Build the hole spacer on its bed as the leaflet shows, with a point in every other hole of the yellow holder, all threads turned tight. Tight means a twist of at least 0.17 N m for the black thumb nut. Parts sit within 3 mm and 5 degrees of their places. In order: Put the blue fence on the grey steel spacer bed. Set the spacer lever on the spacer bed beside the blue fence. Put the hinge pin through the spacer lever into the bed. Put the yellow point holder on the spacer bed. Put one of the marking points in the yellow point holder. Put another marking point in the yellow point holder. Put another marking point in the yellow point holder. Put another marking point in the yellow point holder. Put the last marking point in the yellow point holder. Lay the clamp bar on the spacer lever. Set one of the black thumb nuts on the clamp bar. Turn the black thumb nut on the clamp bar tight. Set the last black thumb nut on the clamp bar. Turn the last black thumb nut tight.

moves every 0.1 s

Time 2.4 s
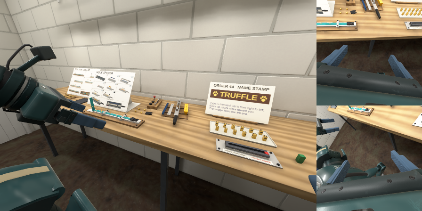C523 R544526269445561557583535544110e623548230 L455534318542566562578508438110e380549269 E535523

hold
E491501
E467504
E433508
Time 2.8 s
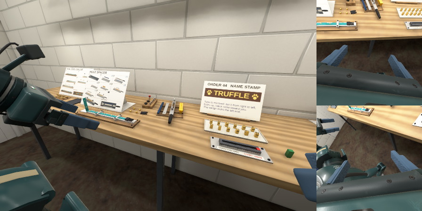C523 R540525272441561552580535550110e623548238 L448534315537566565583508444110e377549260 E530523

E401512
E378515
E372516
E380515
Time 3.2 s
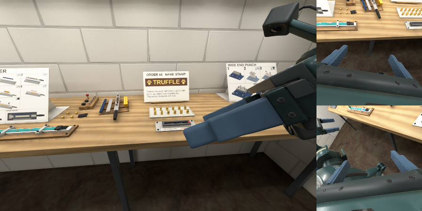C527 R514524285423561517546535582110e602546296 L412532278501566575599508491110e377548196 E501527

E405512
E440508
hold
hold
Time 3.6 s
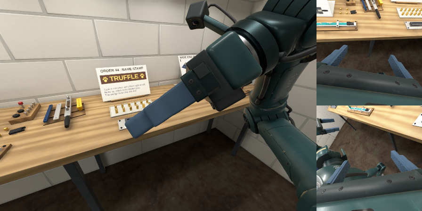C529 R498523287421561496522535591110e580546320 L402531253481566573598508518110e389547164 E486529

hold
hold
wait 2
R504504503501499500500
R509509507
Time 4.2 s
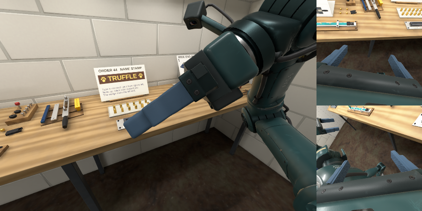C529 R498524287421561496521534592110e580547320 L402531252481566573598508518110e390547164 E486529

R518516514503498499500
R525523520504496498500
R530528523505496499500
R532531523505496499500e531541472
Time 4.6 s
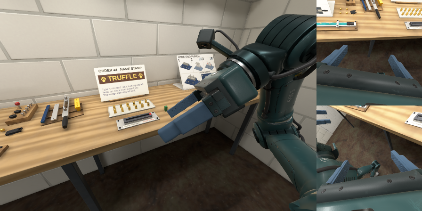C529 R508533295422562495517529594110e592559314 L402531252481566573598508518110e390547164 E486529

R533533523506497499500e529540468
R533534524506497499500e527537464
R533534523506497499500e522534463
R532533522505498498500e524526461
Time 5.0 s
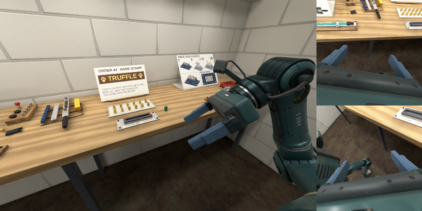C529 R522547305422563497513520597110e603576298 L402531252481566573598508518110e390547164 E486529

R532533521505498499500e523520459
R532533521506498499500e516521461
R532535521506499499500e514517462
R532535521505499499500e516510462
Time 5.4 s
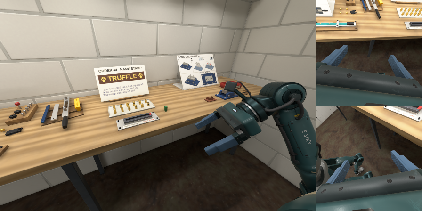C529 R536561314423563500510512599110e611585281 L402531252481566573598508518110e390547164 E486529

R532534520505498499500e512507467
R532533520506498499500e505509473
R531533520506498499500e506504476
R528530518505498499500e506501481
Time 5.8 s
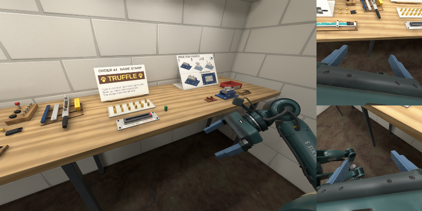C529 R549576323423563503507504600110e615588268 L402531252481566573598508518110e390547164 E486529

R520522513504499499500
R512513508502500499500
R506506504
hold
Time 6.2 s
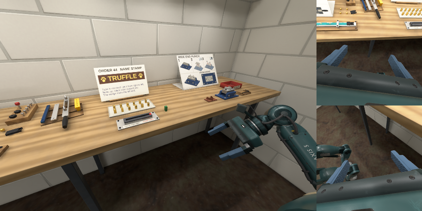C529 R556582327423564505506500600110e615589265 L402531252481566573598508518110e390547164 E486529

hold
hold
E507499
E528497
E560494
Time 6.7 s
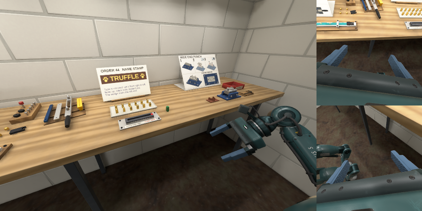C529 R559582325424564507510500600110e617589261 L403532256483566573598508515110e388547167 E488528

E594490
E621487
E639485
E645485
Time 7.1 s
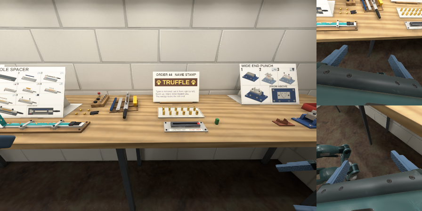C526 R597583289435564541553500585110e620590206 L426533297518566573595508469110e373548224 E514526

E638486
E619488
E589490
E554494
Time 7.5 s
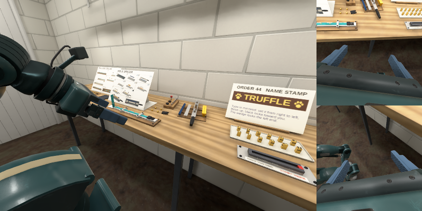C523 R615585231466564568589500545110e592592148 L473534325553566553565508425110e390549291 E545522

hold
hold
hold
hold
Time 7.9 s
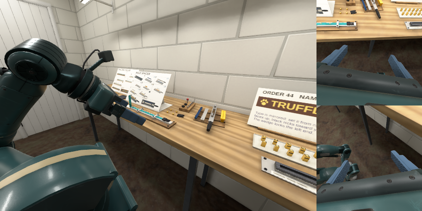C522 R615585220472564571593500537110e584592140 L482534328557566548558508419110e396550301 E550522

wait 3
L500499501
L501497503500499498500
L503494507501497496500
L504491511501496493500e502502504
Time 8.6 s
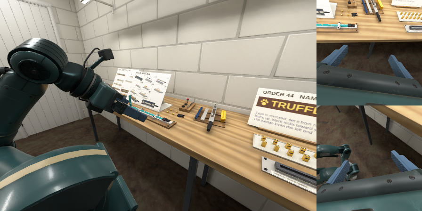C522 R615585220472564571593500537110e584592140 L483532330559563550561506421110e397549301 E550522

L505487515501495491500e503502507
L506484519501494489500e503501507
L507481522501493487500e504501509
L507477525502492485500e505502511
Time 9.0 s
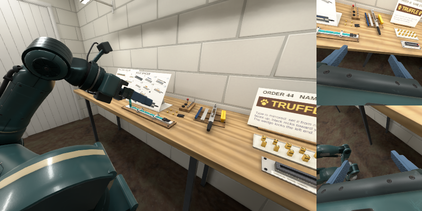C522 R615585220472564571593500537110e584592140 L485525339564552557568496427110e398550305 E550522

L507474528502491483500e504503511
L507472530502491482500e504502511
L506469532503491480500e506502512
L505466534504491478500e508501513
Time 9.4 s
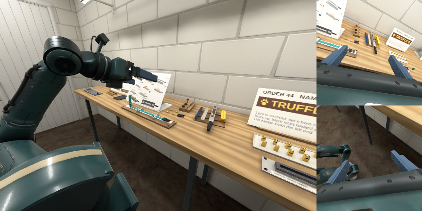C522 R615585220472564571593500537110e584592140 L488512352567531567574478437110e401550310 E550522

L505464535504491477500e508501514
L505462536504491477500e509498516
L504461536506493476500e511498515
L504461534507494476500e511500516
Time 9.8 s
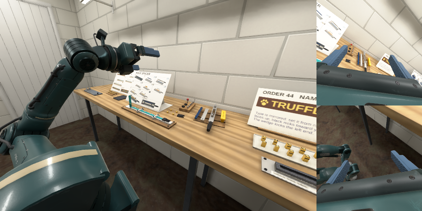C522 R615585220472564571593500537110e584592140 L490496368564502576569456443110e405550317 E550522

L504460532508495477500e512498517
L506460529509497478500e513496517
L508462525510499479500e513496516
L510464521512501481500e514495515
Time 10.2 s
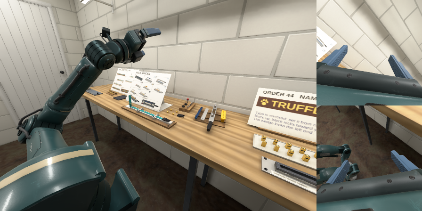C522 R615585220472564571593500537110e584592140 L492479381557472577555444439110e410548324 E550522

L515466516513503483500e514495515
L520470511514505486500e516492515
L525475506514507490500e515492516
L530481501514509495500e516491515
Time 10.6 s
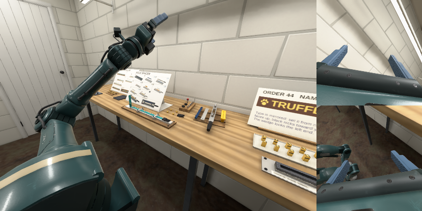C522 R615585220472564571593500537110e584592140 L501466385556447564540449424110e417545331 E550522

L536487497515511499500
L542494493514512502500
L546502492513512507500
L548510491512512511500e518489511
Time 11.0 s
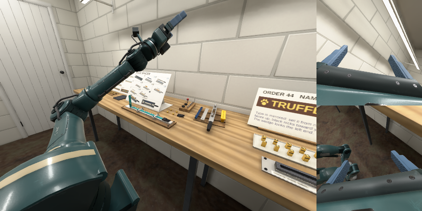C522 R615585220472564571593500537110e584592140 L520464383569440541527469409110e425541338 E550522

Re499498500 L546517490510513514500e514486508
L542521489508513517500
L538526493505511521500
L534534500502509524500
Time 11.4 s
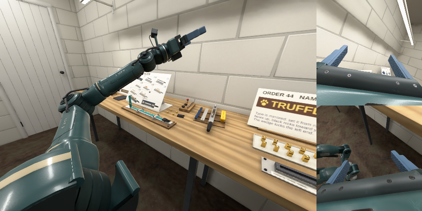C522 R615586220472564571593500537110e584592140 L538474379589459521516484403110e431536341 E550522

L526538507499505525500e511489504
L521544515497500527500
L515545522495496527500
L506542526494493526500
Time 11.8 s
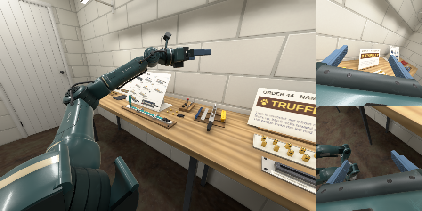C522 R615585220472564571593500537110e584592140 L547492386597497522522486403110e435530342 E550522

L497542531493489525500
L490538534493485524500
L484533535494483522500
L478527534494482519500
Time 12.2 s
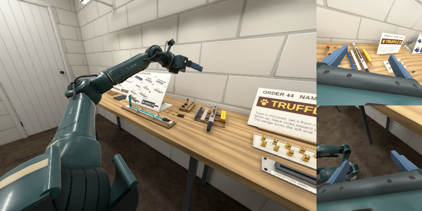C522 R615585220472564571593500537110e584592140 L542508400586532540546487412110e439524342 E550522

L474522533495480516500
L472517531496480514500
L472512528497481512500
L472508524497482510500
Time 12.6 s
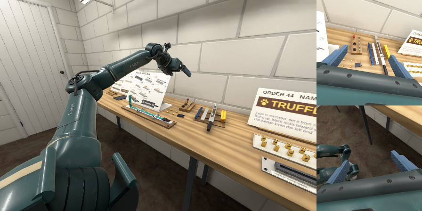C522 R615585220472564571593500537110e584592140 L530515413563550559571493430110e441520342 E550522

L473504521498483508500
L476502517499485506500
L480502513500488505500
L484500509500491504500
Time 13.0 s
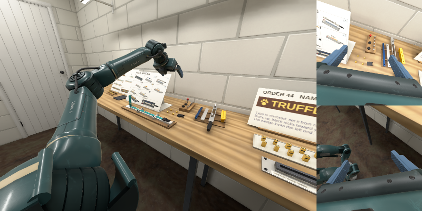C522 R615585220472564571593500537110e584592140 L522517419547556568583498444110e442518341 E550522

L488499507500493502500
L494499504500496501500
hold
L500500500
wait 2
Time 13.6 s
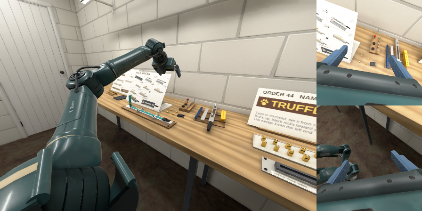C522 R615585220472564571593500537110e584592140 L518516421541557571586500450110e442517341 E550522

L505505500500500500495
L511511500500500500483e506504504
L521519501
L529526501500500500484
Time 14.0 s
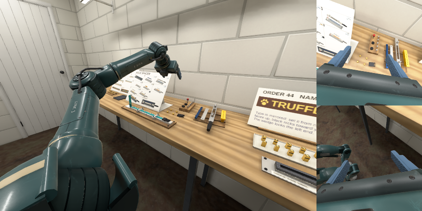C522 R615585220472564571593500537110e584592140 L523521421541557571586500450093e445518342 E550522

L533530501
L534532501500500500482
L535533501
L536533501500500500481
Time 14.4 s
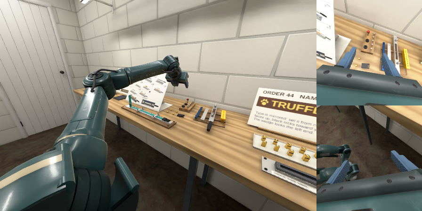C522 R615585220472564571593500537110e584592140 L538534422541558571587500450067e454518345 E550522

L536533501
L536533501500501499482
L535533501e531502504
L535532501500500500483
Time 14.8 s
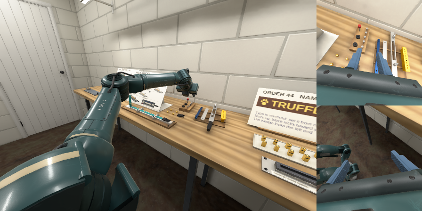C522 R615585220472564571593500537110e584592140 L554549423541558571586500450040e466520347 E550522

L533529500
L531528500500500500492
L523522501
L515513500
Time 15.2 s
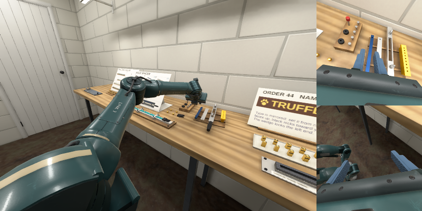C522 R615585220472564571593500537110e584592140 L566560423541558571587500450023e479523348 E550522

L507505500
hold
hold
hold
hold
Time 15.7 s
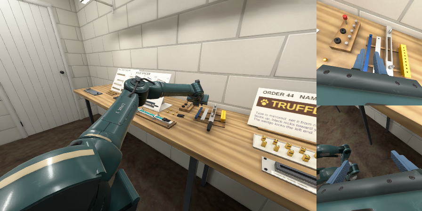C522 R615585220472564571593500537110e584592140 L568562423541558571587500450023e481524348 E550522

L502506502
L504513505499500501500
L507521508497500502500
L509525509497501502500
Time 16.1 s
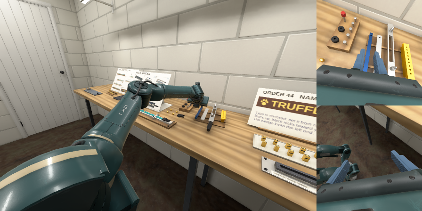C522 R615585220472564571593500537110e584592140 L570567426540560570587500450023e485527348 E550522

L508526510498501501500
L506524509
L504519506499500500500
L502515503
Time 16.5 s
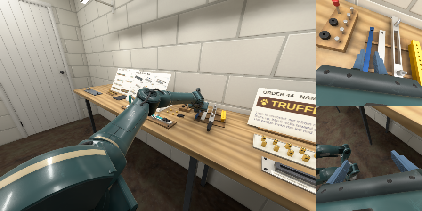C522 R615585220472564571593500537110e584592140 L573577429540562568586500450023e492534347 E550522

L502510502
L501507501
hold
hold
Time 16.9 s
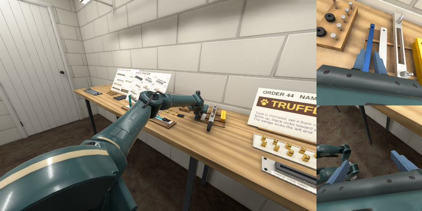C522 R615585220472564571593500537110e584592140 L573580430540562568586500450023e493536347 E550522

hold
L500500500500500500477
hold
hold
hold
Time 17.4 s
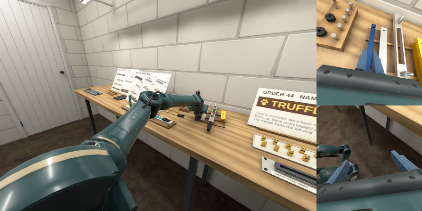C522 R615585220472564571593500537110e584592140 L573580430540562568586500450014e493535347 E550522

hold
hold
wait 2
R498498493500502500500 L500497500
R494496484500506500500 L500492500
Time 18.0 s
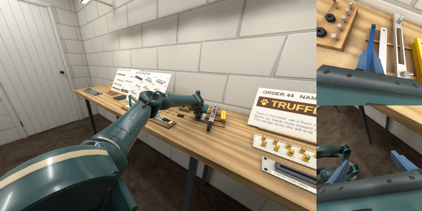C522 R614584218474564572594500534110e583592139 L573579430540562568586500450013e493535347 E550522

R490493472500511500500e472507485 L499484500
R487490462500515500500e462505479 L498478500500499500500
R484489455500517500500e455500475 L494473495501496500500
R483488451500518500500e449497475 L487470490501493500500
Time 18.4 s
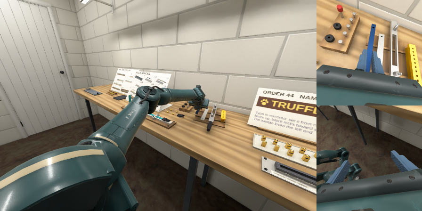C522 R608580201491564576599500512110e568594131 L571570428537561570588500453013e491531347 E550522

R483487450500518500500e449496480 L476471482501489500500
R483487451500518500500e447492482 L467475476500485500500e469479501
R483488451500518500500e448491487 L463481472500483500500
R483488450500518501500e453495495 L461487471501482500500
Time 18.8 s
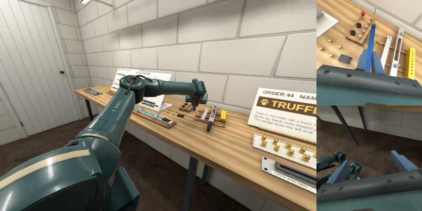C522 R601575180513564576599499484110e545592124 L557560417522561576596500473013e479522347 E550522

R484489452500517501500e455492497 L460494470501483500500
R485489455500516500500e460491499 L460498468500483500500e475499501
R489491467500512500500 L461501468500483500500e479505502
R493495479500508500500 L464503470500484500500
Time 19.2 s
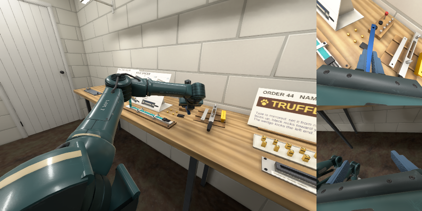C522 R596570163528564571593500464110e529589123 L541560403502561579600499497013e467520347 E550522

R497498489 L473502477500488500500
L481501485500492501500
L490501492499495501500
hold
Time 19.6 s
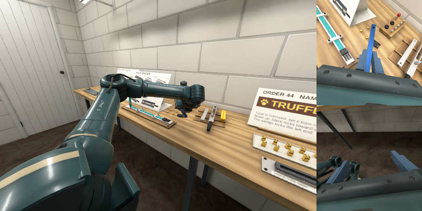C522 R595570161529564571593499462110e527589124 L534560398494562578600500508013e463520347 E550522

hold
hold
hold
R500496500e499496500 L500496500e500496500
R500490500e499489500 L500490500e500490500
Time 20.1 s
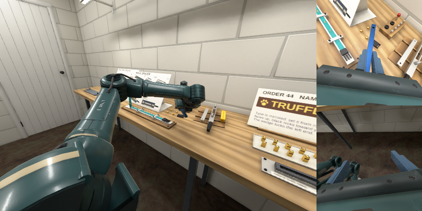C522 R595570162529564571593499462110e527590124 L534560398494562578600500508013e463521347 E550522

R500483500e500483500 L500483500e500483500
R500478500e501479499 L500478500e500479500
R500473500e503476497 L500473500e500477499
R500475500e502477498 L500475500e500478499
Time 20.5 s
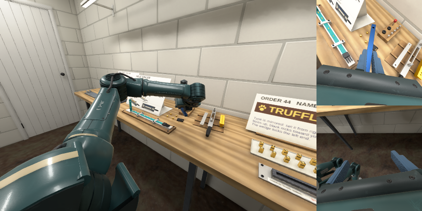C522 R595568162529564571593499462110e528589123 L534558398494562578600500508013e463521347 E550522

R500479500e500479500 L500478500e500479500
R500481499e499480501 L500480500e500480500
R500481500e499480501 L500480500e500480500
R500479500e500480500 L500479500e500479500
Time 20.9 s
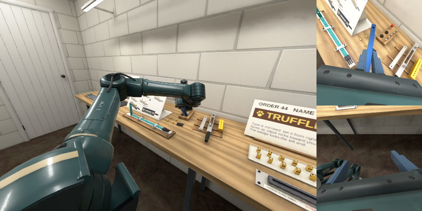C522 R595569162529564571593499462110e528589123 L534559398494562578600500508013e463521347 E550522

R500480500e500480500 L500480500e500480500
R500481500e500481500 L500481500e500480500
R500482500e500481501 L500481500e500481500
R500481500e500480501 L500480500e500480500
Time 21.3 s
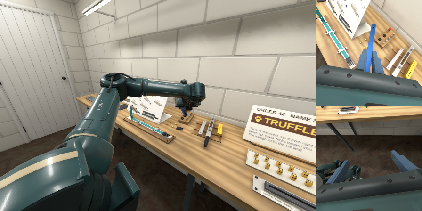C522 R595568162529564571593499462110e528588123 L534558398494562578600500508013e463520347 E550522

R500484500e498482503 L500484500e500481501
R500491500e497488503 L500491500e500487501
hold
hold
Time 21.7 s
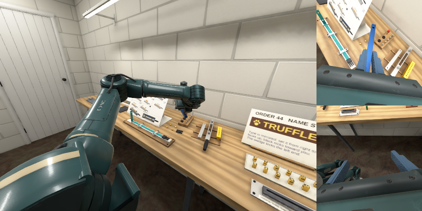C522 R595571162529564571593500462110e527589124 L534561398494562578600500508013e464520347 E550522

hold
hold
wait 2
B500501500
B500503500
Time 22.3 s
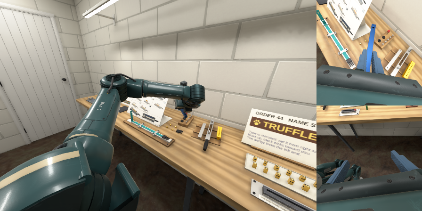C522 R595570162529564571593499462110e527589124 L534560398494562578600500508013e463520347 E550522

B500505501
L500500500 B500506501
B500507501
B500509501
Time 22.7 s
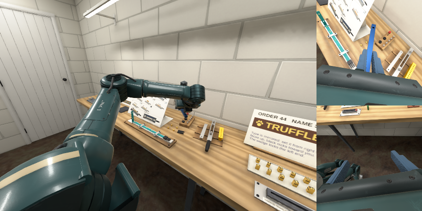C522 R595570162529564571593499462110e527589124 L534560398494562578600500508013e464520347 E550522

B500511501
B500513501
B500514501
B500515502
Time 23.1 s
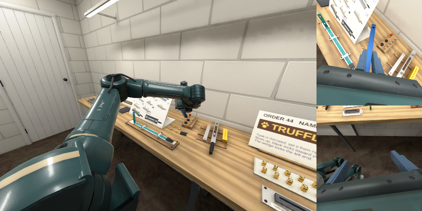C522 R595570162529564571593499462110e527589123 L534560398494562578600500508013e464520347 E550522

B500516502
B500518502
B500520502
B501521502
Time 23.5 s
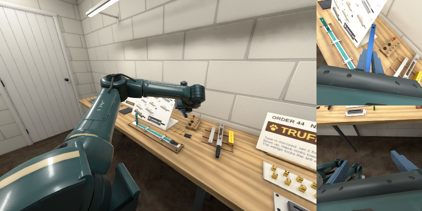C522 R595570162529564571593499462110e528589123 L534560398494562578600500508013e464520346 E550522

B501522502
B500523502
B500525503
B500526503
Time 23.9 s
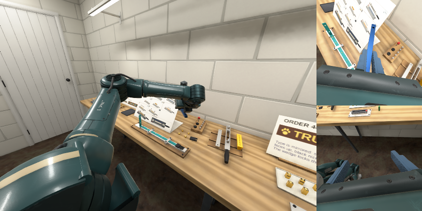C522 R595570162529564571593499462110e528589123 L534560398494562578600500508013e465520346 E550522

B500527503
B500529503
B500530503
B500531503
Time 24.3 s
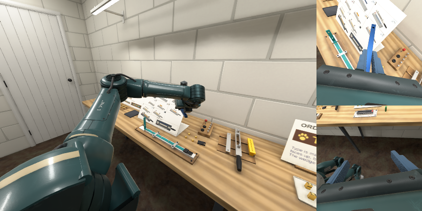C522 R595570161529564571593499462110e528589122 L534560398494562578600500508013e465520346 E550522

B500531503
B500532504
B500533504
B501535504
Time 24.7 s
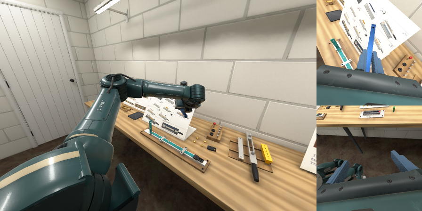C522 R595570162529564571593499462110e528589122 L534560398494562578600500508013e465520346 E550522

B501535503
B500536503
B500537504
B500538504
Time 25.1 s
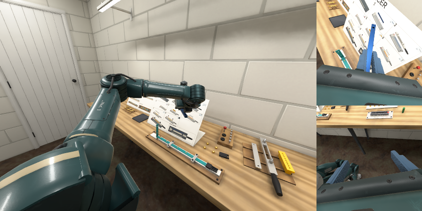C522 R595570162529564571593499462110e528589122 L534560398494562578600500508013e465520346 E550522

B500539504
B500539504
B500539505
B500539504
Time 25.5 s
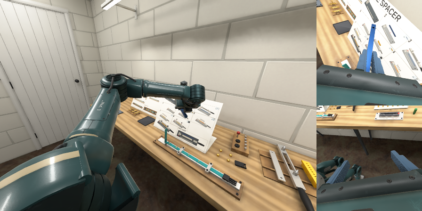C522 R595570162529564571593499462110e528589122 L534560398494562578600500508013e465520346 E550522

B500540504
B500541504
B500541505
B501541504
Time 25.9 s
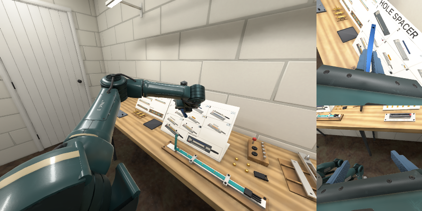C522 R595570162529564571593499462110e528589122 L534560398494562578600500508013e465520346 E550522

B501541504
B500541504
B500542505
B500541505
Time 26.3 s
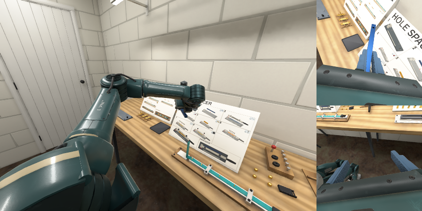C522 R595570162529564571593499462110e528589122 L534560398494562578600500508013e465520346 E550522

B500541504
B500541504
B500541504
B500541505
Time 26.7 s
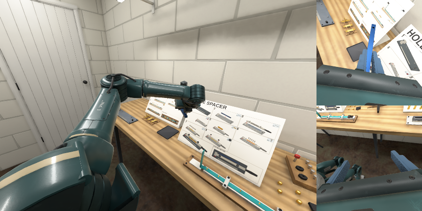C522 R595570162529564571593499462110e528589122 L534560398494562578600500508013e465520346 E550522

B500540504
B500540504
B501540504
B501539504
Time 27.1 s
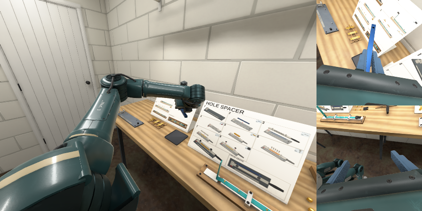C522 R595570162529564571593499462110e528589122 L534560398494562578600500508013e465520346 E550522

B500539504
B500537504
B500537504
B500537504
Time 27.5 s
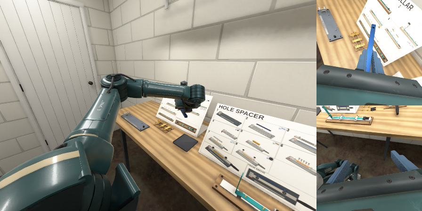C522 R595570162529564571593499462110e528589122 L534560398494562578600500508013e465520346 E550522

B500536504
B500535504
B500534504
B500533503
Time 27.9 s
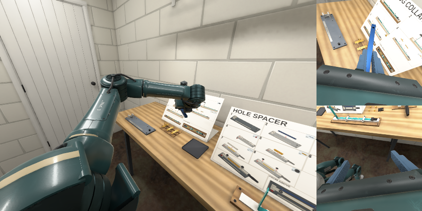C522 R595570162529564571593499462110e528589122 L534560398494562578600500508013e465520346 E550522

B500532503
B500531503
B501530504
B501529503
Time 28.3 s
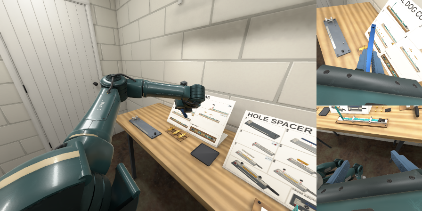C522 R595570162529564571593499462110e528589122 L534560398494562578600500508013e465520346 E550522

B500528503
B500526503
B500525503
B500524502
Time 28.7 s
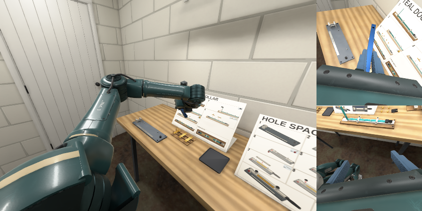C522 R595570162529564571593499462110e528589123 L534560398494562578600500508013e464520346 E550522

B500523502
B500521502
B500520502
B500519502
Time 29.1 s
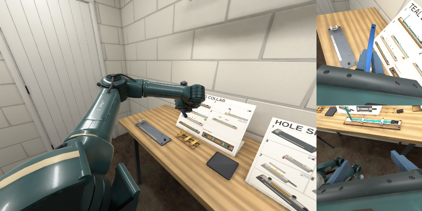C522 R595570162529564571593499462110e528589123 L534560398494562578600500508013e464520347 E550522

B500517502
B500515502
B500514502
B500513501
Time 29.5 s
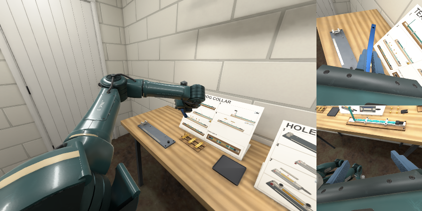C522 R595570162529564571593499462110e527589123 L534560398494562578600500508013e464520347 E550522

B500512501
B500510501
B501508501
B501506501
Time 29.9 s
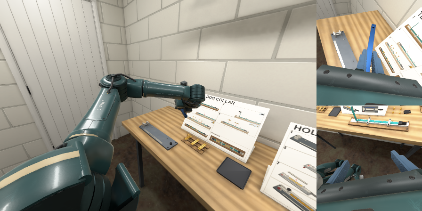C522 R595570162529564571593499462110e527589123 L534560398494562578600500508013e464520347 E550522

B500505501
B499504500
hold
hold
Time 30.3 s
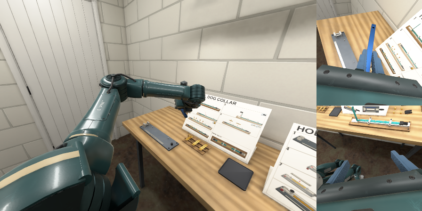C522 R595570161529564571593499462110e527589124 L534560398494562578600500508013e464520347 E550522

hold
L496506502500498500500
L491513506500495500500
L485525511500490500500
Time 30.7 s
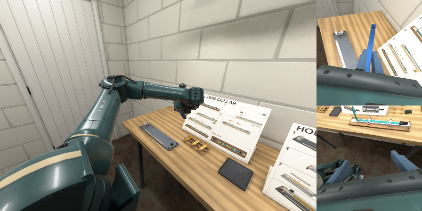C522 R595570162529564571593499462110e527589124 L531564399490562578599500513013e464522348 E550522

L479534514501487500500
L475540516501485500500
L474542517500484500500
L475542517500484500500
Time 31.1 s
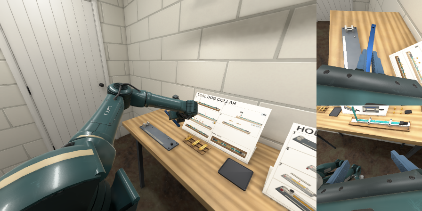C522 R595570161529564571593499462110e527589124 L521582407471562573593500536013e466528350 E550522

L475543517501483500500
L474543516501483500500
L475542515500484500500
L479538513500487500500
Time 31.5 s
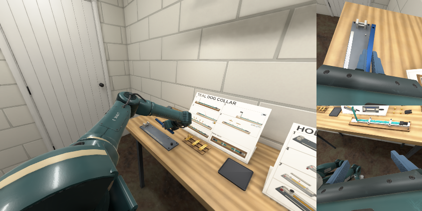C522 R595570161529564571593499462110e527589124 L510600414454561564581500558013e471537351 E550522

L484534510500490500500
L491524506500494500500
L496515502
L499506500
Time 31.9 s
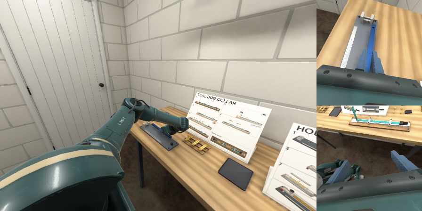C522 R595570161529564571593499462110e527589124 L506610416449561560577500564013e475543351 E550522

hold
hold
L499500500500499499500
L498502501
L497504502
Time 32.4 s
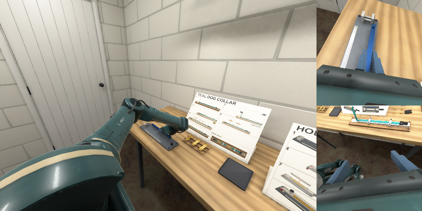C522 R595570162529564571593499462110e527589124 L506610416449562560576500565013e474544351 E550522

L497505503499500499500
L497504502
L499503501500499499500
L500503500
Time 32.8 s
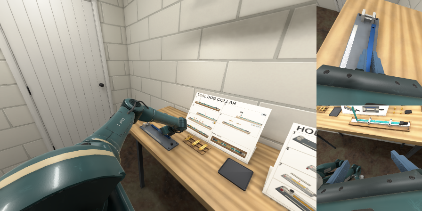C522 R595570162529564571593499462110e527589124 L504612417450563559576499565013e474545351 E550522

L500504500
L500504500
L500505500
L500508500
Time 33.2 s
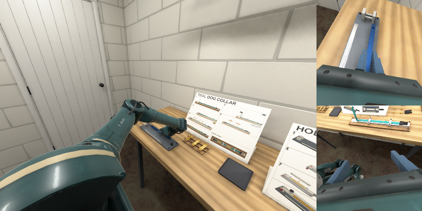C522 R595570162529564571593499462110e527589124 L505613417450563559575499566013e475545352 E550522

L500500500
hold
hold
hold
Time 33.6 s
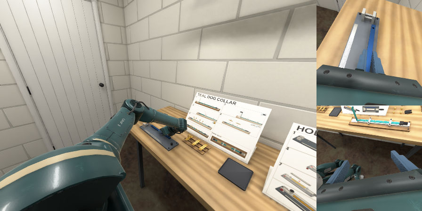C522 R595570162529564571593499462110e527589124 L505613417450563559576499565013e474545351 E550522

hold
hold
L500501500
L500502500
L500503500
hold
L500504500
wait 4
L500503499
hold
L499504500
hold
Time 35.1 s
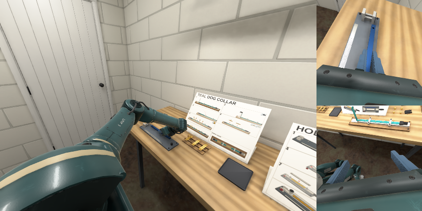C522 R595570162529564571593499462110e527589124 L504613417450563559575498566013e474545352 E550522

hold
L499503501
L499504502
L500504502
hold
L501504500
L502504500
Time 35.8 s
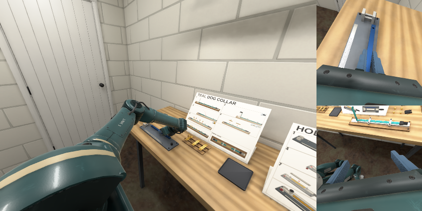C522 R595570162529564571593499462110e527589124 L505613418449563559575499566013e475545352 E550522

L502504499
L502504498
L501503497
L501504497
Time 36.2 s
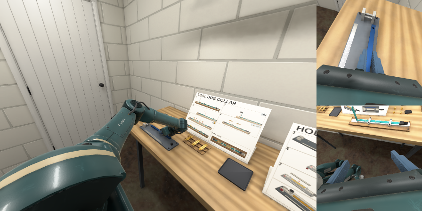C522 R595570162529564571593499462110e527589124 L505613417449562559575499566013e475545352 E550522

L499504498
L498503498
L497504499
L496504500
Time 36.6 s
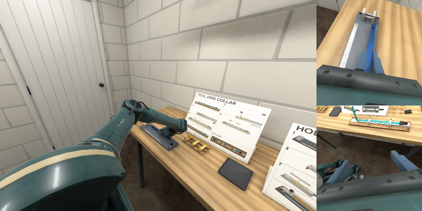C522 R595570162529564571593499462110e527589124 L505613417450563560576498565013e474545352 E550522

L495504501499500500500
L495504502
L496504503
L498504503
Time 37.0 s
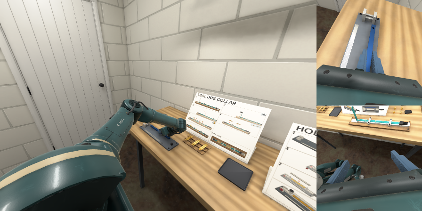C522 R595570162529564571593499462110e527589124 L504613417450563560576498565013e473545352 E550522

L499504503
L501504503
hold
L502503501
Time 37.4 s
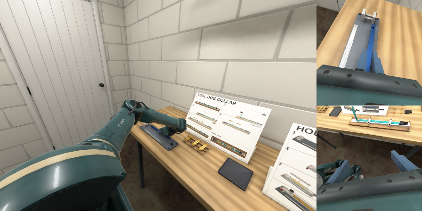C522 R595570162529564571593499462110e527589124 L504613418449563559575499566013e474546352 E550522

L500503501
hold
L500503500
L500504500
L500504500499499499500
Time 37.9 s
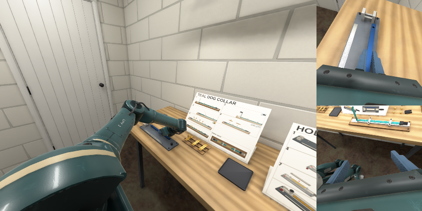C522 R595570162529564571593499462110e527589124 L504614418449562560575499566013e475546352 E550522

L500503500
L499503500
L499503500500500500500
hold
L500504500
hold
L500504500499501500500
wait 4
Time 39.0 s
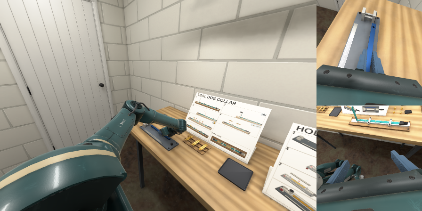C522 R595570162529564571593499462110e527589124 L504614418449562560575499566013e475546352 E550522

hold
L500504499
L499504499
L499503500
L499504501
hold
L499504502
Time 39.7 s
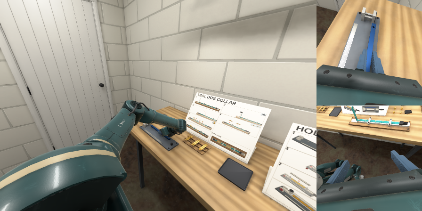C522 R595570162529564571593499462110e527589124 L504614418449562560576499566013e475546352 E550522

hold
L500503502
L500501501500500500500
L500502501
L500503500499500499500
hold
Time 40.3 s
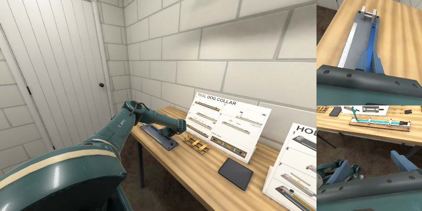C522 R595570162529564571593499462110e527589124 L504615418450563559576499565013e475546352 E550522

L500504500
hold
hold
L500504500499501500500
hold
L500501501500500500500
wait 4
L500501501500500500510
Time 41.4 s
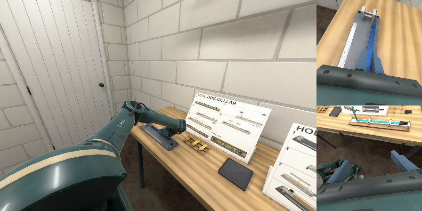C522 R595570162529564571593499462110e527589124 L504615418450563559576499565013e474546352 E550522

hold
hold
hold
hold
hold
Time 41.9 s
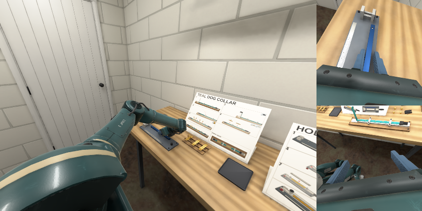C522 R595570162529564571593499462110e527589124 L504615418450563559576499565023e475546351 E550522

L499498499
L500494498
L502486497
L505479495
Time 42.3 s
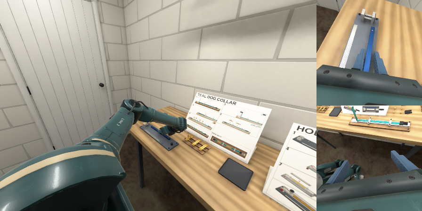C522 R595570162529564571593499462110e527589124 L505611417450563559576499565023e474545351 E550522

L510471492500502500500
L517466490499504500503
L525464490498508500500
L531464490498512500500
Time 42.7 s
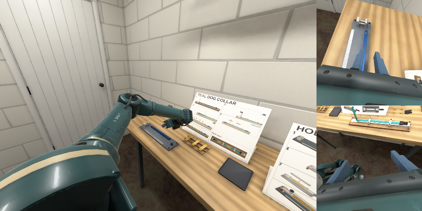C522 R595570162529564571593499462110e527589124 L513596413456565562582500558026e472539351 E550522

L534463490498514500500
L537462490497516499500
L537463491497516499500e506482497
L536465491497515500504e508482496
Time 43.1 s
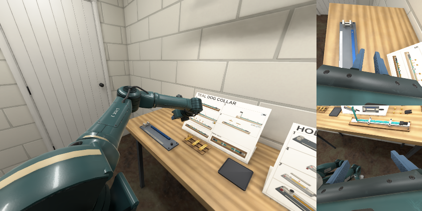C522 R595570162529564571593499462110e527589124 L527582409471567568592500539026e474531350 E550522

L536465490497515500500e510484496
L536464490497515500506e510484495
L536464490497516499500
L538463490497516499500
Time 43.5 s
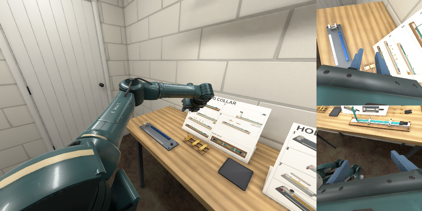C522 R595570162529564571593499462110e527589124 L545564404490571570599501514033e478524348 E550522

L538463490497516500500
L537464489497515500503
L535466489497515499500
L531470491497514499500
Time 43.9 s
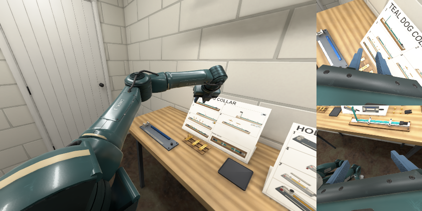C522 R595570162529564571593499462110e527589124 L559550400504573568600501493036e485519345 E550522

L523476493498510500500
L515485495499506500500
L508492498
hold
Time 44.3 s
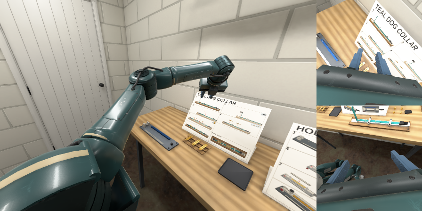C522 R595570162529564571593499462110e527589124 L566542398511574566598500483036e490516343 E550522

hold
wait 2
B502497498
L500501500500501500500 B503494496
B505491494
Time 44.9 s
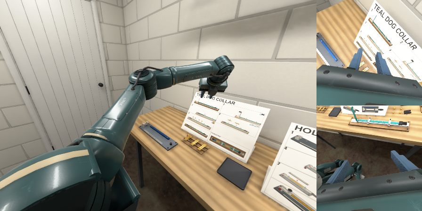C522 R595570161529564571593499462110e527589124 L566542398512574566598500482036e489516343 E550522

L500500499500500500500 B507488492
B508485490
L501500500 B510482488
B511479486
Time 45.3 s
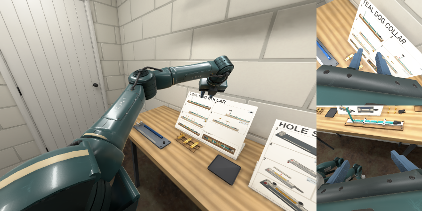C522 R595570161529564571593499462110e527589124 L566542398512574566598500482036e489516343 E550522

B512476485
B514474483
B515472481
B516470480
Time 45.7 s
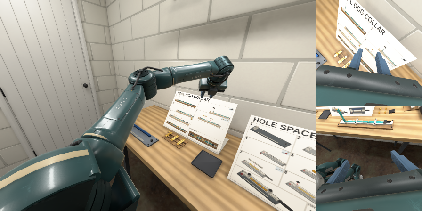C522 R595570161529564571593499462110e527589124 L566542398512574566598500482036e489516343 E550522

B517468479
B518466478
B519465477
B519463476
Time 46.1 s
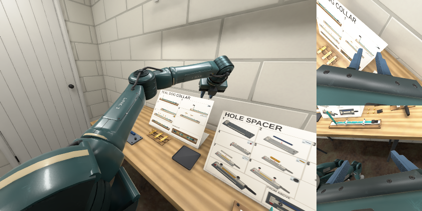C522 R595570161529564571593499462110e527589124 L566542398512574566598500482036e489516343 E550522

B520461474
B520461474
B521461474
B521460474
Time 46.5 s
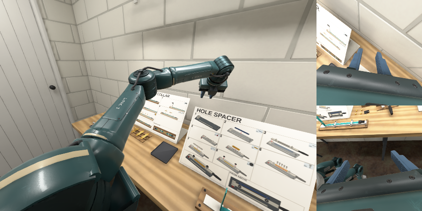C522 R595570161529564571593499462110e527589124 L566542398512574566598500482036e489516343 E550522

B521460474
B521460473
B521461474
B520461475
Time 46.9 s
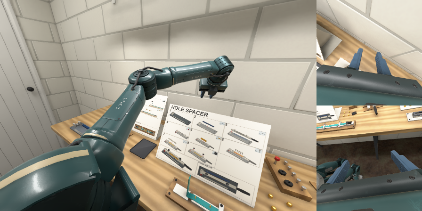C522 R595570162529564571593499462110e527589124 L566542398512574566598500482036e489516343 E550522

B520462475
B519463475
B519465477
B518466478
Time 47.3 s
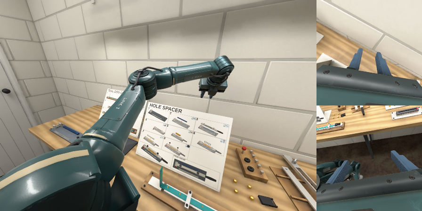C522 R595570162529564571593499462110e527589124 L566542398512574566598500482036e489516343 E550522

B517468479
B516470480
B515472481
B514474483
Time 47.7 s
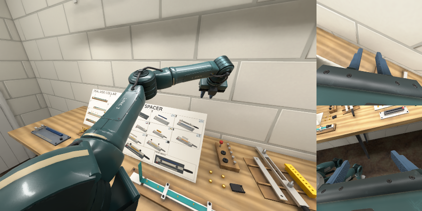C522 R595570162529564571593500462110e528589123 L566542398512574566598500482036e492516343 E550522

B512477485
B511480487
B509482488
B508485490
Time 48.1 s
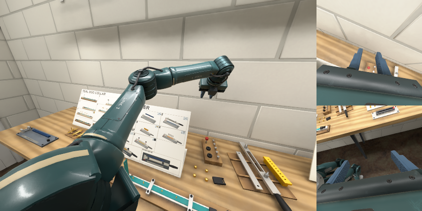C522 R595570161529564571593499462110e527589124 L566542398512574566598500482036e489516343 E550522

B507488492
B505491494
B503494496
hold
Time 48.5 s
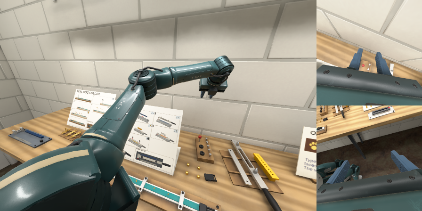C522 R595570162529564571593500462110e527589124 L566542398512574566598500482036e489516343 E550522

hold
hold
hold
hold
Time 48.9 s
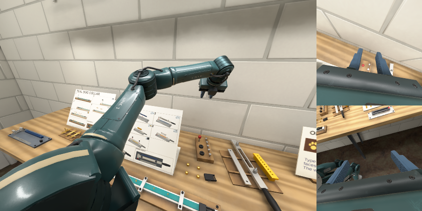C522 R595570162529564571593499462110e527589124 L566542398512574566598500482036e489516343 E550522

E495502
E474511
E442524
E410537
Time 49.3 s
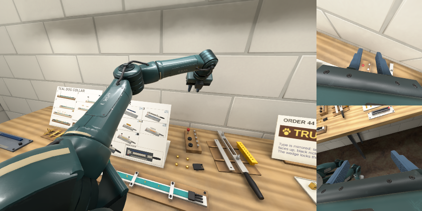C526 R603569176519564574597499476110e541588129 L542541406503574567600500496036e473515341 E542525

E387546
E382548
E395543
E425531
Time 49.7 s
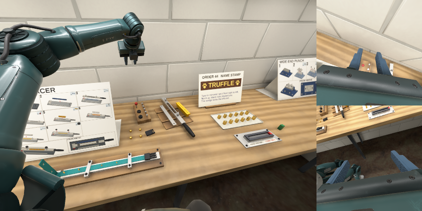C537 R616564230483564575597499523110e582583160 L455537406472574560590500543036e424511316 E515536

hold
hold
hold
hold
hold
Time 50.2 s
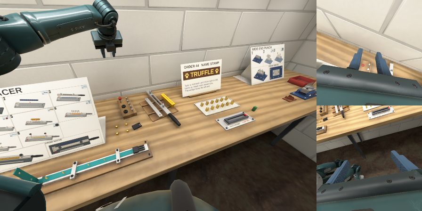C539 R615564241476564573595499532110e588583168 L438536401466574557586500551036e416510309 E509539

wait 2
L505505499
L513511498
L524520496
L534527494
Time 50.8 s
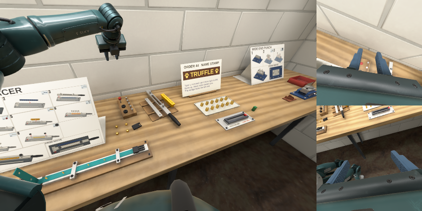C539 R615564241476564573595499532110e588583168 L443540400466574557586500551036e417511310 E509539

L539532494
L539533494
L539533493
L540533493
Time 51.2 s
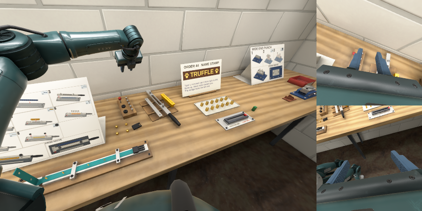C539 R615564241476564573595499532110e588583168 L460555397465575557586500552036e426515315 E509539

L542534493501501500500
L541534493
L541534493
L540533493e533513506
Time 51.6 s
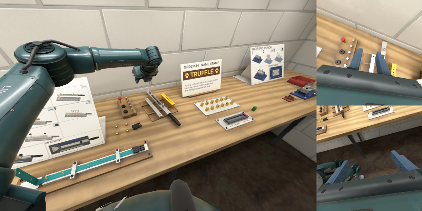C539 R615564241476564573595499532110e588583168 L478569394466574558586500551036e438522319 E509539

L540533493
L540532493
L540532493500501499500
L537530494
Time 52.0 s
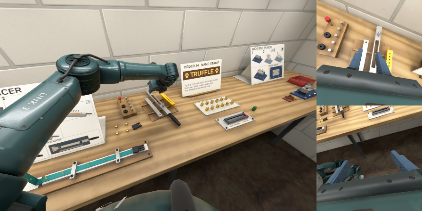C539 R615563241476564573595499532110e589582168 L496583392466574558586500551036e453529320 E509539

L528523495
L517513497
L507506499
L502502500
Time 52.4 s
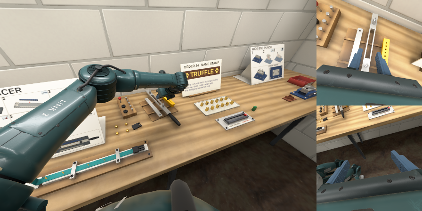C539 R615563241476564573595499532110e589582168 L504590390466574557586500551036e461534319 E509539

hold
L500500500
L500501500
L499505503
L498511505
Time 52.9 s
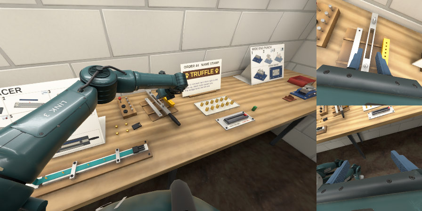C539 R615563241476564573595499532110e589583168 L504592391466574558586500551036e462535319 E509539

L497519508
L496523509
L498521507
L499516503
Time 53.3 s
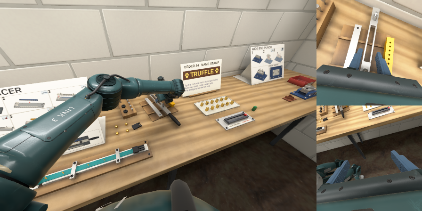C539 R615563241476564573595499532110e589583168 L503601394466574558586500551036e464540319 E509539

L499514501
L499512501
L500510501
L500507501
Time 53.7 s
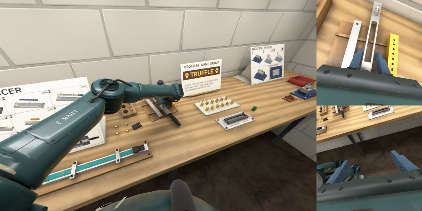C539 R615563241476564573595499532110e589583168 L502606395466574558586500551036e465544319 E509539

L500504500
hold
hold
L500500500500500500464
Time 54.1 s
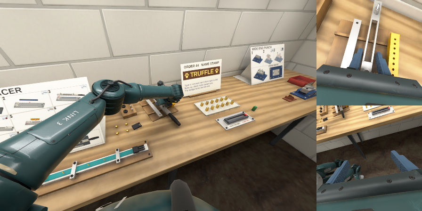C539 R615563241476564573595499532110e589583168 L502606395466574558586500551035e465544319 E509539

hold
hold
hold
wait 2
L500497500
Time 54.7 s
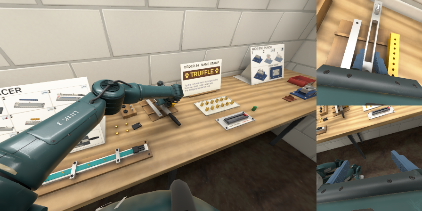C539 R615563241476564573595499532110e589583168 L502606395466574558586500551026e465544318 E509539

L500493500
L500485501
L499478500
L495472497500498500500
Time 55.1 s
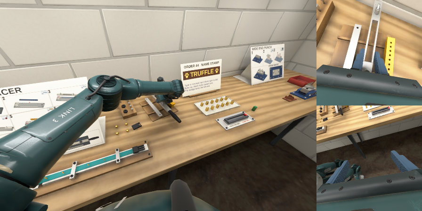C539 R615563241476564573595499532110e589583168 L502600394466574558586500551026e464541319 E509539

L490468493501497500500
L482465488501495500500
L475464484501493500500
L470464482501493499500
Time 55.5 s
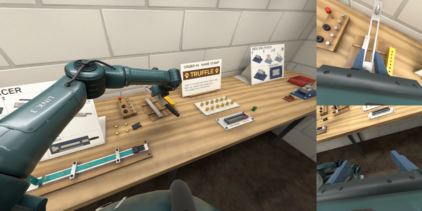C539 R615563241476564573595499532110e589583168 L494585389462574556582499557026e454531320 E509539

L468464481501493499500
L468464482500494499500e466473495
L468463483500495499500
L468464485500495500500
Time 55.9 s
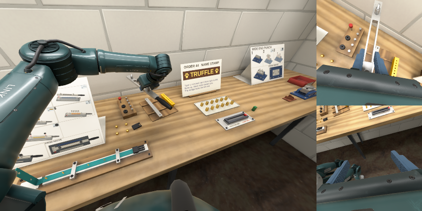C539 R615564241476564573595499532110e588583168 L480569381459574553577497563026e439520318 E509539

L467465486500495500500
L466465486500495499500
L466464487500496499500
L466464488500496499500
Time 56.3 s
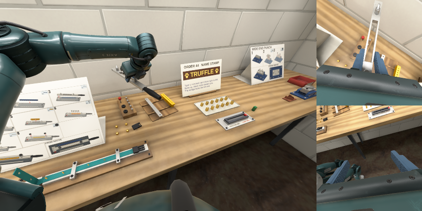C539 R615563241476564573595499532110e589583168 L466554375457575551573496568026e425513313 E509539

L465464489500496500500
L464463490501496500500
L465464492501497500500
L465463493501497500500
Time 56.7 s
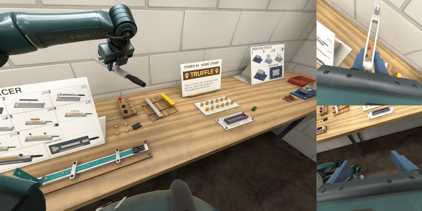C539 R615564241476564573595499532110e589583168 L450539371455574550570494571026e413508306 E509539

L465463494501496500500e480483479
L465464494501496500500e484480478
L467466495501497500500e486486481
L476474497500498500500e490493488
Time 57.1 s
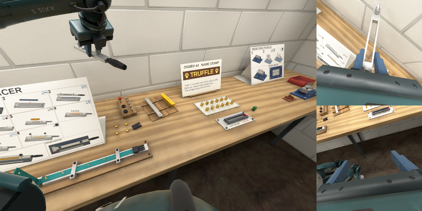C539 R615563241476564573595499532110e589583168 L436524368454574549567493574026e405501298 E509539

L485483499
L494492500501499501500
L498497500
hold
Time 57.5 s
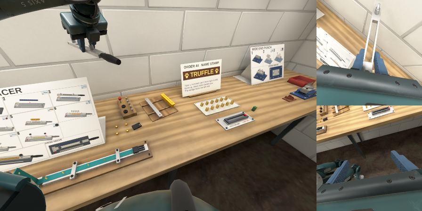C539 R615564241476564573595499532110e588583168 L433522368452573549566493575026e404500296 E509539

hold
B500501502
B499504506
B499508512
B498513519
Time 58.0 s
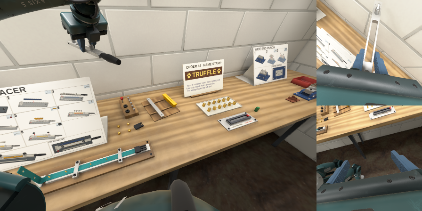C539 R615564241475564573595500532110e588583168 L433522368452573549566493575026e404500296 E509539

B498517526
B497520532
B496524537
B495527542
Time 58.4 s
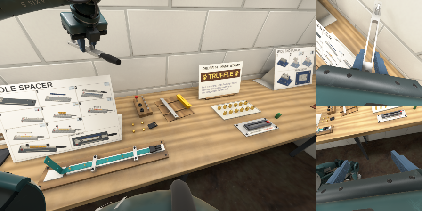C539 R615564241475564573595500532110e588583168 L433522368452573549566493575026e403500296 E509539

B495530547
B494533551
B494534554
B493536557
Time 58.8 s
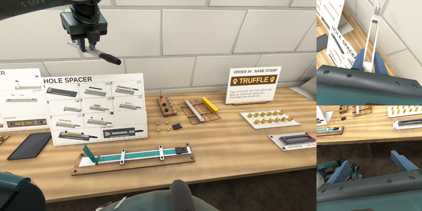C539 R615564241475564573595500532110e588583168 L433522368452573549566493575026e404500296 E509539

B493537558
B493537558
B493537559
B493537558
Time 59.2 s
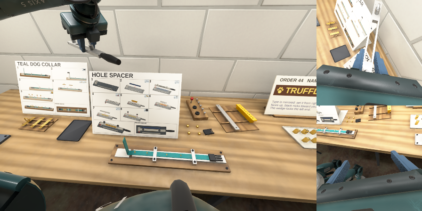C539 R615564241476564573595499532110e589583168 L433522368453573549566493575026e404500296 E509539

B494536556
B494535554
B494533552
B494531549
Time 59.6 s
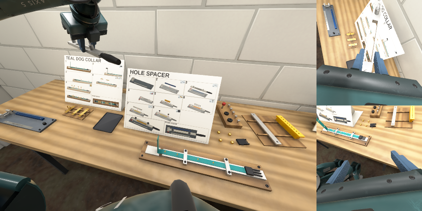C539 R615564241476564573595500532110e589583168 L433522368453573549566493575026e404500296 E509539

B495528545
B496525540
B497522534
B497518528
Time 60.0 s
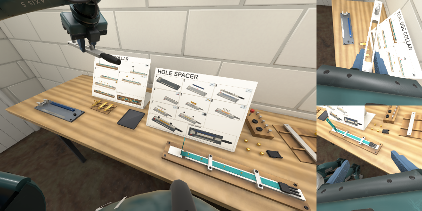C539 R615564241476564573595499532110e589583168 L433522368453573549566493575026e404501296 E509539

B498514522
B499510515
B499506509
hold
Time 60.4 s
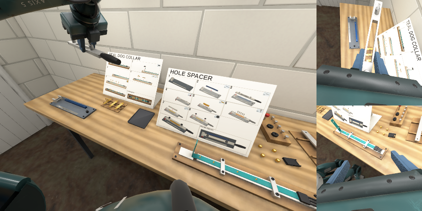C539 R615564241476564573595499532110e589583168 L433522368453573549566493575026e404500296 E509539

hold
hold
hold
hold
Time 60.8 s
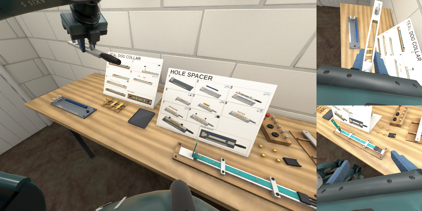C539 R615564241476564573595499532110e588583168 L433522368452573549566493575026e404500296 E509539

hold
hold
L496504501
L490511503500499500500
L481521505500497499500
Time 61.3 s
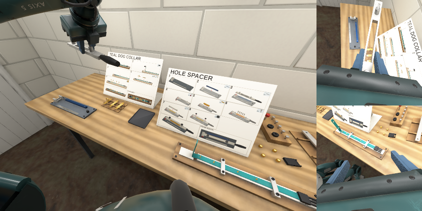C539 R615564241476564573595499532110e588583168 L431524369452573549566493575026e402502296 E509539

L475529507501496499500
L470535509501496499500
L469536509501496499500
L469536509501495500500
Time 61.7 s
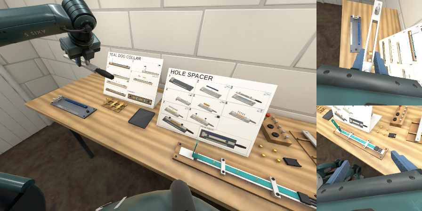C539 R615564241476564573595499532110e588583168 L419539373450573546561491579026e395510295 E509539

L470535509501495500500
L469537509501495499500e489515496
L468538509501496499500
L468537509501496499500
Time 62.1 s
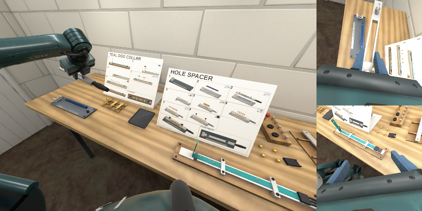C539 R615564241476564573595499532110e588583168 L405555377447573544555490583026e390518293 E509539

L469536509501496499500
L469537509501495499500
L469537509500495499500
L468537510500496499500
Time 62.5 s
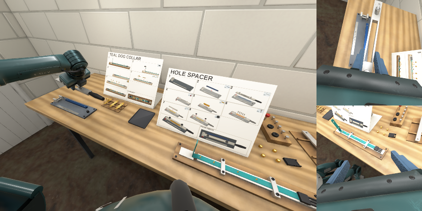C539 R615564241476564573595499532110e588583168 L391572381445573540548488587026e388525293 E509539

L469536509501496499500
L471536509502496499500e502511505
L473535509501496500500e505510507
L478532507501497500500e506510509
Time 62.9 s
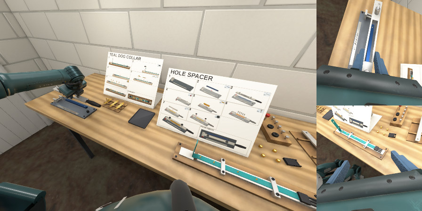C539 R615564241476564573595499532110e588583168 L378588385443573538542487590026e389530295 E509539

L485528504501498499500e504512507
L493519502e503509506
L498511501500500500500
L501504500
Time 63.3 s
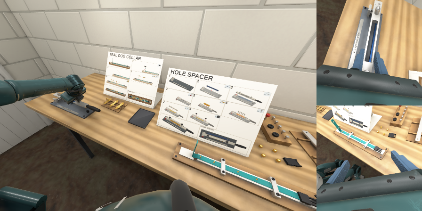C539 R615564241476564573595499532110e589583168 L373597387443573537540486590026e390534297 E509539

hold
hold
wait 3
L501500500
L502502499
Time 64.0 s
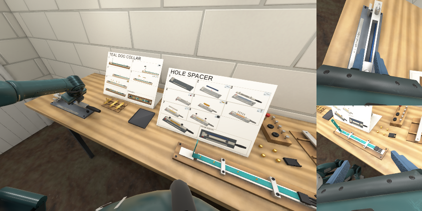C539 R615564241476564573595499532110e588583168 L373598387443573537540486590026e390534297 E509539

L502504499
L501505499
L501505499
L500504499
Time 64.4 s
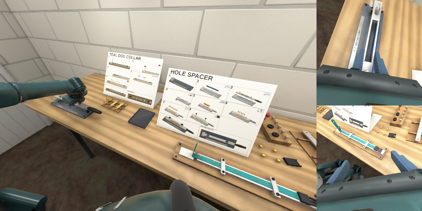C539 R615564241476564573595499532110e588583168 L374600386443573537540486590026e391535297 E509539

L500503499
L500501498
L500501497499500500500
L499501498497500500500
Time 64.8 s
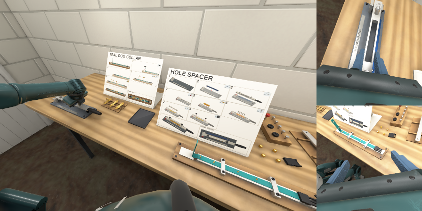C539 R615564241476564573595499532110e588583168 L374601386443573537541486590026e390535297 E509539

L499502499495499501500
L500504500493499502500
L501504501493500503500
L501503501494500503500
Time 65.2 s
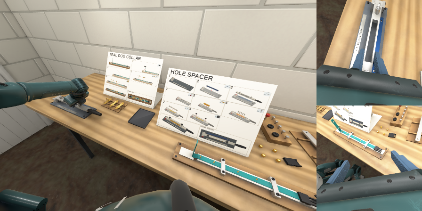C539 R615564241476564573595499532110e588583168 L373603386440574530541496591026e394536301 E509539

L501503500496500502500
L501503500
L499502500
L498500501
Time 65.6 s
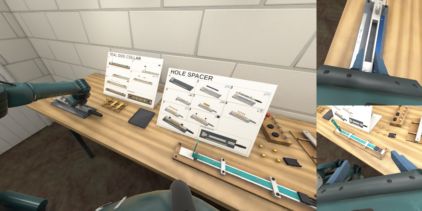C539 R615564241476564573595499532110e588583168 L374605386439575527540500591026e396537302 E509539

L498500502
L498500502
L498500501
hold
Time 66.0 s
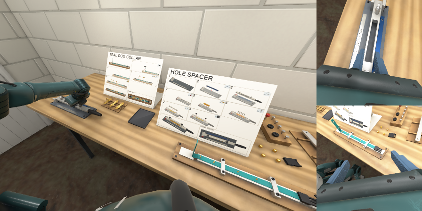C539 R615564241476564573595499532110e588583168 L372605386439575527540500591026e396537303 E509539

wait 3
L499500501
L498500501
L500499500
hold
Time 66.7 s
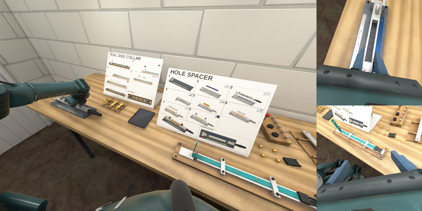C539 R615564241476564573595499532110e588583168 L372605386439575527540500591026e396537303 E509539

hold
hold
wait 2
L500500500500500500511
hold
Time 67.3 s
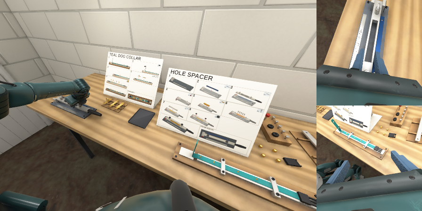C539 R615564241476564573595499532110e588583168 L372605386439575527540500592031e396537303 E509539

hold
hold
hold
hold
L501497500
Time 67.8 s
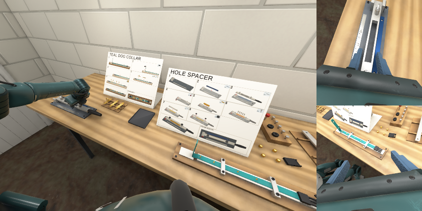C539 R615564241476564573595499532110e588583168 L372605386439575527540500591037e396537303 E509539

L501493500
L503484498
L507477497
L513471494500502501500
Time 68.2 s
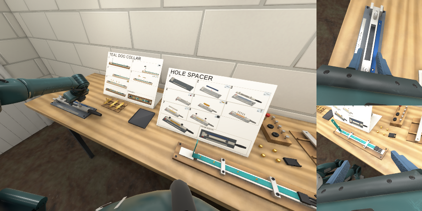C539 R615564241476564573595499532110e588583168 L375597385439575527541500591037e395534301 E509539

L521469491500504501500
L530472486500506500500
L537476483500509500500
L541479481500511500500
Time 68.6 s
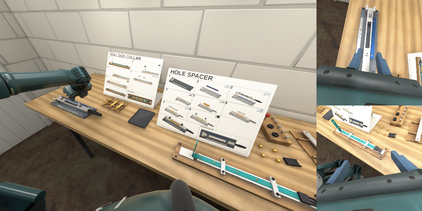C539 R615564241476564573595499532110e588583168 L387587380442574533549500587037e390529296 E509539

L542480481501512500497e492490489
L542481481500512500500e494491491
L544481480500513500500e496492493
L544481481500513500500e498492495
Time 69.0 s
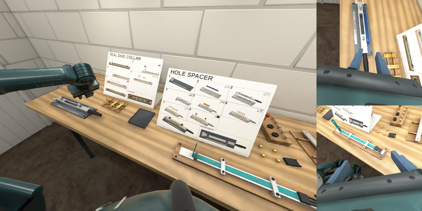C539 R615564241476564573595499532110e588583168 L408577371450573546567499574034e386525291 E509539

L543481481500513500500e500491497
L543481480500513500500
L544481480500513500500
L543482481500512500500
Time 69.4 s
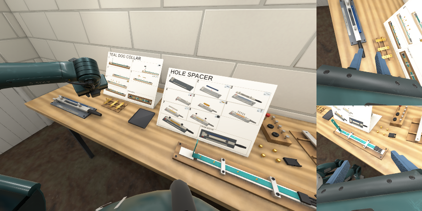C539 R615563241476564573595499532110e589583168 L427568362459573556580499560034e387521291 E509539

L539483483500511500500
L529487487500508500500
L518492491499505500500e507492504
L509497496e504493502
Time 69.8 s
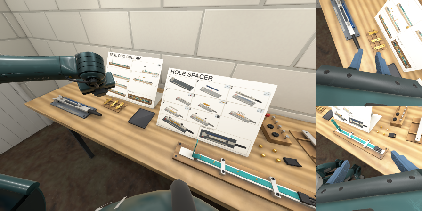C539 R615564241476564573595499532110e588583168 L438563357465573559586499551034e390518293 E509539

L503499499
L501500500500500500500
L500500501
hold
B500498499
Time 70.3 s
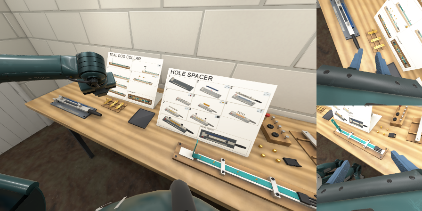C539 R615564241476564573595499532110e588583168 L438563357465573559586499551034e390517293 E509539

B499495498
B499491496
B498488495
B498485494
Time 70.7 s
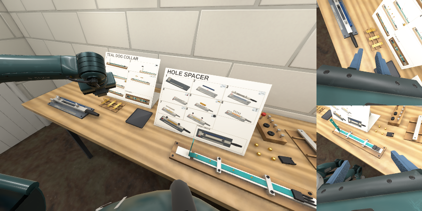C539 R615564241476564573595499532110e588583168 L438563357465573559586499551034e390517293 E509539

B497481492
B497478490
B497475489
B496472488
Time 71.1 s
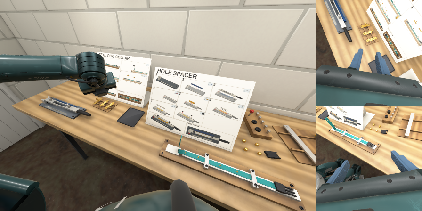C539 R615564241476564573595499532110e588583168 L438563357465573559586499551034e390517293 E509539

B496470487
B495468487
B495466486
B495465485
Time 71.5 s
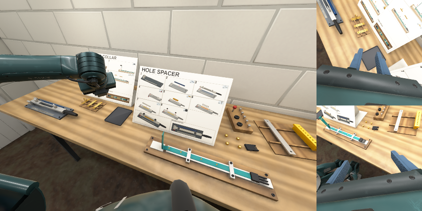C539 R615564241476564573595499532110e588583168 L438563357465573559586499551034e390517293 E509539

B495463484
B495462484
B494462484
B494462483
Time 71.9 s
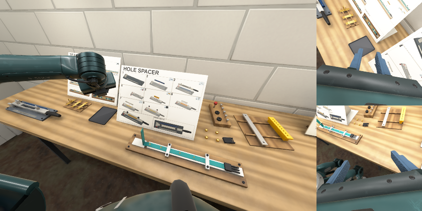C539 R615564241476564573595499532110e590583167 L438563357465573559586499551034e393517293 E509539

B494461483
B495462484
B495462484
B495463484
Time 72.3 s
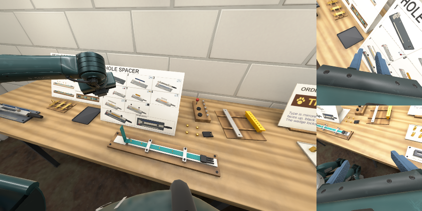C539 R615564241476564573595499532110e590583167 L438563357465573559586499551034e393517293 E509539

B494464485
B495466486
B495468486
B496471487
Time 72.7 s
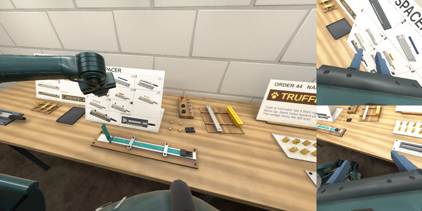C539 R615564241476564573595499532110e588583168 L438563357465573559586499551034e390517293 E509539

B496473488
B497475489
B497478491
B497481492
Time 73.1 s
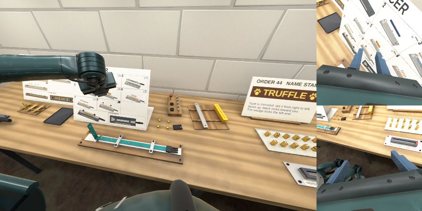C539 R615564241476564573595500532110e588583168 L438563357465573559586499551034e390517293 E509539

B498484494
B499488495
B499492496
B499495497
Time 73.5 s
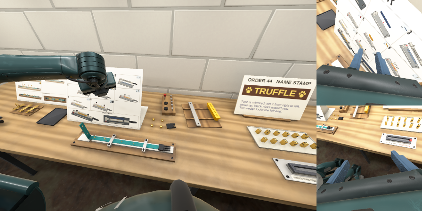C539 R615564241476564573595500532110e588583168 L438563357465573559586500551034e390517293 E509539

hold
hold
hold
hold
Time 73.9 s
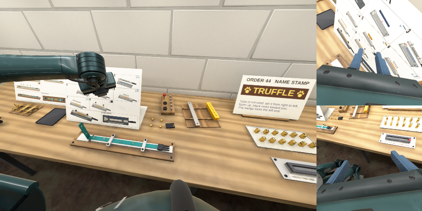C539 R615564241476564573595499532110e588583168 L438563357465573559586499551034e390517293 E509539

hold
L507499499500501500500
L516499498500503500500
L531498496500505500500
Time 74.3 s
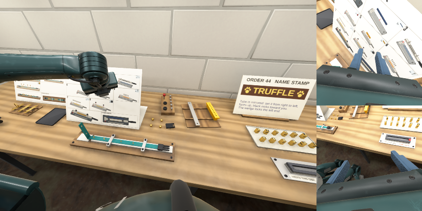C539 R615564241476564573595499532110e588583168 L441563357466573560587499549034e392516294 E509539

L543497495501506500500
L550497495501507500500e533486522
L551499496500508500500e536486521
L553499499499508500500
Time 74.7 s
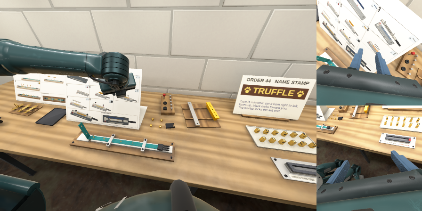C539 R615564241476564573595499532110e588583168 L462562355472572564592499540034e405511303 E509539

L555501501499508500500
L553502505500507500500
L551505509500507499500
L547508516500508499500e537502513
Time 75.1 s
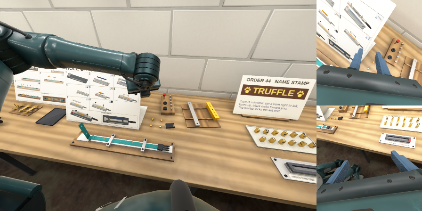C539 R615564241476564573595499532110e588583168 L485563357479573566595500530034e423510312 E509539

L543512522500509500500
L536515529500509500500
L528518535501509500500
L520520541501509500500
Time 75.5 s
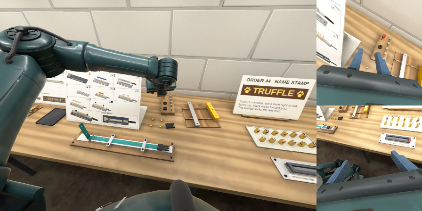C539 R615564241476564573595499532110e588583168 L500568367487573567598500520034e436515317 E509539

L515522544501509500500
L512522546501509500500
L510522546502510500500e512519505
L510521544501511500500e513519504
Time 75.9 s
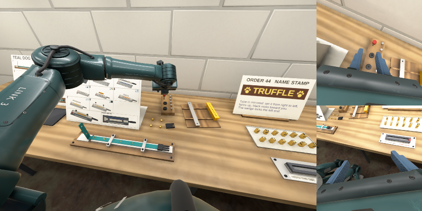C539 R615564241476564573595499532110e588583168 L507578388496572570600500505034e443524319 E509539

L510519540501510500500e514520503
L508514531501508500500e515516503
L505509520501505500500
L502503510
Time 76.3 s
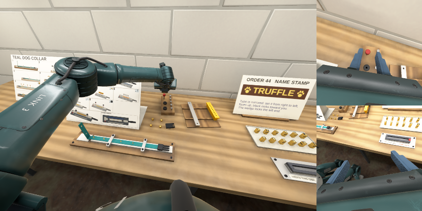C539 R615564241476564573595499532110e588583168 L511584402504571570600500494034e449530320 E509539

L500501503500501500500
hold
hold
hold
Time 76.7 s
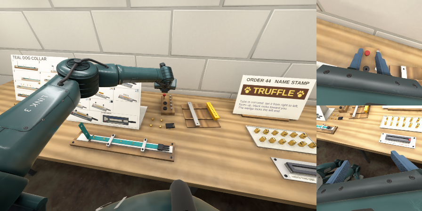C539 R615564241476564573595499532110e588583168 L511584402505571570600500493034e449531321 E509539

hold
hold
L499500501
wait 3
L500506503
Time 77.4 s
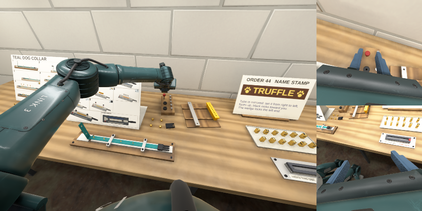C539 R615564241476564573595499532110e588583168 L510584403505571570600500493034e449531321 E509539

L500512506
L501518509
L501520510
L501519507
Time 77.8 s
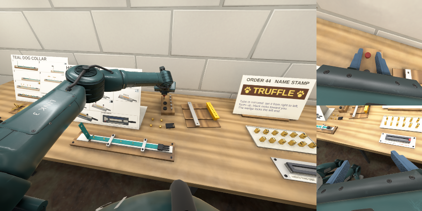C539 R615564241476564573595499532110e588583168 L511591406505571570600500493034e453536321 E509539

L500516505
L501511502
L501508501
hold
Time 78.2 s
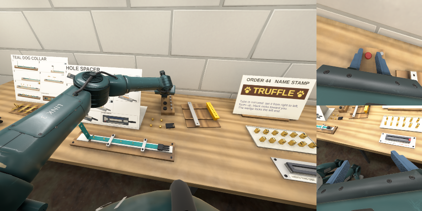C539 R615564241476564573595499532110e588583168 L511597408505571570600500493034e455539321 E509539

hold
L499500500500500500466
hold
L500500500
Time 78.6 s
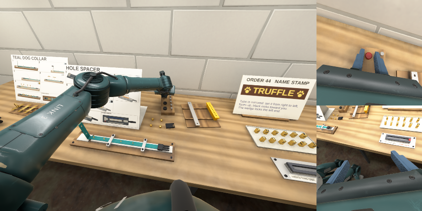C539 R615564241476564573595499532110e588583168 L511597408505571570600500493022e455539321 E509539

hold
hold
hold
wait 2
L500497500
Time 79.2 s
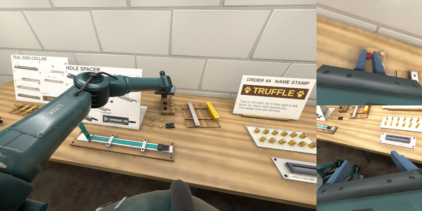C539 R615564241476564573595499532110e588583168 L511597408505571570600500493017e455539321 E509539

L500493500
L500486500
L500480500
L500473501500499499500
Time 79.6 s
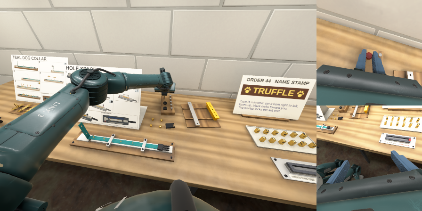C539 R615564241476564573595499532110e588583168 L511591408505571570600500493017e454537321 E509539

L500468500499498498500
L500464500498495495500
L500461500496491491500
L498461500495489490500
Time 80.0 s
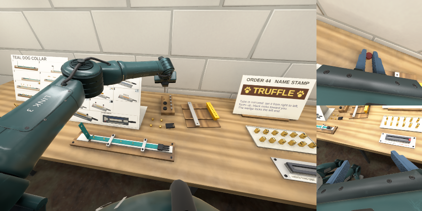C539 R615564241476564573595499532110e588583168 L511576408505573568600492500017e453530320 E509539

L497461500496488489500
L494463499496488489500
L490464498495488488500
L486465497495488488500
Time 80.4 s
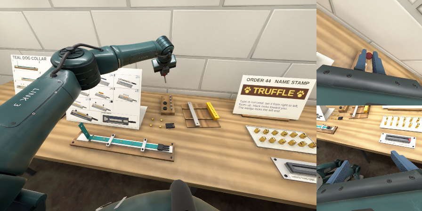C539 R615564241476564573595499532110e588583168 L508560407507576564595476519017e452523319 E509539

L483467497495487489500
L481469496495487489500
L478470495496487488500
L475473494496488488500
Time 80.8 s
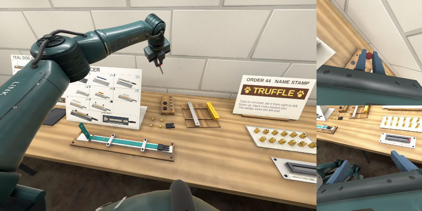C539 R615564241476564573595499532110e588583168 L500546405509579560584462538017e445517318 E509539

L472474494495488489500
L470476494495488489500
L468477494495487488500
L464478493495487488500e473490492
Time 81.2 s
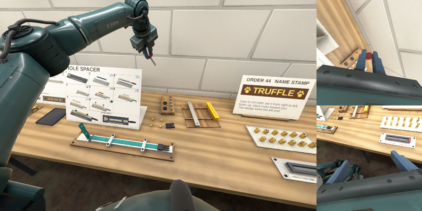C539 R615564241476564573595499532110e588583168 L487535402513582557568451555017e435513316 E509539

L463480493495488488500
L461481493495488488500
L460482494495488489500
L462482495495488489500
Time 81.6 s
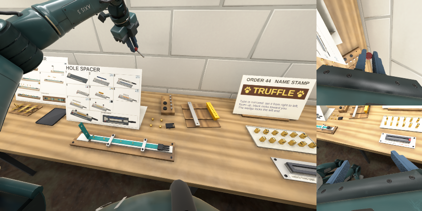C539 R615564241476564573595499532110e588583168 L470526399518583553547445569017e423510312 E509539

L465484495496489490500
L473488497497492493500
L483492498498495496500
L493497499499497498500
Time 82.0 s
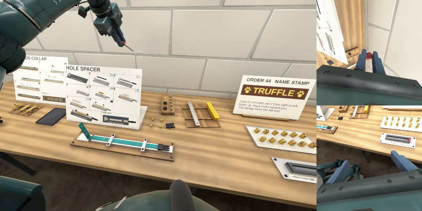C539 R615564241476564573595499532110e588583168 L459521397521583551531444577017e418510310 E509539

L498499500
hold
hold
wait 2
B500501500
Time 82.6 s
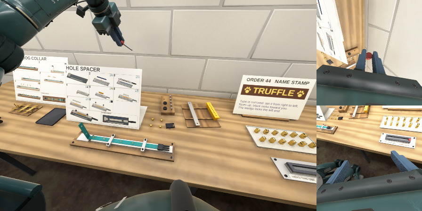C539 R615564241476564573595499532110e588583168 L458521397521583552530444577017e417510309 E509539

B501502501
B501505503
B502508504
B503510505
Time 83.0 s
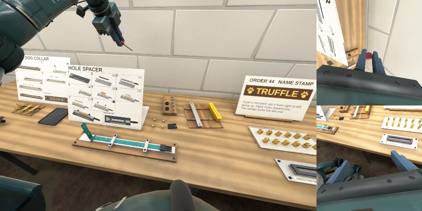C539 R615564241476564573595499532110e589583168 L458521397521583552530444577017e418510309 E509539

B503512507
B504515508
B504517509
B505519511
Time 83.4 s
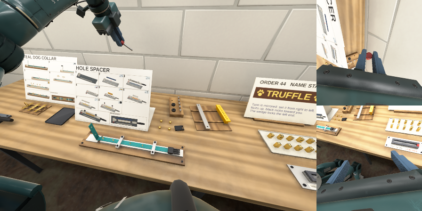C539 R615564241476564573595499532110e589583167 L458521397521583552530444577017e419510309 E509539

B505522512
B506524513
B507526514
B507528515
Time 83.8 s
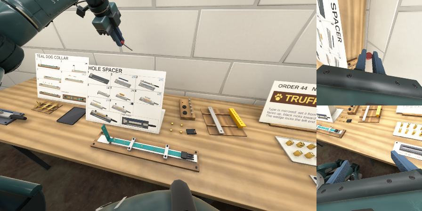C539 R615564241476564573595499532110e589583167 L458521397521583552530444577017e419510309 E509539

B507530516
B508531517
B508532518
B508535519
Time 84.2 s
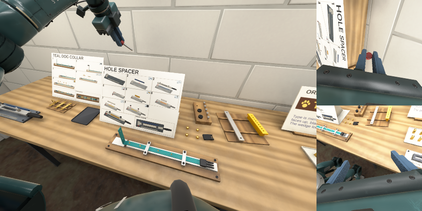C539 R615564241475564573595500532110e589583167 L458521397521583552530444577017e419510309 E509539

B509536519
B509536520
B509538521
B509539521
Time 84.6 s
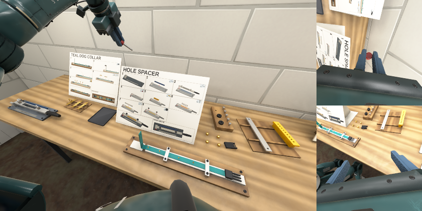C539 R615564241475564573595500532110e590583167 L458521397521583552530444577017e420510309 E509539

B510539521
B510539522
B510540522
B510541522
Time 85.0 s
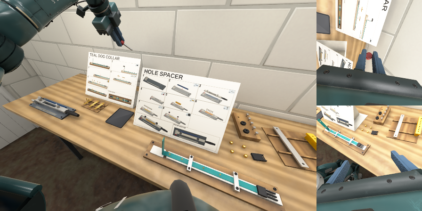C539 R615564241476564573595500532110e590583166 L458521397521583552530444577017e420510309 E509539

B510541522
B510540522
B510540522
B509540521
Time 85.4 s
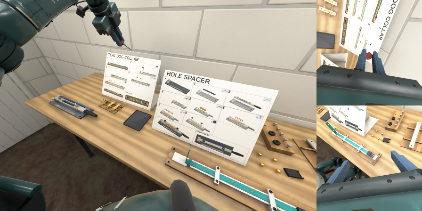C539 R615564241476564573595499532110e590583166 L458521397521583552530444577017e420510309 E509539

B509539521
B509538521
B509537520
B509536519
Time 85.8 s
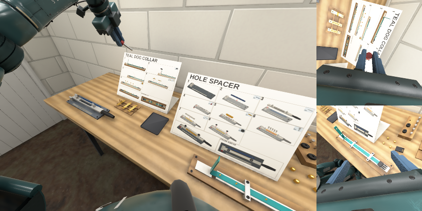C539 R615564241476564573595499532110e590583167 L458521397521583552530444577017e420510309 E509539

B509535519
B508533518
B508532517
B508530517
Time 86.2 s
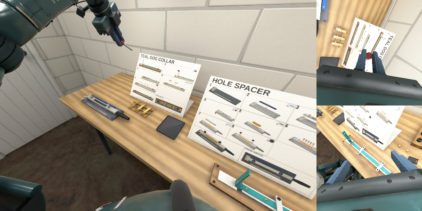C539 R615564241476564573595499532110e590583167 L458521397521583552530444577017e419510309 E509539

B507529516
B506527514
B506525513
B506523513
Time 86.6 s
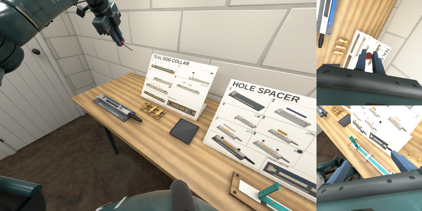C539 R615564241476564573595499532110e589583167 L458521397521583552530444577017e419510309 E509539

B506520511
B505518510
B504516509
B503514508
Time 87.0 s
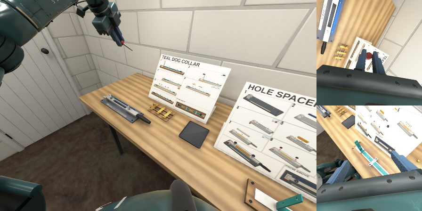C539 R615564241476564573595499532110e589583168 L458521397521583552530444577017e418510309 E509539

B503511506
B502508504
B502506503
B501504502
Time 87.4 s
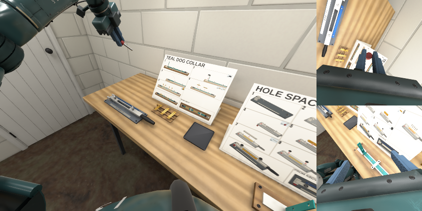C539 R615564241476564573595499532110e588583168 L458521397521583552530444577017e418510309 E509539

hold
hold
hold
hold
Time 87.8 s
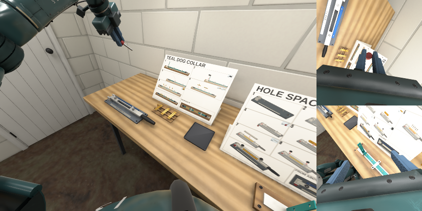C539 R615564241476564573595499532110e588583168 L458521397521583552530444577017e417510309 E509539

hold
L496506499499498498500
L492513498498496496500
L484524497497492492500
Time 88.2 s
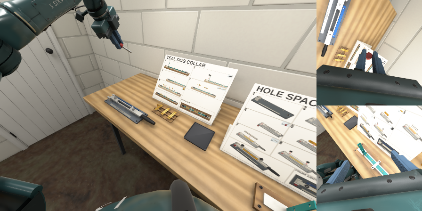C539 R615564241476564573595499532110e588583168 L456525397522583551524445580017e415511309 E509539

L478532496496489489500
L476536495496488488500
L476537495495488488500
L475538495495487488500
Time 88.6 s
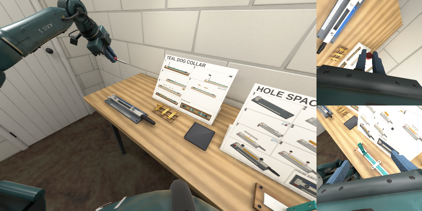C539 R615564241476564573595499532110e588583168 L447538395527582550503447585017e402521305 E509539

L475539495495487488500
L474539495495487487500
L474539495495487487500
L475538495495487487500
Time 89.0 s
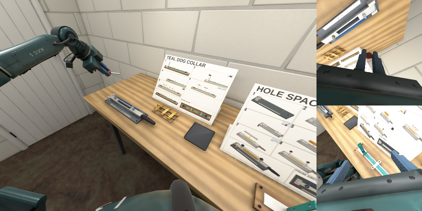C539 R615564241476564573595499532110e588583168 L434557393534580550473457586017e392530298 E509539

L476537495495488488500
L476537495495488488500
L475538495494487487500
L475538495494487487500
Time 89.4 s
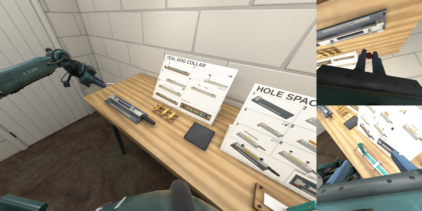C539 R615564241476564573595499532110e588583168 L423573391539577551450472582017e385538292 E509539

L474539495495487487500
L474539495495487488500
L474539495495487488500e493509489
L476538496495487488500
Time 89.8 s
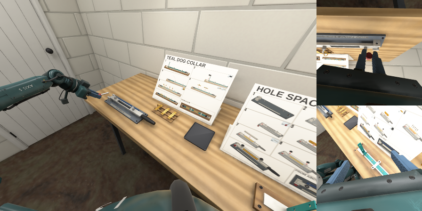C539 R615564241476564573595499532110e588583168 L412590389543573553431488571017e382543286 E509539

L477538496495488488500
L482535496496491491500
L488530497498494494500
L495521499499497497500
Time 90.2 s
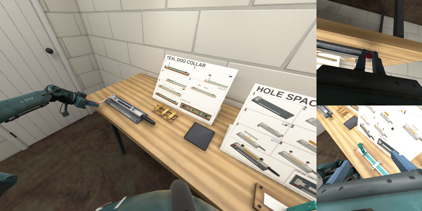C539 R615564241476564573595499532110e588583168 L405605388545570555422501563017e381548285 E509539

L499514500
L500507500
hold
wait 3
L501500500
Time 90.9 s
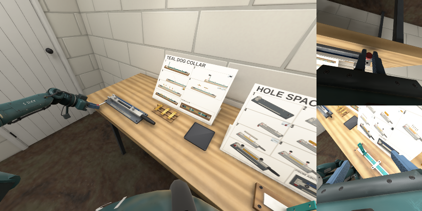C539 R615564241476564573595499532110e588583168 L405607388545570555422501563017e382550285 E509539

L502500500
hold
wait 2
L500499501
L500498503500499500500
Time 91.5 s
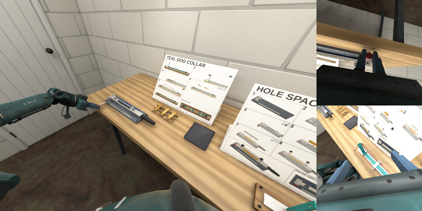C539 R615564241476564573595499532110e588583168 L405607388545570555422501563017e382550285 E509539

L501498505
L501498505
L501498505
L500498506501500500500
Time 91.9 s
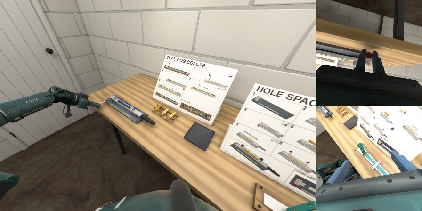C539 R615564241476564573595499532110e588583168 L405606390545570555421501562017e383550287 E509539

L501498506
L501498505500499499500
L501498505
L502499505
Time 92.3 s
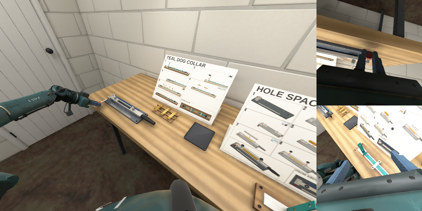C539 R615564241476564573595499532110e588583168 L406605392545569556421501561017e384550289 E509539

L503500505
L504500505
L504500504
L503500504
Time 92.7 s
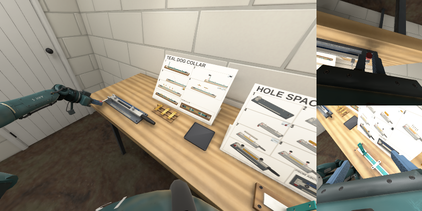C539 R615564241476564573595499532110e588583168 L407605394545569556421501561017e386551291 E509539

L503500504
L504500505
L504499506
L503499505
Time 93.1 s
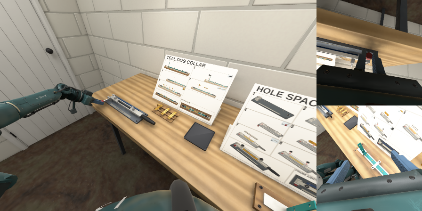C539 R615564241476564573595499532110e588583168 L409605396545570556421502562017e387551293 E509539

L503499505501500500500
L503499505
L503499505
L503499505
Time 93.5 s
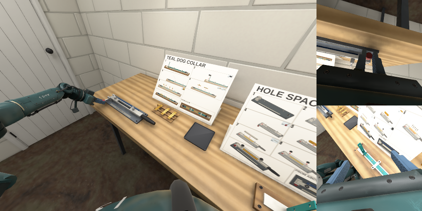C539 R615564241476564573595499532110e588583168 L410605398545570556422501562017e389551294 E509539

L503499505
L504499506
L504498506
L503498505
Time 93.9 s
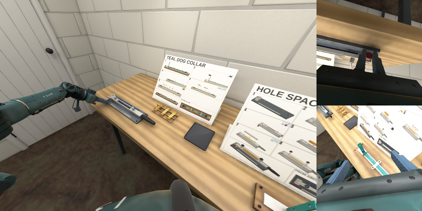C539 R615564241476564573595499532110e588583168 L412605400545570556422501562017e391552296 E509539

L503498505
L503498506
L503498506
L503498505
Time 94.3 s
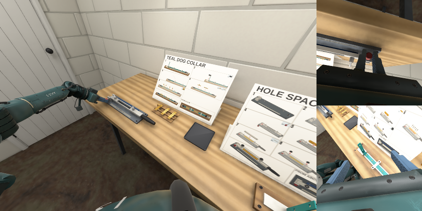C539 R615564241476564573595499532110e588583168 L413606402545570555422501562017e393552298 E509539

L503498506
L503498506
L503498505
L503498506
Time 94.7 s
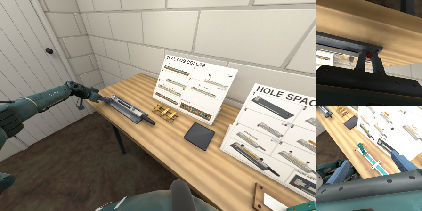C539 R615564241476564573595499532110e588583168 L415606404545570556422501562017e395552300 E509539

L503498506
L500500500500500500500
L499499500
hold
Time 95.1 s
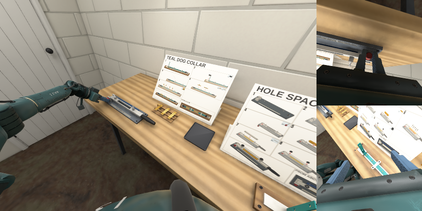C539 R615564241476564573595499532110e588583168 L415606403545570555422502562017e395552300 E509539

L500499501
hold
L500499501501499500500
L500500500500500500500
hold
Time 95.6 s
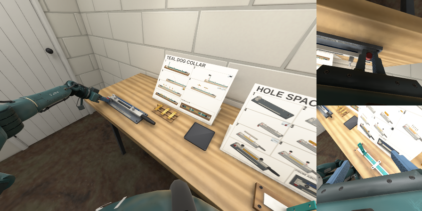C539 R615564241476564573595499532110e588583168 L415606404545570555422502562017e395552300 E509539

hold
hold
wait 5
L500500500500500500513
hold
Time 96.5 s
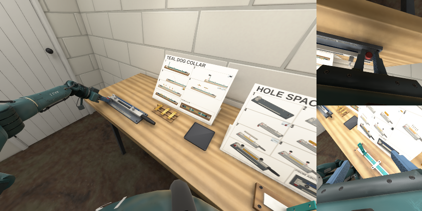C539 R615564241476564573595499532110e588583168 L415605404545570555422502562026e395552300 E509539

hold
hold
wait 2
L500496500
L499491500501499500500
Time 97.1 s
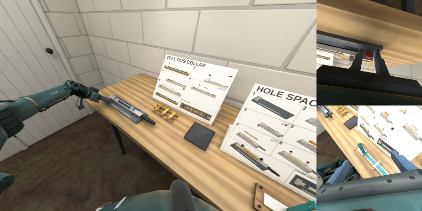C539 R615564241476564573595499532110e588583168 L415604404545570555422502562030e395552300 E509539

L496484498
L495478494
L497470492500502502500
L502464490500504505500
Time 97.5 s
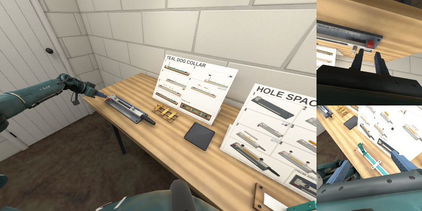C539 R615564241476564573595499532110e588583168 L414594401544570556422499563030e390547297 E509539

L510460490501506508500
L517460490501509511503
L522460490501511513500
L524460491501511514500
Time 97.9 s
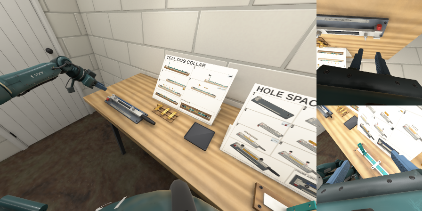C539 R615564241476564573595499532110e588583168 L422576396539577551433486573033e388539295 E509539

L525459491501511514500
L525459491501511514500
L525458491501512515500
L526457491501512515500
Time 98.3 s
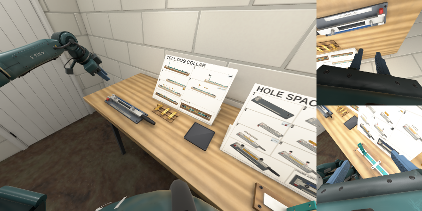C539 R615564241476564573595499532110e588583168 L433558392530583546451472583033e391530298 E509539

L525458491500511514503
L524458491500511514500
L524459491501511514500e521472509
L524459491501511514500
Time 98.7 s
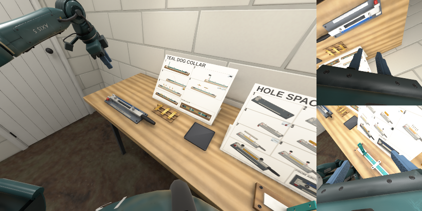C539 R615564241476564573595499532110e588583168 L444540388519588543472463589036e399519302 E509539

L524458491501512514500
L525458492501512514500
L523461492501510513500
L522464493501509512503
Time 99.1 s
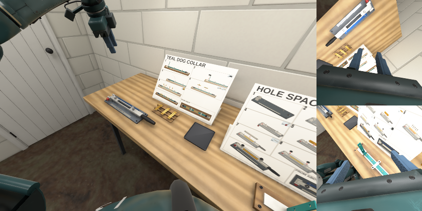C539 R615564241476564573595499532110e588583168 L453524385509590542493459591036e411507305 E509539

L516473495500507509500
L511482497500505506500
L504492498500502503500
hold
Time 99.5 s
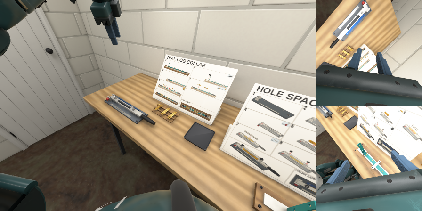C539 R615564241476564573595499532110e588583168 L458516383503591542504458591039e419502306 E509539

hold
L500500501
hold
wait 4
L499501500
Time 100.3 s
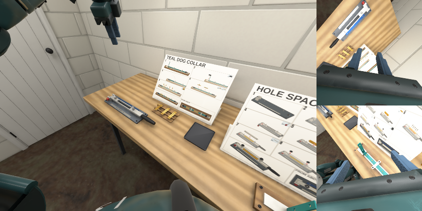C539 R615564241476564573595499532110e588583168 L458516383503591542504458591039e419502306 E509539

hold
hold
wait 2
B499498497
B498493492
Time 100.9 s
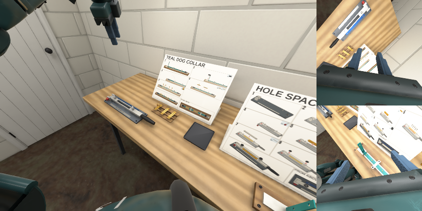C539 R615563241476564573595499532110e589583168 L458516383503591542504458591039e419502306 E509539

B496488486
B494483480
B492480475
B491476470
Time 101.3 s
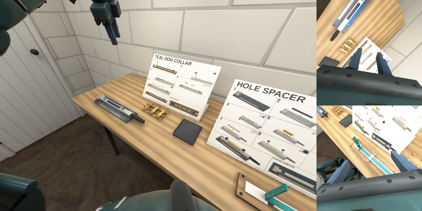C539 R615564241476564573595499532110e588583170 L458516383503591542504458591039e417502306 E509539

B489472466
B488469462
B487467460
B486465457
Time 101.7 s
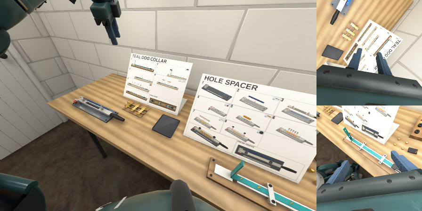C539 R615564241476564573595499532110e587583170 L458516383503591542504458591039e416502306 E509539

B486464456
B486464455
B485463454
B485464455
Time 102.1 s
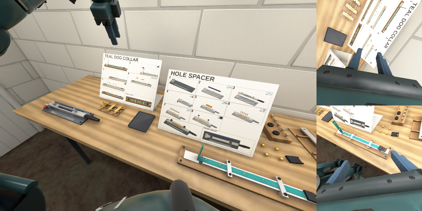C539 R615564241476564573595499532110e587583171 L458516383503591542504458591039e416502306 E509539

B486465457
B487467460
B489470463
B490473466
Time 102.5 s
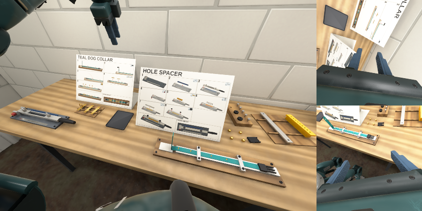C539 R615564241476564573595499532110e587583170 L458516383503591542504458591039e416502306 E509539

B491476470
B492480476
B494484481
B496489486
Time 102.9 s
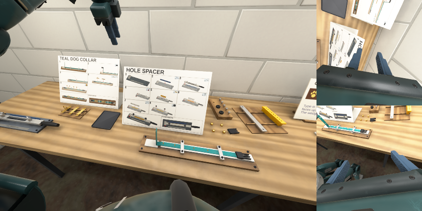C539 R615564241476564573595499532110e588583169 L458516383503591542504458591039e418502306 E509539

B498493491
hold
B501497496
B504493491
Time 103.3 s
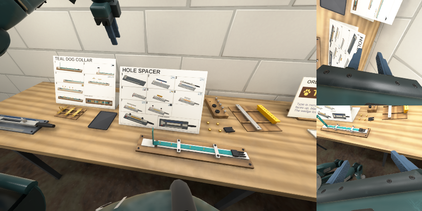C539 R615563241476564573595499532110e589583168 L458516383503591542504458591039e419502306 E509539

B507487484
B510481478
B512477472
B513473467
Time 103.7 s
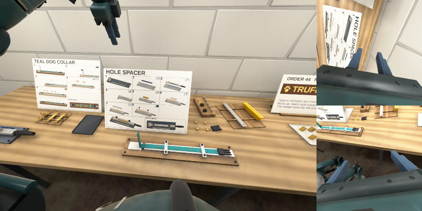C539 R615564241476564573595499532110e588583169 L458516383503591542504458591039e417502305 E509539

B514470464
B516467460
B518465458
B519463455
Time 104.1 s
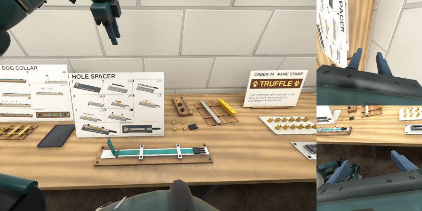C539 R615564241476564573595499532110e589583168 L458516383503591542504458591039e419502306 E509539

B519462454
B518461453
B518462454
B518464456
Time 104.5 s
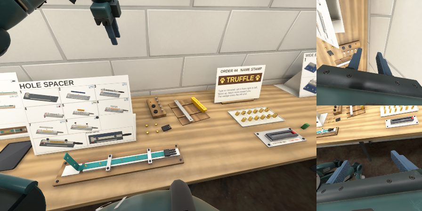C539 R615564241476564573595499532110e587583169 L458516383503591542504458591039e416502304 E509539

B517466458
B516468461
B514471464
B512475469
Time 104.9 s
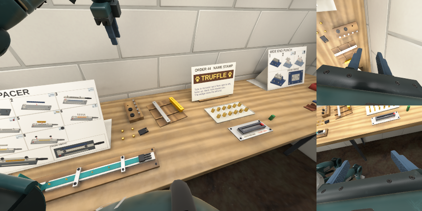C539 R615564241476564573595500532110e587583169 L458516383503591542504458591039e416502305 E509539

B511478474
B509483480
B507488485
B504493491
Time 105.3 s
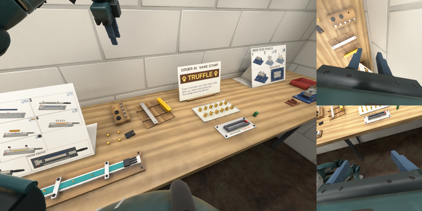C539 R615564241475564573595500532110e588583168 L458516383503591542504458591039e418502306 E509539

hold
hold
L503505500500502502500
L508513501500504504500
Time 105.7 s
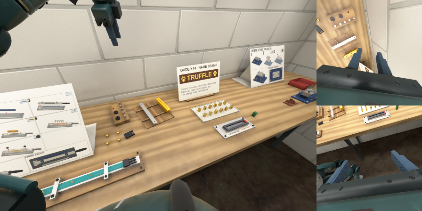C539 R615564241476564573595499532110e589583168 L459518383502591542507458591039e419502306 E509539

L516523502500507508500
L521531502501509511500
L525537502501511513500
L526538502501511514500
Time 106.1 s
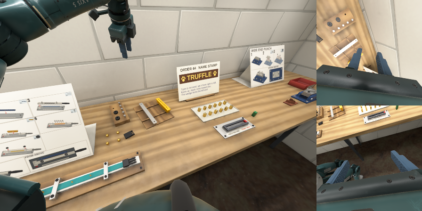C539 R615564241476564573595499532110e588583168 L468531384492590543526460588039e422505309 E509539

L526539503501511514500
L527538503501512513500
L527539503501512514500
L527539503501512515500
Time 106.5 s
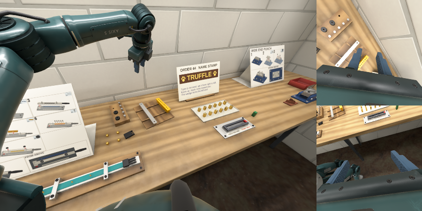C539 R615564241476564573595499532110e588583168 L480548386481586547549467581039e431510314 E509539

L527538503501512514500
L527538503501512514500
L527538503501511513500
L527538503501511513500
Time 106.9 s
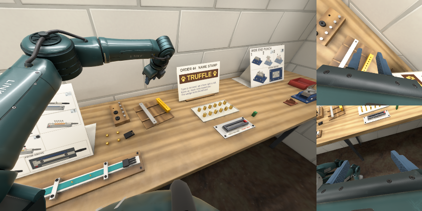C539 R615564241476564573595499532110e588583168 L492565387471581552567479571039e443516318 E509539

L527537503501512514500
L527536503501512514500
L527535503501511513500
L524533503501510512500
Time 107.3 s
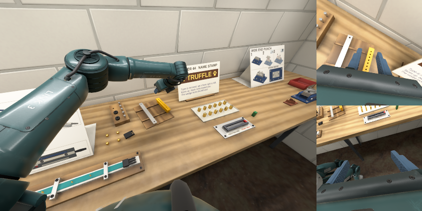C539 R615564241476564573595499532110e588583168 L503581389464573558581494558039e458525319 E509539

L518525502501508509500
L512515501501505505500
L505506500500502502500
L502502500500501501500
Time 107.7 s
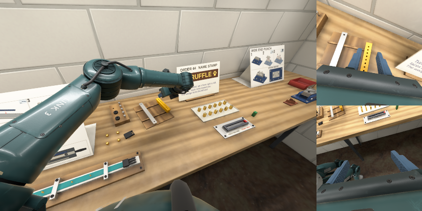C539 R615564241476564573595499532110e588583168 L507587389463570560585499553039e466530318 E509539

hold
hold
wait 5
L500504501
L499509503
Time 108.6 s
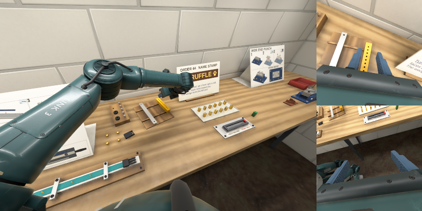C539 R615564241476564573595499532110e588583168 L507587389463570561585499553039e466531318 E509539

L497517505
L496521506500501500500
L497521506
L498518505
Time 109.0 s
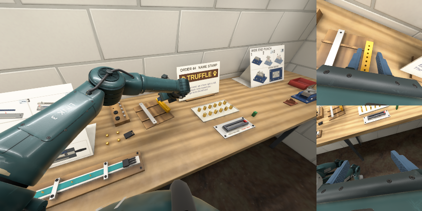C539 R615564241476564573595499532110e588583168 L506596392463570561585500552039e467536318 E509539

L498515502
L499511501
L499508501
L500505501
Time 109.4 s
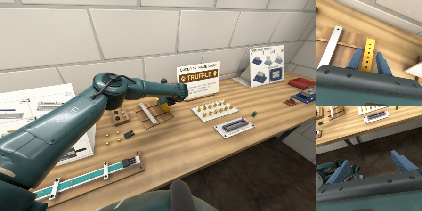C539 R615564241476564573595499532110e588583168 L505601393463570561585500552039e468539318 E509539

hold
L500501500
L500501500499500500461
hold
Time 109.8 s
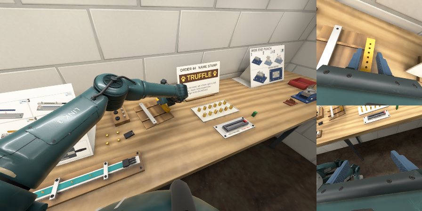C539 R615564241476564573595499532110e588583168 L505602393463570561585500552038e468540318 E509539

hold
hold
hold
hold
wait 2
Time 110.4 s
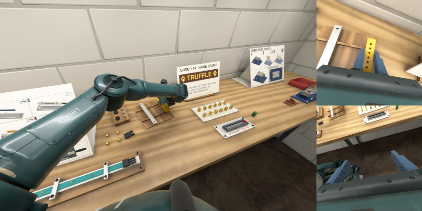C539 R615564241476564573595499532110e588583168 L505602393463571560585500552024e468540318 E509539

L500496500
L500492500
L500485500
L498478500e497483501
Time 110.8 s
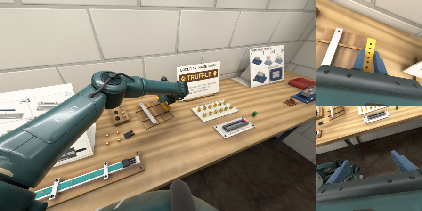C539 R615564241476564573595499532110e588583168 L505597393463571560585500552024e467538318 E509539

L493471499500499500500
L485466499500498500500
L475463498499497500500
L466461498499496501500
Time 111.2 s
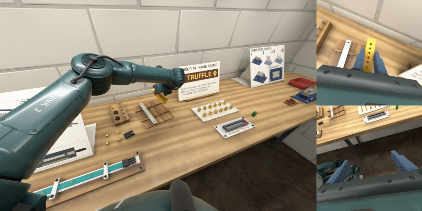C539 R615564241476564573595499532110e588583168 L497582392462571559584500554024e460527319 E509539

L461460497499495501500
L461461497498495501500
L462461497498495501500
L463462497499494501500
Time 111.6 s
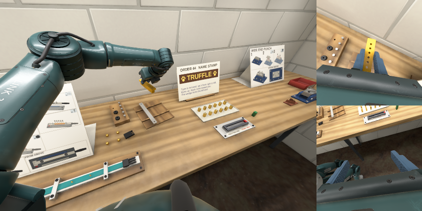C539 R615563241476564573595499532110e589583168 L481565390457572555580502560024e446516318 E509539

L462462497499494501500
L461461497499495501500
L461460496499495500500
L461460496499495500500
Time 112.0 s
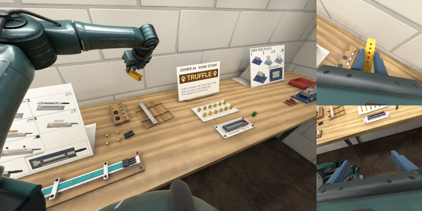C539 R615563241476564573595499532110e589583168 L464548388453572550575503566024e434508314 E509539

L462460497498495501500
L462460497498495501500
L462460496499495501500
L461460496499495501500
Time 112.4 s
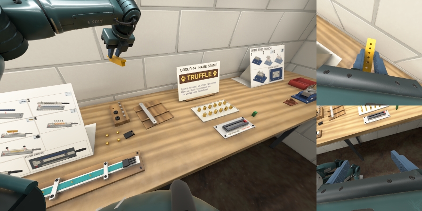C539 R615563241476564573595499532110e588583168 L447531387449573545570505571024e426502309 E509539

L463462497499495501500
L467466497499495501500
L475474498499496501500
L484482498
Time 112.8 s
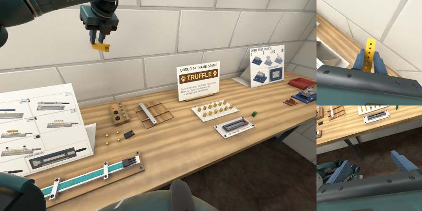C539 R615563241476564573595499532110e589583168 L434518386446573541566507575024e422498305 E509539

L493491500
L497497500
hold
hold
hold
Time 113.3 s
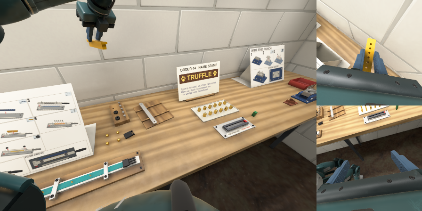C539 R615563241476564573595499532110e589583168 L433517385445573541566507575024e422497304 E509539

B498503504
B495508513
B490515522
B486521531
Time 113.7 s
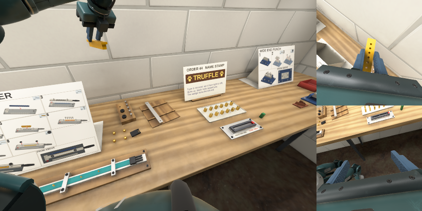C539 R615564241475564573595500532110e589583168 L433517385445573541566508575024e424497306 E509539

B483526538
B481530544
B479532547
B477534549
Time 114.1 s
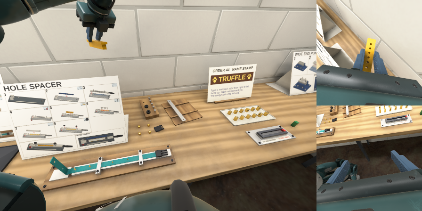C539 R615564241475564573595500532110e590583167 L433517385445573541566507575024e425497307 E509539

B477534550
B478532548
L501500500500499500500 B480530545
L502499500 B482528541
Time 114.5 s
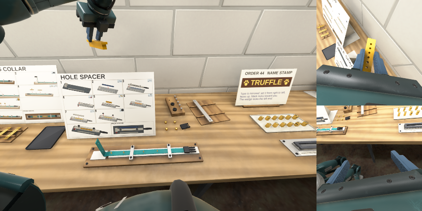C539 R615564241476564573595499532110e589583167 L433517385445573541566507575024e425497306 E509539

B485523534
B488518527
B492512518
B496506509
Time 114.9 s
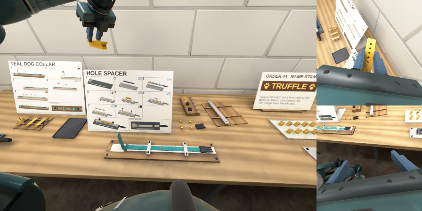C539 R615563241476564573595499532110e589583168 L433517385445573541566507575024e423497305 E509539

B500503504
B502506507
B504512515
B505519523
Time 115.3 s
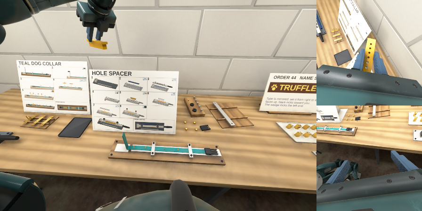C539 R615564241475564573595500532110e589583167 L433516385445573541565507575024e424497305 E509539

B506524530
B507528535
B508531539
B508535542
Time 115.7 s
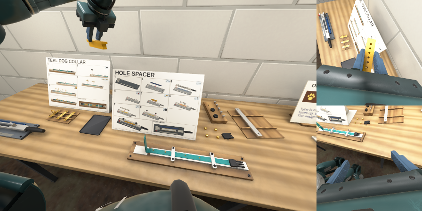C539 R615564241475564573595500532110e589583166 L433517385445573541565507575024e425497305 E509539

B508536544
B508536544
B509535544
B508534542
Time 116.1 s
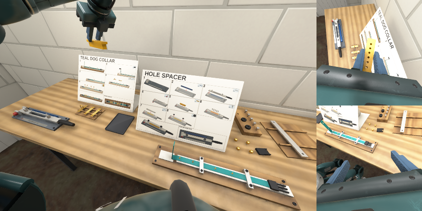C539 R615563241476564573595499532110e589583166 L433517385445573541566507575024e425497305 E509539

B508531540
B507528535
B506523529
B504518522
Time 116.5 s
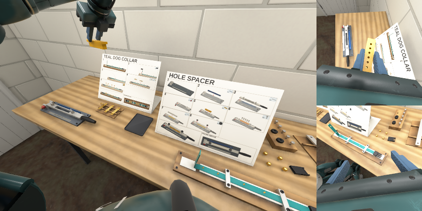C539 R615563241476564573595499532110e589583167 L433517385445573541566507575024e424497305 E509539

B503513516
B502507509
hold
hold
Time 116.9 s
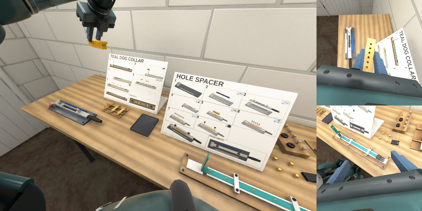C539 R615563241476564573595499532110e589583168 L433517385445573541566507575024e422497304 E509539

hold
hold
hold
hold
hold
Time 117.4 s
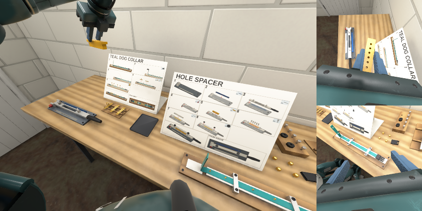C539 R615563241476564573595499532110e588583168 L433517385445573541565507575024e422497305 E509539

E508499
E531494
E565488
E597483
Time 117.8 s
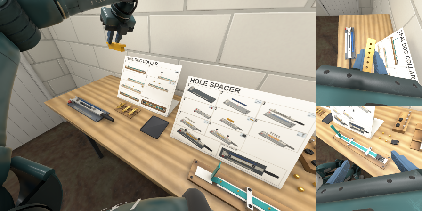C537 R615564223488564576599499517110e578583155 L459517394452573549577507564024e435498316 E519537

E617479
E621479
E606481
E575486
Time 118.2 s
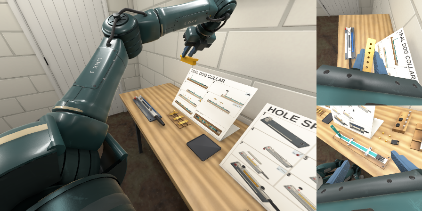C532 R599566169525564573595499468110e534585127 L542519394481573566598507520024e484500336 E547532

hold
hold
hold
hold
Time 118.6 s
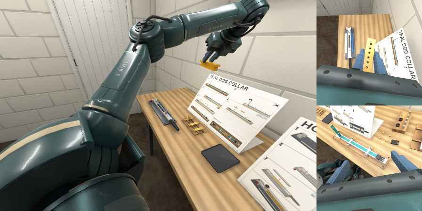C531 R593566160532564570591499459110e524586124 L558520389488573567599507510024e495500337 E552531

hold
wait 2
L496505503
L491512508500499500500
L482522515500497501500
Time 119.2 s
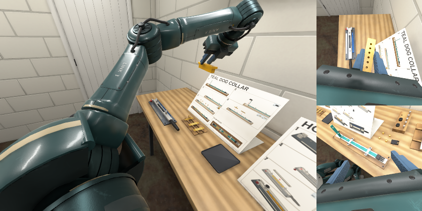C531 R593566160532564570591499459110e524586124 L555523391487573567599507512024e493501339 E552531

L475530520499496501500
L471535523499496501500
L470536524499495501500
L471537524499495502500
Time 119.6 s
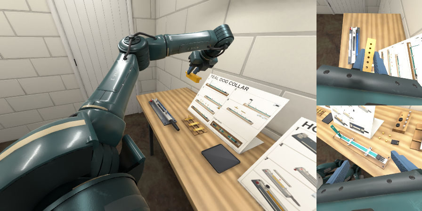C531 R593566160532564570591499459110e524586124 L545536400482574565598509517024e484508345 E552531

L470538525500495502500
L470537524500496501500
L470536524499496501500
L470537524499496501500
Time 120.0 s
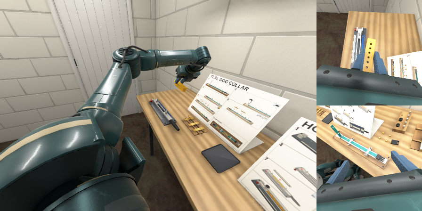C531 R593566160532564570591499459110e524586124 L530555412475574563596512525024e476516349 E552531

L471538524499495501500
L470538525500495501500e489513504
L471536524500496501500e490512503
L470536524499496501500
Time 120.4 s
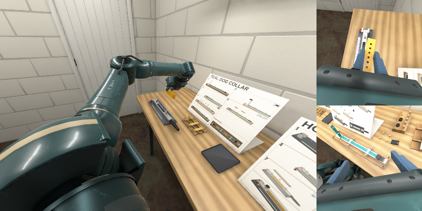C531 R593566160532564570591499459110e524586124 L518569421470573561594513531024e471522351 E552531

L471537524499496502500
L474537522500496502500e496521503
L477535518500497501500e498521504
L484532512500498500500e500517503
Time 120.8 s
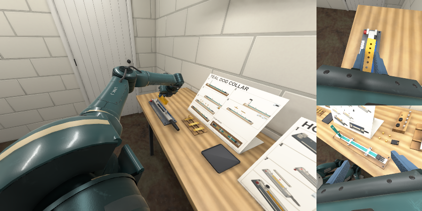C531 R593566160532564570591499459110e524585124 L507586431464573558592516537024e469531353 E552531

L492529506500499500500
L498522502
L500513500
L500506500
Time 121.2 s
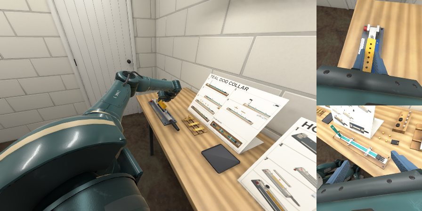C531 R593567160532564570591499459110e524586124 L504596433464573558591516537024e470536353 E552531

hold
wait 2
L500500499
L500503500
L500505500500499499500
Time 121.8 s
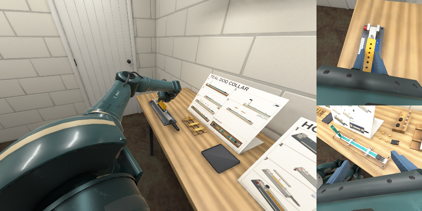C531 R593567160532564570591499459110e524586124 L504596433464573558591516537024e471536354 E552531

L500506500
L500506500500500499500
L500506500500500499500
L500505500
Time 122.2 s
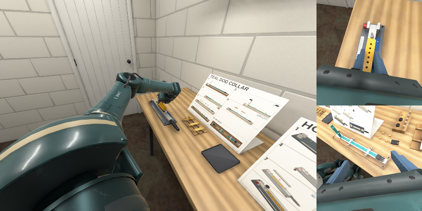C531 R593567160532564570591499459110e524586124 L504599433464574557591514538024e471537354 E552531

L500505500
L501504501
L501502502
L501502503500500497500
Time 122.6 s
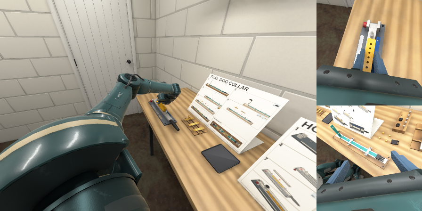C531 R593567160532564570591499459110e524586124 L504601433464574557591514538024e472538354 E552531

L501502502502500494500
L500503501504501492500
L499504501504501492500
L499505500504500493500
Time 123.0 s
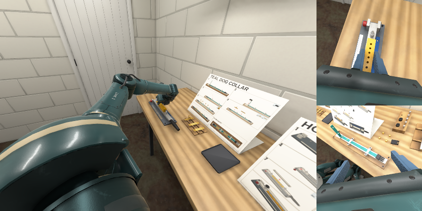C531 R593567160532564570591499459110e524586124 L504602434471574560592504540024e467538354 E552531

L500505500505500496500
L500505500505501498500
L500505500
L500505500
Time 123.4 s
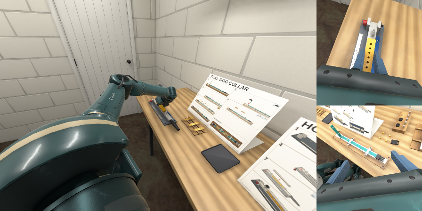C531 R593567160532564570591499459110e524586124 L504603433474572564592498540024e464539353 E552531

L500505500
L500505500501501500500
L500505500
L500507500
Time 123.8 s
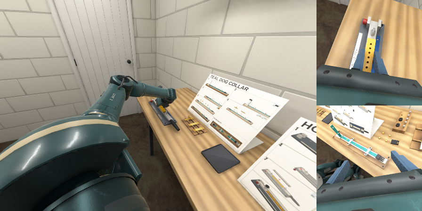C531 R593567160532564570591499459110e524586124 L504605433474571565592498539024e464540354 E552531

hold
L500501500
hold
hold
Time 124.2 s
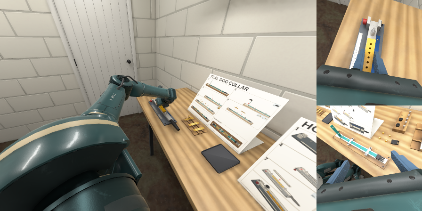C531 R593567160532564570591499459110e524586124 L504605433473571565592498539024e464539353 E552531

hold
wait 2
L500499500
L500496500
L499491500
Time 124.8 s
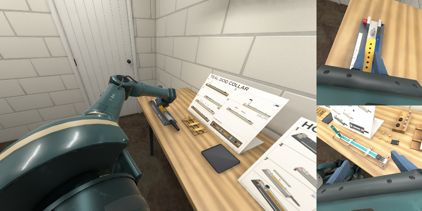C531 R593567160532564570591499459110e524586124 L504604433474571565592498539024e464539353 E552531

L499487500
L500486500
L500487500
L500490500
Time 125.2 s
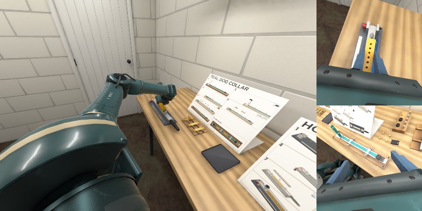C531 R593567160532564570591499459110e524586124 L504599433474571565592498539024e462538353 E552531

L500493500
L500496500
hold
hold
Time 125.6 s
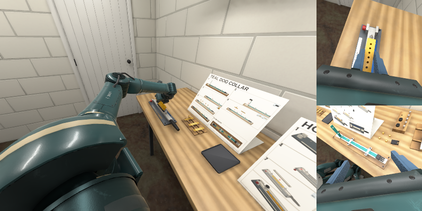C531 R593567160532564570591499459110e524586124 L503597433474571565592498539024e461537353 E552531

hold
hold
hold
L499500500
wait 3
L501501500498500502500
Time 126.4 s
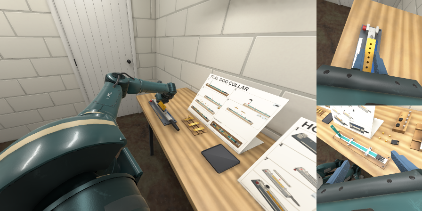C531 R593567160532564570591499459110e524586124 L503597433474571565592498539024e461537353 E552531

L501503500495500506500
L501504500493500508500
L502505499493500509500
L502505499495500507500
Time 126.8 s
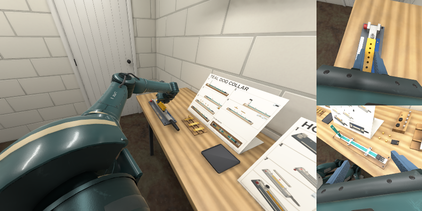C531 R593567160532564570591499459110e524586124 L504599433467574559592511538024e468538354 E552531

L501505500
L500504501499500501500
L501502502
L502502502500500498500
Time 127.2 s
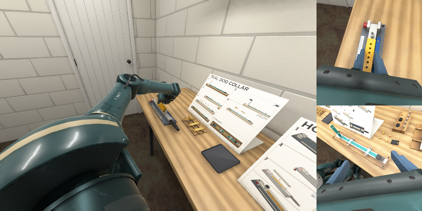C531 R593567160532564570591499459110e524586124 L504600433464574557591515538024e471538354 E552531

L500503502502500495500
L498503501503500493500
L498503500504500492500
L498504500505500493500
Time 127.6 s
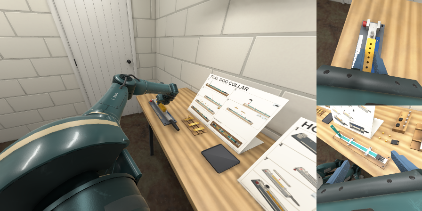C531 R593567160532564570591499459110e524586124 L504601434470575559592507539024e466539354 E552531

L499504499505500496500
L499504499504500498500
L499505499503500499500
L499504499
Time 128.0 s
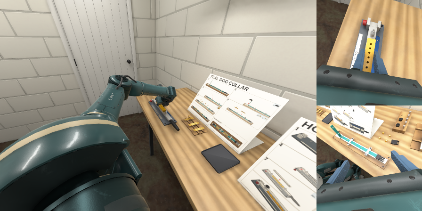C531 R593567160532564570591499459110e524586124 L503603433474572564592498539024e463539353 E552531

L499504500
L500505500
L500505500
L500505500
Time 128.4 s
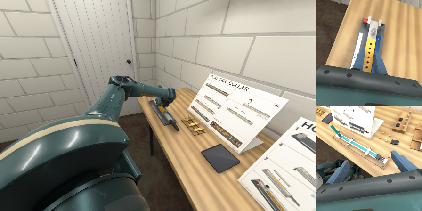C531 R593567160532564570591499459110e524586124 L503605433474571565592498539024e463540354 E552531

L500506500
hold
L500501500
hold
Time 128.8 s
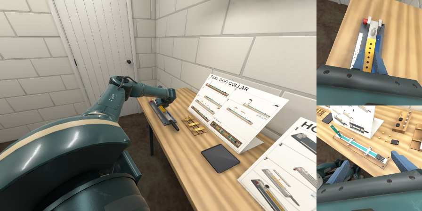C531 R593567160532564570591499459110e524586124 L503605433474571565592499539024e464540354 E552531

hold
hold
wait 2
L500501500500500500511
hold
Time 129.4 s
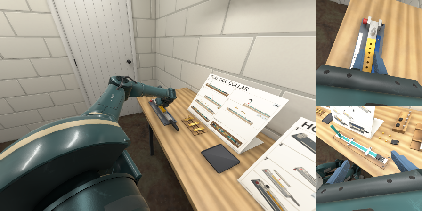C531 R593567160532564570591499459110e524586124 L503605433473571565592499539029e463540353 E552531

hold
hold
hold
hold
L500497500
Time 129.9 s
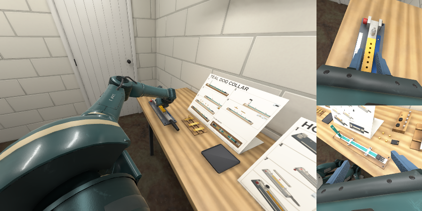C531 R593567160532564570591499459110e524586124 L503605433474571565592499539035e463540353 E552531

L500493499
L501486497
L503479494
L506473488500502500500
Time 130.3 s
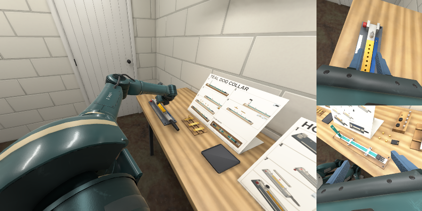C531 R593567160532564570591499459110e524586124 L504598431474571565592499539035e461538353 E552531

L509471481500504500497
L515473472500508500500
L520478465501511500500
L522481460501514500500
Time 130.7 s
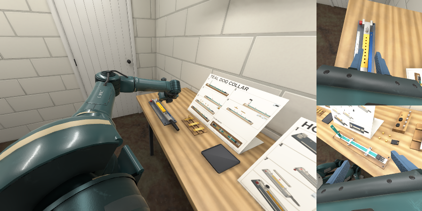C531 R593567160532564570591499459110e524586124 L512587418483571569597498526032e454535352 E552531

L524482458501515500500e486494496
L525482457500515500500
L525483457500515500495
L525483457500515500500
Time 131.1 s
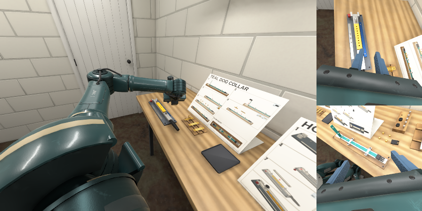C531 R593567160532564570591499459110e524586124 L522579399500570572600498503027e449533350 E552531

L525483456501516500497
L525483456501516500500
L525483456500515499500e504491500
L524484458500515499500e507489500
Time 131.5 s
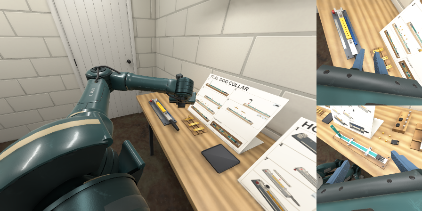C531 R593567160532564570591499459110e524586124 L532572382515569571598497482026e450531350 E552531

L522485461501514500500
L516489471500510500500
L511493482500506500497
L505497492500503500500
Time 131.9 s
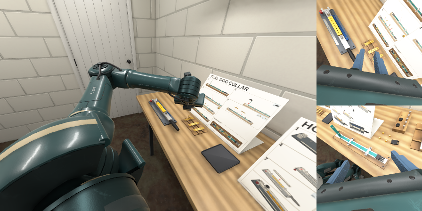C531 R593567160532564570591499459110e524586124 L539567369526568569594498467026e453528350 E552531

L502499497
hold
hold
hold
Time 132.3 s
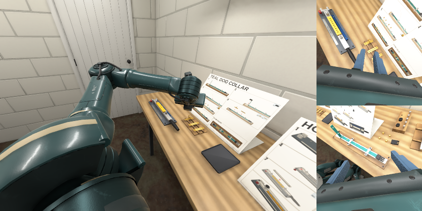C531 R593567160532564570591499459110e524586124 L540567369526568569594497466023e453528350 E552531

hold
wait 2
B499497499
B499494498
B498491497
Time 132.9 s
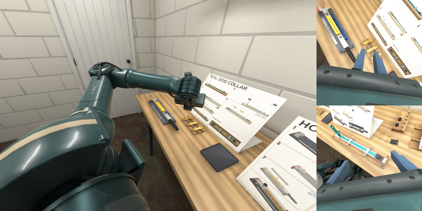C531 R593567160532564570591499459110e524586124 L540567369527568569594497466023e453528351 E552531

B497488496
B496484494
B496482493
B495479493
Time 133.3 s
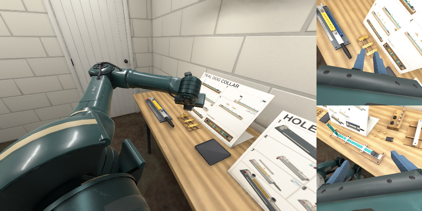C531 R593567160532564570591499459110e524586124 L540567369526568569594497466023e453528350 E552531

B495477492
B494475491
B494472490
B493470490
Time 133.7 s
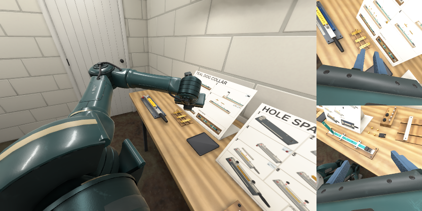C531 R593566159532564570591499459110e523586126 L540567369527568568594497466023e452528352 E552531

B492468489
B492467488
B492464487
B492463487
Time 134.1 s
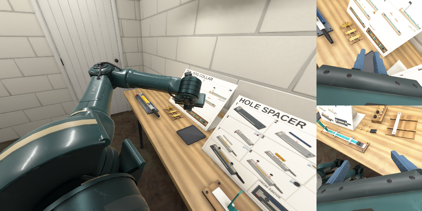C531 R593567160532564570591499459110e523586126 L540567369526568569594497466023e452528352 E552531

B491462487
B490461486
B490461486
B491461486
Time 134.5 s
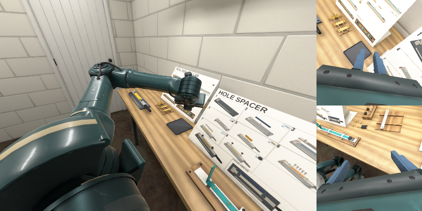C531 R593567160532564570591499459110e524586124 L540567369526568569594497466023e453528350 E552531

B491461486
B491461486
B491461486
B491462487
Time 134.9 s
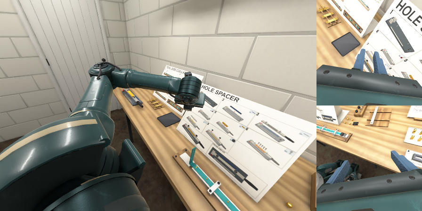C531 R593567160532564570591499459110e524586124 L540567369526568569594497466023e453528351 E552531

B491462487
B491463487
B492465488
B492467488
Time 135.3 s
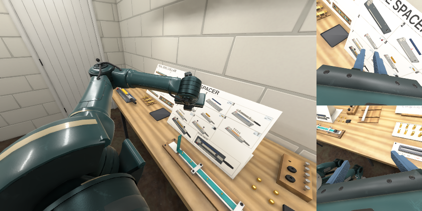C531 R593567160532564570591500459110e524586124 L540567369526568569594497466023e453528351 E552531

B492469489
B493471489
B494473490
B495475491
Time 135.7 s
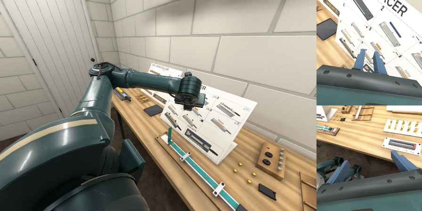C531 R593567160532564570591499459110e523586125 L540567369526568569594497466023e452528352 E552531

B495477492
B495480493
B496483494
B497486495
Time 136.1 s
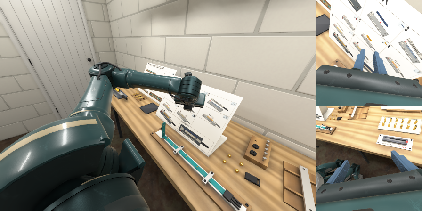C531 R593567160532564570591499459110e523586125 L540567369526568569594497466023e453528351 E552531

B497489496
B498492497
B499495499
hold
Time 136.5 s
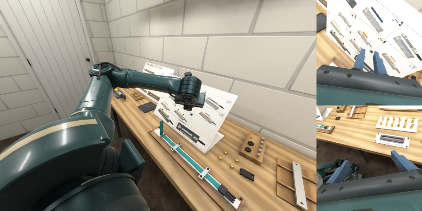C531 R593567160532564570591499459110e523586124 L540567369526568569594497466023e453528351 E552531

hold
hold
hold
hold
E492501
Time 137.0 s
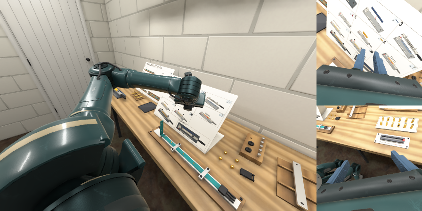C531 R593567160532564570591499459110e524586124 L539567369526568569594497466023e453528350 E552531

E469503
E436505
E404508
E381509
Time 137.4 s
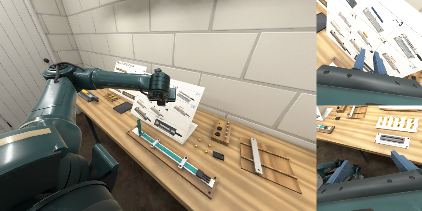C533 R608566188511564576599499486110e552585134 L499566374506568573600497494023e421527332 E536532

E374510
E384509
E410507
E446504
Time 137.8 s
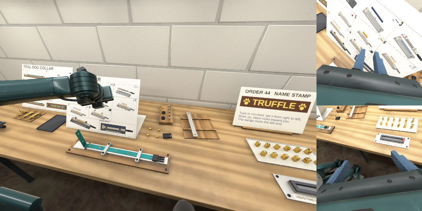C535 R615565237478564573596499530110e587584165 L437565359475568569593497537023e384526288 E511534

hold
hold
hold
hold
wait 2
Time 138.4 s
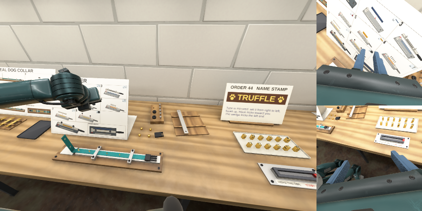C535 R614565247471564571593499538110e592584173 L426565353469568566589497545023e379526278 E506535

L507500500
L516500499500501500500
L530499499500503500500
L541499499500504500500
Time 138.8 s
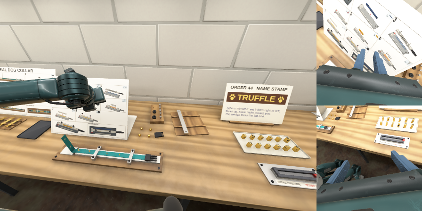C535 R614565247471564571593499538110e592584173 L430565353469568567590497544023e383525282 E506535

L547499499501505500500e529486530
L549500499501505500500e532486530
L549500501500506500500e533489528
L550501503500508500500e536493527
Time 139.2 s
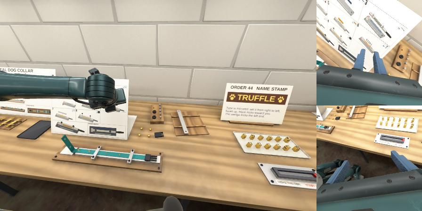C535 R614565247471564571593499538110e592584173 L454565353475567570593497536023e396519295 E506535

L550503507501509500500e534494524
L549505511501510500500
L545508516500512501500
L540510522500513501500
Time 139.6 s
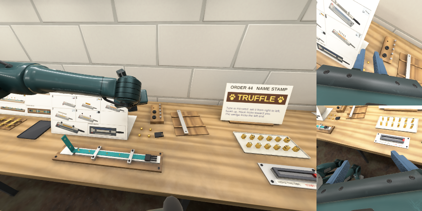C535 R614565247471564571593499538110e592584173 L475567357485567573598498522023e411518305 E506535

L535513530501514500500
L530517536501514500500
L525520540501514500500e514513509
L521521542501514500500e513513508
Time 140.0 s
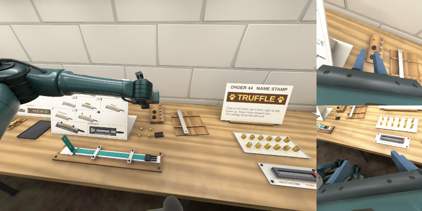C535 R614565247471564571593499538110e592584173 L488574372499566575600499502023e419523310 E506535

L518521543500513500500
L516521543500512500500
L515521542501511500500
L516521542501510500500
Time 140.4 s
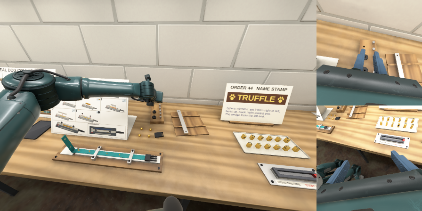C535 R614565247471564571593499538110e592584173 L496583391512565575599499485023e426531314 E506535

L516519540501509500500
L515517537501508500500e528516506
L511513527501506500500e524510504
L507508517501504500500e516507502
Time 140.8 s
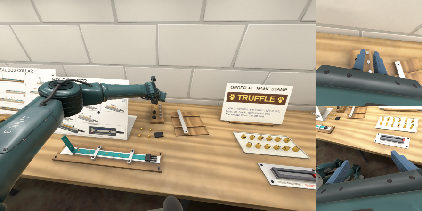C535 R614565247471564571593499538110e592584173 L502590406520565573596500474023e438537316 E506535

L503503509e508505501
hold
hold
hold
hold
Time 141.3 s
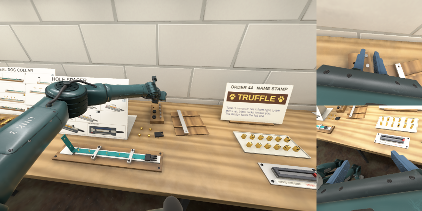C535 R614565247471564571593499538110e592584173 L503590408522564574596500472023e440538317 E506535

hold
L499500501
hold
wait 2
L500506502
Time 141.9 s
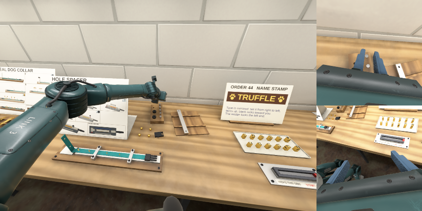C535 R614565247471564571593499538110e592584173 L503590408522564574596500472023e440538317 E506535

L500512504
L501518506
L502521507500501500500
L501519506
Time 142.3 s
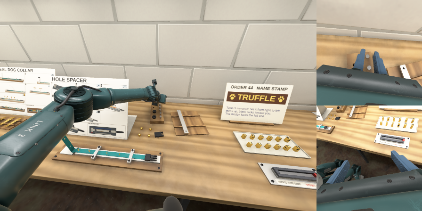C535 R614565247471564571593499538110e592584173 L503597411522564573596500472023e443543317 E506535

L501514504
L501509502
L500506501
L500504500
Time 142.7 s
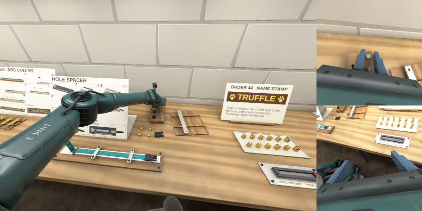C535 R614565247471564571593499538110e592584173 L503602412522564573596500471023e445546317 E506535

hold
hold
L500500500500500500477
hold
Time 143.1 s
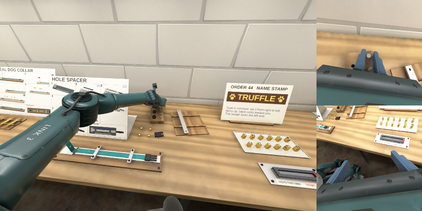C535 R614565247471564571593499538110e592584173 L503602412522564574596500472015e445547317 E506535

hold
hold
hold
hold
L500497500
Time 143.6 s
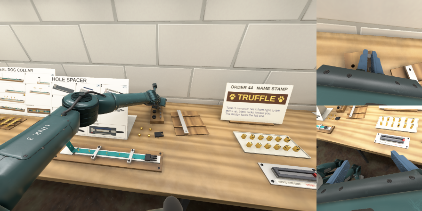C535 R614565247471564571593499538110e592584173 L503602412522564573596500472011e445547317 E506535

L500492500
L500485500
L500478500
L499470501500499500500
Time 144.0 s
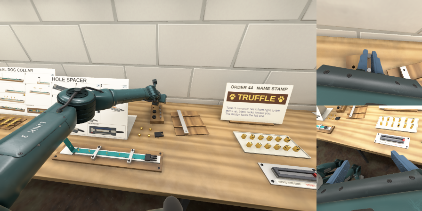C535 R614565247471564571593499538110e592584173 L503594412522564574596500472011e444543317 E506535

L497464503
L495458505501498500500
L491452508502496500500
L485451510502495500500
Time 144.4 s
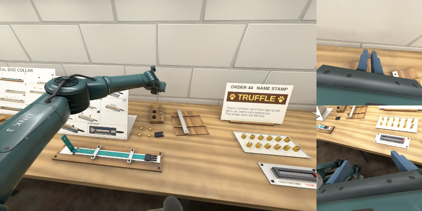C535 R614565247471564571593499538110e592584173 L500575414519563576597500476011e442535317 E506535

L480453511501496500500
L476457510500497500500
L474459507499498500500e490479496
L470461503498500501500
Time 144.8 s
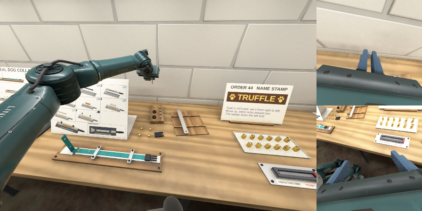C535 R614565247471564571593499538110e592584173 L490557418516563576598500479011e439527315 E506535

L468463500498502501500
L466466498498503500500
L465468497498503500500
L464469497499504500500
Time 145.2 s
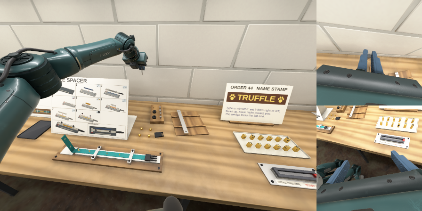C535 R614565247471564571593499538110e592584173 L475542416519565574597500475011e429520313 E506535

L464471499500504500500
L471479500
L481487501500501500500
L492494501
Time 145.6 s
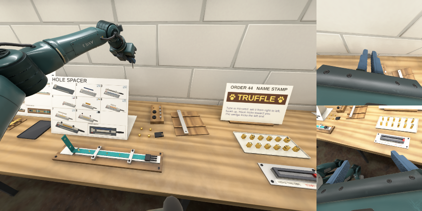C535 R614565247471564571593499538110e592584173 L464534416522565573596500472011e423518310 E506535

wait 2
L500500500
hold
B500502501
B501504503
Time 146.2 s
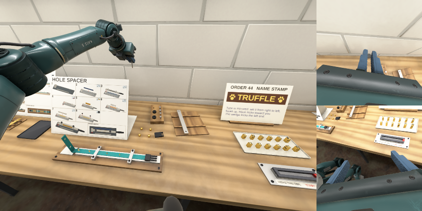C535 R614565247471564571593499538110e592584173 L464534416522565573596500472011e423518310 E506535

B502507505
B503510506
B504513508
B504516510
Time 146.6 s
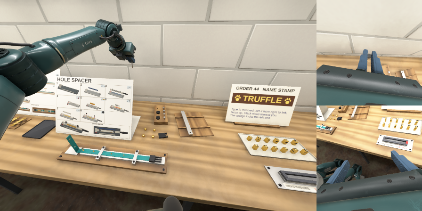C535 R614565247471564571593499538110e592584173 L464534416522565573596500472011e423518310 E506535

B505519512
B505522513
B506524515
B507526517
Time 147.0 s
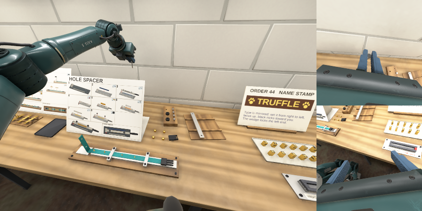C535 R614565247471564571593499538110e592584173 L464534416522565573596500472011e423518310 E506535

B507528518
B507530519
B508531520
B508533521
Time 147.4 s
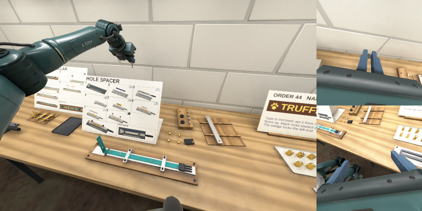C535 R614565247471564571593499538110e592584173 L464534416522565573596500472011e423518310 E506535

B509535523
B509537523
B509538524
B509538524
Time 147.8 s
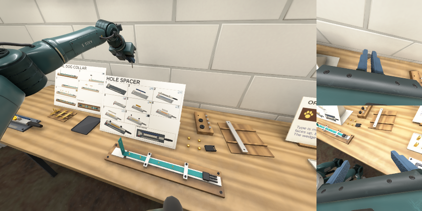C535 R614565247471564571593499538110e592584173 L464534416522565573596500472011e423518310 E506535

B510539525
B510540526
B510540526
B510540526
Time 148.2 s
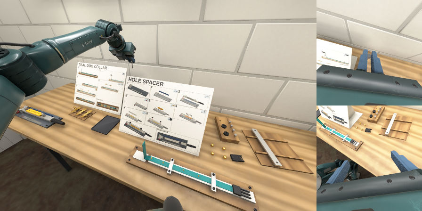C535 R614565247471564571593499538110e590584174 L464534416522565573596500472011e420518310 E506535

B510540525
B509540525
B509539524
B509537524
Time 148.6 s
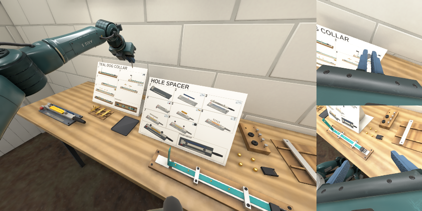C535 R614565247471564571593499538110e592584173 L464534416522565573596500472011e423518310 E506535

B509536523
B509535522
B509533521
B508532520
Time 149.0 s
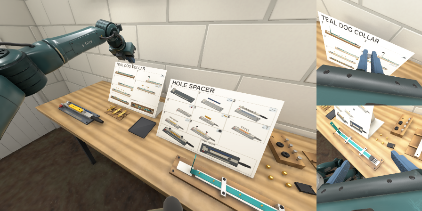C535 R614565247471564571593499538110e592584173 L464534416522565573596500472011e423518310 E506535

B507530519
B507528518
B507526517
B506523515
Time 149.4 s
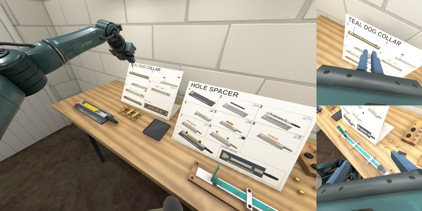C535 R614565247471564571593499538110e592584173 L464534416522565573596500472011e423518310 E506535

B505520513
B505518512
B504516510
B503513508
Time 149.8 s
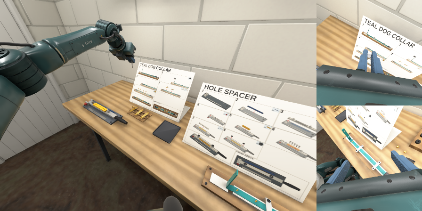C535 R614565247471564571593499538110e592584173 L464534416522565573596500472011e423518310 E506535

B502510506
B502507504
B501504503
hold
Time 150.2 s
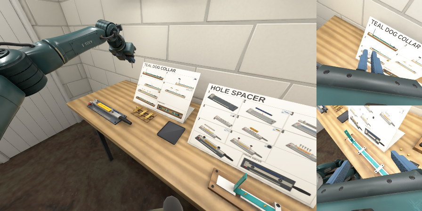C535 R614565247471564571593499538110e592584173 L464534416522565573596500472011e423518310 E506535

hold
hold
hold
hold
hold
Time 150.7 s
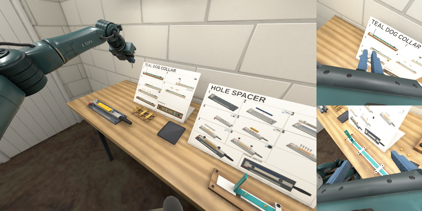C535 R614565247471564571593499538110e592584173 L464534416522565573596500472011e423518310 E506535

L494505499500498500500
L487511499500496500500
L474521499500492500500
L465530498500489500500
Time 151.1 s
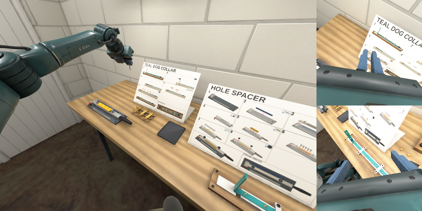C535 R614565247471564571593499538110e592584173 L460537416518565574597500476011e418520309 E506535

L460534497501487500500
L459534497500487500500
L459535497500487500500
L459535497500486500500
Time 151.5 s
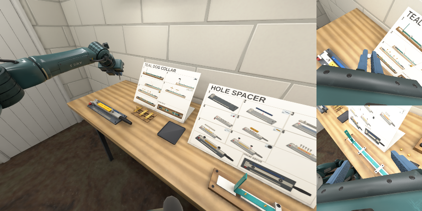C535 R614565247471564571593499538110e592584173 L440554415502565576600500497011e408525305 E506535

L458536496500486500500
L457536496501486500500
L457536496501486500500
L459535496500486500500e492511496
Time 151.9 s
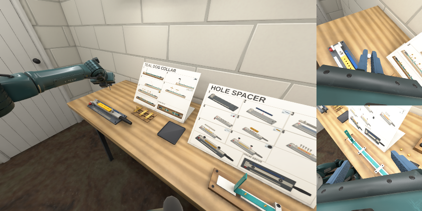C535 R614565247471564571593499538110e592584173 L422570413486564575598499519011e401531303 E506535

L460534496500487500500e494510497
L460534496500487500500
L464534496500488500500
L473530497501491500500
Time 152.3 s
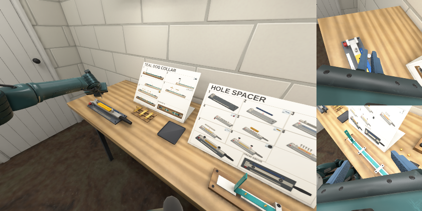C535 R614565247471564571593499538110e592584173 L405584411472565571593499537011e400536302 E506535

L484522498501495500500
L493513499500498500500
L498506499
hold
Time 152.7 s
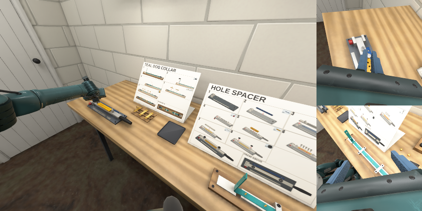C535 R614565247471564571593499538110e592584173 L401591410469564570591498542011e399539302 E506535

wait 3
L501500500
hold
L501500500
hold
hold
L500500501
L499500502500500501500
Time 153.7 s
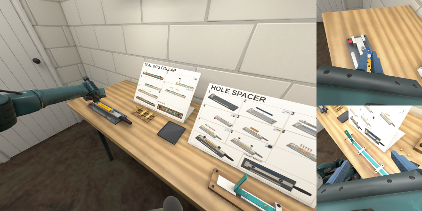C535 R614565247471564571593499538110e592584173 L401591411469564570591499542011e400539302 E506535

L499502502
L500504501500500501500
L500504500
L500504500
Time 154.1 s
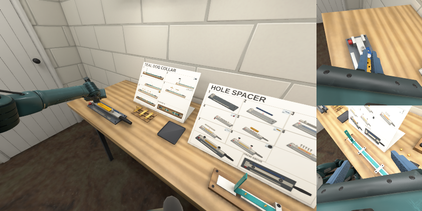C535 R614565247471564571593499538110e592584173 L401593411468564570591500541011e400540302 E506535

L500505500
L500506500
L500506500
L500506500
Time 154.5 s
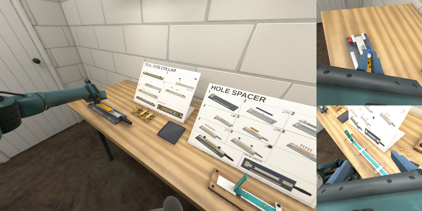C535 R614565247471564571593499538110e592584173 L401595411468564570591500542011e401541303 E506535

L501506500
L500505499
L500506499
L500506500
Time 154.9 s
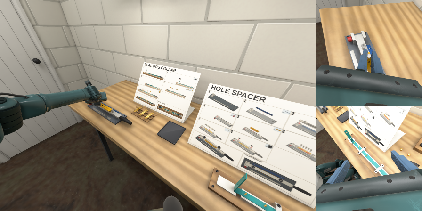C535 R614565247471564571593499538110e592584173 L401598411468564570591500542011e401542303 E506535

L501506500
L501505500
L500505500
L500506500
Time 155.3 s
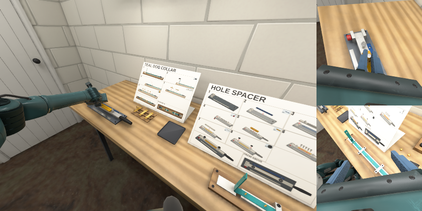C535 R614565247471564571593499538110e592584173 L401600411468564570591500542011e402543303 E506535

L500505500
hold
hold
L500503500499500500510
hold
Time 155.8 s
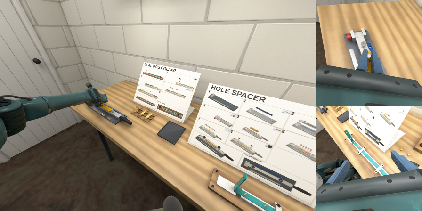C535 R614565247471564571593499538110e592584173 L400600411468564570591500542012e402544304 E506535

hold
hold
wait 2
L500499499
L500495498
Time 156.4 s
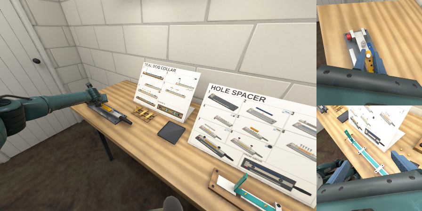C535 R614565247471564571593499538110e592584173 L401600411468564570591500542021e402544303 E506535

L501486495
L504477493e490485493
L510470492500502500500e491481493
L518468491500504500500
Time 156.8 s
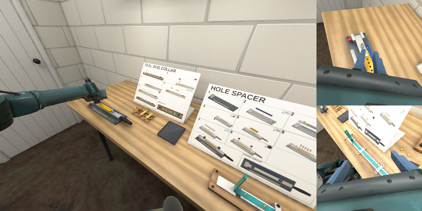C535 R614565247471564571592499538110e592584173 L404590408470564571592500540021e398539301 E506535

L527467493499507500500
L536466497498510500500
L541467498498512500500
L542469498498513500500
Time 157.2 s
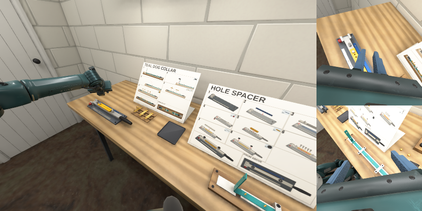C535 R614565247471564571593499538110e592584173 L418577406479565573596501527021e397532300 E506535

L541469499498512500500
L541469499498512500500e511485506
L542469499498512500500e512483505
L542469498498512500500
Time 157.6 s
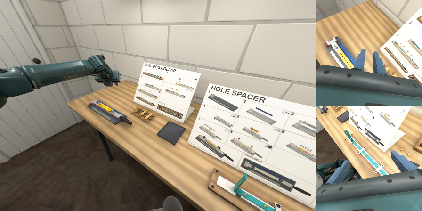C535 R614565247471564571593499538110e592584173 L438562406494567574600501507021e401526302 E506535

L543468498498512499500
L543468498498513499500
L543468498498513500500
L542469498498512500503
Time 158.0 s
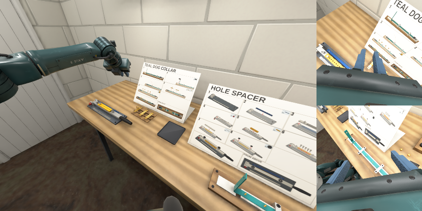C535 R614565247471564571593499538110e592584173 L457548405508569571599501488021e408520305 E506535

L541469498498512500500
L538472498498511500500
L528479498499508499500
L518487499499505499500
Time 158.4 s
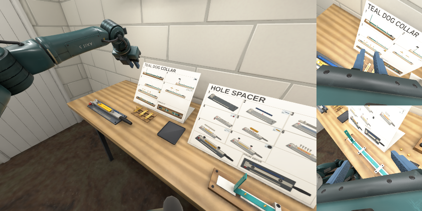C535 R614565247471564571593499538110e592584173 L471537404519571568596500474024e418516308 E506535

L508494500500503500500
hold
L500500500500500500500
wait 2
B500498499
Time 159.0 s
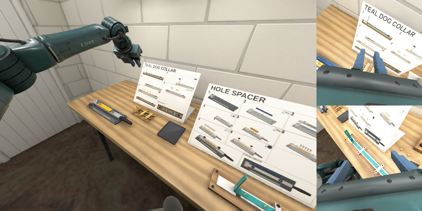C535 R614565247471564571593499538110e592584173 L472536404520571568596500472024e419516308 E506535

B499495497
B498492494
B496489492
B496486490
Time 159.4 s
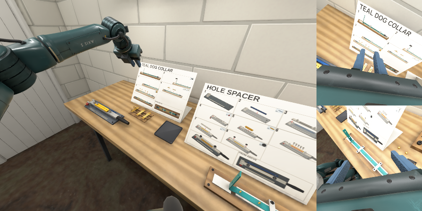C535 R614565247471564571593499538110e592584173 L472536404520571568596500472024e419516308 E506535

B495483488
L501500500 B494481486
B493478484
B493475482
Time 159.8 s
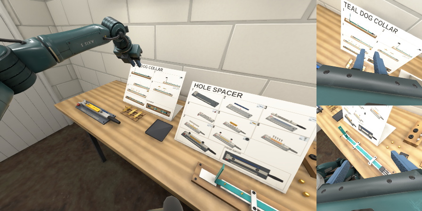C535 R614565247471564571593499538110e592584173 L472536404520571568596500472024e419516308 E506535

B492472480
B491470479
B491468477
B490467476
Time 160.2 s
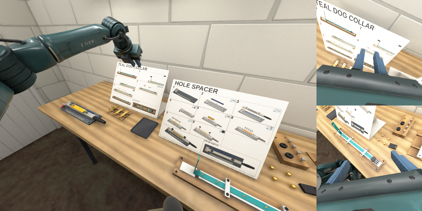C535 R614565247471564571593499538110e592584173 L472536404520571568596500472024e419516308 E506535

B489465475
B489464474
B489463473
B488462472
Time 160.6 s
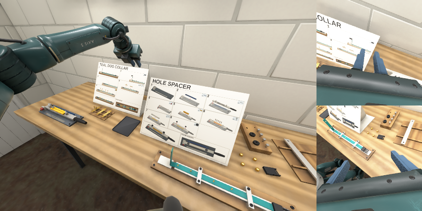C535 R614565247471564571593499538110e592584173 L472536404520571568596500472024e419516308 E506535

B488461472
B488461472
B488461472
B488461472
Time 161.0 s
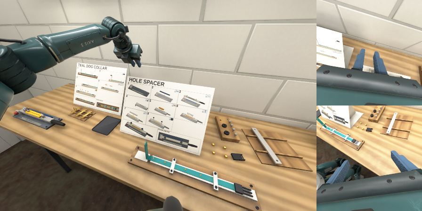C535 R614565247471564571593499538110e592584173 L472536404520571568596500472024e419516308 E506535

B489462472
B489462472
B489464474
B489465475
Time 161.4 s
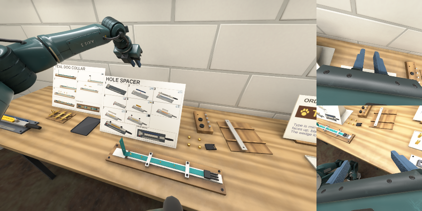C535 R614565247471564571593499538110e592584173 L472536404519571568596500472024e419516308 E506535

B490466476
B490467477
B491469478
B492472479
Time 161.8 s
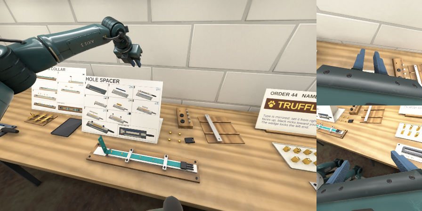C535 R614565247471564571593499538110e592584173 L472536404519571568596500472024e419516308 E506535

B493475481
B493477483
B494480486
B495482488
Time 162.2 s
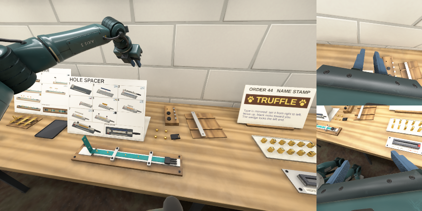C535 R614565247471564571593499538110e592584173 L472536404519571568596500472024e419516308 E506535

B496485489
B496488491
B497492494
B498495496
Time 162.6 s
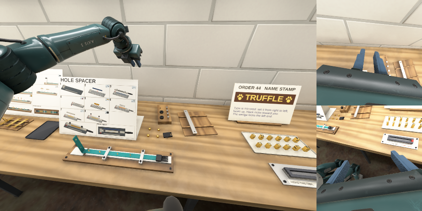C535 R614565247471564571593499538110e592584173 L472536404519571568596500472024e419516308 E506535

hold
hold
hold
L505503501500499500500
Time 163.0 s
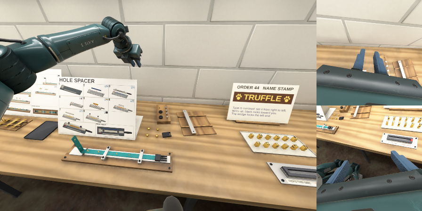C535 R614565247471564571593499538110e592584173 L472536404520571568596500472024e419516308 E506535

L513506501500498500500
L525511502499497500500
L533514504499496501500
L538518504499495501500
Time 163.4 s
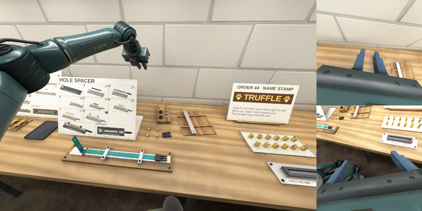C535 R614565247471564571593499538110e592584173 L482541405516572567597500476024e428516311 E506535

L539519503500496500500
L537523501500498500500
L534527499
L528532498
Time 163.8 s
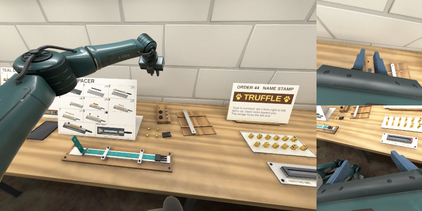C535 R614565247471564571593499538110e592584173 L498551406514573567598500480024e441520314 E506535

L522537496500502500500
L517540495500503500500
L515542493501504499500
L513544493501504499500
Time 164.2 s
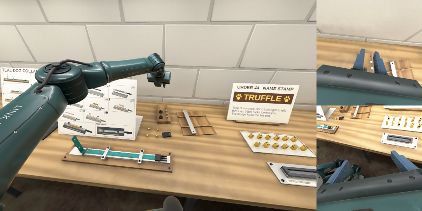C535 R614565247471564571593499538110e592584173 L506568404516572567597500477024e443527316 E506535

L510544493501503500500
L510542493501503500500
L511538492501503499500e502515501
L508528495e505509501
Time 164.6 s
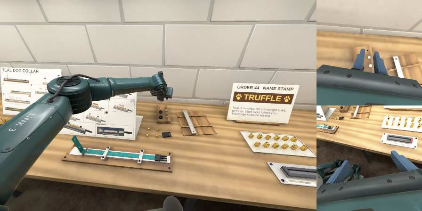C535 R614565247471564571593499538110e592584173 L511586401519571567596500473024e444535317 E506535

L505517497e503507500
L502508499
L501503499
hold
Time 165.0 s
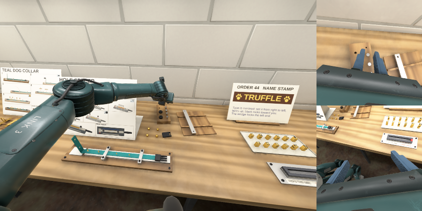C535 R614565247471564571593499538110e592584173 L512591400520571568596500472024e445537317 E506535

hold
hold
L501505502
L502511504
L503518506
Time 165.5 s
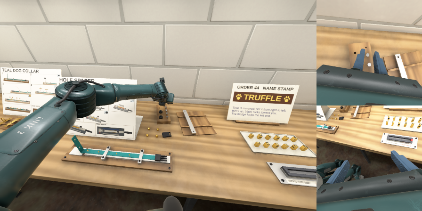C535 R614565247471564571593499538110e592584173 L513593401520571567596500472024e446539317 E506535

L503521507501500500500
L502519506
L502515503
L500510502
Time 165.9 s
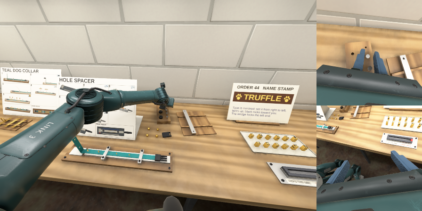C535 R614565247471564571593499538110e592584173 L514601404519571568596500472024e450544317 E506535

L500507501
hold
L501501500
L500500500500500500476
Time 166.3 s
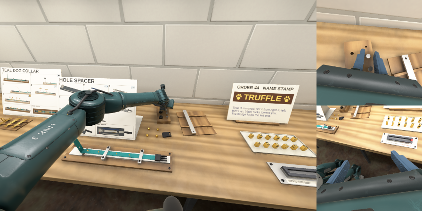C535 R614565247471564571593499538110e592584173 L514603404519571568596500472024e451545317 E506535

hold
hold
hold
L500500500
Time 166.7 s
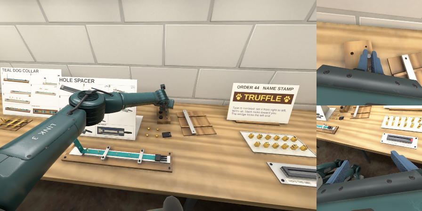C535 R614565247471564571593499538110e592584173 L514603404519571568596500472011e451545317 E506535

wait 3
L500497500
L500493500
L500486500
L500480500
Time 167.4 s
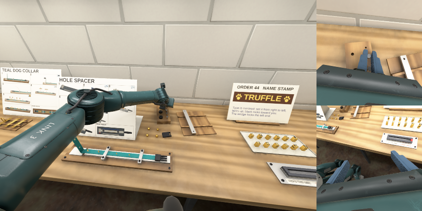C535 R614565247471564571593499538110e592584173 L514600404520571568596500472011e450544317 E506535

L498473497500499500500
L495469492499497500500
L489469482499495500500
L484470472499492500500e476471498
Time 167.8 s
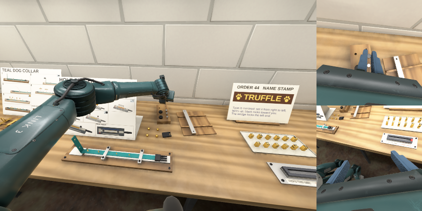C535 R614565247471564571593499538110e592584173 L512587400517571568597500476011e444535317 E506535

L480471465499490500500
L479472461499490500500
L478472460499490500500
L477473461499489500500
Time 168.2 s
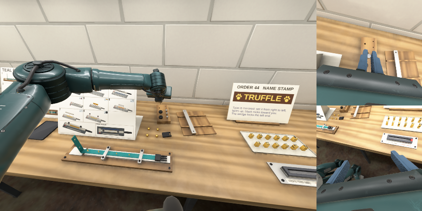C535 R614565247471564571593499538110e592584173 L503574383508572569599499490011e432524314 E506535

L476475462499490500500
L474476463499490500500e478478488
L470475465499490499500
L466476467499490500500
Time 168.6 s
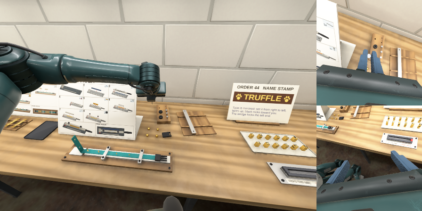C535 R614565247471564571592499538110e592584173 L492564367498572569600498504011e422515309 E506535

L461479472499490500500
L456482478499490500500
L453486486499491499500
L452490493499492499500e466500479
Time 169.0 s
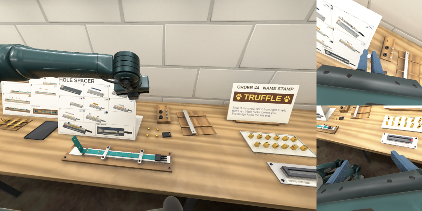C535 R614565247471564571592499538110e592584173 L474556357490573568598497518011e408512301 E506535

L450494500499492500500e468502478
L449496505499492500500e470506479
L449497509499492500500e472510480
L449498511500492500500e475510480
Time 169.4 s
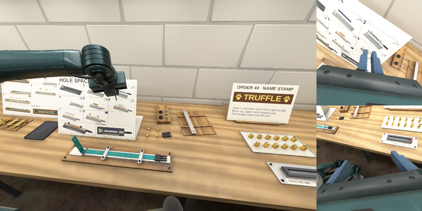C535 R614565247471564571592499538110e592584173 L452554358483574565596497529011e394514291 E506535

L450499512500491500500
L454499512500492500500
L466500509500494500500
L478500506501496501500
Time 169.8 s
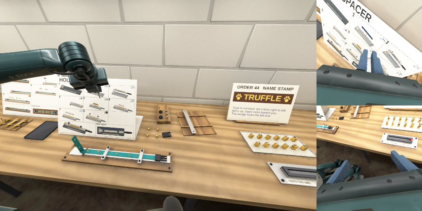C535 R614565247471564571593499538110e592584173 L433553363476574563592496540011e386519285 E506535

L490499503
hold
hold
hold
B500501501
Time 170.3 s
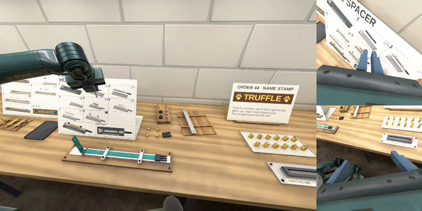C535 R614565247471564571593499538110e592584173 L430553363474573563591497541011e385519284 E506535

B500505504
B500510508
B500516512
B501521515
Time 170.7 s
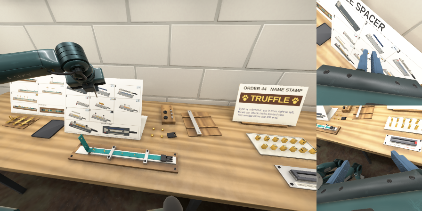C535 R614565247471564571592500538110e593584172 L430553363474573563591497541011e387519285 E506535

B501526519
B501530522
B500532524
B500535526
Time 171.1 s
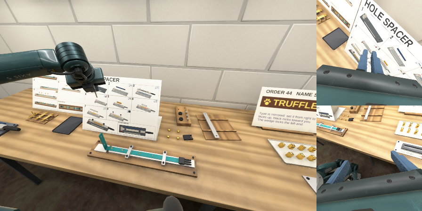C535 R614565247471564571592499538110e593584172 L430553363474573563591497541011e388519285 E506535

B500536526
B501536527
B501535527
B500533526
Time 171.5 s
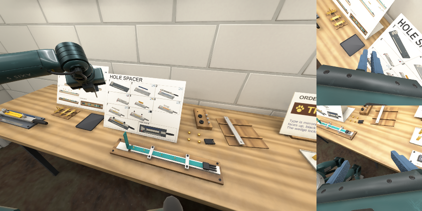C535 R614565247471564571593499538110e593584171 L430553363474573563591497541011e388519285 E506535

B500532524
B500529521
B501525518
B501521516
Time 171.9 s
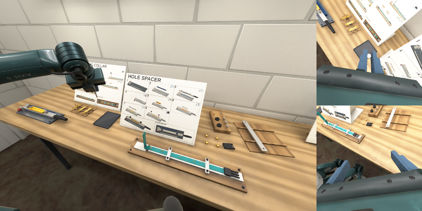C535 R614565247471564571593499538110e593584172 L430553363474573563591497541011e387519284 E506535

B501516512
B500510508
B500505504
B502503503
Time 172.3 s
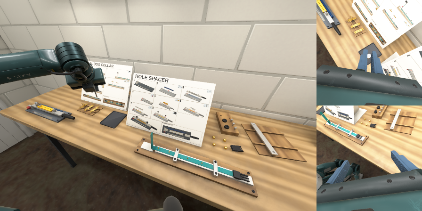C535 R614565247471564571593499538110e592584173 L430553363474573563591497541011e386519284 E506535

B506507506
B511514513
B516521519
B521526524
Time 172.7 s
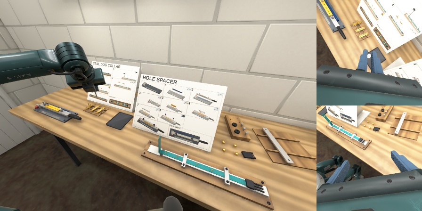C535 R614565247471564571592499538110e593584171 L430553363474573563591497541011e387519284 E506535

B525530527
B527533530
B528535532
B528536533
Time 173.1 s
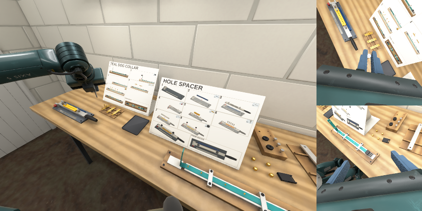C535 R614565247471564571592499538110e593584170 L430553363474573563591497541011e388519284 E506535

B528535532
L500500500 B526533531
B524530528
B520525523
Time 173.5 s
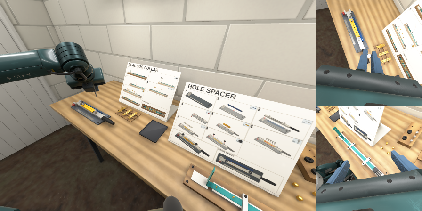C535 R614565247471564571593499538110e593584170 L430553363474573563591497541011e387519283 E506535

B516520518
B512514513
B506507507
hold
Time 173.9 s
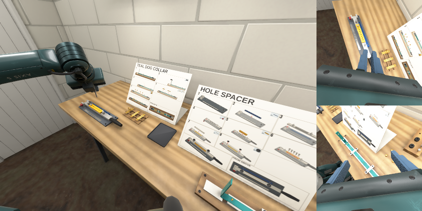C535 R614565247471564571593499538110e592584172 L430553363474573563591497541011e386519284 E506535

hold
hold
hold
hold
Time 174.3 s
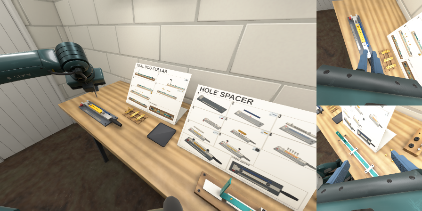C535 R614565247471564571593499538110e592584173 L430553363474573563591497541011e386519284 E506535

hold
L496504504
L490509510
L483516518
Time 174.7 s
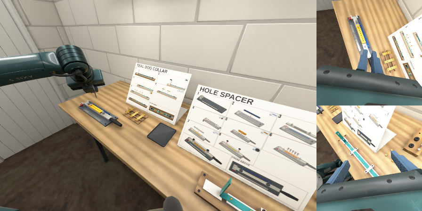C535 R614565247471564571593499538110e592584173 L427556366474573563591497541011e385520284 E506535

L477520525
L472525530
L471526531
L470527531500500500500
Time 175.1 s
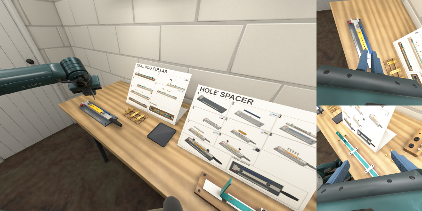C535 R614565247471564571593499538110e592584173 L415566379474573563591497542011e385525285 E506535

L471527531
L471527531e507507511
L471527532
L471526532
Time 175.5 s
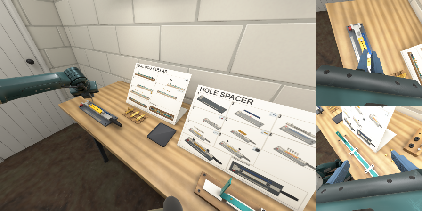C535 R614565247471564571593499538110e592584173 L404577391474573563591497542011e387529290 E506535

L471527531500500500500
L476526526
L483524520
L490517511
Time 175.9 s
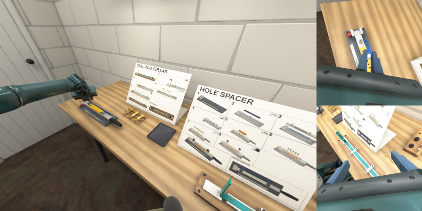C535 R614565247471564571593499538110e592584173 L393588402473573563591497542011e393535296 E506535

L496511505
L499505501
L500502501
hold
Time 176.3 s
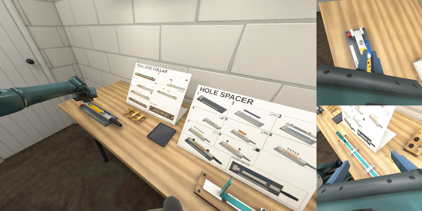C535 R614565247471564571593499538110e592584173 L392591404473573563591497542011e394536297 E506535

hold
hold
L502502499
L503504499
L502504499500500501500
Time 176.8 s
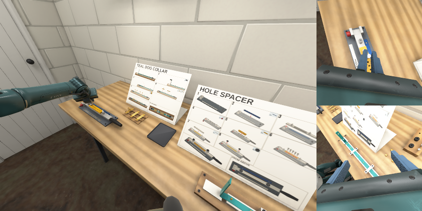C535 R614565247471564571593499538110e592584173 L392592404473573563591497542011e394537297 E506535

L501504500
L500504500
L500505500
L500505500
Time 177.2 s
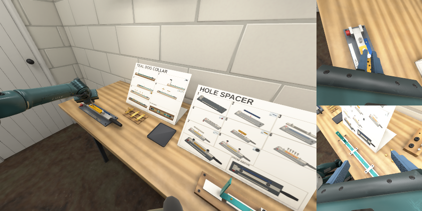C535 R614565247471564571593499538110e592584173 L393594404473573563591498542011e394537298 E506535

L500505500
L500505500
L500506500
L500506500
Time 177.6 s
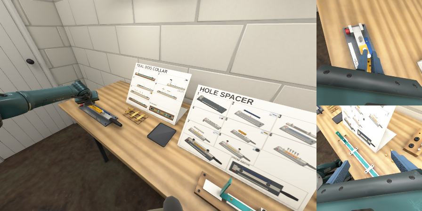C535 R614565247471564571593499538110e592584173 L393596404473573563591498542011e395538298 E506535

L500506500
L501506500
L501506500
L501505500
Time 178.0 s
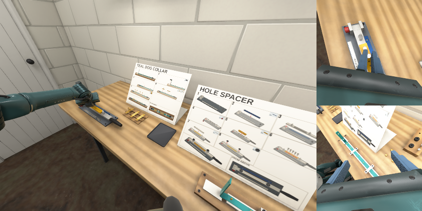C535 R614565247471564571593499538110e592584173 L393599404472573563591498542011e395540298 E506535

L500506500
L500506500
L501506500
L501505500
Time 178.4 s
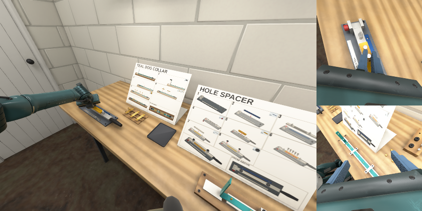C535 R614565247471564571593499538110e592584173 L393601404472573563591498542011e395541299 E506535

hold
hold
L500500500500500500500
hold
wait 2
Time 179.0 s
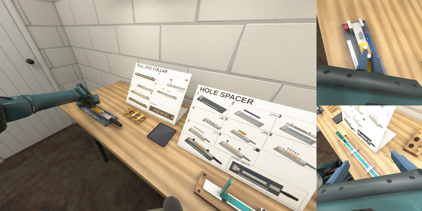C535 R614565247471564571593499538110e592584173 L393601404472572563591498542011e395541299 E506535

L500500501500500500510
hold
hold
hold
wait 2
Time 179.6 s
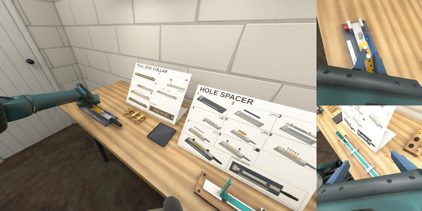C535 R614565247471564571593499538110e592584173 L393601404472572563591498542021e396541299 E506535

hold
hold
L499501499
L499501499499500499500
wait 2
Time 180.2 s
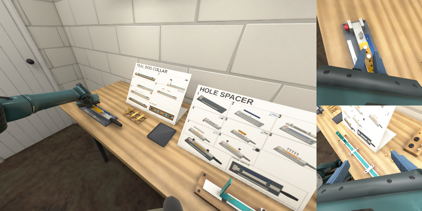C535 R614565247471564571593499538110e592584173 L392601404473573563591498542021e395541299 E506535

hold
L501498499
L502495498
L502486497
L504477494
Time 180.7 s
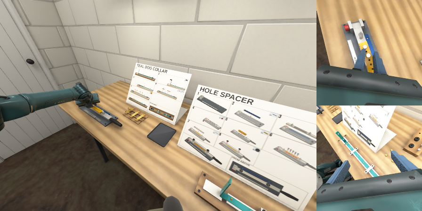C535 R614565247471564571593499538110e592584173 L393598403473573562591498542021e394539298 E506535

L511473489500501500500
L519472485500502501500
L529477482500503501500
L539483480501504500500
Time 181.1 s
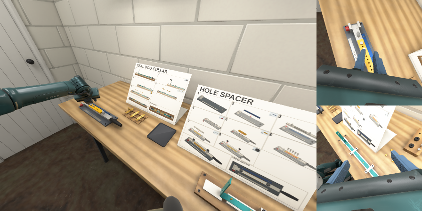C535 R614565247471564571593499538110e592584173 L401587397474573563592498540021e390534293 E506535

L546487479501504500500e497489495
L548488478500505500500
L548489479500505500500
L547490478500505500500
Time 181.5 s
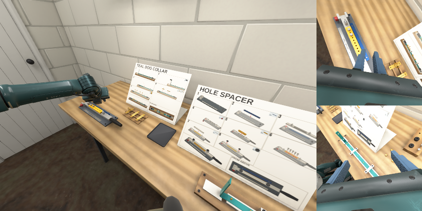C535 R614565247471564571593499538110e592584173 L421582387479572566594498533021e389531292 E506535

L548489478500505500500
L548488478500505500500e511491509
L549488478500505500500e514489511
L547489478500505500500e515489511
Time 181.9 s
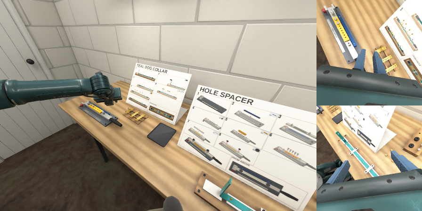C535 R614566247471564571593499538110e592584173 L443577378483572567597498526021e394527296 E506535

L547489478500505500500
L548489478500505500500
L548489478500505500500
L548489479500505500500e527489515
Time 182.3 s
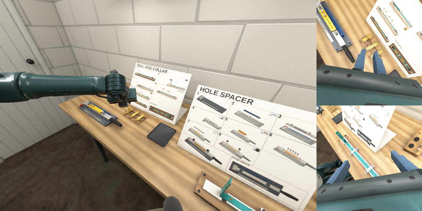C535 R614565247471564571593499538110e592584173 L464572368488572569598498518021e402524302 E506535

L547488479500505500500e529487514
L548488477500505500500e532488514
L546489478500504500500e533490513
L543490481500504500503e532491511
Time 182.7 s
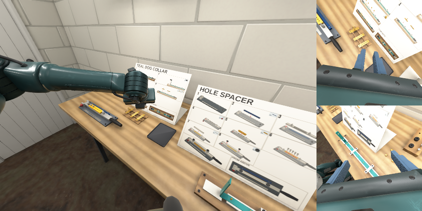C535 R614565247471564571593499538110e592584173 L484567359493572569599499511021e416519308 E506535

L533492486500504500500e525492507
L521495490
L509498495
L503500499
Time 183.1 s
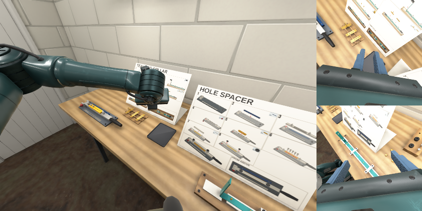C535 R614566247471564571593499538110e592584173 L494565354495572570600499508024e424516310 E506535

hold
hold
hold
B497497496
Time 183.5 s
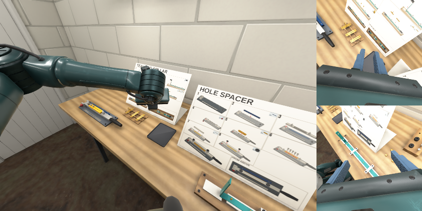C535 R614566247471564571593499538110e592584173 L495565354495572569600499508024e424516310 E506535

B491491490
B485484483
B480477476
B475473471
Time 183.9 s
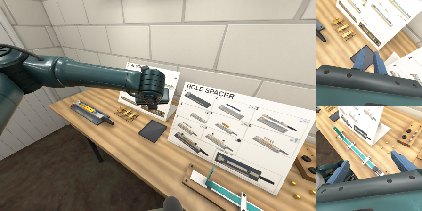C535 R614565247471564571593499538110e591584175 L495565354495572569600499508024e421516310 E506535

B472470468
B469468465
L500499499 B469467464
B469468464
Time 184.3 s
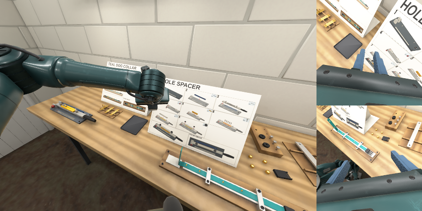C535 R614566247471564571593499538110e592584173 L495565354495572569600499508024e424516310 E506535

B471469466
B475473471
B479478476
B484483481
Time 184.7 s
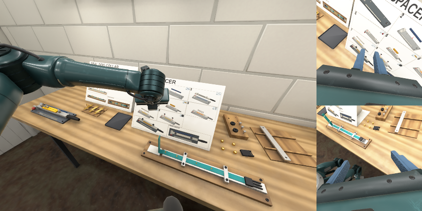C535 R614566247471564571593499538110e591584174 L494565354495572569600499508024e422516310 E506535

B490489487
B496495495
B499497497
B500493494
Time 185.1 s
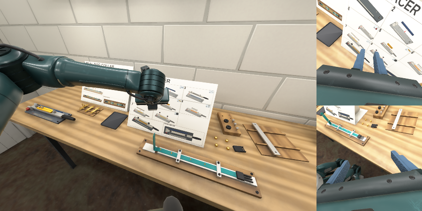C535 R614565247471564571593499538110e592584173 L495565354495572569600499508024e424516309 E506535

B500486488
B499479484
B499474480
B499471477
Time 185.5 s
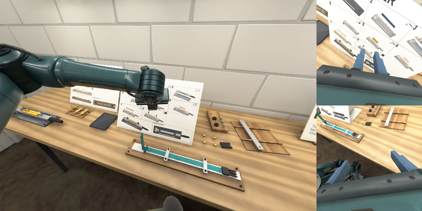C535 R614566247471564571593499538110e592584173 L495565354495572569600499508024e424516310 E506535

B498468474
B498466473
B498465472
B498464471
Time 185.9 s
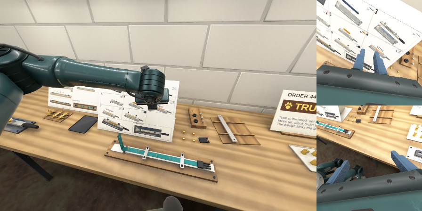C535 R614566247471564571593499538110e592584173 L495565354495572569600499508024e424516310 E506535

B498465472
B498467473
B499471476
B499475479
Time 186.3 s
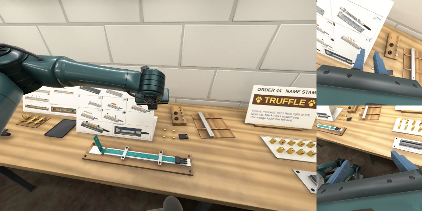C535 R614566247471564571593499538110e590584174 L494565354495572569600499508024e421516309 E506535

B499479483
B499483487
B500489491
hold
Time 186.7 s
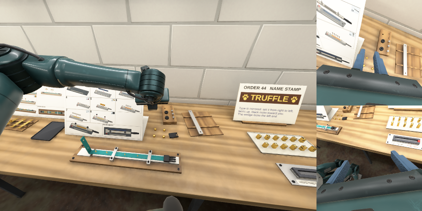C535 R614566247471564571593500538110e591584173 L494565354495572569600499508024e423516310 E506535

hold
hold
hold
hold
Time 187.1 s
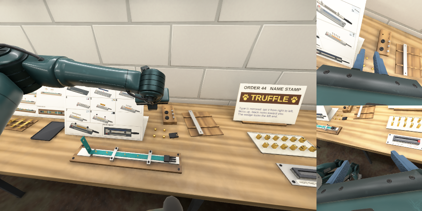C535 R614566247471564571593499538110e592584173 L495565354495572569600499508024e424516310 E506535

L504503503500501500500
L509506508500502500500
L516511515500504500500
L521515522501506500500
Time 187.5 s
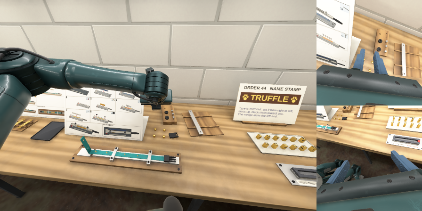C535 R614566247471564571593499538110e592584173 L499568359498572570600499504024e426518311 E506535

L524520527501507500500
L524522530501508500500
L524524532501509500500
L524524534501510500500
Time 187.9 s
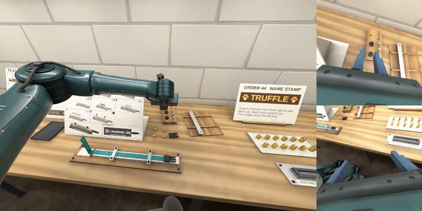C535 R614566247471564571593499538110e592584173 L510578372506571570600499492024e434525315 E506535

L523523534500510500500e520516505
L523523532500510500500
L522522530500510500500
L520521528500509500500
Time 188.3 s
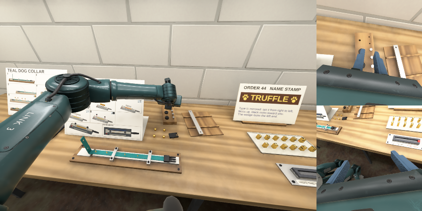C535 R614566247471564571593499538110e592584173 L519588386516571569597500478024e444533317 E506535

L515514522501506500500
L509509514501504500500
L504504506
L501501502500501500500
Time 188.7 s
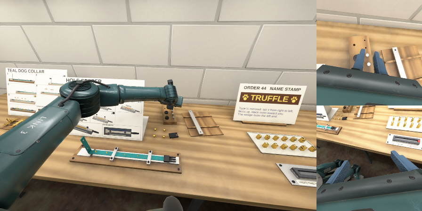C535 R614566247471564571593499538110e592584173 L522591391519571568596500473024e449538317 E506535

hold
hold
L501505502
L501511504
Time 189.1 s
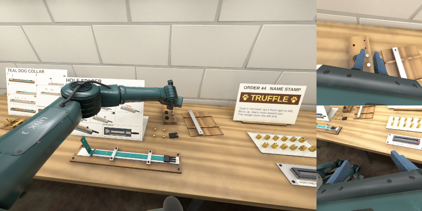C535 R614566247471564571593499538110e592584173 L523592392519571568596500473024e450538317 E506535

L501518506
L502521506
L502519505
L501515503
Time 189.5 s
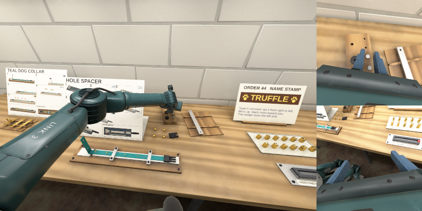C535 R614566247471564571593499538110e592584173 L523600395519571568596500473024e453543316 E506535

L500510501
L500507500
L500503501
hold
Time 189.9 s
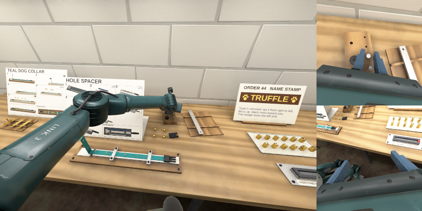C535 R614566247471564571593499538110e592584173 L523603395519571568596501473024e454545316 E506535

hold
L500500500500500499476
hold
hold
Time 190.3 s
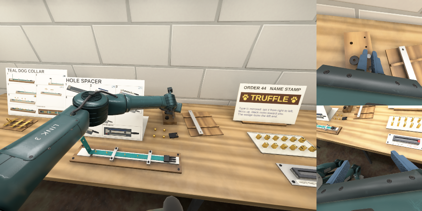C535 R614566247471564571593499538110e592584173 L523603395519570568596500473012e453546316 E506535

hold
hold
hold
L500497500
L500493500
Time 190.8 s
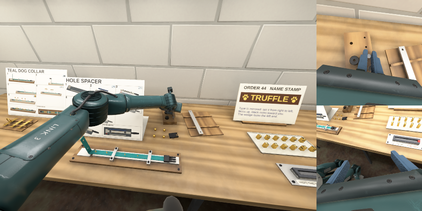C535 R614566247471564571593499538110e592584173 L523602395519570568596500473011e453545316 E506535

L500487500
L500482500
L498475498
L496471494e491478501
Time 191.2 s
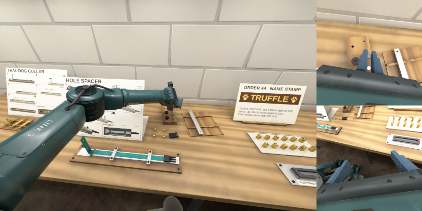C535 R614566247471564571593499538110e592584173 L523593394520570568596500473011e452541317 E506535

L489470486500498500500e481475500
L484473478
L479476471501497500500
L477478466501497500500
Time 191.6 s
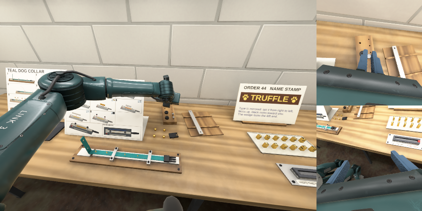C535 R614566247471564571592499538110e592584173 L516582383517570570597500476011e441531316 E506535

L477479463500497500500
L477480463500497500500
L475481462499496500500
L473482462499495500500e474484490
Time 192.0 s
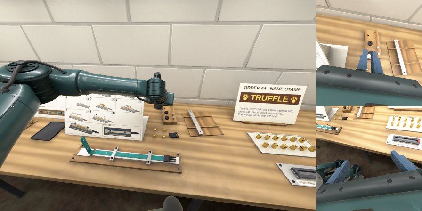C535 R614566247471564571592499538110e592584173 L505573367514570570598499480011e427524313 E506535

L472483464499495500500e474483488
L469485467498494500500e473486487
L464489471498493500500e470491486
L459490476499493500500e467494483
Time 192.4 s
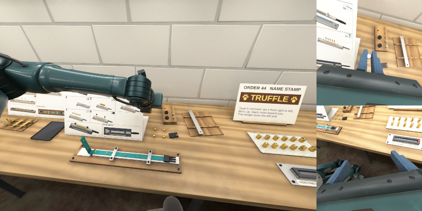C535 R614566247471564571592499538110e592584173 L491567353509571570599499489011e415519307 E506535

L455493482499493500500e464497480
L452495487498493500500
L450496491499492500500
L449498494499492500500
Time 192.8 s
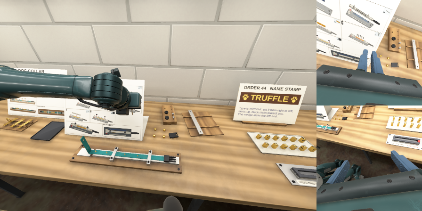C535 R614565247471564571592499538110e592584173 L471565347502572570600498499011e399519298 E506535

L451499497500493501500
L455499499500494501500e470509472
L466499499500496500500e478506476
L478500499499497500500
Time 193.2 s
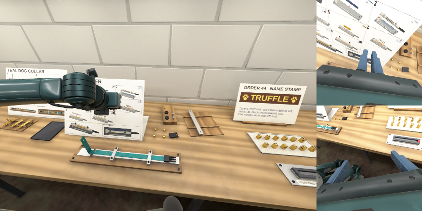C535 R614565247471564571593499538110e592584173 L454565346497572570600498507011e386523286 E506535

L490500500
hold
hold
L500500500
hold
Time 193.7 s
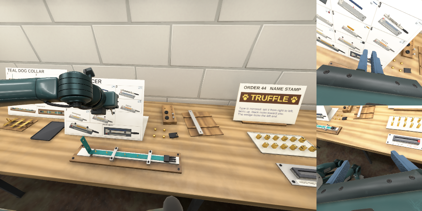C535 R614565247471564571593499538110e592584173 L452565347496572569600499508011e384523284 E506535

B500504503
B500509508
B500515514
B500521519
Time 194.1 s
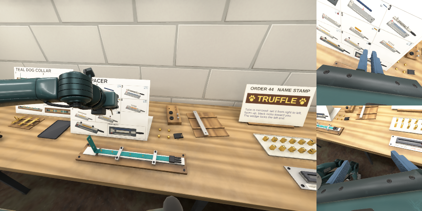C535 R614566247471564571592500538110e592584172 L452565346496572569600499508011e386524285 E506535

B500526524
B500530528
B499533530
B499535531
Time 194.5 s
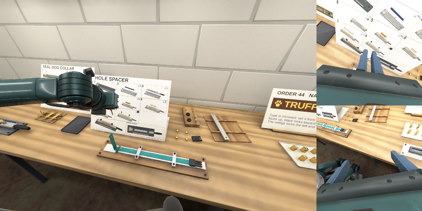C535 R614566247471564571592500538110e593584171 L452565346496572569600499508011e387524285 E506535

B499535532
B500534532
B500532530
B500529527
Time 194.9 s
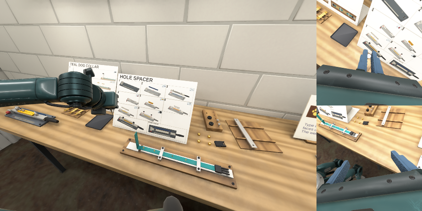C535 R614565247471564571593499538110e593584171 L452565346496572569600498508011e386524285 E506535

B499526524
B499521519
B500515514
B501509508
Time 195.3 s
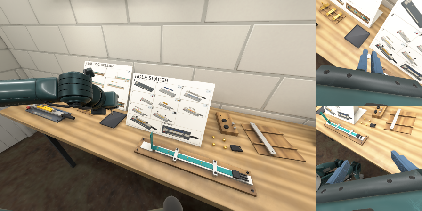C535 R614565247471564571593499538110e592584172 L452565347496572569600498508011e385524284 E506535

B501504504
B504505506
B511511514
B518519523
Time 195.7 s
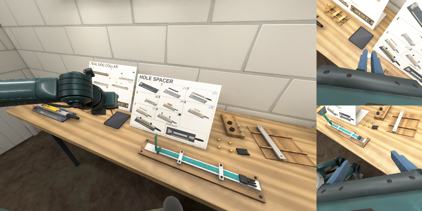C535 R614566247471564571593500538110e592584171 L452564347495572569600499508011e385524284 E506535

B524526530
B528531536
B529533539
B530534540
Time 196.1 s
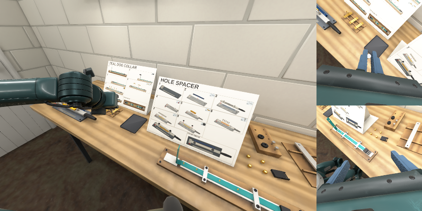C535 R614566247471564571592500538110e593584169 L452565346496572569600499508011e387524284 E506535

B530534540
B528531537
B523526531
B518520524
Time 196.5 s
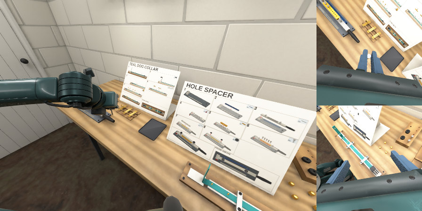C535 R614565247471564571593499538110e593584170 L452565346496572569600498508011e386524284 E506535

B513513516
B506506508
hold
hold
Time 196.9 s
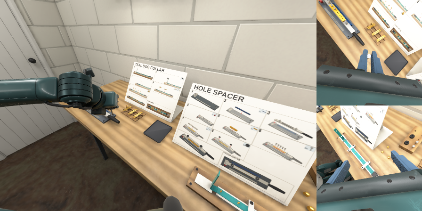C535 R614565247471564571593499538110e592584173 L452565347496572569600499508011e384524284 E506535

hold
hold
hold
hold
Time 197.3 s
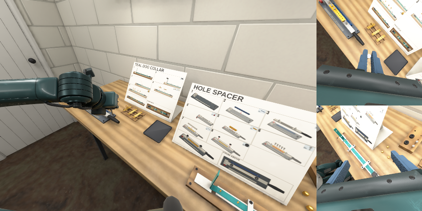C535 R614565247471564571593499538110e592584173 L452565346496572569600499508011e384524284 E506535

L495502505500499500500
L488504512500498500500
L479507521500496500500
L472509529500495500500
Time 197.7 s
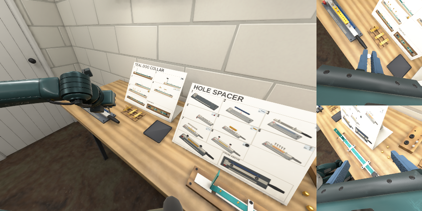C535 R614565247471564571593499538110e592584173 L445567353493572569599499512011e383525283 E506535

L468511533500495500500
L467511534500495500500
L466511534500494500500
L466511535500494500500e501501502
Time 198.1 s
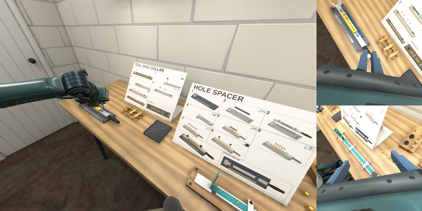C535 R614565247471564571593499538110e592584173 L431572368487573568598498520011e382529282 E506535

L465511536500494500500
L465509537501494500500
L467510535500495500500
L467511535500495500500
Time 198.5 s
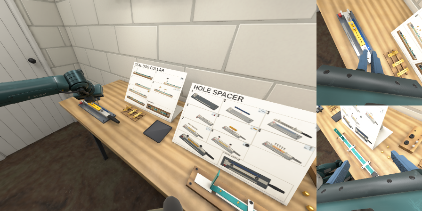C535 R614565247471564571593499538110e592584173 L415576384482573566596498528011e384530285 E506535

L467511535500494500500
L467512535500494500500
L468515535500494499500
L468518535500494499500e520507522
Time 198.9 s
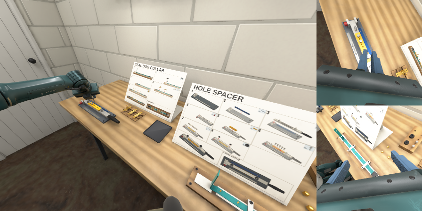C535 R614565247471564571593499538110e592584173 L401582398476574564593497537011e389533292 E506535

L473521530500495500500e520509519
L479522523500496500500e519511518
L489517513
L496511506
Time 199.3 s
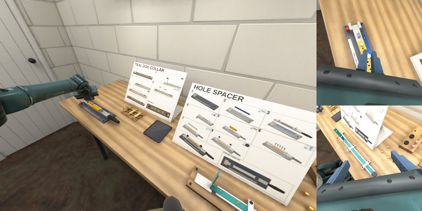C535 R614565247471564571593499538110e592584173 L393590407473574562591498542011e397537300 E506535

L500506501
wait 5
L501500500
hold
hold
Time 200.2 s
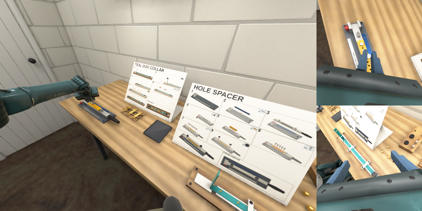C535 R614565247471564571593499538110e592584173 L393591407474574562591497542011e397537300 E506535

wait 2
L501502499
L501504499
L500505500
L499504500
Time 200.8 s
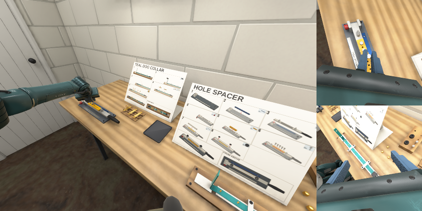C535 R614565247471564571593499538110e592584173 L393592407474574562591497542011e397538300 E506535

L500504500
L500505500
L500506500
L500509500500500500500
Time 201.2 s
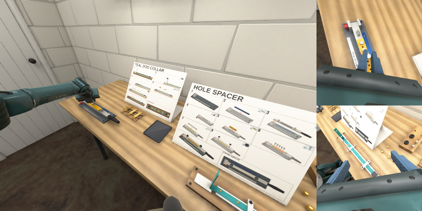C535 R614566247471564571593499538110e592584173 L393593407473573563591497542011e397539300 E506535

L500511500
L500501501
L500501500
hold
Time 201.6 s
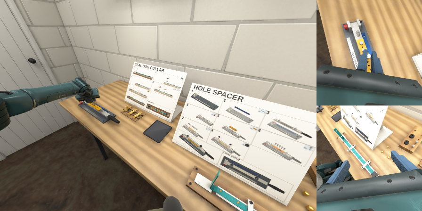C535 R614565247471564571593499538110e592584173 L393593407473573563591497542011e397538300 E506535

hold
hold
hold
L501498499
L501496499
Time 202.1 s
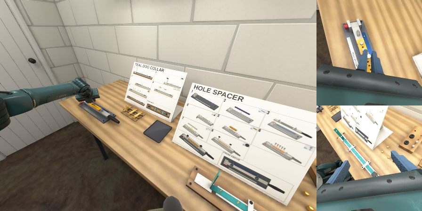C535 R614565247471564571593499538110e592584173 L393593407473573563591498542011e397538300 E506535

L500495499500500500500
L499495500
hold
L500499500
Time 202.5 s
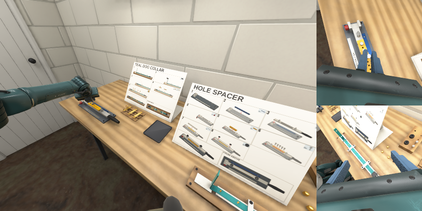C535 R614565247471564571593499538110e592584173 L393592407473573563591497542011e397538300 E506535

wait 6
L499500500
hold
hold
hold
L500501501
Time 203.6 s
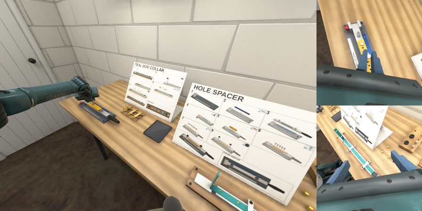C535 R614565247471564571593499538110e592584173 L393591407473573563591497542011e397538300 E506535

L499502501
L499503501
L499503501
L500504500
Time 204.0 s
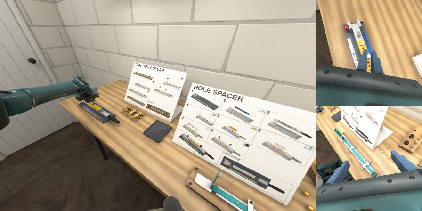C535 R614565247471564571593499538110e592584173 L392593407473573563591498542011e397538300 E506535

L501504500
L501505500
L500505500
L500506500
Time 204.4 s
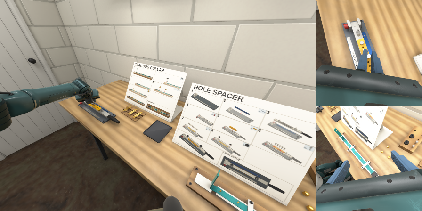C535 R614565247471564571593499538110e592584173 L392595407473573563591498542011e397539300 E506535

L500506500
L500506500
L500506500
L500506500
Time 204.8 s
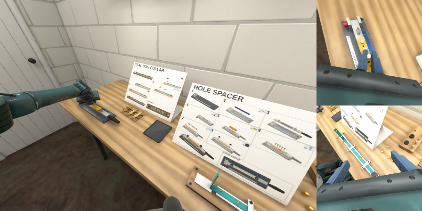C535 R614565247471564571593499538110e592584173 L392597407473573563591498542011e398540301 E506535

L501505500
L501505500
L500506500
L500506500
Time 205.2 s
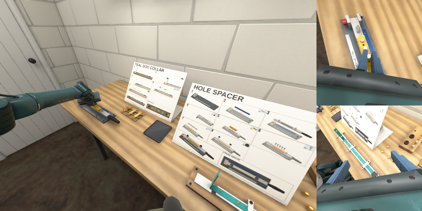C535 R614565247471564571593499538110e592584173 L393600407473573563591498542011e398542301 E506535

L500505500
L500504500
L500503500
hold
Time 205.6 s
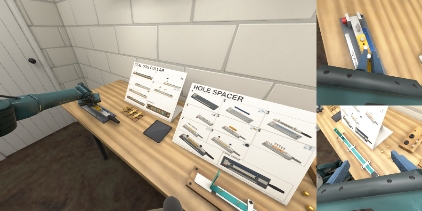C535 R614565247471564571593499538110e592584173 L392601407473573563591498542011e398542301 E506535

hold
L500501500500500500500
hold
hold
hold
L500500500
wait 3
L500500500500500500510
hold
hold
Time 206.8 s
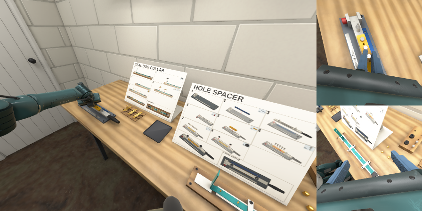C535 R614565247471564571593499538110e592584173 L393601407473573563591498542011e398542301 E506535

hold
hold
hold
hold
hold
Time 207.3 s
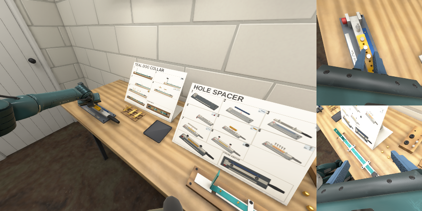C535 R614565247471564571593499538110e592584173 L393601407473573563591498542021e398542301 E506535

L500498500
L501495499
L502486496
L504478493
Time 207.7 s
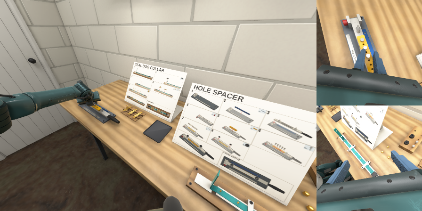C535 R614565247471564571593499538110e592584173 L393597406473573563591498542021e397541300 E506535

L510473488500502500500
L518473483500504500500
L529479477501506500500
L539485473501508500500
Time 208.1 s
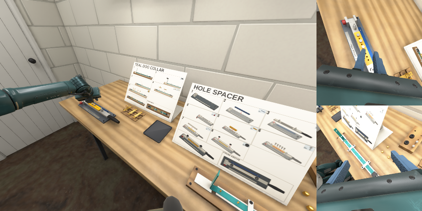C535 R614565247471564571593499538110e592584173 L403587397477572566594497535021e390535294 E506535

L543489472501509500500
L544490471501509500500e491493489
L545491471501509500500e493493491
L546491470501510500500e495494493
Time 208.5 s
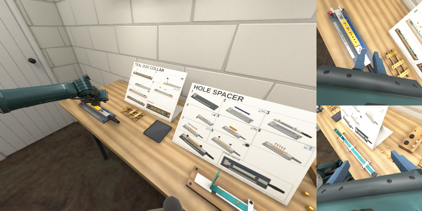C535 R614565247471564571593499538110e592584173 L423582385486571569598497522021e386533289 E506535

L546491470501510500500
L546491470500510500500
L547490470500510499500
L546491470501510499500
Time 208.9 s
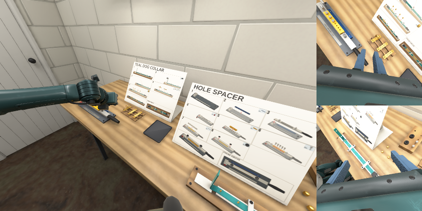C535 R614565247471564571593499538110e592584173 L443578372497570572600497507021e385531288 E506535

L544491471501510500500e506493506
L540492474501509500503e507492507
L530494481501506500500
L521496487500504500500
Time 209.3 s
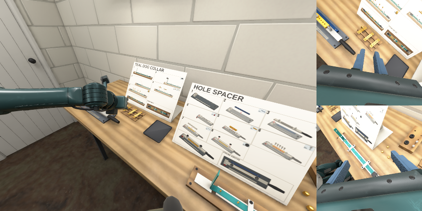C535 R614565247471564571593499538110e592584173 L458575362505569573600497496024e388529291 E506535

L510498494500503500500
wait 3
L500500500
hold
hold
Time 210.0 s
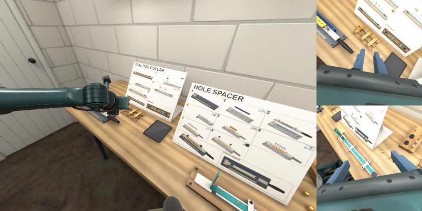C535 R614565247471564571593499538110e592584173 L460574361506569573600497494024e389528291 E506535

B499499499
B498496495
B495491490
B492486484
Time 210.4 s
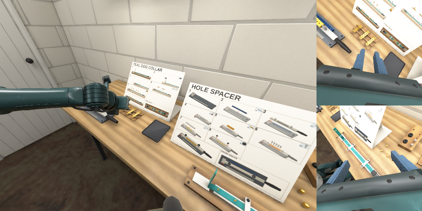C535 R614565247471564571593499538110e593584172 L460575361506569572600497494024e390528291 E506535

B488482479
B486478474
B484474470
B482472466
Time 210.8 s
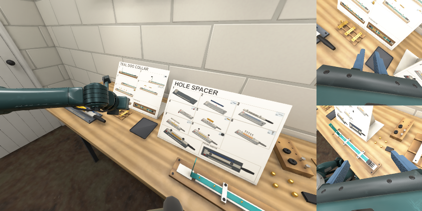C535 R614565247471564571593499538110e592584173 L460574361506569573600497494024e389528291 E506535

B480469462
B478466460
B477464458
B477464456
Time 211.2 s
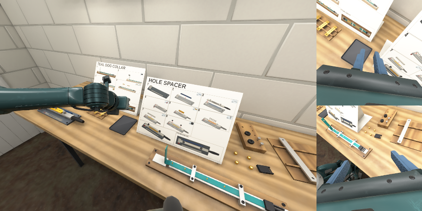C535 R614565247471564571593499538110e592584173 L460574361506569572600497494024e389528291 E506535

B477464456
B477464457
B477464457
B477466458
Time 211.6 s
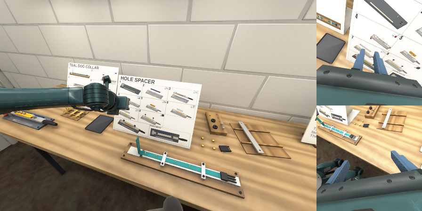C535 R614565247471564571593499538110e592584173 L460574361506569573600497494024e389528291 E506535

B478467460
B480469464
B483472467
B485476471
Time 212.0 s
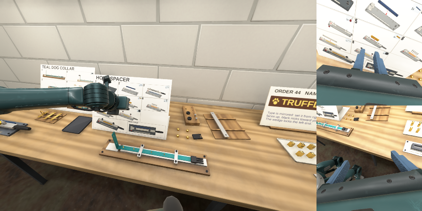C535 R614565247471564571593500538110e592584173 L460574361506569573600497494024e388528291 E506535

B488480476
B490484481
B493488485
B495492491
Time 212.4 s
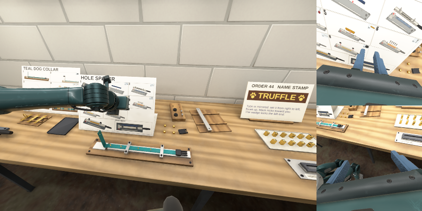C535 R614565247471564571593499538110e592584173 L460574361506569573600497494024e389528291 E506535

hold
hold
hold
hold
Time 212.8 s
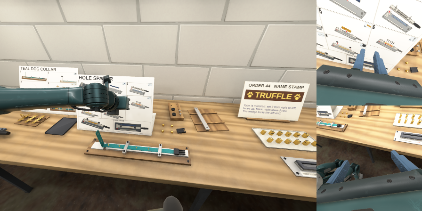C535 R614565247471564571593499538110e592584173 L460574361506569573600497494024e389528291 E506535

hold
L507499499
L516498497500501500500
L529497494501502500500
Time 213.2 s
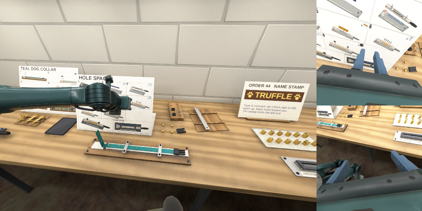C535 R614565247471564571593499538110e592584173 L463574360507569572600497493024e391528293 E506535

L540496492501503500500
L547496492501503500500e535491526
L550496492501503500500e539491526
L552496494501505500500e542494524
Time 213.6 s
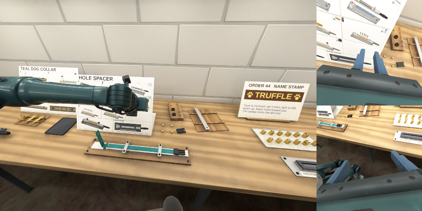C535 R614565247471564571593499538110e592584173 L483572357510567573599498489024e405525304 E506535

L551499497501506500500e539495520
L550502503501507500500
L549505509501508500500
L545510517501509500500
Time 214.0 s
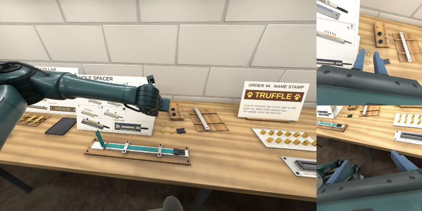C535 R614565247471564571593499538110e592584173 L504573358517567573598498479024e422525312 E506535

L541514524502510500500
L537517529502511500500e527513508
L533519533501511500500e524512506
L529520536501511500500e523515505
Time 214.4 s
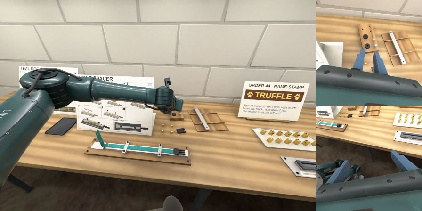C535 R614565247471564571593499538110e592584173 L521580370527565571594499465024e435530316 E506535

L526521538501511500500e523518504
L523521537501510500500e525518503
L520519535501509500500e524516501
L515514527501507500500
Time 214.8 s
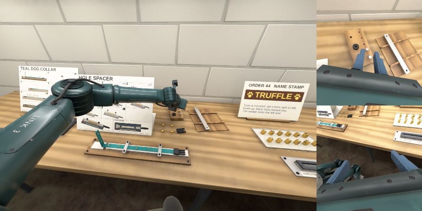C535 R614565247471564571593499538110e592584173 L531587384536565567588500453024e446537317 E506535

L508508518500505500500
L503504509
hold
hold
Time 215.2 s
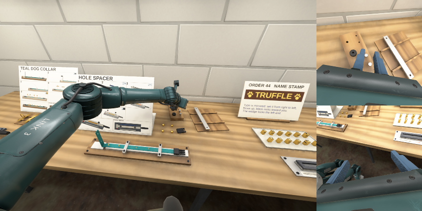C535 R614565247471564571593499538110e592584173 L534590391540565565585500448024e450540317 E506535

hold
hold
hold
L499500501
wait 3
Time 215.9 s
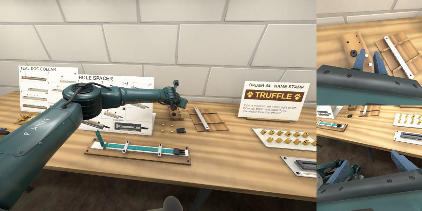C535 R614565247471564571593499538110e592584173 L534590391540565565585500448024e450540317 E506535

L501505503
L501511505
L503517506
L503520507
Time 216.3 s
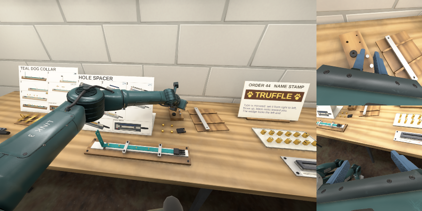C535 R614565247471564571593499538110e592584173 L534595393540565565585500448024e452543317 E506535

L502518506
L502515503
L501510502
L501507501
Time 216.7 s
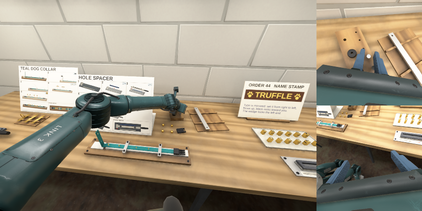C535 R614565247471564571593499538110e592584173 L535601395540565565585500448024e455547316 E506535

hold
hold
L500500500500500500476
hold
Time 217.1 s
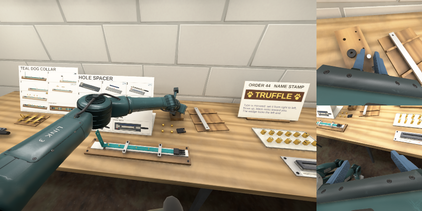C535 R614565247471564571593499538110e592584173 L535602395540565565585500448023e456548316 E506535

hold
hold
hold
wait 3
L500497500
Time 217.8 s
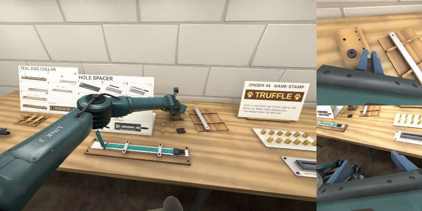C535 R614565247471564571593499538110e592584173 L535602395540565565585500448011e456548316 E506535

L500493500
L500486500
L499479500
L498473497
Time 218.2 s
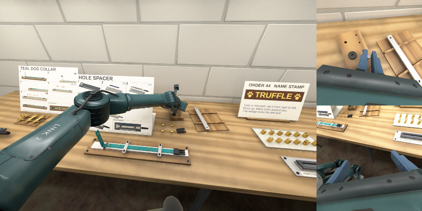C535 R614565247471564571593499538110e592584173 L535596395540564565585500448011e454545316 E506535

L495469493500499500500e487479502
L489467485500497500500e482473502
L484467477500495500500
L478469470499494500500
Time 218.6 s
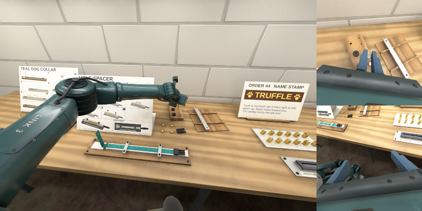C535 R614565247471564571592499538110e592584173 L531583388537564567587500451011e446534317 E506535

L474468468499494500500
L471470469499493501500
L470471470499493501500
L467472473500493500500e470479490
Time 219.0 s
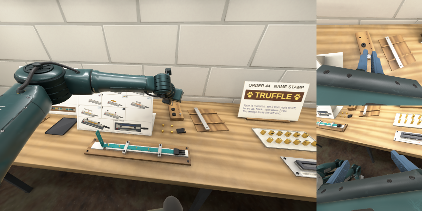C535 R614565247471564571593499538110e592584173 L519570375531565569592500460011e432525314 E506535

L464474475500492500500e469480488
L460476479500492500500e468483486
L457478483501491500500e466486484
L454482489501491500500e466491483
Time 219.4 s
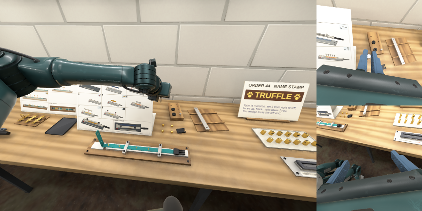C535 R614565247471564571592499538110e592584173 L502559365523564573596500471011e418517308 E506535

L453486495501491500500e467496483
L451489501500491500500e467499482
L449492505500490500500e469501481
L450494507499491500500e471503481
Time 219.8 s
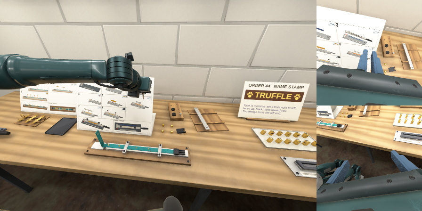C535 R614565247471564571593499538110e592584173 L481554364513563576599499484011e403516300 E506535

L453496508499492501500e475504482
L465497506499493501500
L478498504499495500500
L490498502
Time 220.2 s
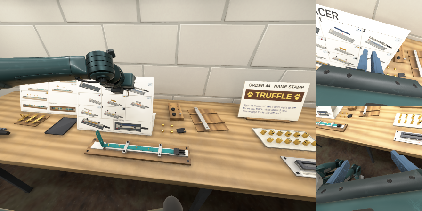C535 R614565247471564571593499538110e592584173 L466552367505565576600500494011e395518294 E506535

hold
hold
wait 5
B501501501
B502504505
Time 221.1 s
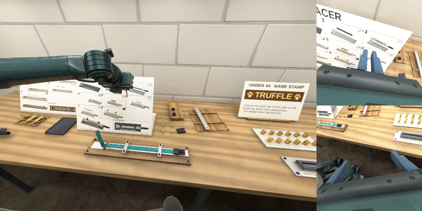C535 R614565247471564571593499538110e592584173 L465552367505565576600500494011e395518294 E506535

B503509510
B505514515
B507518520
B509522524
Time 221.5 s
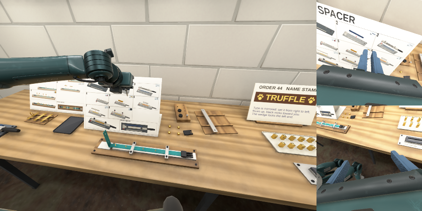C535 R614565247471564571593499538110e592584173 L465552367505565576600500494011e395518294 E506535

B511526528
B512529532
B512532536
L500500500 B513534538
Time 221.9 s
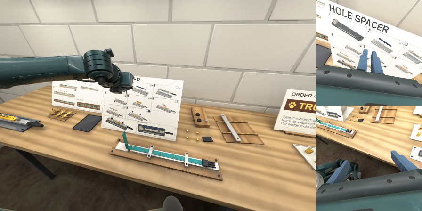C535 R614565247471564571592500538110e592584173 L465552367505565576600499494011e395518294 E506535

B514536540
B514537541
B515539542
B515539542
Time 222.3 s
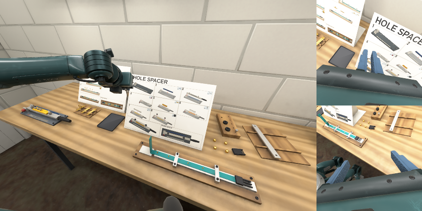C535 R614565247471564571592500538110e592584173 L465552367505565576600499494011e395518294 E506535

B514538542
B514536541
B513534539
B513533536
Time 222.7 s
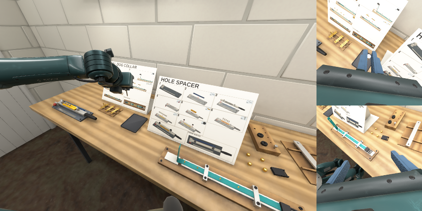C535 R614565247471564571593499538110e592584173 L465552367505565576600499494011e395518294 E506535

B512531533
B511527530
B509523526
B507519522
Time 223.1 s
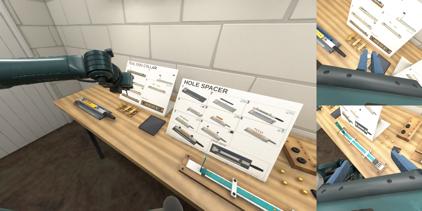C535 R614565247471564571593499538110e592584173 L465552367505565576600499494011e395518294 E506535

B506515517
B505510512
L501500500 B503506507
hold
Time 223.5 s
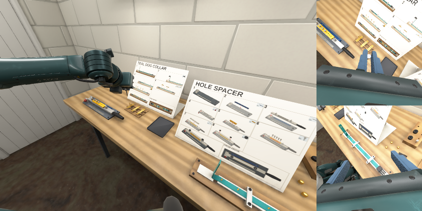C535 R614565247471564571593499538110e592584172 L465552367505565576600499494011e395518294 E506535

hold
hold
hold
hold
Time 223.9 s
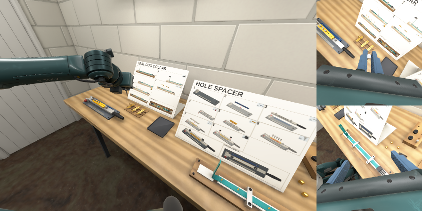C535 R614565247471564571593499538110e592584173 L465552367505565576600499494011e395518294 E506535

hold
L495503503
L489506508500499500500
L479512516500497500500
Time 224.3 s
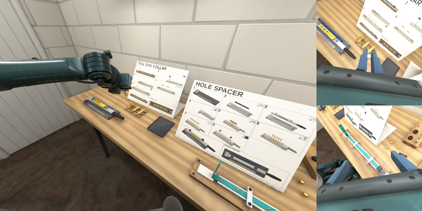C535 R614565247471564571593499538110e592584173 L462554369504565576600500495011e394519293 E506535

L471516522500496500500
L465519525500496500500
L464520525500496500500
L465520525500497500500e493509495
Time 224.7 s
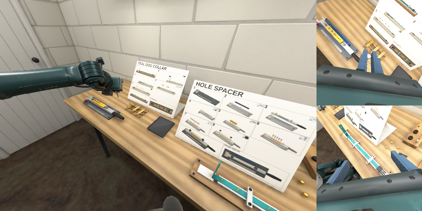C535 R614565247471564571593499538110e592584173 L447562380499565576600500501011e390525291 E506535

L465520526500497500500e495508497
L464519526500496500500e497509499
L463521526500496500500e499509501
L463521527500496500500
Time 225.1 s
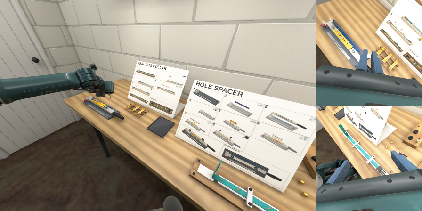C535 R614565247471564571593499538110e592584173 L433570390496565576600500506011e389528291 E506535

L465519526500497500500
L465519525500497500500
L465520525500496500500
L466521525500496500500
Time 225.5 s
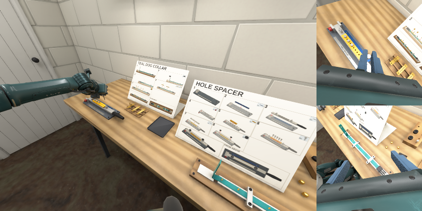C535 R614565247471564571593499538110e592584173 L415580403491565575599499512011e390533293 E506535

L468521524500496501500
L473521521
L479520516500498500500
L488516509e508504507
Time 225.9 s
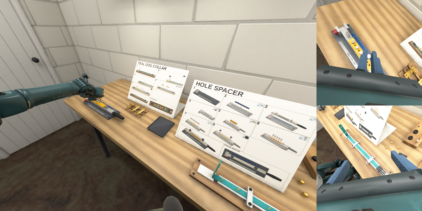C535 R614565247471564571593499538110e592584173 L403589411488565575599500516011e395538298 E506535

L496510504e504502503
L499504501e501501500
hold
hold
hold
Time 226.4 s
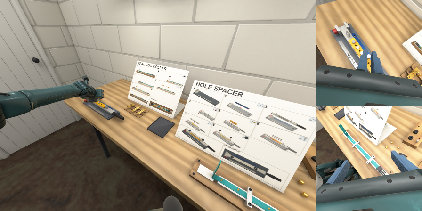C535 R614565247471564571593499538110e592584173 L403591411488565575599500516011e396539299 E506535

hold
hold
L501500500
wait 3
L500501500
L499502500500500501500
L499503500
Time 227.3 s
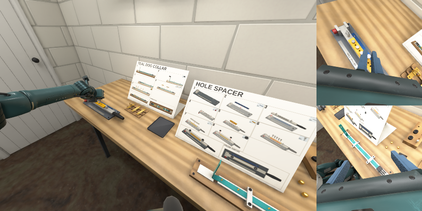C535 R614565247471564571593499538110e592584173 L403591411487565575599501516011e396539299 E506535

L499504500
L500504500
L500504500
L500505500
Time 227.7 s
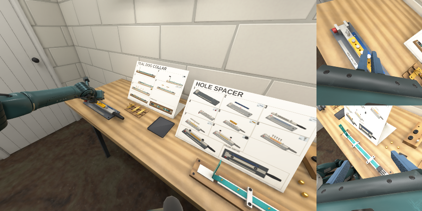C535 R614565247471564571593499538110e592584173 L403593411487565575599501516011e396539299 E506535

L500505500
L500506500
L501507499
L501506500
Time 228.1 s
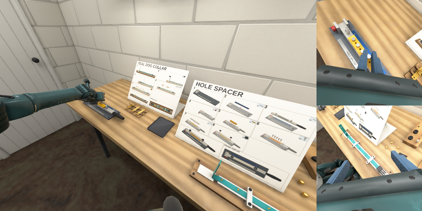C535 R614565247471564571593499538110e592584173 L403595411487565575599501517011e396541299 E506535

L501505500
L501505500
L501506500
L501506500
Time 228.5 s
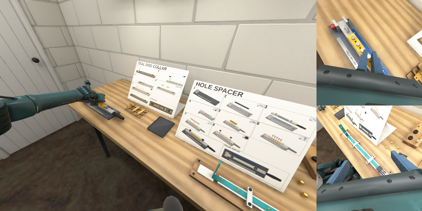C535 R614565247471564571593499538110e592584173 L403598411486565575599501517011e397542300 E506535

L501507499
L501506499
L501506500
L501505500
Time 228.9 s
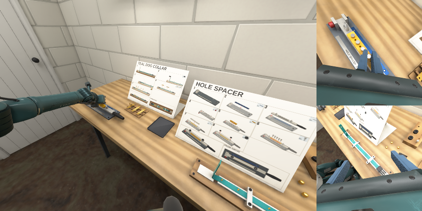C535 R614565247471564571593499538110e592584173 L403600411487565575599501517011e397543300 E506535

hold
hold
L500500500500500500500
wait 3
L500500500500500500510
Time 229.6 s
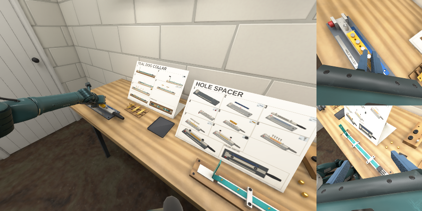C535 R614565247471564571593499538110e592584173 L403600411486565575599501517011e397543300 E506535

hold
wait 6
L499501500
hold
hold
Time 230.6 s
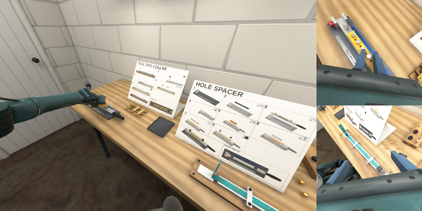C535 R614565247471564571593499538110e592584173 L403600411486565575599501517021e397543300 E506535

hold
L500499499
L501495498
L502486496
L503477492
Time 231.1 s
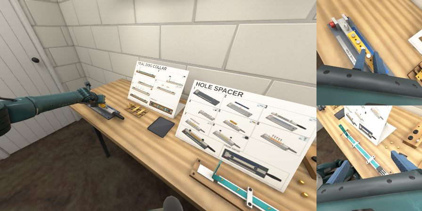C535 R614565247471564571593499538110e592584173 L403599410486565575599501517021e396542299 E506535

L509473487500501500500
L516475481499503500500
L527482476499505500500
L537487471500507500500
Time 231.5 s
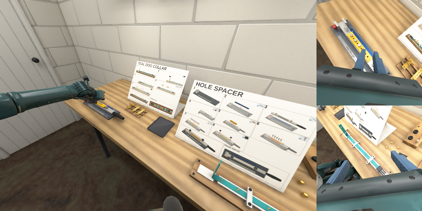C535 R614565247471564571593499538110e592584173 L410588402490565575599501512021e390537293 E506535

L543491470500508500500e491493490
L544493470499509500500e494494493
L545494470499509499500e496496495
L545493469499509499500e497497496
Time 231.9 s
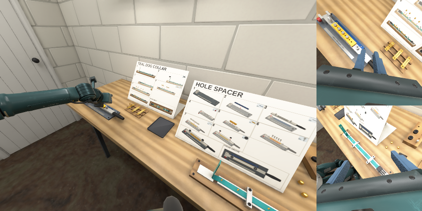C535 R614566247471564571593499538110e592584173 L429585389499566575600502500021e386535289 E506535

L546493469499509500500e500495499
L545493470499508500500
L546493469499509500500
L545493469499509500500
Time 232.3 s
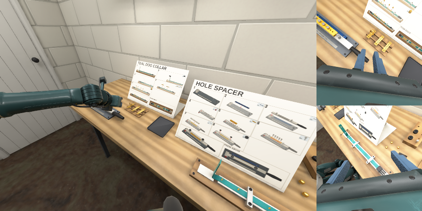C535 R614565247471564571593499538110e592584173 L449581376509567574599502487021e387532289 E506535

L544494469500508500500e507495508
L544494469500508500500e511493511
L544493470499509500500e512493512
L545493469499509500500e515493514
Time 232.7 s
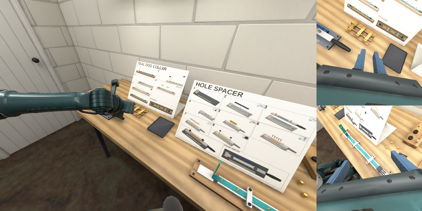C535 R614566247471564571593499538110e592584173 L469579362518567572597502474021e391531294 E506535

L545493469499509500500e519492516
L544493469499508500500e522492517
L543493470499508500500e523491517
L540494473500508500503
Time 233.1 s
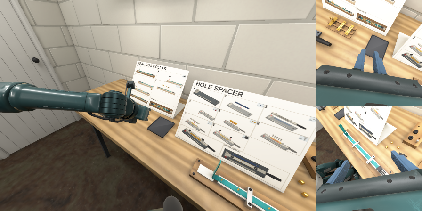C535 R614565247471564571593499538110e592584173 L488575349527568568593502462021e400527301 E506535

L530496479500506500500
L519498486499504500500
L508498494
L502499499
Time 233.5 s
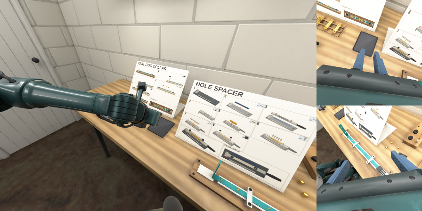C535 R614565247471564571593499538110e592584173 L497574342531568566590502456024e407526305 E506535

hold
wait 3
B500499500
B499496498
B498492496
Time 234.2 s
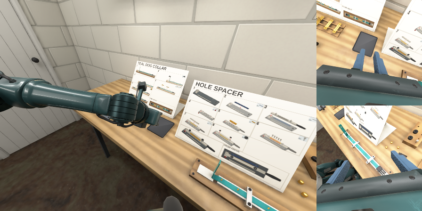C535 R614565247471564571593499538110e592584173 L497574342531568566590501456024e407526305 E506535

B496488494
B495485493
B494481491
B494477489
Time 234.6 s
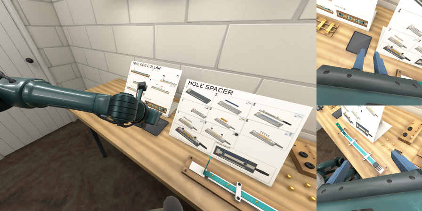C535 R614565247471564571593499538110e593584172 L497574342531568566590502456024e408526305 E506535

B493474487
B492471486
B491469485
B490467484
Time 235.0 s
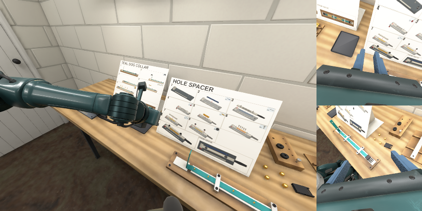C535 R614565247471564571593499538110e592584173 L497574342531568566590502456024e407526305 E506535

B489465483
B489463482
B489462482
B489462482
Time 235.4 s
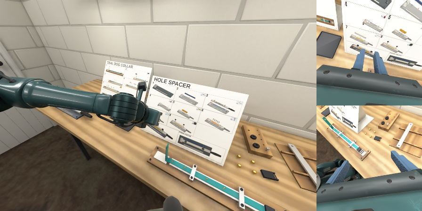C535 R614565247471564571593499538110e592584173 L497574342531568566590502456024e407526305 E506535

B489462481
B489463482
B489463482
B489464483
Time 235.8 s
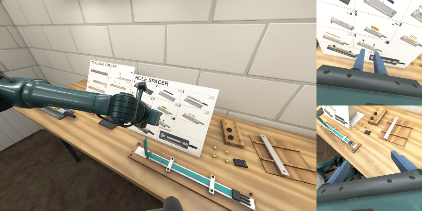C535 R614565247471564571593499538110e594584171 L497574342531568566590502456024e409526305 E506535

B490467484
B490468484
B491471485
B492473487
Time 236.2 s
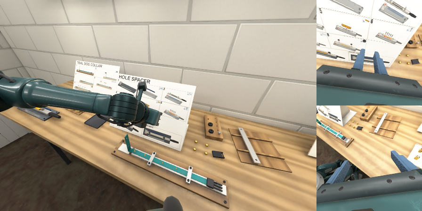C535 R614565247471564571593499538110e592584173 L497574342531568566590502456024e407526305 E506535

B494477489
B495480490
B495483492
B496487494
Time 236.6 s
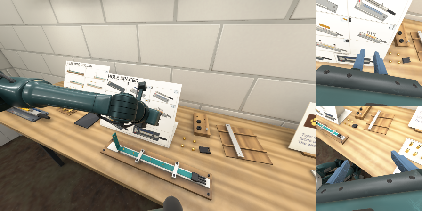C535 R614565247471564571593499538110e592584173 L497574342531568566590502456024e407526305 E506535

B497491496
B499495497
hold
hold
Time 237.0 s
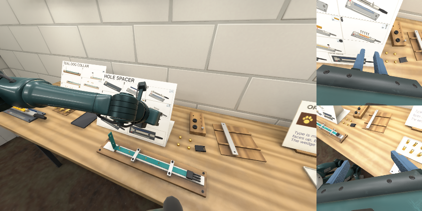C535 R614565247471564571593499538110e592584173 L497574342531568566590502456024e407526305 E506535

hold
hold
hold
L506500497
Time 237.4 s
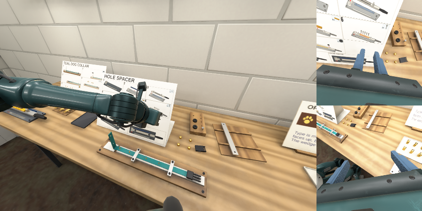C535 R614565247471564571593499538110e592584173 L497574342531568566590502457024e407526305 E506535

L515499494500501500500
L528499490501503500500
L538500487501504499500e535497515
L545502487500506499500e540497515
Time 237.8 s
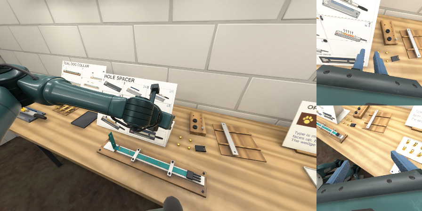C535 R614565247471564571593499538110e592584173 L511574338534568565588501452024e417525310 E506535

L549504490499508500500e543499513
L549508497498510501500
L549511503498513501500
L548513511498516501500
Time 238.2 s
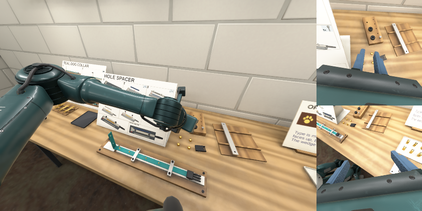C535 R614565247471564571593499538110e592584173 L532577338543570557579501438024e434526315 E506535

L546516518498517501500e526512505
L542518522498517500500e524510503
L539519525499518500500e524512502
L533518526499517500500
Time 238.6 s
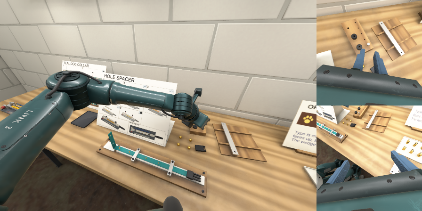C535 R614565247471564571593499538110e592584173 L550585348555571543561500420024e446531316 E506535

L529518525499515499500
L520514519500511499500
L511510513501507499500
L504504507
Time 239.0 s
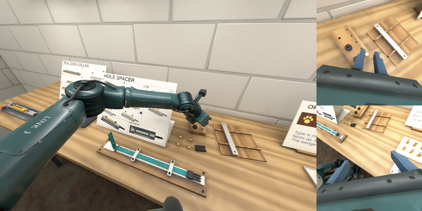C535 R614565247471564571593499538110e592584173 L558590355562571535549500413024e453537316 E506535

L501501503500501500500
hold
hold
L502506501
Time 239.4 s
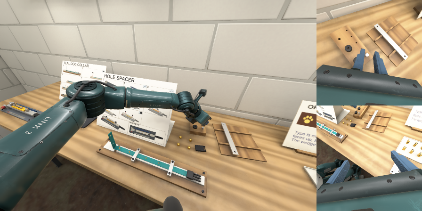C535 R614565247471564571593499538110e592584173 L558590355562571534549500413024e454538316 E506535

L503512502
L505518503
L506521504
L505519502
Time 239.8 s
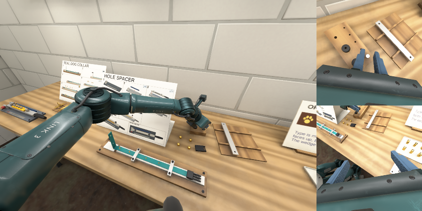C535 R614565247471564571593499538110e592584173 L560598357561571534549500413024e457542316 E506535

L503515501
L502510501
L501506501
L500503500
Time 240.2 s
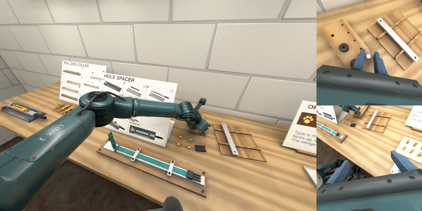C535 R614565247471564571593499538110e592584173 L561602357562571534549500413024e458545316 E506535

hold
hold
L500500500500501500476
hold
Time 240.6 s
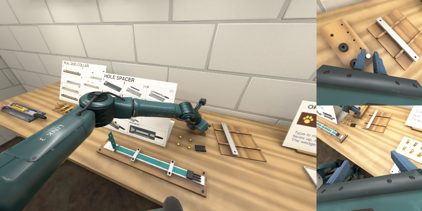C535 R614565247471564571593499538110e592584173 L561602357562571534548500412016e458546316 E506535

hold
hold
hold
hold
L500497500
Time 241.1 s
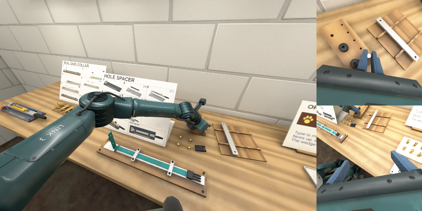C535 R614565247471564571593499538110e592584173 L561602357562571534548500412011e458546316 E506535

L500493500
L500485500
L499478500500499500500
L496472498500498500500
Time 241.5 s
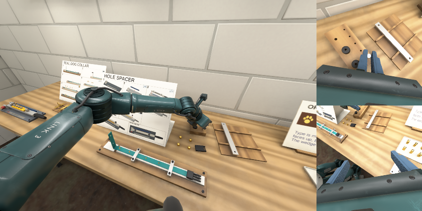C535 R614565247471564571593499538110e592584173 L561595357562571534549500413011e457542316 E506535

L491470493500497500500
L482470485499495500500e480472501
L474472478499492501500e475471500
L466475475499490502500e471475499
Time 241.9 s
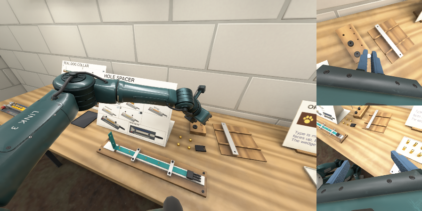C535 R614565247471564571592499538110e592584173 L552582349558572539557500418011e449532316 E506535

L461476474499489501500e467477497
L456479478498487501500e466480495
L452481482498486501500e464483493
L449484488498486501500e463483490
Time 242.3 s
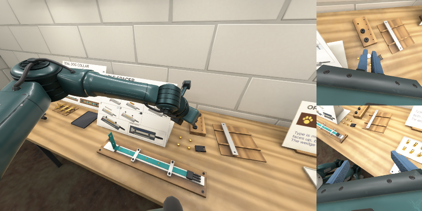C535 R614566247471564571592499538110e592584173 L533573340549573548571498430011e434523314 E506535

L448487494498486501500
L446489499498486501500
L445491502498486501500
L444493506499487501500e460498482
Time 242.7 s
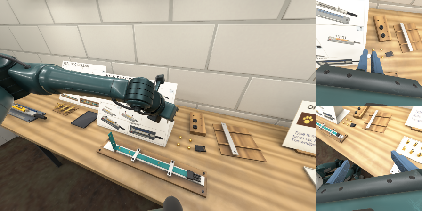C535 R614565247471564571593499538110e592584173 L512569339539575554582497443011e417519308 E506535

L445495510499487501500e460499480
L446497512499487500500e462502478
L447498514499487500500e463505477
L447499515499488500500e467507476
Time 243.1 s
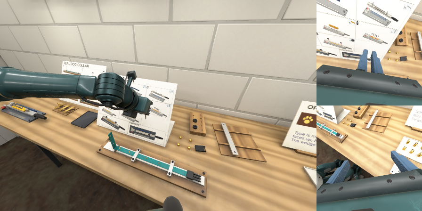C535 R614565247471564571593499538110e592584173 L486567344527575560593496462011e400520299 E506535

L446499516499488500500e468508474
L446500518500488500500e471509474
L447500519500488500500e474510475
L448500519500489500500e478509476
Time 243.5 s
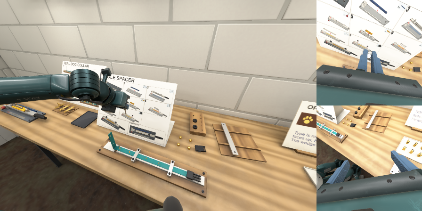C535 R614565247471564571593499538110e592584173 L465567351518575563597495477011e387524287 E506535

L448501519500489501500
L448501520500489500500
L450501521500489500500
L450501522501489500500
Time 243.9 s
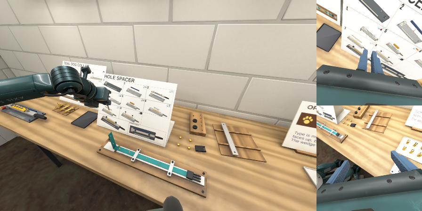C535 R614565247471564571592499538110e592584173 L440568361507575565600495495011e379529278 E506535

L451502522501489500500
L451502523501488500500e495501491
L452503524501488500500e498501496
L453503526501488500500e500501500
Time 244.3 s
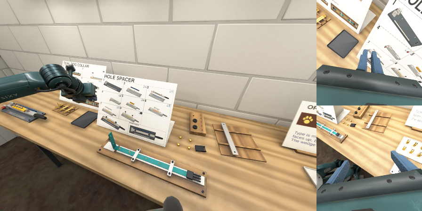C535 R614565247471564571593499538110e592584173 L419569371496575566599495513011e377531274 E506535

L456505527500489500500
L458506530501488501500
L461509533501487501500
L466512536501487500500
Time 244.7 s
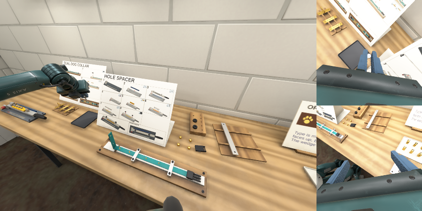C535 R614565247471564571593499538110e592584173 L400572384483574565595495530011e379531279 E506535

L473513536501488500500
L482511530501491501500
L491507520501494501500
L497504510
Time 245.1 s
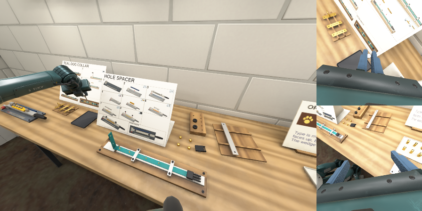C535 R614565247471564571593499538110e592584173 L393576395475574563591495542011e386532289 E506535

hold
L501500500
hold
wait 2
B500502501
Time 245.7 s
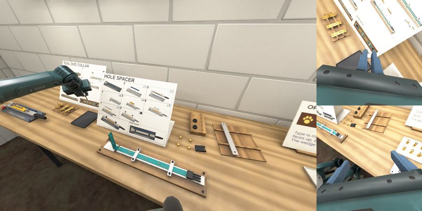C535 R614565247471564571593499538110e592584173 L393576395475574563591495542011e387532289 E506535

B500506503
B501513506
B501520510
B501525513
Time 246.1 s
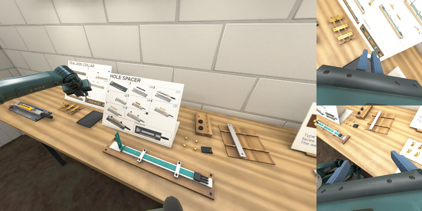C535 R614565247471564571592500538110e593584172 L393576395475574563591495542011e388532290 E506535

B501529515
B501532516
B501534517
B501534517
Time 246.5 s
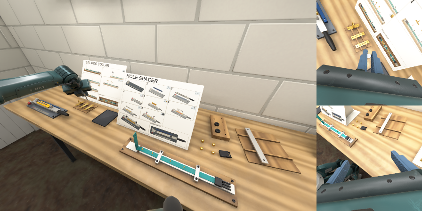C535 R614565247471564571592499538110e592584173 L393576395475574563591495542011e387532289 E506535

B501532516
B501529515
B501526514
B501521511
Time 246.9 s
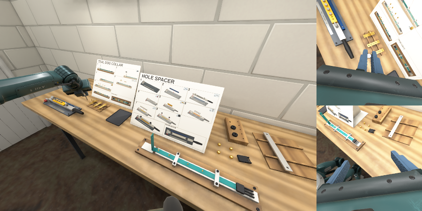C535 R614565247471564571593499538110e593584172 L393576395475574563591495542011e388532290 E506535

B500515508
B500508504
B502504502
L501499500500499500500 B507506504
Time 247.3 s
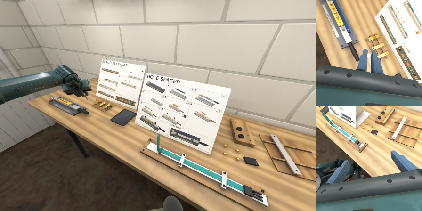C535 R614565247471564571593499538110e592584173 L393576395475574563591495542011e387532289 E506535

B513514510
B520522515
B526528519
B529532522
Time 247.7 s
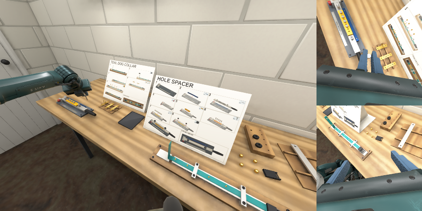C535 R614565247471564571593499538110e593584170 L393576395475574563590495543011e389532289 E506535

B530533523
B529532522
B526528519
B521522515
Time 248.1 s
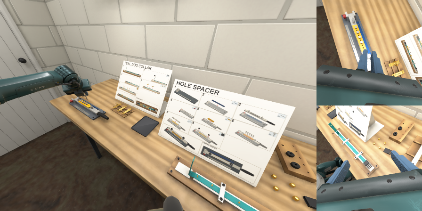C535 R614565247471564571593499538110e593584170 L393577395475574563590495542011e388532288 E506535

B515516511
B508508506
hold
hold
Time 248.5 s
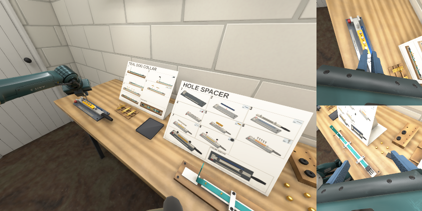C535 R614565247471564571593499538110e592584173 L393576395475574563590495543011e387532289 E506535

hold
hold
hold
hold
L500500500
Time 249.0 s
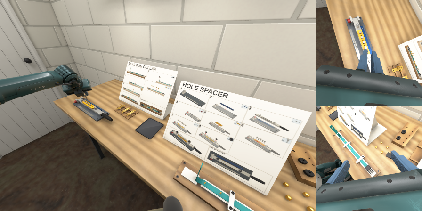C535 R614565247471564571593499538110e592584173 L393576395475574563590495543011e387532289 E506535

L499504503
L499510507
L498517513
L497523516
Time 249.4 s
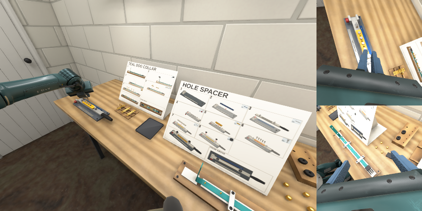C535 R614565247471564571593499538110e592584173 L392582399475574562590495543011e389533292 E506535

L497525515
L497522512
L499516507
L500510502
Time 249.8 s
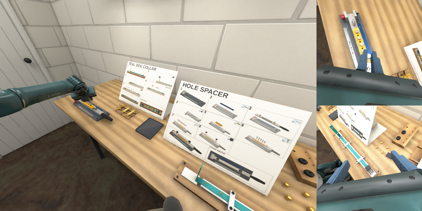C535 R614565247471564571593499538110e592584173 L391590404475574563590495543011e393537297 E506535

hold
hold
L500500500
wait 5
L501500500
hold
hold
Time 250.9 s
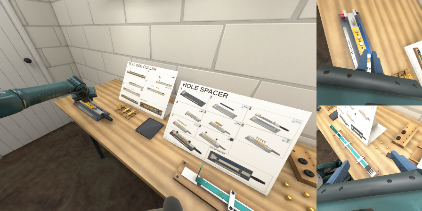C535 R614565247471564571593499538110e592584173 L391591404475574563590495543011e393538297 E506535

hold
L500501499
L500503499
L500505499
L500505499
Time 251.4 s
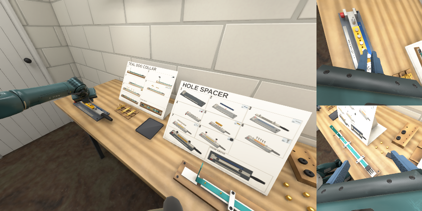C535 R614565247471564571593499538110e592584173 L392592403475574563590495543011e393538297 E506535

L500505499
L500504500
L500504500
L501506500
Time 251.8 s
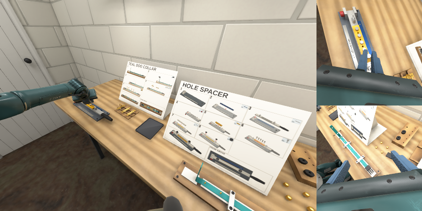C535 R614565247471564571593499538110e592584173 L391593403474573563590495543011e393539297 E506535

L500508500
L500511500
L500501501500500500500
L500501500499500500500
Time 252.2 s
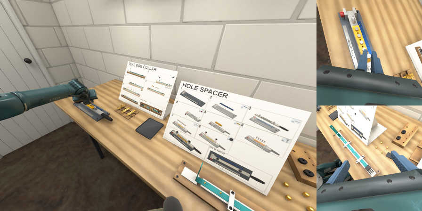C535 R614565247471564571593499538110e592584173 L392593403474573564590495543011e393539296 E506535

hold
hold
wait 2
L501500500499500500500
L501498500
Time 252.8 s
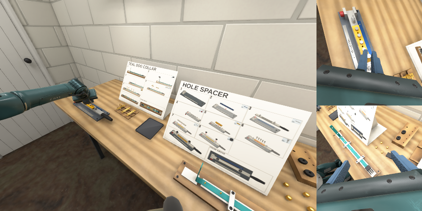C535 R614565247471564571593499538110e592584173 L392593403474574563590495543011e393539297 E506535

L500496500
L499494500
hold
hold
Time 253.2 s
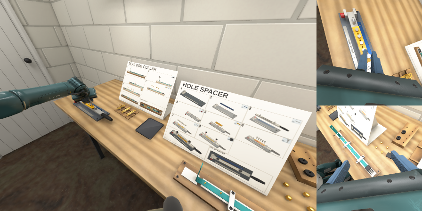C535 R614565247471564571593499538110e592584173 L392591403474574563590495543011e393538296 E506535

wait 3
L499501501499500500500
L499503502
L499504502499500500500
L499504500
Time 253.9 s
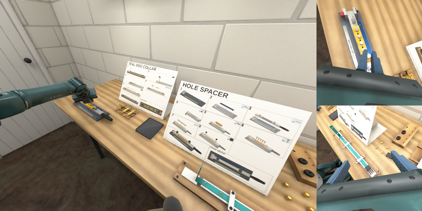C535 R614565247471564571593499538110e592584173 L391593404474574562590496543011e394539297 E506535

L500504500
L501504500
L501505500
L500506500
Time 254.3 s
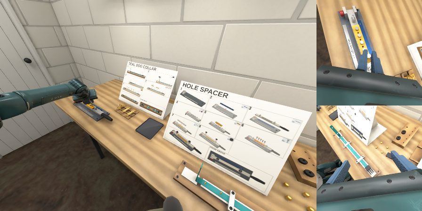C535 R614565247471564571593499538110e592584173 L391594404474574562590496543011e394539297 E506535

L500507500
L501507500
L501505500
L501505500
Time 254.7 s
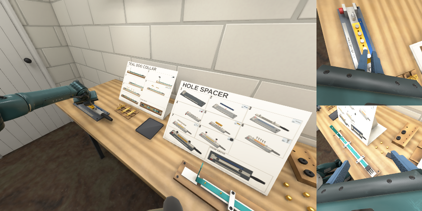C535 R614565247471564571593499538110e592584173 L391597404474574562590496543011e394541298 E506535

L501506500
L501506500
L501506500
L501506500
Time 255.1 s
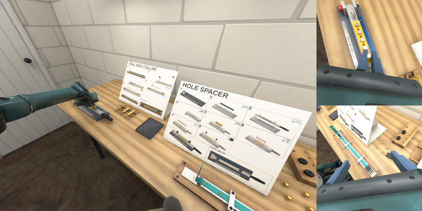C535 R614565247471564571593499538110e592584173 L391599404474574562590496543011e395542298 E506535

L501506500
L501506500
hold
hold
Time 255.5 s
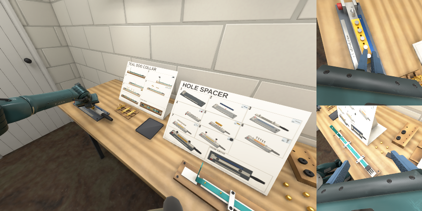C535 R614565247471564571593499538110e592584173 L391601404474574562590496543011e395542298 E506535

hold
L500501500500500500500
hold
hold
hold
L500500500
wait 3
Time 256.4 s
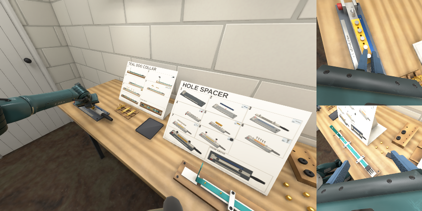C535 R614565247471564571593499538110e592584173 L391601404473574562590496543011e395542298 E506535

L500500500500500500510
hold
hold
hold
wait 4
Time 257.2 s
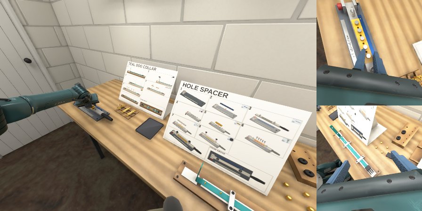C535 R614565247471564571593499538110e592584173 L391601404473574562590496543021e395542298 E506535

L499501500500500499500
L499501500499501499500
hold
L500501501500500500500
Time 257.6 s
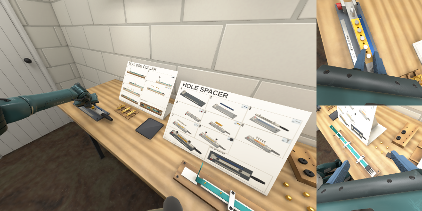C535 R614565247471564571593499538110e592584173 L391601404474574562590496542021e395542298 E506535

hold
hold
L500499499
L501497499
L501488497
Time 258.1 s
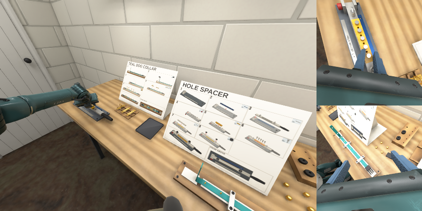C535 R614565247471564571593499538110e592584173 L391600403474574562590496543021e394542298 E506535

L503479495
L508474490
L514474485500501500504
L523479479500502500500
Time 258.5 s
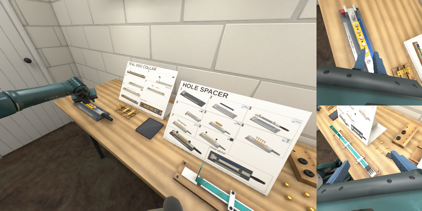C535 R614565247471564571593499538110e592584173 L396589398475574562591496542025e390538294 E506535

L532485475500503501507
L539490472501503501500
L542491471501503500503
L542492470500504500500e495493493
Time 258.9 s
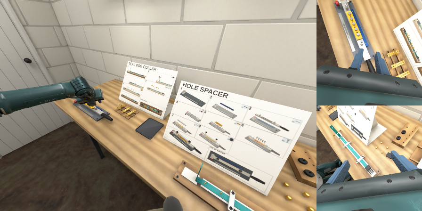C535 R614565247471564571593499538110e592584173 L413584386478573564593496537031e386535289 E506535

L542492470500504501504e499493498
L542493470500504501500e501493500
L543493471500504500503e503495503
L542493471500504500500e506495506
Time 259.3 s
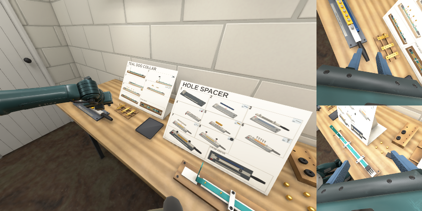C535 R614565247471564571593499538110e592584173 L431581373481573566595497531038e386532288 E506535

L541493472500504500503
L540493472500504500500
L538493474500503500500
L529495480500502500500
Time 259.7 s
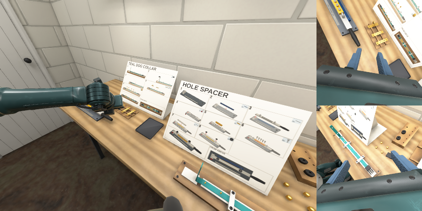C535 R614565247471564571593499538110e592584173 L448578361484573567596497526041e389530292 E506535

L519497487500502500500
L509499493
hold
L501500500
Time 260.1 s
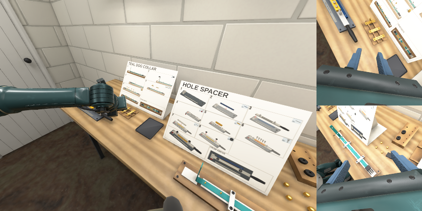C535 R614565247471564571593499538110e592584173 L451577359485573567597497525041e391530294 E506535

hold
hold
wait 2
B498497498
B496494495
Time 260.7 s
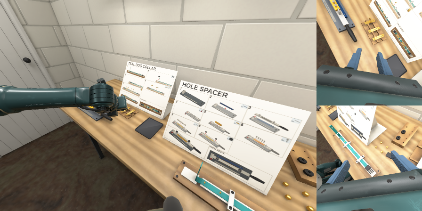C535 R614565247471564571593499538110e592584173 L452577359485573567597497525041e391530294 E506535

B494491493
B493487491
B491484489
B489481486
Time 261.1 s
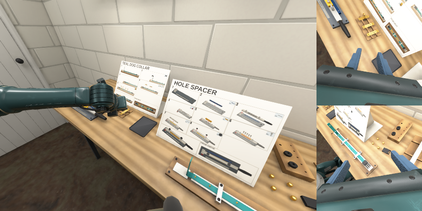C535 R614565247471564571593499538110e591584174 L452577359485573567597497525041e390530294 E506535

B487479484
B485476482
L500500500 B483473481
B482471479
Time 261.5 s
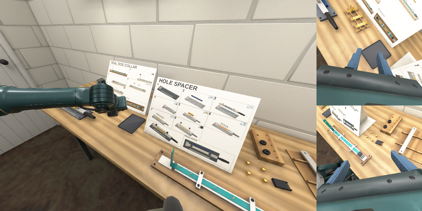C535 R614565247471564571593499538110e591584174 L452577359485573567597497525041e390530294 E506535

B481469477
B480467476
B479465475
B478464474
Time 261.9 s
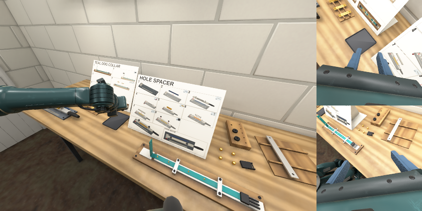C535 R614565247471564571593499538110e591584175 L452577359485573567597497525041e389530294 E506535

B477463472
B476462472
B476462471
B476462471
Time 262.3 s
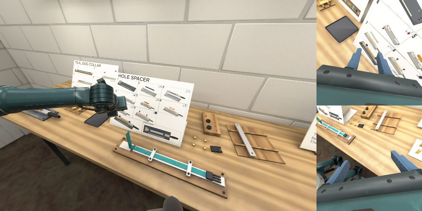C535 R614565247471564571593499538110e591584175 L452577359485573567597497525041e389530294 E506535

B476462472
B476461472
B476462472
B477463473
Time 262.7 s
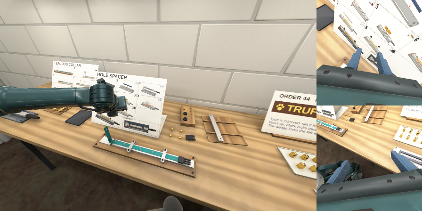C535 R614565247471564571593499538110e590584175 L451577359485573567597497525041e389530294 E506535

B478465474
B479466475
B480467476
B481468477
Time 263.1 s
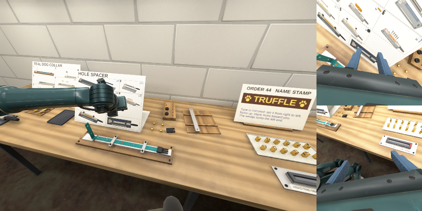C535 R614565247471564571593499538110e591584175 L452577359485573567597497525041e389530294 E506535

B482471478
B483474480
B485476482
B487479485
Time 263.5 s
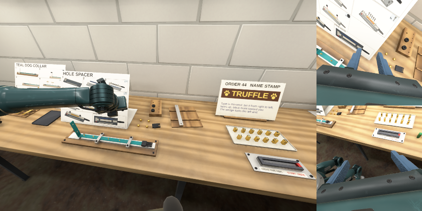C535 R614565247471564571593499538110e591584174 L452577359485573567597497525041e390530294 E506535

B489481486
B491484488
B493487491
B494491493
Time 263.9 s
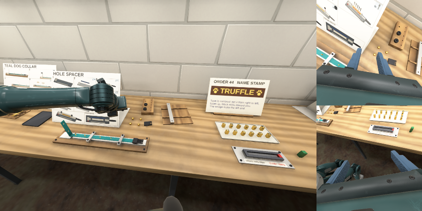C535 R614565247471564571593499538110e592584173 L452577359485573567597497525041e391530294 E506535

B496494495
hold
hold
hold
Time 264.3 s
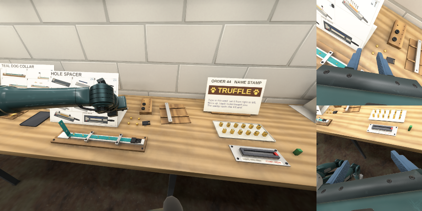C535 R614565247471564571593499538110e592584173 L452577359485573567597497525041e392530294 E506535

hold
hold
hold
hold
L506501503
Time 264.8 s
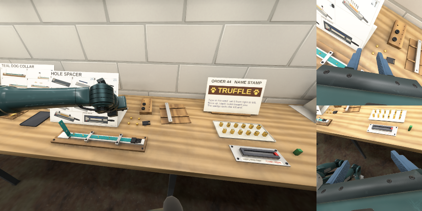C535 R614565247471564571593499538110e592584173 L452577359485573567597497525041e392530294 E506535

L513503506500501500500
L524505511
L533507516500502500500
L538508519501503501500
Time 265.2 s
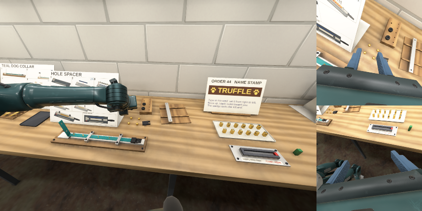C535 R614565247471564571593499538110e592584173 L463580365486573567597498523041e400530301 E506535

L541509519501503501500e538501524
L542509519501503500500e538501521
L542509520500503500500
L543510521500504500500
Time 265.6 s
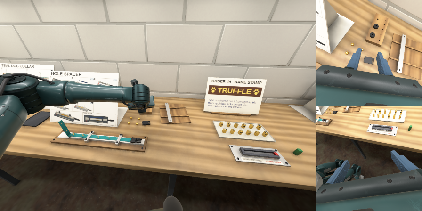C535 R614565247471564571593499538110e592584173 L481584374488572568598499519041e416531311 E506535

L544509521501504500500
L544509520501504501500
L543509520501504501500
L541511519501505500500
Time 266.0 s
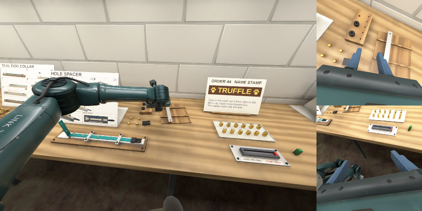C535 R614565247471564571593499538110e592584173 L500588383491572569599499513041e435535316 E506535

L540513519501505500500
L538515518501504500500
L535516516501504500500
L525513511
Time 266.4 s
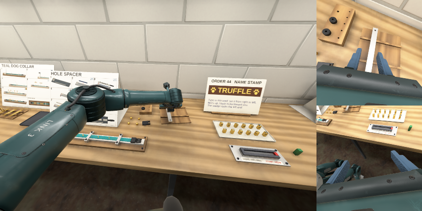C535 R614565247471564571593499538110e592584173 L515594390495571570600500507041e452541317 E506535

L515509507500502500500
L506504504
L502502501
hold
hold
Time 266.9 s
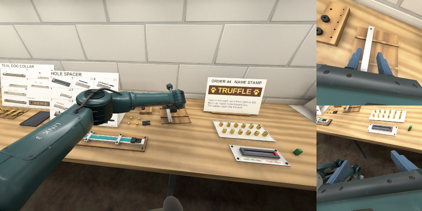C535 R614565247471564571593499538110e592584173 L518596391496571570600500506041e457544316 E506535

L499506504
L498512508
L498519510
L499521511
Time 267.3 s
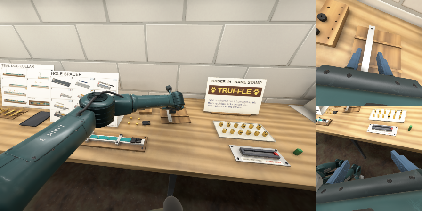C535 R614565247471564571593499538110e592584173 L518601394496571570600500506041e459547315 E506535

L499520508
L499515504
L500510502
L500508501
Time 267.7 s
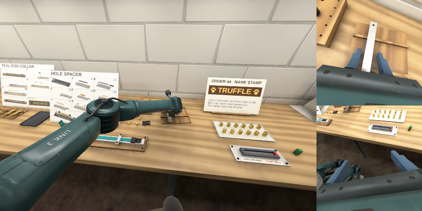C535 R614565247471564571593499538110e592584173 L517608397496571570600500506041e462551314 E506535

hold
L500501500
L500500500500500500460
hold
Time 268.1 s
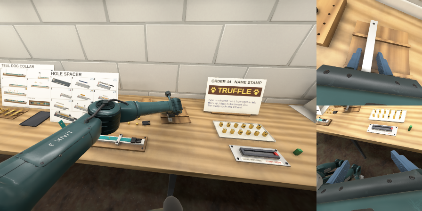C535 R614565247471564571593499538110e592584173 L517609397496571570600500506039e462552314 E506535

L500500500
hold
hold
hold
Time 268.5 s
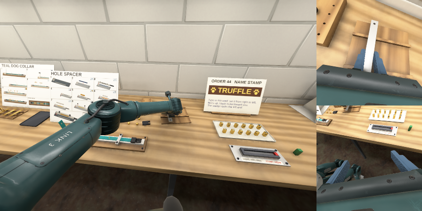C535 R614565247471564571593499538110e592584173 L517609397496571570600500506021e462552314 E506535

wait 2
L500497500
L500493500
L500485500
L499479499e495484503
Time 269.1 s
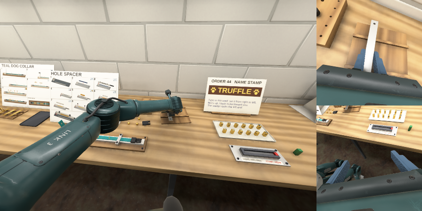C535 R614565247471564571593499538110e592584173 L517606397496571570600500506021e461550315 E506535

L494474495500498500500
L489472488500496500500
L481472479501495500500
L474473472501493500500
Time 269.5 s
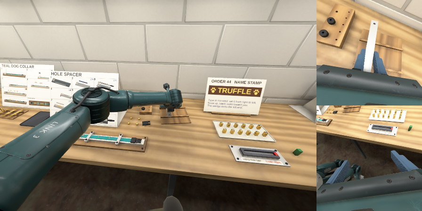C535 R614565247471564571592499538110e592584173 L514596393494571570600499510021e453541316 E506535

L469474467500491500500
L468475465500490501500
L466476465500490501500
L465478467500490500500
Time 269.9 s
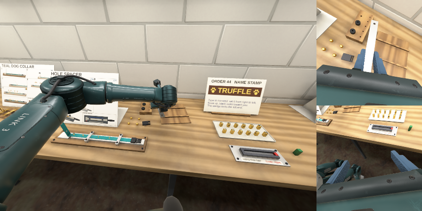C535 R614565247471564571593499538110e592584173 L499584376483570569597500524021e438533316 E506535

L463479469500489500500
L460479470500488501500e473485493
L457480471500488501500e471485491
L454481473501487500500e468487489
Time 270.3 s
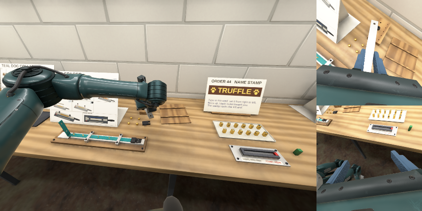C535 R614565247471564571593499538110e592584173 L483575363472570566592500539021e425527313 E506535

L451483478501487500500
L450485483500487501500
L450488488500487501500e468485482
L449490492500488501500e467484479
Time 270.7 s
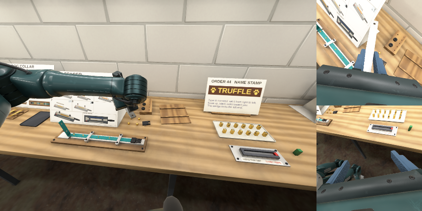C535 R614565247471564571593499538110e592584173 L462568355460569561583499555021e411522306 E506535

L447492496500489500500
L445494499500489500500
L446495503500489501500
L447496505500490501500
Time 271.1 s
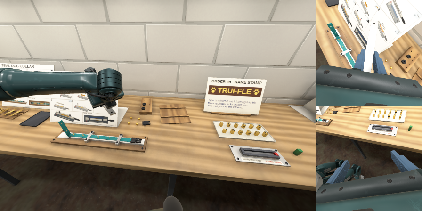C535 R614565247471564571593499538110e592584173 L438565354451569553573499568021e397522297 E506535

L449497507500491500500
L448498509500491500500e478505479
L449500511500492500500e482504481
L448500512500492500500e484505482
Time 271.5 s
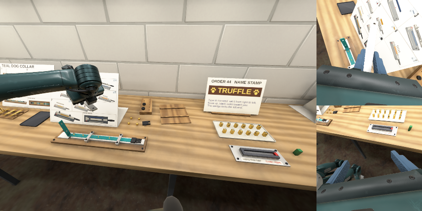C535 R614565247471564571593499538110e592584173 L416565358445569546564499577021e387525288 E506535

L448501512500492500500e487507485
L449502513500493500500e489507487
L450503513500493500500e491506489
L451504513500493500500
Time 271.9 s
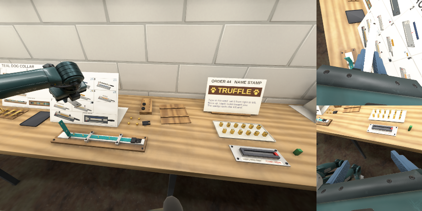C535 R614565247471564571593499538110e592584173 L393566363441570539555499584021e382527282 E506535

L450506513500493500500
L449507513500494500500
L450508513500494500500
L450510512500494500500
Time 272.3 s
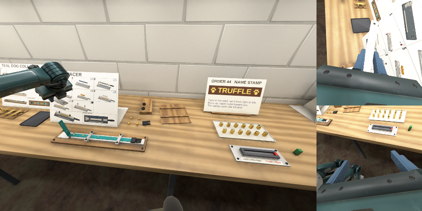C535 R614565247471564571593499538110e592584173 L371569369437571533546499589021e380530281 E506535

L452512511500494500500
L453514510500495500500
L455516509500495500500
L459517507500495500500
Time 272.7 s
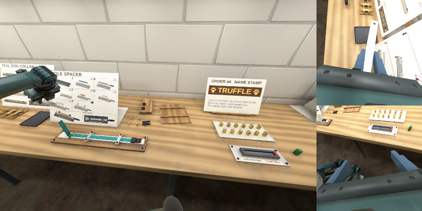C535 R614565247471564571593499538110e592584173 L350575373435571527538500593021e382533284 E506535

L470514505
L481509503501498500500
L493504502
L499501501
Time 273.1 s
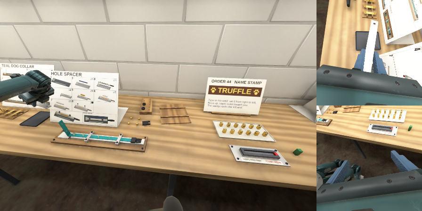C535 R614565247471564571593499538110e592584173 L340579374434571525534499594021e384535286 E506535

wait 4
L501500501
hold
hold
hold
B500501500
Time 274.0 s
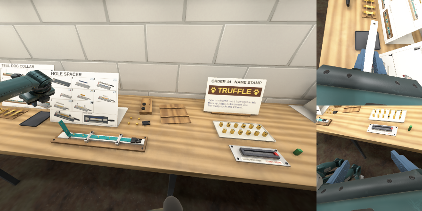C535 R614565247471564571593499538110e592584173 L340579374434571525534499594021e384535286 E506535

B501503501
B503506502
B504509503
B505512504
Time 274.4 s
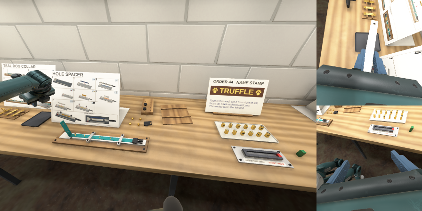C535 R614565247471564571593499538110e592584173 L340579374434571525534499594021e384535286 E506535

B506515505
B507518506
B508521507
B509524508
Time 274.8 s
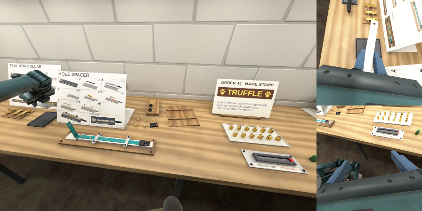C535 R614565247471564571593499538110e592584173 L340579374434571525534499594021e384535286 E506535

B510526509
B511528509
B512530510
B513532511
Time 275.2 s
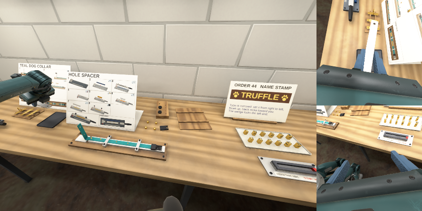C535 R614565247471564571593499538110e591584174 L340579374434571525534499594021e382535287 E506535

B514534512
B514536512
B514537512
B515538512
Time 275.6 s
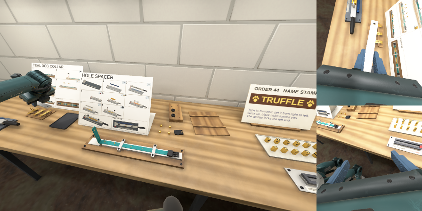C535 R614565247471564571593499538110e592584173 L340579374434571525534499594021e384535286 E506535

B515538513
B515539513
B516540513
B516540513
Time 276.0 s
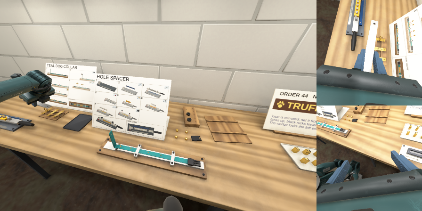C535 R614565247471564571593499538110e592584173 L340579374434571525534499594021e384535287 E506535

B515539514
B515539513
B515539513
B515537512
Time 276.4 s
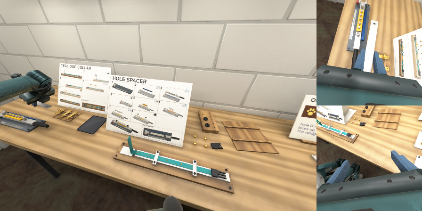C535 R614565247471564571593499538110e592584173 L340579374434571525534499594021e384535286 E506535

B514536512
B514535512
B513534511
B512531511
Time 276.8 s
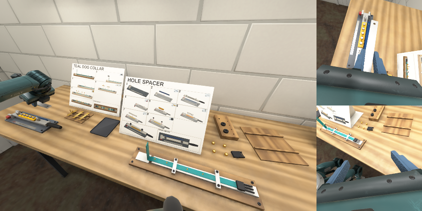C535 R614565247471564571593499538110e592584173 L340580374434571525534499594021e384535286 E506535

B512529510
B511527509
B510525508
B509523508
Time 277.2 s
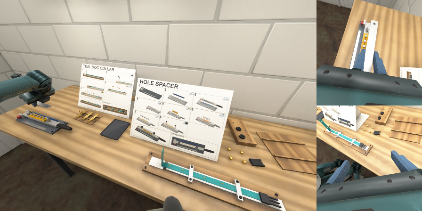C535 R614565247471564571593499538110e592584173 L340580374434571525534499594021e384535286 E506535

B508520507
B507517506
B506514505
B504511503
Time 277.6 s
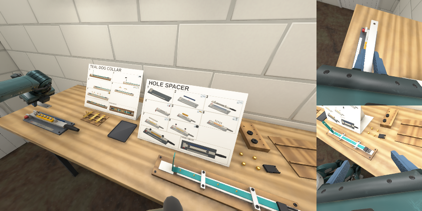C535 R614565247471564571593499538110e592584173 L340580374434571525534499594021e384535286 E506535

B503508502
B502505502
hold
hold
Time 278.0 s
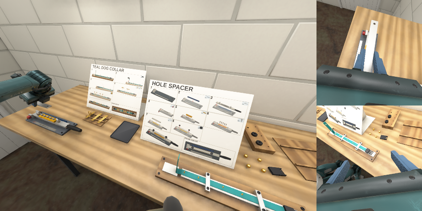C535 R614565247471564571593499538110e592584173 L340580374434571525534499594021e384535286 E506535

hold
E508499
E531496
E563492
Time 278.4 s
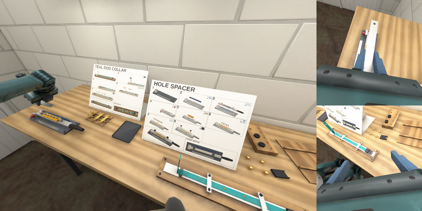C535 R615565243474564572594499535110e590584169 L346580380435571527538499593021e386535291 E508534

E596488
E619485
E627484
E619485
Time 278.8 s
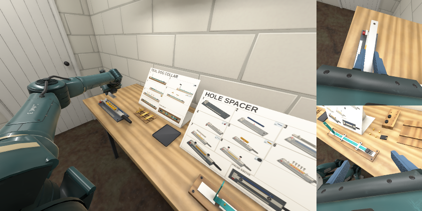C531 R610566191508564576599499490110e555585136 L428581433454571553575499567021e426536335 E534531

E595488
E560493
hold
hold
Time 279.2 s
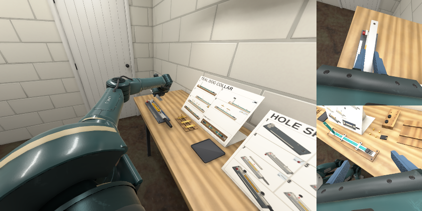C529 R592567158532564569591499458110e523586123 L499582445473571565592499539021e464537353 E553529

hold
hold
hold
hold
L500508499
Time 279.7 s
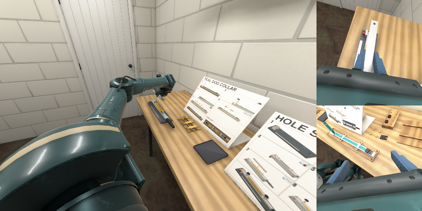C529 R591567157533564569590499457110e521586123 L501582445474571566593499538021e466537354 E554529

L501517498
L501526497
L501531496
L501526497
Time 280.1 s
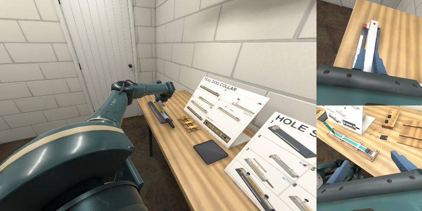C529 R591567157533564569590499457110e521586123 L502593444474571566593499538021e466541354 E554529

L501517498
L500507499
hold
hold
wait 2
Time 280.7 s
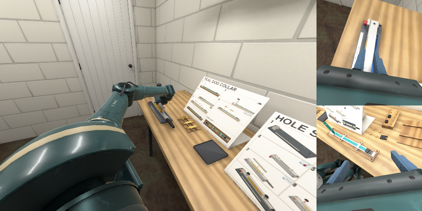C529 R591567157533564569590499457110e521586123 L502596443474571566593499538021e466542354 E554529

L499499501
hold
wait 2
L501501499
L501503497499500499500
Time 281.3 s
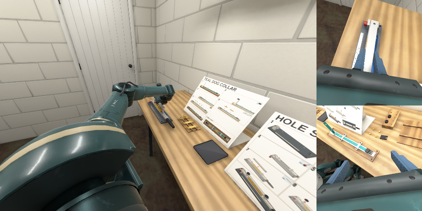C529 R591567157533564569590499457110e521586123 L502596444474571566593499538021e466542354 E554529

L501505497
L500505499
L500506500
L500506500
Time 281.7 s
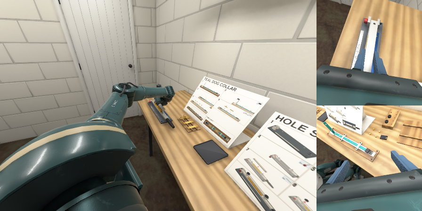C529 R591567157533564569590499457110e521586123 L502599443475572565593499538021e466543354 E554529

L500505499
L500504499
L500504500500501500500
L500506500
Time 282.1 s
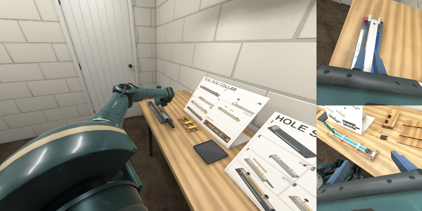C529 R591567157533564569590499457110e521586123 L502600443475571565593498538021e466544354 E554529

L500507499
L500504499
L500502499
L500503499
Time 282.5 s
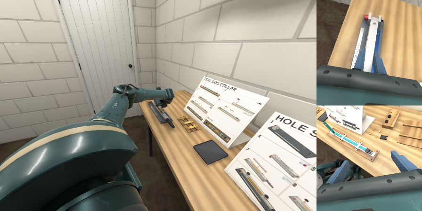C529 R591567157533564569590499457110e521586123 L502602443475571565593498537021e467545354 E554529

L500504499
hold
hold
L500500500500500500500
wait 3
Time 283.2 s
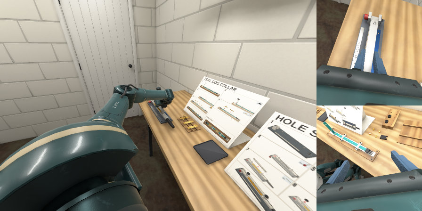C529 R591567157533564569590499457110e521586123 L502603443475571565593498537021e467545354 E554529

L500500500500500500512
hold
hold
hold
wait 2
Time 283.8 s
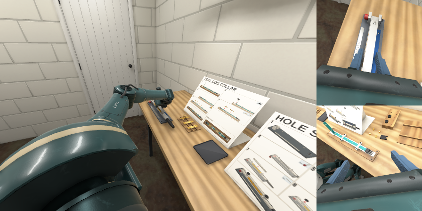C529 R591567157533564569590499457110e521586123 L502603443475571565593498537033e467545354 E554529

L500498499
L501495498
L501487497
L502479494
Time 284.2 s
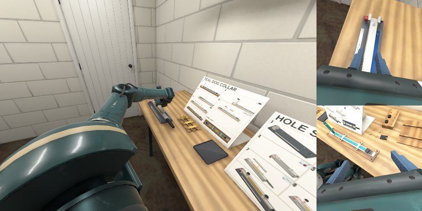C529 R591567157533564569590499457110e521586123 L502599442475571565593498537033e466544354 E554529

L504472489499501500500
L507469484498502500500
L511468477497504501500
L513468471495506501500
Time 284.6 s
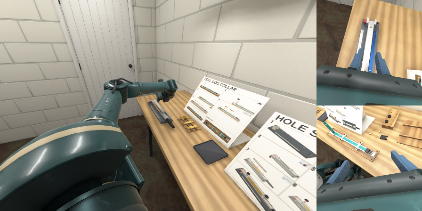C529 R591567157533564569590499457110e521586123 L506586433478573564595500533033e460539353 E554529

L515468467493507501500
L516467465492508501503
L516468465492508501500
L516468464492508501500
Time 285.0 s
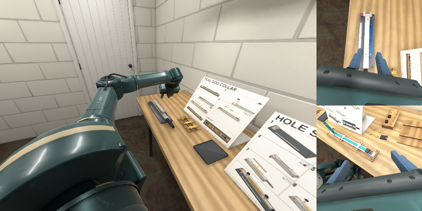C529 R591567157533564569590499457110e521586123 L513572418485580558598504520036e456535352 E554529

L517468464492508501500e502487499
L517468463492508502500e505484499
L517468463492508502500
L517469464492508501500
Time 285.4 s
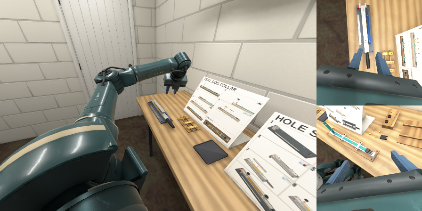C529 R591567157533564569590499457110e521586123 L520558402490586550599507507036e457530352 E554529

L517469465492508501500
L516469465493508501500
L516470466493507501500
L514472468493507501500e513482497
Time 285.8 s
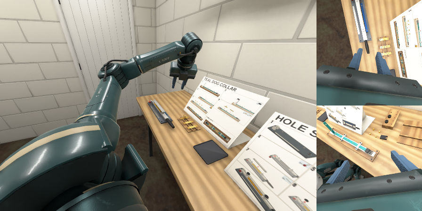C529 R591567157533564569590499457110e521586123 L527544387495590542599509494036e462524351 E554529

L511479476495505501500e509482496
L506487486497503501500e505484496
L503494494e502491497
hold
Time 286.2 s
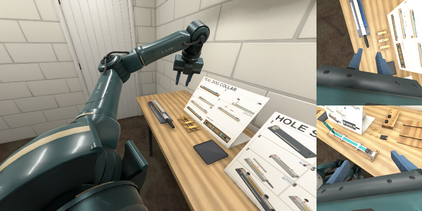C529 R591567157533564569590499457110e521586123 L530539382495592539599509490036e464517350 E554529

hold
hold
hold
B499497498
B497493495
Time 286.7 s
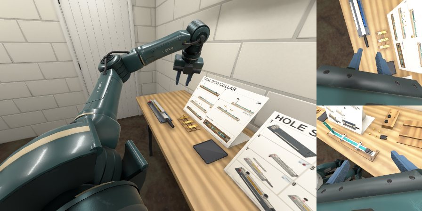C529 R591567157533564569590499457110e522586123 L530539382495592539599509490036e464517350 E554529

B494487491
B492482488
B490477485
B489473482
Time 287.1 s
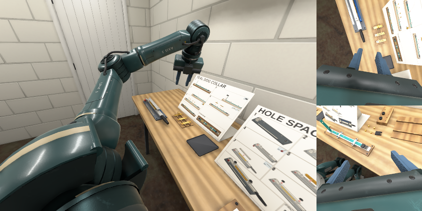C529 R591567157533564569590499457110e522586125 L530539382495592539599509490036e463517351 E554529

B487470479
B486468477
B485466476
B484464475
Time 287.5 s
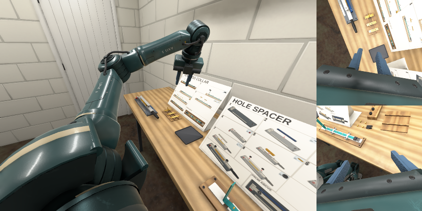C529 R591567157533564569590499457110e522586125 L530539382495592539599509490036e463517351 E554529

B484464475
B484465476
B484466476
B485467477
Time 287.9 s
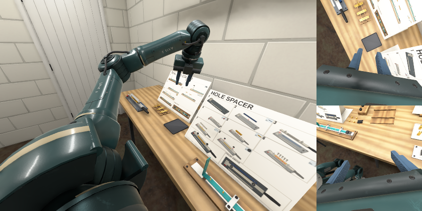C529 R591567157533564569590499457110e522586125 L530539382495592539599509490036e463517351 E554529

B487470479
B489473482
B490477484
B492482487
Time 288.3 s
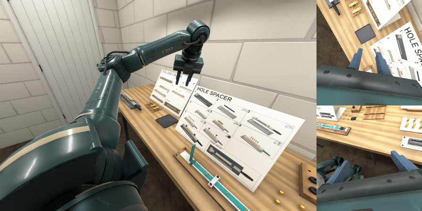C529 R591567157533564569590500457110e522586124 L530539382495592539599509490036e463517351 E554529

B494487491
B497492495
hold
B501497497
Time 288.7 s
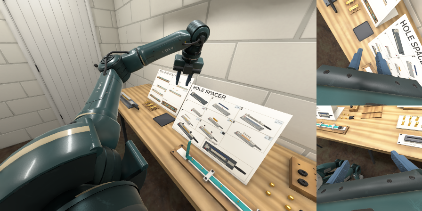C529 R591567157533564569590499457110e521586123 L530539382495592539599509490036e464517350 E554529

B502492495
B503486491
B504482488
B504477485
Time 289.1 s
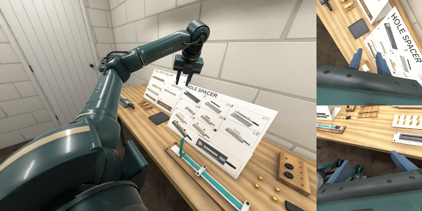C529 R591567157533564569590499457110e521586124 L530539382495592539599509490036e463517350 E554529

B505473483
B506470480
B507467478
B507465477
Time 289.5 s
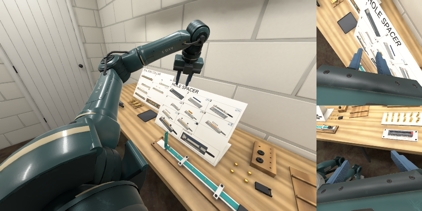C529 R591567157533564569590499457110e521586124 L530539382495592539599509490036e462517350 E554529

B508464476
B508464476
B507464476
B507464476
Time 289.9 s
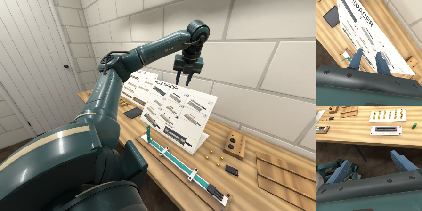C529 R591567157533564569590499457110e521586123 L530539382495592539599509490036e464517349 E554529

B507466477
B507468479
B506472481
B505475484
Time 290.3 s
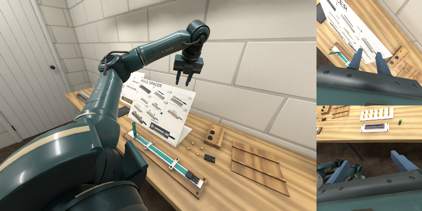C529 R591567157533564569590500457110e521586124 L530539382495592539599509490036e462517350 E554529

B504479486
B503484489
B502489493
B502494497
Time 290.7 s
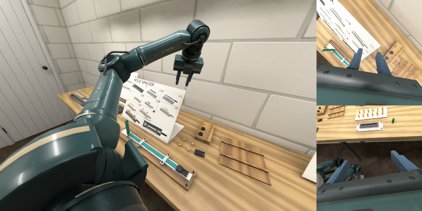C529 R591567157533564569590499457110e521586123 L530539382495592539599509490036e464517350 E554529

hold
hold
hold
hold
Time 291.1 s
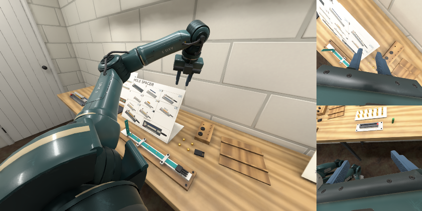C529 R591567157533564569590499457110e521586123 L530539382495592539599509490036e465517350 E554529

hold
hold
hold
L504503496499502500500e501497499
L509507490499503500500e502494498
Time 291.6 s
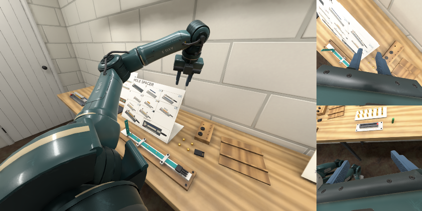C529 R591567157533564569590499457110e521586123 L530540381496592538599509489036e464517349 E554529

L517512483498506501500e507495499
L524518478496509501500
L528525479495512502500
L530530484494513502500
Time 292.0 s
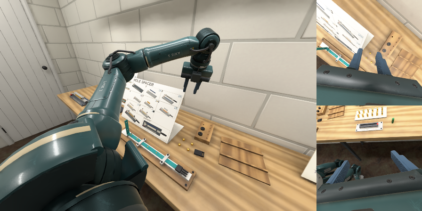C529 R591567157533564569590499457110e521586123 L540547373499594535597510476036e469516350 E554529

L529534491493513501500
L527537498493514501500
L525539504493515502500
L524541509492515502500
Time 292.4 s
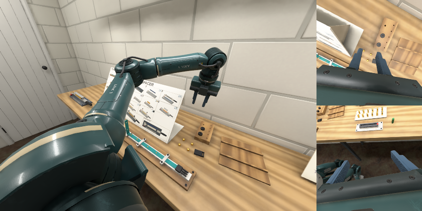C529 R591567157533564569590499457110e521586123 L552563372502597525589509455036e478521351 E554529

L522541511492514501500
L521541512492514501500
L519540512492514502500
L518540512492513503500
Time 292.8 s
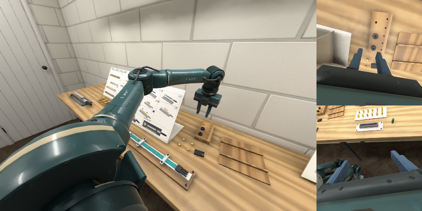C529 R591567157533564569590499457110e521586123 L561581377504599512577505437036e487529352 E554529

L516538511492512503500
L514534510492511503500
L511525508495508502500
L507516505497504501500
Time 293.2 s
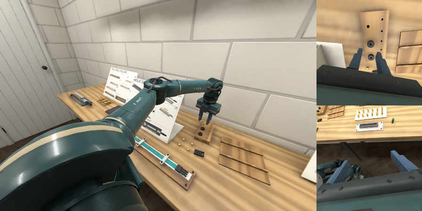C529 R591567157533564569590499457110e521586123 L567594381501600502567501426036e500537349 E554529

L503507502499502501500
hold
L500500500500500500500
hold
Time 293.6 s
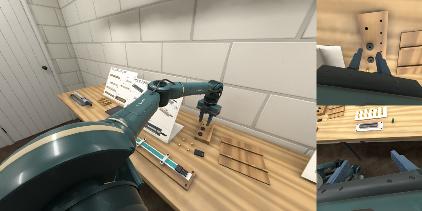C529 R591567157533564569590499457110e521586123 L568597382499600500565501424036e502538348 E554529

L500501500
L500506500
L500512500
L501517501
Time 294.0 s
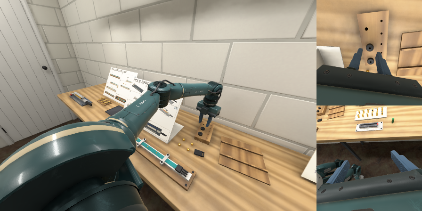C529 R591567157533564569590499457110e521586123 L568599382500600500565500424036e502540348 E554529

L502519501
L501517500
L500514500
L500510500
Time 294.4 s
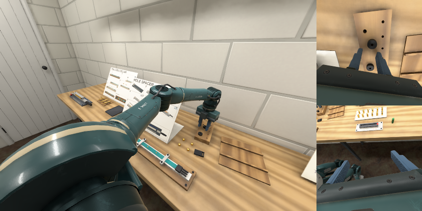C529 R591567157533564569590499457110e521586123 L568607382499600500565501424036e503543348 E554529

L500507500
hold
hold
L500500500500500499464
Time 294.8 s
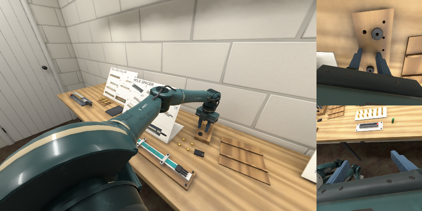C529 R591567157533564569590499457110e521586123 L568609382500600500565501424036e503544348 E554529

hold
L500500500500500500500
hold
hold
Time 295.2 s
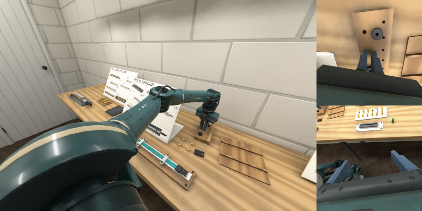C529 R591567157533564569590499457110e521586123 L569609382500600500565500424011e503544348 E554529

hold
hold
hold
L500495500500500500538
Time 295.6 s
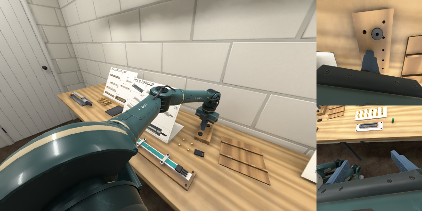C529 R591567157533564569590499457110e521586123 L569609382500600500565500424000e503544348 E554529

L500491500
L500486501500503500500
L501484501500506500500
L503487502499511500500
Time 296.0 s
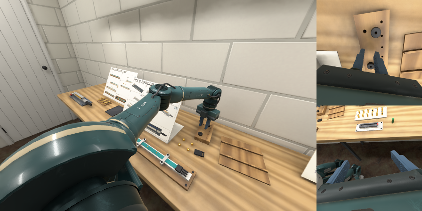C529 R591567157533564569590499457110e521586123 L569603383500600501562500421030e503542348 E554529

L504493502499515500500
L504496502500517500500
L504497502500518500500
L504497502499519500500
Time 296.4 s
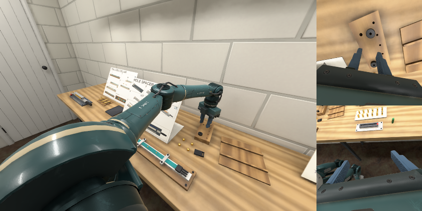C529 R591567157533564569590499457110e521586123 L570601383500600500540500408038e505541347 E554529

L504498502499518501500
L504497503500518500500
L504497503500518500500
L503497503500518500500
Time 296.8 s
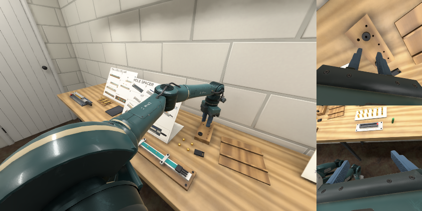C529 R591567157533564569590499457110e521586123 L572599385500600500514500401038e509541345 E554529

L504498502499518500500
L504498502499518500500
L504497503500518500500
L504497503500518500500
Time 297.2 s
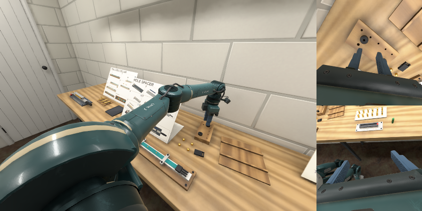C529 R591567157533564569590499457110e521586123 L574598386500600500486500401038e512541343 E554529

L504497502500517500500
L503498501500513500500
L502499501500508500500
hold
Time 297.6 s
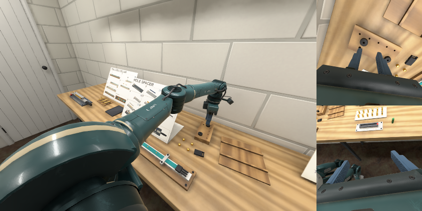C529 R591567157533564569590499457110e521586123 L575597386500600500467500406038e515541341 E554529

L500500500
hold
L500500500500500500500
L500500500
L498500501 B500500499
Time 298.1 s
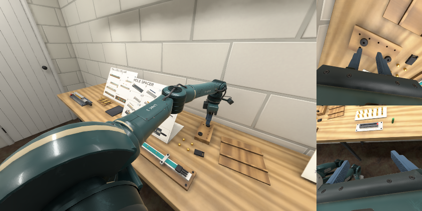C529 R591567157533564569590499457110e521586123 L575598386500600500467500406038e515541341 E554529

L495500503500499500500 B500500496
L491500505500498500500 B500500492
L488500506500498500500 B500500489
L485500507500498500500 B500500487
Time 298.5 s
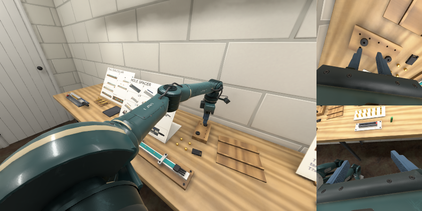C529 R591567157533564569590499457110e522586123 L570598389500600500469500405038e510541344 E554529

L482500508500497500500 B500500485
L479500509500496500500 B500500483
L477500509500496500500 B500500481
L476500509500496500500 B500500479
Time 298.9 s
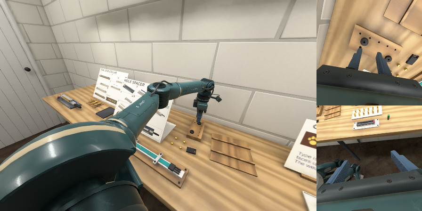C529 R591567157533564569590499457110e522586123 L561598392500600500474501403038e500540348 E554529

L475500510500496500500 B500500478
L474500510500495500500 B500500478
L473500509500495500500 B500500478
L473499509500496500500 B500500477
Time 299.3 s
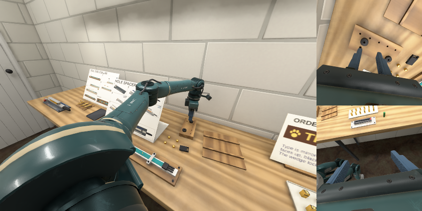C529 R591567157533564569590499457110e522586123 L550598396500600501481501402038e489540352 E554529

L474499508500496500500 B500500478
L476500507500496501500 B500500479
L477500507499496501500 B500500480
L479500506499496500500 B500500482
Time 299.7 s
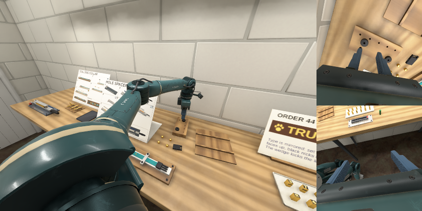C529 R591567157533564569590499457110e522586123 L539597399500600500487500401038e481540353 E554529

L481500504500497500500 B500500485
L484500503500498500500 B500500487
L487500503500498500500 B500500489
L491500502 B500500492
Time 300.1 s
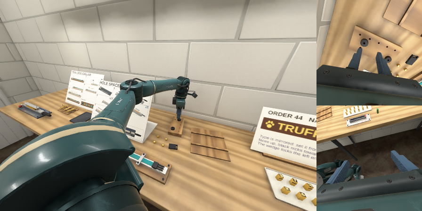C529 R591567157533564569590499457110e522586123 L533597401500600500490500400038e475540354 E554529

L495500501500499500500 B500500496
hold
hold
L500500500
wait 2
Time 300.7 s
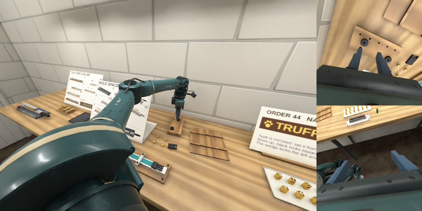C529 R591567157533564569590499457110e521586123 L532597401500600500491500400038e474540354 E554529

L502502503
L505505506
L508510509
L509514510
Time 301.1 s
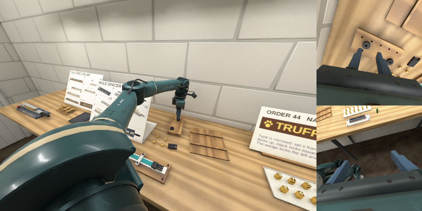C529 R591567157533564569590499457110e521586123 L534600403500600500491500400038e478541354 E554529

L506515507
L503515503500500500500
L501513501
L500512500
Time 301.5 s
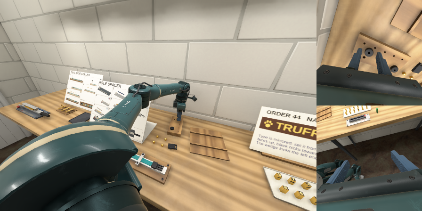C529 R591567157533564569590499457110e521586123 L536605405500600500491500400038e483544353 E554529

L500509500
L500506500
hold
hold
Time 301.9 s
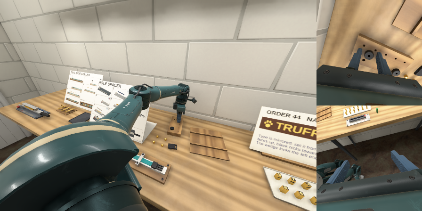C529 R591567157533564569590499457110e521586123 L536609405500600500491500400038e483545353 E554529

L500500500500500500462
hold
hold
hold
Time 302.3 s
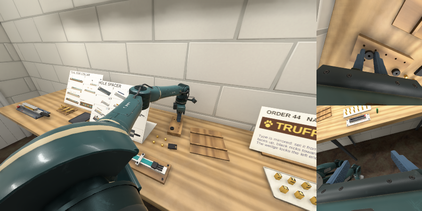C529 R591567157533564569590499457110e521586123 L536609405500600500491500400024e483545353 E554529

hold
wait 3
L500496500
L500492500
L500486500
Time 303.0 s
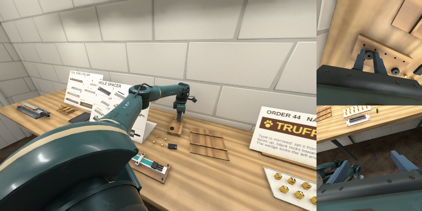C529 R591567157533564569590499457110e521586123 L536608405500600500491500400023e482544353 E554529

L499480499
L498474492
L497472484
L495473472500500501500
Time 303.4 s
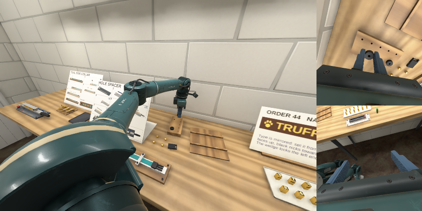C529 R591567157533564569590499457110e521586123 L535598403500600500491500400023e478540354 E554529

L493475462
L490478458
L488480457500501500500
L486481456499502500500
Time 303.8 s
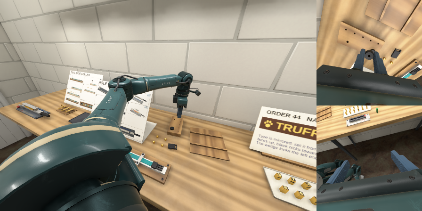C529 R591567157533564569590499457110e521586123 L531587384499600501490501400023e464537354 E554529

L486480455499502499500
L486479454499502499500
L486479454499503499500
L487480456
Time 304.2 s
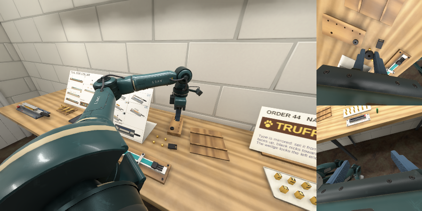C529 R591567157533564569590499457110e521586123 L525578365501600501486501401023e452536351 E554529

L488482459
L491486469499500500500e491496497
L494491480e495496498
L497496490e497498499
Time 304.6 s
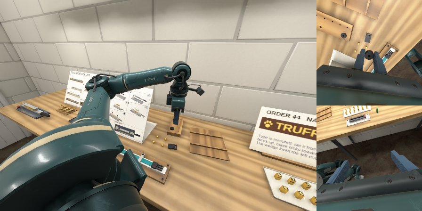C529 R591567157533564569590499457110e521586123 L521572351502600500486500401023e448535350 E554529

hold
hold
hold
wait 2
L501500499
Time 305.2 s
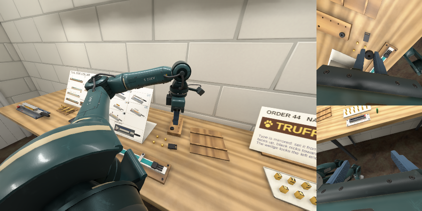C529 R591567157533564569590499457110e521586123 L521572350501600500486500401023e448535350 E554529

hold
hold
hold
B500501501
B498503502
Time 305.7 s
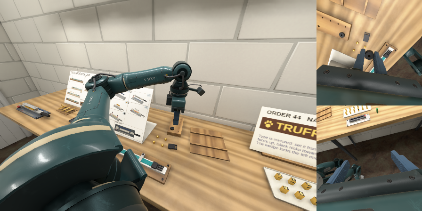C529 R591567157533564569590499457110e521586123 L521572350501600500486500401023e448535350 E554529

B496507505
B495511508
B493515510
B491519512
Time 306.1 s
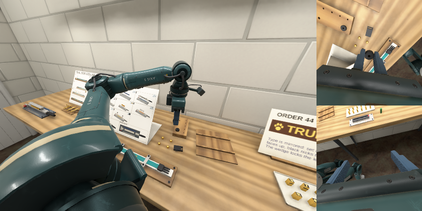C529 R591567157533564569590500457110e522586122 L521572350501600500486500401023e449534350 E554529

B489522514
B488525517
B487528519
B486530521
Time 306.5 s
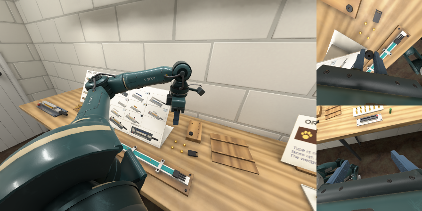C529 R591567157533564569590500457110e522586122 L521572350501600500486500401023e451535349 E554529

B484532522
L500500500 B483534523
B482536524
B482537525
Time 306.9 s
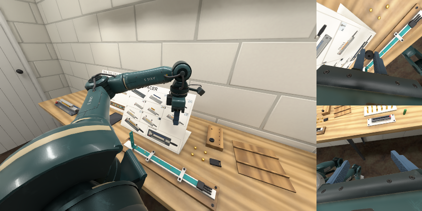C529 R591567157533564569590499457110e522586122 L521572350501600499486500401023e451535349 E554529

B482538525
B481538526
B481538526
B481538526
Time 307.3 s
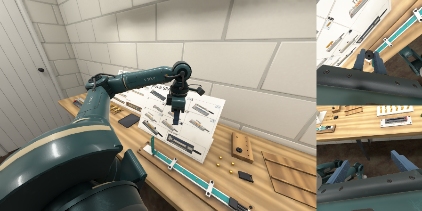C529 R591567157533564569590499457110e522586122 L521572350501600499486500401023e451535349 E554529

B482537525
B482535524
B483534523
B484533522
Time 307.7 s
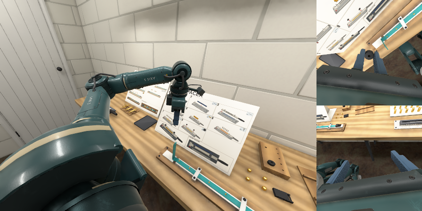C529 R591567157533564569590499457110e522586122 L521572350501600500486500401023e451535349 E554529

B486530520
B487527519
B488525517
B489522515
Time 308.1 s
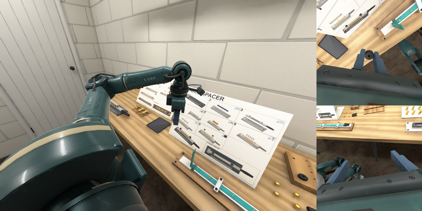C529 R591567157533564569590499457110e522586122 L521572350502600499486500401023e450535350 E554529

B491518512
B493515510
B495511508
B496507505
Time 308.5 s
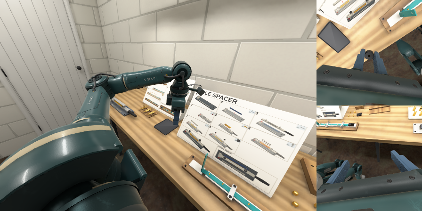C529 R591567157533564569590499457110e522586123 L521572350502600499486500401023e449535350 E554529

B498503502
B500502501
B501504503
B502508505
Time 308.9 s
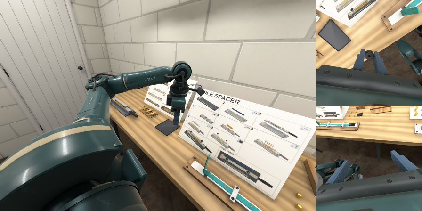C529 R591567157533564569590500457110e521586123 L521572350501600500486500401023e448535350 E554529

B502512507
B502515509
B503518511
B504521513
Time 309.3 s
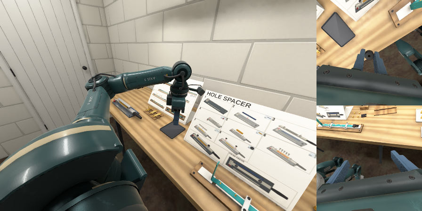C529 R591567157533564569590499457110e521586122 L521572350501600500486500401023e449535349 E554529

B504525515
B504528517
B504530518
B505531519
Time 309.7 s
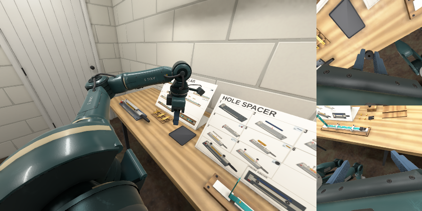C529 R591567157533564569590499457110e521586121 L521572350501600499486500401023e450535349 E554529

B506534520
B506536522
B505537523
B505537523
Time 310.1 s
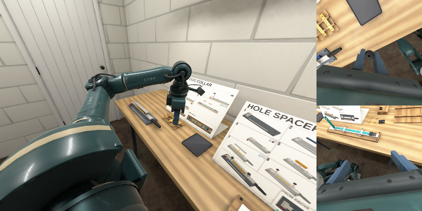C529 R591567157533564569590499457110e521586121 L521572350501600499486500401023e450535349 E554529

B506538523
B506539524
B506540524
B506539524
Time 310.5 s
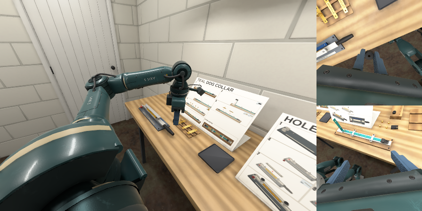C529 R591567157533564569590499457110e521586121 L521572350501600499486500401023e450535348 E554529

B506538523
B506537522
B506536522
B505534521
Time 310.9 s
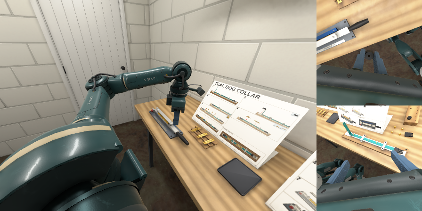C529 R591567157533564569590499457110e521586123 L521572350501600500486500401023e448535350 E554529

B505532519
B505529518
B504527517
B504524515
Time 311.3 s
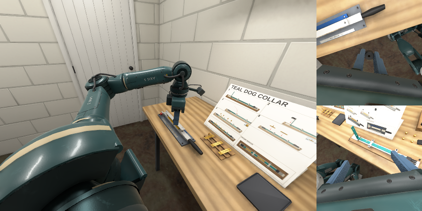C529 R591567157533564569590499457110e521586123 L521572350501600499486500401023e448535350 E554529

B504522513
B503519511
B502515509
B502511507
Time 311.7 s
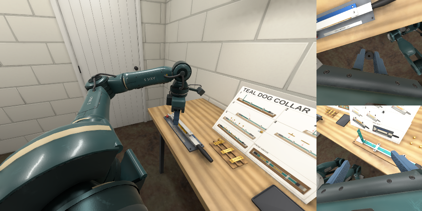C529 R591567157533564569590499457110e521586122 L521572350502600499486500401023e449535349 E554529

B501507505
B501504503
hold
hold
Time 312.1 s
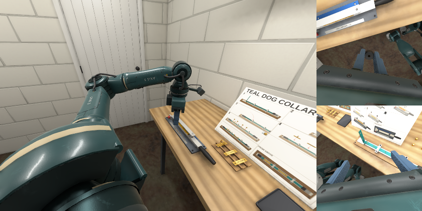C529 R591567157533564569590499457110e521586123 L521572350501600499486500401023e448535350 E554529

hold
hold
hold
L501502506500498500500
L502505513500495500500
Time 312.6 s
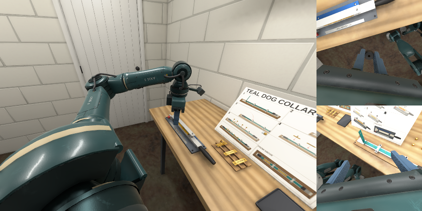C529 R591567157533564569590499457110e521586123 L521572351501600500487500401023e448535350 E554529

L504510524500490500500
L506513534500486500500
L508516541500483500500
L508517544501482500500
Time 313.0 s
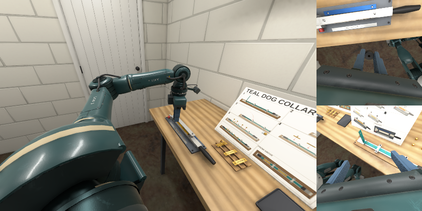C529 R591567157533564569590499457110e521586123 L524577365501600499507499400023e451536351 E554529

L508516543501483500500
L507516543501483500500
L508516543501483500500
L508516542501483500500
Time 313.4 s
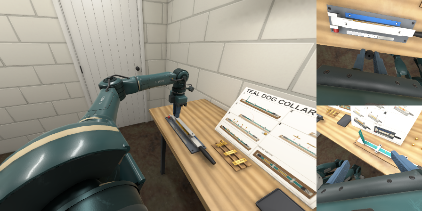C529 R591567157533564569590499457110e521586123 L527584383501600499532499405023e459537353 E554529

L508517543501482499500
L508518542501483499500
L507518536501486500500
L505517528501489500500
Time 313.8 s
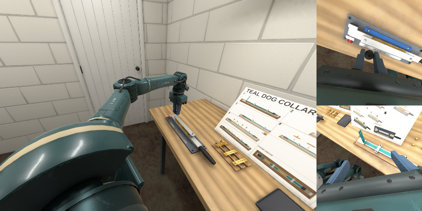C529 R591567157533564569590499457110e521586123 L530592401501600499554498416023e471539354 E554529

L503514516501493500500
L502510507
L501505502
hold
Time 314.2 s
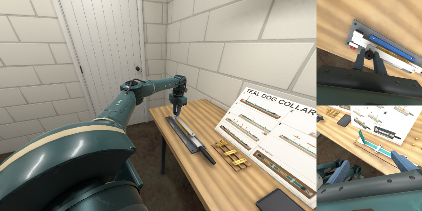C529 R591567157533564569590499457110e521586123 L530596405501600500559499419023e476541354 E554529

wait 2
L501501500
L503503501
L504504501
L502505500
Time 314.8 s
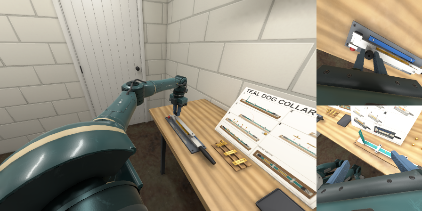C529 R591567157533564569590499457110e521586123 L532597406501600500559499419023e477541354 E554529

L500505500
L500505500
L500505500500500499500
L500504500
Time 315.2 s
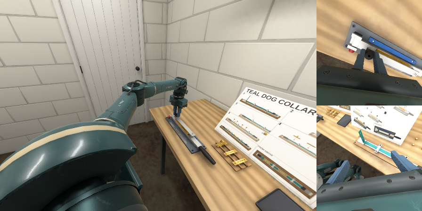C529 R591567157533564569590499457110e521586123 L532600406502600500559499419023e477542354 E554529

L500502500
hold
hold
hold
L500502500500504500500
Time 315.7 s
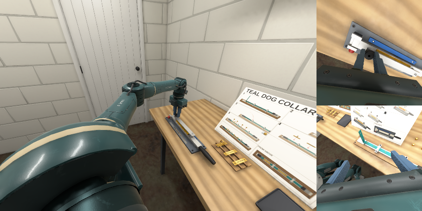C529 R591567157533564569590499457110e521586123 L532600406502600500559499419023e477542354 E554529

Re501500500 L500502500500523500500e500497500
L500502500500544500500
L500502500499554500500
L500502500499555500500
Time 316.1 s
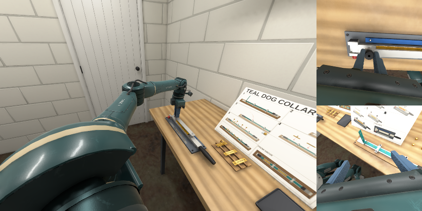C529 R591567157533564569590499457110e521587123 L532600406502600500510500400023e477541354 E554529

L500501500499556500500
L500501500499556500500
L500501501499556500500
L500501501499556499500
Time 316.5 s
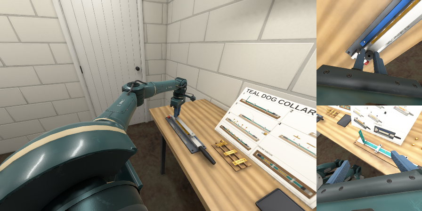C529 R591567157533564569590499457110e521586123 L532600405501600500433501426023e477542354 E554529

L500501501499555499500
L500501501499556500500
L500501501500556500500
L501501501500555499500
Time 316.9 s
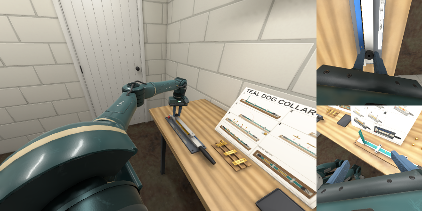C529 R591567157533564569590499457110e521586123 L531600405502600500400502499023e477543354 E554529

L501501501500550499500
Re500500500 L501501501500541500500e502497500
L501501501500525500500
hold
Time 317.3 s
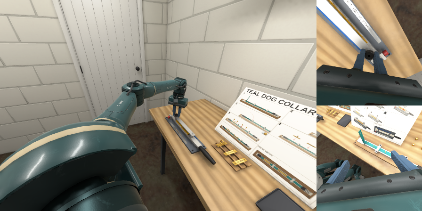C529 R591567157533564569590499457110e522586123 L531600405502600500416501554023e477542354 E554529

hold
hold
L500500500500500500500
hold
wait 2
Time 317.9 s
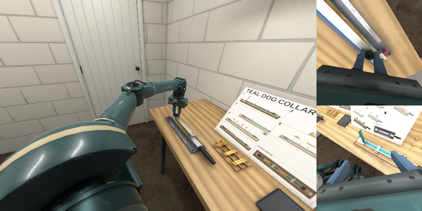C529 R591567157533564569590499457110e521586123 L531600405502600500417501556023e476542354 E554529

L501501501500477500510
L502501501501455500507
L502501501501447500500
L501500500500446500500
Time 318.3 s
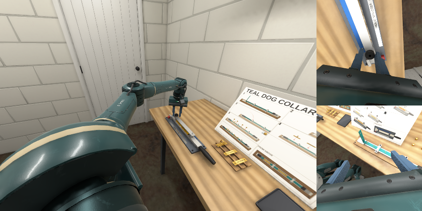C529 R591567157533564569590499457110e521586123 L532600406502600500401502516030e477542354 E554529

L499500500500445500500
L499500500501446500500
L500500500501445500500
L500500500500445500500
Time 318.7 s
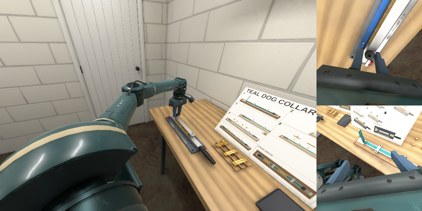C529 R591567157533564569590499457110e521586123 L532600406502600500427502431030e477542354 E554529

Re499500500 L500501500500446500500e501497500
L500501500500446500500
L500499500501446500500
L500499500501446500500
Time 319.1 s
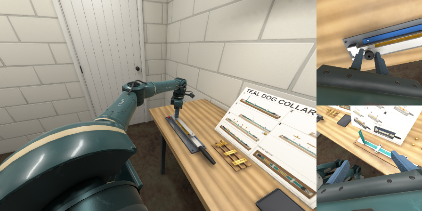C529 R591567157533564569590499457110e521586123 L532600406502600500499500400030e477542354 E554529

L500500500500445500500
L500501500500446500500
L500500500500446501500
L500500500501445500500
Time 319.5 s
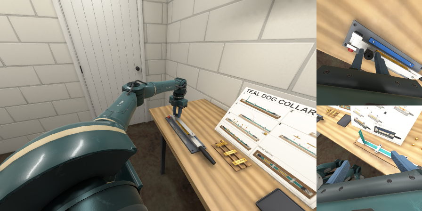C529 R591567157533564569590499457110e521586123 L532600406502600500573498431030e477542354 E554529

L500500500501446500500
L500500500500445500500e501497499
L500500500500446500500
L500500500500446500500
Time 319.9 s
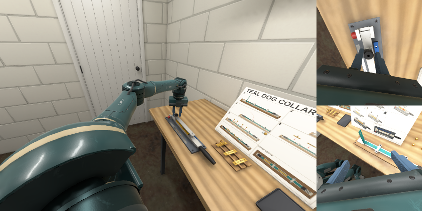C529 R591567157533564569590499457110e521586123 L532600406502600500600498505030e477541354 E554529

L500500500500445500500
L500500500500446501500
L500500500501446501500
L500500500501446500500
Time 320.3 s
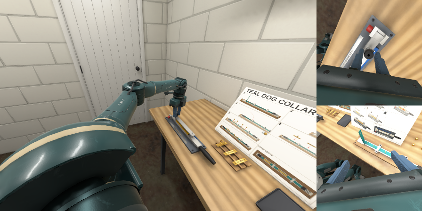C529 R591567157533564569590499457110e521586123 L532600406502600500564499577030e477541354 E554529

L499500500500446500500
L500500500500445500500e502497500
L501500500500446500500
L500499500500453500470
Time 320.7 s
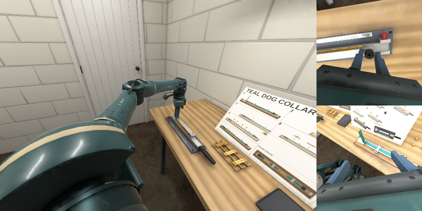C529 R591567157533564569590499457110e521586123 L532600406502600500488500599030e477540354 E554529

L499500500500492500500
L500501500500532500500
L500501500500552500500
L500501500500555500500
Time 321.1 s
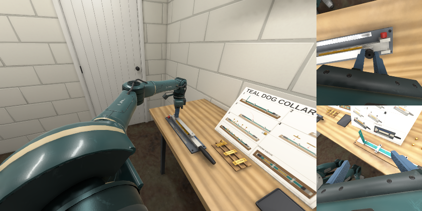C529 R591567157533564569590499457110e521586123 L532600406502600500514500599023e477541354 E554529

L500501500500555500500
L500501501499555500500
L500501501499555500500
L500501500499556500500
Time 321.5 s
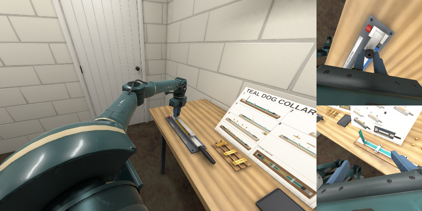C529 R591567157533564569590499457110e521586123 L532600406502600500583499556023e477541354 E554529

L500501501500556499500e499497500
L501501501499556499500
L501501501499555499500
L501501501500556499500
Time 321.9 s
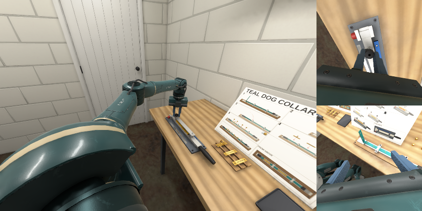C529 R591567157533564569590499457110e521586123 L531600406501600500597499477023e477541354 E554529

L502501501500556499500
L502501501499556499500
L502501501499556499500
L503501500500556499500
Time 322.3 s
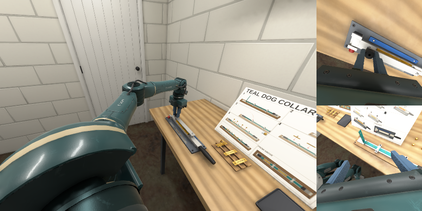C529 R591567157533564569590499457110e521586123 L531600406501600500549499413023e477542354 E554529

L503501500500555499500
L503501500499555499500
L503501499499556499500
L503501499499556499500
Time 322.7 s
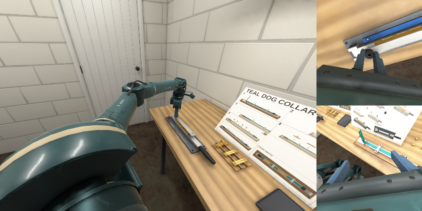C529 R591567157533564569590499457110e521586123 L531600406501600500469501405023e477542354 E554529

L503501499499556499500
L503501499499556499500
L502501499499556499500
L502501498499556500500e500498500
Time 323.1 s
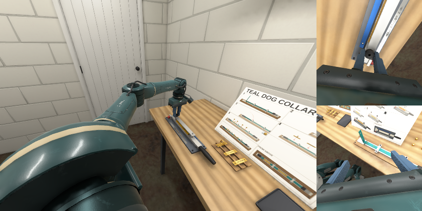C529 R591567157533564569590499457110e521586123 L531600406502600500409502458023e477543354 E554529

L502501498499557500500
L502501498499554500500
L501501498499550500500
L501501498499541500500
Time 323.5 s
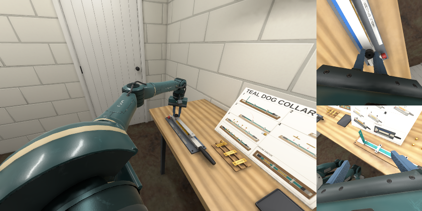C529 R591568157533564569590499457110e521587123 L532601406502600500407502537023e477543354 E554529

L501501498500524500500
hold
hold
L500500500500500500500
hold
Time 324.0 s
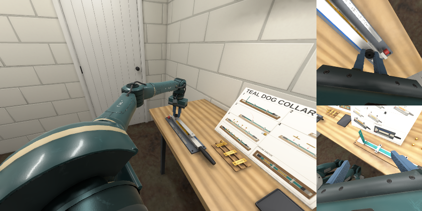C529 R591568157533564569590499457110e521587123 L532601406503600500417502556023e476543354 E554529

hold
hold
L500500499500477501510
L500501499500455501508
L501501499500446501500
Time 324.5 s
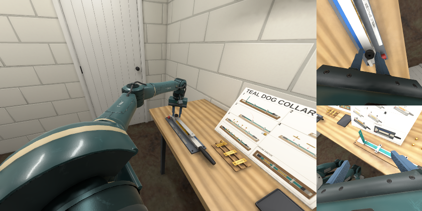C529 R591568157533564569590499457110e521587123 L532601406502600500401502516031e476543354 E554529

L501500499500446500500
L500500500500445500500
L499500500500446500500
L500500500501446500500
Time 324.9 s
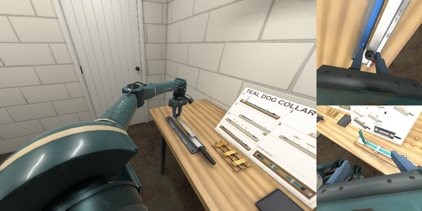C529 R591568157533564569590499457110e521587123 L532601405502600500420501440031e477544354 E554529

L500500500501446500500
L500500500500445500500
Re499500500 L500500500500445500500e501496500
L500500500500446500500
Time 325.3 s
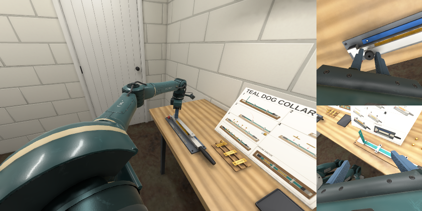C529 R591568157533564569590499457110e521587123 L532601406502600500490500401031e477543354 E554529

L500499500501446500500
L500500500501445501500
L500500500500445500500
L500500500500446500500
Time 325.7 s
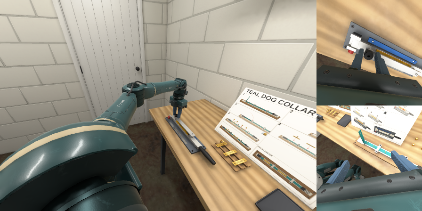C529 R591568157533564569590499457110e521587123 L532601406502600500565498424031e477543354 E554529

L500500500500446500500
L500500500501446500500
L500500500501446500500
L500500500500445500500
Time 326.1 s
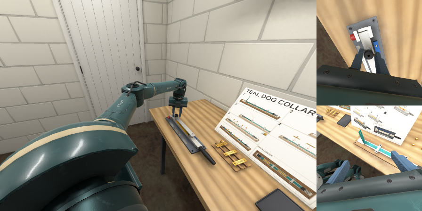C529 R591568157533564569590499457110e521587123 L532601406502600500600498495031e476543354 E554529

L500500500500445500500
L500500500500446501500e501497500
L500500500500446501500
L501500500500446500500
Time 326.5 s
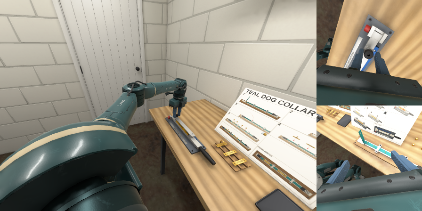C529 R591568157533564569590499457110e521587123 L532601406502600500579499561031e477543354 E554529

L500501500500445500500
L499500500501446500500
L499500500501446500500
L500500500500446500500
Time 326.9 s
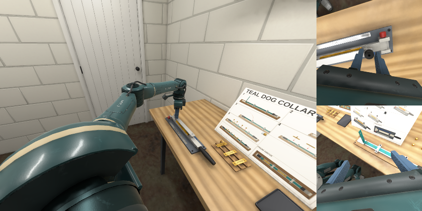C529 R591568157533564569590499457110e521587123 L532601406502600500509499600031e476543354 E554529

L501500500500453500470
L501500500500491500500
Re500500499 L500500500500533500500e501497500
L500500500499552500500
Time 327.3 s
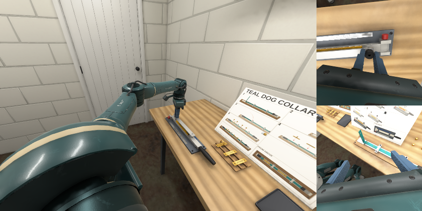C529 R591568157533564569590499457110e521586123 L532601406502600500505500600023e477542354 E554529

L500500500499555500500
L500500500500555500500
L499500500500556500500
L500500501499556500500
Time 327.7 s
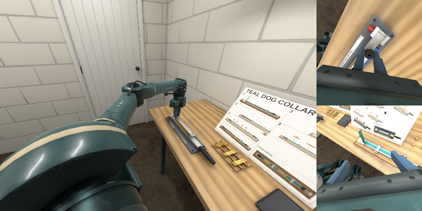C529 R591568157533564569590499457110e521586123 L532601405502600500576499565023e477542354 E554529

L500500501500556500500
L500500500500556499500
L501500500500556499500
L501500501500555500500
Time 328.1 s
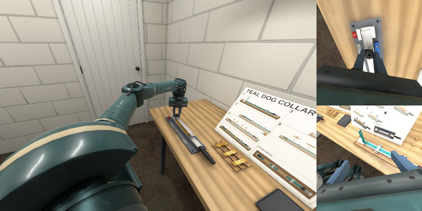C529 R591568157533564569590499457110e521586123 L531601405502600500599498487023e476543354 E554529

L501500501499555500500
L502500501500556499500
L502500500500555499500
L502500500499556499500e499497500
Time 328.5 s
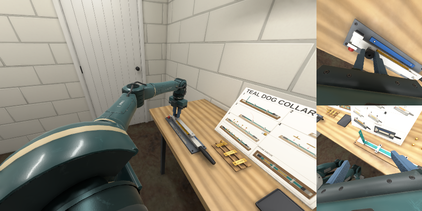C529 R591567157533564569590499457110e521586123 L531601406501600500558499418023e477543354 E554529

L502500500499556499500
L503500500499556499500
L503500499500556499500
L503500499500556499500
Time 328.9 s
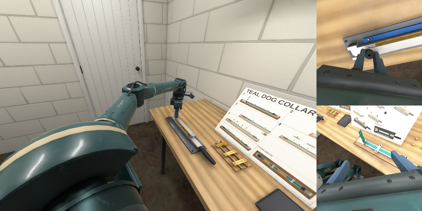C529 R591568157533564569590499457110e521586123 L531601406501600500478500402023e477543354 E554529

L503500499500556499500
L502500499499555499500
L502500499499556499500
L502500499499557500500
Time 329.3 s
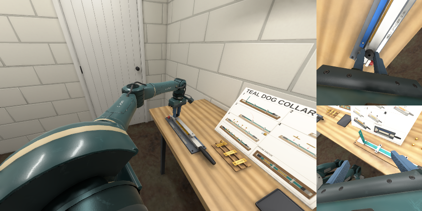C529 R591568157533564569590499457110e521586123 L531601406502600500414502450023e477543354 E554529

L502500498500556500500
L502500498500556500500
L501500498499555500500
L501500498499550500500
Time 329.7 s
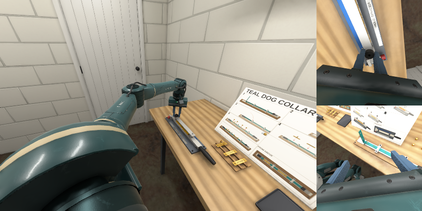C529 R591568157533564569590499457110e521586123 L531601406502600500404502529023e476544354 E554529

L501500498499541500500
L501500498499525500500
hold
hold
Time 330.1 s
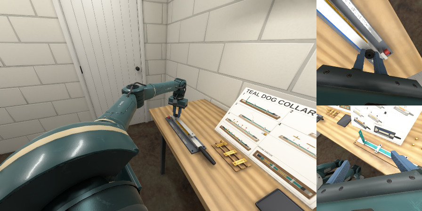C529 R591568157533564569590499457110e521586123 L532601406503600500417502556023e476544354 E554529

hold
L500500499500477501510e501496500
L500500499500455501507
L500500499500446500500
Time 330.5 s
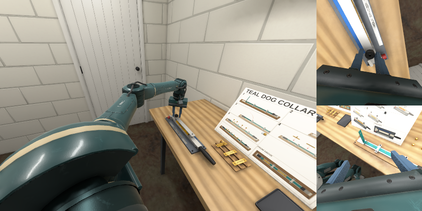C529 R591568157533564569590499457110e521586123 L532601406502600500401502517030e477543354 E554529

L500500499500446500500
L500500500500445500500
L500500500500446500500
L500500500500446500500
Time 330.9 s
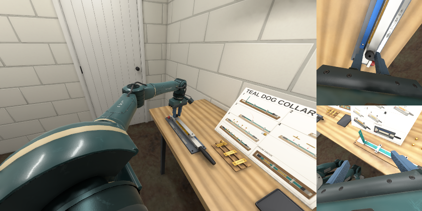C529 R591568157533564569590499457110e521586123 L532601406502600500420501440030e477544354 E554529

L500500500501446500500
L500500500501445500500
L500500500500445500500
Re500501500 L500500500500445500500e501497500
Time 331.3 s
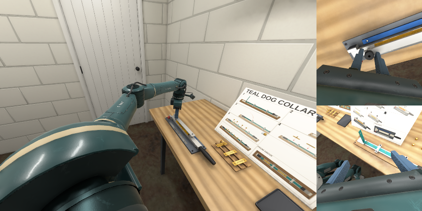C529 R591568157533564569590499457110e521586123 L532601406502600500490500400030e477544354 E554529

L500500500500446501500
L500500500500446500500
L500500500501446500500
L499500500501446500500
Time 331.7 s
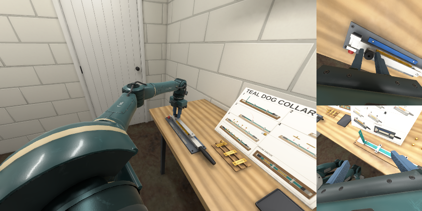C529 R591568157533564569590499457110e521586123 L532601405502600500565499424030e477543354 E554529

L500500500500446500500
L500500500500446500500
L501500500500446501500
L500500500501445501500
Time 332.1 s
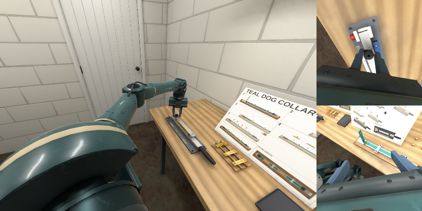C529 R591568157533564569590499457110e521586123 L532601406502600500599498485030e477543354 E554529

L500500500501446500500e499497501
L499500500500445500500
L500500500500445500500
L500500500500446500500
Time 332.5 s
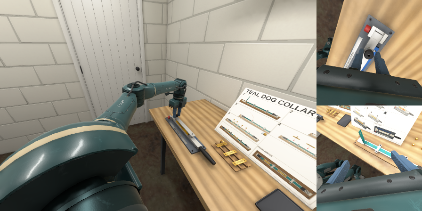C529 R591568157533564569590499457110e521587123 L532602406502600500572499570030e477543354 E554529

L500500500501446500500
L500500500501446501500
L500500500500445500500
L500500500500445500500e500497500
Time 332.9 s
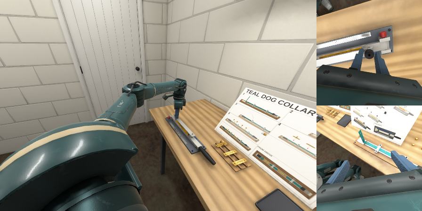C529 R591568157533564569590499457110e521587123 L532602406502600500498500600030e477543354 E554529

L500500500500453500470
L501500500500492500500
L500501500500532500500
L500500500500551500500
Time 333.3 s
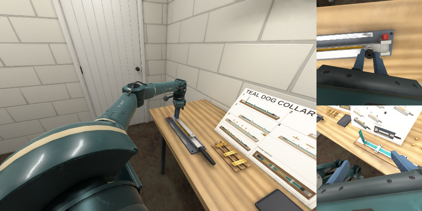C529 R591568157533564569590499457110e521587124 L532602406502600500503500600023e477543354 E554529

L500500500499556500500
L500500500499556500500
L500501500500556500500
L500501501500555499500
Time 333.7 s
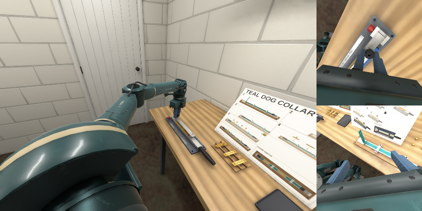C529 R591568157533564569590499457110e521587124 L532602405502600500576499564023e477543354 E554529

L500501501499555500500
L500501501499555500500
L501501501500556499500
L501501501500555499500
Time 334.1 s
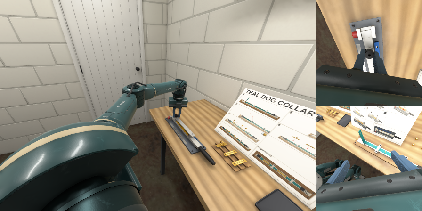C529 R591568157533564569590499457110e521587124 L531602406502600500599498488023e477544354 E554529

L501501501500556499500
L502501501500556499500
L502501500500555499500
L502501500500556499500e500498501
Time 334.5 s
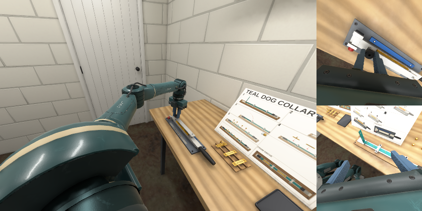C529 R591568157533564569590499457110e521587124 L531602406502600500558499419023e477544354 E554529

L503501500499556499500
L503501500499556500500
L503501499499556499500
L503501499499556499500
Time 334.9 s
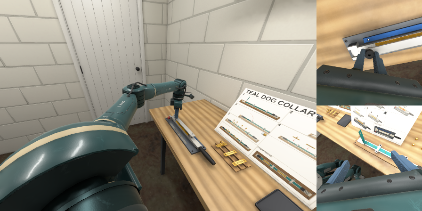C529 R591568157533564569590499457110e521587124 L531602406501600500479500402023e477544354 E554529

L503501499499556499500
L503501499500556499500
L503501499500556499500
L502501499499556499500
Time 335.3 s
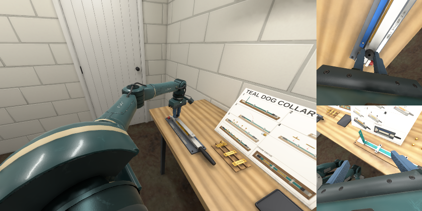C529 R591568157533564569590499457110e521587124 L531602406502600500414502449023e477544354 E554529

L502501498499556500500
L502501498499556500500
L502501498499554500500
L501501498499550500500
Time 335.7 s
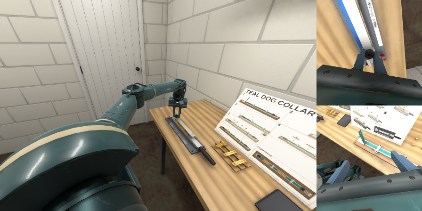C529 R591568157533564569590499457110e521587124 L532602406502600500404502528023e477545354 E554529

L501501498499541500500
L501501498499525500500
hold
hold
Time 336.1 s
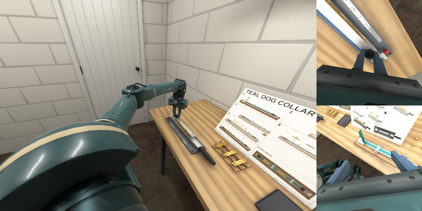C529 R591568157533564569590499457110e521587124 L532602406502600500417502556023e477545354 E554529

hold
L500500499500477501510e500496500
L500500499500455501508
L501500499500446500500
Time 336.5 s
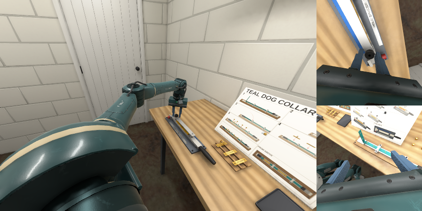C529 R591567157533564569590499457110e521586123 L532601406502600500401502517031e477543354 E554529

L500500499500445500500
L499501500500445500500
L500500500500445500500
L500500500501445500500
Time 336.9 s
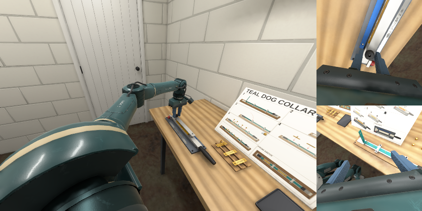C529 R591568157533564569590499457110e521586123 L532601406502600500421501438031e477543354 E554529

L500500500501446500500
L500500500500446500500
L500500500500446500500
L501500500500446500500e500496500
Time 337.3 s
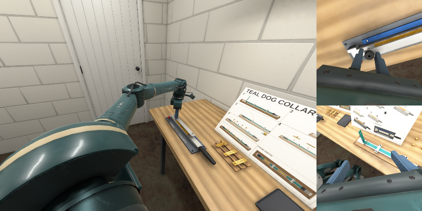C529 R591568157533564569590499457110e521586123 L532601406502600500490500400031e477544354 E554529

L500500500501446500500
L500500500501446500500
L499500500500446500500
L500500500500446500500
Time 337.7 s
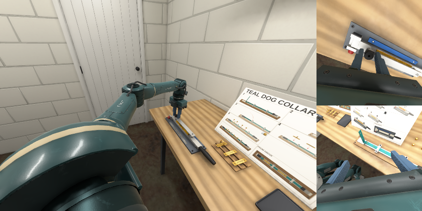C529 R591568157533564569590499457110e521587123 L532601406502600500566498425031e476543354 E554529

L500500500500446501500
L500500500500446501500
L500500500501446500500
L500500500501445500500
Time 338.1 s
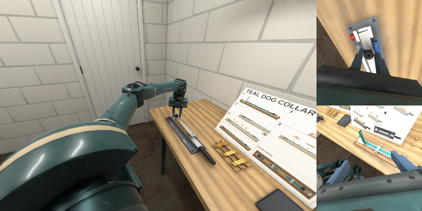C529 R591568157533564569590499457110e521587123 L532602406502600500600498496031e477543354 E554529

L500500500500445500500
L501500500500446500500
Re500501500 L500500500500446500500e501496500
L500500500500446500500
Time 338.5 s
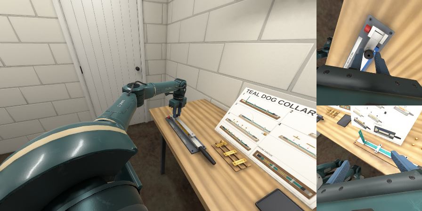C529 R591568157533564569590499457110e521587123 L532601406502600500571498570031e477543354 E554529

L500500500501446501500
L500500500501446501500
L500500500500446500500
L500500500500445500500
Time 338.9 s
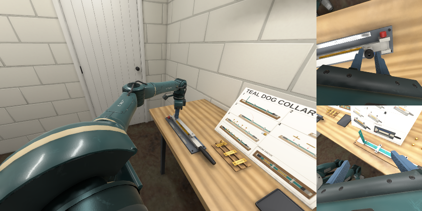C529 R591568157533564569590499457110e521587123 L532601406502600500498500600031e477542354 E554529

L500500500500453500469
L500500499500491500500
L499500500500532500500
L499500500500552500500
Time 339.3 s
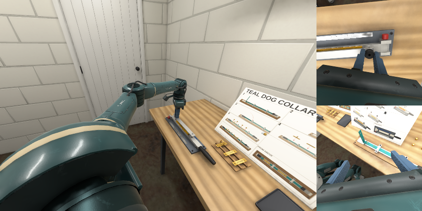C529 R591568157533564569590499457110e521587123 L532601406502600500503500600023e477543354 E554529

L499500500499555500500
L500500500499556500500
L500500500499556500500
L500500500500556499500
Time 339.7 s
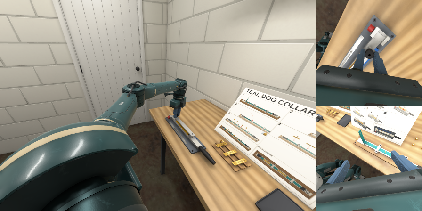C529 R591568157533564569590499457110e521587123 L532601405502600500576499565023e477543354 E554529

L500501501500555499500
L500500501499555500500e501497500
L501500501499555500500
L501500501500555500500
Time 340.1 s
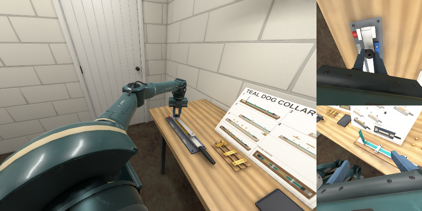C529 R591568157533564569590499457110e521587123 L531601405501600499599499488023e477543354 E554529

L501501501500556499500
L502501501500556499500
L502501501500555499500
L503501500499556499500
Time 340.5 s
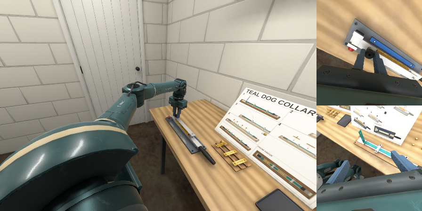C529 R591568157533564569590499457110e521587123 L531602406501600500558499419023e477543354 E554529

L503501500499556499500
L503501500499555499500
L503501499499555498500
L503501499499556499500
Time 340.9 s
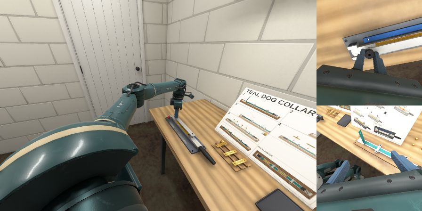C529 R591568157533564569590499457110e521587123 L531602406501600500480500402023e477544354 E554529

L503501499499556499500
L503501499499556499500
L503501498499556499500
L503501498499556499500e500497500
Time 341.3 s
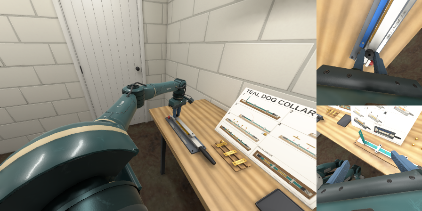C529 R591568157533564569590499457110e521587123 L531602406502600500414502449023e477544354 E554529

L502501498499555500500
L502501498499556500500
L502501498499554500500
L501501498500545500500
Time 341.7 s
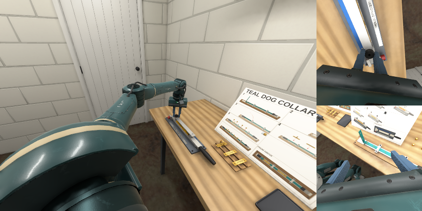C529 R591568157533564569590499457110e521587123 L532602406502600500404502526023e477544354 E554529

L501501498500532500500
L501500498499523500500
L500500498499516501500
hold
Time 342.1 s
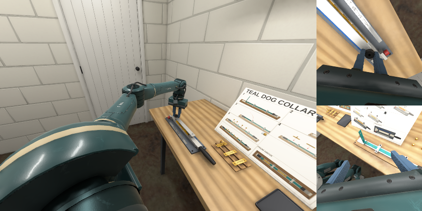C529 R591568157533564569590499457110e521587123 L532602406502600500416502555023e477544354 E554529

L500500498500503500500
hold
hold
L501500498500481501510
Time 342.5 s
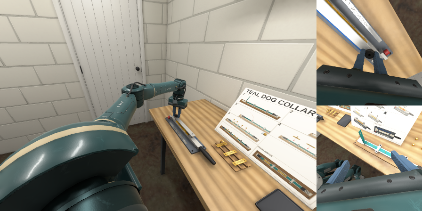C529 R591568157533564569590499457110e521587123 L531602406503600500415502553024e476544354 E554529

L501500498500462501507
L500500499500455501500
L500501500500455500500
L500501501500455500500
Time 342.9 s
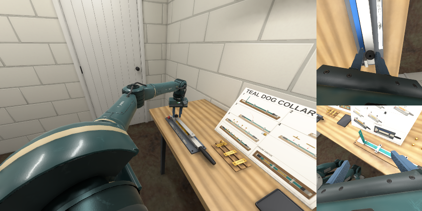C529 R591568157533564569590499457110e521587123 L532602405502600500401502490030e477544354 E554529

L500500501500455500500
L500500500500455500500
L500500500501460500470
L500500500500485500500
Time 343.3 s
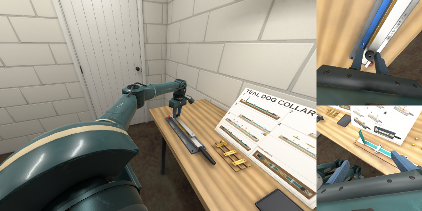C529 R591568157533564569590499457110e521587123 L532602406502600500423502436026e477544354 E554529

L500499500500512500500
L500500500500525500500e500496501
L500500500500527500500
L501500500500527500500
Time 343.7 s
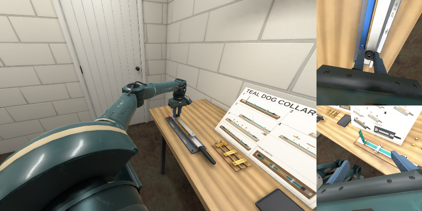C529 R591568157533564569590499457110e521586123 L532602405502600500406502466023e477543354 E554529

L501500500500525500500
L501500500500517500500
hold
hold
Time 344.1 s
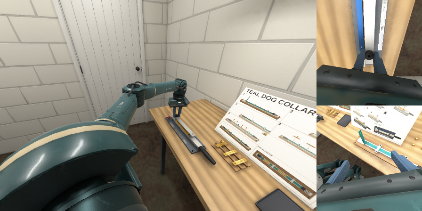C529 R591567157533564569590499457110e521586123 L532602405501600500401501485023e477543354 E554529

hold
L501500500500505499500
L501500500500509499500
L501500501500511500500
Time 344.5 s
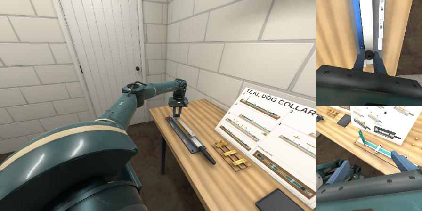C529 R591567157533564569590499457110e521586123 L532602405502600500400502493023e477543354 E554529

L501500501500511500500
hold
hold
L501500500
hold
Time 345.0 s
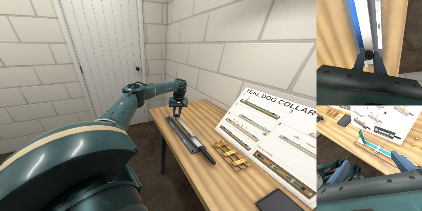C529 R591567157533564569590499457110e521586123 L532602405502600500400502500023e477543354 E554529

L501500500500501499514
hold
L500500500500501500500
hold
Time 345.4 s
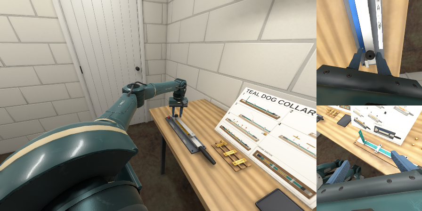C529 R591568157533564569590499457110e521586123 L532602405502600500400502501037e477543354 E554529

hold
hold
L500497500
L499493501
L499487501
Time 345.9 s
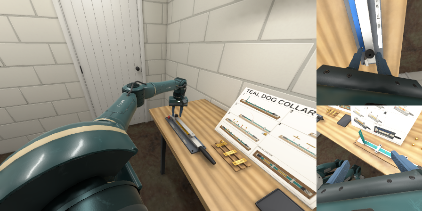C529 R591568157533564569590499457110e521586123 L532599406502600500400502501037e477543354 E554529

L499480500
L499473497500499500500
L498469492501498500500
L496469482501497500500
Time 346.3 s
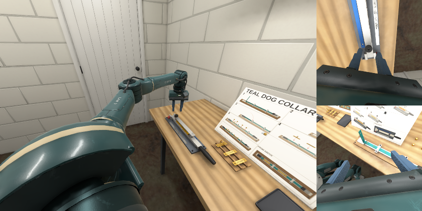C529 R591568157533564569590499457110e521586123 L531588403502600500400502499037e474539354 E554529

L493472473500495501500
L491475465500494501500
L490477460500493500500
L489478457500492500500
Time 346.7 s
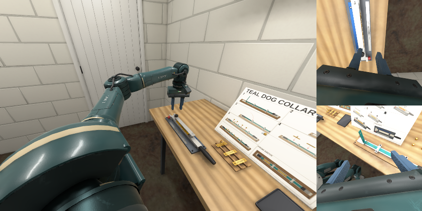C529 R591568157533564569590499457110e521586123 L527577387502600501401502490037e463536353 E554529

L490479457499493500500
L491480459499493500500
L491481464500493501500
L493486472499495501500
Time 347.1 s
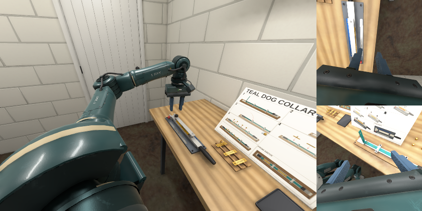C529 R591568157533564569590499457110e521586123 L524569372502600501402502481037e454535352 E554529

L496491482499497500500
L498496491
hold
hold
hold
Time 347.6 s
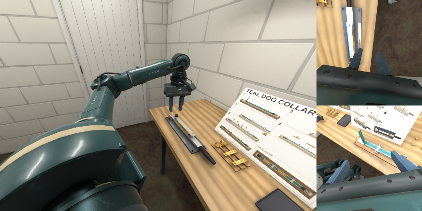C529 R591568157533564569590499457110e521586123 L522567367502600500402502478037e452535351 E554529

hold
B500498499
B500496498
B500494497
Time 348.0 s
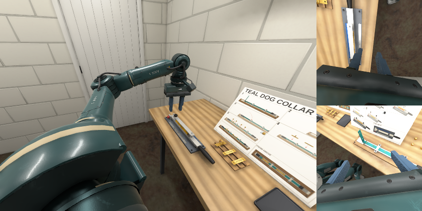C529 R591567157533564569590499457110e521586123 L522567367501600500402501478037e452535351 E554529

B499492497
B499489496
B499487495
B499486494
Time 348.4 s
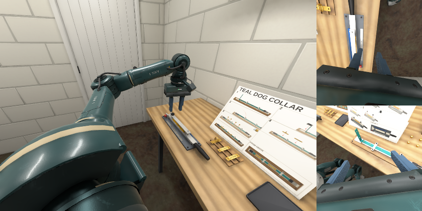C529 R591568157533564569590499457110e521586124 L522567367501600500402501478037e452535352 E554529

B499484493
B499482492
B499480491
B499478490
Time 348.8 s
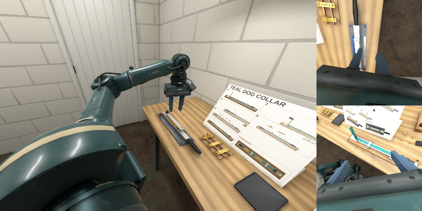C529 R591567157533564569590499457110e521586124 L522567367501600500402501478037e451535352 E554529

B499477490
B499475490
B498473489
B498471487
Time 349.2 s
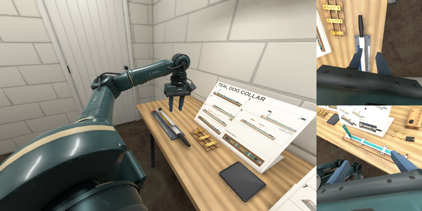C529 R591568157533564569590499457110e521586125 L522567367501600500402501478037e451535352 E554529

B498470487
B498469487
B498468486
B498467485
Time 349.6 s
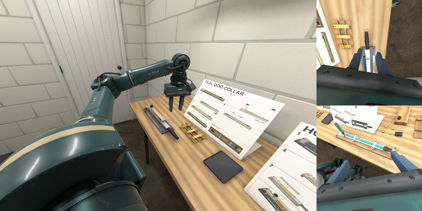C529 R591567157533564569590499457110e521586125 L522567367501600500402501478037e451535352 E554529

B498465485
B498464485
B497463484
B497462483
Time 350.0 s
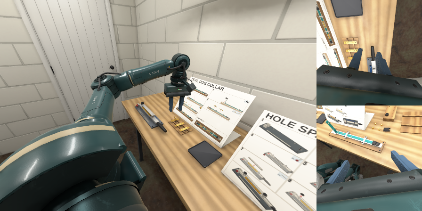C529 R591568157533564569590499457110e521586125 L522567367501600500402501478037e451535353 E554529

L500500500 B497461483
B498461483
B498461483
B497460483
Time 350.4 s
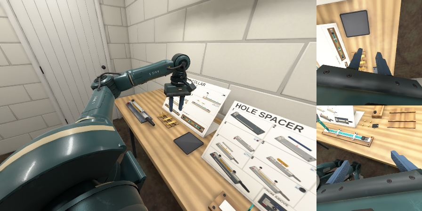C529 R591567157533564569590499457110e520586125 L522567367501600500402501478037e451535353 E554529

B497460483
B497460483
B497459482
B497459482
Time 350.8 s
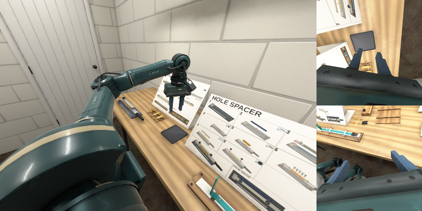C529 R591567157533564569590499457110e520586125 L522567367501600500402501478037e450535353 E554529

B498460483
B498460483
B497460483
B497460483
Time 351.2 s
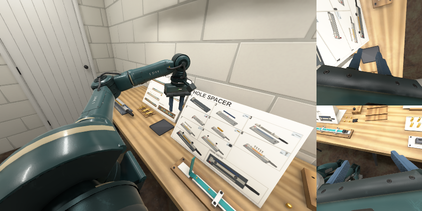C529 R591567157533564569590499457110e520586125 L522567367501600500402501478037e451535353 E554529

B497461483
B498462483
B498462483
B498463484
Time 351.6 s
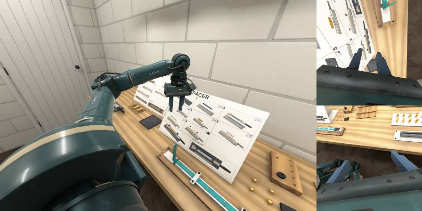C529 R591567157533564569590499457110e520586125 L522567367501600500402501478037e451535353 E554529

B497464485
B497465485
B498467486
B498468486
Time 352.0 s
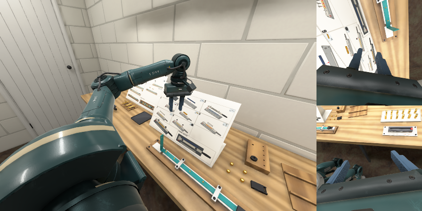C529 R591568157533564569590499457110e521586125 L522567367501600500402501478037e451535353 E554529

B498469486
B498470487
B498472488
B498473488
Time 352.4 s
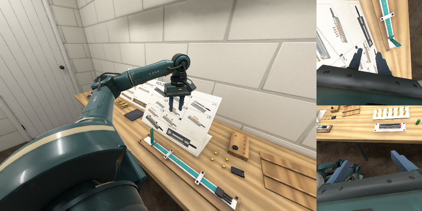C529 R591567157533564569590499457110e521586125 L522567367501600500402501478037e451535352 E554529

B499474489
B499476490
B499478491
B499480492
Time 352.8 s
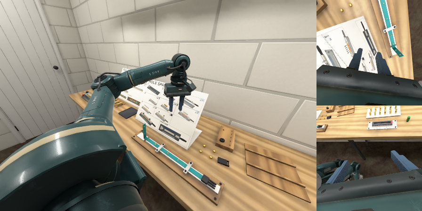C529 R591568157533564569590499457110e521586124 L522567367501600500402501478037e452535352 E554529

B499482492
B499484493
B499486494
B499488495
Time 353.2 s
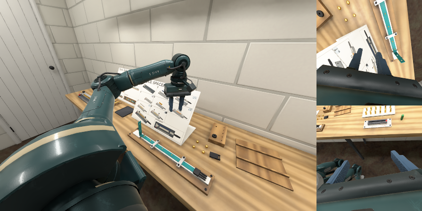C529 R591568157533564569590499457110e521586124 L522567367501600500402501478037e452535352 E554529

B499490495
B500492496
B500494498
B500496499
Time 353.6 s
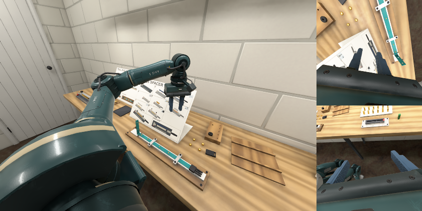C529 R591568157533564569590499457110e521586123 L522567367501600500402501478037e452535351 E554529

hold
hold
hold
L505501497
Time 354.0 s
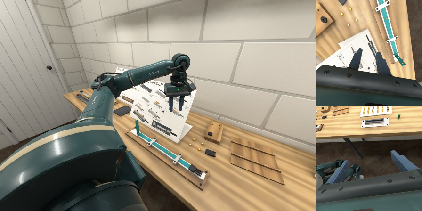C529 R591567157533564569590499457110e521586123 L523567367501600500402501478037e453535351 E554529

L512503494500499500500
L523507490500498500500
L532510488501497500500
L539514489501496500500
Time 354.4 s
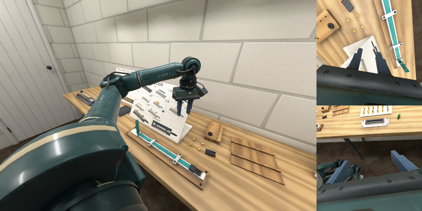C529 R591567157533564569590499457110e521586123 L534570363501600501403501475037e460534353 E554529

L542518491500496500500
L542521495500496500500
L540522499500496500500
L538523502500495499500
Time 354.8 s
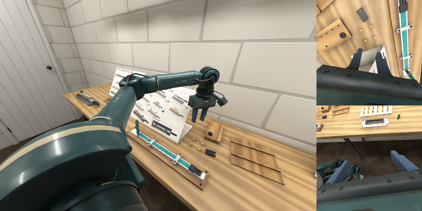C529 R591568157533564569590499457110e521586123 L549578361500600500405500470037e476535354 E554529

L538524505500495499500
L538526510501495500500
L538527513501495500500
L534525515500496499500
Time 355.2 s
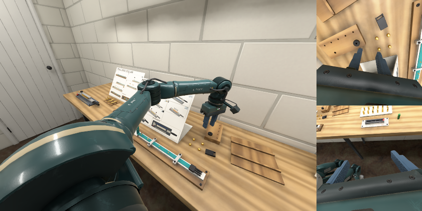C529 R591568157533564569590499457110e521586123 L568590366500600500408500461037e493539351 E554529

L529522516500496499500
L521516514
L513510509501499500500
L506505505
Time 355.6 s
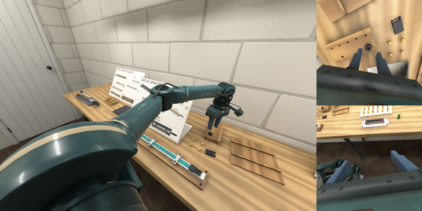C529 R591568157533564569590499457110e521586123 L575596371500600500409500458037e505542347 E554529

hold
hold
hold
hold
L500505501
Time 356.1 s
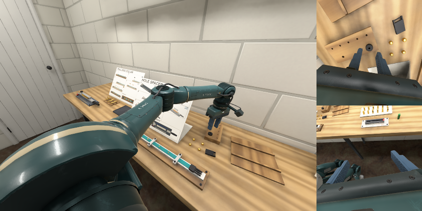C529 R591568157533564569590499457110e521586123 L576597371500600501409501458037e505543347 E554529

L499511501
L499518501499499500500
L499521502
L500520501
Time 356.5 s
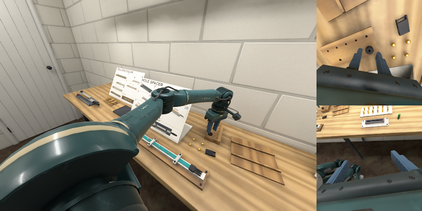C529 R591568157533564569590499457110e521586123 L576604372500600500410500457037e506546346 E554529

L500515500
L500510499
L500506500
L500503500
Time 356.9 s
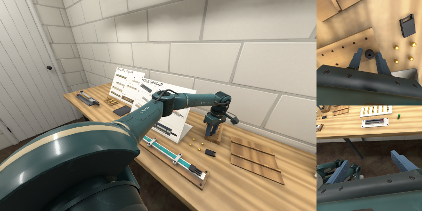C529 R591568157533564569590499457110e521586123 L576609372500600500410500457037e506548346 E554529

hold
L500500500500500500464
hold
hold
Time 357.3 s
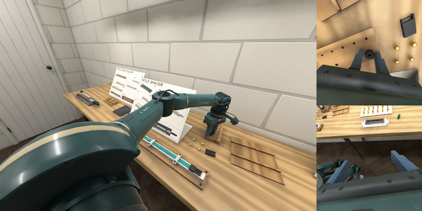C529 R591568157533564569590499457110e521586123 L576609372500600500410500457026e506548346 E554529

hold
hold
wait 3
L500497500
L500492500
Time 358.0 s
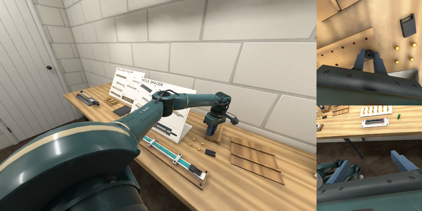C529 R591568157533564569590499457110e521586123 L576609372500600500410500457023e506548346 E554529

L500485500
L498479499e495487502
L493474495500497500500e488484506
L485472490501494500500
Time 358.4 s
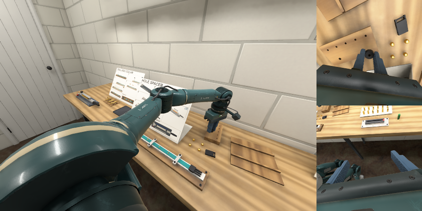C529 R591568157533564569590499457110e521587123 L575600371501600500410501456023e503544347 E554529

L475474483500492500500
L467475479500490500500
L461478478499491500500
L458480478498492499500
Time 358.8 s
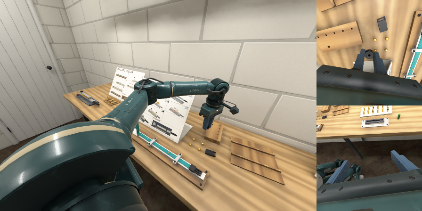C529 R591567157533564569590499457110e521586123 L562589362501600501417501445023e487538353 E554529

L456481481498493499500
L454483486498494499500
L453487494498495500500
L452491502498494500500
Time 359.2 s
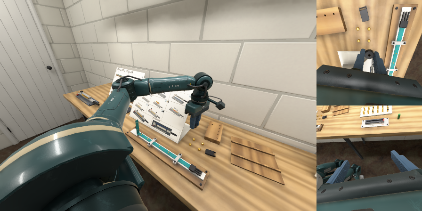C529 R591567157533564569590499457110e521586123 L542582356503600499422502438023e467537354 E554529

L454495513500493501500
L459499520501492501500
L470502519501493501500
L481502514501495501500
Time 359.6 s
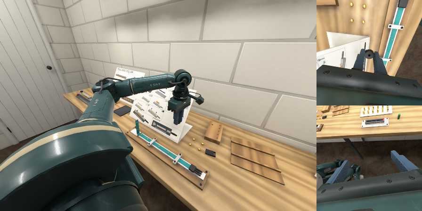C529 R591567157533564569590499457110e521586123 L525581363503600499429502429023e451539351 E554529

L492501507
hold
L500500501500500501500
hold
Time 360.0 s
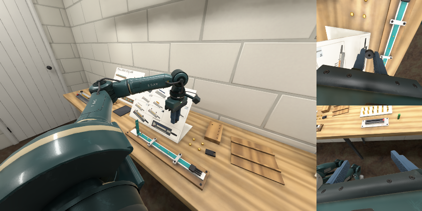C529 R591567157533564569590499457110e521586123 L523582365502600500431501428023e450539351 E554529

hold
hold
B500501501
B500503502
B501506504
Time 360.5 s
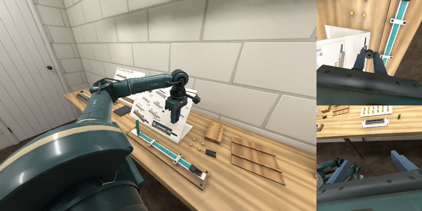C529 R591568157533564569590499457110e521586123 L523582365501600500431501428023e450539351 E554529

B501510505
L500501500 B501512506
B501514508
B501517510
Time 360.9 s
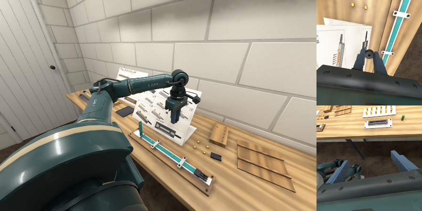C529 R591567157533564569590499457110e521586123 L523582365501600500430501428023e450539351 E554529

B501519511
B501521512
B501524514
B502526515
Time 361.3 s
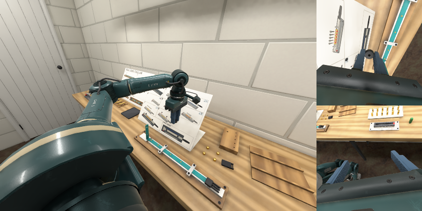C529 R591568157533564569590500457110e521586123 L523582365501600500430501428023e450539351 E554529

B502528516
B502530517
B502531518
B502532519
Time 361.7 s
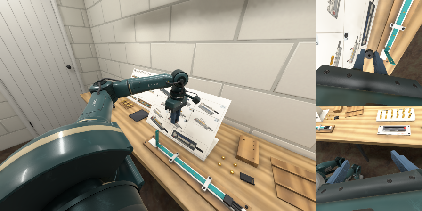C529 R591567157533564569590499457110e521586123 L523582365502600500430501428023e450539351 E554529

B502534520
B502536520
B502537521
B502538522
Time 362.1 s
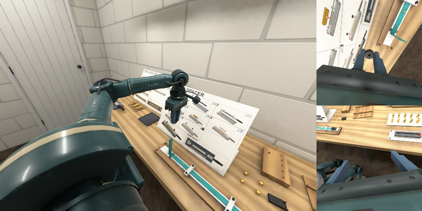C529 R591567157533564569590499457110e521586123 L523582365501600500430501428023e450539351 E554529

B502539522
B502539522
B502540523
B502540523
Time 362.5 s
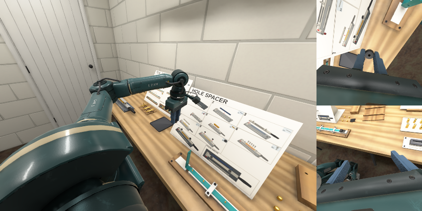C529 R591568157533564569590499457110e521586123 L523582365501600500430501428023e450539351 E554529

B502540523
B502540523
B502540523
B502539522
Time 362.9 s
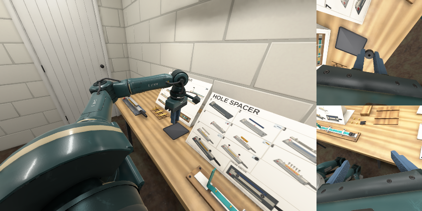C529 R591567157533564569590499457110e521586123 L523582365502600500430501428023e450539351 E554529

B502539522
B502538522
B502537522
B502536521
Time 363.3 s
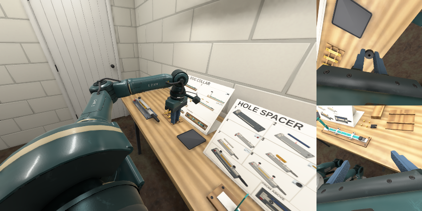C529 R591567157533564569590499457110e521586125 L523582365502600500430501428023e448539352 E554529

B502535520
B502533519
B502532518
B502530517
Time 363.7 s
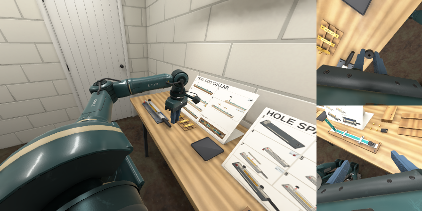C529 R591567157533564569590499457110e521586123 L523582365502600500430501428023e450539351 E554529

B502528516
B502526515
B501524514
B501522513
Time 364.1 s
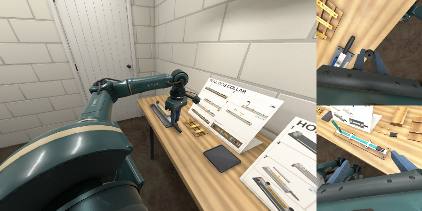C529 R591567157533564569590499457110e521586123 L523582365501600500430501428023e450539351 E554529

B501520512
B502518510
B501515508
B501512507
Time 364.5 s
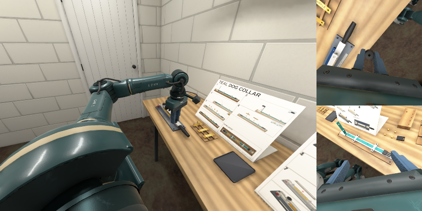C529 R591567157533564569590499457110e521586123 L523582365501600500430501428023e450539351 E554529

B501510506
B501508504
B500505503
hold
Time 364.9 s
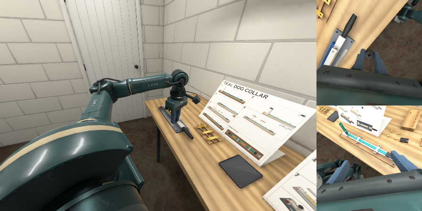C529 R591567157533564569590499457110e521586123 L523582364501600500431501428023e450539351 E554529

hold
hold
hold
hold
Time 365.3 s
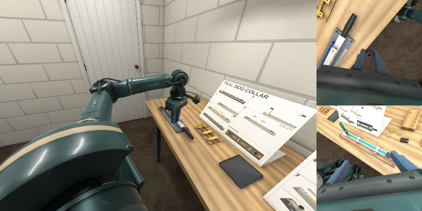C529 R591567157533564569590499457110e521586123 L523582365501600500430501428023e450539351 E554529

L502502506500498500500
L505504514500496500500
L508507525500494500500
L511510535500491500500
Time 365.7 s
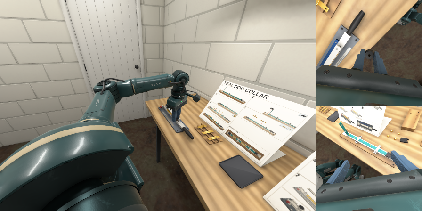C529 R591567157533564569590499457110e521586123 L525584373501600500436500423023e453539352 E554529

L514512541500489499500
L515512544501488499500
L514512544501488500500
L514513541501489500500
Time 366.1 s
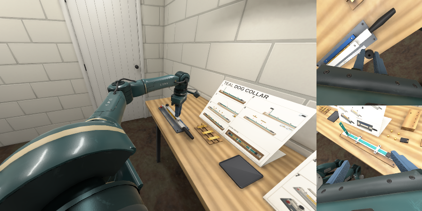C529 R591567157533564569590499457110e521586123 L531589391502600499451500413023e464540354 E554529

L512514535501490500500
L509515527501492499500
L505513516
L502510507
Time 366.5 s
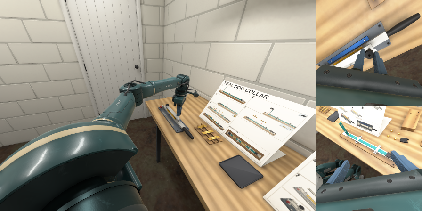C529 R591567157533564569590499457110e521586123 L534595401503600500459501409023e475542354 E554529

hold
hold
L500500500500499500500
hold
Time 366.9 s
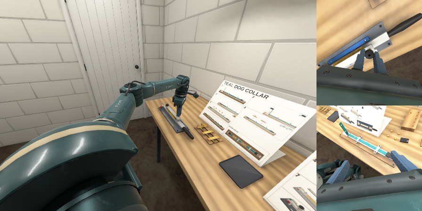C529 R591567157533564569590499457110e521586123 L534596401503600500459501409023e475543354 E554529

hold
hold
L500502500500500501500
L501504500500500502500
L501505500
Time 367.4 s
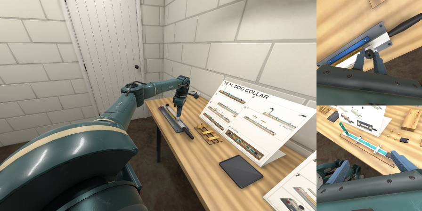C529 R591567157533564569590499457110e521586123 L534597401501600500460500409023e476543354 E554529

L501505499500500501500
L500505499500500501500
L500505500
L500505500
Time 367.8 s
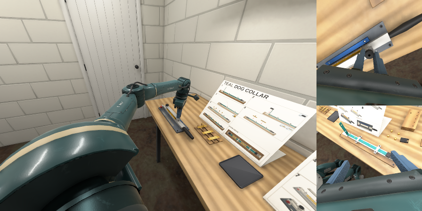C529 R591567157533564569590499457110e521586123 L535599401500600500460500409023e477544354 E554529

L500505500
L500505500
hold
hold
hold
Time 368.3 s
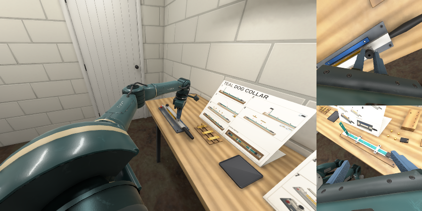C529 R591568157533564569590499457110e521586123 L535599402500600500460500409023e477544354 E554529

L499503499
L499499499500504500500
L499498499499523500500
L499498499498544500500
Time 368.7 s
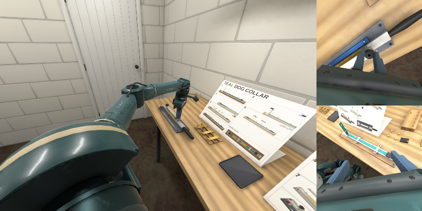C529 R591567157533564569590499457110e521586123 L534600401500600500454500411023e476544354 E554529

L500498499498554500500
L501498499498555500500
L501498499498556500500
L500498499498556500500e501496501
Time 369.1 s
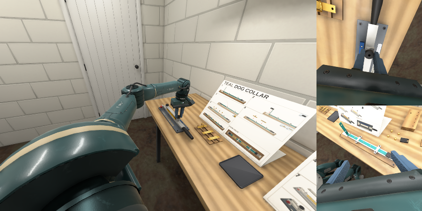C529 R591567157533564569590499457110e521586123 L534600401500600500402500481023e476544354 E554529

L500499499498555500500
L500498499498553500500
L500498500498541500500
L500498500499527500500
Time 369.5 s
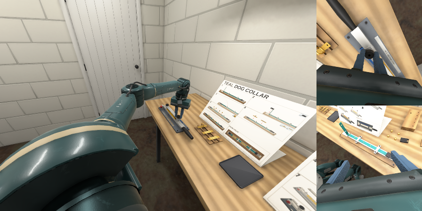C529 R591567157533564569590499457110e521586123 L534600401500600500415500552023e476544354 E554529

L500499499500514500500
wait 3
L500499500500500500500
hold
hold
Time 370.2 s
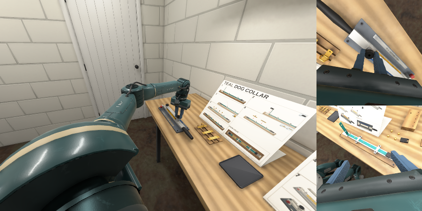C529 R591567157533564569590499457110e521586123 L534600401500600501422500562023e476544354 E554529

hold
L500500500
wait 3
L500499500500477500510
L500498499501455500507
L500498499501447500500
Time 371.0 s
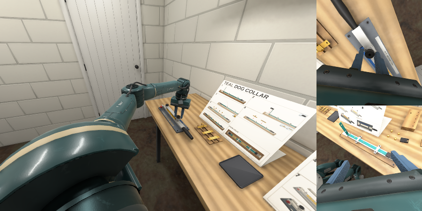C529 R591567157533564569590499457110e521586123 L534600401500600500406500534030e476544354 E554529

L500500500501446500500
L500501500501445500500
L500500500502445500500
L500499500502445500500
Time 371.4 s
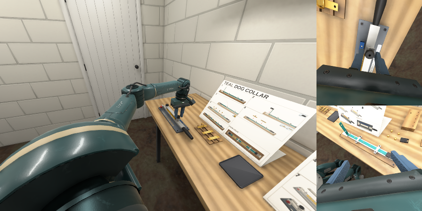C529 R591567157533564569590499457110e521586123 L534599401500600500411500455030e476544354 E554529

L500500500501446500500
L500501500501446500500
L500500500502445500500e500496501
L500500500502445500500
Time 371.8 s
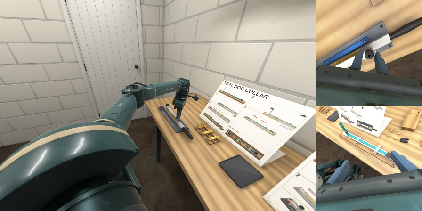C529 R591567157533564569590499457110e521586123 L534600401500600500472500404030e476544354 E554529

L500499500502446500500
L500500500501446500500
L500500500501446500500
L500501500502446500500
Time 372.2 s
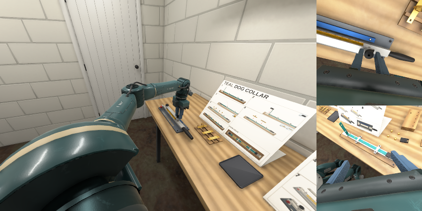C529 R591567157533564569590499457110e521586123 L534599401500600500550500414030e476544354 E554529

L500500500502446500500
L500500500501445500500
L500500500501446500500
L500500500502446500500
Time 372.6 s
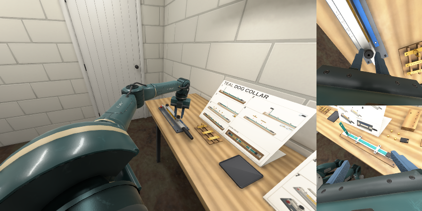C529 R591567157533564569590499457110e521586123 L534600401500600500597500477030e476544354 E554529

L500500500502445500500
L500500500501445500500
L500500500501446500500e500497500
L500500500501446500500
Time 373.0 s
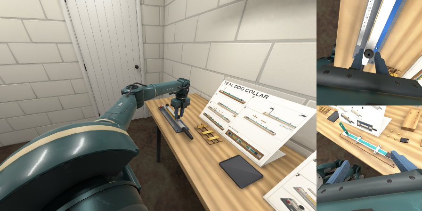C529 R591567157533564569590499457110e521586123 L534600401500600500588500547030e476544354 E554529

L500499500501446500500
L500500500501446501500
L500500500502446501500
L500500499502445500500
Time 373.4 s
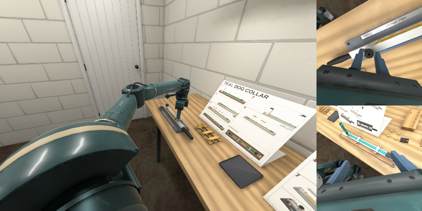C529 R591567157533564569590499457110e521586123 L534600401499600500518500598030e476544354 E554529

L500500500501453500470
L500500500500491500500
L501500500499532500500
L500500500499552500500
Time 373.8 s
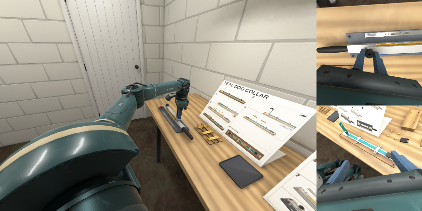C529 R591567157533564569590499457110e521586123 L534599401500600500501500600023e476545354 E554529

L500500500498556500500
L500500500498555500500
L500500500498555500500
L500500500498555500500
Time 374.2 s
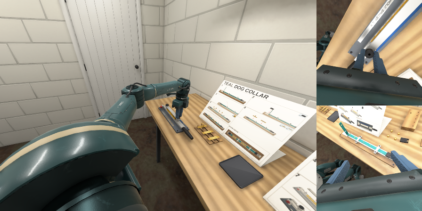C529 R591567157533564569590499457110e521586123 L534599401499600500575500566023e476545354 E554529

L500500500498555500500e499496500
L500500500498556500500
L500500501498556500500
L500500501498555500500
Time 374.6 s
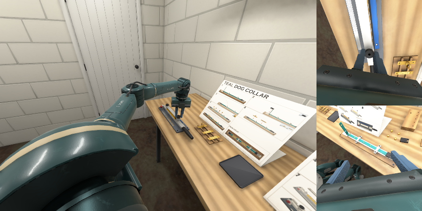C529 R591567157533564569590499457110e521586123 L534599401499600500599501489023e476544354 E554529

L500501500498555500500
L500501500498555500500
L500501500498555500500
L500501499498556500500
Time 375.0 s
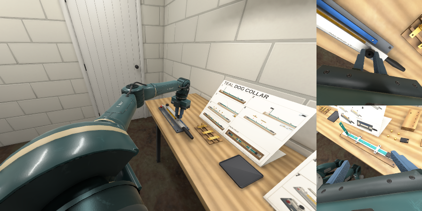C529 R591567157533564569590499457110e521586123 L534599401500600500560500420023e476544354 E554529

L500501499498556500500
L501501499499556500500
L501501499499556500500
L501501499498556501500
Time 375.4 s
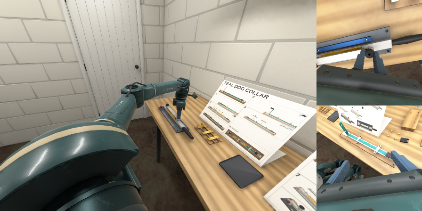C529 R591567157533564569590499457110e521586123 L534599401500600500481500402023e476544354 E554529

L501501499498556501500
L501501499498556500500
L500500498498556500500
L500500498498556500500
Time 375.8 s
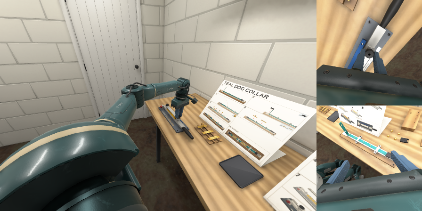C529 R591567157533564569590499457110e521586123 L534599401500600500414500448023e476544354 E554529

L500500498498555500500e501497501
L501501498498556501500
L500501498498555501500
L500500498498549501500
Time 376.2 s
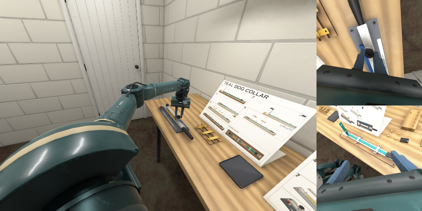C529 R591567157533564569590499457110e521586123 L534600401500600500404500528023e476544354 E554529

L500500498499541501500
L500500499499524501500
L500500499499509501500
hold
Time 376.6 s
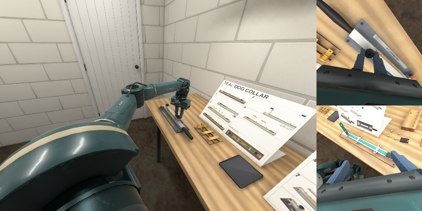C529 R591567157533564569590499457110e521586123 L534600401500600500422500562023e476544354 E554529

hold
L500500499501478500510
L500500499501455500508
L500500499501445500500
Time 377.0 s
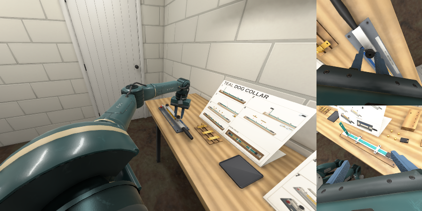C529 R591567157533564569590499457110e521586123 L534600401500600500406500534032e476544354 E554529

L500500500501445500500
L500500500502445500500
L500500500502445501500
L500500500501446500500e500498500
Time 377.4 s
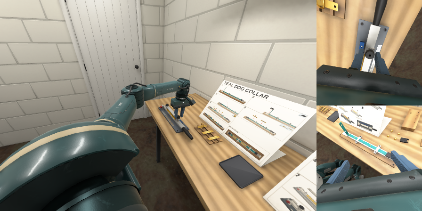C529 R591567157533564569590499457110e521586123 L534600401500600500411500455031e476545354 E554529

L500500500501446500500
L500500501502446500500
L500500500502445500500
L500500500502445500500
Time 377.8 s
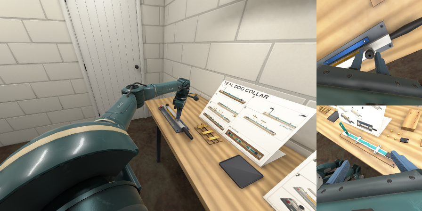C529 R591567157533564569590499457110e521586123 L534600401500600500472500404031e476544354 E554529

L500500500501446500500
L500500500501446500500
L500500500502445500500e500496501
L500500500502445500500
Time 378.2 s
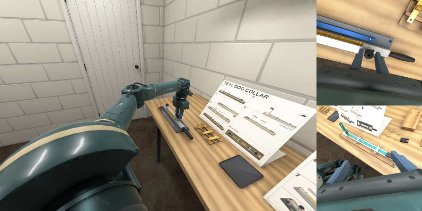C529 R591567157533564569590499457110e521586123 L534600401500600500550500414031e476544354 E554529

L500500500502446500500
L500501500501446500500
L500500500501445500500
L500500500502446500500
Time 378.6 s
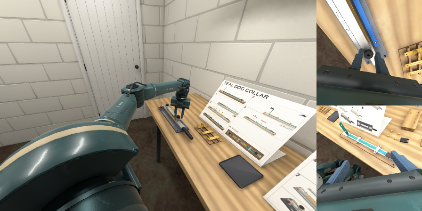C529 R591567157533564569590499457110e521586123 L534600401500600500598500478031e476544354 E554529

L500500500502446500500
L500500500501446500500
L500500500501446500500
L500500500501446500500
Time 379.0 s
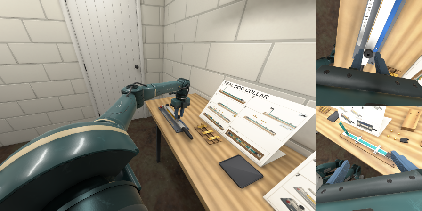C529 R591567157533564569590499457110e521586123 L534600401500600500583500555031e476544354 E554529

L500500500501446500500
L500500500502446500500
L500500499502446501500e500497500
L500500500501445500500
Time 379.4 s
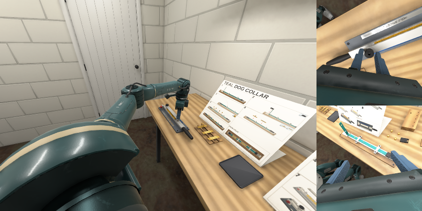C529 R591567157533564569590499457110e521586123 L534600401500600500517500599031e476544354 E554529

L500500500501453500470
L500500500500492500500
L500500500499532500500
L500500500498551500500
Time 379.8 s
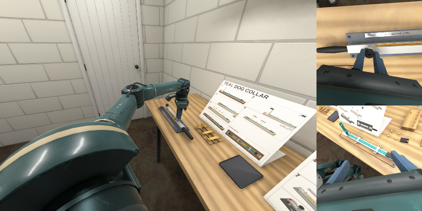C529 R591568157533564569590499457110e521587123 L534600401500600500501500600023e476544354 E554529

L500500500498555500500
L500500500498556500500
L500500500498556500500
L500500500498556500500
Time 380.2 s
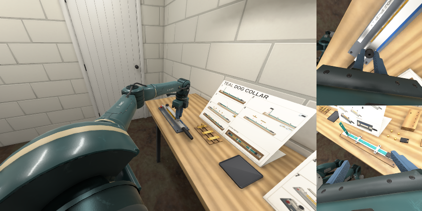C529 R591568157533564569590499457110e521586123 L534600401499600500575500566023e476545354 E554529

L500500500498555500500
L500500501498555499500
L500500501498555499500
L500500500499556500500
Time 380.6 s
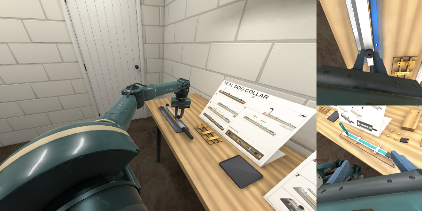C529 R591568157533564569590499457110e521586123 L534600401500600500599500489023e476545354 E554529

L500500500499555500500
L500500500498555500500e500496500
L501500500498556500500
L501500499498556500500
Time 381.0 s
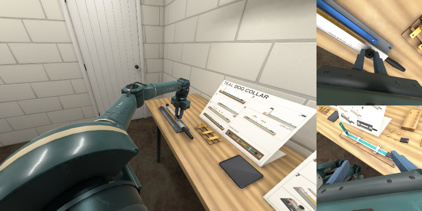C529 R591567157533564569590499457110e521586123 L534600401500600500560500420023e476544354 E554529

L501500499499556500500
L500500499499556500500
L500500499499556500500
L501500499498556500500
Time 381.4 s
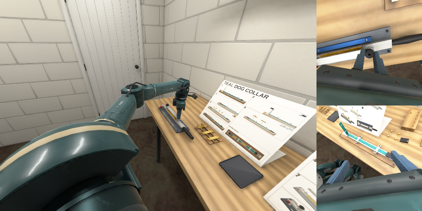C529 R591567157533564569590499457110e521586123 L534600401500600501480501402023e476544354 E554529

L501500499498555500500
L501500499498556500500
L500500498498555500500
L500500498498555501500
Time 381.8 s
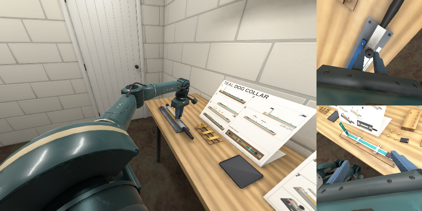C529 R591567157533564569590499457110e521586123 L534600401501600501415501448023e476544354 E554529

L500500498498556501500
L500500498498556501500
L500500498498555501500
L500500498498549501500
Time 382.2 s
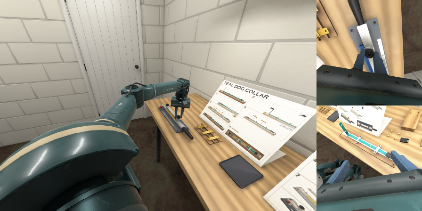C529 R591567157533564569590499457110e521586123 L534600401501600501404500527023e476545354 E554529

L500500498498541501500
L500500498499524501500
L500500498500509501500
hold
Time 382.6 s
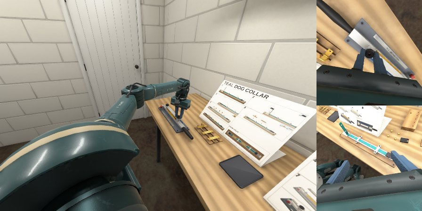C529 R591567157533564569590499457110e521586123 L534600401501600500422500562023e476545354 E554529

hold
L500500500500500500500
hold
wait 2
L500500499500477501510
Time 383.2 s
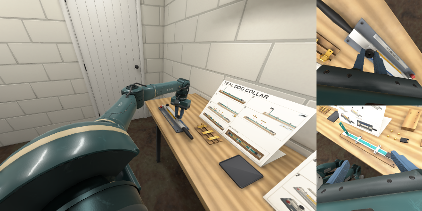C529 R591567157533564569590499457110e521586123 L534600401501600500420500560023e476545354 E554529

L500500498501454501507
L500500498501445500500
L499499500502446500500
L499500501501446500500
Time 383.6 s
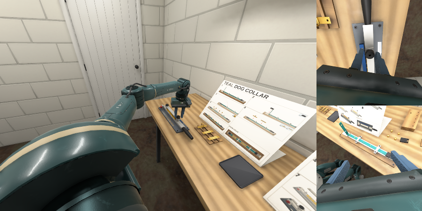C529 R591567157533564569590499457110e521586123 L534600401500600500401500484030e476545354 E554529

L500500500501446500500
L500500500502445500500
L501500500502446500500
L500500500501446500500
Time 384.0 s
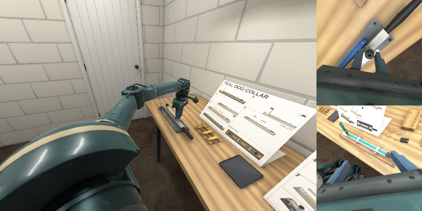C529 R591567157533564569590499457110e521586123 L534600401500600500436500423030e476546354 E554529

L500500500501446500500
L500500500502446500500e498496500
L500500500502445500500
L500499500502446500500
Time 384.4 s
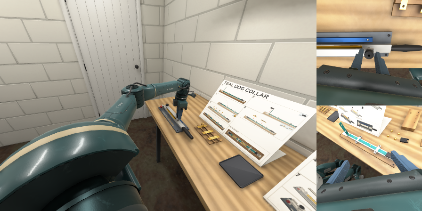C529 R591567157533564569590499457110e521586123 L534599401500600500523500403030e476544354 E554529

L500500500501446500500
L500501500501446500500
L500500500502446500500
L500500500502445500500
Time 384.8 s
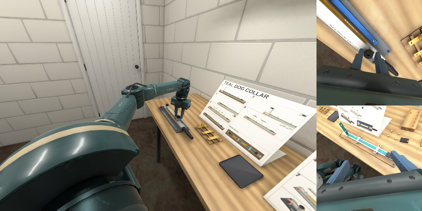C529 R591567157533564569590499457110e521586123 L534599401500600500586500449030e476545354 E554529

L500500500501445500500
L500500500501446500500
L500500500502446500500
L500500500502445500500
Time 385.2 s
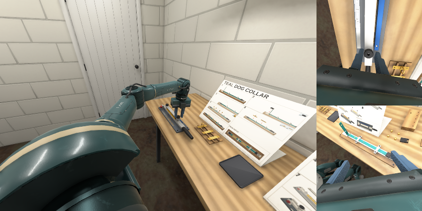C529 R591567157533564569590499457110e521586123 L534600401500600500596500528030e476545354 E554529

L500500500501445500500
L500500500501446500500
L500500500501445500500
L500500500501446500500e500497500
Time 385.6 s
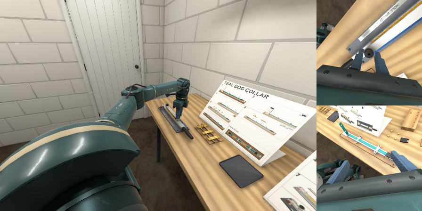C529 R591567157533564569590499457110e521586123 L534600401500600500545500589030e476546354 E554529

L500500500501445501500
L500500500502446501500
L500500500502454500470
L500500500500492499500
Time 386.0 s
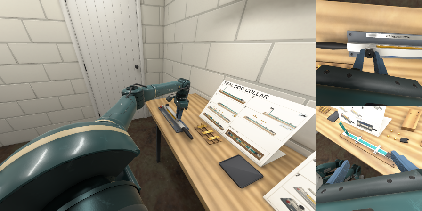C529 R591567157533564569590499457110e521586123 L534600401500600500479500598023e476546354 E554529

L500500500499532500500
L500500500498551500500
L500500500498555500500
L500500500498556500500
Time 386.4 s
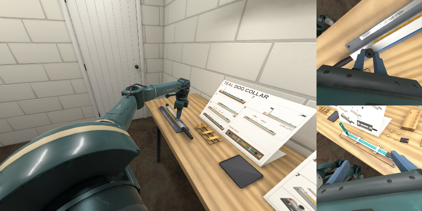C529 R591567157533564569590499457110e521586123 L534600401500600500541500591023e476546354 E554529

L500500500498556500500
L500500500498556500500
L500500500498556500500
L500500500498556500500
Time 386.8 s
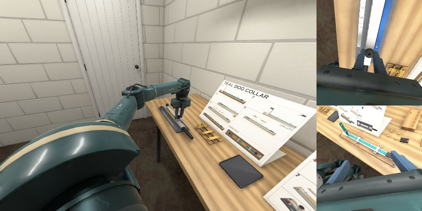C529 R591567157533564569590499457110e521586123 L534600401499600500598501521023e477546354 E554529

L500500500498555500500
L500500500498556499500
L500500500498555499500
L500500500498555500500
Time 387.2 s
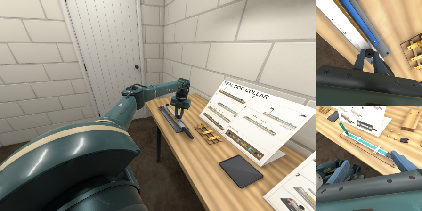C529 R591567157533564569590499457110e521586123 L534600401500600500581500442023e476546354 E554529

L501500500498556500500
L501500500499555500500e499496500
L501500499499555500500
L501500499498555500500
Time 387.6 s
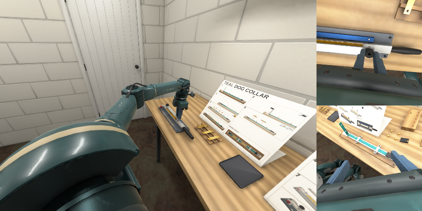C529 R591567157533564569590499457110e521586123 L534600401500600500513500401023e476545354 E554529

L501500499498557500500
L501500499498556500500
L501500498498556500500
L501500498498555500500
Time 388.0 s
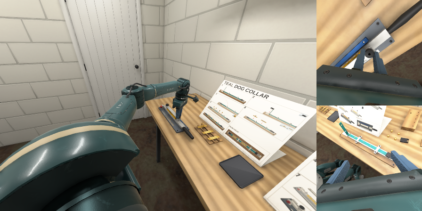C529 R591567157533564569590499457110e521586123 L534600401500600500436500424023e476545354 E554529

L501500498498556500500
L500500497498556500500
L500500497498556501500
L501500497498556501500
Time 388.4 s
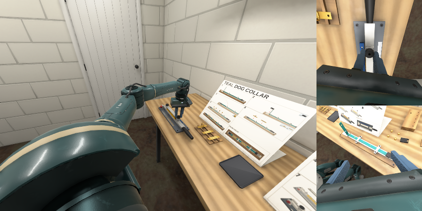C529 R591567157533564569590499457110e521586123 L534600401500600501400500497023e476545354 E554529

L501500497498555501500
L500500497498549501500
L500500497498540501500
L500500498499525501500
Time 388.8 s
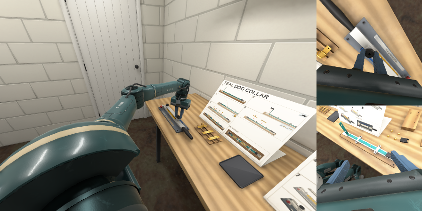C529 R591567157533564569590499457110e521586123 L534600401500600501419500559023e476545354 E554529

hold
hold
hold
L500500500500500500500
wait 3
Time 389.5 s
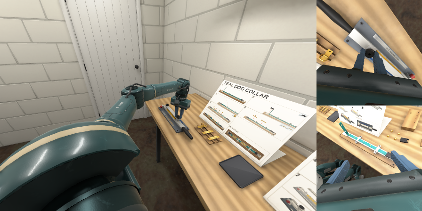C529 R591567157533564569590499457110e521586123 L534600401501600501422500562023e476545354 E554529

L500500499500477501510
L500500498501454501508
L501500498501446500500
L500500500501445500500
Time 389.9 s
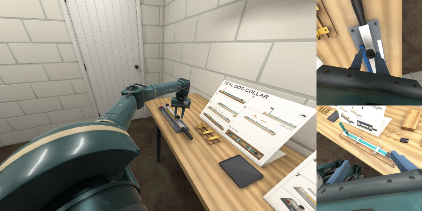C529 R591567157533564569590499457110e521586123 L534600401500600500400500504031e476546354 E554529

L500500500501446500500
L500500500502445500500
L500500500502446500500
L499500500501446500500
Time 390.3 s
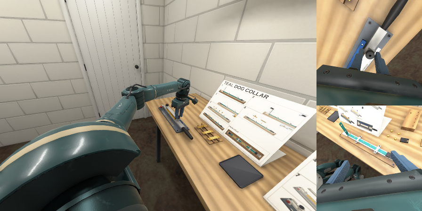C529 R591567157533564569590499457110e521586123 L534600401500600500429500430031e476546354 E554529

L500500500501446500500
L500500500502446500500
L500501500502446500500
L500500500501446500500e500497500
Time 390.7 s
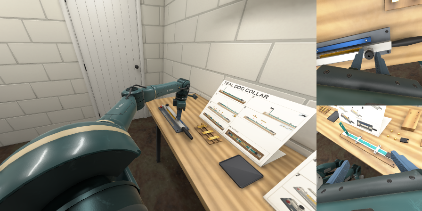C529 R591567157533564569590499457110e521586123 L534600401500600500502500400031e476547354 E554529

L500500500501446500500
L500499500502445500500
L500500500502445500500
L500500500501446500500
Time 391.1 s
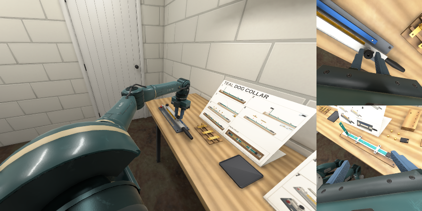C529 R591567157533564569590499457110e521586123 L534600401500600500574500433031e476546354 E554529

L500501500501445500500
L500500500502446500500
L500500500502446501500
L500500500501445500500
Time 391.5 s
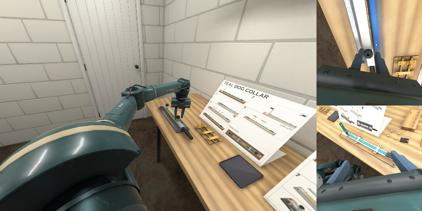C529 R591567157533564569590499457110e521586123 L534600401500600500600500508031e476547354 E554529

L500500500501445500500
L500500500502446500500
L500500500502445500500
L500500500501445500500
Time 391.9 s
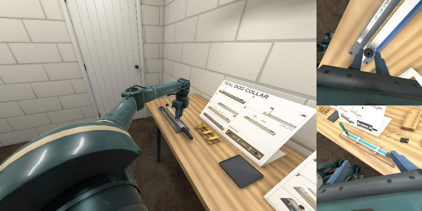C529 R591567157533564569590499457110e521586123 L534600401500600500562500578031e476547354 E554529

L500500500501446500500e500496500
L500500500501447500500
L500499500502445500500
L500500500501453500470
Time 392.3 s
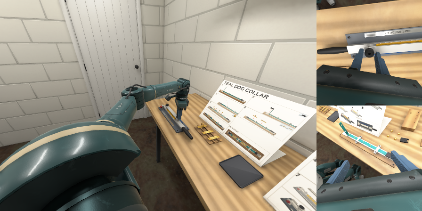C529 R591567157533564569590499457110e521586123 L534600401500600500487500599031e476546354 E554529

L500501500500491500500
L500501500499532500500
L500500500498552500500
L500500500498556500500
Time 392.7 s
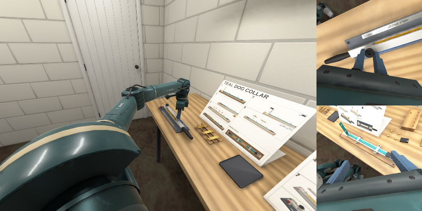C529 R591567157533564569590499457110e521586123 L534600401500600500531500595023e476547354 E554529

L500500500498556500500
L500500500498556500500
L500500501498555500500
L500501501499555500500
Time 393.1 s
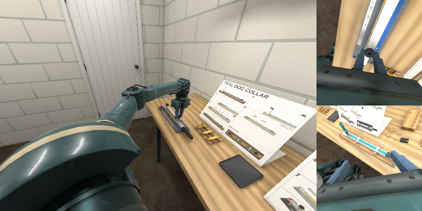C529 R591567157533564569590499457110e521586123 L534600401500600500591500541023e477547354 E554529

L500501501499556499500
L500500501499556500500
L500501501498556500500
L500501501498555500500
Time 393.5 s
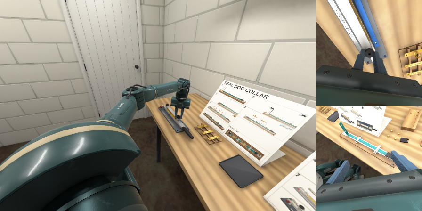C529 R591567157533564569590499457110e521586123 L534600401500600500592500460023e477547354 E554529

L500501500499556500500
L501501500499556500500
L501501500498556500500
L501501499498556500500
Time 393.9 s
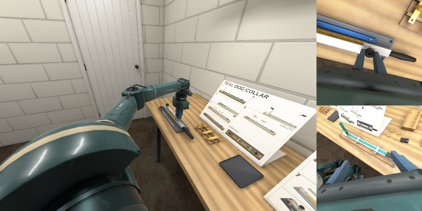C529 R591567157533564569590499457110e521586123 L534600401500600500532500405023e476547354 E554529

L501501499498556500500
L501501499499555500500
L501501499499555500500
L501501498498556500500
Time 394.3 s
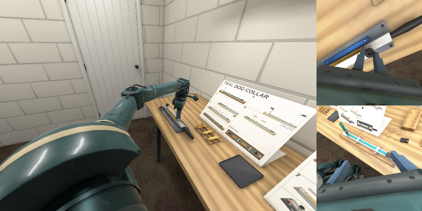C529 R591567157533564569590499457110e521586123 L534600402500600501452501412023e476547354 E554529

L501501498498556500500
L501500497497556501500
L501500497497556501500e501496499
L501501497497555501500
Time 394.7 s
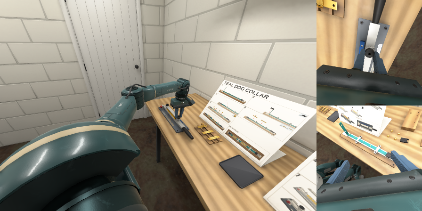C529 R591567157533564569590499457110e521586123 L534600402500600501403500476023e476546354 E554529

L501501497497556501500
L501501497498555501500
L500500497498550500500
L500500497498541501500
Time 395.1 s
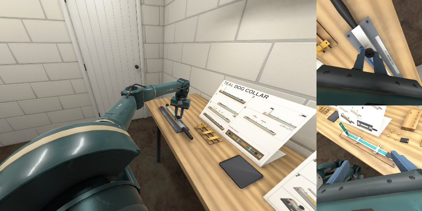C529 R591567157533564569590499457110e521586123 L534600401501600501413500550023e476546354 E554529

L500500497498524501500
L501500498499509501500
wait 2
L500500500500500500500
hold
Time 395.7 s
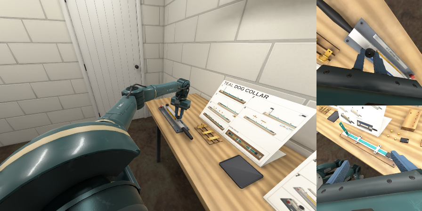C529 R591567157533564569590499457110e521586123 L534600402500600500422500562023e476546354 E554529

hold
hold
L500500499500478500510
L500500498501457500507
L501500498501449500500
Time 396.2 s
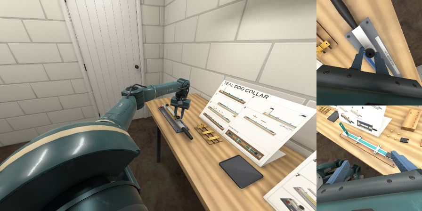C529 R591567157533564569590499457110e521586123 L534600401500600500406500535032e476546354 E554529

L500500499501448500500
L500500500501448500500
L500500500501449500500
L500500500501449500500
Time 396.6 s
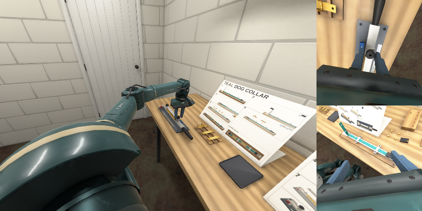C529 R591567157533564569590499457110e521586123 L534600401500600500408500460030e476547354 E554529

L500500500502449500500
L500500500502448500500
L500500500501449500500
L500500500501449500500
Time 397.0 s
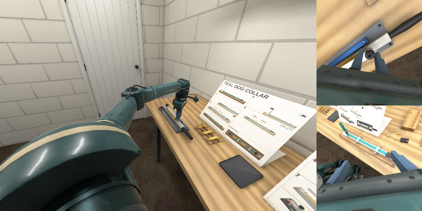C529 R591567157533564569590499457110e521586123 L534600401500600500462500408030e476547354 E554529

L500500500501456500470
L500500500500493500500
L500500500499532500500
L500501500499552500500
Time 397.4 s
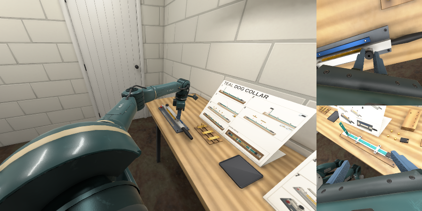C529 R591567157533564569590499457110e521586123 L534600401500600500474500403023e476547354 E554529

L500501501499554500500
L500501501499544500500
L500501501499533500500e500497500
L500501501499528500500
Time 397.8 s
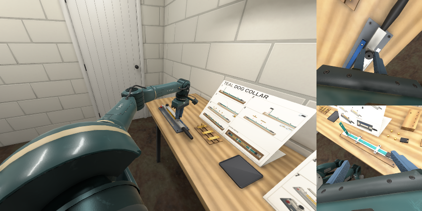C529 R591568157533564569590499457110e521586123 L534600401500600500420500439023e476547354 E554529

L500501501499527500500
L500501501499526500500
L500501501499526500500
L500501501499524500500
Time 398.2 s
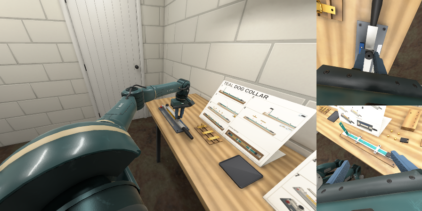C529 R591568157533564569590499457110e521587123 L534601401500600500404500471023e476547354 E554529

L500501501499519500500
L500501501500511500500
L500501501500504500500
hold
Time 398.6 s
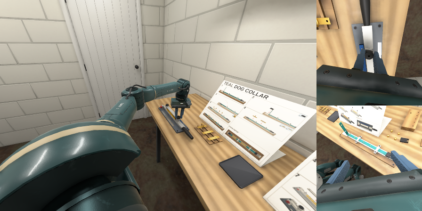C529 R591568157533564569590499457110e521587123 L534601401500600500400500494023e476547354 E554529

hold
L500501501500508500500
L500501501500516500500
L500501501500519500500
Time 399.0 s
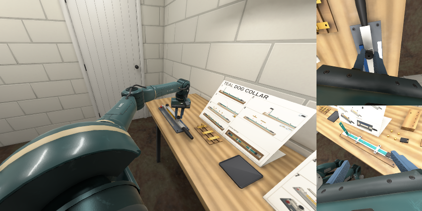C529 R591568157533564569590499457110e521587123 L534601401500600500400500506023e476547354 E554529

L501501501499518500500
L501501501500512500500
hold
hold
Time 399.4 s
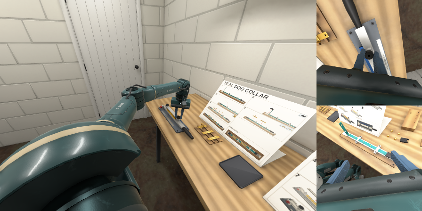C529 R591568157533564569590499457110e521587123 L534601401500600500403500524023e476547354 E554529

L501501501500508500500
L501501501500516500500
L501501501499520500500
L501501500499519500500
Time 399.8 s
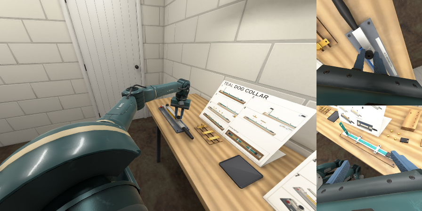C529 R591568157533564569590499457110e521587123 L534601401499600500409500542023e477547354 E554529

L501501500500512499500
hold
hold
L501501500500501500513
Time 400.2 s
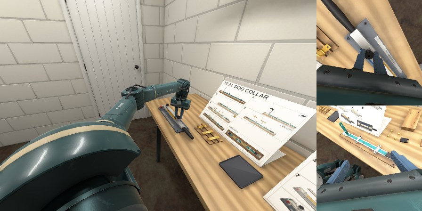C529 R591568157533564569590499457110e521587123 L534601401500600500414500550023e476547354 E554529

hold
hold
hold
hold
hold
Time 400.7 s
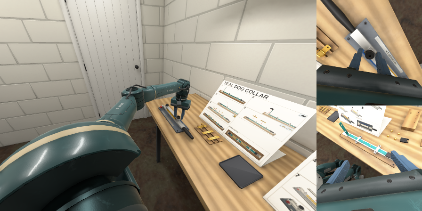C529 R591568157533564569590499457110e521587123 L534601401500600500414500551036e476547354 E554529

L500497500
L500492500
L500485500
L499478501500500500514
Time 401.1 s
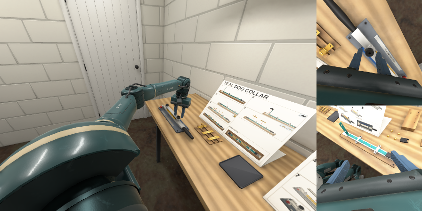C529 R591568157533564569590499457110e521587123 L534596401500600500414500551036e476545354 E554529

L500468501
L500459500500500500540
L501455500500500501540
L500456501500500501540
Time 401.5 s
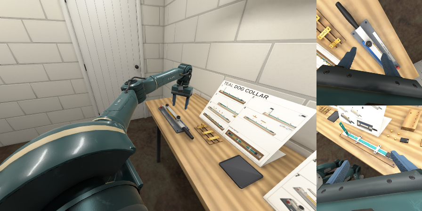C529 R591568157533564569590499457110e521587123 L534579401500600500414500551071e478539354 E554529

L500466500500500500540
L500479500500500500534
L500490500
hold
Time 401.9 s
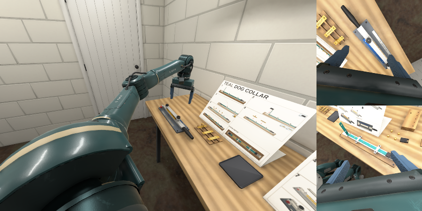C529 R591568157533564569590499457110e521587123 L534570401500600500414500552107e480535353 E554529

hold
hold
hold
hold
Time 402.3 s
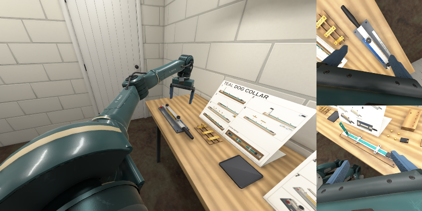C529 R591568157533564569590499457110e521587123 L534571401500600500414500552110e480535353 E554529

hold
hold
hold
hold
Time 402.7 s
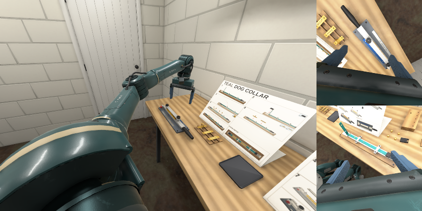C529 R591568157533564569590499457110e521587123 L534571401500600500414500552110e480535353 E554529

done
